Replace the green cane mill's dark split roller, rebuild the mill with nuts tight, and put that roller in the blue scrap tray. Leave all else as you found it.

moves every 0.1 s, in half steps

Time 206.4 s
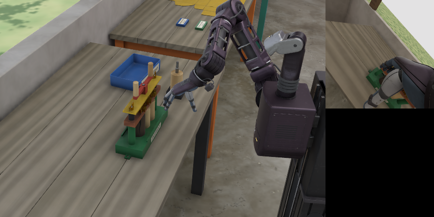C534 R521710567500600499400500509080t513490603i518589604m503590605r489590602l476588586e566646627

R501500497
R501496497
R501486497e500486500
R501470497e499470498
R501456497e500456500
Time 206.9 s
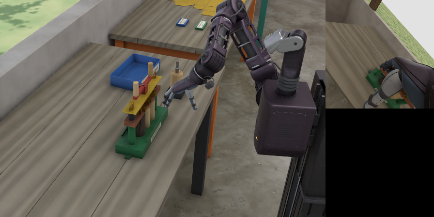C534 R521707567500600499400500509080t513490603i518589604m503590605r489590602l476588586e566643627

R500446496e503452501
R500444496e503452501
R501448497e503454501
R501452497e501454502
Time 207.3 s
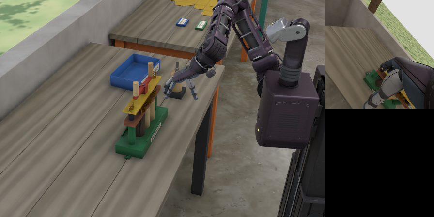C534 R521697567500600499400500509080t513490603i518589604m503590605r489590602l476588586e567634627

R501454497e500454500
R501458497e497454499
R501456497e499454498
R501456497e500454500
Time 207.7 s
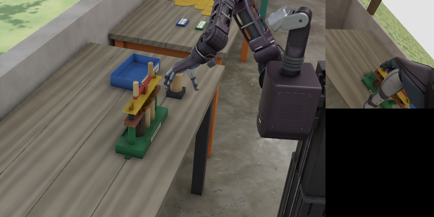C534 R521688567500600499400500509080t513490603i518589604m503590605r489590602l476588586e566625627

R501454497e500454500
R501454497e500454500
R500458496e497456499
R500472496e495462498
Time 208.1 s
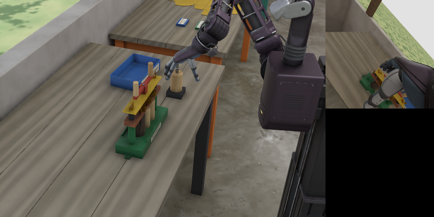C534 R521679567500600499400500509080t513490603i518589604m503590605r489590602l476588586e566616627

R501486497e495478498
hold
hold
hold
hold
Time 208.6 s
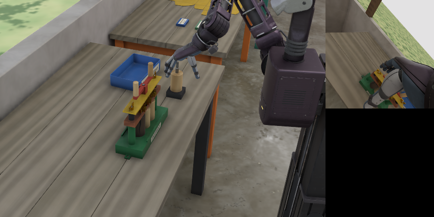C534 R521677567500600499400500509080t513490603i518589604m503590605r489590602l476588586e566613627

hold
R500500496
Ri501500500r500493501l500499501
Rm501500500r500468497l501483506
Ri502500500m502500500r501447475l505456499
Rr502455458l506448476
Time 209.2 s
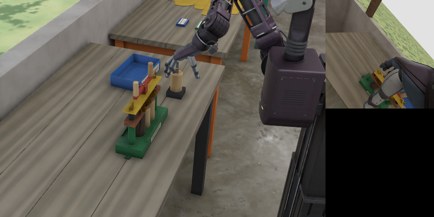C534 R521677567500600499400500509080t513490603i519589604m504590605r490555597l478567592e566613627

Rr501478462l504466460
hold
Rl500500485
Rr501500498
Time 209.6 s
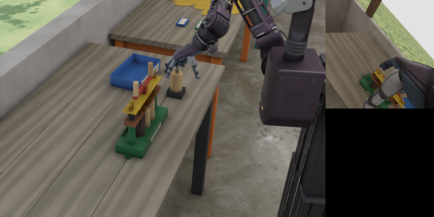C534 R521677567500600499400500509080t513489603i520589604m505590605r491533560l482533552e566613627

R494500507t500511501i500486501m500488500r500500496l500500498
R483502525500504500500t500512501
R469510548500508500500t500514501i500488500m500488500
R455522572500510500500t500512500i500491500m500488500r500500499
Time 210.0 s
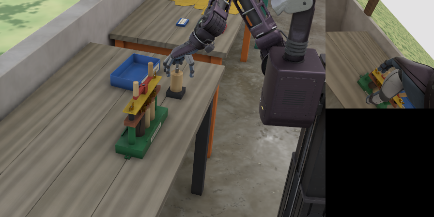C534 R518678572500600499401500512062t513501605i520575605m505578605r491533556l482533550e565615630

R447536584500510500500t500504500i500498500m500497500l501500499
R444546587500512500500t500504500i500496500m500497500l501500500e496540550
R446550587503512501500t500504500i500499500m500498500
R447550584503512501500t500510499i500495499m500495499r500500498l500500499
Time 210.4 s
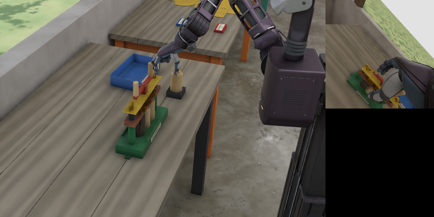C534 R507687590500600499402500519050t513508605i520570605m505572605r491533556l482533550e564623641

R447550584501512502500t500502500i500498500m500498500r500501500l500500499e488564553
R446552587501512502500i501500500m500499500l500500501e488570553
R445554589501512502500t500496500i500501500r500500501l500500501e489576550
R446552587503512501500t500498500i500501500e492570541
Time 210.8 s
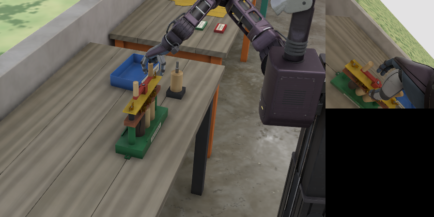C534 R496697607500600500404500527045t513511605i520568605m505569605r492534556l482533550e562636651

R454556575502510499500e491570534
R466560556500508500500e491560524
R478558536501506502500e491546515
R490544513e492532508
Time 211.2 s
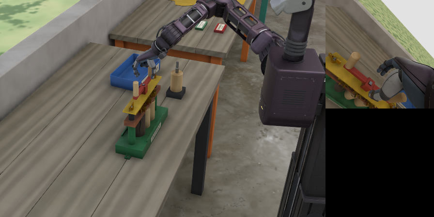C534 R488709620500600500405500532046t513510604i520569605m505569605r492534556l482533550e560648656

R498526501e493524505
R502510495
R503502497
hold
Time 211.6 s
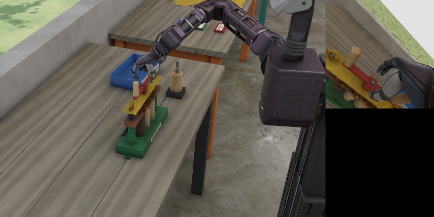C534 R488713620500600500406500533046t513510604i520569605m505569605r492534556l482533550e559651657

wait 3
R502498495
hold
R502498495
R503498497
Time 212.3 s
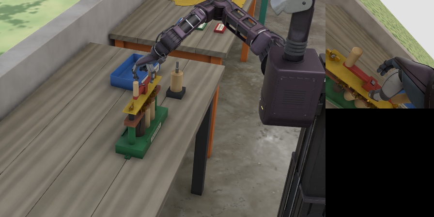C534 R488713620500600500406500533046t513510604i520569605m505569605r492534556l482533550e559651656

hold
hold
R499508498t500505500i500495500m500495500
R499520498
R499526498499498498500t500505500i500495500m500495500
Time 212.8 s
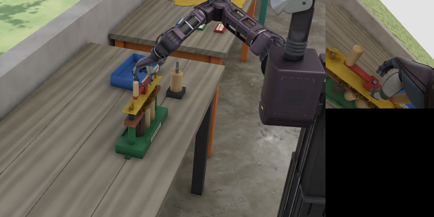C534 R488715620500600500406500533038t513514605i520565605m505565605r492534556l482533550e559652656

R499526498t500504500i500495500m500495500
R499524498t500504500i500495500m500495500
R501520497t500504500i500495500m500495500
R501510497t500504500i500495500m500495500
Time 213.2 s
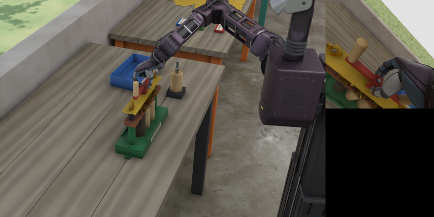C534 R487720620500600500405500532028t513518605i520559605m505559605r492534556l482533550e558654656

R504504498t500504500i500495500m500495500
Rt500504500i500495500m500495500
Rt500501500i500499500m500499500
Rt500506499i499497499m500498499r500500499l500500499
Rt501512497i499495498m500495498r500500497l501500498
R501500497t501516496i499493498m500493497
Ri499493498l501500498
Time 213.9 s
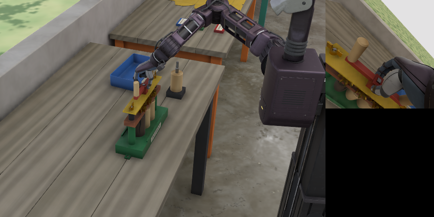C534 R487720620500600500405500532022t513521604i520556605m505556605r492534553l482533548e558655656

Rt501515496i499492498m500492497r500500498l501500498
Rr500500498
Rr500500498l500500498
hold
Rr500500498l500500498
R503496497
R503480497r500500498l500501498
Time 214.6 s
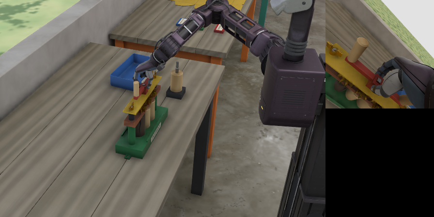C534 R488720620501600500405501532022t513521604i520556605m506556605r492533550l482533545e557655656

R503462497
R503448497e511474500
R502442495r500501499l500501499e509470496
R500442480e506470493
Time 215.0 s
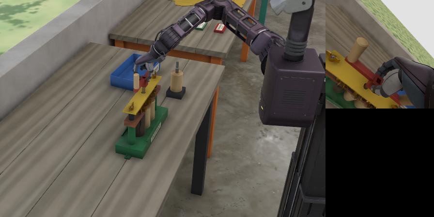C534 R488710620500600500405500532022t513521604i520556605m506556605r492534548l482534543e559650656

R500444459500498500500e495470483
R499454426500494500500e477470467
R498470400500492500500r500501499e461472450
R497492383500490500500e451480438
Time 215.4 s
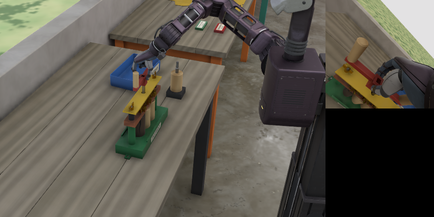C534 R487703605500600500404500528022t513521604i520556605m506556605r492535547l482535543e555644650

R498510381500490500500e446490432
R500528384500490500500e445502428
R500540389500490500500e447512427
R499548392498490501500e448520425
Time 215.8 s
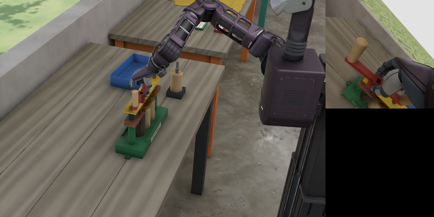C534 R486709583501600500402501522022t513521604i520556605m506556605r492535547l482535543e544644635

R499550392498492501500e450524419
R499550392501492502500e455528417
R501550393501492502500e461532415
R500548391500490500500e466534412
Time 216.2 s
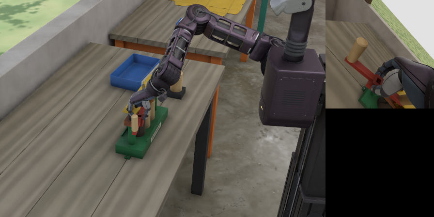C534 R485719561500600500401500516022t513521605i520556605m506556605r492535547l482535543e535650618

R499548393498490501500e471540412
R500556400498492501500e476548415
R500566409498492501500e482554418
R501582428500494500500e486576437
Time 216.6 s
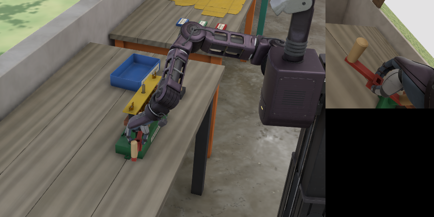C534 R485732542501600500401501510022t513521605i520556605m506556605r492535547l482535543e530659601

R501596447501496502500e489602455
R501606458501496502500
R501608462e509632474
R501602462498496501500e517640475
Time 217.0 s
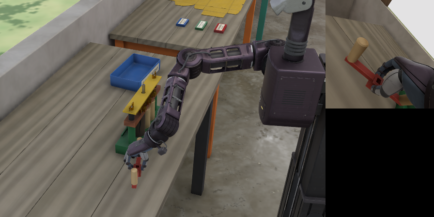C534 R485753533501600500400501508022t513521605i520556605m506556605r492535547l482535543e529680592

R500594470e526624475
R500574480e527590477
R501558493e522566486
R502542499e518548492
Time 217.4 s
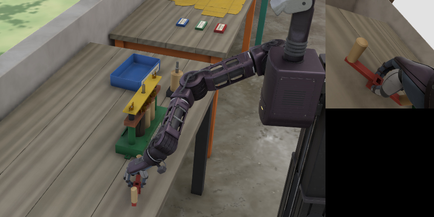C534 R485767529501600500400501507022t513521605i520556605m506556605r492535547l482535543e534700588

R501532502501500502500
R503516501
hold
hold
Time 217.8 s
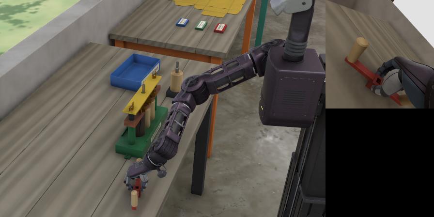C534 R485770530500600500400500507022t513521605i520556605m506556605r492535547l482535543e535704587

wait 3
R501500502
hold
Rt502515495m499492497r499501500
hold
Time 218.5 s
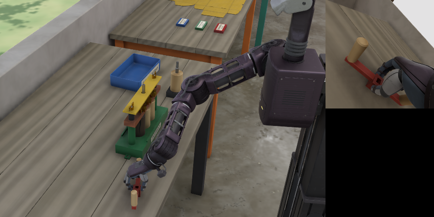C534 R484770530500600500400500507022t513521604i520556605m506556605r492535547l482535543e535704587

hold
R502500499t501508498i500496499m500496499
Rt499500500i500500501m501500500r501500500
Rt500498500i500502500m500503500
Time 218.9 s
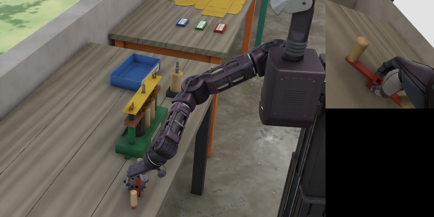C534 R485770530500600500400500507023t513520604i520556605m506556605r491536547l482535543e535704587

Rt500496500i500504500m500505500
Rt500491500i500511499m500511500r500499501l500500501
Ri500510500l501498502
Rm500506500r500499505l500499504
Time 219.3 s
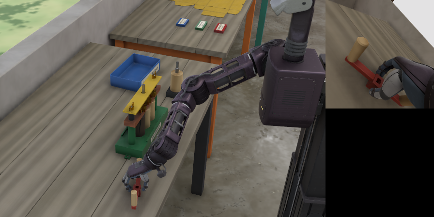C534 R484770530500600500400500507040t513513604i520565605m506566605r492535548l482534544e535704587

Rl500499503
hold
Rr499500502l500500501
R502488499l500500501
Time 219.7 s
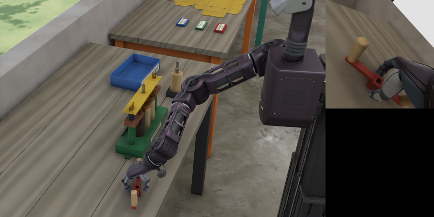C534 R485770530500600500400500507044t513510604i520568605m506567605r492534553l482533547e535704587

R502468499r500500502l500500501e497498512
R502444499r500500502l500500501e495494518
R502428499l500500501e489478520
R499418507500498500500l500500501e483460525
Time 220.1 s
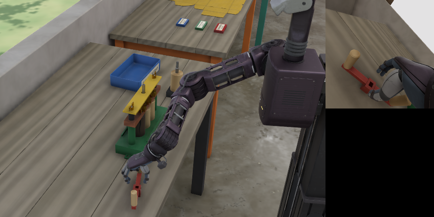C534 R485759530500600500400500507044t513510604i520568605m506567605r492534555l482533548e534702590

R495414519500494500500r500499501l501500501e476442535
R490412537500492500500l501500501e473420549
R484410553500488500500e475400559
R481408563500486500500l500500501e485394570
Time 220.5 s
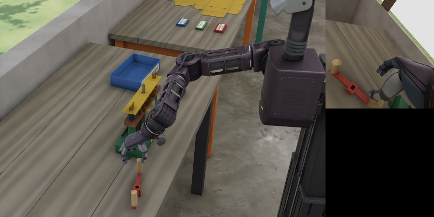C534 R482741538500600500400500500044t513510604i520568605m506567605r492533556l482533549e529687600

R480408565500486500500
R480406565502486499500
R480406565502486499500
R480410565500484500500
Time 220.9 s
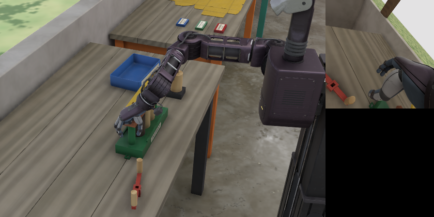C534 R477723552500600500400500491044t513510604i520568605m506567605r492533556l482533550e530673614

R478414570500484500500e521448567
R476430580500482500500
R472452591500480500500
R468478601500478500500
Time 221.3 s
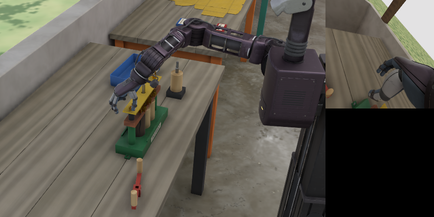C534 R472711568500600500403500478044t513510604i520568605m506567605r492533556l482533550e534665627

R466500607500478500500
R470520596500480500500
R477538573502484499500
R486546543503488501500
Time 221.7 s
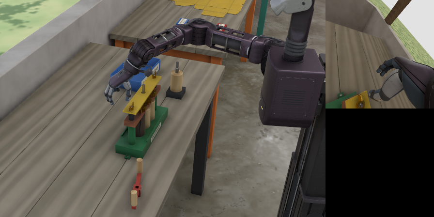C534 R466716586501600500406500465044t513510604i520568605m506567605r492533556l482533550e539670638

R495546518
R501540502
R503534497500500500500
R505524491
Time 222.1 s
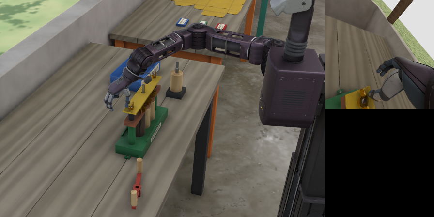C534 R466724587500600500407500464044t513510604i520568605m506567605r492533556l482533550e539675639

R505510481
R508502473
R514500472
R521498478t500501500
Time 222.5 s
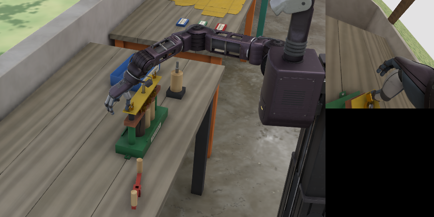C534 R467724584500600500407500464042t508512604i520568605m506567605r492533556l482533550e539675637

R531498482
R538498488t507497501
R541498495t511493502
R542500506t514487502
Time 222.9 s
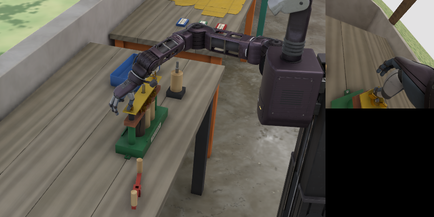C534 R472724583500600500407500463036t510519604i520568605m506567605r492533556l482533550e540675640

R535500520t513485501
R516500532t507488500
R498500536t502492500
R484502529t497500500
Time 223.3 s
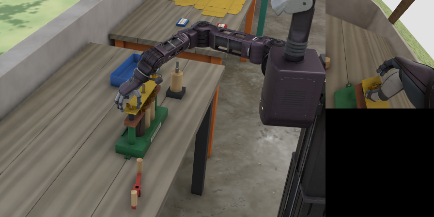C534 R475724589500600500407500464050t519505605i520568605m506567605r492533556l482533550e544675645

R476500521t494504500
R474498511t494506500
R470496502
R471498493
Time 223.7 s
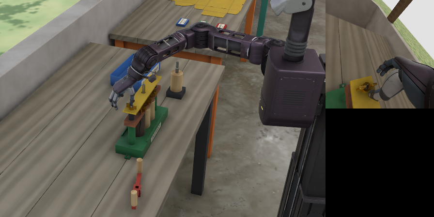C534 R469724592500600500407500464044t513510605i520568605m506567605r492533556l482533550e543676644

R474498481
R483498475
R494498470
R498498475e492494486
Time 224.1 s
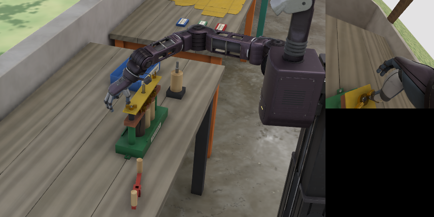C534 R466724588500600500407500464047t510508604i520568605m506567605r492533556l482533550e539676639

R502498484t503505500
Rt504505500
Rt505506500
hold
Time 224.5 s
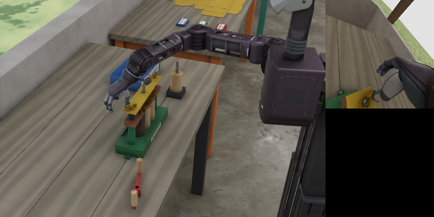C534 R466724587500600500407500464044t511510604i520568605m506567605r492533556l482533550e539675638

Rt505505500
Rt505504500
hold
R502498495
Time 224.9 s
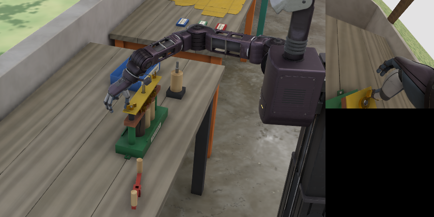C534 R466724587500600500407500464042t512512604i520568605m506567605r492533556l482533550e539675638

Rt504502500
hold
R503498492t504501500
R508498483
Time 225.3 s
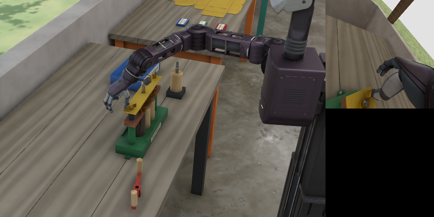C534 R466724587500600500407500464042t513512604i520568605m506567605r492533556l482533550e539675638

R515498474
R528498468t503500500
R539500474
R548500495t503498501
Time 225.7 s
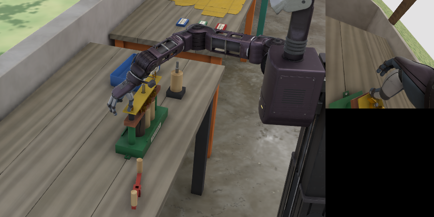C534 R470724582500600500407500463040t513515604i520568605m506567605r492533556l482533550e539675638

R547500519t503497501
R530500539t502496501
R510500548t500495500
R482500543t498495500
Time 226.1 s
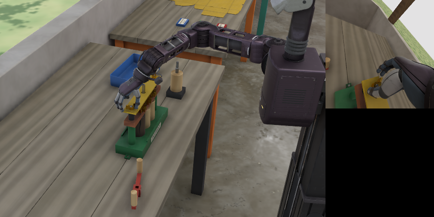C534 R475724590500600500407500464042t518513605i520568605m506567605r492533556l482533550e544675645

R464498529t496495500e496494495
R453498507t494496500
R452498486t492499499
R463498466t492503499
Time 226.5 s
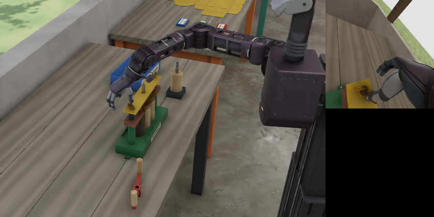C534 R467724591501600500407501464053t513502604i520568605m506567605r492533556l482533550e541675642

R483498451t494508499
R507496447t498510500
R530496454t502511500
R546496471t505509500
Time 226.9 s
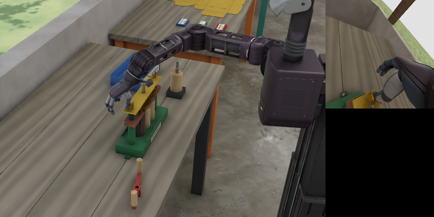C534 R468724583500600500407500464042t505513603i520568605m506567605r492533556l482533550e539675637

R554498494t508505501
R548500520t508500501
R530500539t507496501e529492542
R504500549t505494501
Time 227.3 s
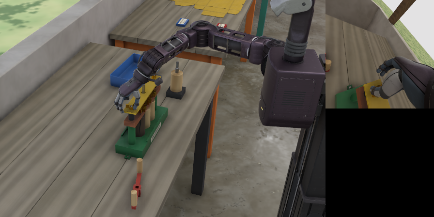C534 R475724587500600500407500464037t516518604i520568605m506567605r492533556l482533550e543674644

R480500544t501493501
R462500527t498493501
R451498508t494495500
R452498484t492498500
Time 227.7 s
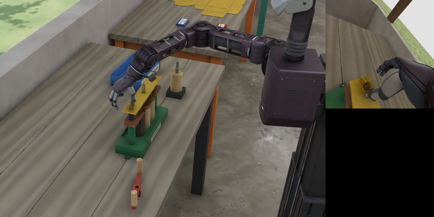C534 R469724592501600500407501464050t518505605i520568605m506567605r492533556l482533550e542674643

R463498464t492503500
R484498448t494507500
R508498444t498509500
R532496453t501510500
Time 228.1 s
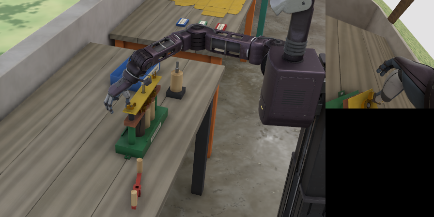C534 R467724584501600500407500464047t505508604i520568605m506567605r492533556l482533550e538675637

R546496471t505509500
R551498497t508505500
R546500521t508500500e526494541
R528500540t507496501e525494537
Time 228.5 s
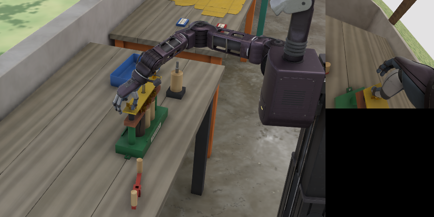C534 R475723585500600500407500464036t513519604i520568605m506567605r492533556l482533550e541674642

R505500548t504494501e522498530
R479500542t501492501e507500510
R460500528t498493500
R451498504t494494500
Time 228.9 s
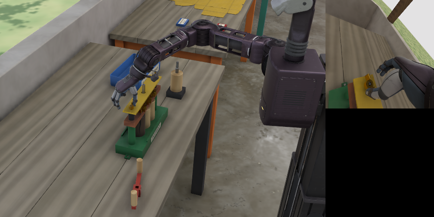C534 R471724592501600500407500464047t520508604i520568605m506567605r492533556l482533550e543674645

R453498481t492499500
R465498461t492503500
R484498448t494507500
R511496445t498509500
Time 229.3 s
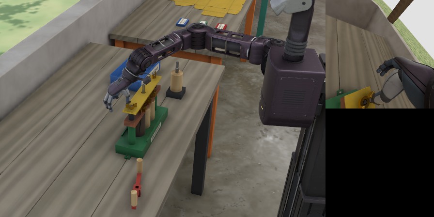C534 R465724586501600500407501464050t507504604i520568605m506567605r492533556l482533550e539674638

R533496455t502510500
R548496475t506509500
R551498502t504504500
R541498528t502499500
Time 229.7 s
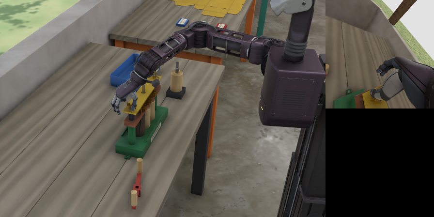C534 R474723583500600500407500464041t512514604i520568605m506567605r492533556l482533550e540674640

R522498541
R500498539t501497501e514494522
R486500528
R479500516
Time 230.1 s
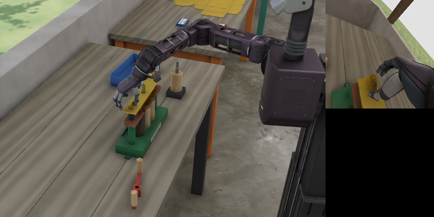C534 R473723591500600500407500464044t513511605i520568605m506567605r492533556l482533550e544673645

R484500509
R501498513
R518498512
R531498495
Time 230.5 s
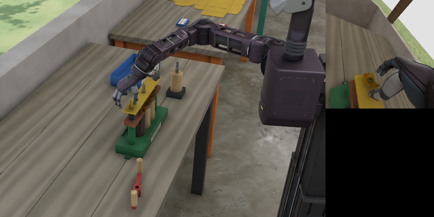C534 R474723593500600500407500464044t513511605i520568605m506567605r492533556l482533550e545673647

R531498482
R520498480
hold
hold
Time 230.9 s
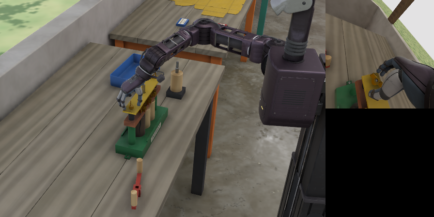C534 R477723591500600500407500464044t513511605i520568605m506567605r492533556l482533550e546673647

hold
R502480499
R501462497
R494464492
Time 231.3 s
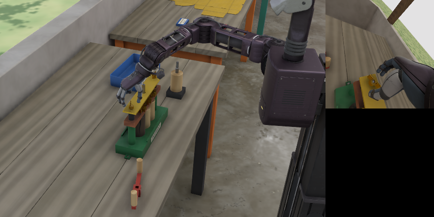C534 R477719591500600500407500464044t513511605i520568605m506567605r492533556l482533550e546672648

R485482487
R486510489
R493528494500502500500
R501534497
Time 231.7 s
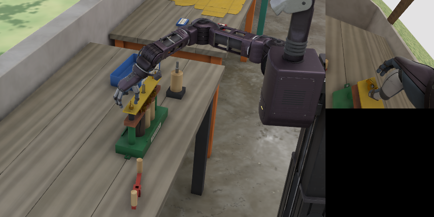C534 R474721589501600500407500464044t513511605i520568605m506567605r492533556l482533550e544672645

R502526499e501506502
R495514504
R482504510
R469500509
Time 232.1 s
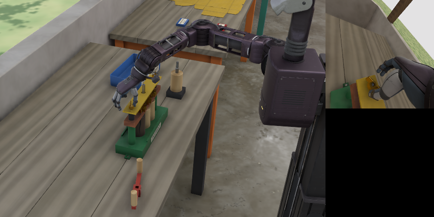C534 R472724591500600500407500464044t513511605i520568605m506567605r492533556l482533550e543673645

R461500502
R462498484
R470498465
R490498452
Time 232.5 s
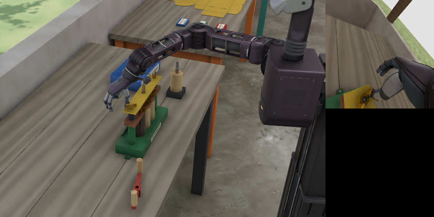C534 R465724587501600500407500464044t513511605i520568605m506567605r492533556l482533550e539674639

R513498451501500502500
R537496464
R552496484
R552498510
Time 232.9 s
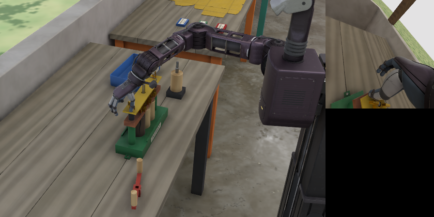C534 R472724582500600500407500464044t513511605i520568605m506567605r492533556l482533550e539674639

R541500530e526492541
R518498542
R496498545
R472500536
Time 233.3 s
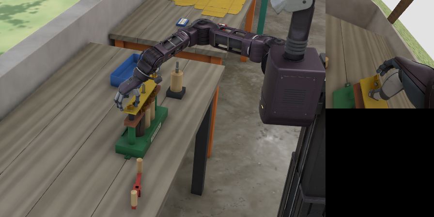C534 R474724591500600500407500464044t513511605i520568605m506567605r492533556l482533550e544673645

R457500521
R454498494
R459498472
R477496453
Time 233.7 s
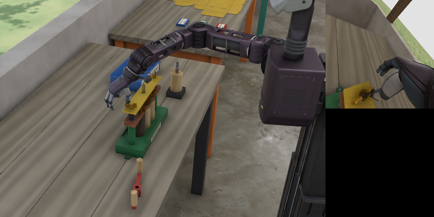C534 R465724589500600500407500464044t513511605i520568605m506567605r492533556l482533550e540674640

R499498448
R524498455
R543498468e505490511
R551496493
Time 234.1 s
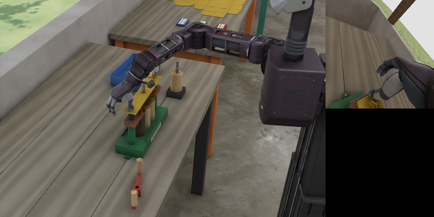C534 R470724582500600500407500464044t513511605i520568605m506567605r492533556l482533550e539673637

R550498515
R533498536
R512498547
R487498545
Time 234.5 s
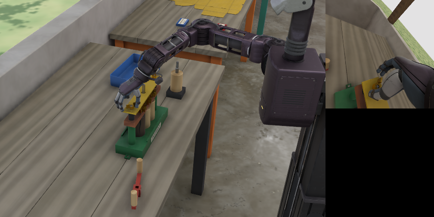C534 R475724589500600500407500464044t513511605i520568605m506567605r492533556l482533550e543673645

R467500534
R456500508
R452500486
R465498465
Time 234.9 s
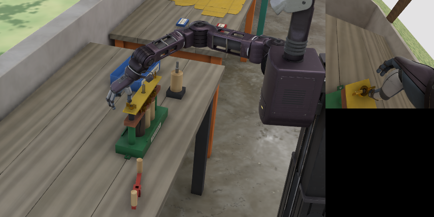C534 R466724591500600500407500464044t513511605i520568605m506567605r492533556l482533550e541674642

R483498451
R509496450e487492480
R532496458e495488493
R547496477
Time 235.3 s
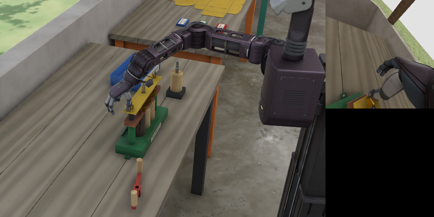C534 R468723582500600500407500464044t513511605i520568605m506567605r492533556l482533550e538673637

R552498499
R543500523
R528500538
R505500541
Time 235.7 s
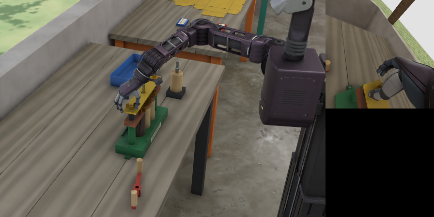C534 R475723587500600500407500464044t513511605i520568605m506567605r492533556l482533550e543672644

R488498533
R480498520
R481498511
R496500511
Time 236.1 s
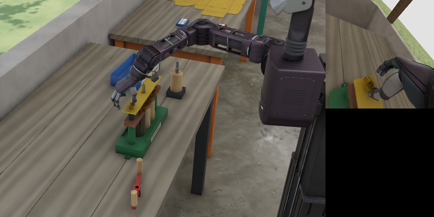C534 R472723592500600500407500464044t513511605i520568605m506567605r492533556l482533550e543673645

R515500513
R530498500
R534498483
R524498481
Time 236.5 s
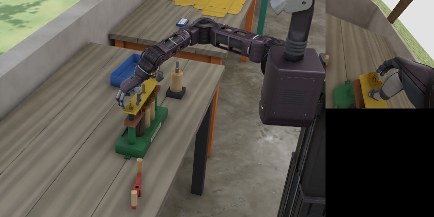C534 R477723591500600500407500464044t513511605i520568605m506567605r492533556l482533550e545673647

hold
hold
hold
R501478497e499484498
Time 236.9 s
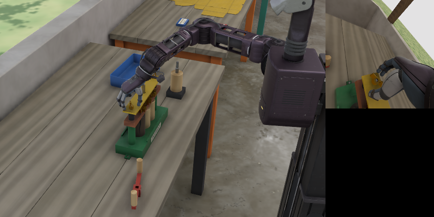C534 R477723591500600500407500464044t513511605i520568605m506567605r492533556l482533550e546673647

R500462496e499476498
R492464491e494480492
R484482489e489488485
R485506491500498500500e491504489
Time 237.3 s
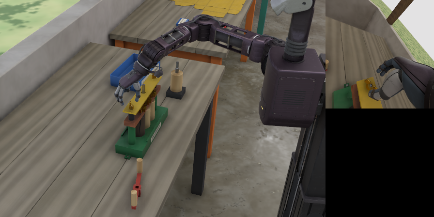C534 R475718590500600500407500464044t513511605i520568605m506567605r492533556l482533550e544669646

R494526496e496512495
R501534497e497516497
R502530499e497518499
R493516505
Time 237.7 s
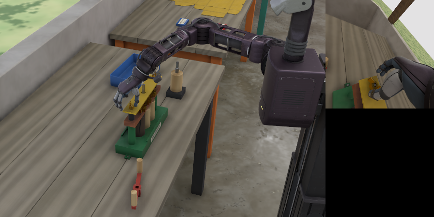C534 R474724590500600500407500463044t513511605i520568605m506567605r492533556l482533550e544672645

R482504510
R468500507
R461498500
R462498482
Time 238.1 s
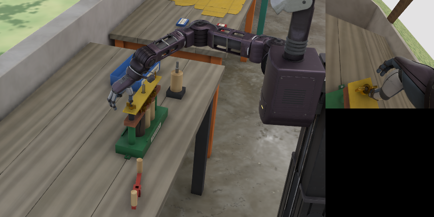C534 R467724591500600500407500463044t513511605i520568605m506567605r492533556l482533550e542673642

R471498464
R494498450
R518498451
R539498465
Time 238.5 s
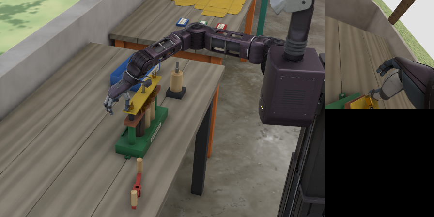C534 R467724582500600500407500463044t513511605i520568605m506567605r492533556l482533550e538673636

R551498487
R549498512
R540498531
R516498543
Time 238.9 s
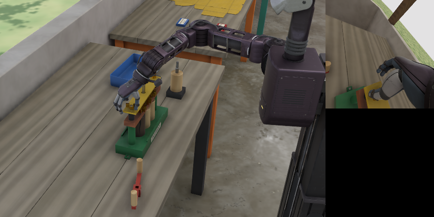C534 R475724586500600500407500464044t513511605i520568605m506567605r492533556l482533550e542673643

R494498546
R471498534
R458500518
R453500492
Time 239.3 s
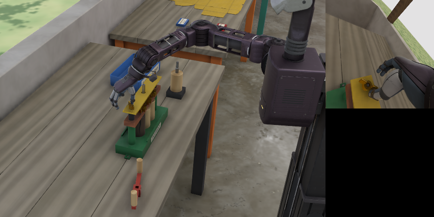C534 R469724592500600500407500464044t513511605i520568605m506567605r492533556l482533550e543674644

R459498470e471492458
R477496453e476488460
R501496447
R527498456
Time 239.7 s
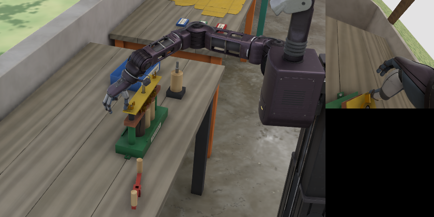C534 R465724584500600500407500463044t513511605i520568605m506567605r492533556l482533550e538672637

R544498470
R552498495
R548498516
R531498537
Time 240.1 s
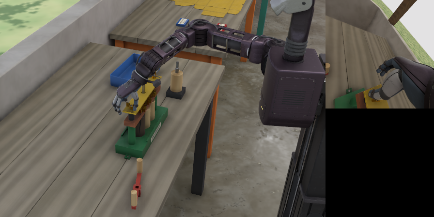C534 R474724584500600500407500464044t513511605i520568605m506567605r492533556l482533550e541672641

R512498547
R486500543
R466500532e498496496
R456498508
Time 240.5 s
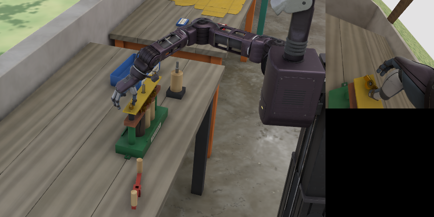C534 R471724592500600500407500463044t513511605i520568605m506567605r492533556l482533550e543672645

R452496486
R467498464
R483498451
R509498450
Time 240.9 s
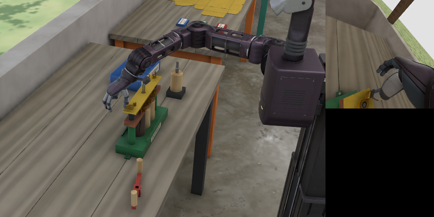C534 R465723585500600500407500463044t513511605i520568605m506567605r492533556l482533550e538672637

R532498458
R548498479
R552498499
R543498523
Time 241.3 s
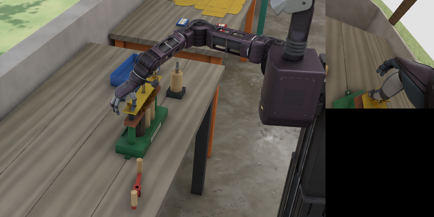C534 R473723583500600500407500464044t513511605i520568605m506567605r492533556l482533550e540672640

R528500538
R505500541
R488500533
R478498520e499494498
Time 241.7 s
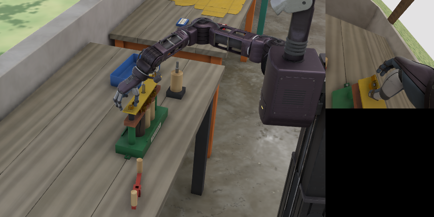C534 R473723590500600500407500464044t513511605i520568605m506567605r492533556l482533550e544672645

R481498511
R498498510
R516498513
R529498501
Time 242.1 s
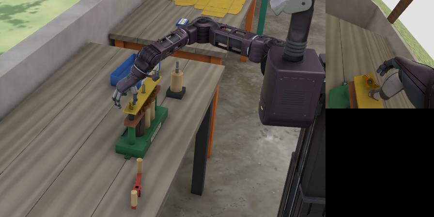C534 R473723593500600500407500464044t513511605i520568605m506567605r492533556l482533550e544671646

R532498484
R524500479
hold
hold
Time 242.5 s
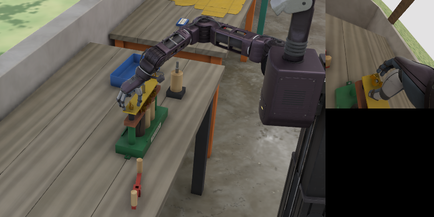C534 R477723590500600500407500464044t513511605i520568605m506567605r492533556l482533550e545671647

R502498499
hold
hold
hold
R502498495
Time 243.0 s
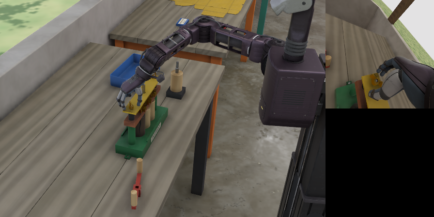C534 R477723591500600500407500464044t513511605i520568605m506567605r492533556l482533550e545671647

hold
hold
hold
R504500498502506499500t500505500i500495500m500495500
R504502498502510499500
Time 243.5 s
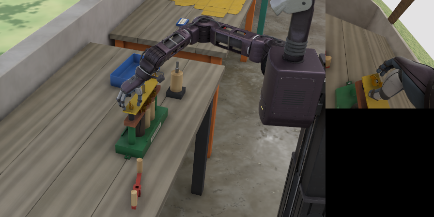C534 R477723590500600500406500465042t513511605i520567605m506566605r492533556l482533550e545671647

R502502499500508500500t500505500i500495500m500495500
Rt500505500i500495500m500495500
Rt500505500i500495500m500495500
Rt500505500i500494500m500495500
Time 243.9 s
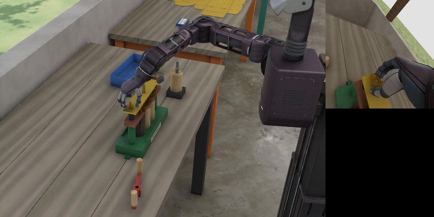C534 R477724591500600500405500468029t513518605i520560605m506559605r492533556l482533550e545671647

Rt500506500i500494500m500495500
Rt500506500i500494500m500495500
Rt500506500i500494500m500495500
Rt500506500i500494500m500495500
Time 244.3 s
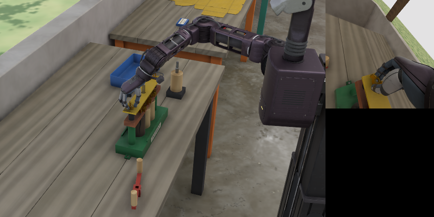C534 R477724591500600500405500468016t513525605i520552606m506553605r492533556l482533550e545671647

Rt500506500i500494500m500495500
Rt500501499i500499499m500495500
Rt500505499i499497499m500499500
Rt500510497i499495498m499498498r500501498l500500499
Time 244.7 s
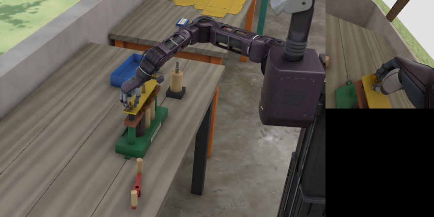C534 R477724591500600500405500468012t513525605i520551606m506549606r492533556l482533550e545671647

Rm499499499r500500498l500500498
Rt501508498i499495499r500500497
Rm500498499l500500498
R503496497r500500498
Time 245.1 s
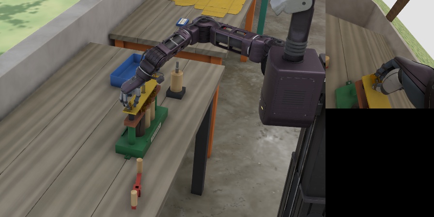C534 R477724591500600500405500468011t512527605i520551606m505550605r492534553l482533548e545671647

R503482497
R506466498
R525452498
R551450497500502500500r500501499l501501499e524468525
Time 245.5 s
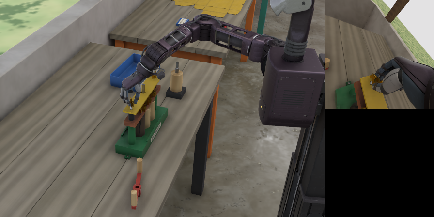C534 R479718590500600500405500468011t512527605i520551606m505550605r492534552l482533547e546668648

R580460498e535472535
R600476500502502499500e542482541
R611496500502502499500e545498544
R608514499i499494498e544504540
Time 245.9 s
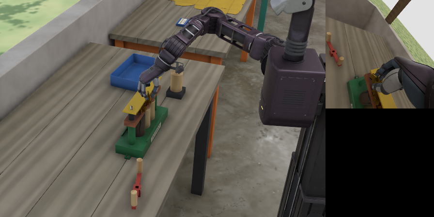C534 R496713591500600501405500469011t512527605i520551606m505550605r492534551l482534546e554665656

R592546497499502498500t501508498
R571572498r500500499
R549590496i499495498
R530598498
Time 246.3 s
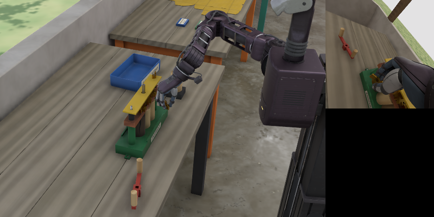C534 R511725591500600500404500470011t512527605i521550606m505550605r492534551l482534546e558671660

R516596497
R507590497e498548494
R503588497e497546493
R501588497e498548490
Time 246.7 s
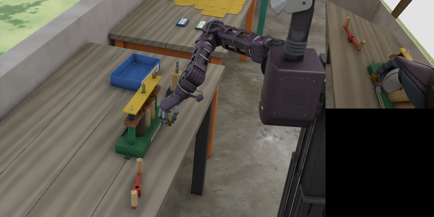C534 R513744591501600500405501470011t512527605i521550606m505550605r492534550l482534546e558682659

R502588499e500552489
R502588499e499550487
R501586497e501550487
R501578497e503546486
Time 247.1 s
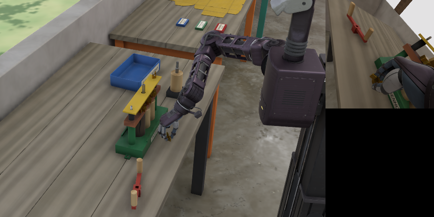C534 R513762591501600500405501470011t512527605i521550606m505550605r492534550l482534546e557692656

R501564497e502536488
R501550497
R501538497t502507498
R502528499
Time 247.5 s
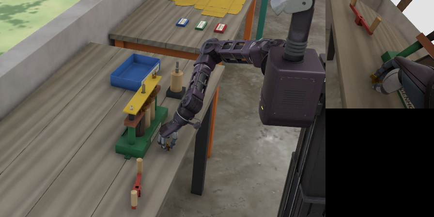C534 R513773591500600500405501470011t512527605i521550606m505550605r492534550l482534546e558698654

R502516499
hold
hold
hold
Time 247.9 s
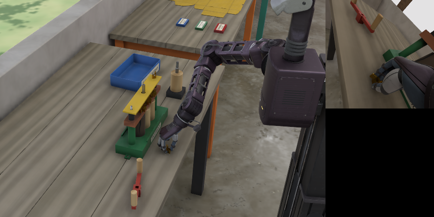C534 R513775591500600500405500470011t513527605i521550606m505550605r492534550l482534546e558700654

hold
hold
R499500498
R497500499
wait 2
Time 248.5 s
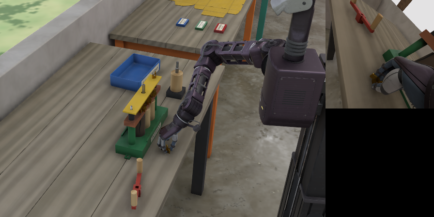C534 R513775591500600500405500470011t513526605i521550606m505550605r492534550l482534546e558700653

hold
Rt501504499i499497499m500499500
Rt500499500i500499500m500499500
Rt500498500i500502500m500502500
Rt500496500i500504500m500505500
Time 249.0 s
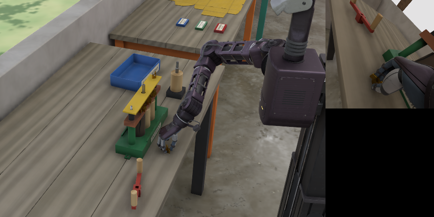C534 R513775591500600500405500470013t513525605i521551606m505550605r492534550l482534546e558700653

Rt500491500i500512500m500511500r500500501l500500501
Rt500483499i500517499m500516500r500500502l500499502
Rt500483498i500513499r500500503
Rt500492499l500499502
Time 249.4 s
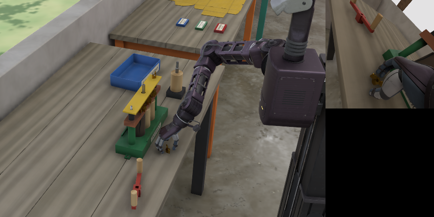C534 R513775591500600500405500470043t513510604i521567605m505565605r492534552l482533548e558700653

Rt500499500i499501500r500500502
Rt500503500r500500502l500500501
R502488499t500503500l500500501
R502466499l500500501
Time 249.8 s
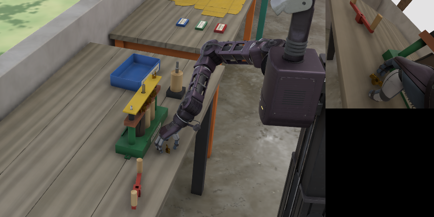C534 R513774591500600500405500470045t513510604i520568605m505568605r492534555l482533549e558699654

R501442497
R501426497
R501420497e498450516
R501416497e497446514
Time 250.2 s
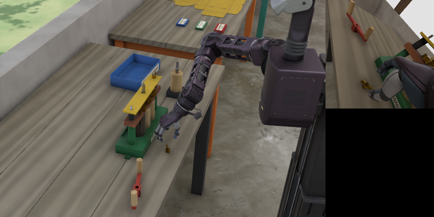C534 R513759591500600500405500470044t513511604i520568605m505568605r492534555l482533550e558692657

R501416497e499446513
R501416497
R501416497
R501416497
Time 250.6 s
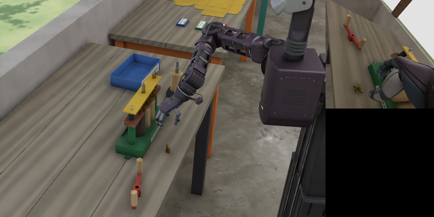C534 R513742591500600500404500470044t513511604i520568605m505568605r492534555l482533550e558682659

R498414505
R492412517
R485412535
R476412554500498500500e546448530
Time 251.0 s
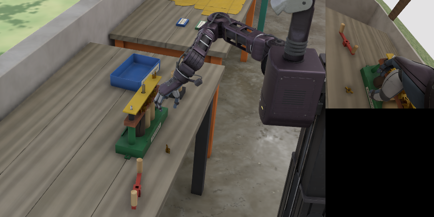C534 R510725596500600500405500470044t513511604i520568605m505568605r492534555l482533550e562673662

R468418571e553452532
R463428579500498500500e551468528
R458444588500496500500
R455466596
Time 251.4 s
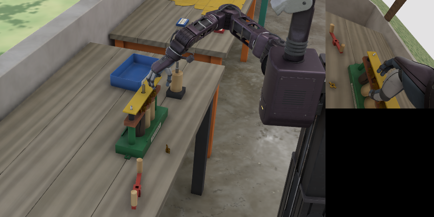C534 R503712613500600500405500468044t513511604i520568605m505568605r492534555l482533550e571666668

R451484602503496501500
R450494605503496501500
R451500604
R451506604500496500500
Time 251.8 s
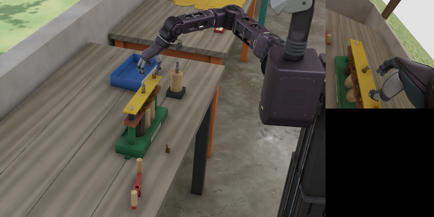C534 R493711634500600500406500466044t513511604i520568605m505568605r492534555l482533550e575667670

R458518594
R465534576e487510495
R478546549503498501500
R490548522
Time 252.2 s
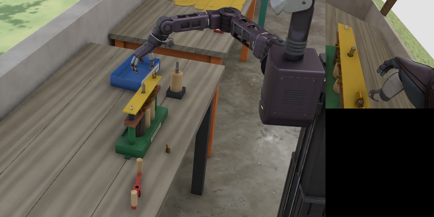C534 R486718648501600500407501464044t513511604i520568605m505568605r492534555l482533550e573669669

R499542503
R503534497
R502522490
R504512479
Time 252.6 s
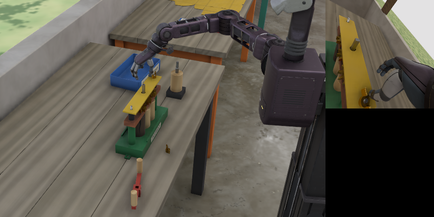C534 R486725647501600500407501464044t513511604i520568605m505568605r492534555l482533550e572672668

R507502471
R512498473
R521498478
R531500482t503499501
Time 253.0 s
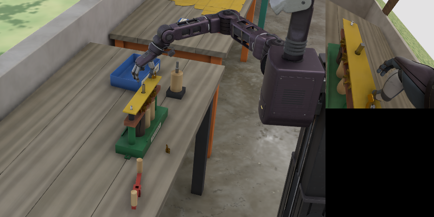C534 R488725644500600500407500464040t506515603i520568605m505568605r492534555l482533550e573672669

R537500490t507496501
R543500499t511492502
R542500510t514487502
R534502522t513487501
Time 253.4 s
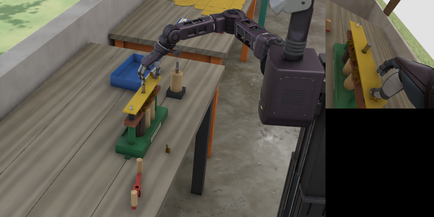C534 R495724644500600500407501464041t515513605i520568605m505568605r492534555l482533550e578672671

R516502532t507490500
R498502536
R487500530t498499500
R478498520t494504500
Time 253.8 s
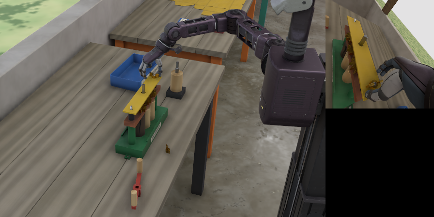C534 R494725651501600500407501464049t518506605i520568605m505568605r492534555l482533550e580673672

R472496512t494505500
R469498503
R470498491t498502500
R472498481
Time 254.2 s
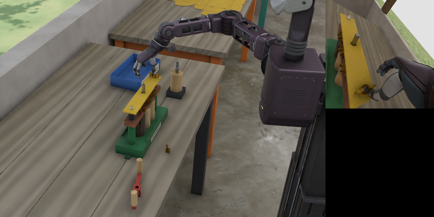C534 R488725651501600500407501464045t513510605i520568605m505568605r492534555l482533550e575673670

R481498476
R492498471
R500498474t501504500
R501498482t503505500
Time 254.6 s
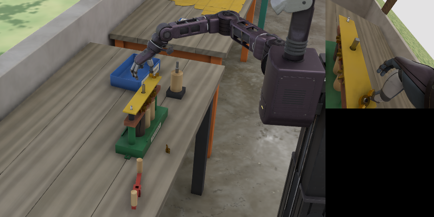C534 R486725648501600500407501464047t510508604i520568605m505568605r492534555l482533550e572673668

Rt504506500
hold
Rt505506500
Rt505505500
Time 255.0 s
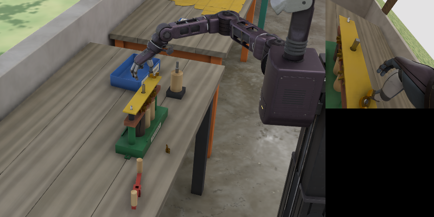C534 R486725647501600500407501464044t511511604i520568605m505568605r492534555l482533550e572673668

Rt505504500
Rt505504500
Rt505503500
hold
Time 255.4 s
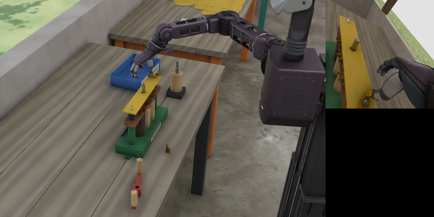C534 R486725647501600500407501464042t512513604i520568605m505568605r492534555l482533550e572673668

hold
Rt504501500
hold
R503498488
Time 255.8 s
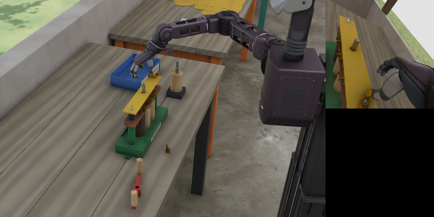C534 R486725647501600500407501464043t513512604i520568605m505568605r492534555l482533550e572673668

R506498478
R516498471t504501501
R532498469t504500501
R544498481t503499501
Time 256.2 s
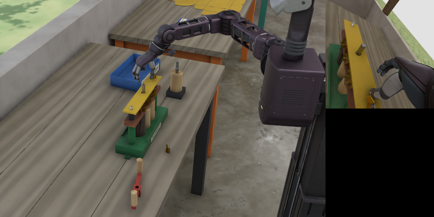C534 R489724643500600500407501464041t514514605i520568605m505568605r492534555l482533550e573672669

R551500502t503498500
R541500524t502497500
R525500542t501495500
R500500546t498495500
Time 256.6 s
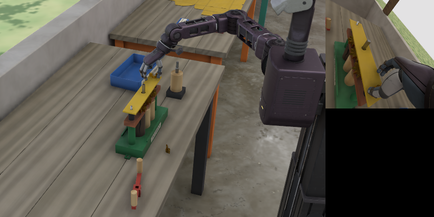C534 R496724648500600500407501464041t518513605i520568605m505568605r492534555l482533550e580673672

R476500541t497495500
R459500522t495495499
R451498502t494497499
R456498478t492500499
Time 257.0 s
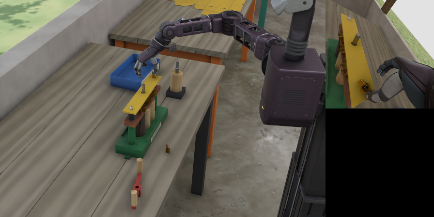C534 R489724652501600500407501464051t516503604i520568605m505568605r492534555l482533550e575673670

R466498458t493505500
R490498448t495508500
R514498446t499509500
R534496459t503509500
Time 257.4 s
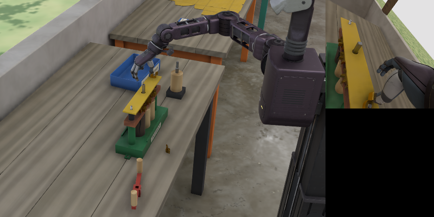C534 R487724644501600500407501464046t504509603i520568605m505568605r492534555l482533550e572673669

R549496477t507508501
R553498501t509503501
R546500526t509499501
R525500542t507496501
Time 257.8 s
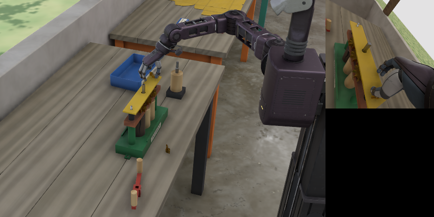C534 R495724646500600500407501464037t514518604i520568605m505568605r492534555l482533550e580673672

R499500548t503494501
R475500539t500493500
R457500521t497493500
R450498500t494495500
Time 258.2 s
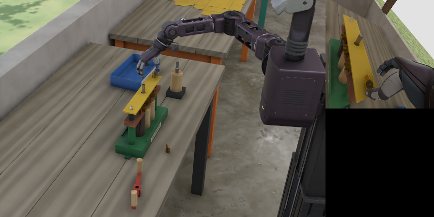C534 R491724652501600500407501464049t520506604i520568605m505568605r492534555l482533550e578674671

R453498477t492500500
R468498457t492505500
R489498444t494509500
R514496446t498511500
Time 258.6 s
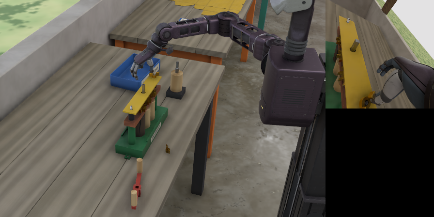C534 R486724646501600500407501464049t505505604i520568605m505568605r492534555l482533550e572674668

R535496456t504511500
R550496478t507509500
R552498504t509503501
R542500527t508499501
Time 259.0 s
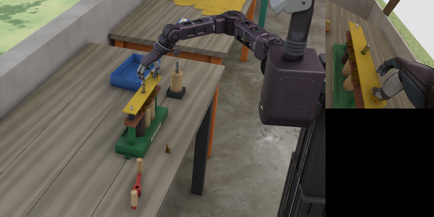C534 R494723644500600501407501464036t511519604i520568605m505568605r492534555l482533550e578674671

R521500543t506495501
R497500547t503493501
R471500539t500492501
R456500519t497493500
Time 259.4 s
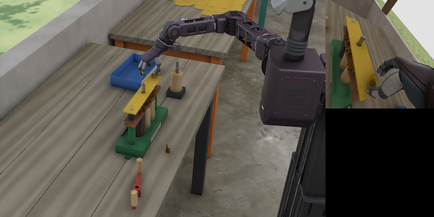C534 R493724652501600500407501464044t520511605i520568605m505568605r492534555l482533550e580674672

R448498496t494495500
R456498473t492500500
R469498454t492505500
R491498445t495509500
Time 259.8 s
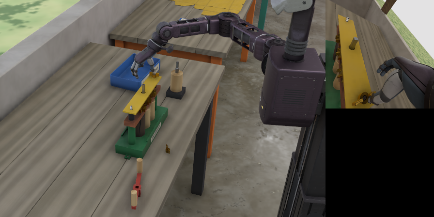C534 R486724648501600500407501464052t508503604i520568605m505568605r492534555l482533550e572675669

R515496445t499511500
R536496458t505511500
R550496480t507507500
R549496512t504501500
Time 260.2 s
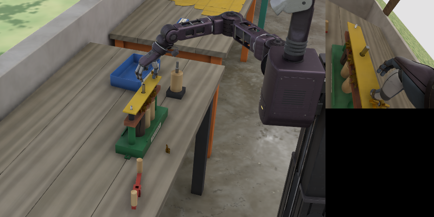C534 R493723642500600501407501464041t511514604i520568605m505568605r492534555l482533550e576674670

R537498534t502498500
R516500541
R494500535
R480498524
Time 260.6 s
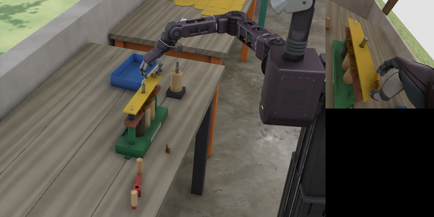C534 R495723650500600500407500464043t513512604i520568605m505568605r492534555l482533550e581675672

R477498512
R487500510
R506500515
R523498508
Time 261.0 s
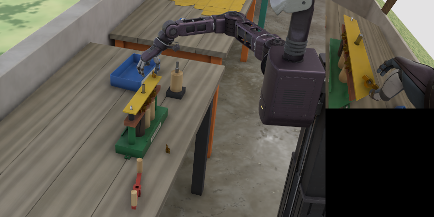C534 R493723653501600500407501464043t513512604i520568605m505568605r492534555l482533550e579675671

R533498490
R528498479
R516500482
hold
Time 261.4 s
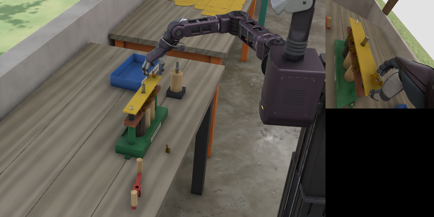C534 R498723651500600500407500464043t513512604i520568605m505568605r492534555l482533550e583675673

R501500497
hold
R502498499500502500500t500505500i500495500m500495500
R501498497501508502500
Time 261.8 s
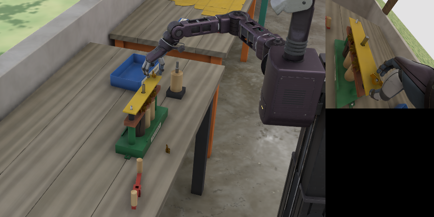C534 R498723651500600500406500465039t513514604i520565605m505565605r492534555l482533550e584675673

R499500498499516503500i500495500m500495500
Rt500503500i500496500m500495500
R501500497500506500500t500503500i500496500m500495500
Rt500503500i500496500m500495500
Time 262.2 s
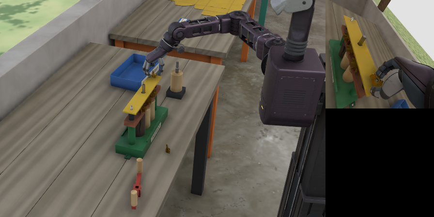C534 R498724651500600500404500472029t513518604i520560605m505559605r492534555l482533550e584675673

R501498497t500503500i500496500m500495500
Rt500503500i500496500m500495500
Rt500503500i500496500m500495500
Rt500498500i500496500m500495500
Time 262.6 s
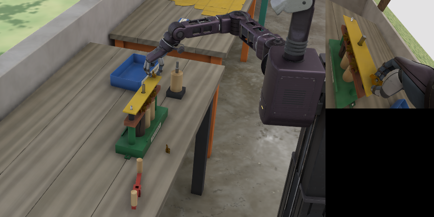C534 R498724651500600500404500472020t513521604i520555605m505553605r492534555l482533550e584675673

Ri500496500m500495500
Ri500496500m500495500
Ri500496500m500495500
Ri500495500m500499500
Rt500502500i500499500m500499499
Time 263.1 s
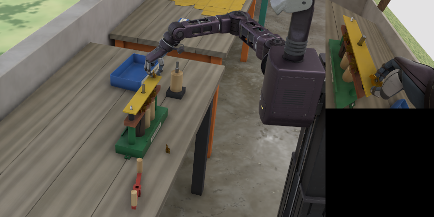C534 R497724651500600500404500472018t513518604i520550606m505548606r492534555l482533550e584675673

Rt500506499i500498499m500498498r500500499l500500499
Rr500500497l500500498
Rt500505500m500497499l501500498
R504496498i499498499l501500498
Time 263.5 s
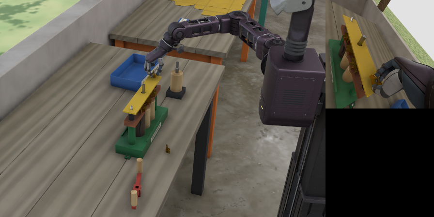C534 R497724651500600500404500472012t513524604i520550605m505547605r492534553l482533548e584675673

R504482498t500502500i499497499m500497499r500500498l500501498
R507464495m500496499
R519452479t500503499
R536448458r500501499
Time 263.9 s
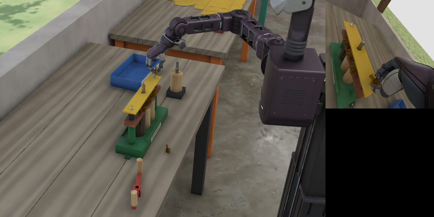C534 R500717649500600500404500472011t513523604i519549605m505545605r492534551l482534546e585674673

R555460437t500504499m500498500
R566478421500498500500
R572498414
R571516417
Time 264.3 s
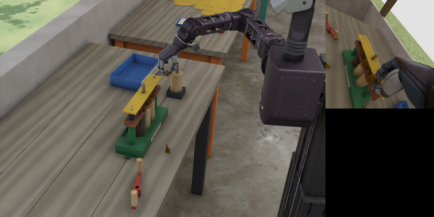C534 R512714634499600500404499471011t513524604i519549605m505545605r492535550l482534546e592672675

R563546429
R549572442
R537588454
R530594463
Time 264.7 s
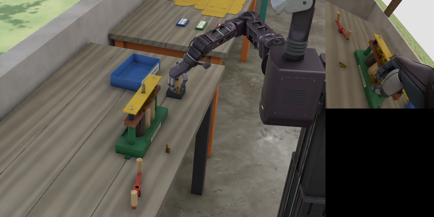C534 R522728624499600500404499471011t513524604i519549605m505545605r492535550l482534546e594675675

R518594477
R508592488
R503588497e483518496
R502588499e479524492
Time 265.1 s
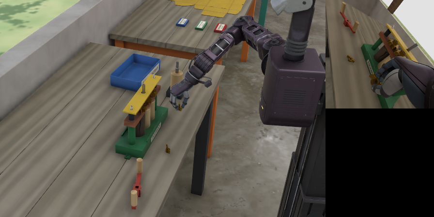C534 R523746622500600500404500471011t513524604i519549605m505545605r492535550l482534546e591680674

R499586498e476528491
R501588497
R499584498
R501580497
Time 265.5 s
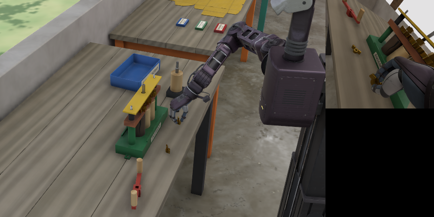C534 R523764622500600500404500471011t513524604i519549605m505545605r492535550l482534546e586687672

R501564497
R501550497
R499536498500500500500
R501528497i500498500m500497498
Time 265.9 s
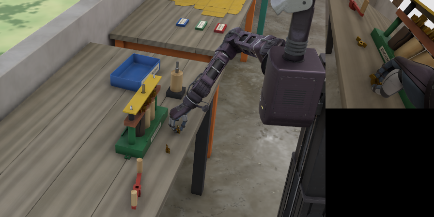C534 R523773622500600500404500471011t513524604i519549605m505545605r492535550l482534546e584692670

R502516499
Rt500503500
hold
hold
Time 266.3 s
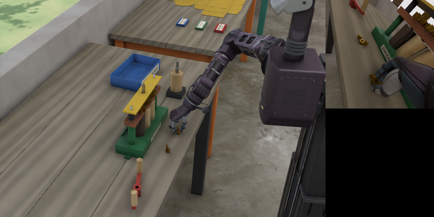C534 R523775622500600500404500471011t513523604i520549605m506545605r492535550l482534546e583694670

Rt500502500i500499500m500499500
Rt500500499i500501500m500500501
Rt500498500i500502500m500502500
Rt500496500i500504500m500504500
R499500498t500489500i500512500m500517499r500500501l500500501
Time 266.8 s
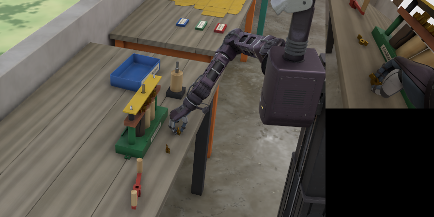C534 R524775622500600500404500471015t513522604i520551605m506547605r492535550l482534546e583694670

Rt500479500i500523500m500526500r500500502l500499502
Rt500478500i500525500m500528500r499500503
Rt500487500l501499502
Rr500500502
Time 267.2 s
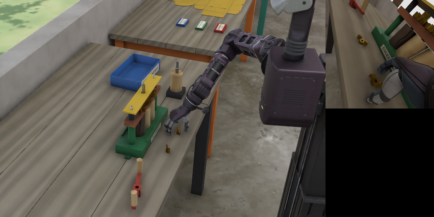C534 R523775622500600500404500471064t513500604i520577606m506577605r491535553l482533548e583694670

Rl500500501
R501486497l500500501
R501466497r500499501l500500501
R499444498
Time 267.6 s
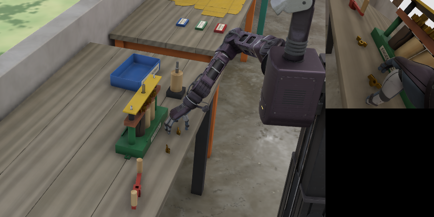C534 R523772622500600500404500471067t513499604i520579606m506579605r492535554l482533550e584692671

R499428498
R499418498
R501416497
R501414497
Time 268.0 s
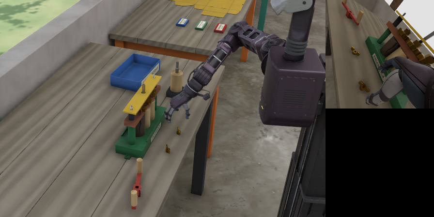C534 R523757622500600500404500471067t513499604i520579606m506579605r492534555l482533550e588685673

R501414497
R499416498
R499416498
R501418497
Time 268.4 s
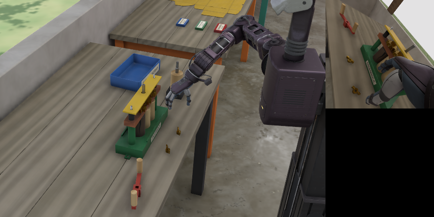C534 R523740622500600500404500471067t513499604i520579606m506579605r492534555l482533550e592679675

R501416497
R495416498500502500500
R486410497500506500500
R468414496500516500500
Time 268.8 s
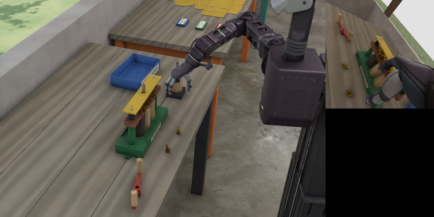C534 R522723622500600500404500473067t513499604i520579606m506579605r492534555l482533550e593675675

R443428494500528500500
R426448495500536500500
R417468495500540500500
R419486494500540500500
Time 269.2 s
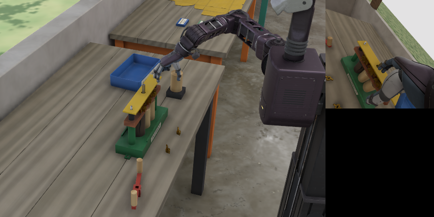C534 R509712621500600500400500494067t513499604i520579606m506579605r492534555l482533550e580673672

R421498493502542499500
R421510493503542501500
R421522493501542502500
R435540496501534502500
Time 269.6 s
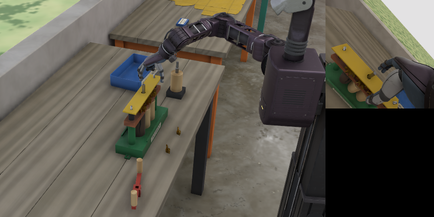C534 R493713620500600500403500523067t513499604i520579606m506579605r492534555l482533550e564674664

R458558499501522502500
R482564499
R497556499e492468497
R504544498
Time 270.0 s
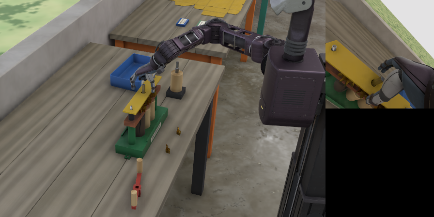C534 R487725620500600500405500532067t513499604i520579606m506579605r492534555l482533550e559676660

R504532498
R503526497
hold
hold
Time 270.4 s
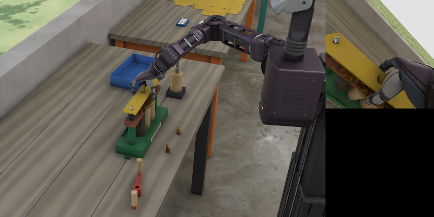C534 R487730620500600500405500532067t513499604i520579606m506579605r492534555l482533550e558675660

hold
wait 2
Rt500506500i500496500m499495500
hold
Ri500496500m500495500
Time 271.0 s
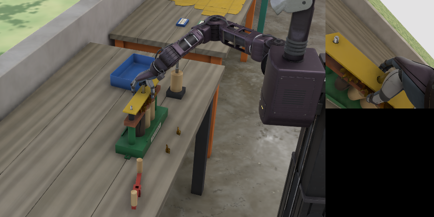C534 R487730620499600500405499532060t513503604i520576606m505576605r492534555l482533550e558675660

Rt500505500i500496500m500495500
Rt500505500i500496500m500495500
Rt500505500i500496500m500495500
Rt500505500i500496500m500495500
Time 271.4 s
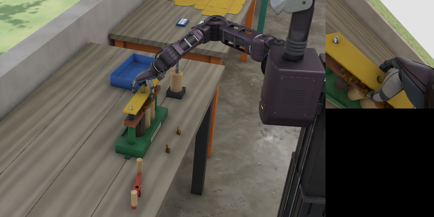C534 R487730620499600500405499532049t513508604i520572605m505570605r492534555l482533550e558675660

Rt500505500i500496500m500495500
Rt499500500i500495500m500495500
Rt500502500i500499500m500499500
Rt501510499i500497500m500497499r500500499l500500499
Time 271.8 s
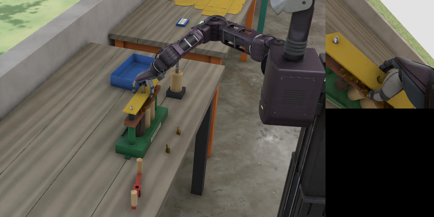C534 R487730620500600500405500532045t512509604i520568606m505566605r492534555l482533550e558675660

Rt501519497i499494499m500495498r500500497l501500498
Rt501519497i499492499m500493498
Rt501519497i499490499m500491498l501500498
R501494497r500500498l501500498
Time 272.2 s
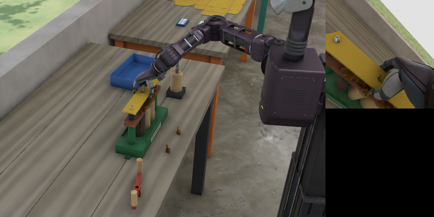C534 R488730620500600500405500532038t513514604i519567605m505562604r492534552l483533548e558675660

R499478498i500491499m500496500r500500498
R499460498r500500498l500500498
R499448498
R501442497r500500498l500500498e501444497
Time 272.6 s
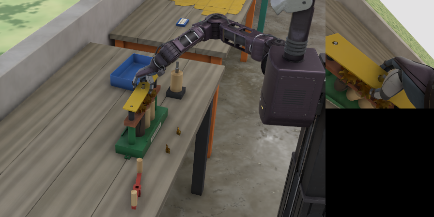C534 R487724620499600500405499532037t512514604i520566605m505561604r492534550l483533545e559673660

R508440494e504442498
R521440489500502500500e509448500
R552448473i499491499r500501499l500501499e518452505
R581460460500502500500e524438505
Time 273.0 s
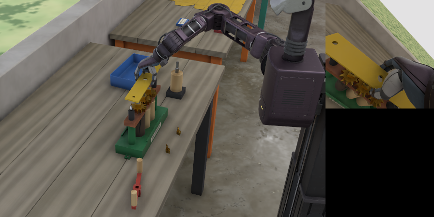C534 R492713618499600500406499533037t512515604i520567605m505561605r492534549l482533544e560662660

R601480452e525438502
R607500449499504498500t502517497r499501499l500501499e517442495
R599528452e502452484
R583556460501502497500e485474480
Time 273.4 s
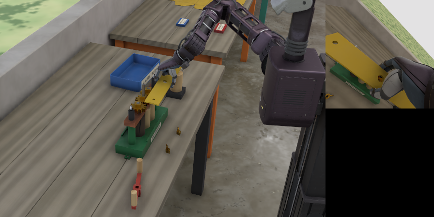C534 R511713610499600500406499535037t512515604i520566605m505561605r491535548l482534543e563650660

R557580471e470510482
R532594484e464544487
R512596493e466558491
R505594496e467560490
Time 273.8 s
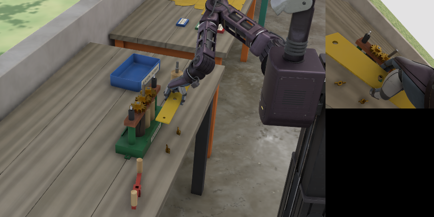C534 R519730606500600500406500535037t512515604i520566605m505561605r491535547l482534543e557656656

R503592497e474570491
R503590497
R504592498
R502590499
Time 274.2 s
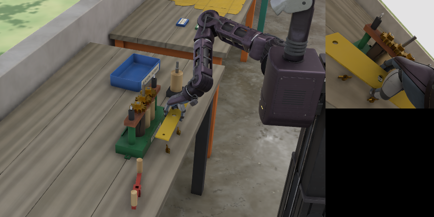C534 R519749606500600500406500535036t512515604i520566605m505561605r491535547l482534543e552670654

R501588497e485558485
R501584497t503517497r500501499l500501500e484554479
R501570497
R503554497e502546495
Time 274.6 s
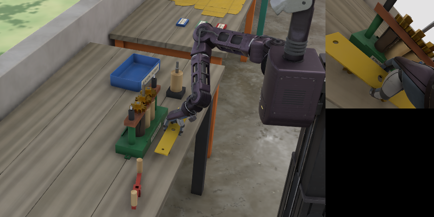C534 R519766606500600500406500535037t513515604i520567605m505561605r491536547l482535543e549681651

R503540497e508544499
R504528498e511532504
R502514499
hold
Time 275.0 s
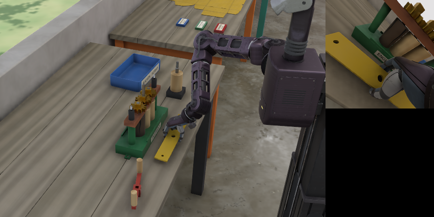C534 R519773606500600500406500535037t513515604i520567605m505561605r491536547l482535543e550688650

hold
R501498497
hold
Rt501509499i499495500m500498500
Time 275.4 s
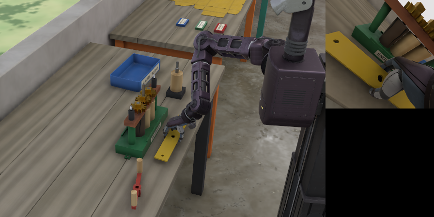C534 R519773606500600500406500535037t513515604i520567605m505561605r491536547l482535543e550688650

Rt499500500i500499500m500499500
Rt500498500i500502500m500502500
Rt500497500i500504500m500504500
Rt500491500i500510500m500513500r500500501l500500501
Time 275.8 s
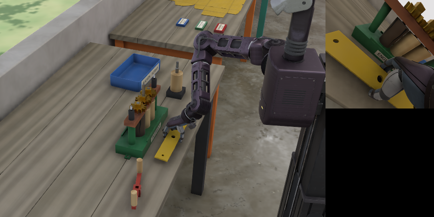C534 R519773606500600500406500535044t513511605i520570605m505565605r491536547l482535543e550688650

Rt500486500i500515500m500519500r500497503l501498504
Rt500489500i500508500m500517499r500499504l500499503
Rt500495500i500501500m500507500r500499503l501498504
Rm500499500r500500505l500500503
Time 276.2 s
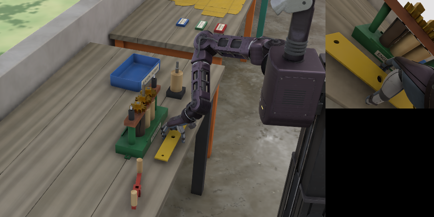C534 R519773606500600500406500535069t513499605i520580605m506582605r491534551l482533547e550688650

Rt500501500i500498500
Rm500497500r500500504l500500501
Rr500500502l500500501
R501488497
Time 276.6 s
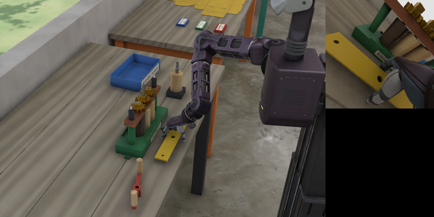C534 R519773606500600500406500535066t513500605i520578605m505579605r492534555l482534549e550688651

R501466497
R502444499
R502428499e509450520
R501418497e511446519
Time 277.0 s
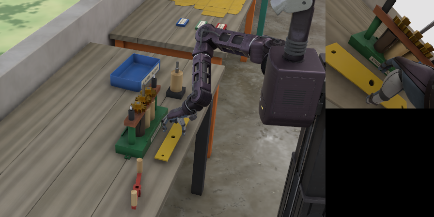C534 R519761606500600500406500535066t513500605i520578605m505579605r492534556l481534549e551682653

R501416497e512446517
R501416497e514446518
R501416497
R501414497
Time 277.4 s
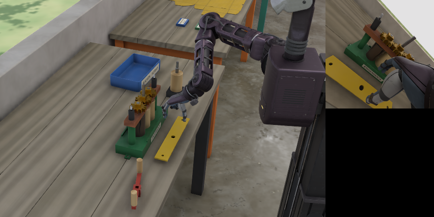C534 R519744606500600500406500535066t513500605i520578605m505579605r492534556l481534549e554671656

R501416497e517442510
R486416493e507422495
R460416483e496422480
R436416473e487434471
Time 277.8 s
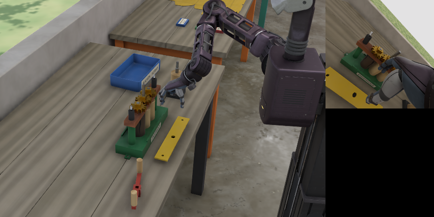C534 R514728604500600500406500535066t513500605i520578605m505579605r492534556l481534549e555658656

R423420468e483446466
R413432466500498500500e475458458
R403454462e462476449
R395478459e452494440
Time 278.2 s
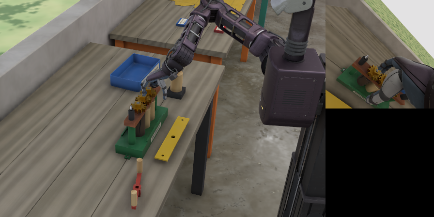C534 R496716597501600500406501534066t513500605i520578605m505579605r492534556l481534549e550649647

R393502455500498500500e445512433
R404522461e450524439
R428540470e457540451
R457548482e470548472
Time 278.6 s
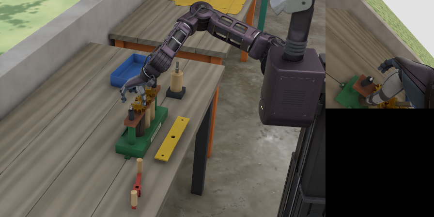C534 R478721590501600500406501533066t513500605i520578605m505579605r492534556l481534549e540653635

R483550492e485540491
R497544499
R502538499
R503526497
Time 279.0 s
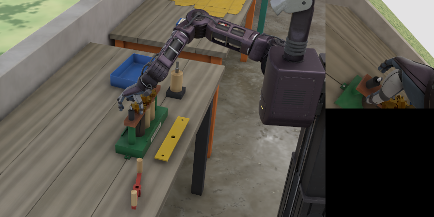C534 R477729590501600500406501533066t513500605i520578605m505579605r492534556l481534549e538660633

hold
hold
hold
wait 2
Rt500504500i500495500m500495500l501499501
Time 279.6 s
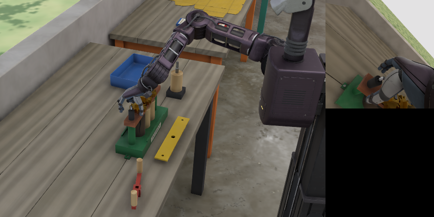C534 R477730590501600500406501533066t513500605i520578605m505578605r492534556l482534549e537661633

hold
Rt500504500i500495500m500495500
Rt500504500i500495500m500495500
Rt500504500i500495500m500495500
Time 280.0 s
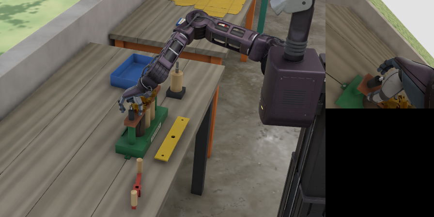C534 R477730590501600500406501533053t513505605i520571605m505571605r492534556l482533550e537661633

Rt500504500i500495500m500495500
Rt500504500i500495500m500495500
Rt500504500i500495500m500495500
Rt500504500i500495500m500495500
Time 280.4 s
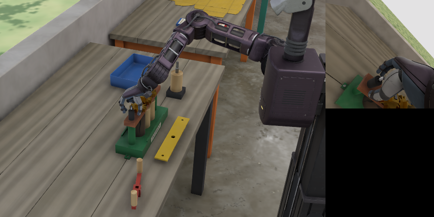C534 R477730590501600500406501533043t513510605i520565605m505565605r492534556l482533550e537661633

Rt500504500i500495500m500495500
Rt500504500i500495500m500495500
Rt500504500i500495500m500495500
Rt500505500i500495500m500495500
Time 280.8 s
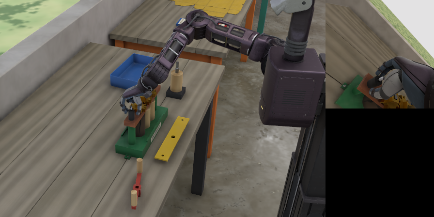C534 R477730590501600500406501533032t513514605i520559605m505559605r492534556l482533550e537661633

Rt500505500i500495500m500495500
Rt500505500i500495500m500495500
Rt500505500i500495500m500495500
Rt500505500i500495500m500495500
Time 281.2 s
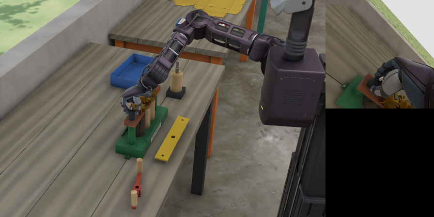C534 R477730590501600500406501533020t513520605i520553605m505553605r492534556l482533550e537661633

Rt500506500i500495500m500495500
Rt500506500i500500499m500500499
Rt500504499i499498499m500498499
Rt500508497i499495498m500496498r500500497l500500498
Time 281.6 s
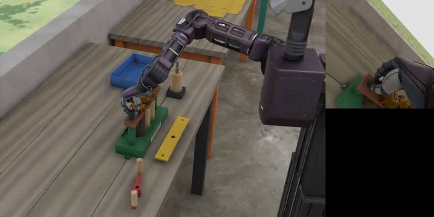C534 R477730590501600500406501533017t513523605i520553605m506553605r492534556l482533550e537661633

hold
Rt500508498i499494499m499494498l501500498
Rr500500498l501500498
Rr500500498
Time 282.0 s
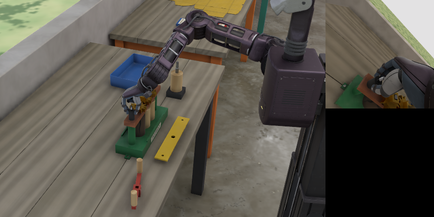C534 R477730590501600500406501533016t513523604i520551606m505551605r492534552l483533547e537661633

Rr500500498l500500498
R504490498
R504472498r500500498l500500498
R504454498
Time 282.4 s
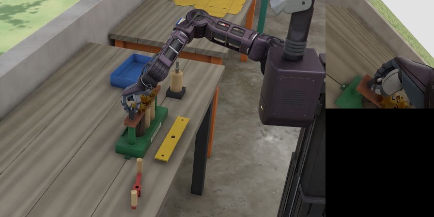C534 R477727590501600500406501533016t513523605i520551606m505551605r492534550l482533545e538660634

R503446497
R503444497e510466502
R503444497
R496442491
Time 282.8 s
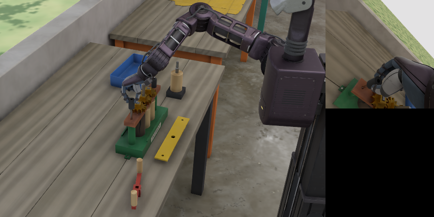C534 R477716590500600500406500533016t513523605i520551606m505551605r492534550l482533545e540653634

R487440480
R469448459t501509498m500496499r500501499l500501500
R450468430
R442502421e462516412
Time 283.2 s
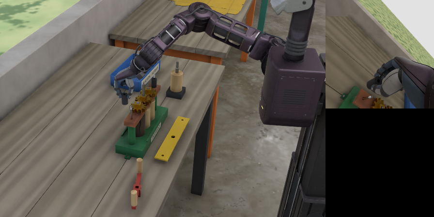C534 R470708581501600500406501533016t513522605i520551606m505551606r492534549l482534544e537651626

R447540429e467530418
R464570452
R486586478
R499594494
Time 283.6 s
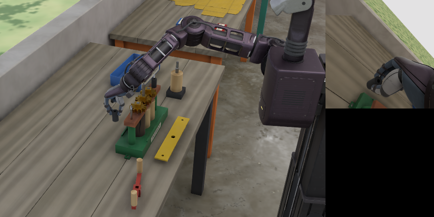C534 R463722573501600500406501533016t513522605i520551606m505551606r492535549l482534544e531658614

R503594501
R502592499
R503594497e494554487
R503592497
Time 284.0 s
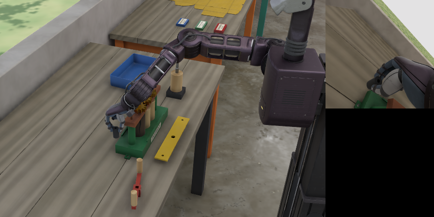C534 R463740573501600500406501533016t513522605i520551606m505551606r492535549l482534544e529670612

R503592497
R501592497e503576486
R502590499e507574486
R502580499e508562483
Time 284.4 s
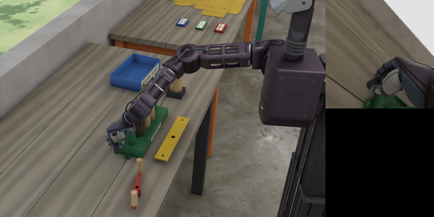C534 R463759573501600500406501533016t513522605i520551606m505551606r492535549l482534544e529683609

R504564498e508544483
R503546497e506534484
R504536498e505526487
R501524497
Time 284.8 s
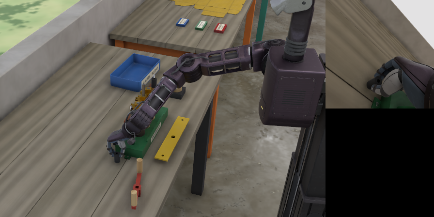C534 R464768573501600500406501533016t513522605i520551606m505551606r492535549l482534544e531691605

hold
hold
R502500499
hold
Rt500506499i500496499m500497499r500501499l500501499
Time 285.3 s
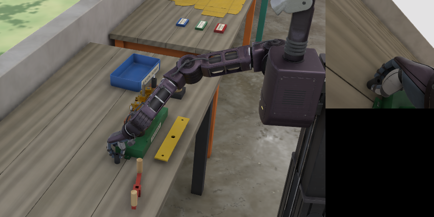C534 R463769573501600500406500533016t513522605i520551606m505551606r492535549l482534544e531692604

Rt500502500i500499500m500499500r500501500l500501500
Rt500499500i500501500m500501500r500499500l500499500
Rt500497500i500504500m500504500r500499500l500499501
Rt500495500i500506500m500506500
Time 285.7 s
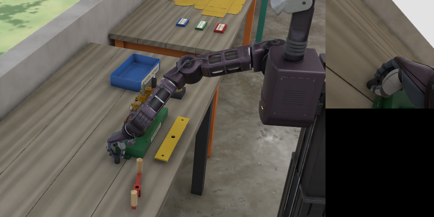C534 R463769573501600500406501533019t512520605i520552606m505552606r492534549l482534544e531692604

Rt500490500i500513500m500513500r500500503l500500502
Rt500495500m500510500l500500503
hold
Ri500502500r500500502l500500502
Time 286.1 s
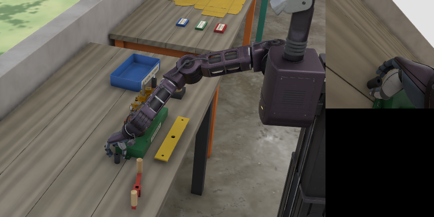C534 R463769573501600500406501533038t512513605i520564606m505564606r492534551l482533547e531692604

hold
Rr500500502l500500501
Rl501500501
R502496499r500500503l501499502
R501476497r500500502l500500501
R501454497l500500501
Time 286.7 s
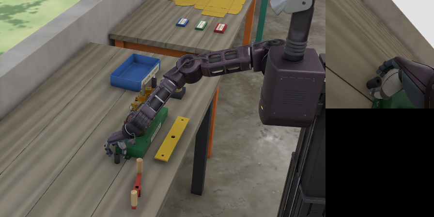C534 R463768573501600500406501533038t512514605i520565606m505564606r492534555l482533550e531691605

R502432499
R504422498
R502416499e494442520
R503416497e496440517
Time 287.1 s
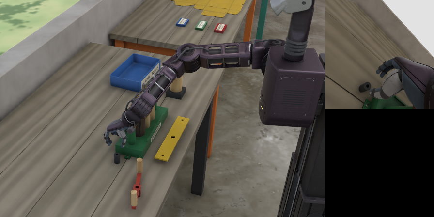C534 R463753573500600500406500533038t512514605i520565606m505564606r492534555l482533550e529682610

R502416499e498444516
R501414497e501446517
R502414499e504446514
R502416499
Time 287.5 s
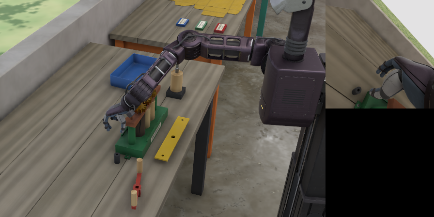C534 R463736573500600500406500533038t512514605i520565606m505564606r492534555l482533550e530670613

R504416500500498500500
R506416508
R521430539500496500500
R536446574500496500500e532458584
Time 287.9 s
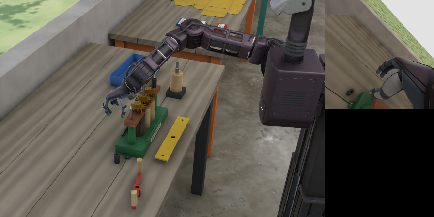C534 R465721576500600500405500532038t512514605i520565606m505564606r492534555l482533550e532661619

R545462598500494500500e545466603
R548472606500494500500e551478602
R548478606500492500500e559486601
R549478603500492500500e569488599
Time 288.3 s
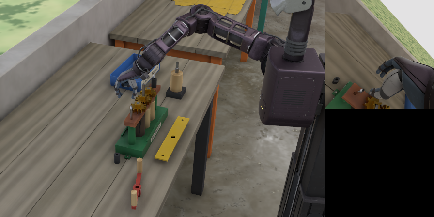C534 R474715597500600500404500528038t512514605i520565606m505565606r492534555l482533550e542656639

R549480603502492499500e572496591
R549480603502494499500e579500586
R549488603499494498500e582506578
R550496605499494498500e586510572
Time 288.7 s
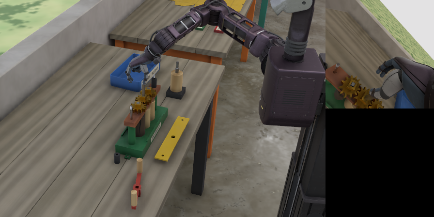C534 R483711618500600500403500523038t512514605i520565606m505565606r492534555l482533550e557656657

R550506605500492500500
R549516603502492499500
R546524602502492499500
R544532596500494500500
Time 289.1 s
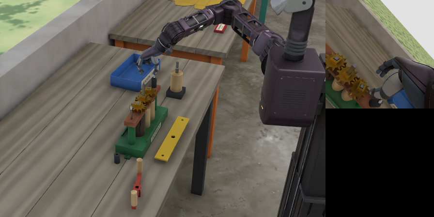C534 R493714639500600500402500517038t512514605i520565606m505565606r492534555l482533550e574661668

R535544574500496500500
R523552549
R511552521
R504548505
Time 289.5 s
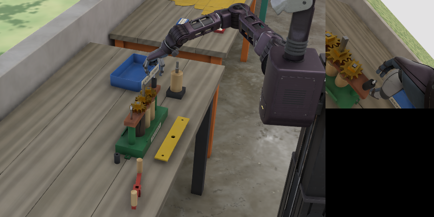C534 R498724651500600500401500515038t512514605i520565606m505565606r492534555l482533550e583667672

R501538497
R501530497
R501516497
R501506497500498500500e497498499
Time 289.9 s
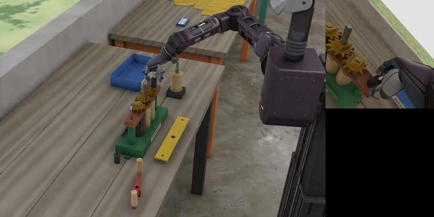C534 R498730651500600500401500516038t512514605i520565606m505565606r492534555l482533550e582669672

Re500496500
hold
hold
Rt500506500i500493500m501494500
hold
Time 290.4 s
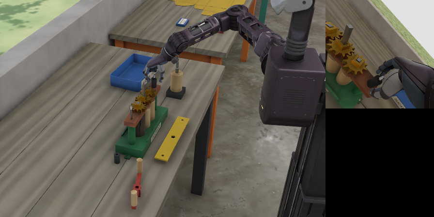C534 R498730651500600500401500515036t512515605i520563606m505563606r492534555l482533550e581668672

Rt500506500i500493500m500494500
Rt500506500i500493500m500494500
Rt500506500i500493500m500494500
Rt500506499i500493499m500494499
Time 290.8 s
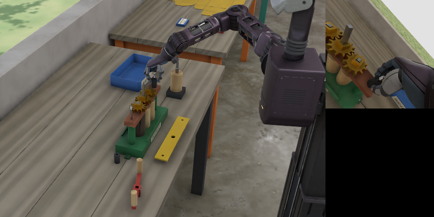C534 R498730651500600500401500515019t513523605i520554606m505555606r492534555l482533550e581668672

Rt500506499i500498499m500494499
Rt500503499i499496499m500498499
Rt501508498i499494499m500497499r500500499l500500499
Rt501507498m500498499r500500497l500500498
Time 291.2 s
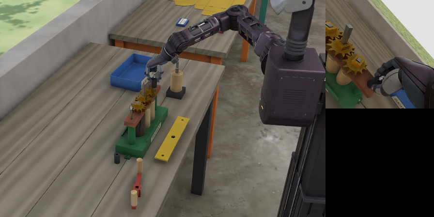C534 R498730651500600500401500515016t512524605i520553606m506553606r492534555l482533550e581668672

hold
Ri499495498l501500498
R501490497r500500498l501500498
R501472497
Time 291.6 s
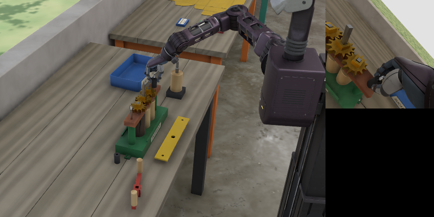C534 R498730651500600500401500515016t512524604i521553606m506553606r492534552l482533547e581668672

R501456497
R501450497
R501448497t501506499r499501499l500501499
R501448497
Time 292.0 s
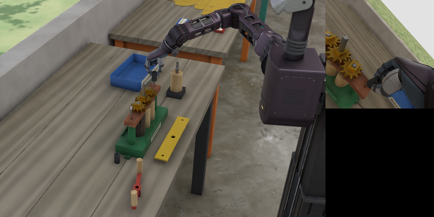C534 R498721651500600500401500515016t512524605i521553606m506553605r492534551l482533546e583666672

R504446500
R510444509
R524448529500498500500
R542458556500494500500
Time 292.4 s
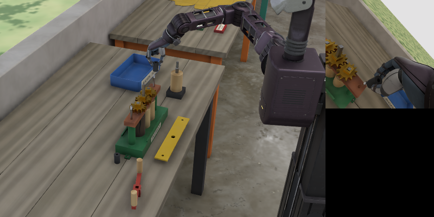C534 R500710653500600500401500514016t512524605i520552606m506553605r491535550l482534546e587665673

R557478576501490502500
R564502583501488502500
R554534568500490500500
R534562542
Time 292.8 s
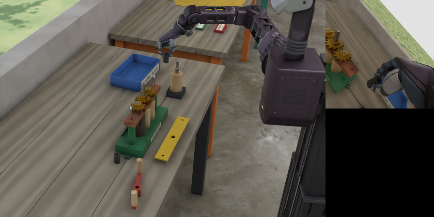C534 R511710669499600499400499507016t512524605i520552606m506553605r491535550l482534546e601670676

R515582520t501508498
R504588505502500499500t501507498
R501588497
R500588496
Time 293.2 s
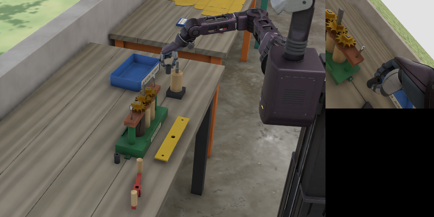C534 R513727671500600500400500506016t512524604i520552606m506553605r491535550l482534546e602673676

R501590497
R501588497
R500586496t501508499i499495499m499497499r500500499
R501588497t501508498l500500499
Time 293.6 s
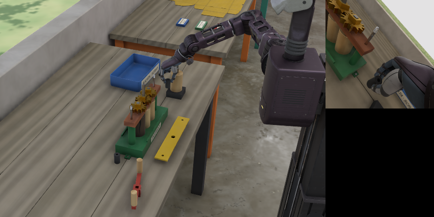C534 R513745671500600500400500506016t512524604i521553606m505553605r491535550l482534546e598675676

R501586497t501509498i499494499r500501498
R501584497i499494498l500500499
R501574497
R501558497
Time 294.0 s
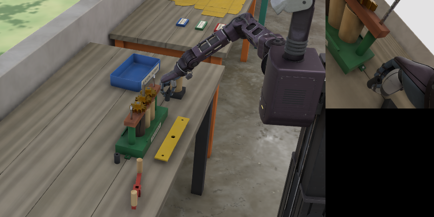C534 R513762671500600500400500506015t512524605i521552606m505553605r491536549l482534545e590678674

R500542496500500500500t501507499
R501532497t501506499i499495499
R501520497m500498499r500499501
R501510497t501507498l501500501
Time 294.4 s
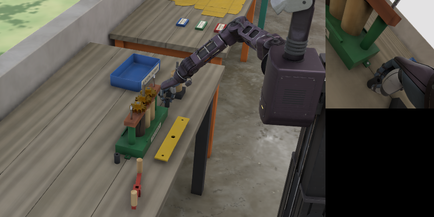C534 R513769671500600500400500506016t512524605i520552606m505552605r491535549l482534544e587682673

hold
hold
hold
Rt501503499i499498499m500499499
Rt500500501i500499500m500499500
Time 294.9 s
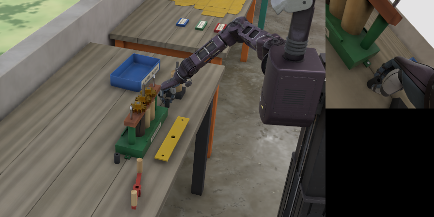C534 R513769671500600500400500506016t512524605i520552606m505552605r491535550l482534545e587682673

Rt500498500i500502500m500502500
Rt500496500i500504500m500505500
Rt500490499i500513499m500511500r500500501l500500501
Rm500511500r500499503l500499502
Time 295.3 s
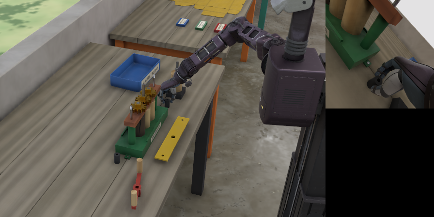C534 R513769671500600500400500506026t512519605i520558606m505558605r491535550l482534545e587682673

Rt500495500r500499504l500499503
Ri500502500r500499504l500499503
Rt501500500r500500502
Rr500500502
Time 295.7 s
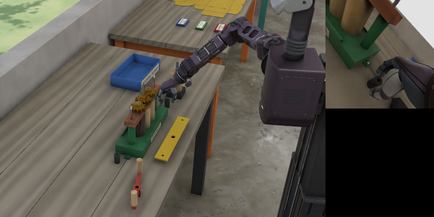C534 R513769671500600500400500506039t512514605i520565605m505565605r492534554l482533549e587682673

R499486498l501500501
R499464498
R501442497
R502426495
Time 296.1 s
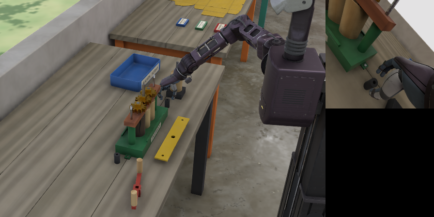C534 R513763671500600500400500506039t513514604i520565605m505565605r492534555l482533550e589679674

R503416497
R501414497
R501414497
R500414496
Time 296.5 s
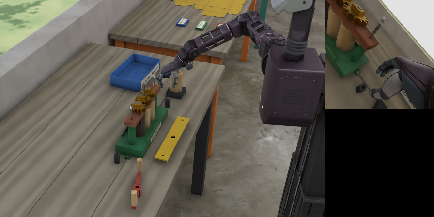C534 R513747671500600500400500507039t513513604i520565605m505565605r492534556l482533550e597675676

R500414496
R501414497
R500416496
R495416489
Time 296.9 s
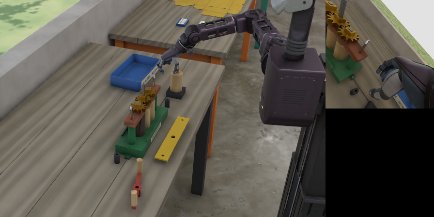C534 R513730671500600500400500506039t513513604i520565605m505565605r492534556l482533550e602673676

R485424465
R468442431
R456460404
R449472392
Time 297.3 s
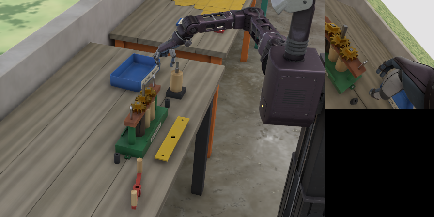C534 R508717660500600500400500506039t513513604i520565605m505565605r492534556l482533550e596671675

R450478389e423474483
R450480389
R450478391
R452480390
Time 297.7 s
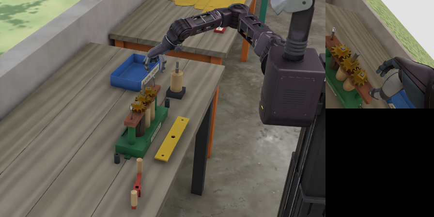C534 R498713639500600500400500506039t513513604i520565605m505565605r492534556l482533550e579666671

R451486388
R451494388e410478448
R453508392500502500500
R455526395
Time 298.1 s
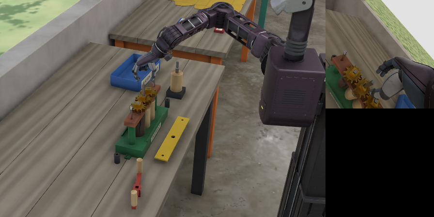C534 R488712617500600500400500507039t513513604i520565605m505565605r492534556l482533550e561662661

R464546417
R480564454
R495566485
R503558497
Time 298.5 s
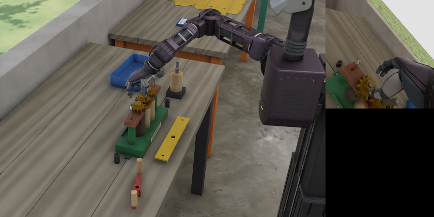C534 R482723606501600500400501508039t513513604i520565605m505565605r492534556l482533550e551667654

R504544498e497516499
R503536497
R501524497
R501512497
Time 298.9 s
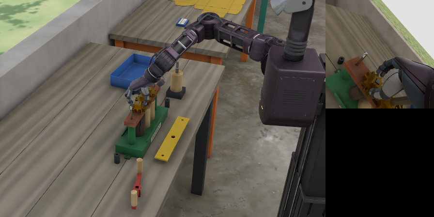C534 R483731606500600500400500507039t513513604i520565605m505565605r492534556l482533550e551670653

hold
hold
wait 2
Rt500505500i500495500m500495500
hold
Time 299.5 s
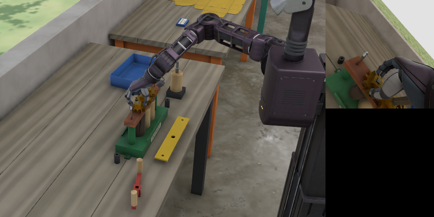C534 R483732606500600500400500507037t513514604i520564605m505564605r492534556l482533550e551670653

Rt500505500i500495500m500495500
Rt500504500i500495500m500495500
Rt500504500i500495500m501495500
Rt500504500i500495500m501495500
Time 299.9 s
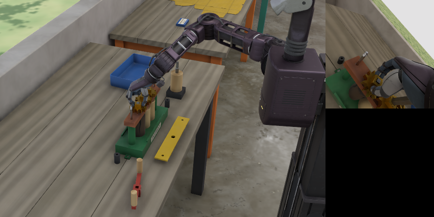C534 R483732606500600500400500507024t513520605i520557605m505557605r492534556l482533550e551670653

Rt500504500i500495500m500495500
Rt500504500i499498500m499500500
Rt500504499i499498499m500499499
Rt500508497i499496498m500497498r500500498l500500498
Rt501510497i499494498m500494498
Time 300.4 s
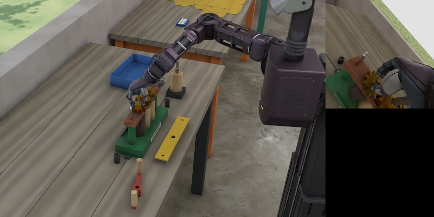C534 R483732606500600500400500507020t513522604i520555605m505556605r492534555l482533549e551670653

Rr500500497
R504494498l501500498
R504480498r500500498
R501462497t500510498r500500498l501500498
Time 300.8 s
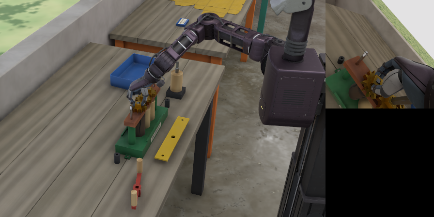C534 R483731606500600500400500507019t513523604i520555605m505555605r492534552l483533547e551670653

R501448497
R503442492r500500498l500500498
R502436475
R500436450r500500498
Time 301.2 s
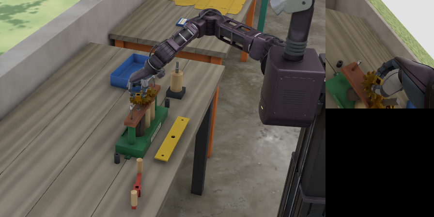C534 R483720605500600500400500507019t512522604i520555605m505555605r492533550l482533545e551665653

R497450418e462470453
R498470394e450476435
R498488381r500501499l500501499e444486422
R498500381e447484414
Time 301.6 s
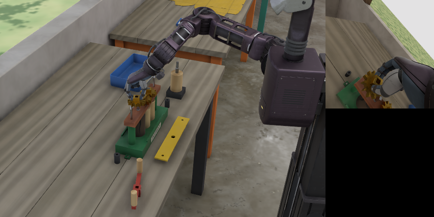C534 R482714587500600500400500507019t512523604i520555605m505555605r492533549l482533544e542661641

R497516388e451486408
R498534400e459502415
R501560432r500501499l500501499e471528443
R502580469e483542470
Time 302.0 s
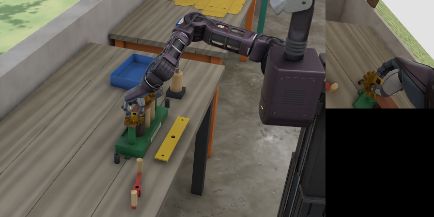C534 R481720567500600500400500507019t512523604i520555605m505555605r492534548l482534543e534661626

R501590493
R504588498
R504588498r499501499
R504588498
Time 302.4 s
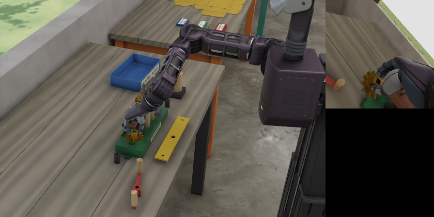C534 R481739567500600500400500507019t512523604i520555605m505555605r492535547l482535543e532672623

R503590497
R503588497
R502588499
R502580499
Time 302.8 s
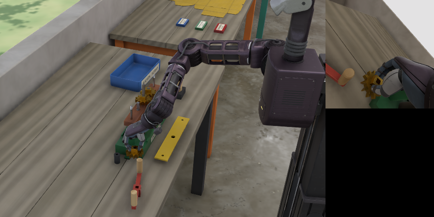C534 R481757567500600500400500507019t512523604i520555605m505555605r491536547l482535543e532685620

R504568498
R503552497
R502538499e504524489
R502526499e503516492
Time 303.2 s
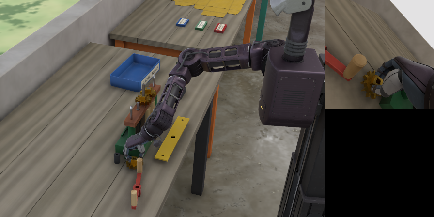C534 R481769567500600500400500507019t512523604i520555605m505555605r491536547l482535543e533693618

R503514497e502508495
Re498500494
hold
hold
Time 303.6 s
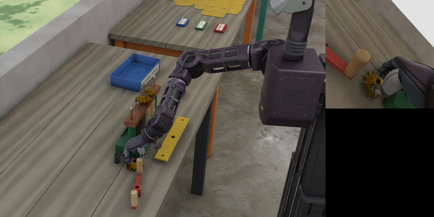C534 R481771567500600500400500507019t512523604i520555605m505555605r491536547l482535543e533694617

R502498499
R502500499t501505499i500498500m500498499
Rt500501500i500501500m500500501
Rt500498500i500502500m500502500
Rt500496500i500504500m500504500
Rt500491500i500509500m500509499r500500501l500500501
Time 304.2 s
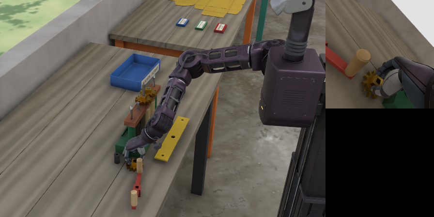C534 R481771567500600500400500507026t512519605i520558605m505558605r491536547l482535543e533694617

Rr500497503l500498504
Rt500495500i500505500m500505500r500498505l500499503
Rt500499500r500499503l501498503
Rr500500502l501500504
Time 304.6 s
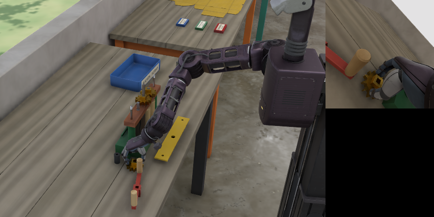C534 R481771567500600500400500507039t512513605i520565605m505565605r491534551l482533546e533694617

Rr500500502
R501486497
R501464497r500500502
R501442497r500500502l500500501
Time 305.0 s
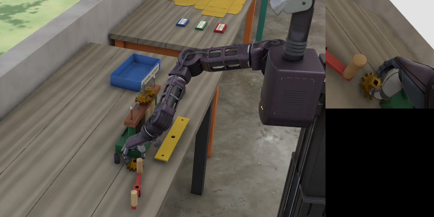C534 R481767567500600500400500507038t512514605i520565605m505565605r491534554l482533549e533692618

R502426499
R502418499r500500502e494444516
R502416499r500500501
R503416497
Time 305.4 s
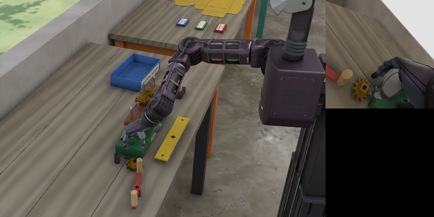C534 R481751567500600500400500507038t512514605i520565605m505565605r491533555l482533550e532682621

R503416497
R503416497
R501414497
R502412499e504444509
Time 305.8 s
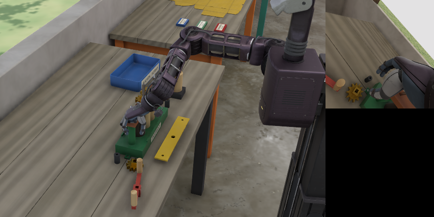C534 R481734567500600500400500507038t512514605i520565605m505565605r491533555l482533550e532673624

R503410501e507442510
R506416524e516442528
R513434560
R518450592
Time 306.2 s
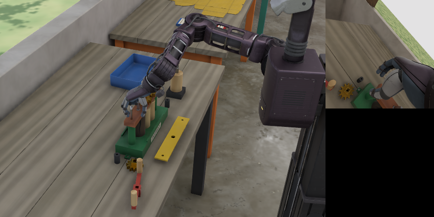C534 R482719574500600500400500507038t512514605i520565605m505565605r491533555l482533550e536662630

R521464609
R521474613
R520478611e569490588
R522478610e572492580
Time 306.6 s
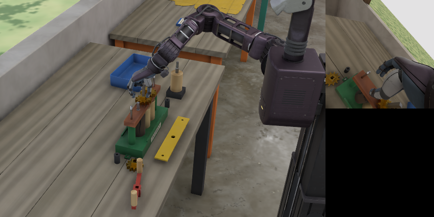C534 R486714597500600500400500507038t512514605i520565605m505565605r491533555l482533550e548660648

R522478610e576496574
R521484613e578508569
R522492615e579510562
R520508611
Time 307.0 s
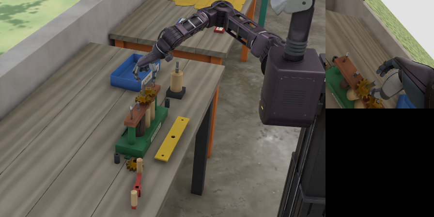C534 R490712621500600500400500507038t512514605i520565605m505565605r491533555l482533550e563660662

R519528603
R515548579
R508564543
R503566512501498502500
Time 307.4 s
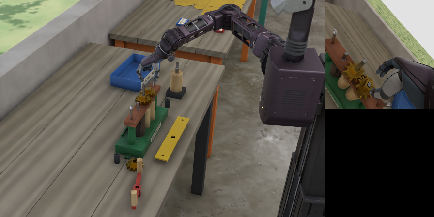C534 R492722634500600500400500507038t512514605i520565605m505565605r491533555l482533550e572666668

R501556497
R501544497
R501536497
R503524497
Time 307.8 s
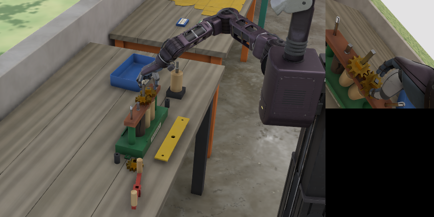C534 R492730634499600500400499506038t512514605i520565605m505565605r491533555l482533550e571670668

R503510497
hold
R501500497
hold
Rt500505500i500495500m500495500
hold
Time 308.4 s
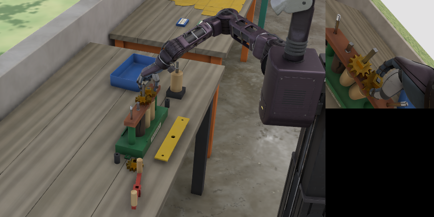C534 R492732634499600500400499506036t512515605i520564605m505564605r491533555l482533550e571671668

Rt500505500i500495500m500495500
Rt500505500i500495500m500495500
Rt500505500i500495500m500495500
Rt500505500i500495500m500495500
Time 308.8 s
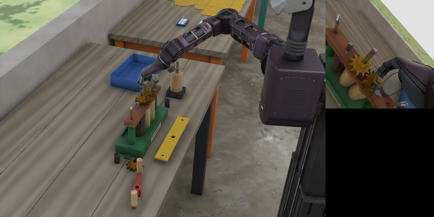C534 R492731634499600500400499506023t512521605i520557606m505557605r491533555l482533550e571671668

Rt500505500i500494500m500495500
Rt500502499i500498499m500499499
Rt501507498i499497499m500497499r500500499l500500499
Rt501512497i499495498m500496498r500500497l501500498
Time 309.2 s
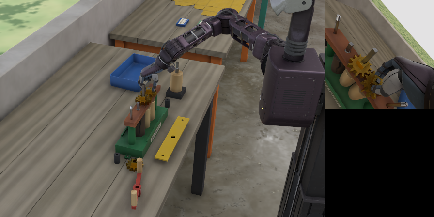C534 R492731634499600500400499506021t512522605i520555605m505556605r491533555l482533550e571671668

Rt501511497
Rt501511497i499494498m499494498l501500498
R501494497r500500498l500500498
R501480497r500500498e499486498
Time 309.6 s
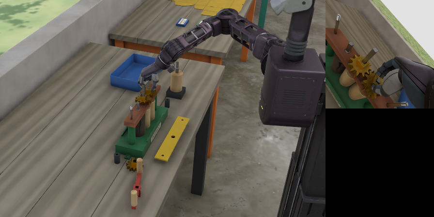C534 R492731634499600500400499506019t512523604i520555605m505555605r492533552l482533547e571671668

R501462497r500500498l500500498
R503448497
R506442499i500494499r500500498l500501498
R518436512
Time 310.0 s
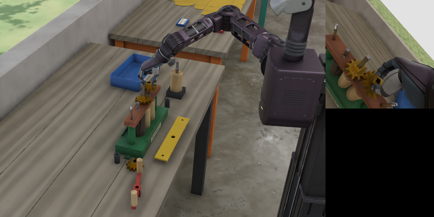C534 R492723634499600500400499507019t512523604i520555605m505555605r492533550l482534545e573667668

R537436525
R560450544r500501499l500501498
R581470556
R590488566
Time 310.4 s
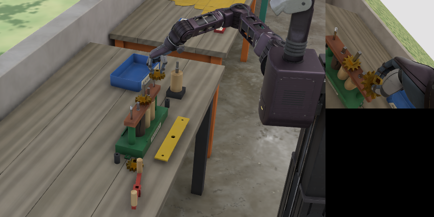C534 R503714642499600500400499507019t512523604i520555606m505555605r492534548l482535543e586667673

R592502567
R587522565r500501499
R579544557
R560564542501500497500
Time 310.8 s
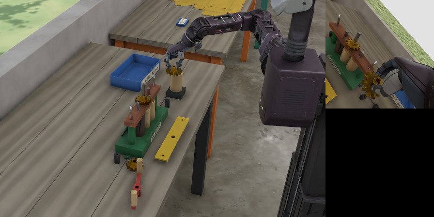C534 R520718656499600500400499506019t512523604i520555606m505555605r492535548l482535543e607674676

R536578523
R515584509
R503588501r500501499
R499588498
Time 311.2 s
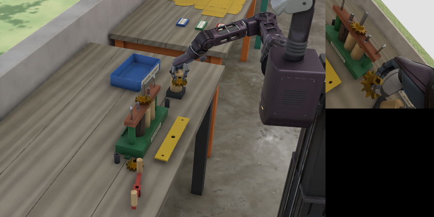C534 R525735659500600500400500506019t512523604i520555606m505555605r492535547l482535543e611676676

R499588498
R501588497
R501588497
R500586496
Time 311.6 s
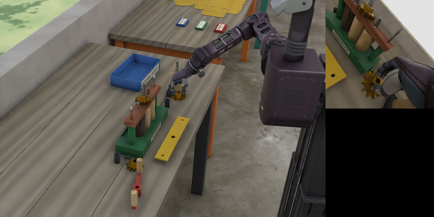C534 R525753659500600500400500506019t512523604i520555606m505555605r492536547l482535543e604677676

R500580496
R500566496
R503552497
R501536497
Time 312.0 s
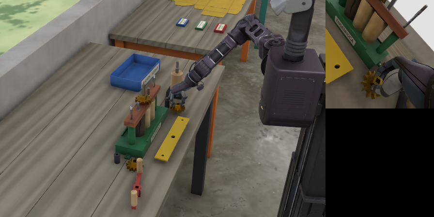C534 R525767659500600500400500506019t512523604i520555606m505555605r492536547l482535543e596680675

R501526497
R501514497
hold
hold
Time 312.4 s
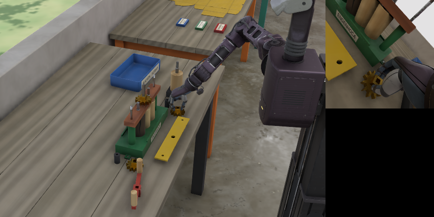C534 R525771659500600500400500506019t512523604i520555606m505555605r492536547l482535543e594682675

Rt500508498i499495498m500496498
R499500498t500503500i500498500m500499500
Rt500499500i500501500m500501500
R501498497t500497500i500504500m500504500
Rt500496500i500506500m500505500
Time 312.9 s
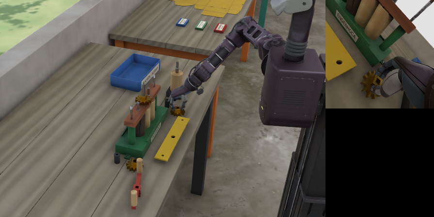C534 R525771659500600500400500506023t512521605i520556606m505557605r492536547l482535543e594682675

Rt500491500i500510500m500509500r500500503l500499503
Rt500494500i500507500m500507500r500499503
Rr500498506l501498505
Rr500499503l500500503
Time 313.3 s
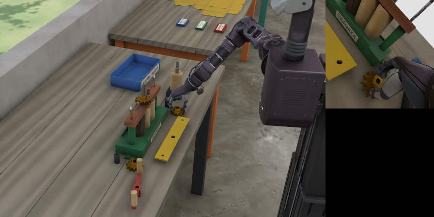C534 R525771659500600500400500506038t512514605i520565606m505565605r492535550l482534546e594682675

Rl500500502
R499496498r500500502l500500501
R499478498l500500501
R500454500l500500501
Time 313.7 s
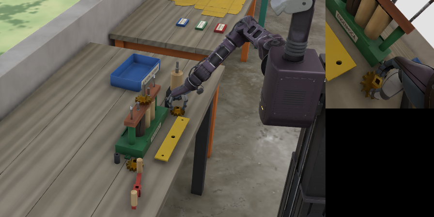C534 R525769659500600500400500507039t512514605i520565606m505565605r492534553l482533548e595681675

R502432499r500500502l500500501
R501422497l501499502
R500416496l501499501
R501414497
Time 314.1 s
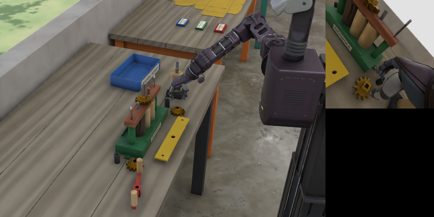C534 R525755659500600500400500507039t512513605i520565606m505565605r492534555l482533550e603677676

R501416497
R501416497
R499416498
R496416495
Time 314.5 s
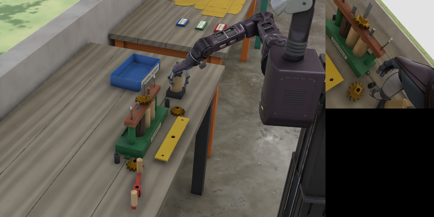C534 R525738659500600500400500506039t512513605i520565606m505565605r492534555l482533550e610676676

R486416482500504500500
R470414467500506500500
R452422449500510500500
R438430433500512500500e415474495
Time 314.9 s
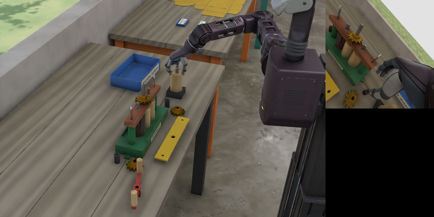C534 R520722654500600500401500510039t512513605i520565606m505565605r492534555l482533550e606674676

R431434427500514500500e401464488
R428436424500514500500
R427448423500516500500
R422466416500516500500
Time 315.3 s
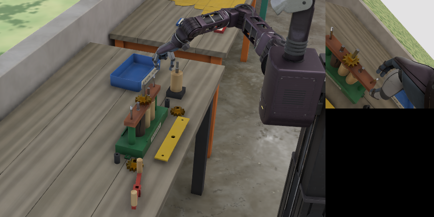C534 R506709639500600500402500520039t512513605i520565606m505565605r492534555l482533550e585667673

R421490414500516500500
R421510414500516500500e389468441
R436536428500512500500e411478445
R453558446500510500500e433500455
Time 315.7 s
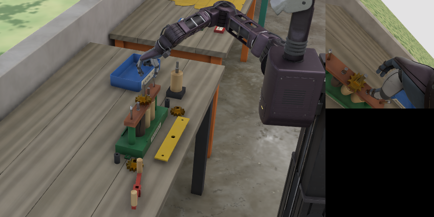C534 R490711624501600500405501530039t512513605i520565606m505565605r492534555l482533550e563661662

R477572473e461524476
R493574490501502502500e481534491
R502562499e493530499
R504550498e495522498
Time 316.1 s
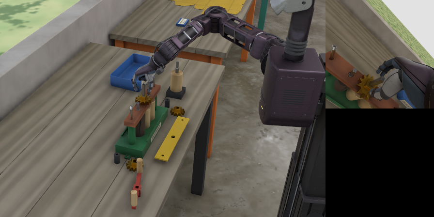C534 R487725620501600500405501533039t512513605i520565606m505565605r492534555l482533550e557666659

R503538497
R503530497
R501518497
hold
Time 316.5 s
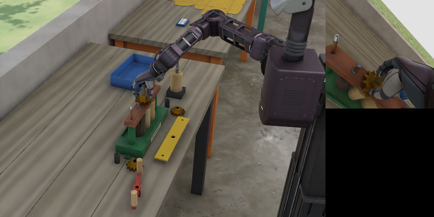C534 R487731620500600500406500533039t512513605i520565606m505565605r492534555l482533550e556669658

hold
hold
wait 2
Rt501505500i500494500m500495500
hold
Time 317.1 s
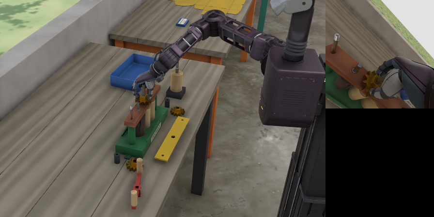C534 R487732620500600500405500533034t512516605i520562606m505563605r492534555l482533550e556669658

Rt500505500i500494500m500495500
Rt500505500i500494500m500495500
Rt500505500i500494500m500495500
Rt500505500i500494500m500495500
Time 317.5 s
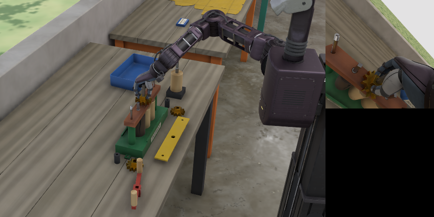C534 R487732620500600500405500533022t513521605i520555606m505557605r492534555l482533550e556669658

Rt500505500m500495500
Rt500500499i500499500m500495500
Rt501505499i499496499m500498499
Rt501510497i499494498m500497498r500500498l500500498
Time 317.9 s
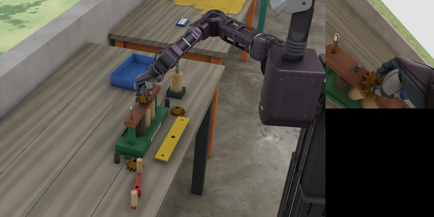C534 R487732620500600500405500533021t513521605i520554606m505554606r492534555l482533550e556669658

Rt501514497i499494498m500497498
Rt501513497r500500497l501500498
Ri499494498m500496498l501500498
Ri499493498r500500498
R501488497r500500498l500500498
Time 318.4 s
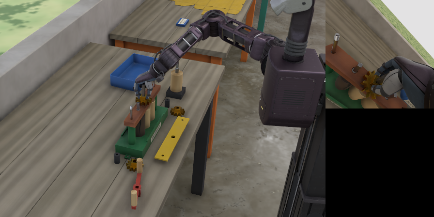C534 R487732620500600500405500533019t512522605i520554605m505555605r492534552l483533547e556669658

R501472497
R501454497r499500498l500500498
R503446497
R504442498r500500498l500501498
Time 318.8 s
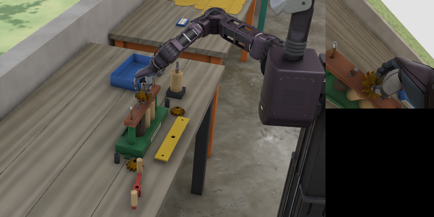C534 R487725620500600500405500533019t512522605i520554606m505555605r492534550l482533545e557666659

R504442498
R503444497
R501444497r500501499l500501499
R502444504e510472502
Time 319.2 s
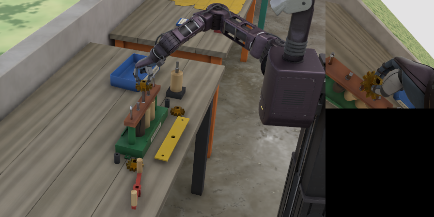C534 R487714620500600500405500533019t512522605i520554606m505555605r492534548l482534543e559662659

R505442517500498500500e519472509
R510448544500494500500
R514458577500490500500r499501499l500501500
R515476600500486500500
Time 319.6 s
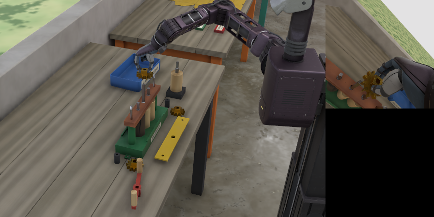C534 R488705629501600500404501529019t512522605i520554606m505555605r492535548l482535543e565659663

R517494610500484500500
R517512608500486500500
R517526604503486501500
R515536600503486501500e546524521
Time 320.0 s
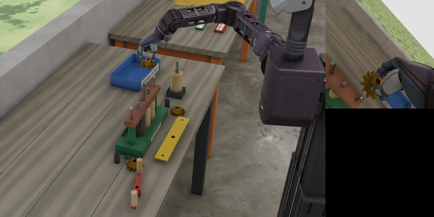C534 R491706651501600500402501519019t512522605i520554606m505555605r491535547l482535543e577664670

R516542602500486500500e542518517
R515544600500488500500
R515546600501488502500
R514558577503490501500
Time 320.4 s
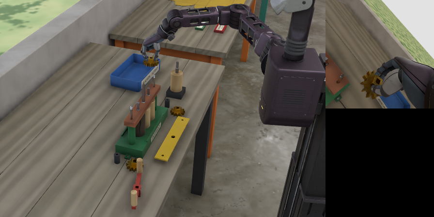C534 R494716671500600500401501510019t512522605i520554606m505555605r491535547l482535543e584668673

R508576543
R503588512
R501588497500498500500
R502588495
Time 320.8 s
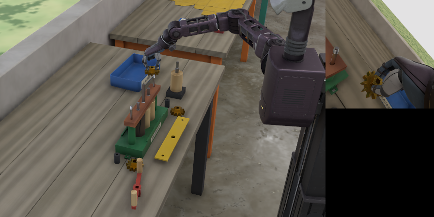C534 R495733677500600500400500507019t512522605i520554606m505555605r491535547l482535543e583673673

R503588497
R503588497e476522491
R501586497
R501584497
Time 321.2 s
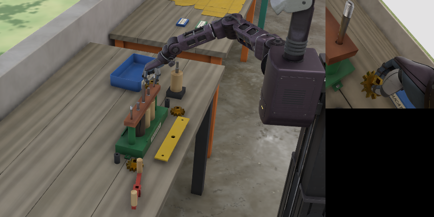C534 R495751677500600500400500507019t512522605i520554606m505555605r491535547l482535543e578678671

R503584497
R503572497
R503556497
R503542497
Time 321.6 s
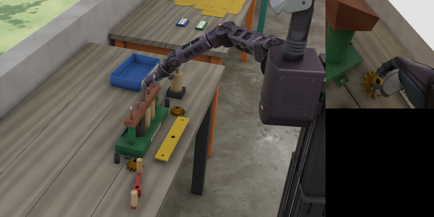C534 R495766677500600500400500507019t512522605i520554606m505555605r491535547l482535543e573686668

R503532497
R502520495
hold
Rt503512497m500496499r500501500
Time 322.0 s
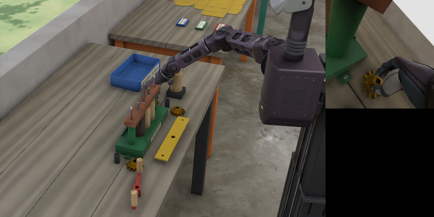C534 R495771677500600500400500507019t512522605i520554605m505555605r491536547l482535543e572689666

hold
R501498497
hold
hold
Rt501509498i499495499m500497499
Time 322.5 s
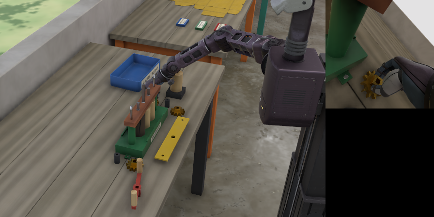C534 R495771677500600500400500507019t513522605i520554606m505555605r491536547l482535543e572689666

Rt500503500i500498500m500499500
Rt500499500i500501500m500501500
R503500497t500497500i500503500m500503500
Rt500495500i500505500m500505500
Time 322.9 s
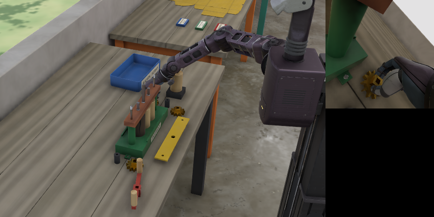C534 R495771677500600500400500507024t513520605i521556606m505557605r491536547l482535543e572689666

Rt500492500i500510500m500508500r500498502l500498502
Rt500495500i500507500r500499503l500499502
Rr500498506l501498504
hold
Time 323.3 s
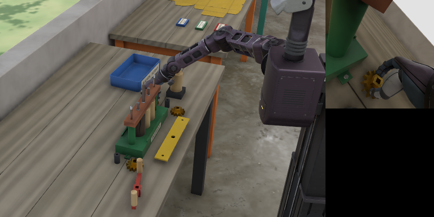C534 R495771677500600500400500507037t513514605i521564606m505564605r491534552l482533546e572689666

Rr500500503l500500502
R501494497t500501500r500500502l500500501
R501476497r500500502l500500501
R501454497l500500501
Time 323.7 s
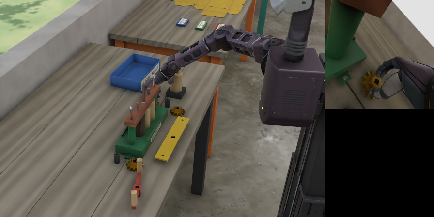C534 R495769677500600500400500507036t513515605i521564606m505564605r491534555l482533548e572688667

R503434497l500500501e518458516
R503422497l500500501e521456517
R503418497e524456516
R503416497l501500501e526466515
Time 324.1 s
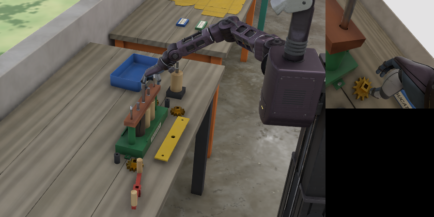C534 R495754677500600500400500507036t513515605i521564606m505564605r491534555l482533549e576680670

R500416496
R500416496
R502412495
R502408488
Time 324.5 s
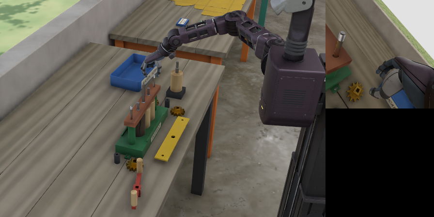C534 R495737677500600500400500507036t513515605i521564606m505564605r491534555l482533550e581674672

R502406475
R503406457
R502420429
R503438407e499476498
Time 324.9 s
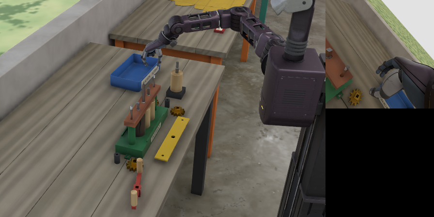C534 R495720667500600500400500507036t513515605i521564606m505564605r491534555l482533550e585670673

R504454394
R504462389
R503466387
R503466387
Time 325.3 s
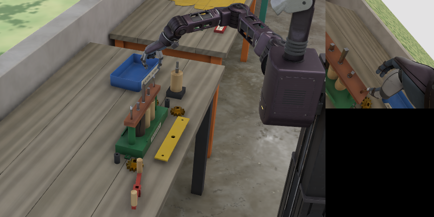C534 R496712646500600501400500507036t513515605i521564606m505564605r491534555l482533550e582666672

R503468387
R504472394e459474481
R504482413e463476481
R503490437
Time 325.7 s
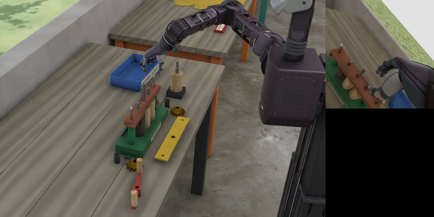C534 R496708627500600501400500507036t513515605i521564606m505564605r491534555l482533550e573662668

R503496466
R503498486
hold
hold
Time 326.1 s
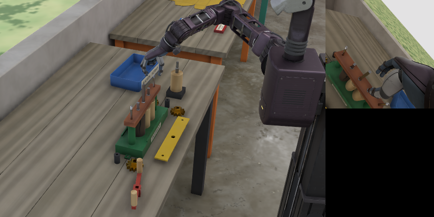C534 R497708624500600500400500507036t513515605i521564606m505564605r491534555l482533550e571661667

hold
B502494500
B504484501
B507473502
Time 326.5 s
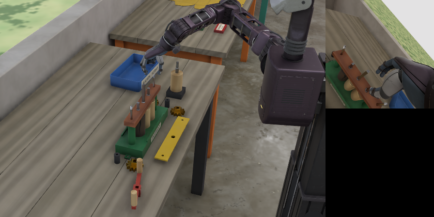C534 R496707627500600501400500507036t513515605i521564606m505564605r491534555l482533550e571661670

B510463502
B513455502
B514450503
B515448503
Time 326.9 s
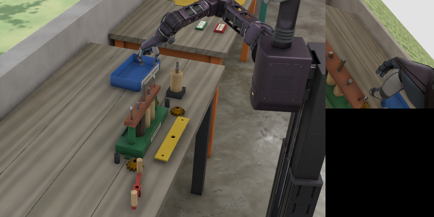C534 R491708648500600500400500506036t513515605i521564606m505564605r491534555l482533550e566661689

B515448503
B514450502
B512455502
B510462502
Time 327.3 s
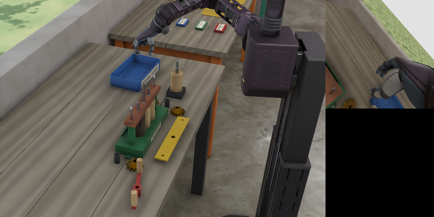C534 R486708669500600500400500505036t513515605i521564606m505564605r491534555l482533550e561661711

B507473502
B504483501
hold
hold
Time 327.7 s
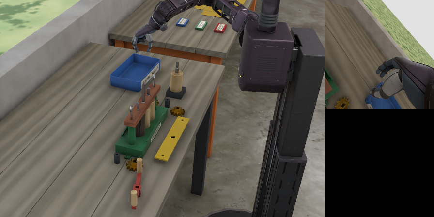C534 R485708675500600500400500505036t513515605i521564606m505564605r491534555l482533550e558661719

hold
hold
hold
hold
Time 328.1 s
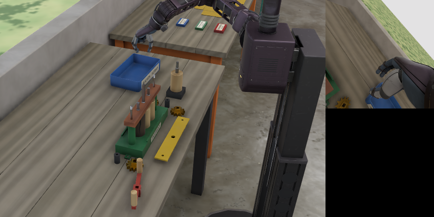C534 R485708675500600500400500505036t513515605i521564606m505564605r491534555l482533550e559661719

hold
hold
hold
hold
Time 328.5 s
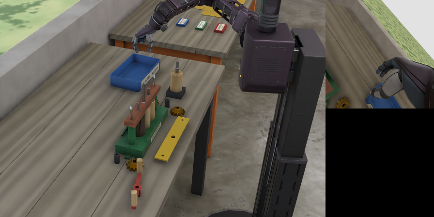C534 R485708674500600500400500505036t513515605i521564606m505564605r491534555l482533550e559661719

hold
Ri499500500
Rt500496500i499504500m500502500r500500501
Rt500489501i499513501m499509501r500499513l501498506
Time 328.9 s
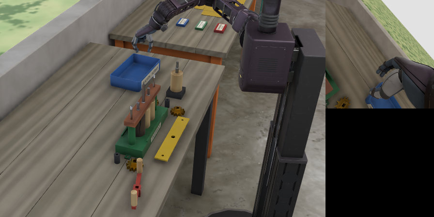C534 R485708675500600500400500505040t513513605i520566606m505565605r491534556l482533550e559661719

Rt500480500i498519500m499517501r499510535l500501524
Rt500479498i498518499m498521500r497540544l497523539
Rt500485497i498512497m499517499r498552532l493552530
Rr499544511l494550512
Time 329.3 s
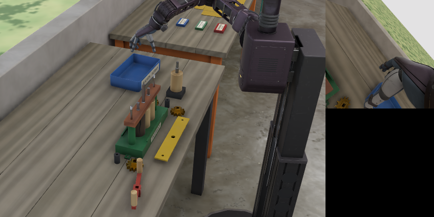C534 R485708674500600500400500505080t513491604i517586605m504588606r489575604l478567592e559661719

Rt500497499r501520500l497530497
Rr500509498l500510496
Rl500504498
hold
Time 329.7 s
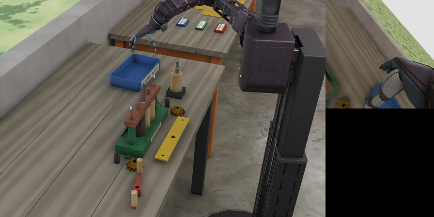C534 R485708674500600500400500505080t513490603i517585605m504590605r489589602l476586587e559661719

Rl500502499
Rr500501500
hold
Rl500501499
R501500493t500510502i500495500m500493500r500492500l500496502
R503500477496504502500i500490500m500488500r500487500l500492504
R503504455492506501500m500489500r500488500
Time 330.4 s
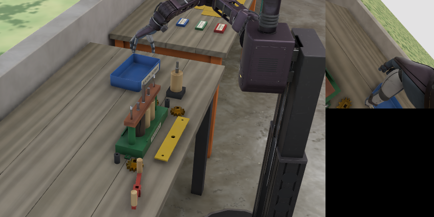C534 R485708672500600499400500507068t513498605i517577607m504581605r489580602l476582589e558661718

R506512430488510503500t500505500m500496500r500494500l500494503
R507522411484512502500m500496500
R506530400482514503500t500503500
R506534398480516504500i501499500m500499500e445510462
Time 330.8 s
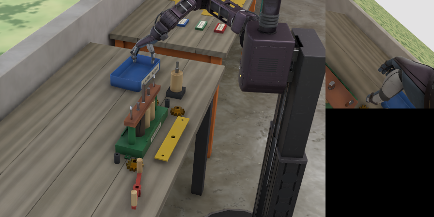C534 R486712655497599488401499515061t513502605i517575605m504576605r489577602l476578591e550662714

R508536399480516504500t500507500i500496500m500498499e443516456
R508538399480516504500t500503500i500499500m500499500e441522451
R508538399480516504500t500508500i500497500m500497500e441528446
R508540399481514506500t500497500i500503500m500501500e443518439
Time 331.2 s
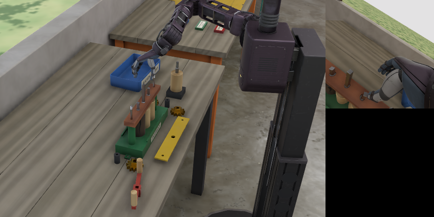C534 R487720635493597475403499526053t513508605i517572605m504574605r489577602l476577591e538666704

R509546406483514505500e446514436
R507550422486512503500e453510439
R504554453490508502500e471516460
R503554481
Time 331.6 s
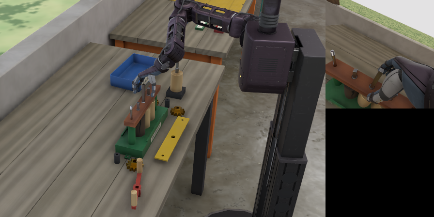C534 R488730621489594468405500533060t513503605i517576605m504576605r489577602l476577591e529669692

R504550498
R503542501
R502534499
R503526497
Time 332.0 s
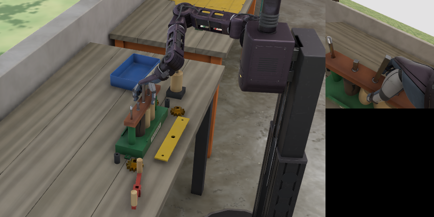C534 R488738622489594468405500533060t513503605i517576605m504576605r489577602l476577591e528675691

R502514495
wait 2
R502498499m500499500r500498500l500499500
Rt500503500i500496500m500495500r500495500l500496501
Rr500495500l500493501
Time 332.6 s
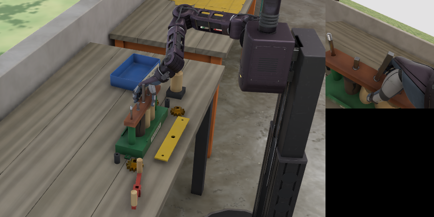C534 R488740622489594468405500533058t513503605i517575605m504575605r489575602l477576591e528676691

Ri500496500m500495500r500495500l500494500
Rt500503500i500496500m500495500r500495500l500495500
Rt500503500i500496500m500495500r500495500l500496500
Rt500503500i500495500m500495500r500495500l500495500
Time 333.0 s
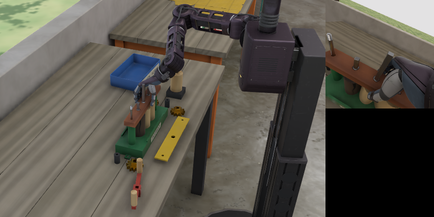C534 R488740622489594468405500533049t513507605i517569605m504568605r489568602l476568592e528676691

Rt500503500i500495500m500495500r500495500l500495500
Rt500503500i500495500m499501500r501500500l501500500
Rt500504500i500495500r500501500
Rt500499500i500499500m500499500r500500501l501500500
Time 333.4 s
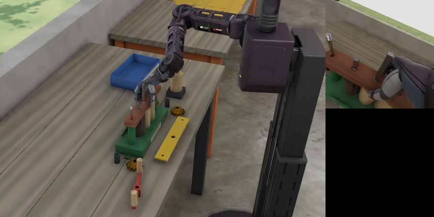C534 R488740622489594468405500533044t513510605i517566606m503567605r490567602l477566592e528676691

Rt500506499i500495499m500496499r500499500l499500500
Rt501514498i500491498m500494499r500498500
Rt501519497i500488498m500494499r500497499l500499500
hold
Rt501519497i500487498m500492499r500497499
Rl500499500
R503496497r500497500
R503494497t501519496
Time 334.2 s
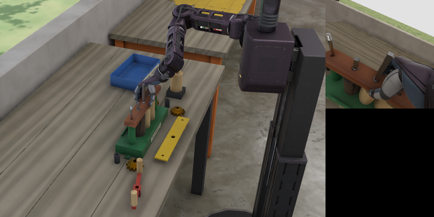C534 R488740622489594468405500533040t513512605i518565605m503565605r489566602l477566592e528676691

R503492497
R503488497
R504484498
R504480498e498480501
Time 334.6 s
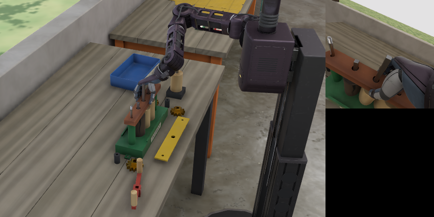C534 R488738622489594468405500533040t513512604i518565605m503565605r489566602l477566592e528675691

R504472498
R503460497
R503450497
R503444497
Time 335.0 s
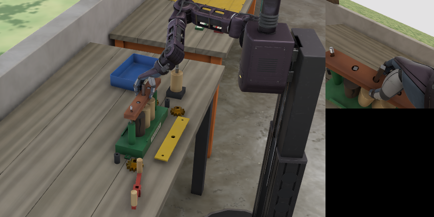C534 R488730622489594468405500533040t513512604i518565605m503565605r489566602l477566592e529670691

R503442497
R504444498e507452501
R504444498e508438499
R503442497e510440498
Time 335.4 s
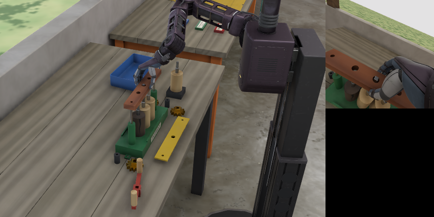C534 R488719622489594467405500533040t513512604i518564605m503565605r489565602l477566592e530661692

R498440501e513450501
R491440510
R472446531
R447458556
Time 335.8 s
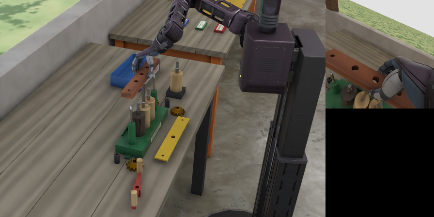C534 R484708626489594468405500533040t513512604i518564605m503565605r489565602l477566592e533653694

R430474576
R422494584
R427522580
R436550570
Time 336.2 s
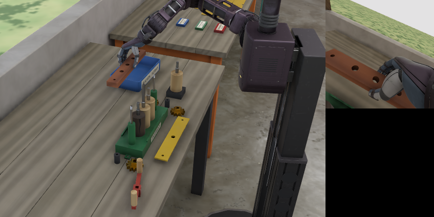C534 R469709642489594467405500532040t513512604i518564605m503565605r489565602l477566592e538656701

R446576557
R456594546
R463604541
R466606538
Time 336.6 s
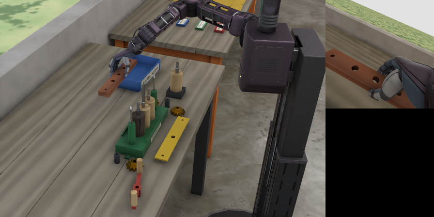C534 R460728652489594467405500532040t513512604i518564605m503565605r489565602l477566592e537667702

R466606538e483554485
R465606536
R466606533
R470606532
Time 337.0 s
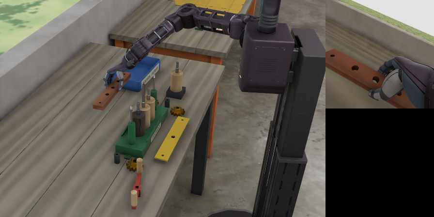C534 R452749660489594467405500532040t513512604i518564605m503565605r489565602l477566592e533678698

R481600521
R492596508
R501582497e488552466
R505564496e490540471
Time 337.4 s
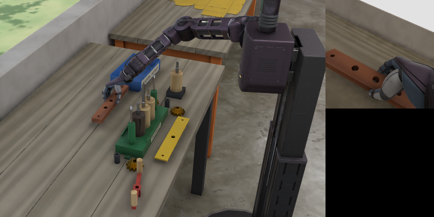C534 R450767663489594467405500532040t513512604i518564605m503565605r489565602l477566592e531690692

R502546495
R503538497
R503524497
hold
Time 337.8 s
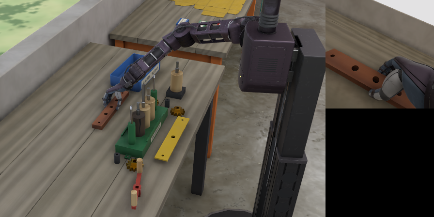C534 R450774662489594467405500533040t513512604i518564605m503565605r489565602l477566592e531695688

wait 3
Rt500514498i499492499m501495499l500499500
Rt500504500i500498500m500499500r500499500l500499500
Rt500499500i500501500m500501500r500501500l500502500
Rt500497500i500503500m500504500r500504500l500504500
Rt500495500i500506500m500506500r500506500l500507500
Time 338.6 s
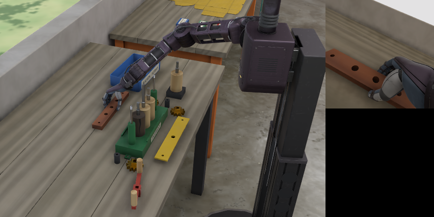C534 R450774662489594468405500533046t513509605i518567605m503567606r489567602l477568592e531696688

Rt500492500i500510500m500509500r500509500l500509500
Rt500495500i500507500
Rt500498500
R502496499l500501500
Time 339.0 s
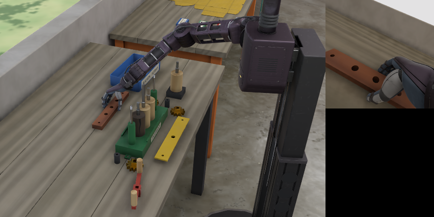C534 R450774662489594468405500533059t513503605i518575606m503575606r489575602l477576591e531696688

R502486499
R502472499
R501458497
R503452497
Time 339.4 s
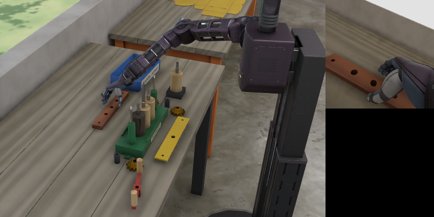C534 R450768662489594468405500533059t513503605i518575606m503575606r489575602l477577591e531693690

R503456497
R503468497
R501482497
R501492497
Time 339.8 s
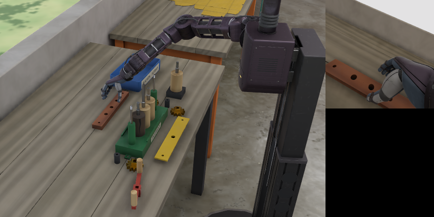C534 R450762662489594468405500533059t513503605i518575606m503575606r489575602l477577591e531689693

hold
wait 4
R504498498
hold
hold
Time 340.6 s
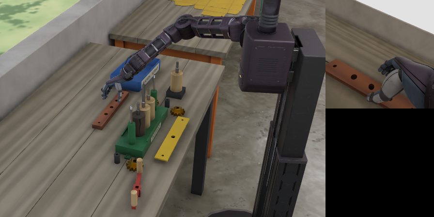C534 R451762662489594468405500533059t513503605i518575606m503575606r489575602l477577591e532689693

hold
Ri500501500m500498499
Rt500497500i499505500m500487496r500493499l500498501
Rt500491500i497510500m501473484r501473490l502482502
Rt500488499i496512499m502466466r502460469l505461489
Rt500490498i496508498m502476464r502469458l505460469
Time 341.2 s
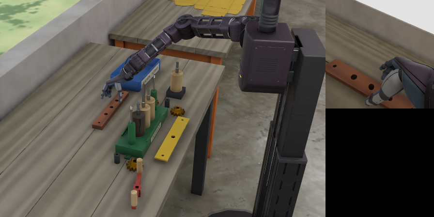C534 R451762662489594468405500533058t513495605i515585605m504547588r490547590l479555592e532689693

Rr502486469l503478459
Rr501498486l501495471
Rt500499500i500502499m500500496l500501488
Rm500500498r500500496l500500496
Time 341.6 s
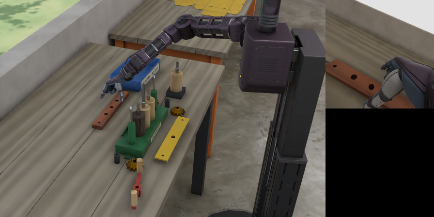C534 R451762662489594468405500533059t513490603i513587605m505537564r492533559l482533552e532689693

Rl500500498
hold
Rt500503501i500498500
R501482497t500511501i500488500
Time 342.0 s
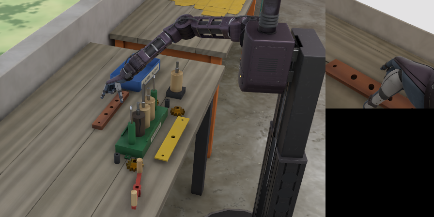C534 R451762662489594468405500533058t513490603i513584605m505537562r492533556l482532550e532689693

R503462497t500511501
R510440483504498498500t500513500e502456514
R520424466506496500500t500511500i500491500e502446516
R529416449508494499500t500512500i500488500e503442514
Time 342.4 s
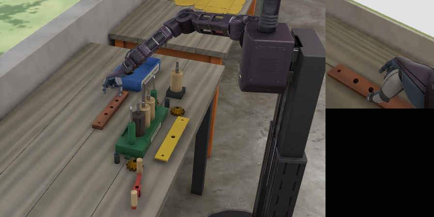C534 R452752660489595469405500531036t513505605i513572605m505537562r492533556l482532550e532681696

R534412441510492498500t500512500i500488500e501444508
R537412437512492497500t500510500i500495500
R536412435512492497500t500502500i500499500
R536412435509492496500t500502499i500493499m500500499r500501499e495442489
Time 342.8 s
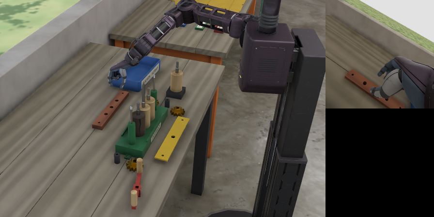C534 R459735648492597476404498527019t513517605i513561606m505537562r492533556l482532550e532671696

R536412435509490496500t500504500i500497500m499500500e492438480
R537416433512490497500t500505499i500495499m500500499e491436473
R540426429514490497500t500501500i500501500m500500501
R546442418514490497500t500502499i500497499
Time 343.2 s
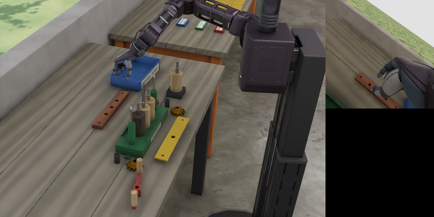C534 R466719636495598483402498520014t513520604i513557605m505536562r492534555l482533550e530659691

R551460410516488496500t500500501i500501500
R555480402516488496500t500504500i500497500m500500499
R556496399517488495500t500509498i501492498m500500498r500500498l500501498e472474423
R554516404516488496500t500499500i500501500m500501500r500500501l500501500e476468410
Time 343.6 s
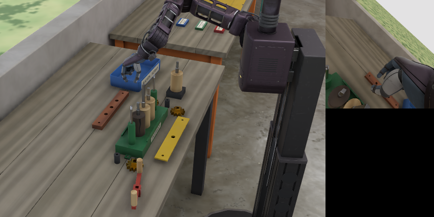C534 R476714618498600493401499512009t513524604i513554604m505536561r492534555l482533549e525652679

R547538416514488497500i499504501m500500501r500500501l500500501e479480411
R533552443510492498500e482504434
R515560474
R505554496i500501500
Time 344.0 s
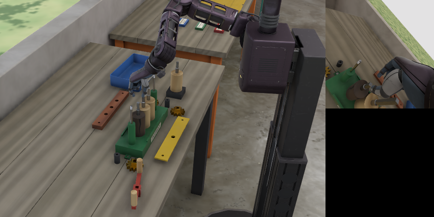C534 R483723606500600501400500507014t513520604i513558605m505536562r492534556l482533550e521652665

R501548502
R502538499e493536503
R503530497
R503518497
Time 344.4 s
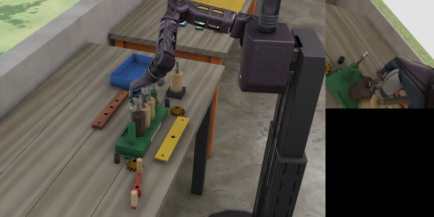C534 R483731606500600500400500507014t513520604i513558605m505536562r492534556l482533550e520659665

hold
hold
hold
R502500499t500505500i500495500
R502500499498502501500
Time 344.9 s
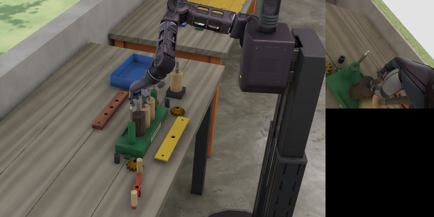C534 R483732606500600500400500507013t513521604i513557605m505536562r492534556l482533550e520660665

Rt500505500i500495500
R502500499t499504500i500495500
Rt500504500i501495500
Rt500504500i501495500
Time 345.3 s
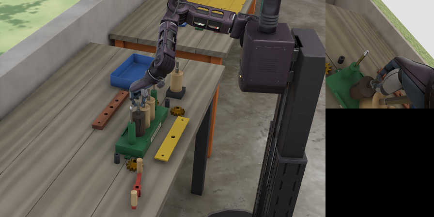C534 R483733606500600500400500508004t513527604i513551606m505536562r492534556l482533550e520660665

Rt500504500i501494500
Rt500504500i499500500
Rt500503499i500496498
Rt501508497i502491496m500500498r500500498l500500498
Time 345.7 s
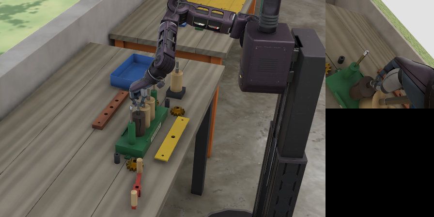C534 R483732606500600500400500508001t513529605i513549606m505536562r492534556l482533550e520660665

Rt501512495i502486494m500500497l501500498
Rt501513495i502486495r500500497
Ri502487495m500500497l501500498
Rr500500498
Rm500500497r500500498l500500498
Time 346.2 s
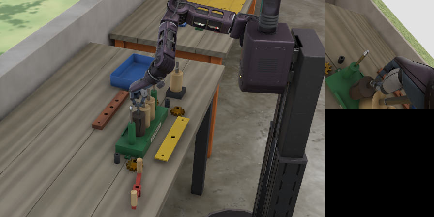C534 R483733606500600500400500508000t513530604i513547605m505537558r492534552l483533547e520660665

Rr500500498l500500498
hold
Rm500500498r499500498l500500498
hold
Rm500500498r500500498l500501498
hold
Rm500501498r500501499
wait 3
Rr500501499l500501500
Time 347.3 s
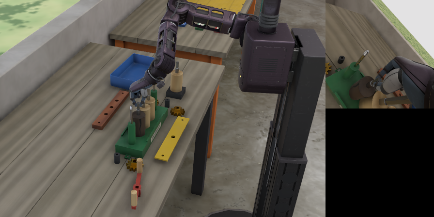C534 R483733606500600500400500508000t512530604i513547605m505538553r492535548l482534543e520660665

R503494497
R503490497
R504480498
R502468499
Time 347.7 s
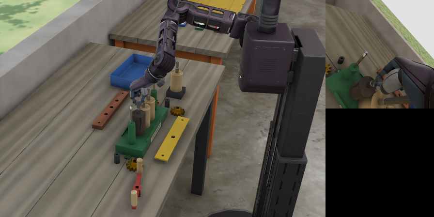C534 R483730606500600500400500508000t512530604i513547605m505538553r492535547l482535543e520659666

R502454499
R501442497
R503432497e514446498
R503424497e521428493
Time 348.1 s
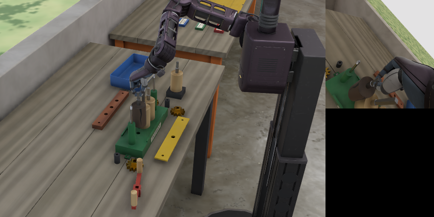C534 R483719606500600499400500508000t512530604i513547605m505538553r492535547l482535543e522652667

R504418498e523432497
R503414497e524440501
R502414499e529434497
R502414499e531438496
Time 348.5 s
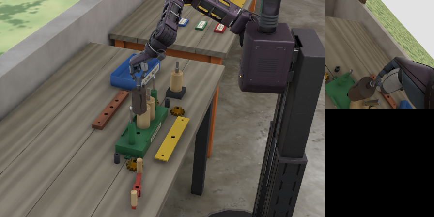C534 R483703607500600499400500508000t512530604i513547605m505538553r492535547l482535543e527639666

R502414499e530448500
R502414504500502500500e528456504
R500418515502504499500e535452505
R495426530502506499500e536456513
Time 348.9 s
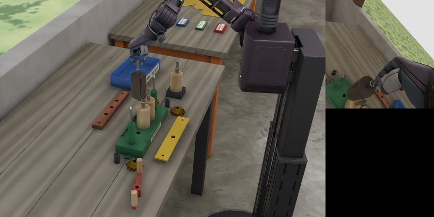C534 R482687609500600500400500509000t512530604i513547605m505538553r492535547l482535543e533629667

R492438549500508500500e532470530
R488452570501512502500e527484545
R485472589501516502500e523498555
R481492601500518500500e521508563
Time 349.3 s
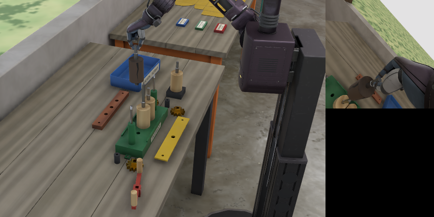C534 R479679623500600500402500518000t512530604i513547605m505538553r492535547l482535543e539625675

R481510607500520500500e518516564
R481524607502520499500e517522562
R481534607502520499500e515528559
R481540605500518500500e515532557
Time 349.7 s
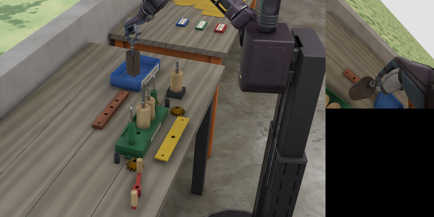C534 R475684646500600500405500531000t512530604i513547605m505538553r492535547l482535543e542629687

R482544603501518502500
R482546603501518502500
R482544603502518499500
R481544605502520499500
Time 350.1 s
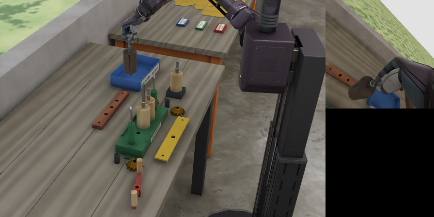C534 R471694667500600500410501543000t512530604i513547605m505538553r492535547l482535543e545637698

R482544603501520502500
R482544603501518502500
R482544605500518500500e508552536
R481544605502518499500
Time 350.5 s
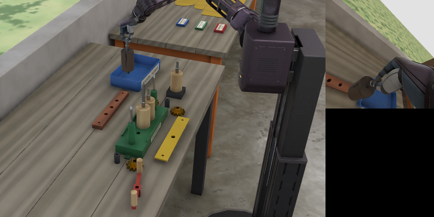C534 R467703688501600499416501554000t512530604i513547605m505538553r492535547l482535543e547646705

R480544603501518502500
R482544603501518502500e500554522
R483544600501518502500e498550516
R484546597503518501500e492542506
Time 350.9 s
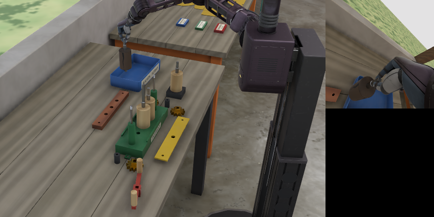C534 R462713709500600499423501564000t512530604i513547605m505538553r492535547l482535543e547656709

R486544588503516501500e484534498
R488542570501514502500e482532494
R491538551501510502500
R495530535501506502500
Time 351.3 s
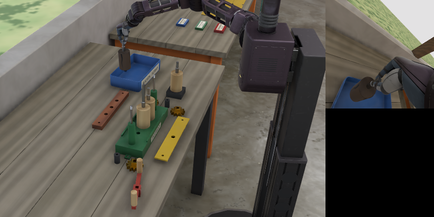C534 R460722723500600500429500571000t512530604i513547605m505538553r492535547l482535543e544662709

R497520519500504500500
R500514506
R502506499
hold
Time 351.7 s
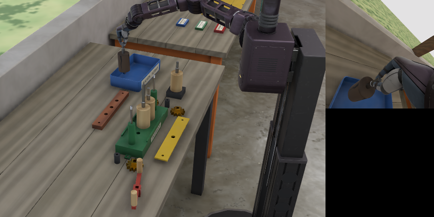C534 R459725725500600500430501571000t512530604i513547605m505538553r492535547l482535543e543665708

R503496497
hold
hold
hold
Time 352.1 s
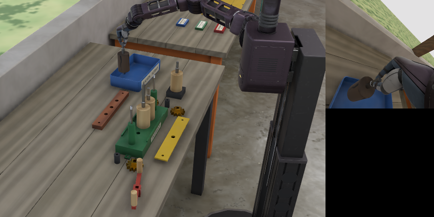C534 R459725725500600500430500571000t512530604i513547605m505538553r492535547l482535543e543665708

hold
hold
R503494497t503512496r500501499
hold
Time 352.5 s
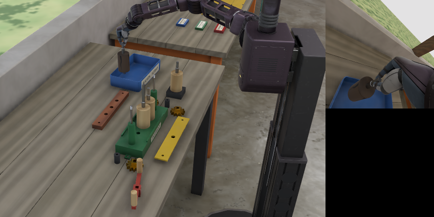C534 R459725725500600500430500571000t513530604i513547605m505538553r492536547l482535543e543665708

hold
hold
R506514493
R507532491
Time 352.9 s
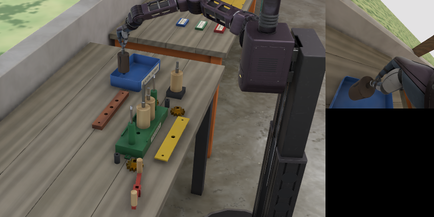C534 R460727725500600499430500571000t514530604i513547605m505538553r492536547l482535543e543665708

R508544488503500501500
R508544488
R507536491
R507524495
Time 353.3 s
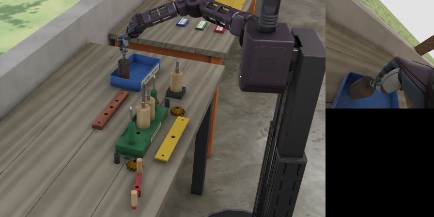C534 R461735723500600501430499571000t514530604i513547605m505538553r492536547l482535543e542669708

R510512504t500513495
R518504512
R525498520
R529498523
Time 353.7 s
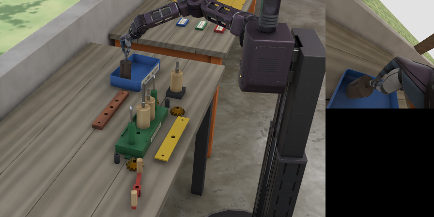C534 R464737726500600501430499572000t513530604i513547605m505538553r492536547l482535543e544670710

R533502528
R537504532
R540508533
R540512533
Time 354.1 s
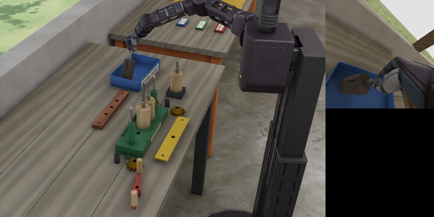C534 R471738733499600501430499571000t513530604i513547605m505538553r492536547l482535543e550670715

R537518532
R536522530
R536528529
R532530526
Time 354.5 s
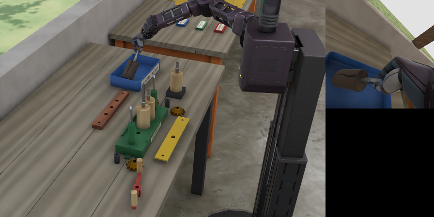C534 R478743740500600501430499571000t512530604i513547605m505538553r492536547l482535543e556672718

R530532526
R530532525
R528534525
R527536524
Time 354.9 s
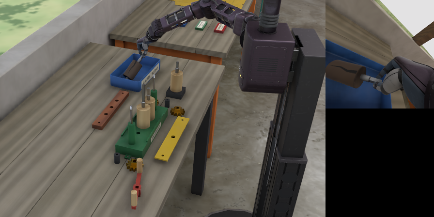C534 R483750745500600501430499571000t512530604i513547605m505538553r492536547l482535543e560675720

R525540520
R523542519
R519544514
R516544513
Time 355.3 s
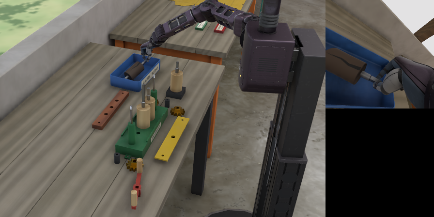C534 R487759749500600500430499571000t512530604i513547605m505538553r492536547l482535543e561679720

R515544509
R512542508
R510536504
R508528503t502512496
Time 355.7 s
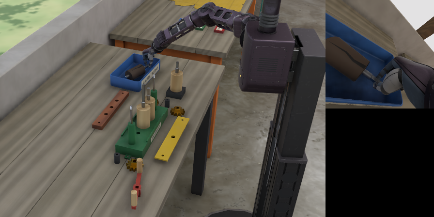C534 R489767751500600500430499571000t512530604i513547605m505538553r492536547l482535543e559684719

R504516500500500500500
hold
hold
Rt502509497i502491497
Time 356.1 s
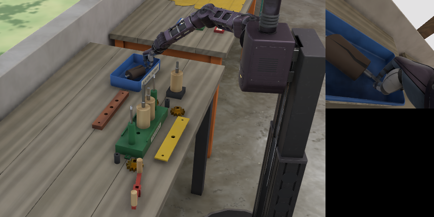C534 R489768751500600500430499571000t512530604i513547605m505538553r492536547l482535543e559685719

Rt501503499i501497499
Rt500499500i500501500
Rt500497500i499503500
Rt500495500i499504500
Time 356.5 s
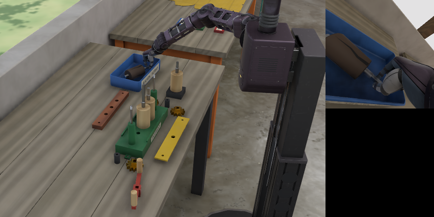C534 R489769751500600500430500571004t513528604i513550605m505538553r492536547l482535543e559685719

Rt500492500i499508499m500498503r500499503l500499501
Rt500494501m500499503l500498504
Ri500504500m500499506r500498506l500499504
R501496497t500499500m500500505r500499504
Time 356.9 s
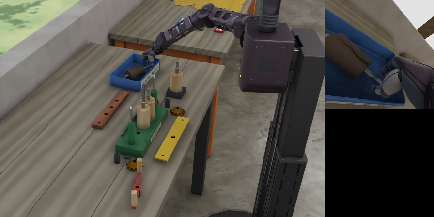C534 R489769751500600500430500571013t512521605i513557605m506536558r492534551l482533547e559685718

R501486497m500500503r500500502
R503472497m500500502r500500502l500500501
R503458497m500500502r500499503l501499503
R504452498
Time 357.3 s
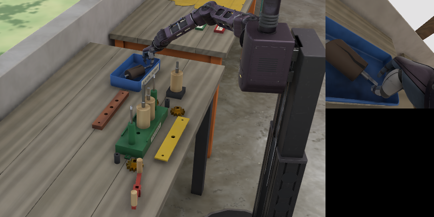C534 R489763751500600500430499572013t513521604i513557605m506536561r492534555l482533549e561683720

R502456499m500500502
R501466497
R501480497m500501501
hold
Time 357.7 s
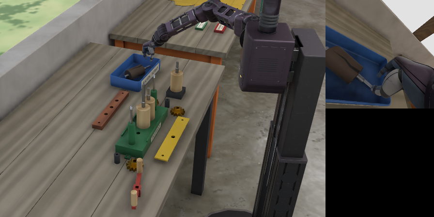C534 R490758752500600500430499571013t513521604i513557605m506536562r492533555l482533550e563680722

hold
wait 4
R499500498
hold
R501498497
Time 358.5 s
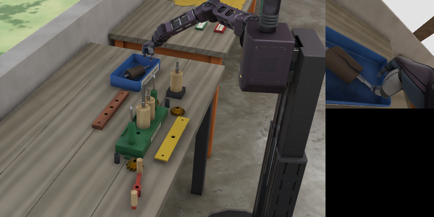C534 R489758752500600500430500571013t513521604i513557605m506537562r492533555l482533550e563680721

hold
hold
Rt500499501i500502501
Rt500493502i500510502m499500508r500500503l500500501
Rt500482501i501519501m498512529r499501521l501498512
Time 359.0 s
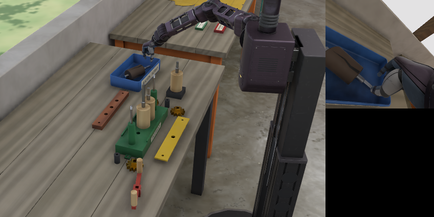C534 R489758752500600500430500571020t512517606i513564607m505536568r492533558l482532551e563680722

Rt500474499i501525499m497531540r497523542l499508532
Rt500476497i504521497m498548531r497548542l494535539
Ri504513497m500537514r499550524l492552524
Rm501524502r500531506l495543505
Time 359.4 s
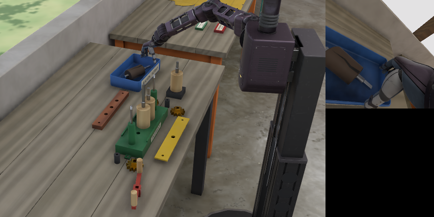C534 R489758752500600500430500571079t512491603i517585605m503582606r489579604l476572592e563680722

Rm501511500r501515498
Rr500508498l501510495
hold
hold
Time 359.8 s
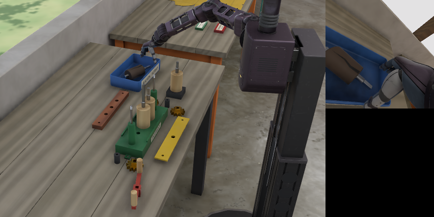C534 R489758752500600500430500571080t512490603i517586605m504590606r490590602l477587586e563680722

Rr500501500
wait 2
R502498495500498500500t500501501i500501500m500499500r500498500l500499501
R511492480500488500500t500506501i500497500m500495499r500494500l500496502
R524484464500478500500
R534476451500468500500t500504501m500496500r500496500l500498501
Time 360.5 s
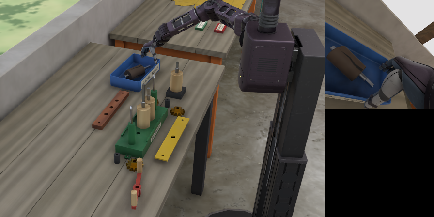C534 R491756748500600500425500566077t512495604i517583605m504586605r490585602l477584588e567678723

R538474445500462500500t500505501i500499500
R538474441500460500500t500501500m500498500
R540476440500460500500l500499501
R538474441500460500500t500498500
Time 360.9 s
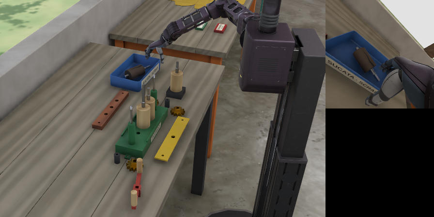C534 R499752738500600501410499544073t513497604i517582605m504583605r490584602l477584588e580676727

R538474441500460500500
R538474439497460499500
R540476438497460499500l500501500
R538476441500460500500
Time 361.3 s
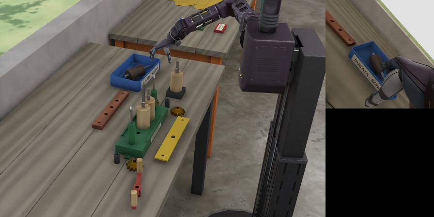C534 R506747726500600500402500518074t512496605i517582605m504583605r490584602l477582589e590676728

R538476441500460500500
R538476441499460498500
R538478439499458498500
R538482441500458500500
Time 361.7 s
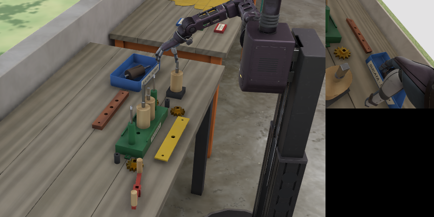C534 R514742715500600501401500490074t512496605i517582605m504583605r490584602l477583588e599676728

R538488441500460500500
R538494441499460498500
R537500442499460498500
R532504446499464498500
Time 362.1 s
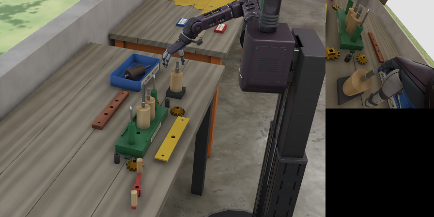C534 R522740703500600501407500463074t512496605i517582605m504583605r490584602l477583588e604676728

R527506454498472501500
R516506472498482501500
hold
hold
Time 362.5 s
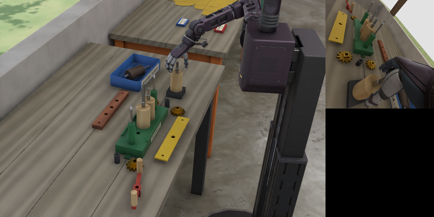C534 R525741698499600500413499450074t512496605i517582605m504583605r490584602l477583588e605676728

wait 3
R499500498
R497500499
hold
hold
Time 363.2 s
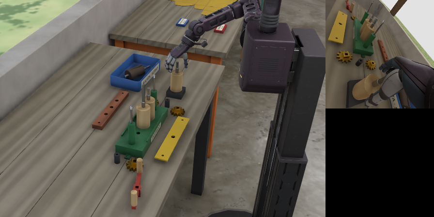C534 R525742698499600500413499450074t512496605i517582605m504583605r490584602l477583588e604676728

hold
R499510498502500499500t500504500i500496500m500494500r500495500l500498501
R499520498
R499526498501500497500t500504500i500496500m500495501r500495500l500498501
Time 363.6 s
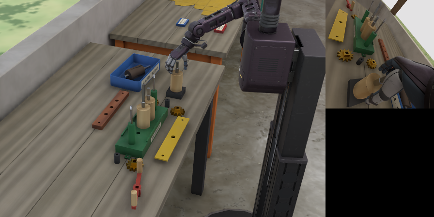C534 R525744698500600500413500450066t513499605i517578606m504578605r490579602l477582589e603676728

R499526498t500503500i500496500m500495501r500495500l500497501
R499524498t500503500i500496500m500495500r500495500l500497501
R499520498t500503500i500496500m500495500r500495500
R499512498t500503500i501496500m500495500r500495500l500490502
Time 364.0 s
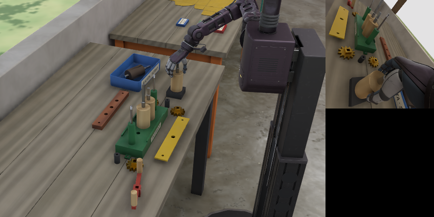C534 R525749698501600500413501450058t513503605i517574605m504572606r490573602l477578590e601676728

Rt500503500i501496500m500501500r500495500
Rt500503500i500496500r500495500l500492501
Rt500503500i500495500r500495500l500495500
Rt500503500i500501500r500495500l500496500
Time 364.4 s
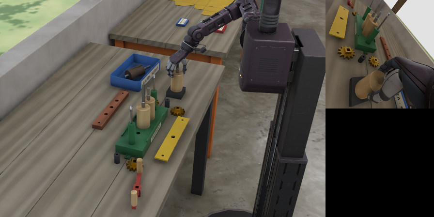C534 R525749698501600500413501450054t513506605i518570606m504574605r490567602l477567592e601676728

Rt500504500i500501500r500495500l500496500
Rt500507500i500496500m500498500r500501500l500502500
Rt501516498i499490499m500495499r500501500
Rt501524497i499486499m500493499r500499500
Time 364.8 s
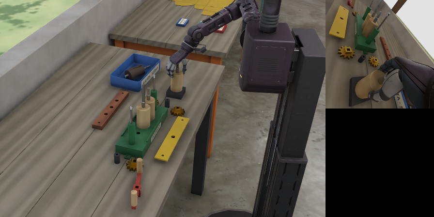C534 R525749698501600500413501450050t513509605i518571605m504572605r490567602l477568592e601676728

Rt501522497r500496500
Rt501524496i500484498m500491499r500495499l500497500
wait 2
R500496496
R500482496
R498464496
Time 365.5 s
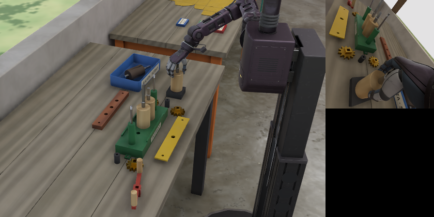C534 R525748698501600500413501450049t513509605i518570605m504571605r489565602l477565592e601676728

R496448491500502500500e518502497
R492438482500504500500e514506497
R484424461500508500500
R475414445500514500500
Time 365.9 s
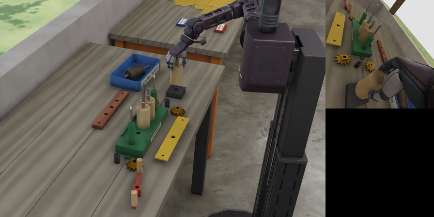C534 R523736695501600500412501453049t513509605i518570605m504571605r489565602l477565592e603677728

R471410434500516500500
R469408430500516500500
R469408430500516500500
R470408432500516500500
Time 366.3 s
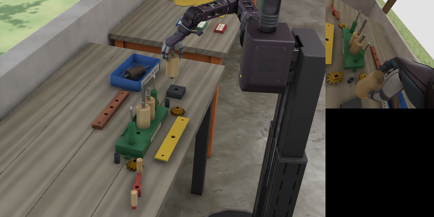C534 R517718682501600500407501463049t513509605i518570605m504571605r489565602l476565592e593673729

R469410430500516500500
R470412426500516500500
R468418422500516500500e408446477
R464426418500518500500e405438468
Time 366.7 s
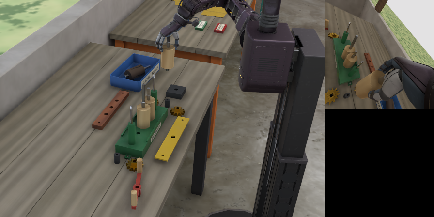C534 R511701668501600500404501473049t513509605i518570605m504571605r489565602l476565592e576665726

R461444410500522500500e399432455
R456460399498524501500e395422435
R455472395498524501500e404410419
R454476393500524500500e417398402
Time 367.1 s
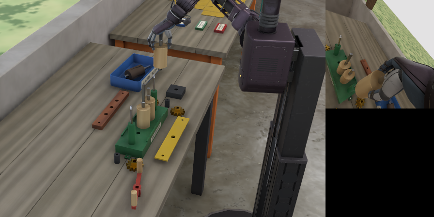C534 R502693650501600500401501488049t513509605i518570605m504571605r489565602l476565592e555649713

R457476395500524500500e429396386
R457476395501526502500e443402377
R457480395501526502500e452416368
R457486395501524502500e458440366
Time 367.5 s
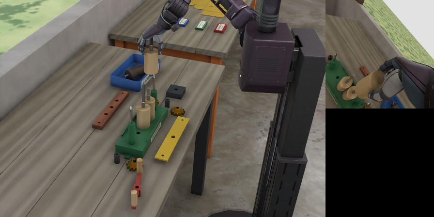C534 R493688629501600500400501506049t513509605i518570605m504571605r489565602l476565592e543630689

R456494393501524502500e457468369
R457508395498524501500e453494376
R463532409498520501500
R472556432501516502500
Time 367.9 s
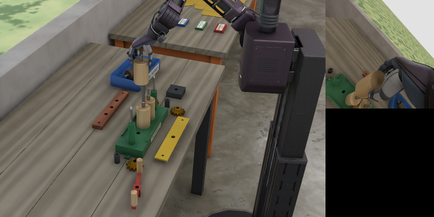C534 R484690609501600500402501522049t513509605i518570605m504571605r489565602l476565592e534627664

R485574463501510502500
R497586486t500525495i499485498m500493499r501497500
R504588498
R505590502
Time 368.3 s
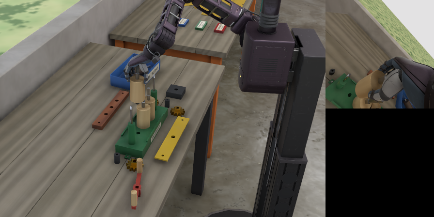C534 R482707605501600500404501527049t513509605i518570605m503571605r490565602l476565592e527636657

R504588498
R503586497
R503576497
R504566498
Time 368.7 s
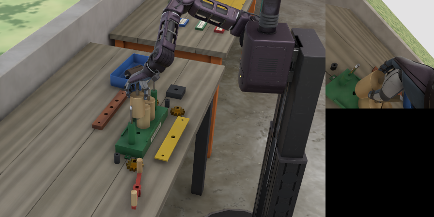C534 R482724605501600500404501526049t513509605i518570605m503571605r490565602l477565592e522646655

R504560500
R504556498e484556504
R502548499
R502534499
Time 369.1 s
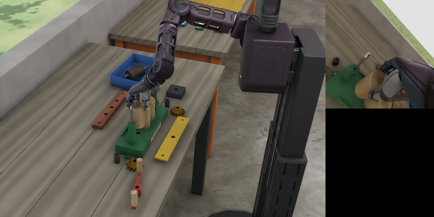C534 R482736605501600500404501526049t513509605i518570605m503571605r490565602l476565592e519656655

R502516499
hold
hold
hold
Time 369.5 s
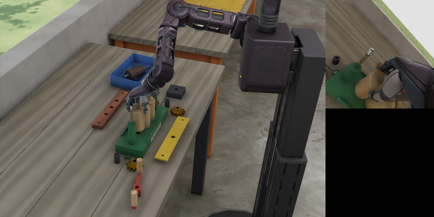C534 R482738605501600500404501526049t513509605i518570605m503571605r490565602l476565592e519658654

hold
hold
R504496500
hold
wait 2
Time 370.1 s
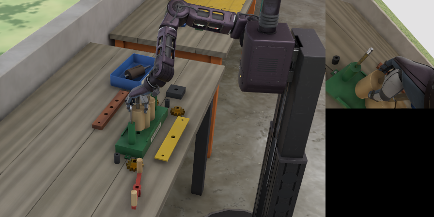C534 R482738605501600500404501526049t513509605i518570605m503571605r490565602l476565592e519658655

R504502498
R503506501500498500500
R503510501
R503510501
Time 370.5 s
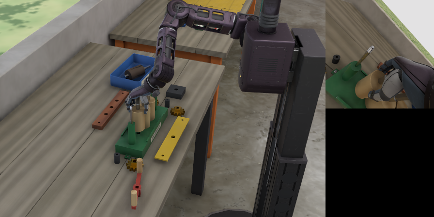C534 R482739605501600500403501526049t513509605i518570605m503571605r490565602l476565592e519659655

R504510498
R504512498
R504514498
R504516498
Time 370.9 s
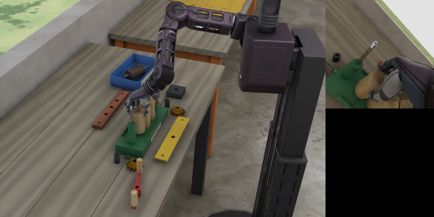C534 R482742605501600500403501526049t513509605i518570605m503571605r490565602l476565592e518661655

R501516497
R501516497
R502510499
hold
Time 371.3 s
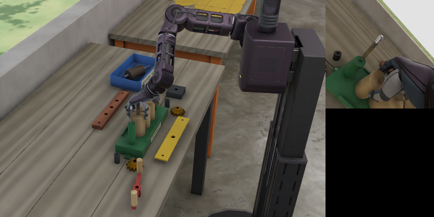C534 R482746605501600500403501525049t513509605i518570605m503571605r490565602l476565592e518664654

R504498498
R504498498
hold
R502500499t500513499i499492500m500496500r500498500
Rt500501500i500500501m500499500r500500501
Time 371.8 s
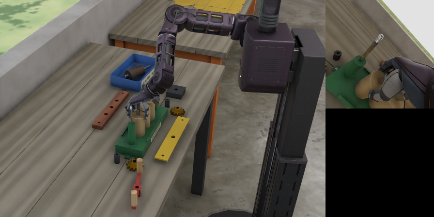C534 R482746605501600500403501525050t513508605i518570606m503571605r490566602l476565592e518664654

Rt500498500i500502500m500502500r500502500l500502500
Rt500496500i500504500m500504500r500504500l500505500
Rt500490499i500510499m500511499r500514499l500512499
Rt500490500m500509500r500513500l500512498
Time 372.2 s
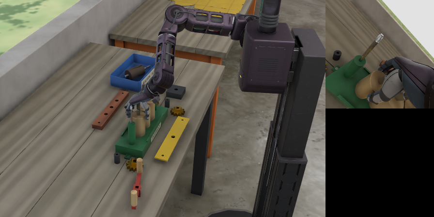C534 R482746606501600500403501526065t512501604i518578606m503579605r489575602l476575592e518664654

Rt500494500i500505500m500504500l501508498
Rt500499500i500501500l501504498
R501488497
R501468497t500501500e504472500
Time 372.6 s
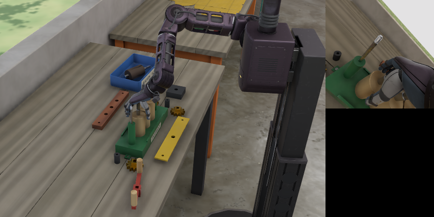C534 R482745605501600500403501525070t512498604i518580605m503581605r489580602l478578590e518663654

R504446498l499503499
R504430498
R504422498
R502420499
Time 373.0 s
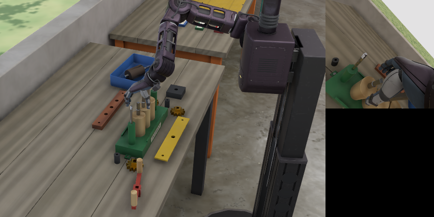C534 R482731606501600500403501526070t512498604i518580605m503581605r489580602l477581589e520655656

R501420497e516446508
R501420497e518446508
R493426514498500501500e520454527
R477436544494502502500
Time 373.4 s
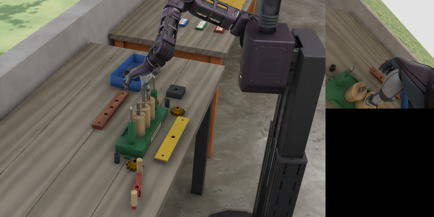C534 R481716607500600499403500526070t512498604i518580605m503581605r489580602l477581589e523645660

R461454574488502503500
R452474593484504504500
R450492599483504505500e523516592
R449506597483504507500e523522583
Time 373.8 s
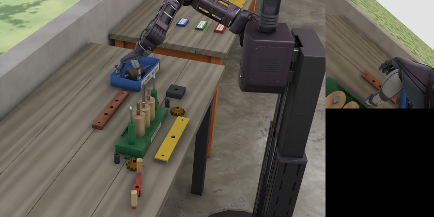C534 R471711625497599488404501528070t512498604i518580605m503581605r489580602l477581589e527644677

R449520592485504506500
R451538587485504506500
R457558578487504505500
R465576568489502505500
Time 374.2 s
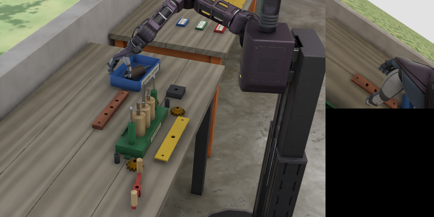C534 R462720642494598479405500530070t512498604i518580605m503581605r489580602l476581589e531653690

R471588555491502504500e502560527
R475594549491502504500e498562516
R475594549491502504500e499564513
R475592549493502503500e496568506
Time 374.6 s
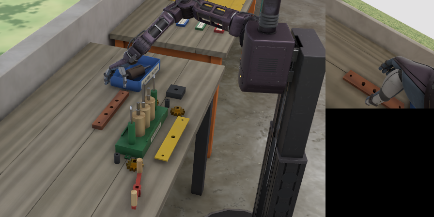C534 R456739653492596472405501531070t512498604i518580605m503581605r489580602l476581589e531665694

R475594549493504503500e496568502
R475594549491504504500e495570493
R479588539
R489582520497500503500
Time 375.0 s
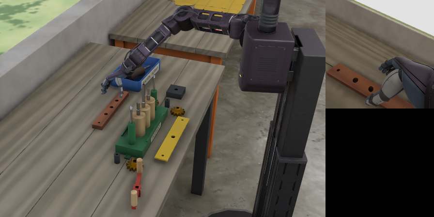C534 R451757662490594468405501532070t512498604i518580605m503581605r489580602l476581589e530679693

R497570503
R501548497
R501524497
R502510499
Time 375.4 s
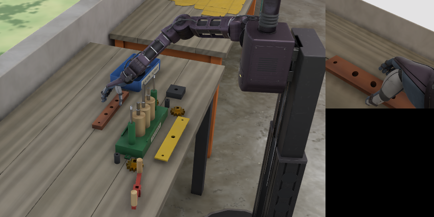C534 R451766662489594468405500532070t512498604i518580605m503581605r489580602l476581589e529687690

hold
hold
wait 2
R501512497500502500500t500505500i500495500m500495500r500496500l500496502
R501526497
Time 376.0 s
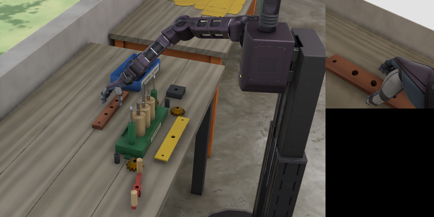C534 R451768662489594468406500533064t513500605i518577605m503578605r490578602l476579590e529688690

R501532497t500505500i500495500m500495500r500496500l500496502
R501528497t500504500i500495500m500495500r500496500l500496501
R501516497t500505500i500495500m500495500r500496500l501495501
Ri500495500m500495500r500495500l500495500
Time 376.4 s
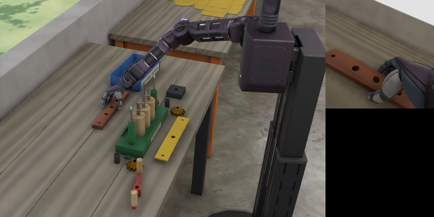C534 R451773662489594468406500533053t513506605i518571605m503572605r490573602l477571593e529693687

Rt500504500i500495500m500495500r500495500l500498499
Rt500504500i500495500m500495500r500495500
Rt500504500i500495500m500495500r500495500
Rt500504500i500495500m500495500r500495500l499498499
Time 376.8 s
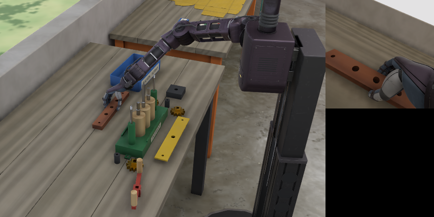C534 R451773662489594468406500533043t513510605i518566605m503566605r490567602l477570592e529693687

Rt500499500i500499500m500495500r500495500l500495500
Rt500505500i500498500m500499500r500494500l500493500
Rt501514498i500495499m500499499r500496500
Rt501522497i499491499m500497499r500498499
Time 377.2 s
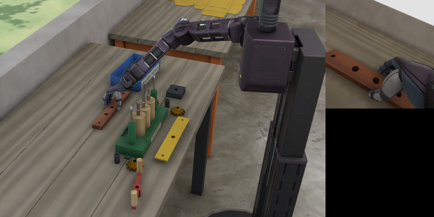C534 R451773662489594468406500533041t513510605i518564605m503565605r489564603l477563592e529693687

Rt501521496i499491498r500497499
Rt501522496i500489498m500494499l500498500
Rt500521496i500488498r500497499
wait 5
R502496499
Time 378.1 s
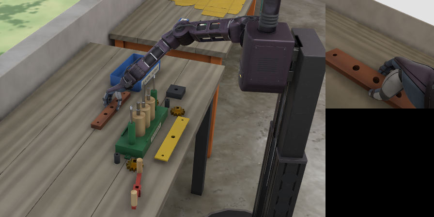C534 R451773662489594468406500533040t514511605i517564605m503564605r489564602l477563592e529693687

R502494499
R501490497
R503486497t498521496r501498500l501498500
R503482497
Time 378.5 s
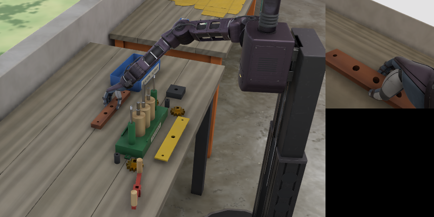C534 R451772662489594468406500533040t513511605i517564605m503564605r489564602l477563592e529692688

R504476498
R502466499e498472512
R502454499e500462515
R501440497e501452517
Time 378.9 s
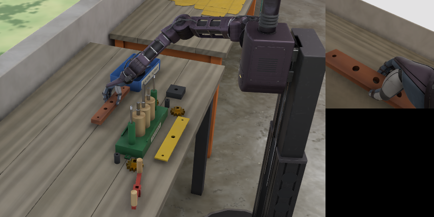C534 R451765662489594468406500533040t513511605i517564605m503564605r490564602l477563592e529687690

R505428496e505448522
R514418486e509446527
R524412475e514440529
R535410464e516442528
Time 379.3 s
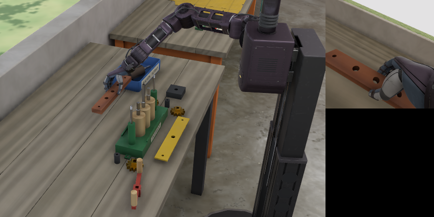C534 R453749659489594468406500533040t513511605i517564605m503564605r490564602l477563592e531677695

R541408457e515442522
R543408452e517446519
R543408452e517446515
R543404452e514442507
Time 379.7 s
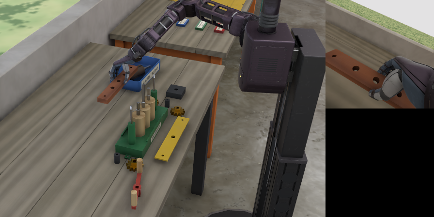C534 R461731650488594468406500533040t513511605i517564605m503564605r490564602l477563592e534665699

R545408451e515442505
R548414448e510450498
R554424441e508452494
R561442432e501460487
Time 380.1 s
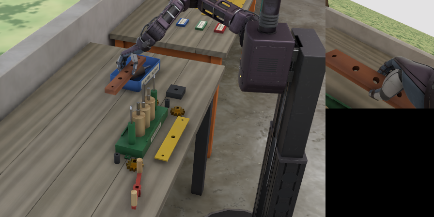C534 R471715640488594468406500533040t513511605i517564605m503564605r490564602l477563592e537655699

R568458424e493468479
R569476422e486476471
R568492424e481484465
R557500438500498500500e482490466
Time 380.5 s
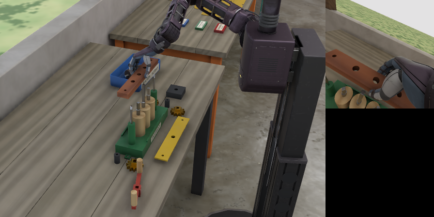C534 R484711626488594468406500533040t513511605i517564605m503564605r490564602l477563592e534650694

R541504457
R523502477
hold
hold
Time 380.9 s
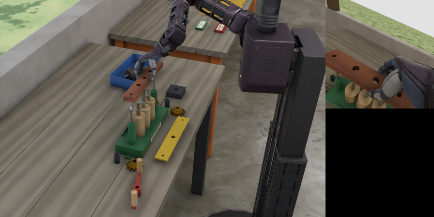C534 R488711622489594468405500533040t513511605i517564605m503564605r490564602l477563592e532649690

hold
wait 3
R502498495
hold
hold
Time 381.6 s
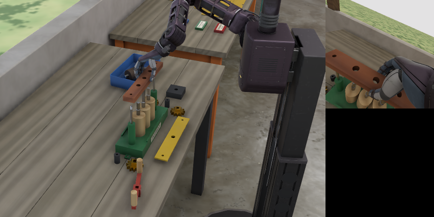C534 R488711621489594468405500533040t513511605i517564605m503564605r490564602l477563592e532649690

hold
R499504498498496501500
R496508500497494499500
R496512500
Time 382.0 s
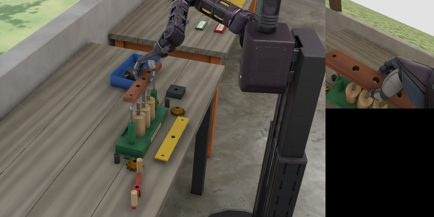C534 R487713622490594466405501530040t513511605i517564605m503564605r490564602l477563592e532650691

R499514498
R503516497
R503516497
R504518498
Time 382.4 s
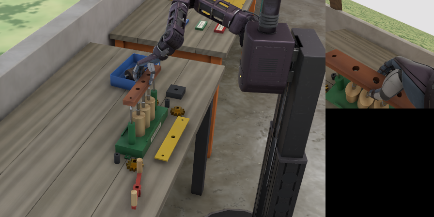C534 R487716621490594466405501530040t513511605i517564605m503564605r490564602l477563592e531653691

R504518498
hold
hold
R503500497
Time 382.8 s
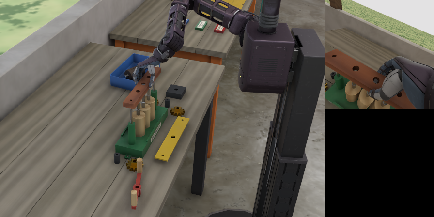C534 R487718622490594466405501530040t513511605i517564605m503564605r490564602l477563592e531654691

Rr499498500l499499500
hold
R502500499500498500500
R502504499
R502508499l501498500
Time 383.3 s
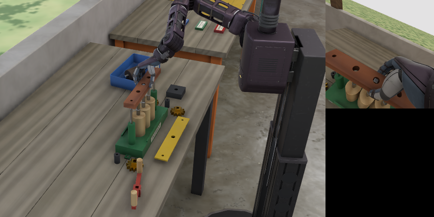C534 R487719622491594466404501529040t512511605i517564605m503564605r489565602l476564592e531655691

R503510497
R503508497
hold
hold
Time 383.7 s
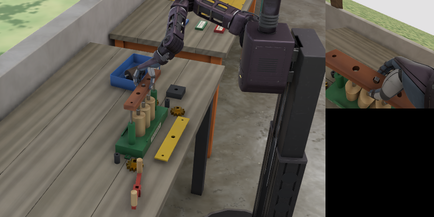C534 R487721622491594466404501529040t512511605i517564605m503564605r489564602l477563592e530656691

hold
R501510497
R501522497e496514500
R503530497e493514494
R503530497
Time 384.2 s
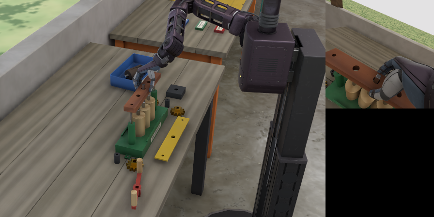C534 R487724621491594466404501529040t512511605i517564605m503564605r489565602l477563592e530658690

R502532499
R501532497
R501532497
R501528497
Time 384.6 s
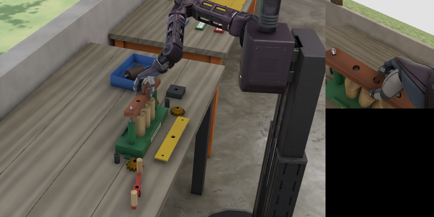C534 R487731621491594466404501529040t512511605i517564605m503564605r489564602l477563592e528663690

R504524498
R504518498
R503508497
R501502497
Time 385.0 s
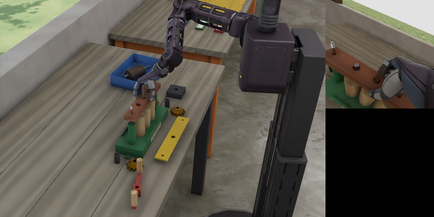C534 R487735622491594466404501529040t512511605i517564605m503564605r489564602l477563592e528666689

hold
hold
hold
R504488498501502502500
R504482498
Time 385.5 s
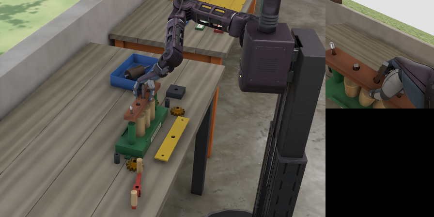C534 R487734622490594466405500530040t512511605i517564605m503564605r489564602l477563592e528666690

R504486498e500486496
R504498498
R504506498r501497500l499498500
R504510498
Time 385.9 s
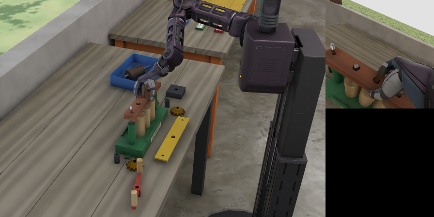C534 R487734622490594466405500530040t512511605i517564605m503565605r489564603l476563592e528665689

hold
hold
hold
hold
R502492499
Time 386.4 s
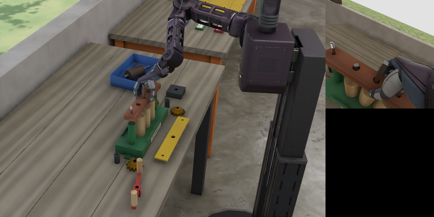C534 R487735622490594466405500530040t512511605i517564605m503565605r489564603l476563592e528665689

R500486500
hold
R501496497
R501506497
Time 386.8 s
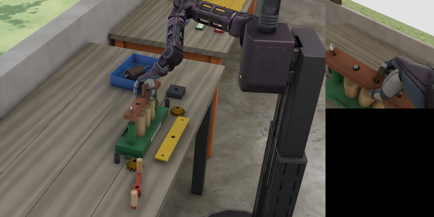C534 R487733622490594466405500530040t512511605i517564605m503564605r489564603l476563592e528665689

R502510499
R504508498
hold
hold
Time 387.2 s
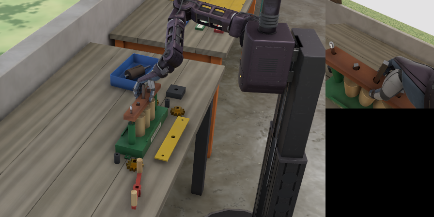C534 R487735622490594466405500530040t512511605i517564605m503564605r489564603l476563592e528666689

hold
R503488497501500497500
R503482497
hold
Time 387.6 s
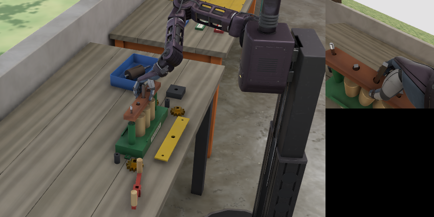C534 R487734622491594467405501530040t512511605i517564605m503564605r489564603l476563592e528665689

R503496497
R503506497
R503510497
R503508497
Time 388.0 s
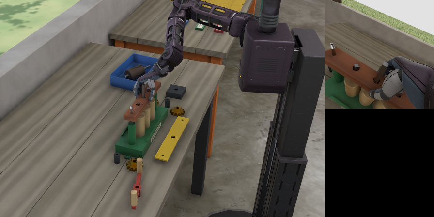C534 R487734622491594467405501530040t512511605i517564605m503564605r489564603l476563592e528665689

Ri500489498r500496499l501497500
hold
hold
R501490497
R501484497499500503500
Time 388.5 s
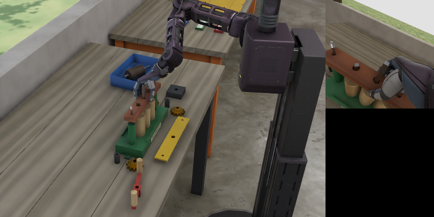C534 R487735621491594467405502530040t512511605i518564605m503564605r489564602l477563592e528665689

hold
R501496497
R501506497
R501512497
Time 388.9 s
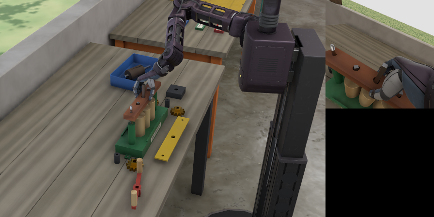C534 R487734621490594466405500530040t512511605i518564605m503564605r489564602l477563592e528665689

Re498500494
hold
hold
hold
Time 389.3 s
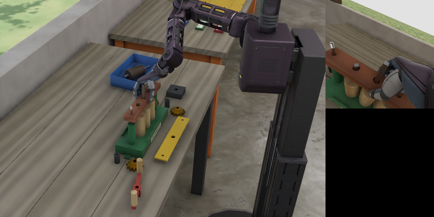C534 R487735621490594466405501530040t512511605i518564605m503564605r489564602l477563592e527665689

R503490497
R503482497502500499500
hold
R502496495
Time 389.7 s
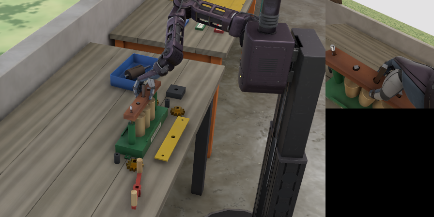C534 R487733621490594467405501530040t512511605i518564605m503564605r489564602l477563592e528664689

R501508497
R501512497
hold
hold
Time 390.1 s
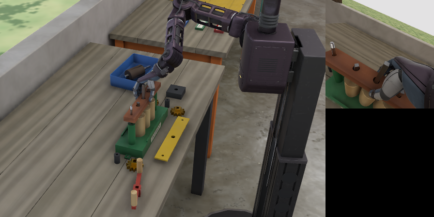C534 R487735621490594467405501530040t512511605i518564605m503564605r489564602l477563592e527665689

hold
R503508497
R501518497502500499500
R501524497
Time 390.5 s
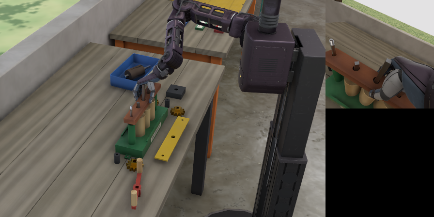C534 R487737621491594468405501530040t512511605i518564605m503564605r489564602l477563592e527667688

R501520497502500499500
R503512497t500521496r500497500l499498500
hold
hold
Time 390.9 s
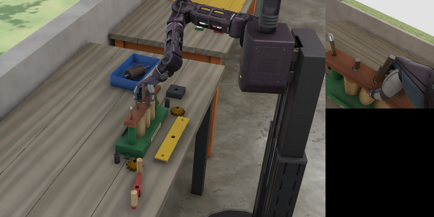C534 R487739621491594468405501530040t512511605i518564605m503564605r489564603l476563592e526669688

Rt500511498i500495499m500497499r500499500l500499500
Rt499500500i500499500m500499500r500500499l501500500
Rt500498500i500502500m500502500r500502500l500502500
Rt500496500i500504500m500505500r500504500l500504500
Rt500492500i500511500m500511500r500511500l500511500
Rt500494500i500509500
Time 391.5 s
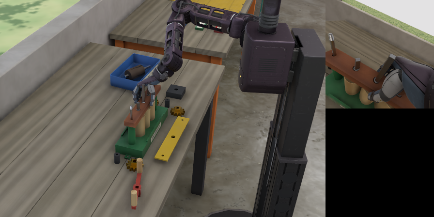C534 R487739621491594468405501530055t512504605i518572605m503572605r489572602l477572592e526669688

Rt500497500m500505500
Ri500501500
R501490497
R501470497t501501500r501500500l500501500e503476503
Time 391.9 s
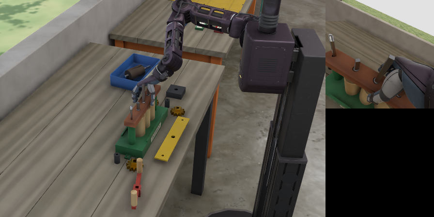C534 R487738621491594468405501530059t512503605i518575605m503575605r489575602l477575592e527668688

R502448499e507458506
R504434498l500502500e510446504
R502432516504498500500e520446518
R499436546510494498500
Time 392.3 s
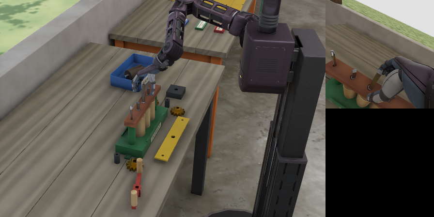C534 R487726624491595470404500529059t513504605i518575605m503575605r490575602l477576592e529659689

R498444574514490498500
R499454591516488498500
R498460596518486497500e562466561
R497462597518486497500
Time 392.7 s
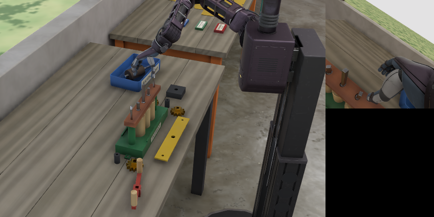C534 R487717642495598480402499521058t513504605i518575605m503575605r490575602l477575592e540651701

R498462594518488497500e562496557
R498462596520488496500
R497466598520488496500
R496468595519488499500e557514544
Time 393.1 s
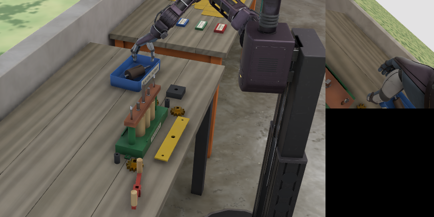C534 R486710662499600492401500512058t513504605i518575605m503575605r490575602l477575592e552650712

R497476581516488498500
R500488563514490498500
R501494539
R500498515504498500500
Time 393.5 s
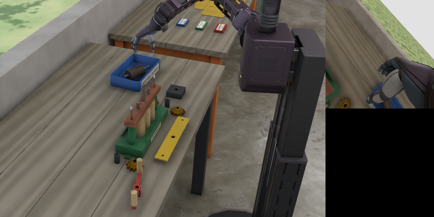C534 R486708674500600499400500507058t513504605i518575605m503575605r490575602l477575592e559653717

hold
hold
R501500497
B500501500
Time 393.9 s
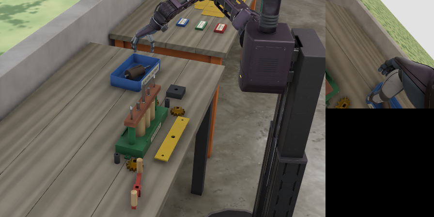C534 R485708674500600499400500507058t513504605i518575605m503575605r490575602l477575592e560653717

B498507500
B495519499
B491533498
B488545498
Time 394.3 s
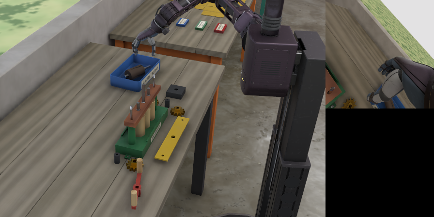C534 R488708666500600499400500507058t513504605i518575605m503575605r490575602l477575592e561653709

B486554498
B485558497
B484558497
B485555498
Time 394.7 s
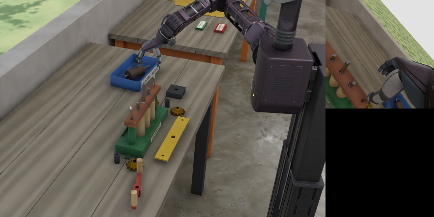C534 R493708639500600500400500508058t513504605i518575605m503575605r490575602l477575592e567653685

B487548498
B490537498
B493526499
B496513499
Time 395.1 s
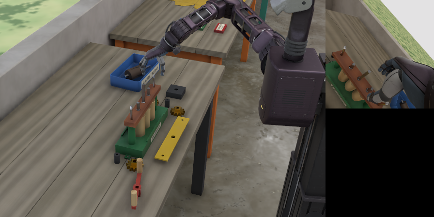C534 R497708624500600500400500508058t513504605i518575605m503575605r490575602l477575592e571653668

hold
hold
hold
hold
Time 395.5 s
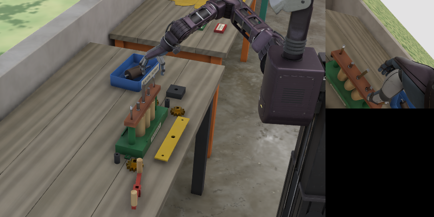C534 R497708626500600499400500509058t513504605i518575605m503575605r490575602l477575592e572653667

hold
hold
hold
hold
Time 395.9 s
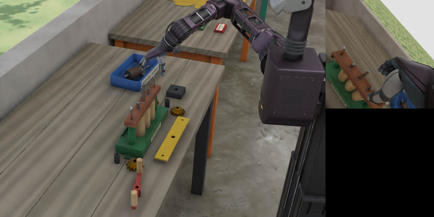C534 R497708625500600500400500508058t513504605i518575605m503575605r490575602l477575592e571653667

hold
Rt500498500i500503500m501501500r500497500
Rt500493500i501508500m501506500r500484495l501492502
Rt500489499i502512499m502511500r501464480l504469496
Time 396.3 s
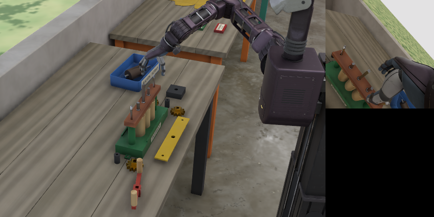C534 R497708625500600499400500508068t513499605i518580606m504578606r490564599l478570593e571653667

Rt500488499i502511499m502512500r501465464l506457476
Rm501509500r500477463l504469458
Rr501493474l501489466
Rr501498492
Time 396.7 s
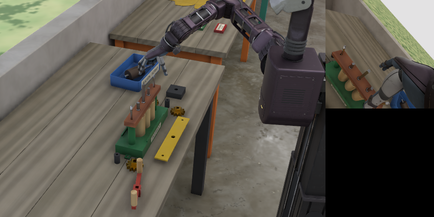C534 R497708625500600499400500508080t513490603i520589604m505589606r491534558l482531554e571653667

Rr500500498l500501496
Rr500500498
Rr500500498l500500498
Rr500500498
Rl500500499
Rl500501499
hold
R501498502t500511501i500491501m500493499
R500500520t500517501i500486501m500488499
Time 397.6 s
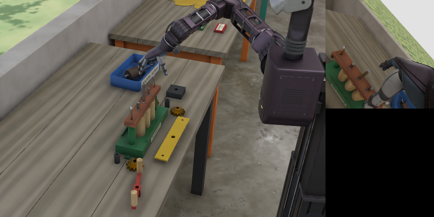C534 R497708625500600500400500508080t513492604i520587605m505588605r491533556l482533550e572653667

R499504544500498500500i500487501m500489500
R500514572t500506500i500490500m500487500
R501524593500498500500t500505500i500496500m500495500
R499530603500498500500t500503500i500497500m500495500
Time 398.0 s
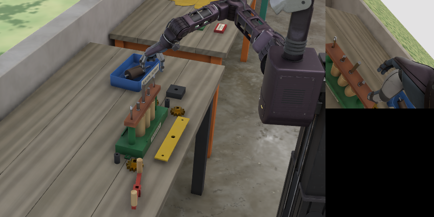C534 R496710638500600499400500507054t513506604i520572606m505573605r491533556l482533550e578658671

R498534606502496499500t500506500i500501500m500499500
R498536606t500510500i500498500m500497500r500501498l501500498
R499538603501498502500t500503500i500499500r500500499l501500500
R500542600501498502500t500497500i500498500
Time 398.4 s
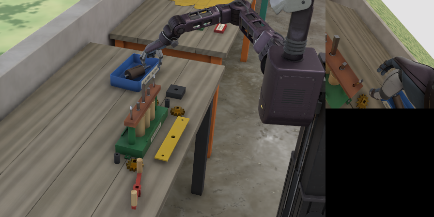C534 R496718660500600499400500505044t513514604i520571606m505570605r491534555l482533549e584664674

R499550594r500500501l500500501
R499570572502498499500
R498590546
R500600524
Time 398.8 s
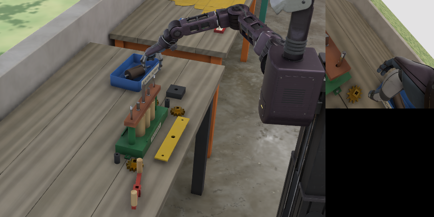C534 R495732675500600499400500504048t513509604i520570606m505570605r491534555l482533550e582669674

R501600513
R502596504
R502592499501500502500
R501584497
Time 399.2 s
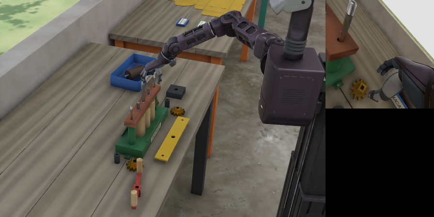C534 R495751677500600500400500503048t513509604i520570606m505570605r491534556l482533550e577676672

R501576497
R501556497
R503536497
R503516497
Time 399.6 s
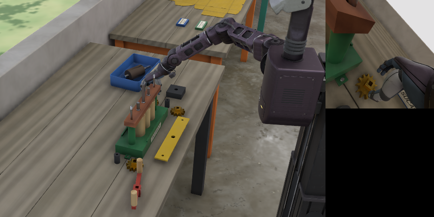C534 R495763678500600500400500503048t513509604i520570606m505570605r491534556l482533550e573682670

hold
hold
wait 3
R501496497
hold
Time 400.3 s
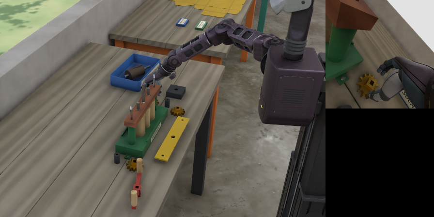C534 R495764678500600500400500503048t513509604i520570606m505570605r491534556l482533550e573683670

hold
hold
R501512493t500505500i500496500m500495500
R502528490500502500500
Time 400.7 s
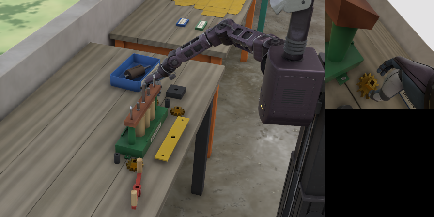C534 R495766677500600500400500504044t513511604i520568606m505567605r491534556l482533550e573683670

R501534493t500505500i500495500m500495500
R503530497t500504500i500495500m500495500
R501518497t500504500i500494500m500495500
Rt500504500i500494500m500495500
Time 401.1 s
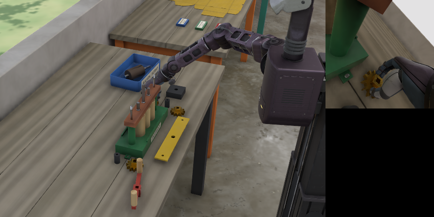C534 R495771677500600500400500504032t513516604i520561606m505561605r491534556l482533550e571687668

Rt500504500i500494500m500495500
Rt500504500i500494500m500495500
Rt500504500i500494500m500495500
Rt500504500i500498500m500495500
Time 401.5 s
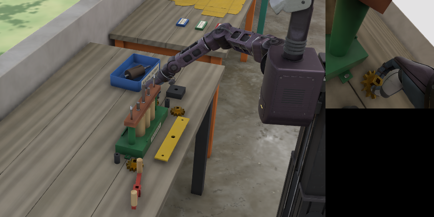C534 R495771677500600500400500504022t513521605i520555606m505556605r491534556l482533550e571687668

Rt500504500i500499499m501500500
Rt500501500i500496499m500499500
Rt500506499i500494499m500497499r500500499l500500499
Rt500510497i499492498m500494497r500500497l501500498
Rm500494498
Rt501511497i499492498l501500498
Rr500500498l501500498
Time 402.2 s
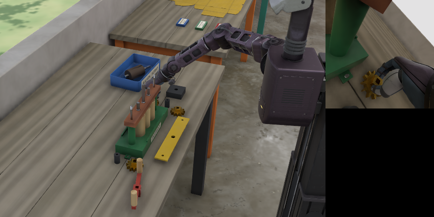C534 R495771677500600500400500504019t513522604i520554605m506554605r492534553l483533548e571687668

Rr500500498
Rr500500498l500500498
R502494495
R502476495r500500498l500500498
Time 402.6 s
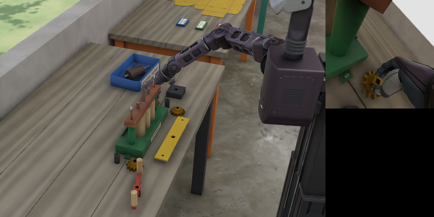C534 R495771677500600500400500504019t513522604i520553606m506554605r492534551l482533546e571687668

R501454497
R501432497e514452513
R502416495r500501498l500501499e518452516
R503410497e527456517
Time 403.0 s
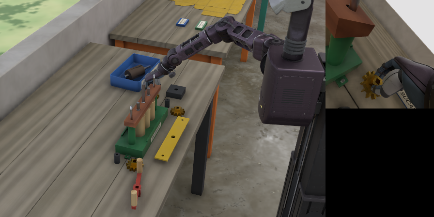C534 R495760677500600500400500504019t513522604i520553606m506554605r492534549l482533544e574679671

R503412497
R503412497
R503412497
R503410497
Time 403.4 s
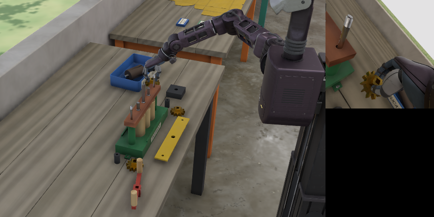C534 R495743677500600500400500504019t513522604i520553606m506554605r492534548l482534544e580673673

R502412495
R500412496
R499414494t503511497r500501499l500501499
R498414475500504500500e509474501
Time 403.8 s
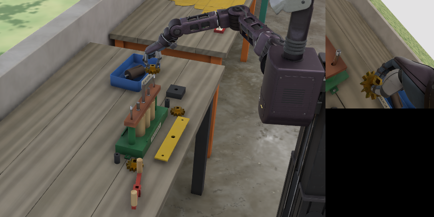C534 R495726677500600500400500504019t513522604i520553606m506554605r492535548l482534544e584669674

R495418448500508500500e501468497
R490434417500512500500
R487456394502514499500
R486470382499516498500
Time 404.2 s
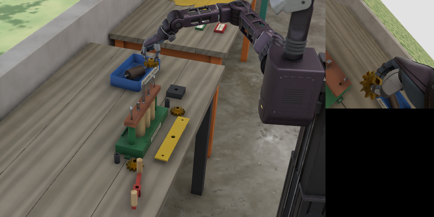C534 R493713663500600500401500512019t514521604i520553606m506554605r492535547l482535543e582663673

R485474380499518498500
R485474380500518500500
R486478382500518500500e439464465
R486486382498518501500t500512497r499501500e433464457
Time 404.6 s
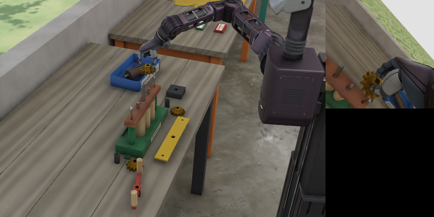C534 R490709640500600500403500524019t514521604i520553606m506554605r492535547l482535543e572657668

R486494386498518501500e431470451
R490500406500514500500e442482457
R493502433500510500500e457488466
R498502466
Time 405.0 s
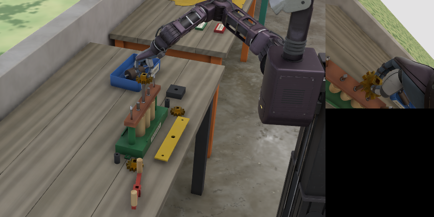C534 R487709621500600500406500533019t514522604i520553606m506554605r491536547l482535543e559653659

R503500486
hold
hold
hold
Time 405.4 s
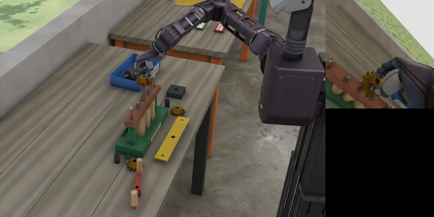C534 R488709620500600500406500534019t513522604i520553606m506554605r491536547l482535543e558653658

R500500500501502502500
R500504500502504504500
R501508502
R502508499
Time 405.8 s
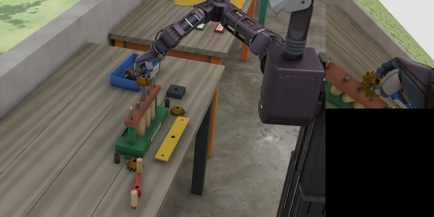C534 R487710620499600501406499535019t513522604i520553606m506554605r491536547l482535543e558653658

R502510499
R503510497
hold
hold
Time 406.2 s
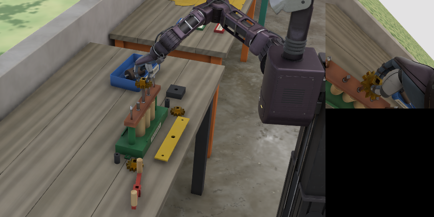C534 R487713621499600501407499535019t513522604i520553606m506554605r491536547l482535543e558654658

hold
R503512497
R503526497
R503536497502502499500
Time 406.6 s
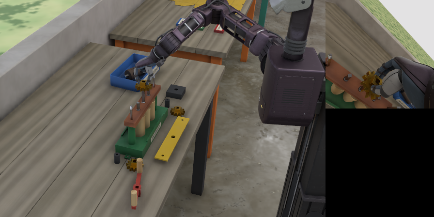C534 R487716620499600501407499536019t513522604i520553606m506554605r491536547l482535543e557656658

R501538497
R501538497
R504538498e496514500
R504538498e496516500
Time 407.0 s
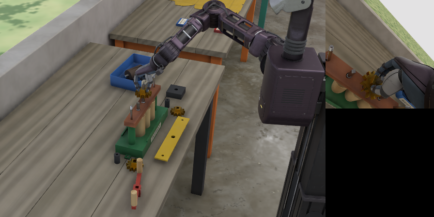C534 R487725621499600501407499536019t513522604i520553606m506554605r491536547l482535543e555659658

R503536497e496516500
R503532497501500502500e496518500
R503526497e498510501
R504514498
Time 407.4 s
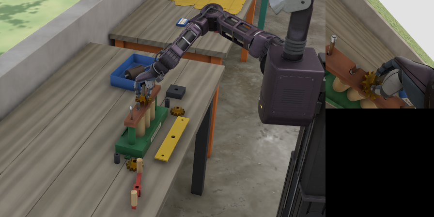C534 R487731621498600502407498536019t513522604i520553606m506554605r491536547l482535543e554662657

hold
R503498497
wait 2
Rt501506499i499496499m500497499
Rt501500500i500499500m500499500
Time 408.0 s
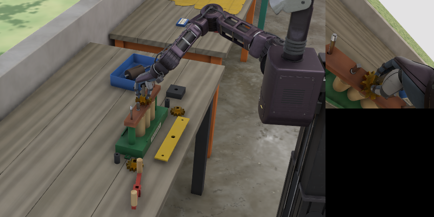C534 R487731621498600502407498536019t513521604i520553606m506554605r491536547l482535543e554663657

Rt500498500i500502500m500502500
Rt500496500i500504500m500505500
Rt500490499i500513499m500512499r500500501l500500501
Rt499487500i500516500m500515500r500499504l501498502
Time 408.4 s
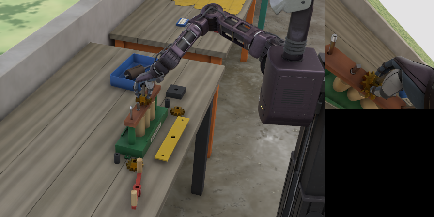C534 R487731620498600502407498536030t514516604i520559606m506559605r491536547l482535543e554663657

Rt499492500i500512500m500511500r500499503l500498504
Rr500499505l500499503
Ri499501499r500500503l500500502
Rr500500503l501500501
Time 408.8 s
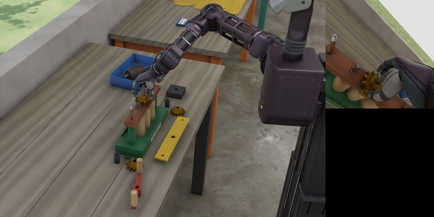C534 R487731620498600502407498536049t513508604i520570606m506570605r491535553l481533547e554663657

R501488497l501500501
R501468497l500500501
R504446500r500500501l500500501
R509430505500498500500l500500501
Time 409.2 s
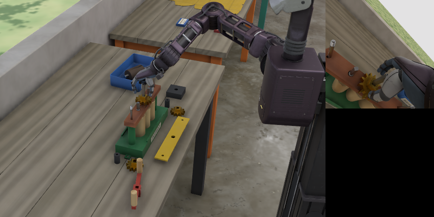C534 R487726621498600502407498536049t513508604i520570605m506570605r491535554l482533548e555660658

R525430522500494500500r500499501l501500501
R550444546500488500500l501500501
R571466568499486498500l500500501e599498562
R580486579499484498500l500500501
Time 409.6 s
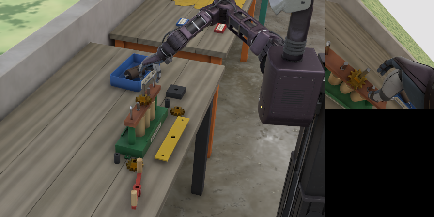C534 R495715629498600501405498530049t513508604i520570605m506570605r491534555l482533549e568657666

R579502577499482498500
R578512575499482498500
R578516575501482497500
R579520577502482499500
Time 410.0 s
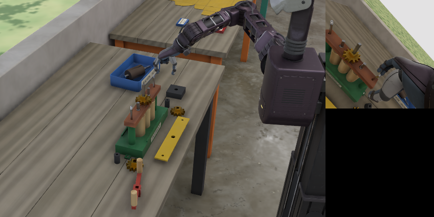C534 R511717645499600500402499518049t512508604i520570605m506570605r491534555l482533550e592666676

R575532572500484500500
R565550565499486498500
R549570548501490497500
R526584526501494497500
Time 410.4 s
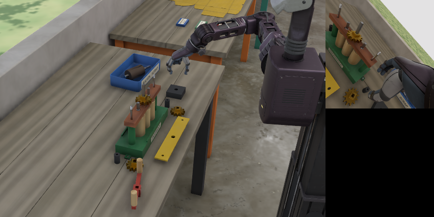C534 R524726658499600500400499508049t512508604i519570605m506570605r491534555l482533550e611677677

R508588508
R499590498
R498590496
R499590498
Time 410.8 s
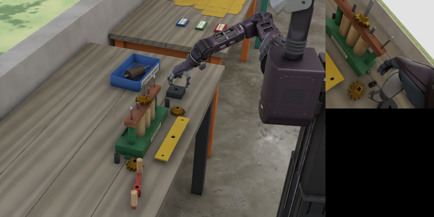C534 R525744659500600500400500507049t513508604i520570605m506570605r491534555l482533550e608677677

R501586497
R500580496
R500568496
R499550498
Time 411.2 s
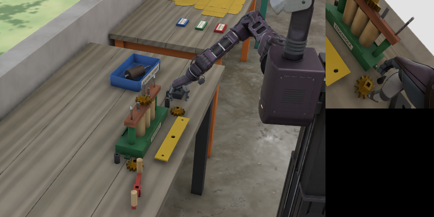C534 R525760659500600500400500507049t513508604i520570605m506570605r491534555l482533550e599676677

R499528498
hold
R501502497
hold
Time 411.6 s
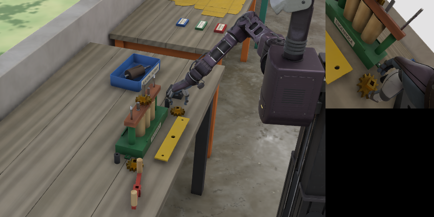C534 R525764659500600500400500507049t513508604i520570605m506570605r491534555l482533550e596677677

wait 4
R499500498
hold
hold
hold
R499514498500498500500t500505500i500494500m500495500
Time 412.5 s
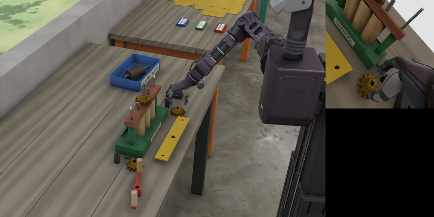C534 R525764659500600500400500507049t513508604i519570605m506570605r491534555l482533550e596677677

R499530498500496500500
R497536499500496500500t500505500m500495500
R498530496t500504500i500496500m500495500e485518496
R498518496t500504500i500496500m500495500e495514498
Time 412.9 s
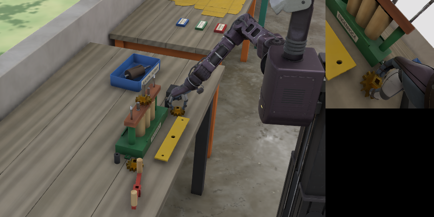C534 R525771659500600500400500505036t513514604i519563605m506563605r491534555l482533550e592679676

Rt500504500i500496500m500495500
Rt500504500i500496500m500495500
Rt500504500i500496500m500495500
Rt500504500i500496500m500495500
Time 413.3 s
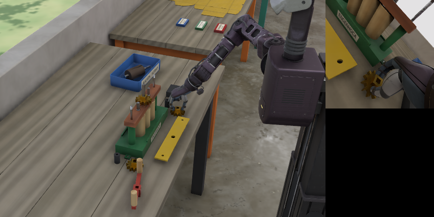C534 R525771659500600500400500505026t513519605i519558605m506557605r491534555l482533550e592680676

Rt500504500i500496500m500495500
Rt500504500i500496500m500495500
Rt500505500i500496501m499500500
Rt500501500i501500500m499498499
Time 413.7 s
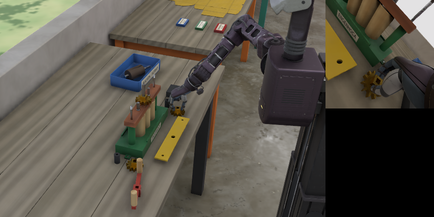C534 R525771659500600500400500505021t513521605i520555606m505555606r491534555l482533550e592680676

Rt500505498i500499499m500496498
R502500499t501509497i499497498m500493497r500500498l501500498
Rt501511497i499495498
Rr500500497
Rt500509498i500496499l501500498
Rr500500498
R501496497r500500498l500500498
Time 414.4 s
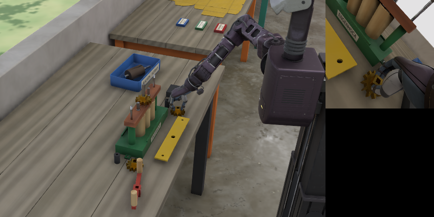C534 R525771659500600500400500505019t513523604i520555605m505555605r492534552l483533547e592680676

R501480497
R499460498r500500498l500500498
R499438498
R501424497r500501498l500501498
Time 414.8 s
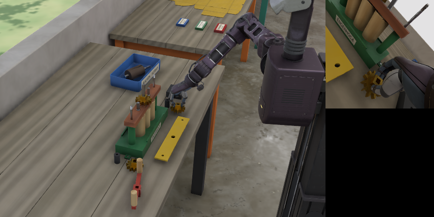C534 R525765659500600500400500505020t513522604i520555605m505554605r492534550l482533545e596678677

R503420497
R500420496
R500420496m500494498r500501498l500501499
R499420498
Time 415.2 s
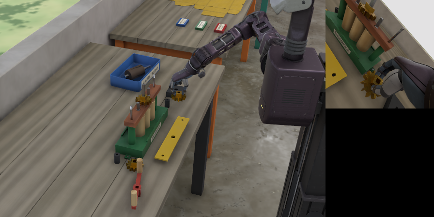C534 R525749659500600500400500505020t513522604i520555605m506554605r492535548l482534543e606676678

R501420497
R501420497
R501420497
R498420496
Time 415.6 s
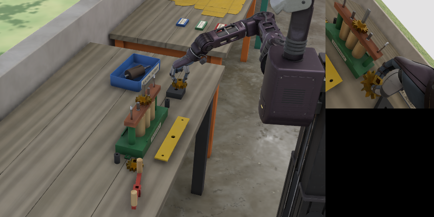C534 R525733659500600500400500505020t513522604i520555605m506554605r492535547l482535543e611676677

R490420491
R479422481
R456432464
R437442449
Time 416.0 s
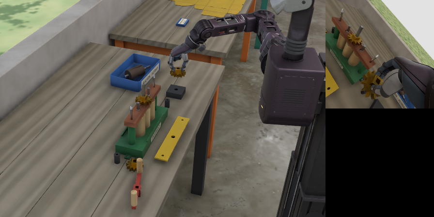C534 R521719656500600500400500505020t513522604i520555605m506554605r492535547l482535543e607674678

R421462438500498500500
R414480432
R413496431
R415506430
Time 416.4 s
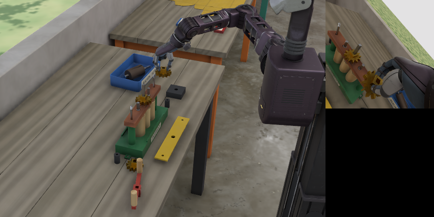C534 R505714644501600500400501504020t513522604i520555605m506554605r492535547l482535543e587668675

R428520440501498502500
R442532451
R468534470
R488526488
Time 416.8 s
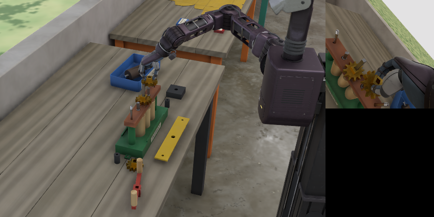C534 R492720634500600500400500503020t513522604i520555605m506554605r492535547l482535543e572667670

R501514497
hold
hold
hold
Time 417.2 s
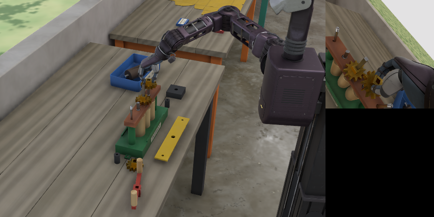C534 R492722634500600500400500503020t513522604i520555605m506554605r492535547l482535543e572668670

hold
hold
R503496497
hold
R503496497
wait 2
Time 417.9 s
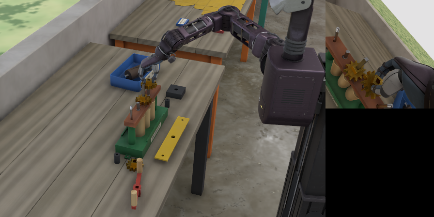C534 R492722634500600500400500503020t513522604i520555605m506554605r492535547l482535543e572668670

R503502497502500499500
R500506496
R500510496502498499500
R500512496
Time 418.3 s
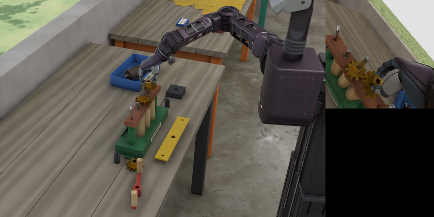C534 R492723634500600501400500503020t513522604i520555605m506554605r492535547l482535543e571669670

R503514497502500499500
R503514497
R501514497
R501514497
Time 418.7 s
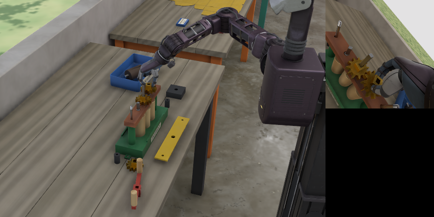C534 R492727634501600502400501503020t513522604i520555605m506554605r492535547l482535543e571670669

R501516497
R504516498
R503514497t501510497i499496499r500501500
R503512497
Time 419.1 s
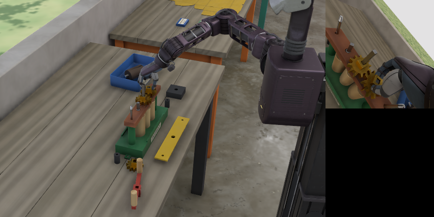C534 R492730634501600502400501503019t513522604i520555605m506554605r492536547l482535543e570671669

R501508497
hold
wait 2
R503498497t500505499i500498499m500497499
Rt500500501i500499500m500499500
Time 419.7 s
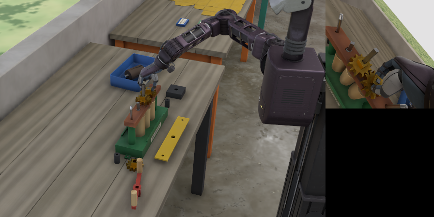C534 R492732634501600502400501503020t513522604i519555605m506554605r492536547l482535543e570672669

Rt500498500i500502500m500502500
Rt500496500i500505500m500505500
Rt500490499i500512500m500513499r500500501l500500501
Rt500489500i500512501m500514500r500499504l500499504
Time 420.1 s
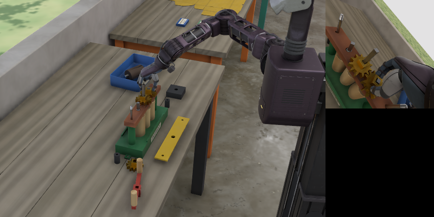C534 R492731634501600502400501503031t513517604i520561605m506560605r492536547l482535543e570672669

Rr500499503
Ri500504500m499504500r500499505l500499502
Rl501499503
Rr500500503
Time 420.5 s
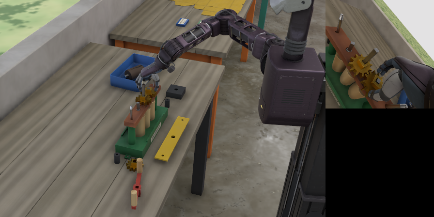C534 R492731634501600502400501503048t513509604i520569605m505570605r492535553l482533547e570672669

R501488497
R501468497r500500501l500500502
R501446497
R501430497r500499501
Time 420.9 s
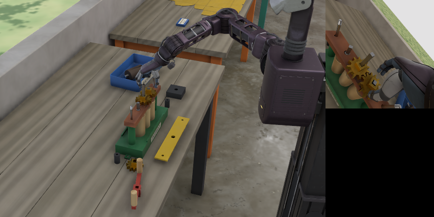C534 R492726634501600502400501503048t513509604i520570605m505570605r492535554l482533550e571670669

R499426483
R496428456e484466489
R490446426e461468475
R484468402500502500500e442472462
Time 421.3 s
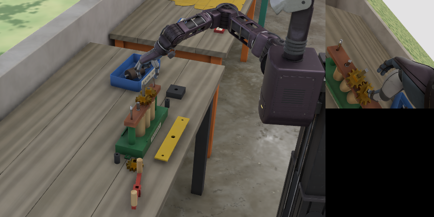C534 R491713627500600502400500503048t513509604i520570605m505570605r492534555l482533550e567664667

R483490390498502501500
R483504385
R486512386
R485516389498502501500
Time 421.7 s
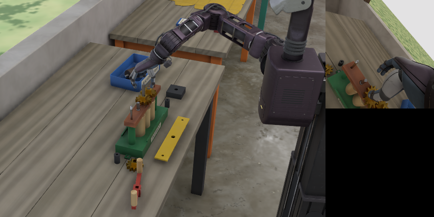C534 R487712605500600501400500504048t513509604i520570605m505570605r492534555l482533550e553662656

R485520389e435498430
R485518389e438494422
R486520386e440488412
R487520388498502501500e447490407
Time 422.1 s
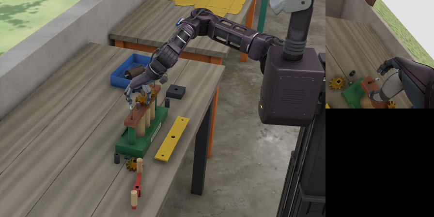C534 R484717583500600500400500505048t513509604i520570605m505570605r492534555l482533550e540661640

R488532401
R491552423
R495570452
R498582479
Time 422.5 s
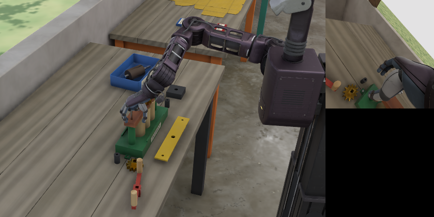C534 R482726567500600500400500506048t513509604i520570605m505570605r492534555l482533550e533666627

R501586493e491550484
R504586498
R504586498
R503588497
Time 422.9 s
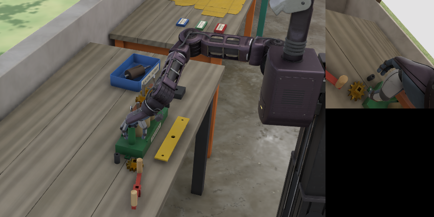C534 R481744567500600500400500506048t513509604i520570605m505570605r492534555l482533550e532676624

R501588497
R501582497
R502570499
R504550498
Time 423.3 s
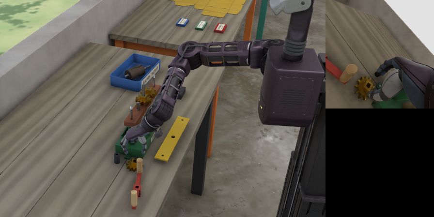C534 R481760567500600500400500506048t513509604i520570605m505570605r492534555l482533550e532688621

R504526498
hold
R501502497
hold
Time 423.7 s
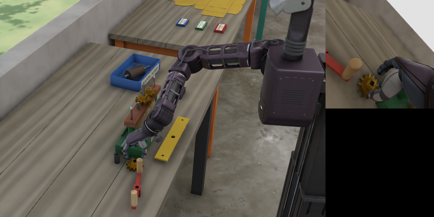C534 R481764567500600500400500506048t513509604i520570605m505570605r492534555l482533550e533690621

hold
R501508497t499505500i500495500m500495500
R501518497502502499500
R502524499t500505500i500495500m500495500
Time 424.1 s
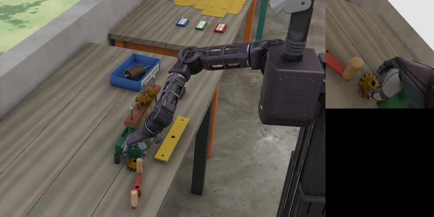C534 R481766567500600500400500506042t512512604i520566605m505566605r492534555l482533550e533692620

R502524499t500504500i500495500m500495500
R503522497t500504500i500495500m500495500
R503518497t500504500i500495500m500495500
R501510497t500504500i500496500m500495500
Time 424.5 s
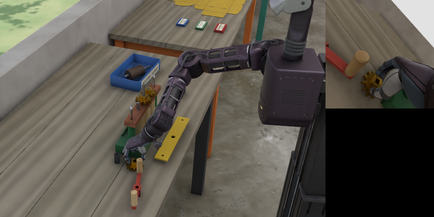C534 R481770567501600500400500507031t513517604i520560605m505561605r492534555l482533550e533695618

Rt500504500i500496500m500495500
Rt500504500i500496500m500495500
Rt500504500i500496500m500495500
R504500498t500504500i500495500m501500500
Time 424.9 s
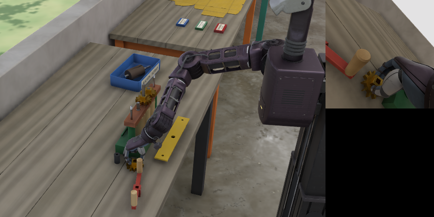C534 R481771567500600500400500507022t513521605i520556605m505555606r492534555l482533550e533695618

Rt500499500i500497500m500501500
Rt500505499i500499500m500497499
Rt501509498i499497499m500494498r500500498l500500498
Rt501511497i499496498m500494498l501500498
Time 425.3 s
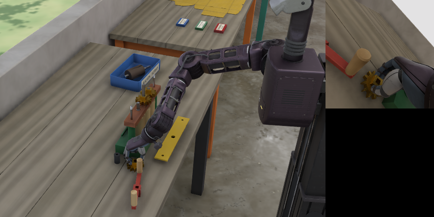C534 R481771567500600500400500507020t513522604i520555606m505555605r492534555l482533550e533695618

Rt501512497i499495498m500494498r500500497
Rl501500498
R501498497t501511498r500500498
Rm499494498r500500498l500500498
R501496497
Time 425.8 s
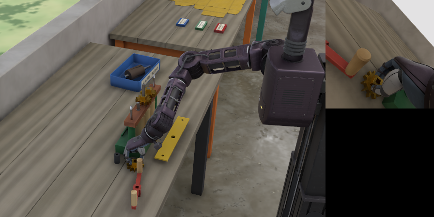C534 R481771567500600500400500507019t513522605i519554605m505554605r492534551l483533546e533695618

R501480497r500500498l500500498
R501458497e495470509
R502434499r500500498l500501498e493454514
R502420499501500502500e495450519
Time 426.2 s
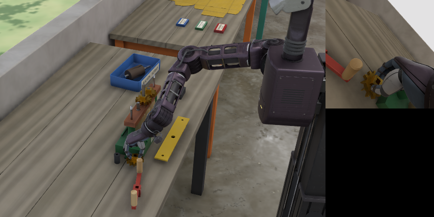C534 R481762567500600500400500506019t513522605i519555605m505554605r492534549l482533544e533691620

R502414499e495448518
R501414497t500511497i500495499r499501499l500501499e496446515
R503414497e497446512
R501414497e499450513
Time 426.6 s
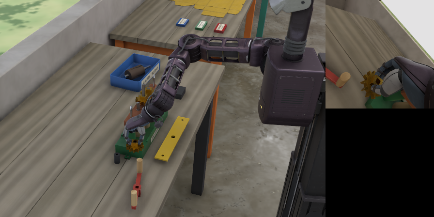C534 R481746567500600500400500507019t513522605i520555605m505554605r491534548l482534543e532680623

R503416497e500448511
R501414497r500501499e503446507
R502416499e503448507
R502416499e505442507
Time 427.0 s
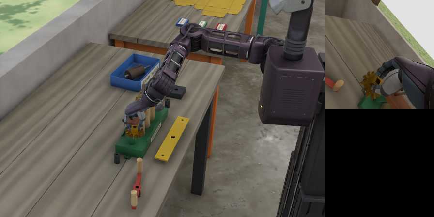C534 R481729567500600500400500507019t513522605i520555605m505554605r491535547l482535543e532670625

R503416503500498500500e509430507
R504418514500492500500e517434519
R505436546500480500500e529460553
R505454578500468500500e544488588
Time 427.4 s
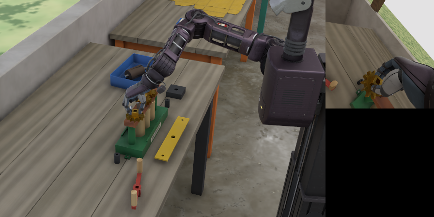C534 R481715573500600500400500497019t513522605i520555605m505554605r491535547l482535543e536659630

R505474598500462500500
R505488602500460500500
R506498600500460500500
R506506595500460500500
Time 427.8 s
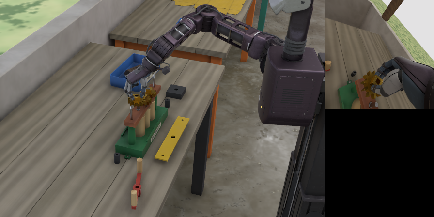C534 R482714593500600500404500471019t513522605i520555605m505554605r491535547l482535543e547661649

R506518585500464500500
R504530575503470501500
R503534547503480501500
R503530518e508514509
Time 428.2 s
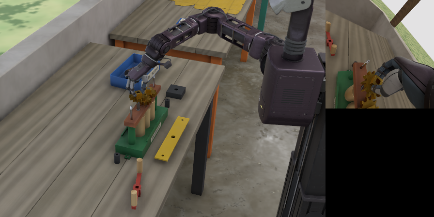C534 R483720606500600500411500454019t513522605i520555605m505554605r491535547l482535543e555666658

R504516498e500500500
hold
R503498497500500500500
hold
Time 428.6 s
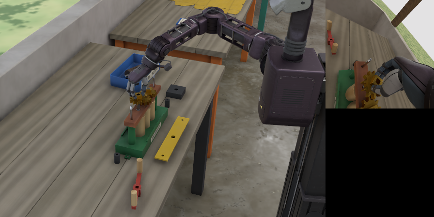C534 R483722606500600500411500454019t513522605i520555605m505554605r491535547l482535543e555666658

R502496499
hold
R501498497502500499500
R501504497504498498500
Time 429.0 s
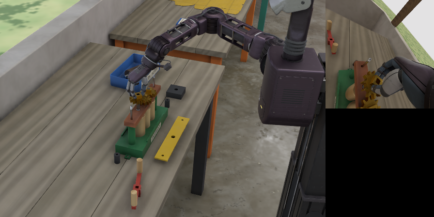C534 R483722606500600501411500454019t513522605i520555605m505554605r491535547l482535543e555666658

R501510497
R501512497502500499500
R503512497
R503512497
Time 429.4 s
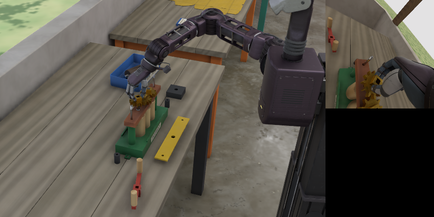C534 R483725606501600502412502453019t513522605i520555605m505554605r491535547l482535543e554667658

R503514497
R503514497
R503516497
R503516497
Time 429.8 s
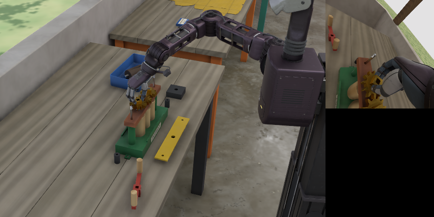C534 R483728606501600502412502453019t513522605i520555605m505554605r491535547l482535543e554669658

R501516497
R501514497
R504510498
R504504498
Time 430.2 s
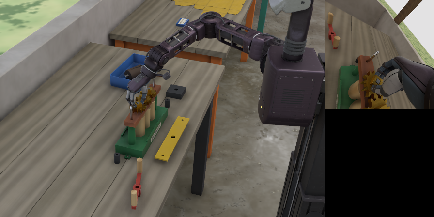C534 R483731606501600502412502453019t513522605i520555605m505554605r491535547l482535543e553670657

hold
hold
R501498497t500508498i499496499m500496499r500501500
Rt500503500i500499500m500499500
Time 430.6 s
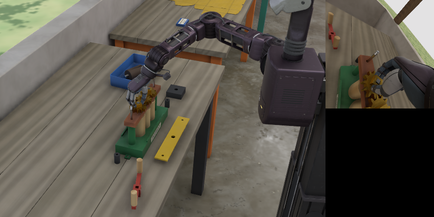C534 R482731606501600502412501453020t513522605i520555605m505555606r492536547l482535543e553671657

Rt500499500i500501500m500501500r500499500
Rt500497500i500503500m500503500r500499500
Rt500495500i500505500m500505500
Rt500486499i500514500m500514499r500500503l500500502
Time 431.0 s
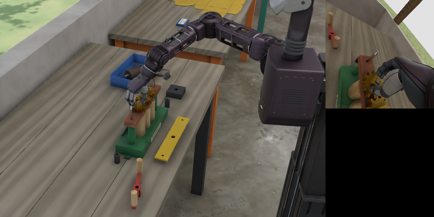C534 R482731606501600502412501453028t513518605i520559605m505559606r492535547l482535543e553671657

Rt500489500i500512500r500499503l500499503
Rt500493500r500499506l500499505
Rm500502500
hold
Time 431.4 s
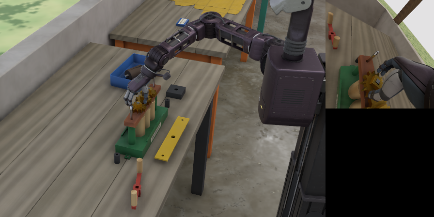C534 R482731606501600502412501453048t512508605i520569605m505570605r492534553l482533548e553671657

R503496497r500500502l500500501
R503478497t500501500r500500502l500500501
R501456497
R501436497
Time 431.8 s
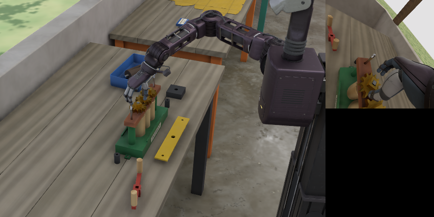C534 R482726606501600502412501453048t512509605i520569605m505569605r492534555l482533549e554669658

R505426502l501499501
R517428525500506500500e528464519
R529436553500514500500
R540456578500520500500
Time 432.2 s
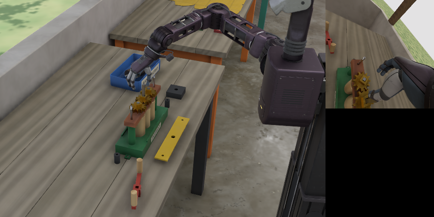C534 R486713613501600501409501459047t512509605i520569605m505569605r492534555l482532550e559663661

R547478593500522500500
R550494600500524500500
R550500600500526500500
R549508599500526500500
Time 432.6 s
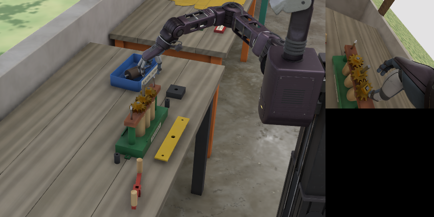C534 R495711634500600501403500475047t512509605i520569605m505569605r492534555l482532550e574665671

R546516598500526500500
R549522599500526500500
R549522599500524500500
R549522599500524500500
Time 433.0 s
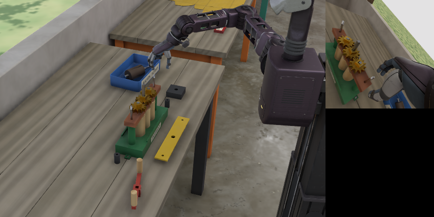C534 R505716654500600500400500492047t512509605i520569605m505569605r492534555l482532550e590670676

R546524598500524500500
R543536588500522500500
R536550574500520500500
R522570545
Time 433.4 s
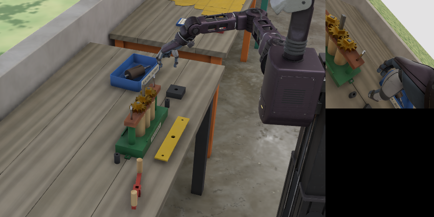C534 R513724671500600499400500506047t512509605i520569605m505569605r492534555l482532550e602673677

R509582516
R499588498
R498590496
R500590496e471506499
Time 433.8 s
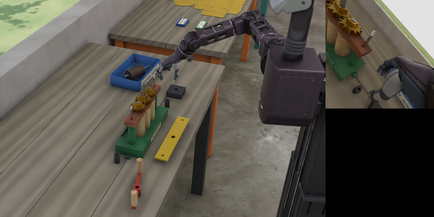C534 R513742672500600500400500507047t512509605i520569605m505569605r492534556l482532550e600675677

R501588497e469506498
R501584497e463506496
R501578497e465514494
R498558496
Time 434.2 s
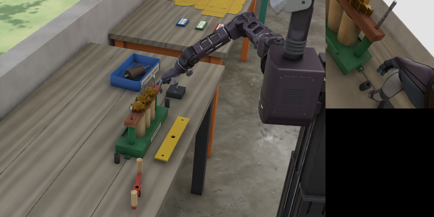C534 R513758672500600500400500507047t512509605i520569605m505569605r492534556l482532550e593677676

R500540496
R501518497
R501506497
hold
hold
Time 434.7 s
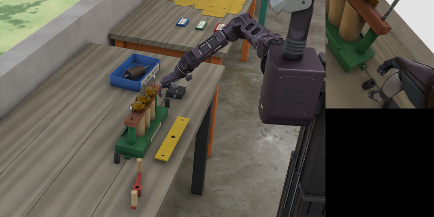C534 R513762671500600500400500507047t512509605i520569605m505569605r492534556l482532550e590679676

hold
R501508497502502499500t500504500i500495500m500495500
R501520497
R502526495t500504500i500495500m500495500
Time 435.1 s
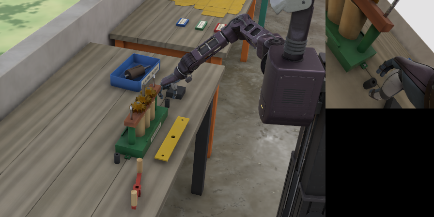C534 R513764672500600500400500508040t513512605i520565605m505565605r492534556l482532550e589679676

R502524495t500504500i500495500m500495500
R500522496t500504500i500495500m500495500
R501518497t500505500i500495500m500495500
R501512497t500505500i500495500m500495500
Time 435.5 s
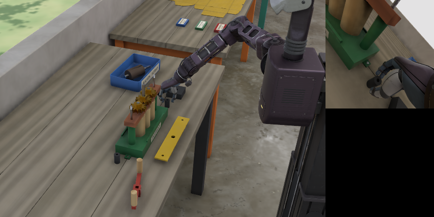C534 R513769671500600500400500508029t513517605i520559605m505559605r492534556l482532550e587681675

Rt500505500i500495500m500495500
Rt500506500i500495500m500495500
Rt500506500i500495500m500495500
Rt500506500i500494500m500495500
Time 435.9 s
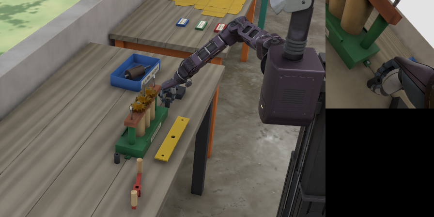C534 R513769671500600500400500508018t513523605i520554606m505553605r492534556l482532550e587682675

Rt500502500i500494500m500495500
Rt500506498i500498499m500499499
Rt501511497i499498498m500498498r500500498l500500498
hold
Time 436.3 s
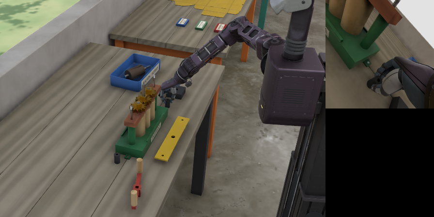C534 R513769671500600500400500508016t513524605i520553605m505553605r492534555l482533549e587682675

Ri499494499m500495499r500500497l501500498
Ri499493499l501500498
R501496497
R499480498r500500498l500500498
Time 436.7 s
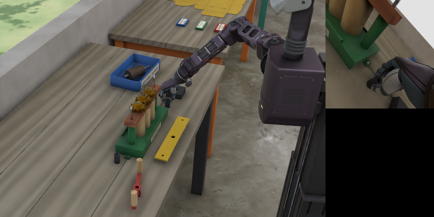C534 R513769671500600500400500508015t513524605i520553606m505552606r492533552l483533547e587682675

R499460498
R501438497
R501426497m500496498r500501498l500501499
R501420497
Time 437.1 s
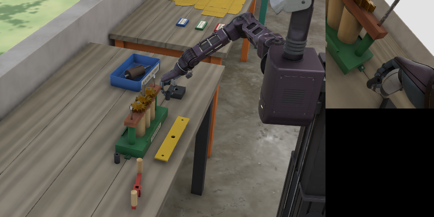C534 R513757671500600501400500508015t513524605i520553606m505552606r492534550l482533545e592678676

R501418497
R501418497
R501420497r500501499l500501499
R501420497
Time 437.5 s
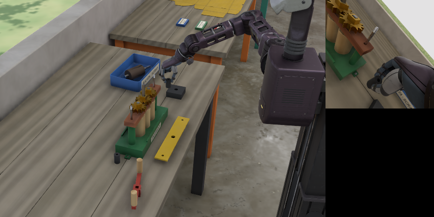C534 R514740671500600500400500508015t513524605i520553606m505552605r492535549l482534544e599675677

R498420496
R493416488500502500500
R485410476
R472412460500504500500
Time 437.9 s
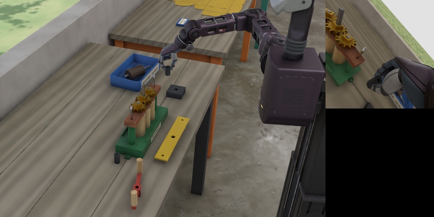C534 R512723669500600500400500509015t513524605i520553606m505552605r492535549l482535544e601673677

R458422444500506500500
R448446429500508500500e437470490
R443466422500508500500e428464485
R451482432500508500500e435474485
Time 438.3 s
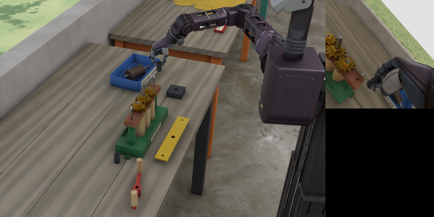C534 R501713655500600500401500514015t513524605i520553606m505552605r492535549l482535544e590668676

R466492452e455484487
R484498472e473496492
R495498489e490502498
hold
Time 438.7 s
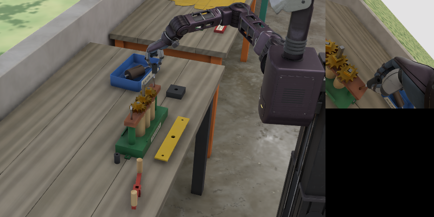C534 R498713651500600500401500515015t513524605i520553606m505552605r492535549l482535544e583666674

hold
hold
R501504497499502503500
R501510497500502504500
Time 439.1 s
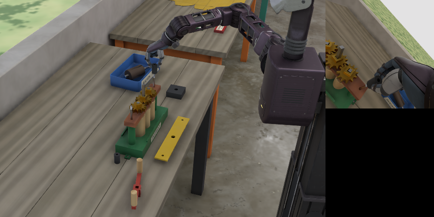C534 R498713651499600500401499516015t513524605i520553606m505552605r492535549l482535544e583666674

R501514497500500504500
R501516497
R501520497
R501526497
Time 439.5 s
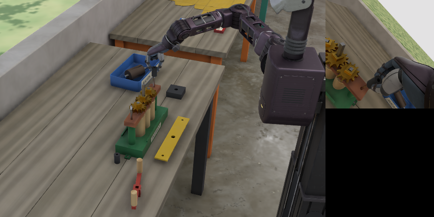C534 R498717651498600500401498516015t513524605i520553606m505552605r492535549l482535544e584668674

R501532497
R501538497
R501542497
R501542497
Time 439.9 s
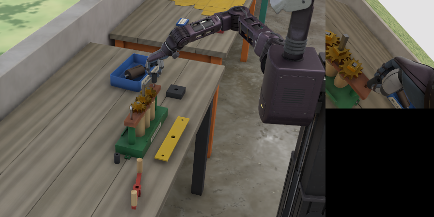C534 R498725651498600500401498516015t513524605i520553606m505552605r492535549l482535544e583670674

R501536497
R501528497
R501516497
hold
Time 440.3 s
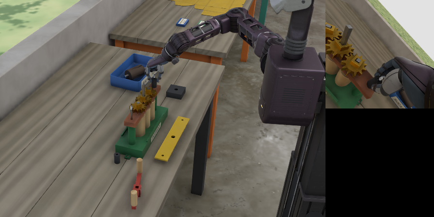C534 R498730651498600500401498516015t513524605i520553606m505552605r492535549l482535544e582672674

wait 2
Rt501505499i500497499m500498499
Rt500501500i500499500m500499500
Rt500498500i500502500m500502500
Rt500496500i500504500m500504500
Rt500490499i500512499m500511499r500500502l500500501
Rt500485499i500516499m500517499r500499504l500500502
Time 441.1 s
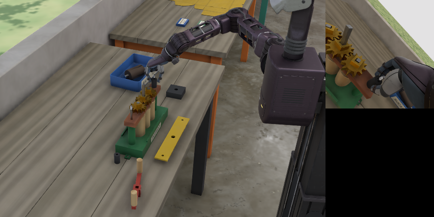C534 R498730651498600500401498516025t513519605i520558606m505557605r492535549l482535544e582672674

Rt500489500i500512500m500513500r500500503l500499503
Rt500495500r499500503l500500503
Rl501498503
Rr500500502
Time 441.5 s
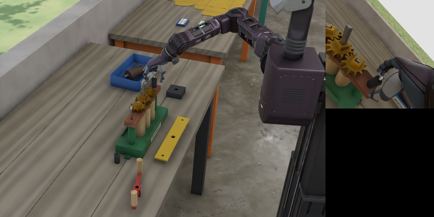C534 R498730651498600500401498516048t513509605i520570606m506570605r491535553l482533548e582672674

R501488497l500499502
R501466497r500500501
R495448483500502500500e494478496
R483438455r500499501
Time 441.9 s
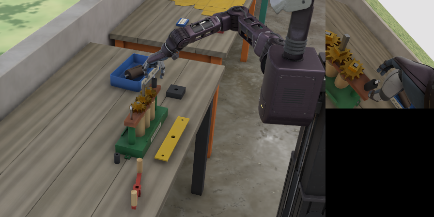C534 R497723649497600500401498517048t513509604i520570606m506570605r492535555l482533550e582670674

R470436426502504499500
R463442409502506499500
R457452401500506500500
R456466397499506498500
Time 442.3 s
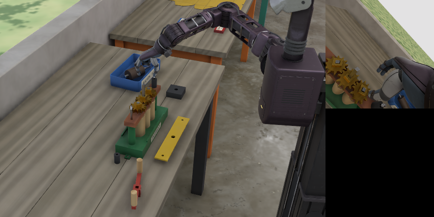C534 R489713631498600500402498520048t513509604i520570606m506570605r492534555l482533550e570664668

R457480395499506498500e413470440
R456492393500508500500
R456502393500508500500
R458514392500506500500
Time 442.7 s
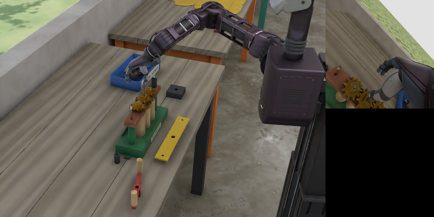C534 R480712611499600500403499525048t513509604i520570606m506570605r492534555l482533550e553659655

R456518393500506500500
R456522393500506500500e431494406
R458520392500506500500e438486396
R458520392500506500500e446496395
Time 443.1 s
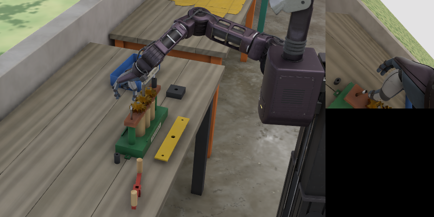C534 R471716590500600500404500529048t513509604i520570606m506570605r492534555l482533550e538659636

R460526397500506500500e454516398
R462540407500506500500
R473558431500506500500
R488576462
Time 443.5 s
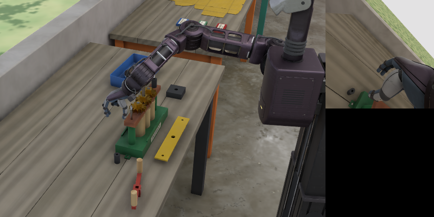C534 R464725573501600500406501533048t513509604i520570606m506570605r492534555l482533550e530664617

R499586487
R503590501
R503592501
R502592499
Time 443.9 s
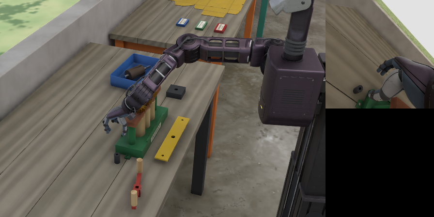C534 R464744573501600500406501533048t513509604i520570606m506570605r492534555l482533550e529676614

R503588497
R504586498
R504572498
R502552499
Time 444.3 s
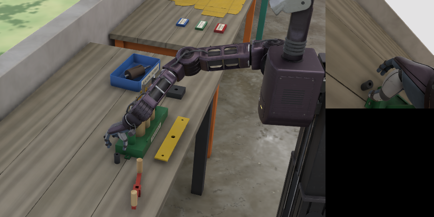C534 R464760573501600500406501533048t513509604i520570606m506570605r492534555l482533550e530687610

R502528499
hold
hold
R501498497
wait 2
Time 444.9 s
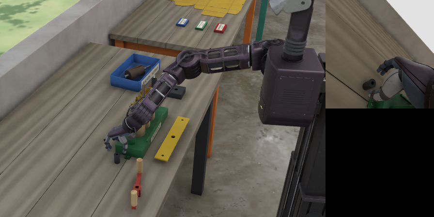C534 R464762573500600500406500533048t513509604i520570606m506570605r492534555l482533550e530690609

R502514499501498502500t500505500i500496500m500495500e499504492
R502530499
R501536497t500505500i500495500m500495500
R502530499t500504500i500494500m500495500
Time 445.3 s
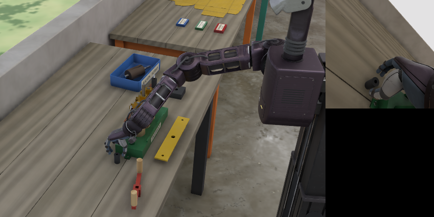C534 R464767573500600500405500532039t513514605i520566606m505565605r492534555l482533550e531692607

R502518499t500504500i500494500m500495500
Rt500504500i500493500m500495500
Rt500504500i500493500m500495500
Rt500504500i500493500m500495500
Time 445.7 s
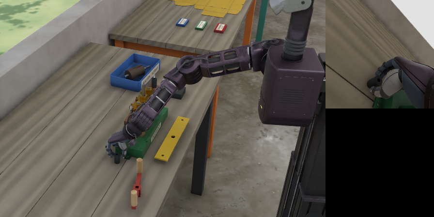C534 R464769573500600500405499532027t513518605i520558606m505559605r492534555l482533550e531694607

Rt500504500i500493500m500495500
Rt500504500i500493500m500495500
Rt500505500i499493499m500495500
Rt499500500i499497499m500495500
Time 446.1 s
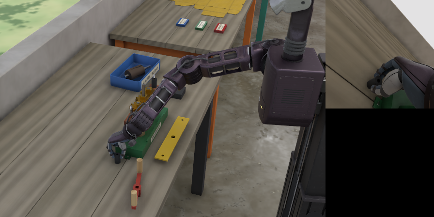C534 R464769573500600500405499532018t513521605i521551606m505553605r492534555l482533550e531694607

Rm500495500
Rt501505499i500497499m500499499
Rt501511498i499495499m500499499r500500499l501500499
Rt501510498r500500497l501500498
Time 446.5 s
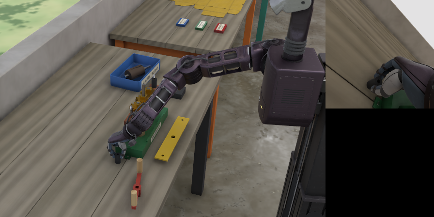C534 R464769573500600500405499532016t512521605i520550606m506551605r492534555l482533550e531694607

Ri499496499
R501496497t501507499m500497499l500500498
R501480497r500500498
R501460497
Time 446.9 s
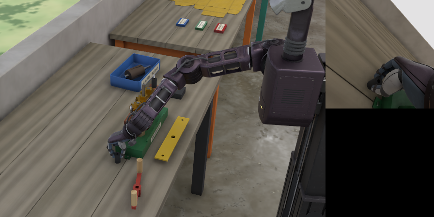C534 R464768573500600500405499532016t512522605i520550606m506552605r492534552l482533547e531693607

R502440499i499495498r500501498l500501499
R502430499
R502422499e493444520
R502420499
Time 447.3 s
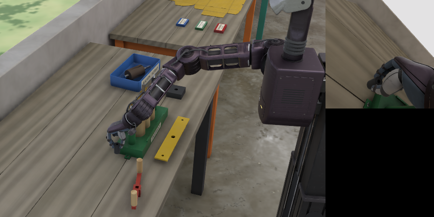C534 R464755573499600500405499532016t512522605i520549606m506551605r492535551l482534546e530685611

R502420499
R503422497
R503422497t502508498l500500499
R502422499r500501499
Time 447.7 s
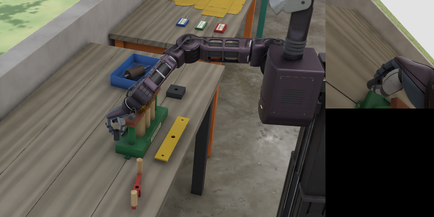C534 R464739573499600500405499532016t512522605i520549606m506551605r492535550l482534546e529675615

R505414502e505446515
R508406508t502508498m499497498e509438520
R520408522e513432531
R534418538t501509498e522430547
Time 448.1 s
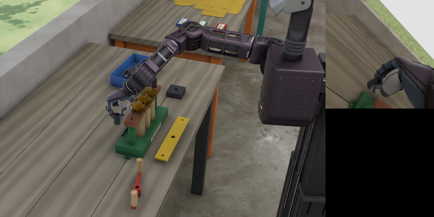C534 R465722575499600500405499532016t513522605i520550606m505551605r492535550l482534545e531664619

R548440556m500497499r500500499l500501499e534430564
R555462566e541440569
R550482559e538460562
R539492544
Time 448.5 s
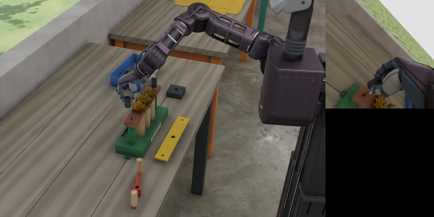C534 R475713587499600500405499532015t512522605i520550606m505551605r492535549l482535544e538652632

R522498521
hold
hold
hold
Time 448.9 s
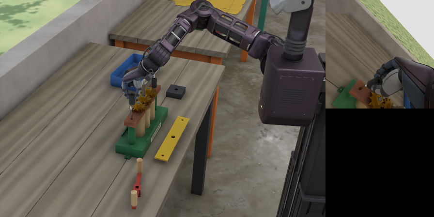C534 R477713590499600500405499532015t512522605i520550606m505551605r492535549l482535544e540651635

hold
R499504498497500499500
R497508497497500497500
R497512497
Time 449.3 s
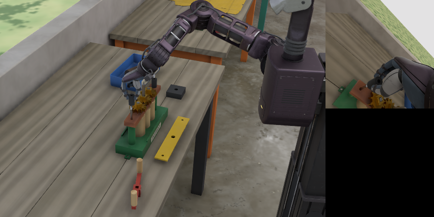C534 R477714590500600499405501532015t512522605i520550606m505551605r492535549l482535544e540652635

R498516496
R501520497
R503524497
R503532497
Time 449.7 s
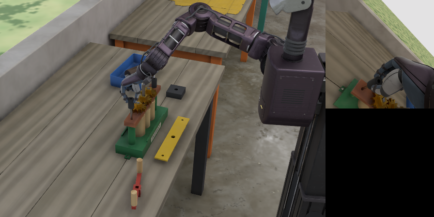C534 R476718590501600499405501533015t512522605i520550606m505551605r492535549l482535544e539654635

R501538497
R501542497
R503542497
R504536498
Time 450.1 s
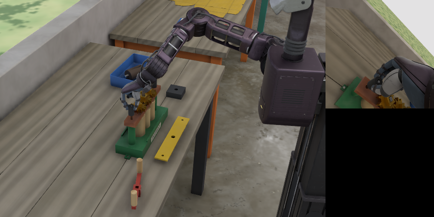C534 R476726590501600499405501532015t512522605i520550606m505551605r492535549l482535544e537659634

R502530499
R502518499498500501500e497508499
Re499498498
R503498497
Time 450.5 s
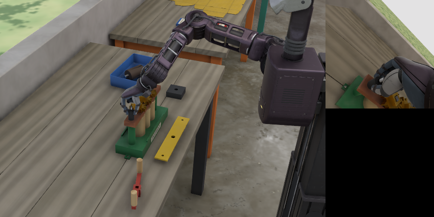C534 R476730590501600498405501532015t512522605i520550606m505551605r492535549l482535544e537661634

hold
hold
Rt500505499i500497499m500498499
Rt501500500i500499500m500499500
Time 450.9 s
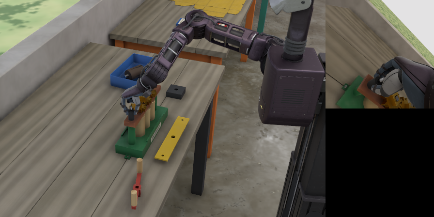C534 R476730590501600498405501532016t512522605i520550606m505551605r492535549l482535544e537661634

Rt500498500i500502500m500502500
Rt500496500i500504500m500505500
Rt500491500i500514500m500512500r500500501l500500501
Rt500480499i499525499m500522500r500498503l500500502
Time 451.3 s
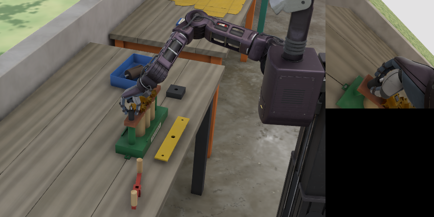C534 R476730590501600498405501532032t512515605i521559606m505560605r492535549l482535545e537661634

Rt500478499i499527499m500525500r500498503l501499504
Rt500485500r500498503
Ri500508500r500500502l500499502
Rr500500502l500500501
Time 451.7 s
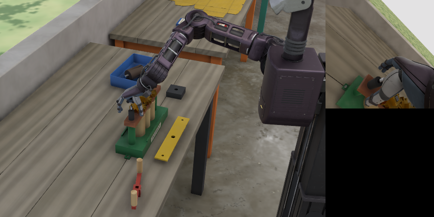C534 R476730590501600498405501532073t512496605i520582605m505581605r492533553l482533548e537661634

R504488498l500500501
R504470498r500500502l500500501
R522454506
R555450517l500499501
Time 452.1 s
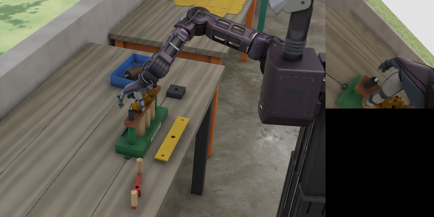C534 R479724591501600498405501532073t512496605i520582605m505582605r492533555l482533549e538658636

R584462529502500499500
R600480535e548476560
R604498538502502499500e549484557
R603516536502502499500e546488550
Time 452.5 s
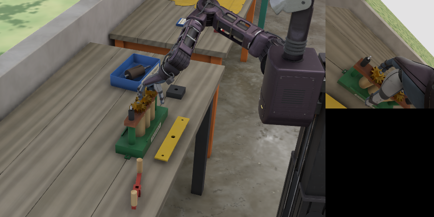C534 R498721598500600499406501533073t512496605i520582605m505582605r492533555l482533550e547653647

R602532534e541494543
R602542534502500499500e538510542
R582554528e526530535
R555574517e506552519
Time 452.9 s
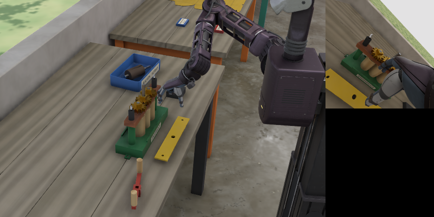C534 R516730605500600499406500533073t512496605i520582605m505582605r492533555l482533550e554655656

R529588507e488560503
R512590502e482566495
R502588499e483570492
R501588497e483570492
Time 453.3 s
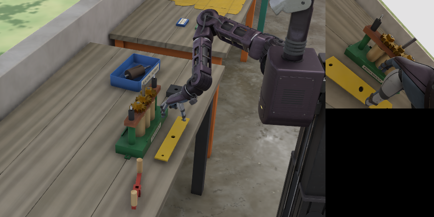C534 R518748606500600500406501533073t512496605i520582605m505582605r492533555l482533550e551668655

R501586497500502500500e486562487
R502582499e487556486
R501570497e491546489
R501548497e493532488
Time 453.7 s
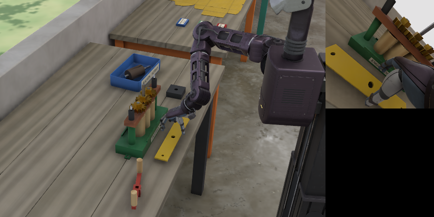C534 R518764606501600500406501534073t512496605i520582605m505582605r492533555l482533550e549679652

R501528497e498520496
Re500506500
hold
hold
hold
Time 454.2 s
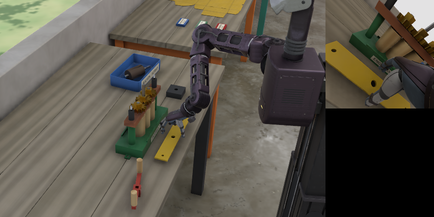C534 R518766606500600500406501534073t512496605i520582605m505582605r492533555l482533550e548682651

R504514498t500503500i500496500m500495500
R504530500
R504536498501498502500i500496500m500495500
R501530497t500502499i500496500m500495500
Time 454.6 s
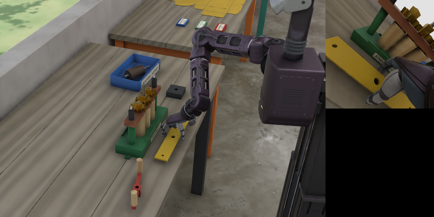C534 R518771606500600500406500534065t512499605i520578606m505577605r492533555l482533550e548685651

R501518497t500502500i500496500m500495500e504520498
Rt500503500i500496500m500495500e505512502
R502500499t500504500i500496500m500495500
Ri500496500m500495500
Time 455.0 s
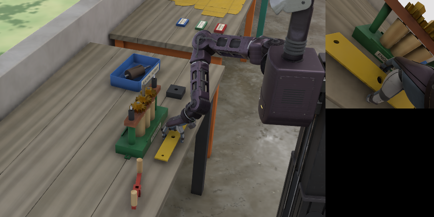C534 R518773606500600500406500533056t512503605i520573606m505571605r492533555l482533550e549688651

Rt500503500i500496500m500495500
Rt500504500i500496500m500495500
Rt500504500i500495500m500495500
Rt500504500m500495500
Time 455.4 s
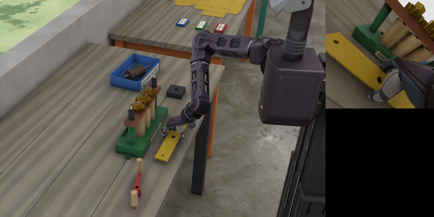C534 R518773606500600500406500533047t512507605i520568606m505565605r492533555l482533550e549688651

Rt500504500i500495500m500495500
Rt500502500i500499500m500499500
Rt501509499i500496499m500497499r500501499l500500499
Rt501517498i499493499m500494498r500500497l501500498
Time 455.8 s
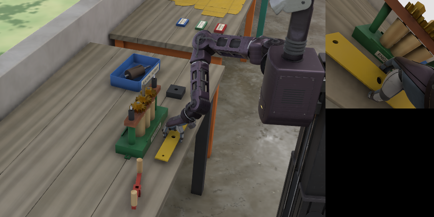C534 R518773606500600500406500533043t513509605i520566605m505563605r492534555l482533550e549688651

Rt501518498i499491499m500492498
Rt501518497i499488498m500491497l501501498
Rt501517497i499487498m500492498r500500498l501500498
Rr500500498
Rt501518497r500500498l500500498
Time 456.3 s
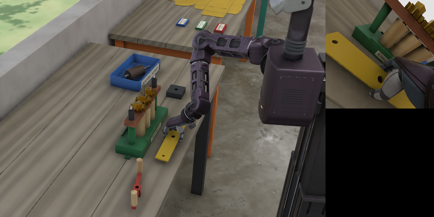C534 R518773606500600500406500533036t512512604i520563605m505558604r492533551l483533546e549688651

hold
Ri499490499m500495499r500500498l500500498
R501494497
R501478497e509494511
R501458497r499501499l500501499
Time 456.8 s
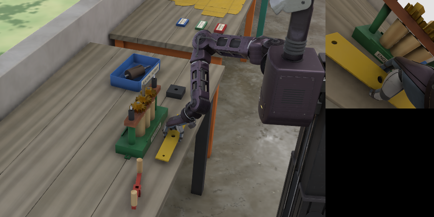C534 R518772606500600500406500533036t512512604i520564605m506558604r492533549l483533544e549687651

R502438499
R502424499
R501416497e509446516
R501414497t502518497m499494499r500501499l500501499e503434507
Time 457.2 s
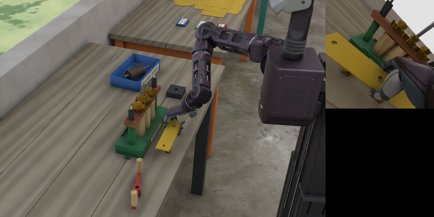C534 R518758606500600500406500533036t512512604i520564605m506558604r491534548l482534544e551680655

R501416497
R501416497
R502416499e518444512
R501416497
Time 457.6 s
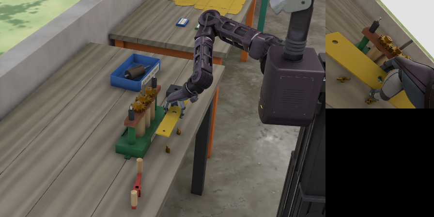C534 R518742606500600500406500533036t512512604i519564605m505558605r492535547l482535543e554668658

R503418497e518438505
R501418497e519426498
R497412499e524420496
R490410502502500499500e530432500
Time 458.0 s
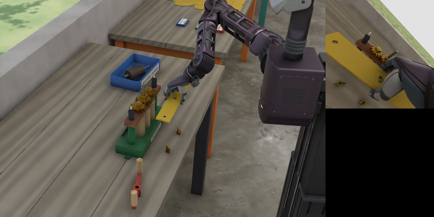C534 R518725606500600500406500533036t512512604i519564605m505558605r492535547l482535543e558654658

R467414514e535448506
R443426525e529466507
R419450535
R405476541
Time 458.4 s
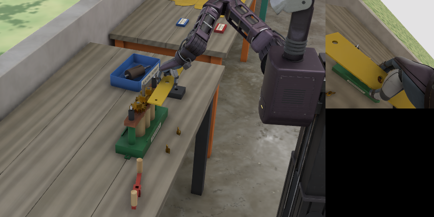C534 R508711611500600500406500533036t512512604i519564605m505558605r492535547l482535543e563646659

R400502545500498500500
R407518542
R431530532
R460532517
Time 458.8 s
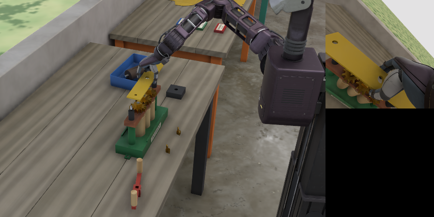C534 R490714619501600500405501532036t512512604i519564605m505558605r492535547l482535543e559650658

R483522505e489524500
hold
R501500497501500502500
hold
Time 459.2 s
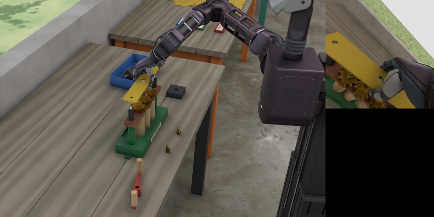C534 R487717620500600500405500532036t512512604i519564605m505558605r492535547l482535543e557653657

hold
R503498497
hold
R504502498496500495500
R504504498491502493500
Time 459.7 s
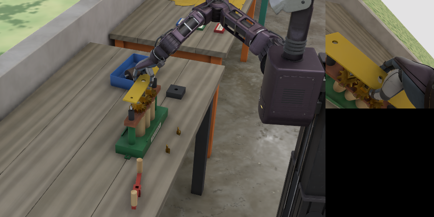C534 R488717620501600499405501532036t512512604i519564605m505558605r492535547l482535543e557653657

R503502497491502493500
hold
hold
hold
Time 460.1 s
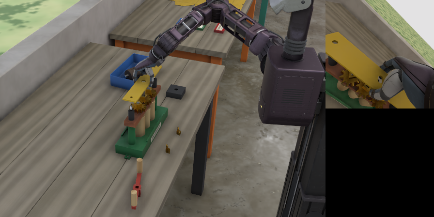C534 R488718620504600495406506533036t512512604i519564605m505558605r492535547l482535543e557654658

R502502499502500499500
R502508499
R502512499502498499500
R501514497
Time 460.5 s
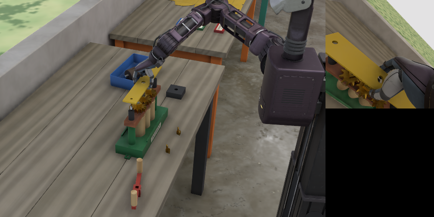C534 R488719620505600496406506533036t512512604i519564605m505558605r492535547l482535543e557654658

R501514497
R503514497
R503514497
R503514497
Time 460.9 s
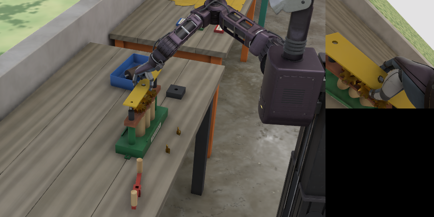C534 R488723620505600496405506532036t512512604i519564605m505558605r492535547l482535543e556656658

R501508497
hold
R503498497
hold
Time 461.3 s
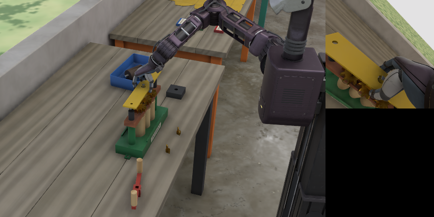C534 R487724620505600496405506532036t512512604i519564605m505558605r492535547l482535543e556657657

hold
R504502498500502500500
R504506498498502501500
R504510498
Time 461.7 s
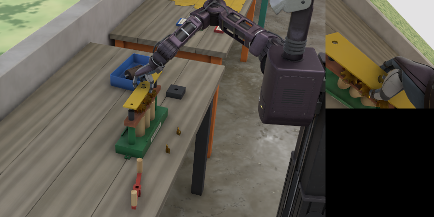C534 R488725620505600496406506533036t512512604i519564605m505558605r492535547l482535543e556657658

R502510499
hold
R501500497
hold
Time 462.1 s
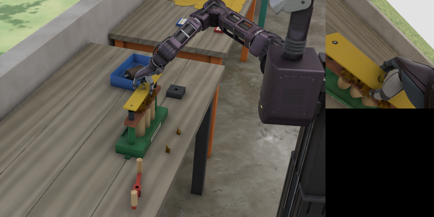C534 R488727620505600495406506533036t512512604i519564605m505558605r492535547l482535543e556658658

hold
hold
R503506497
R503514497
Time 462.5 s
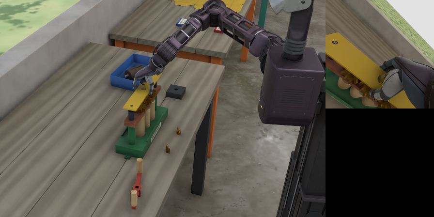C534 R488727620505600495406506533036t512512604i519564605m505558605r492535547l482535543e556659658

R503518497498500501500e497506499
R501516497e497502497
R501510497e501504502
Re501504502
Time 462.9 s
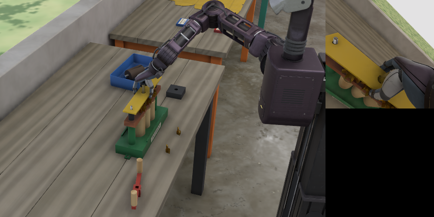C534 R488731620504600494406506533036t512512604i519564605m505558605r492535547l482535543e555660657

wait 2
Rt501509499i500495499m500497499r500501500
Rt500499500i500499500m500499500r500500499
Rt500498500i500502500m500502500r500499500
Rt500497500i500504500m500504500r500499500
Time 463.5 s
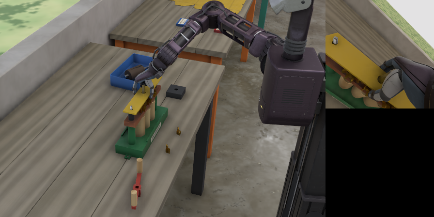C534 R488731620504600494406506533040t512509604i520565605m505559605r492534547l482535543e555660657

Rt500491500i500510500m500516500r500500501l500500501
Rt500486500i500515500m500519500r500500504l501498502
Rt500492500i500510500l500498504
Rt500498500l500499503
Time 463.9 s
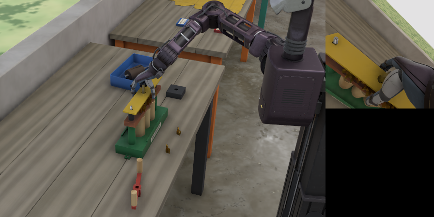C534 R488731620504600494406506533068t512498604i520579605m505578605r492534551l482533546e555660657

Rr500501503
Rr500500503l500500501
R502488499r500500503l500500501
R502468499l500500501
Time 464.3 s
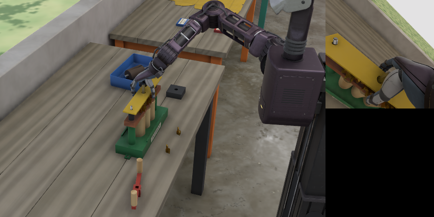C534 R488729620504600494406506533067t512500605i520579605m505579605r492534554l482533547e555660657

R503446497l501500501
R503430497r500499501l501500501
R518426497501494502500l500500501
R548432499502482504500l500500502e551470528
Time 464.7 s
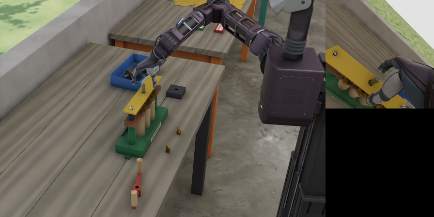C534 R490716620504600495405505530067t512500605i520579605m505579605r492534555l482533549e558655659

R577448502503472503500
R597470502503466503500
R605490501503462503500
R607510500503462503500
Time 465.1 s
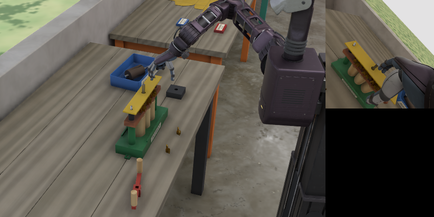C534 R508711621502600497400502508067t512500605i520579605m505579605r492533555l482533550e574654668

R600532498503464503500
R587558499503468503500
R565578498503476501500e556568524
R539588499503484501500
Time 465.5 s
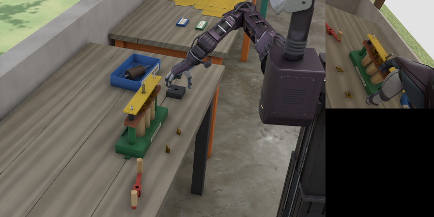C534 R524723621500600500401500488067t512500605i520579605m505579605r492533555l482533550e589666675

R517590499
R506590498
R500590496
R500590496
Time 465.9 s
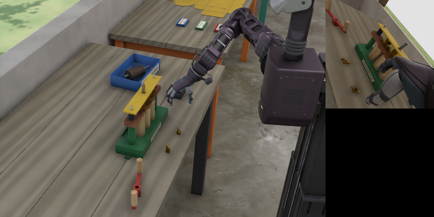C534 R525741621500600500401500486067t512500605i520579605m505579605r492533555l482533550e587672675

R499588498
R502588499
R501586497
R501582497
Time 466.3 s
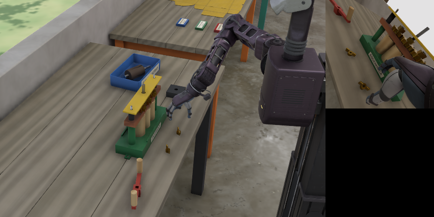C534 R525759621500600500401500486067t512500605i520579605m505579605r492533555l482533550e581679673

R499568498
R501548497
R501528497
hold
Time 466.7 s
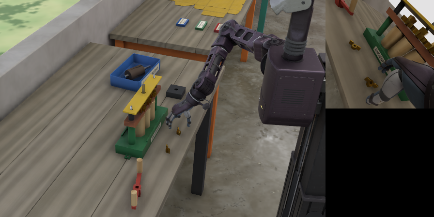C534 R525768621500600500401500486067t512500605i520579605m505579605r492533555l482533550e577685671

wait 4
R499500498
hold
R499500498
hold
hold
R501514497497500499500t501504500i500495500m500495500
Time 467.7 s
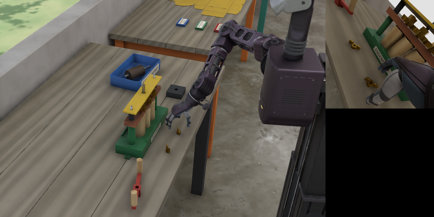C534 R525768621500600500401500486067t512500605i520579605m505579605r492533555l482533550e577685671

R501530497
R500536496t500504500i500495500m500495500
R501530497t500504500i500495500m500495500
R501518497t500504500i500495500m500495500
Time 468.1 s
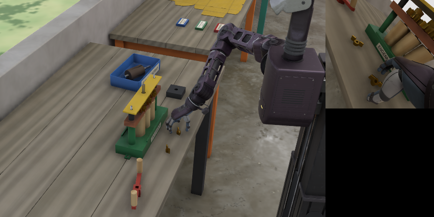C534 R525774621500600499401500486056t513504605i520573605m505573605r492533555l482533550e576688670

Rt500504500i500495500m500495500
Rt500504500i500495500m500495500
Rt500504500i500495500m500495500
Rt500504500i500495500m500495500
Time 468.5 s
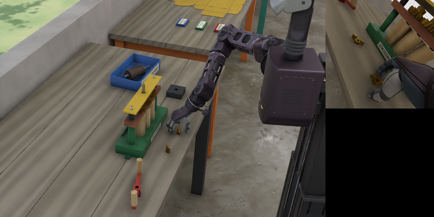C534 R525775621500600499401500486045t513509605i520566605m505566605r492533555l482533550e576689670

Rt500504500i500495500m500496500
Rt500504500i500495500m500496500
Rt500504500i500495500m500496500
Rt500505500i500495500m500496500
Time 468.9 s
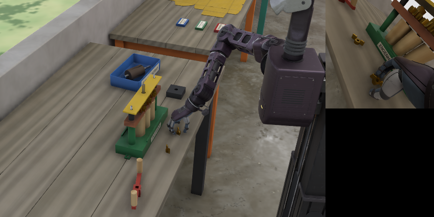C534 R525775621500600499401500486034t513514605i520560605m505561605r492533555l482533550e576689670

Rt500505500i500495500m500496500
Rt500505500i500495500m500496500
Rt500505500i500495500m500496500
Rt500505500i500495500m500496500
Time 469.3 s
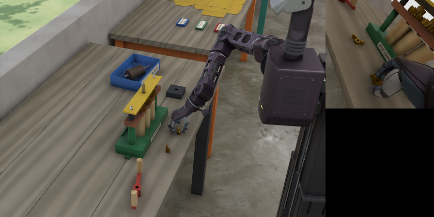C534 R525775621500600499401500486023t513519605i520554605m505556605r492533555l482533550e576689670

Rt500505500i500495500m501496500
Rt500505500i500495500m501496500
Rt500505500i500495500m500496500
Rt500501500i500499500m500495501
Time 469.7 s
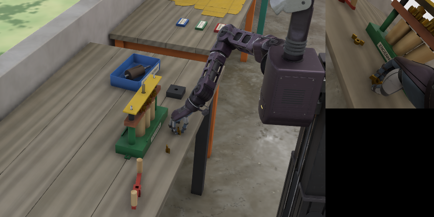C534 R525775621500600499401500486014t512524605i520549606m506551605r492533555l482533550e576689670

Rm500495500
Rm500495500
Rt500507499i500496499m500499499
Rt500509498i500495499r500501498l500500498
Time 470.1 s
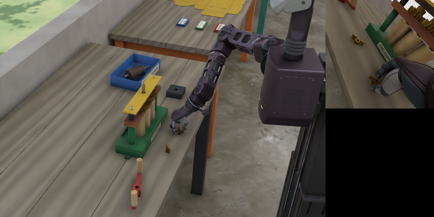C534 R525775621500600499401500486013t513523605i520549606m506548606r492533555l482533550e576689670

R501498497r500500498
R499480498i499496499m500498499r500500497
R499458498r500500498l500501498
R499436498m499497498
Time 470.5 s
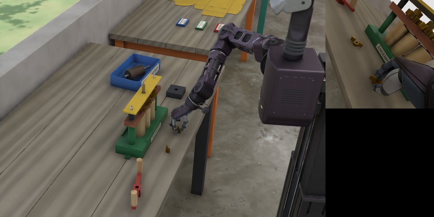C534 R524771621500600499401500486011t512525605i521549606m506549606r492534552l482533548e577687671

R502424499
R502418499t502506499r500501499
R501418497
R501418497
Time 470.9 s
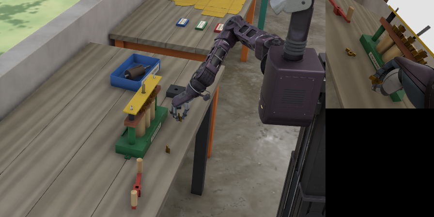C534 R525755621500600499401500486011t512525605i521549606m505549605r492535551l482534547e582680674

R499418498
R499416498t501507498i499495498m500498500
R499416498
R492416506500498500500r500500499l501500499
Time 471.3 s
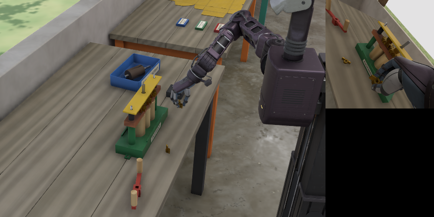C534 R525739621500600499401500486011t512525605i521549606m505549605r492535551l482534547e588675676

R480416519502496499500
R462424538502492499500i498494498
R446432556500488500500
R432450571500484500500
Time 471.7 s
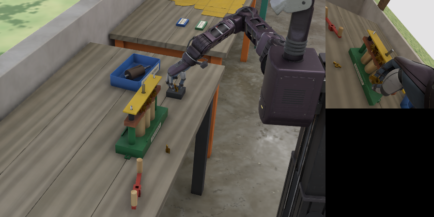C534 R518724629500600500402500481011t512525605i520549606m505549605r492535550l482534546e592671676

R426466580500482500500
R424482581500480500500
R428488575500482500500e466482491
R441494560501486502500e466486491
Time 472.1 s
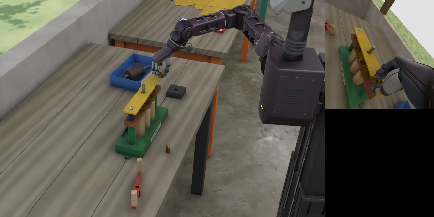C534 R503719645501600499405501469011t512525605i520549606m505549605r492535550l482534546e587668675

R458496544503490501500
R478500525503494501500
hold
hold
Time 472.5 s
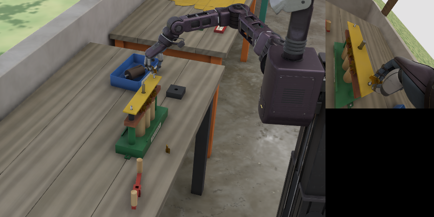C534 R497719651500600499407500464011t512525605i520549606m505549605r492535550l482534546e583667674

hold
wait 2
R503500497
hold
hold
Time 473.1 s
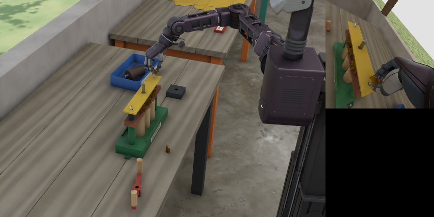C534 R498719651500600500407500464011t512525605i520549606m505549605r492535550l482534546e583667674

hold
R500504496496500502500
R500508496494500502500
R500512496
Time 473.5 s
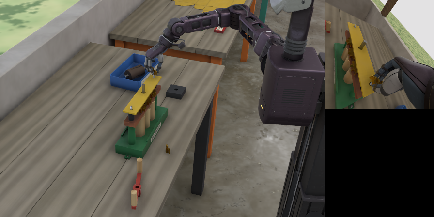C534 R497720651499600497407498464011t512525605i520549606m505549605r492535550l482534546e583668674

R500514496
R500516496
R501514497
R501510497
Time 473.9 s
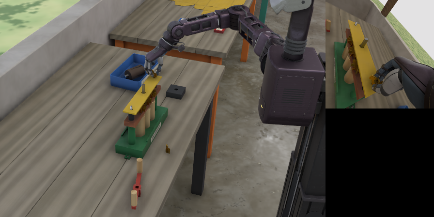C534 R497723650499600497407498464011t512525605i520548606m505549605r492535550l482534546e583669674

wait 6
R501496497
hold
hold
Rt501505499i499496499m500499499
Rt500502500i500499500m500499500
Rt500499500i500501500m500501500
Rt500497500i500503500m500503500
Rt500495500i500505500m500505500
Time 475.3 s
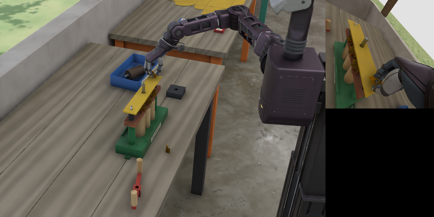C534 R497723651499600497407498464015t512523605i520550606m505550605r492535550l482534546e583669674

Rt501485499i500518499m500517500r500500502l500500501
Rt501489499m500516500r500499504
Rl500500501
Rt500499500l500500501
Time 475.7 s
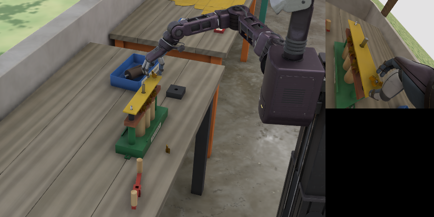C534 R497723651499600497407498464043t512511604i520567605m505566605r492534554l482534547e583669674

Rr500500502l500500501
R499498494l500500501
R493498479503500501500l500500501
R483498461506498498500l500499502
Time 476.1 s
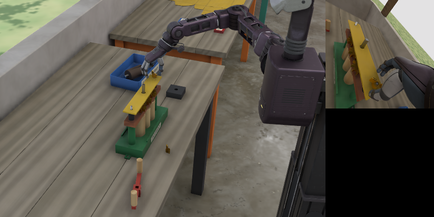C534 R496723648499600498407498464044t512511604i520568605m505567605r492534555l482534548e582669674

R477500456l500499502
R470500461502500499500
R461500480
R455498496t502504500
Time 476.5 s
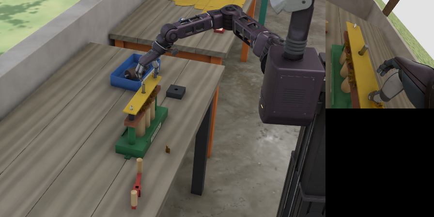C534 R490723643500600499407500464049t512506604i520568605m505567605r492534556l482533550e575668671

R459498520t502506500
R472498541t500508500
R500500550t498508500
R525500548t496505500
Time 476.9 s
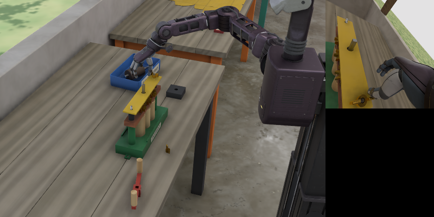C534 R486723650500600499407500464040t517515605i520568605m505567605r492534556l482533550e571669670

R547502528t495502500e545500520
R558502503t495498500e550494520
R550500474t496495500e541494515
R534500453t498493500e518502507
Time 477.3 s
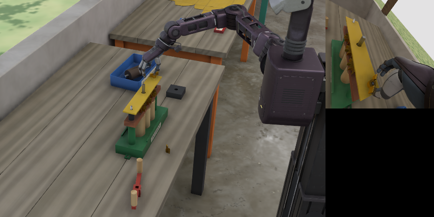C534 R495723650500600500407500464039t508516604i520568605m505567605r492534556l482533550e580668673

R504500444t501493500e492498497
R479500446t504494500
R456498464t507497500
R448498490t508502501
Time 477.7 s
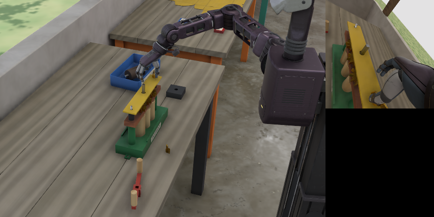C534 R491724643500600500407500464051t510504604i520568605m505567605r492534556l482533550e575667671

R453498518t507506501
R467498540t503508500
R496500552t500509500
R523500549t496508500
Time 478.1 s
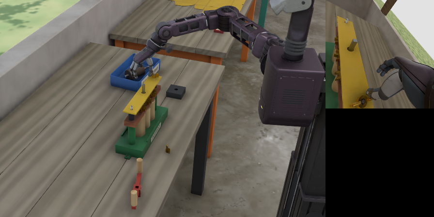C534 R486723650500600499407500464042t519513604i520568605m505567605r492534556l482533550e571668669

R546502530t494504500
R555502507t493500500
R551502478t494495500
R537500456t497493500
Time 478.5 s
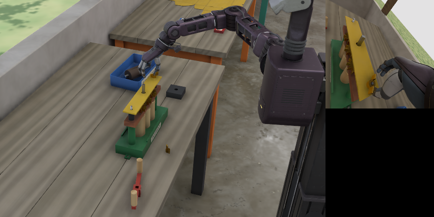C534 R495724650500600500407500464038t509517604i520568605m505567605r492534556l482533550e580669673

R509498444t501492501e492492497
R483498444t504494501e468486487
R459498461t506497501
R448500485t508501500
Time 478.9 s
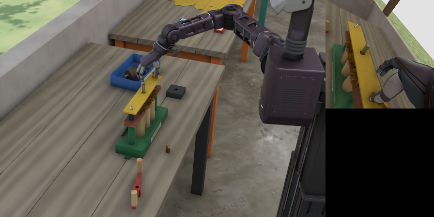C534 R491724643500600500407500464051t510504604i520568605m505567605r492534556l482533550e575667671

R451498517t506505500
R465500539t504508500
R494500551t500509500
R520500550t497508500
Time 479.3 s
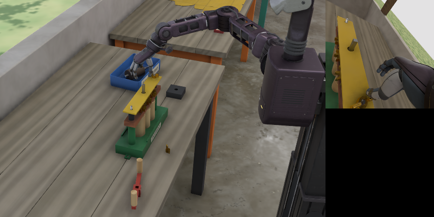C534 R486724649500600499407500464043t519512604i520568605m505567605r492534556l482533550e571669669

R543500534t494504500
R556502509t493500500
R552500480t494496500
R540500457t497494500
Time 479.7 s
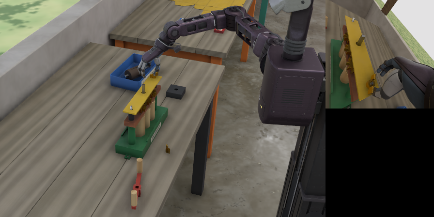C534 R495724651500600499407500464038t509517604i520568605m505567605r492534556l482533550e579669673

R513498444t500493500
R485500445t503494500e471488489
R461500460t505496501
R447498484t507500501
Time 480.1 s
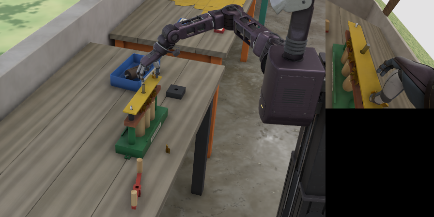C534 R491724643500600500407500464051t509504604i520568605m505567605r492534556l482533550e576668672

R451498513t507505501
R463500536t504508500
R488500549t501510500
R515500550t497509500
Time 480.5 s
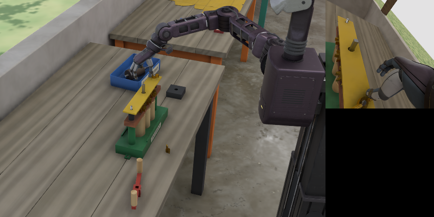C534 R486724649500600499407500464043t519512604i520568605m505567605r492534556l482533550e571669669

R540500537t495506500
R555502516t492501500
R554504490t491493500
R547504469t492484502
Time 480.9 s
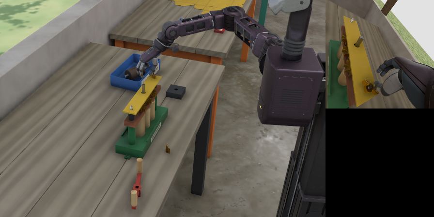C534 R492724650499600500407499464022t509533600i520568605m505567605r492534556l482533550e579669673

R526504454t497475503
R506506447t503469504
R483506460t506467503e463494485
R470508476t511468503e460492483
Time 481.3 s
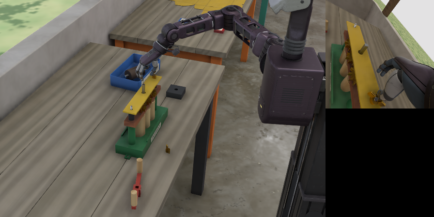C534 R491723644499600500407499463039t496516601i520568605m505567605r492534556l482533550e576668672

R473508494t517473502
R483508507t522480501
R492510512t525486501
R498510512t525491500
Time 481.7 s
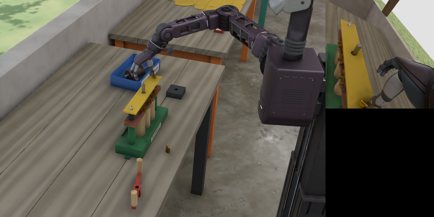C534 R486723645500600500407500463053t506501604i520568605m505567605r492534556l482533550e571668669

Rt523494499
R506510499t521497499
R506504498t510499499
Rt503502500
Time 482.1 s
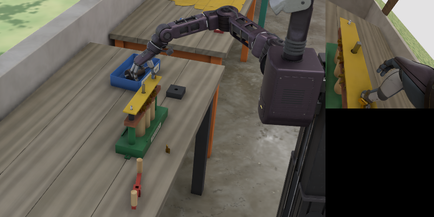C534 R486724645500600500407500464053t527502604i520568605m505567605r492534556l482533550e571668669

Rt501504500
Rt499504500
Rt489506501
R500498500t486506501
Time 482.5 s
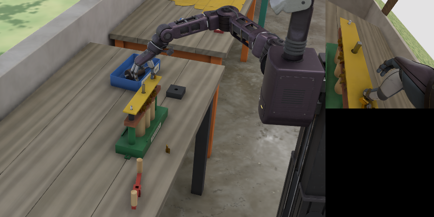C534 R486724645500600499407500464048t521507604i520568605m505567605r492534556l482533550e571668669

R500498509
R499498518t494503500
R501500523
R508500525t499501500
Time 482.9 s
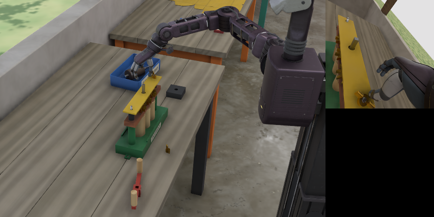C534 R486725649500600499407500464044t513511604i520568605m505567605r492534556l482533550e571669670

R517498519
R521498513
R521500508
R520502507t499494500
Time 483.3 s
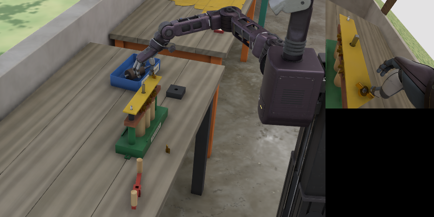C534 R488724652500600499407500464035t513520604i520568605m505567605r492534556l482533550e575669671

Rt499490500
Rt499486500
Rt499484501
Rt498481501
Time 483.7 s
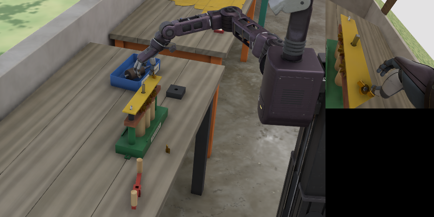C534 R489724652500600499407500464034t513521604i520568605m505567605r492534556l482533550e575669671

Rt498480500
Rt498479499
Rt498478499
Rt498477499
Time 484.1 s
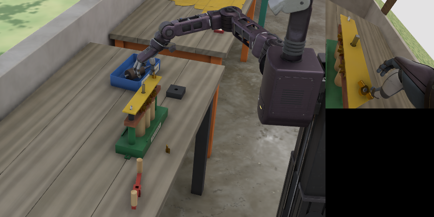C534 R489724652500600499407500464038t513517604i520568605m505567605r492534556l482533550e575669671

Rt498477499
Rt498477498
Rt498476498
Rt498476497
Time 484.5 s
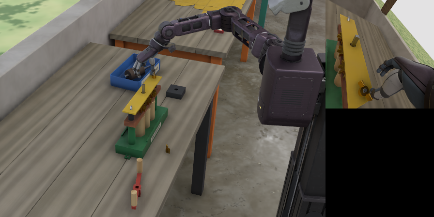C534 R488724651500600499407500464041t513514605i520568605m505567605r492534556l482533550e575669671

Rt498476497
hold
Rt499479497
Rt499482497
Rt500484497
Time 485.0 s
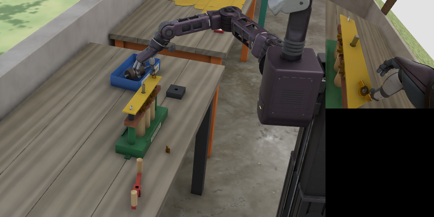C534 R488724651500600499407500464041t513514604i520568605m505567605r492534556l482533550e575669671

R515504504t500486498
hold
Rt500484499
R512500502t499489501i500499500
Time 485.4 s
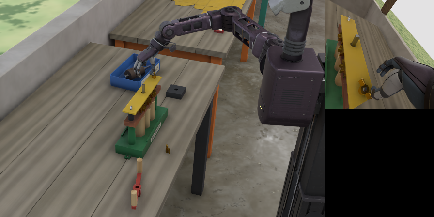C534 R489724652500600499407500464037t513518602i520568605m505567605r492534556l482533550e576669672

R508482499t499490502i500498500m500498499
R507464495t500496502i499496500m500496499r500500499l500500499
R508452488t501505501i499493500m500494499r500500497l500500498
R510450472t501497500i500501500m500502500r500500499l501500500
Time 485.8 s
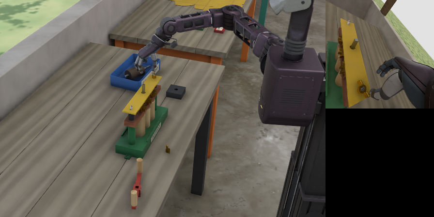C534 R490718652500600499407500464036t513515604i519564605m505564604r492534554l482533549e576668672

R518454440500502500500r500500501l500500501
R530464413500504500500t500495500e510480502
R541480397500504500500l500500501e507482501
R543492392500504500500e499486498
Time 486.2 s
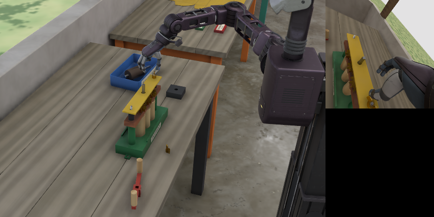C534 R495711637500600500406500466042t513512604i520567605m505567605r492534555l482533550e578664672

R544498390500504500500e489490494
R542502390500504500500e481488491
R542512390499504498500e470488487
R540526396499504498500e459496481
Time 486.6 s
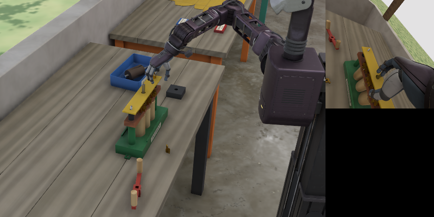C534 R503712616500600500405500468043t513512604i520567605m505567605r492534555l482533550e574662670

R537548404499504498500e450506476
R534566411497504499500
R531576419498504501500
R528582429
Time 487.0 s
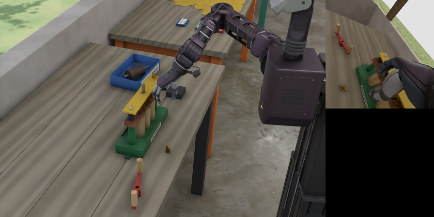C534 R510724598500600500404500471043t513512604i520567605m505567605r492534555l482533550e562665664

R523584447500502500500
R515586465
R507588482e479554483
R504590494e487550486
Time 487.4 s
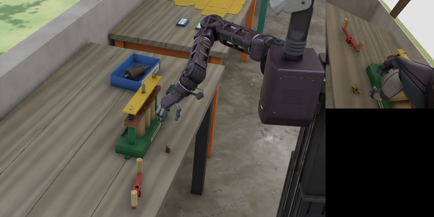C534 R513741591500600500404500472043t513512604i520567605m505567605r492534555l482533550e555676659

R501592497
R502590499
R500586500
R502576499
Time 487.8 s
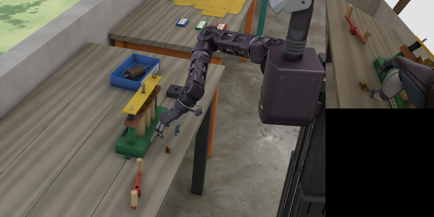C534 R513759591500600500404500472043t513512604i520567605m505567605r492534555l482533550e554687656

R501558497
R501536497e499520492
R501516497e498506496
Re497498499
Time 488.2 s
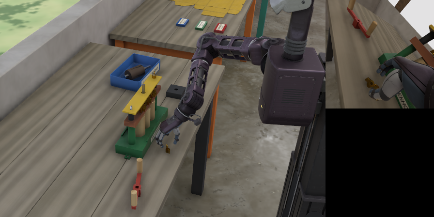C534 R513768591500600500404500472043t513512604i520567605m505567605r492534555l482533550e554692654

hold
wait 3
R500500500
hold
R500500500
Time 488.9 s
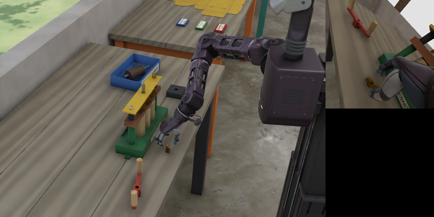C534 R513768591500600500404500472043t513512604i520567605m505567605r492534555l482533550e553692654

hold
hold
R501514497500504500500t500505500i500495500m500496500
R500528500500506500500
R502536499t500505500i500495500m500496500
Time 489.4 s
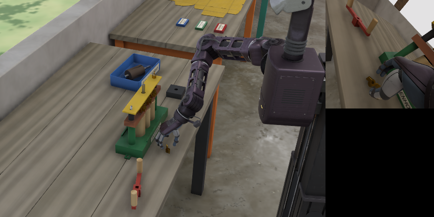C534 R513770591500600500403500474036t513515604i520563605m505565605r492534555l482533550e553694654

R502530499500502500500t500504500i500495500m500496500
R503518497t500504500i500496500m500496500
R501508497i500496500m500496500
R501502497t500504500i500496500m500496500
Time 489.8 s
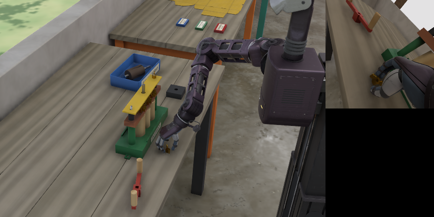C534 R513775591500600500403500475027t513519604i520558605m505560605r492534555l482533550e554697653

Ri500496500m501496501
Rt500504500i500496500m501496501
Rt500504500i500496500m500496500
Rt499504500i500496500m500494500
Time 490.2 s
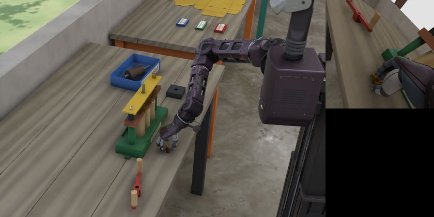C534 R513775591500600500403500475018t513523604i520553605m506555605r492534555l482533550e554697653

Rt499504500i500496500m500495500
Rt500504500i500495500m500495500
Rt500499500i500501500m500494500
Rt501504499i499499499m500498499
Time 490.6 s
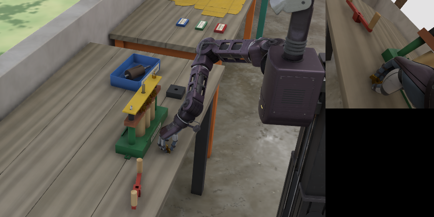C534 R513775591500600500403500475013t512525605i520550606m506550606r492534555l482533550e554697653

Rt501507498i499498499r500500498l500500498
Rt500507498
R501496497i500497500m500498499r500500497l500500498
R501480497i500496499l500500498
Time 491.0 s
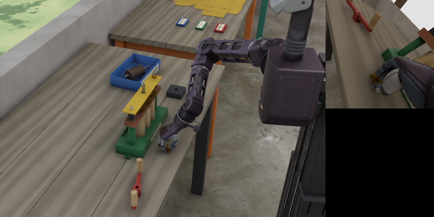C534 R513775591500600500403500475012t513526604i520551606m506550605r492534553l482533548e554697653

R499460498
R500438500t500505499r499501499l500501499
R502426499e498448516
R501418497
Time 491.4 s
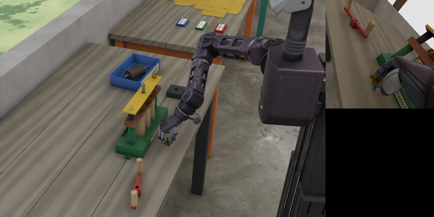C534 R513764591500600500403500475012t512526604i520550605m506550605r491534552l482534547e554690655

R501418497
R501418497
R501418497
R501420497
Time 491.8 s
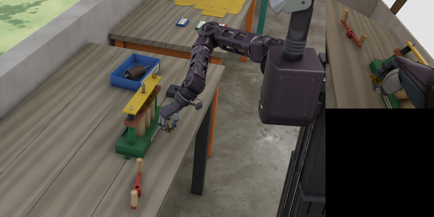C534 R513748591500600500403500475012t512526604i520550605m506550605r491535552l482534547e554680658

R501420497e507448510
R497416497
R488414498
R462420497500496500500
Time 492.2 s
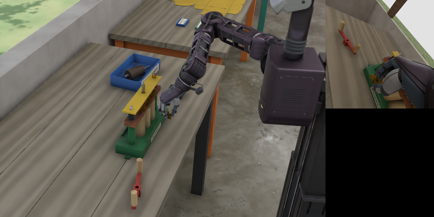C534 R512731591500600500403500475012t512526604i520550605m506550605r491535552l482534547e556670659

R433426496500494500500e488450483
R409442496500492500500e477458473
R397458494500492500500e470470467
R391476495501490502500e464486461
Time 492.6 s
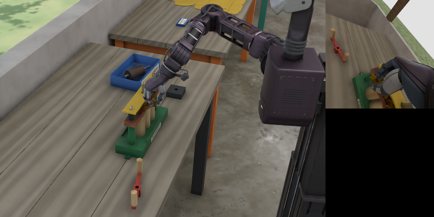C534 R496719591501600500405501470012t512526604i520550605m506550605r491535552l482534547e552662655

R396490497501490502500e463496459
R416500497501492502500t501506499r500500499
R440504498l500500499
R471502497
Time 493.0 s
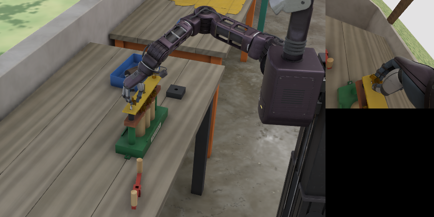C534 R478718590501600500406500465012t512526605i520550605m506550605r491534551l482534546e545662647

R491500499t501505499
hold
hold
hold
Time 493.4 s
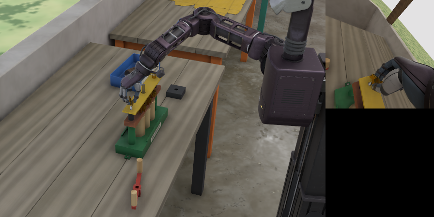C534 R477719591500600500406500465012t513526605i520550605m506550605r491534551l482534546e544662647

R501500497500498500500
R503500497
hold
hold
R503500497
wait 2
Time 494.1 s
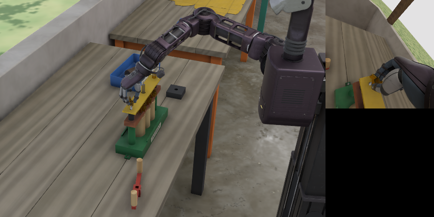C534 R477719590500600500407500464012t513526605i520550605m506550605r491534551l482534546e544662647

R502504499495500498500
R500508500491500495500
R500512500
R502514499
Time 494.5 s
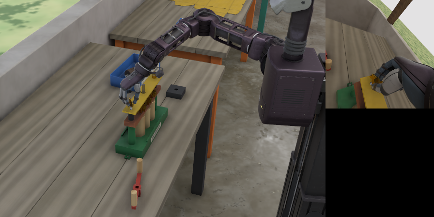C534 R477721591502600496407501464012t513526605i520550605m506550605r491534551l482534546e545664647

R503516497
R503516497
hold
hold
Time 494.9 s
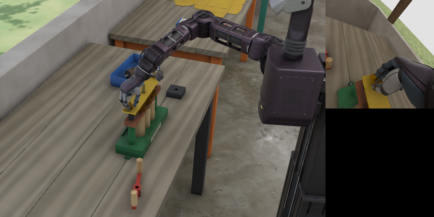C534 R477724591502600496407501464012t513525605i520550605m506550605r491534551l482534546e544666647

R501498497500500500500
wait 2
Rt500503499i500498499m500499500
Rt500501500i500501500m500501500
Rt500498500i500502500m500502500
Rt500496500i500504500m500505500
Rt500490500i500510500m500511500r500500501l500500501
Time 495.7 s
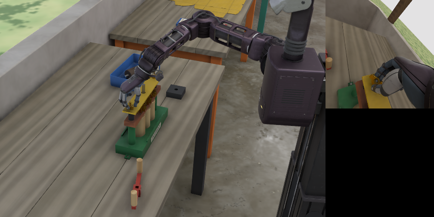C534 R477723591503600496407501464018t513522605i520553605m506553605r491534551l482534546e544666647

Rt500487499i500515500m500516500r500500502
Rr500500503l500500501
Rt500495500r500500502l500500501
Rr500500502l500500501
Rl500500501
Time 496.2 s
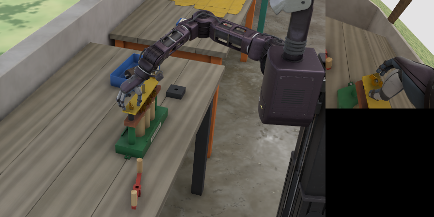C534 R477724590503600496407501464044t513511605i520567605m506568605r491534554l481534548e544666647

R499498487503500501500l501500501
R488498468506500504500r500500501
R480498454509500505500l500500501
R475500456l500500501
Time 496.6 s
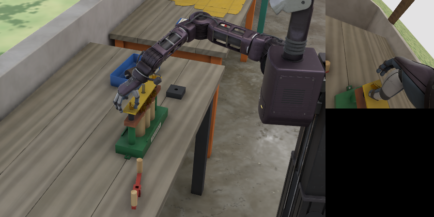C534 R474723585501600500407500464044t513511605i520567605m506568605r491534555l482534549e541665643

R468498470
R458498488e482504469
R456498510t501505500e489504481
R464500533t500507499l500499501e499502498
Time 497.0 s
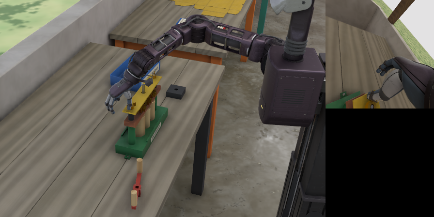C534 R466723584501600500407501464048t515507605i520567605m506568605r491534555l482534549e537666636

R488500547t499508499
R514502553t497506499
R539502540t496503500l501500500
R555502517t495500500
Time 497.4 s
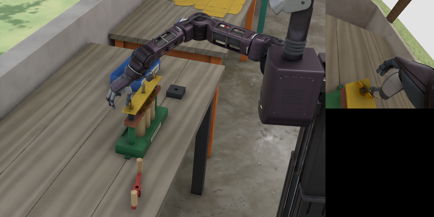C534 R469723592500600500407500464037t514518604i520567605m506568605r491534555l482533550e541666642

R556502489500500500500t495497500
R544502461t497494500
R517500445t500493501
R490498441t502493501
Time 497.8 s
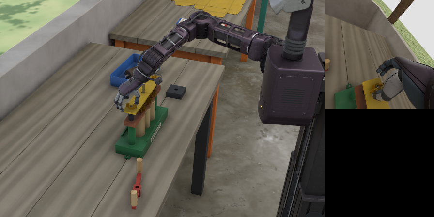C534 R475724586500600500407500464044t506511604i520567605m506568605r491534555l482533550e542665644

R466498456t506495501
R449498478t508500501
R449500507t508504501e488504477
R460500535t505508500
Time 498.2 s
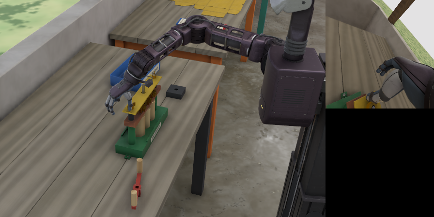C534 R466724584501600500407501464051t516504605i520567605m506568605r491534555l482533550e537667636

R485500550t501509500
R513500555t498509500
R537500541t495506500
R554502520t493502499
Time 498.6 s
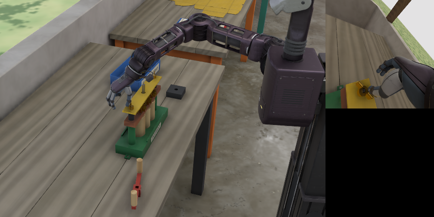C534 R469724592500600500406500465037t517518604i520567605m506568605r491534555l482533550e540666642

R554502490t493497499
R545502463t495494500
R520500446t498493500e487492480
R492498440t501493501
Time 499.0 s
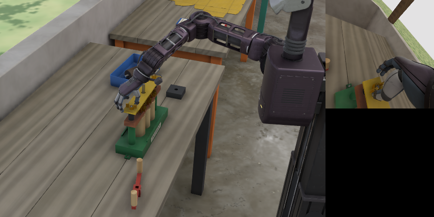C534 R475724586500600500407500464043t506512603i520567605m506568605r491534555l482533550e542665644

R468498455t505495501
R451498478t508499501
R450500506t508504501
R460500533t505508500
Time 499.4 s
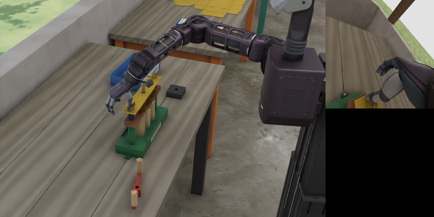C534 R467724584501600500407501464051t515503604i520567605m506568605r491534555l482533550e537667636

R482500549t501510500
R509498555t498510500
R535500541t495507500
R553502521t493502500e529486542
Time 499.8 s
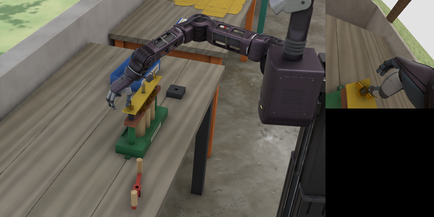C534 R469724592500600500406500465037t517518604i520567605m506568605r491534555l482533550e540667642

R555502491t493497500
R546502465t495494500
R521500447t499492500
R494500440t502493501
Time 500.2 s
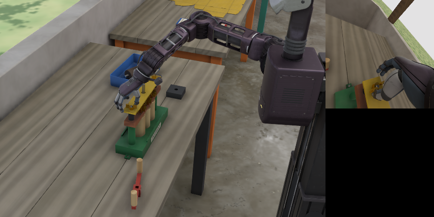C534 R475724587500600500407500464043t506512604i520567605m506568605r491534555l482533550e542665644

R469498453t505494501
R452498475t507499501
R450498504t507504500
R457500532t505507500
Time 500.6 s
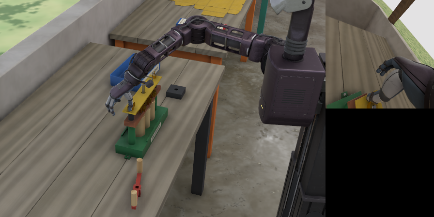C534 R467724583501600500407501464051t515504604i520567605m506568605r491534555l482533550e537667636

R481500547t502509500
R509500555t499508500e523496538
R533500542t495506500e527488543
R553502523t493502500
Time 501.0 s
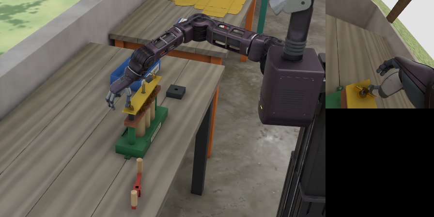C534 R468724591500600499406500465033t519521604i520567605m506568605r491534555l482533550e540667641

R558502497t491496500
R552504473t492486501
R533504455t495477503
R509506446t501470504
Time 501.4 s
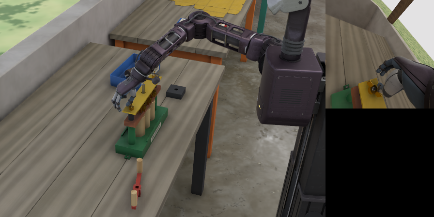C534 R473724587500600500407500464024t502531600i520567605m506568605r491534555l482533550e542665644

R490506452t505467504
R474508470t510467503
R473508488t517471502
R479508502t522478501
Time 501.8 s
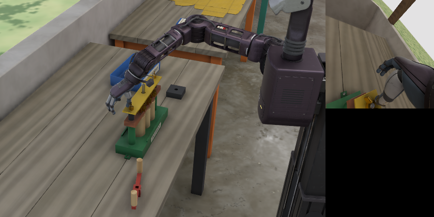C534 R467724583500600500407500464049t498506602i520567605m506568605r491534555l482533550e538666637

R490508511t525484500
R496508511t526490500
R501508506t525493499
Rt521496499
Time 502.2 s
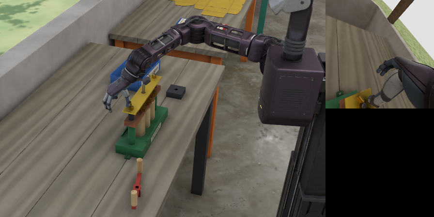C534 R465723587500600500407500464054t511501604i520567605m506568605r491534555l482533550e537667637

Rt518498499
Rt516500499
Rt514501499
Rt505502500
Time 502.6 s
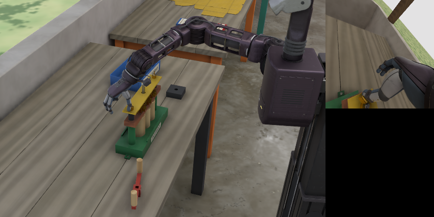C534 R465725585501600500407500464051t526504603i520567605m506568605r491534555l482533550e537668637

R503500501t500504500
R500500511t499504500
R502500519t491505501
R506498524t488504501e509492516
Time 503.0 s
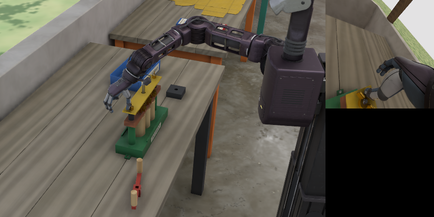C534 R466725588500600500407500464045t521510604i520567605m506568605r491534555l482533550e538668638

R512498523
R519498518t494501500
R524500511
R523502508t498497500
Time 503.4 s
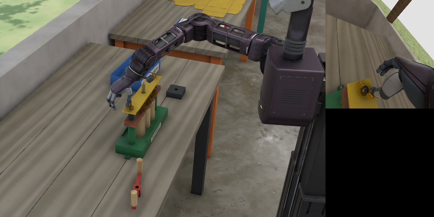C534 R468724591500600500407500464036t514519604i520567605m506568605r491534555l482533550e541666642

R521502504t498493501
Rt498488501
Rt498485501
Rt498481501
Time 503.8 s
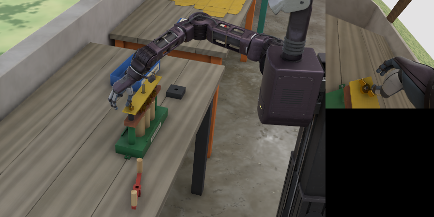C534 R469724592500600500407500464032t513523604i520567605m506568605r491534555l482533550e541666643

Rt498479501
Rt498477500
Rt499476499
Rt499475499
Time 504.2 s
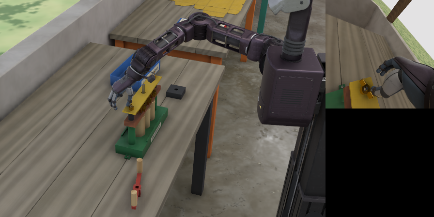C534 R469724591500600500407500464036t513519604i520567605m506568605r491534555l482533550e542666643

R512504503t499474498
Rt499474498
Rt499474497
Rt499473497
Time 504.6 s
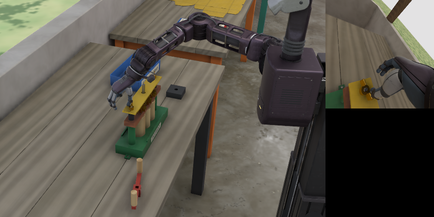C534 R469724591500600500407500464039t512515604i520567605m506568605r491534555l482533550e541666643

R515498504t500485500i499500500m499499500
R512482503t501497500i499497500m499497499r500500499l500500499
R510464498t502505499i499495499m500494498r500500497l500500498
R508450488499502503500t502507499i500494500m500494499
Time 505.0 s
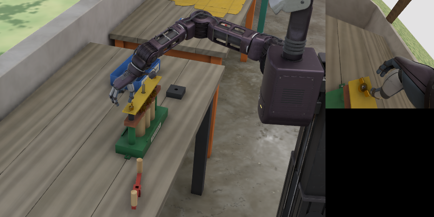C534 R470719592500600499406500465034t512517604i519564605m505564604r491534553l482533548e542665644

R508450468501506502500t501493500i500504500m500504501r500500501l500500501
R512458436502512499500t500491500
R519470407502518499500e475466448
R527484390500520500500t500497500r500500501e469472433
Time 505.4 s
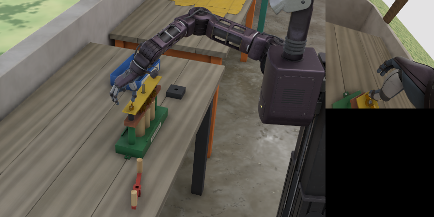C534 R473712579500600500404500473045t512510604i520568605m505568605r492534555l482533550e539659638

R530504389500522500500e469484428
R529528396500520500500e467504425
R527550406500518500500e469518424
R524570414498516501500
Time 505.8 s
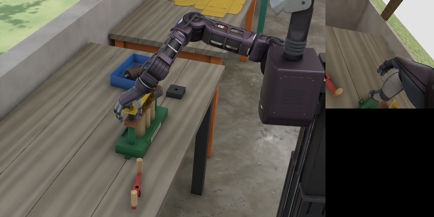C534 R478719559500600500401500486046t513510604i519568605m505569605r492534555l482533550e533658623

R522582421498516501500
R520586426500516500500
R520584426500516500500
R521586423500514500500e490556415
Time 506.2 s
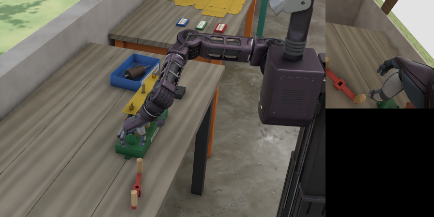C534 R481736544500600500400500497046t513510604i519568605m505569605r492534555l482533550e528669608

R522586425501514502500
R520586426501514502500e506590419
R518584436500512500500e516610436
R513584460498508501500e522608460
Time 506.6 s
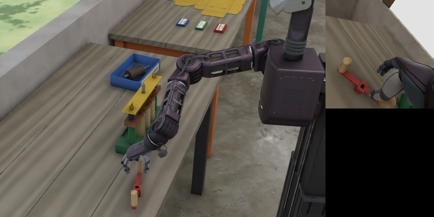C534 R485753531501600500400501506046t513510604i519568605m505569605r492534555l482533550e529685592

R506576484e523590477
R504554498e518560492
R503532501e511534495
R502514499
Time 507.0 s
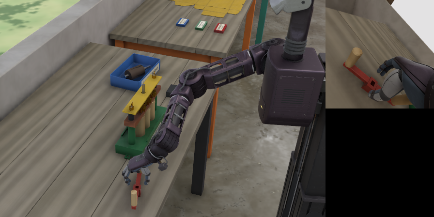C534 R485763530500600500400500507046t513510604i519568605m505569605r492534555l482533550e533699589

hold
R502500499
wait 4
R501498502
hold
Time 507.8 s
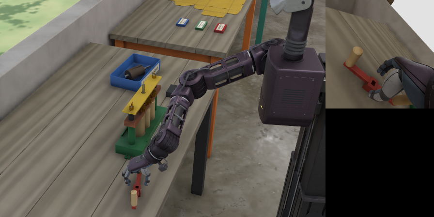C534 R485763530500600499400500507046t513510604i519568605m505569605r492534555l482533550e533699589

hold
R502498499
hold
Rt500505500i500496500m500496500
R502512499502502499500t500506500i500495500m500495500
R501526497i500495500m500495500e513530490
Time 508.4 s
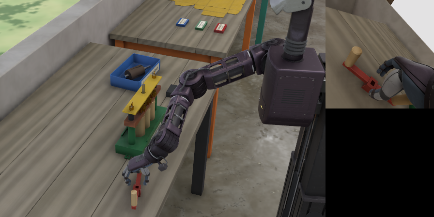C534 R485764530500600500400500507040t513513604i519565605m505566605r492534555l482533550e533699589

R501534497t500504500i500495500m500495500e518540490
R502532499t500504500i500496500m500495500e517536493
R503520501t500504500i500496500m500495500
Rt500504500i500496500m500495500
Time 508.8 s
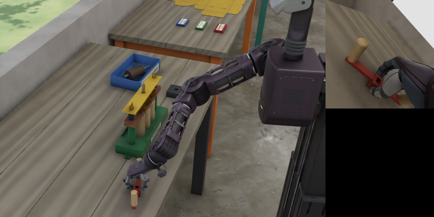C534 R485770530500600500400500508029t513518604i519560605m505559605r492534555l482533550e536706588

R502502499t500504500i500496500m500495500
Rt500504500i500496500m500495500
Rt500499500i500496500m500499500
Rt500501499i501500500m500499499
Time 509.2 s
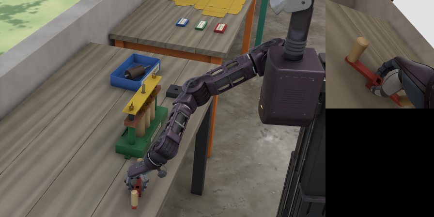C534 R485770530500600500400500508024t513519605i520556605m505556606r492534555l482533550e536706588

Rt500508498i500499499m500496498r500500499
Rt501515497i499497499m500494498r500500497l500500498
Rt501517496i499494498m500492497l501500498
Rt501515496
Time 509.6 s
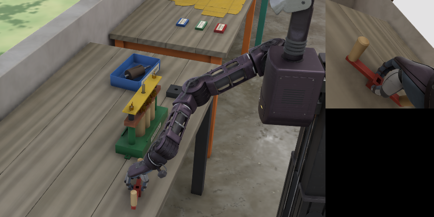C534 R485770530500600500400500508022t513522604i520556605m505556605r492534553l482533548e536706587

Ri499493498r500500498l501501498
Rr500500498
Rr500500498l500500498
hold
Rr500500498l500500498
R502498499
R503484501
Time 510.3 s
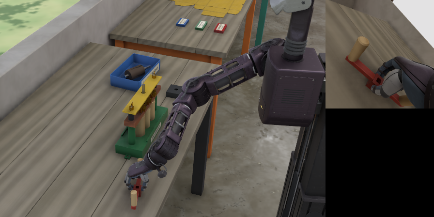C534 R485770530500600500400500508022t513522604i519556605m505556605r492534549l482534545e536706587

R502464504r500501498l500501498e494492516
R501438517500502500500
R502414530500504500500e477458547
R502400540500504500500e467424555
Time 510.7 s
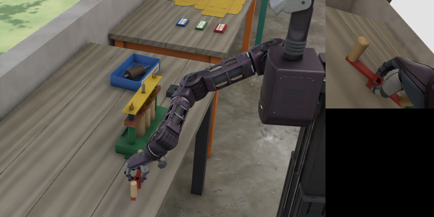C534 R485760533500600500400500509022t513522604i519556605m505556605r492535547l482535543e534702593

R504396544500504500500e466398552
R503394547502504499500r500501499e472384547
R505394546502504499500e482376545
R505398552502506499500
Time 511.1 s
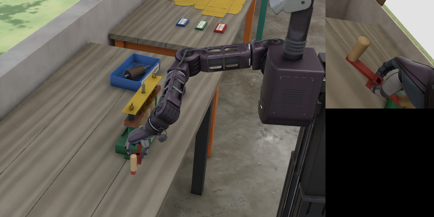C534 R485739542500600500401500511022t513522604i519556605m505556605r492536547l482535543e528681603

R505406563
R504420579499506498500e516366552
R503432592499508498500e526358554
R504440601502512499500e536380558
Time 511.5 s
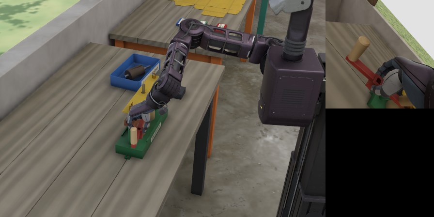C534 R485723557500600500401500516022t513522604i519556605m505556605r492536547l482535543e531658615

R507448602502510499500e539426570
R504458605500510500500e540454577
R504466610500510500500e541476585
R506474609502510499500e543490584
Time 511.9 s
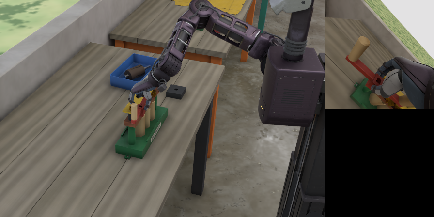C534 R486715578500600500403500522022t513522604i519556605m505556605r492536547l482535543e539647630

R506474609502510499500e547492580
R506476609502510499500e552494575
R506474609500510500500e554502575
R504478605500510500500e552514571
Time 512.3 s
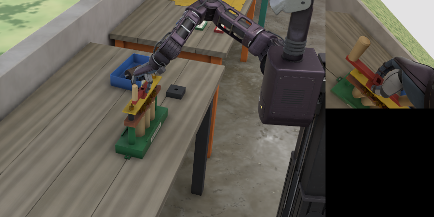C534 R487710600500600500404500529022t513522604i519556605m505556605r492536547l482535543e549646646

R504484605500510500500e551516563
R504492585502508499500e545512548
R505496561502506499500e531508532
R504496533e519504518
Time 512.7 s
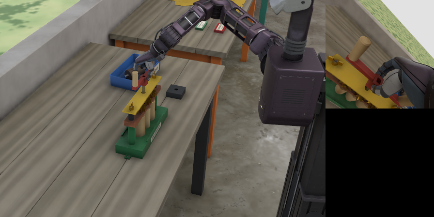C534 R488709619501600500406501534022t513522604i519556605m505556605r492536547l482535543e558649656

R503496512501502502500
R502498499
hold
hold
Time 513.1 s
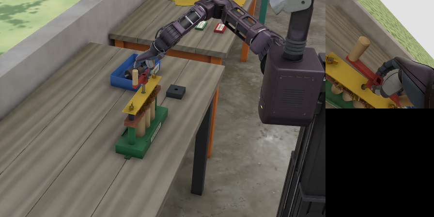C534 R488708620500600500406500535022t513522604i519556605m505556605r492536547l482535543e559649657

hold
hold
R502496495
hold
hold
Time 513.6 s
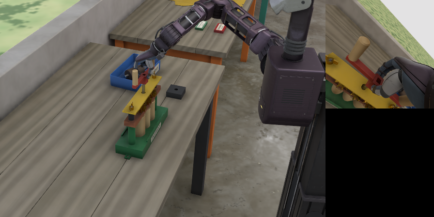C534 R488708620500600500406500535022t513522604i519556605m505556605r492536547l482535543e559649657

hold
R501504497501498497500
R499508498503494497500
R499512498
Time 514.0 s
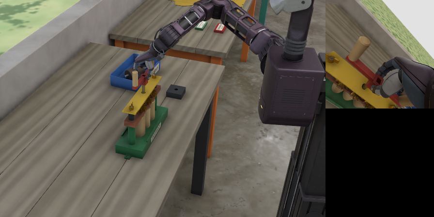C534 R487710620502600501406501533022t513522604i519556605m505556605r492536547l482535543e558650657

R501512497
R503516497
R503520497
R501528497
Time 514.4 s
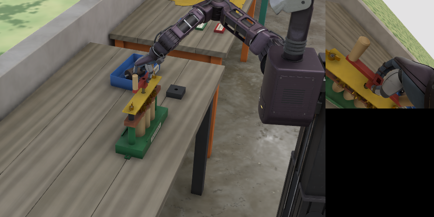C534 R487714620502600501405501533022t513522604i519556605m505556605r492536547l482535543e557651657

R501532497
R504532498
R504526498
R503516497
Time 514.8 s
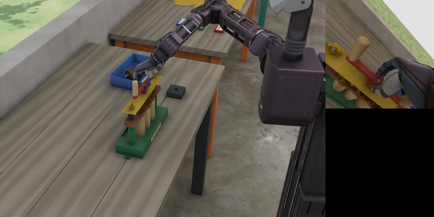C534 R487720620502600501405501533022t513522604i519556605m505556605r492536547l482535543e556655657

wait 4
Rt500507499i500497500m500496499
Rt500501500i500500501m500499500
Rt500498500i500502500m500502500
Rt500496500i500504500m500504500
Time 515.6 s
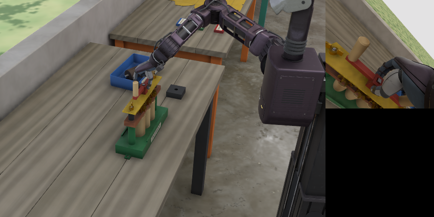C534 R487720620501600501405501533025t513519604i519558605m506557605r492536547l482535543e556655657

Rt500490500i500511500m500512500r500500501l500500501
Rt500478500i500522500m500523500r500498505l500499504
Rt500481500r500499504
Rt500488500l500499502
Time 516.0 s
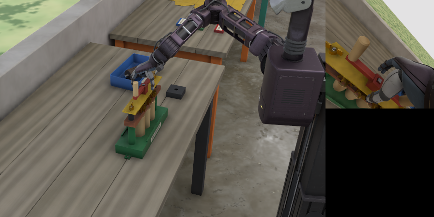C534 R487720620502600501405501533066t513500605i519579605m506579606r492534551l482534546e556655657

Rr500500502l501498503
Rl501499503
R502490499
R504474498r500500502e507484501
R503452497l500500501e511472500
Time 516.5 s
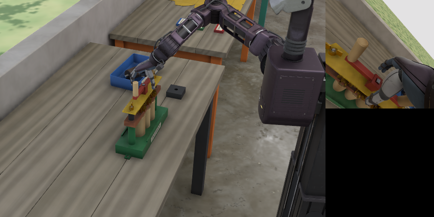C534 R487718620502600501405501533070t513498605i519580605m506581605r492534553l482533549e556654657

R505430496e515466500
R507414495r500500502e520464502
R507404497e522460501
R506404498e521462498
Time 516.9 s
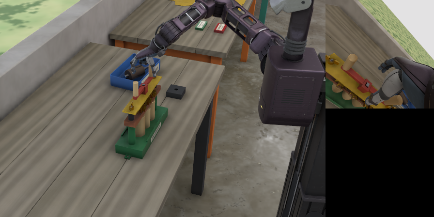C534 R488703620501600501405501533070t513498605i519580605m506581605r492534555l482532550e560647657

R505410496e517464495
R507424495
R512446493
R511468495e512480497
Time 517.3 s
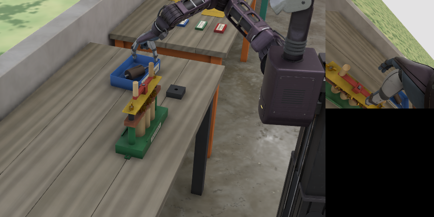C534 R489688620501600501405501533070t513498605i519580605m506581605r492534555l482532550e563641656

R507486497e508486499
Re504492498
hold
hold
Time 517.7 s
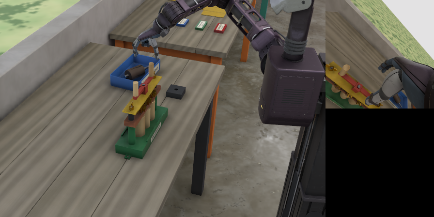C534 R490686620502600501405501533070t513498605i519580605m506581605r492534555l482532550e564639656

hold
hold
hold
hold
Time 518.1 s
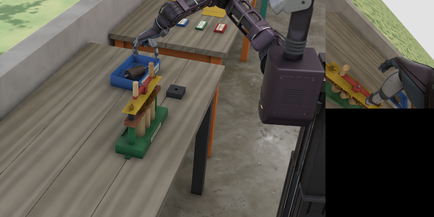C534 R490686620502600501405501533070t513498605i519580605m506581605r492534555l482532550e564639655

hold
hold
hold
hold
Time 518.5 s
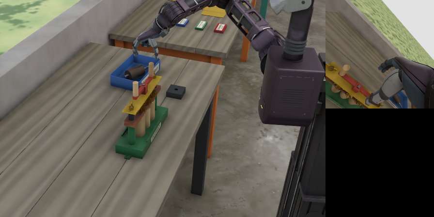C534 R490686620502600501405501533070t513498605i519580605m506581605r492534555l482532550e564639655

done
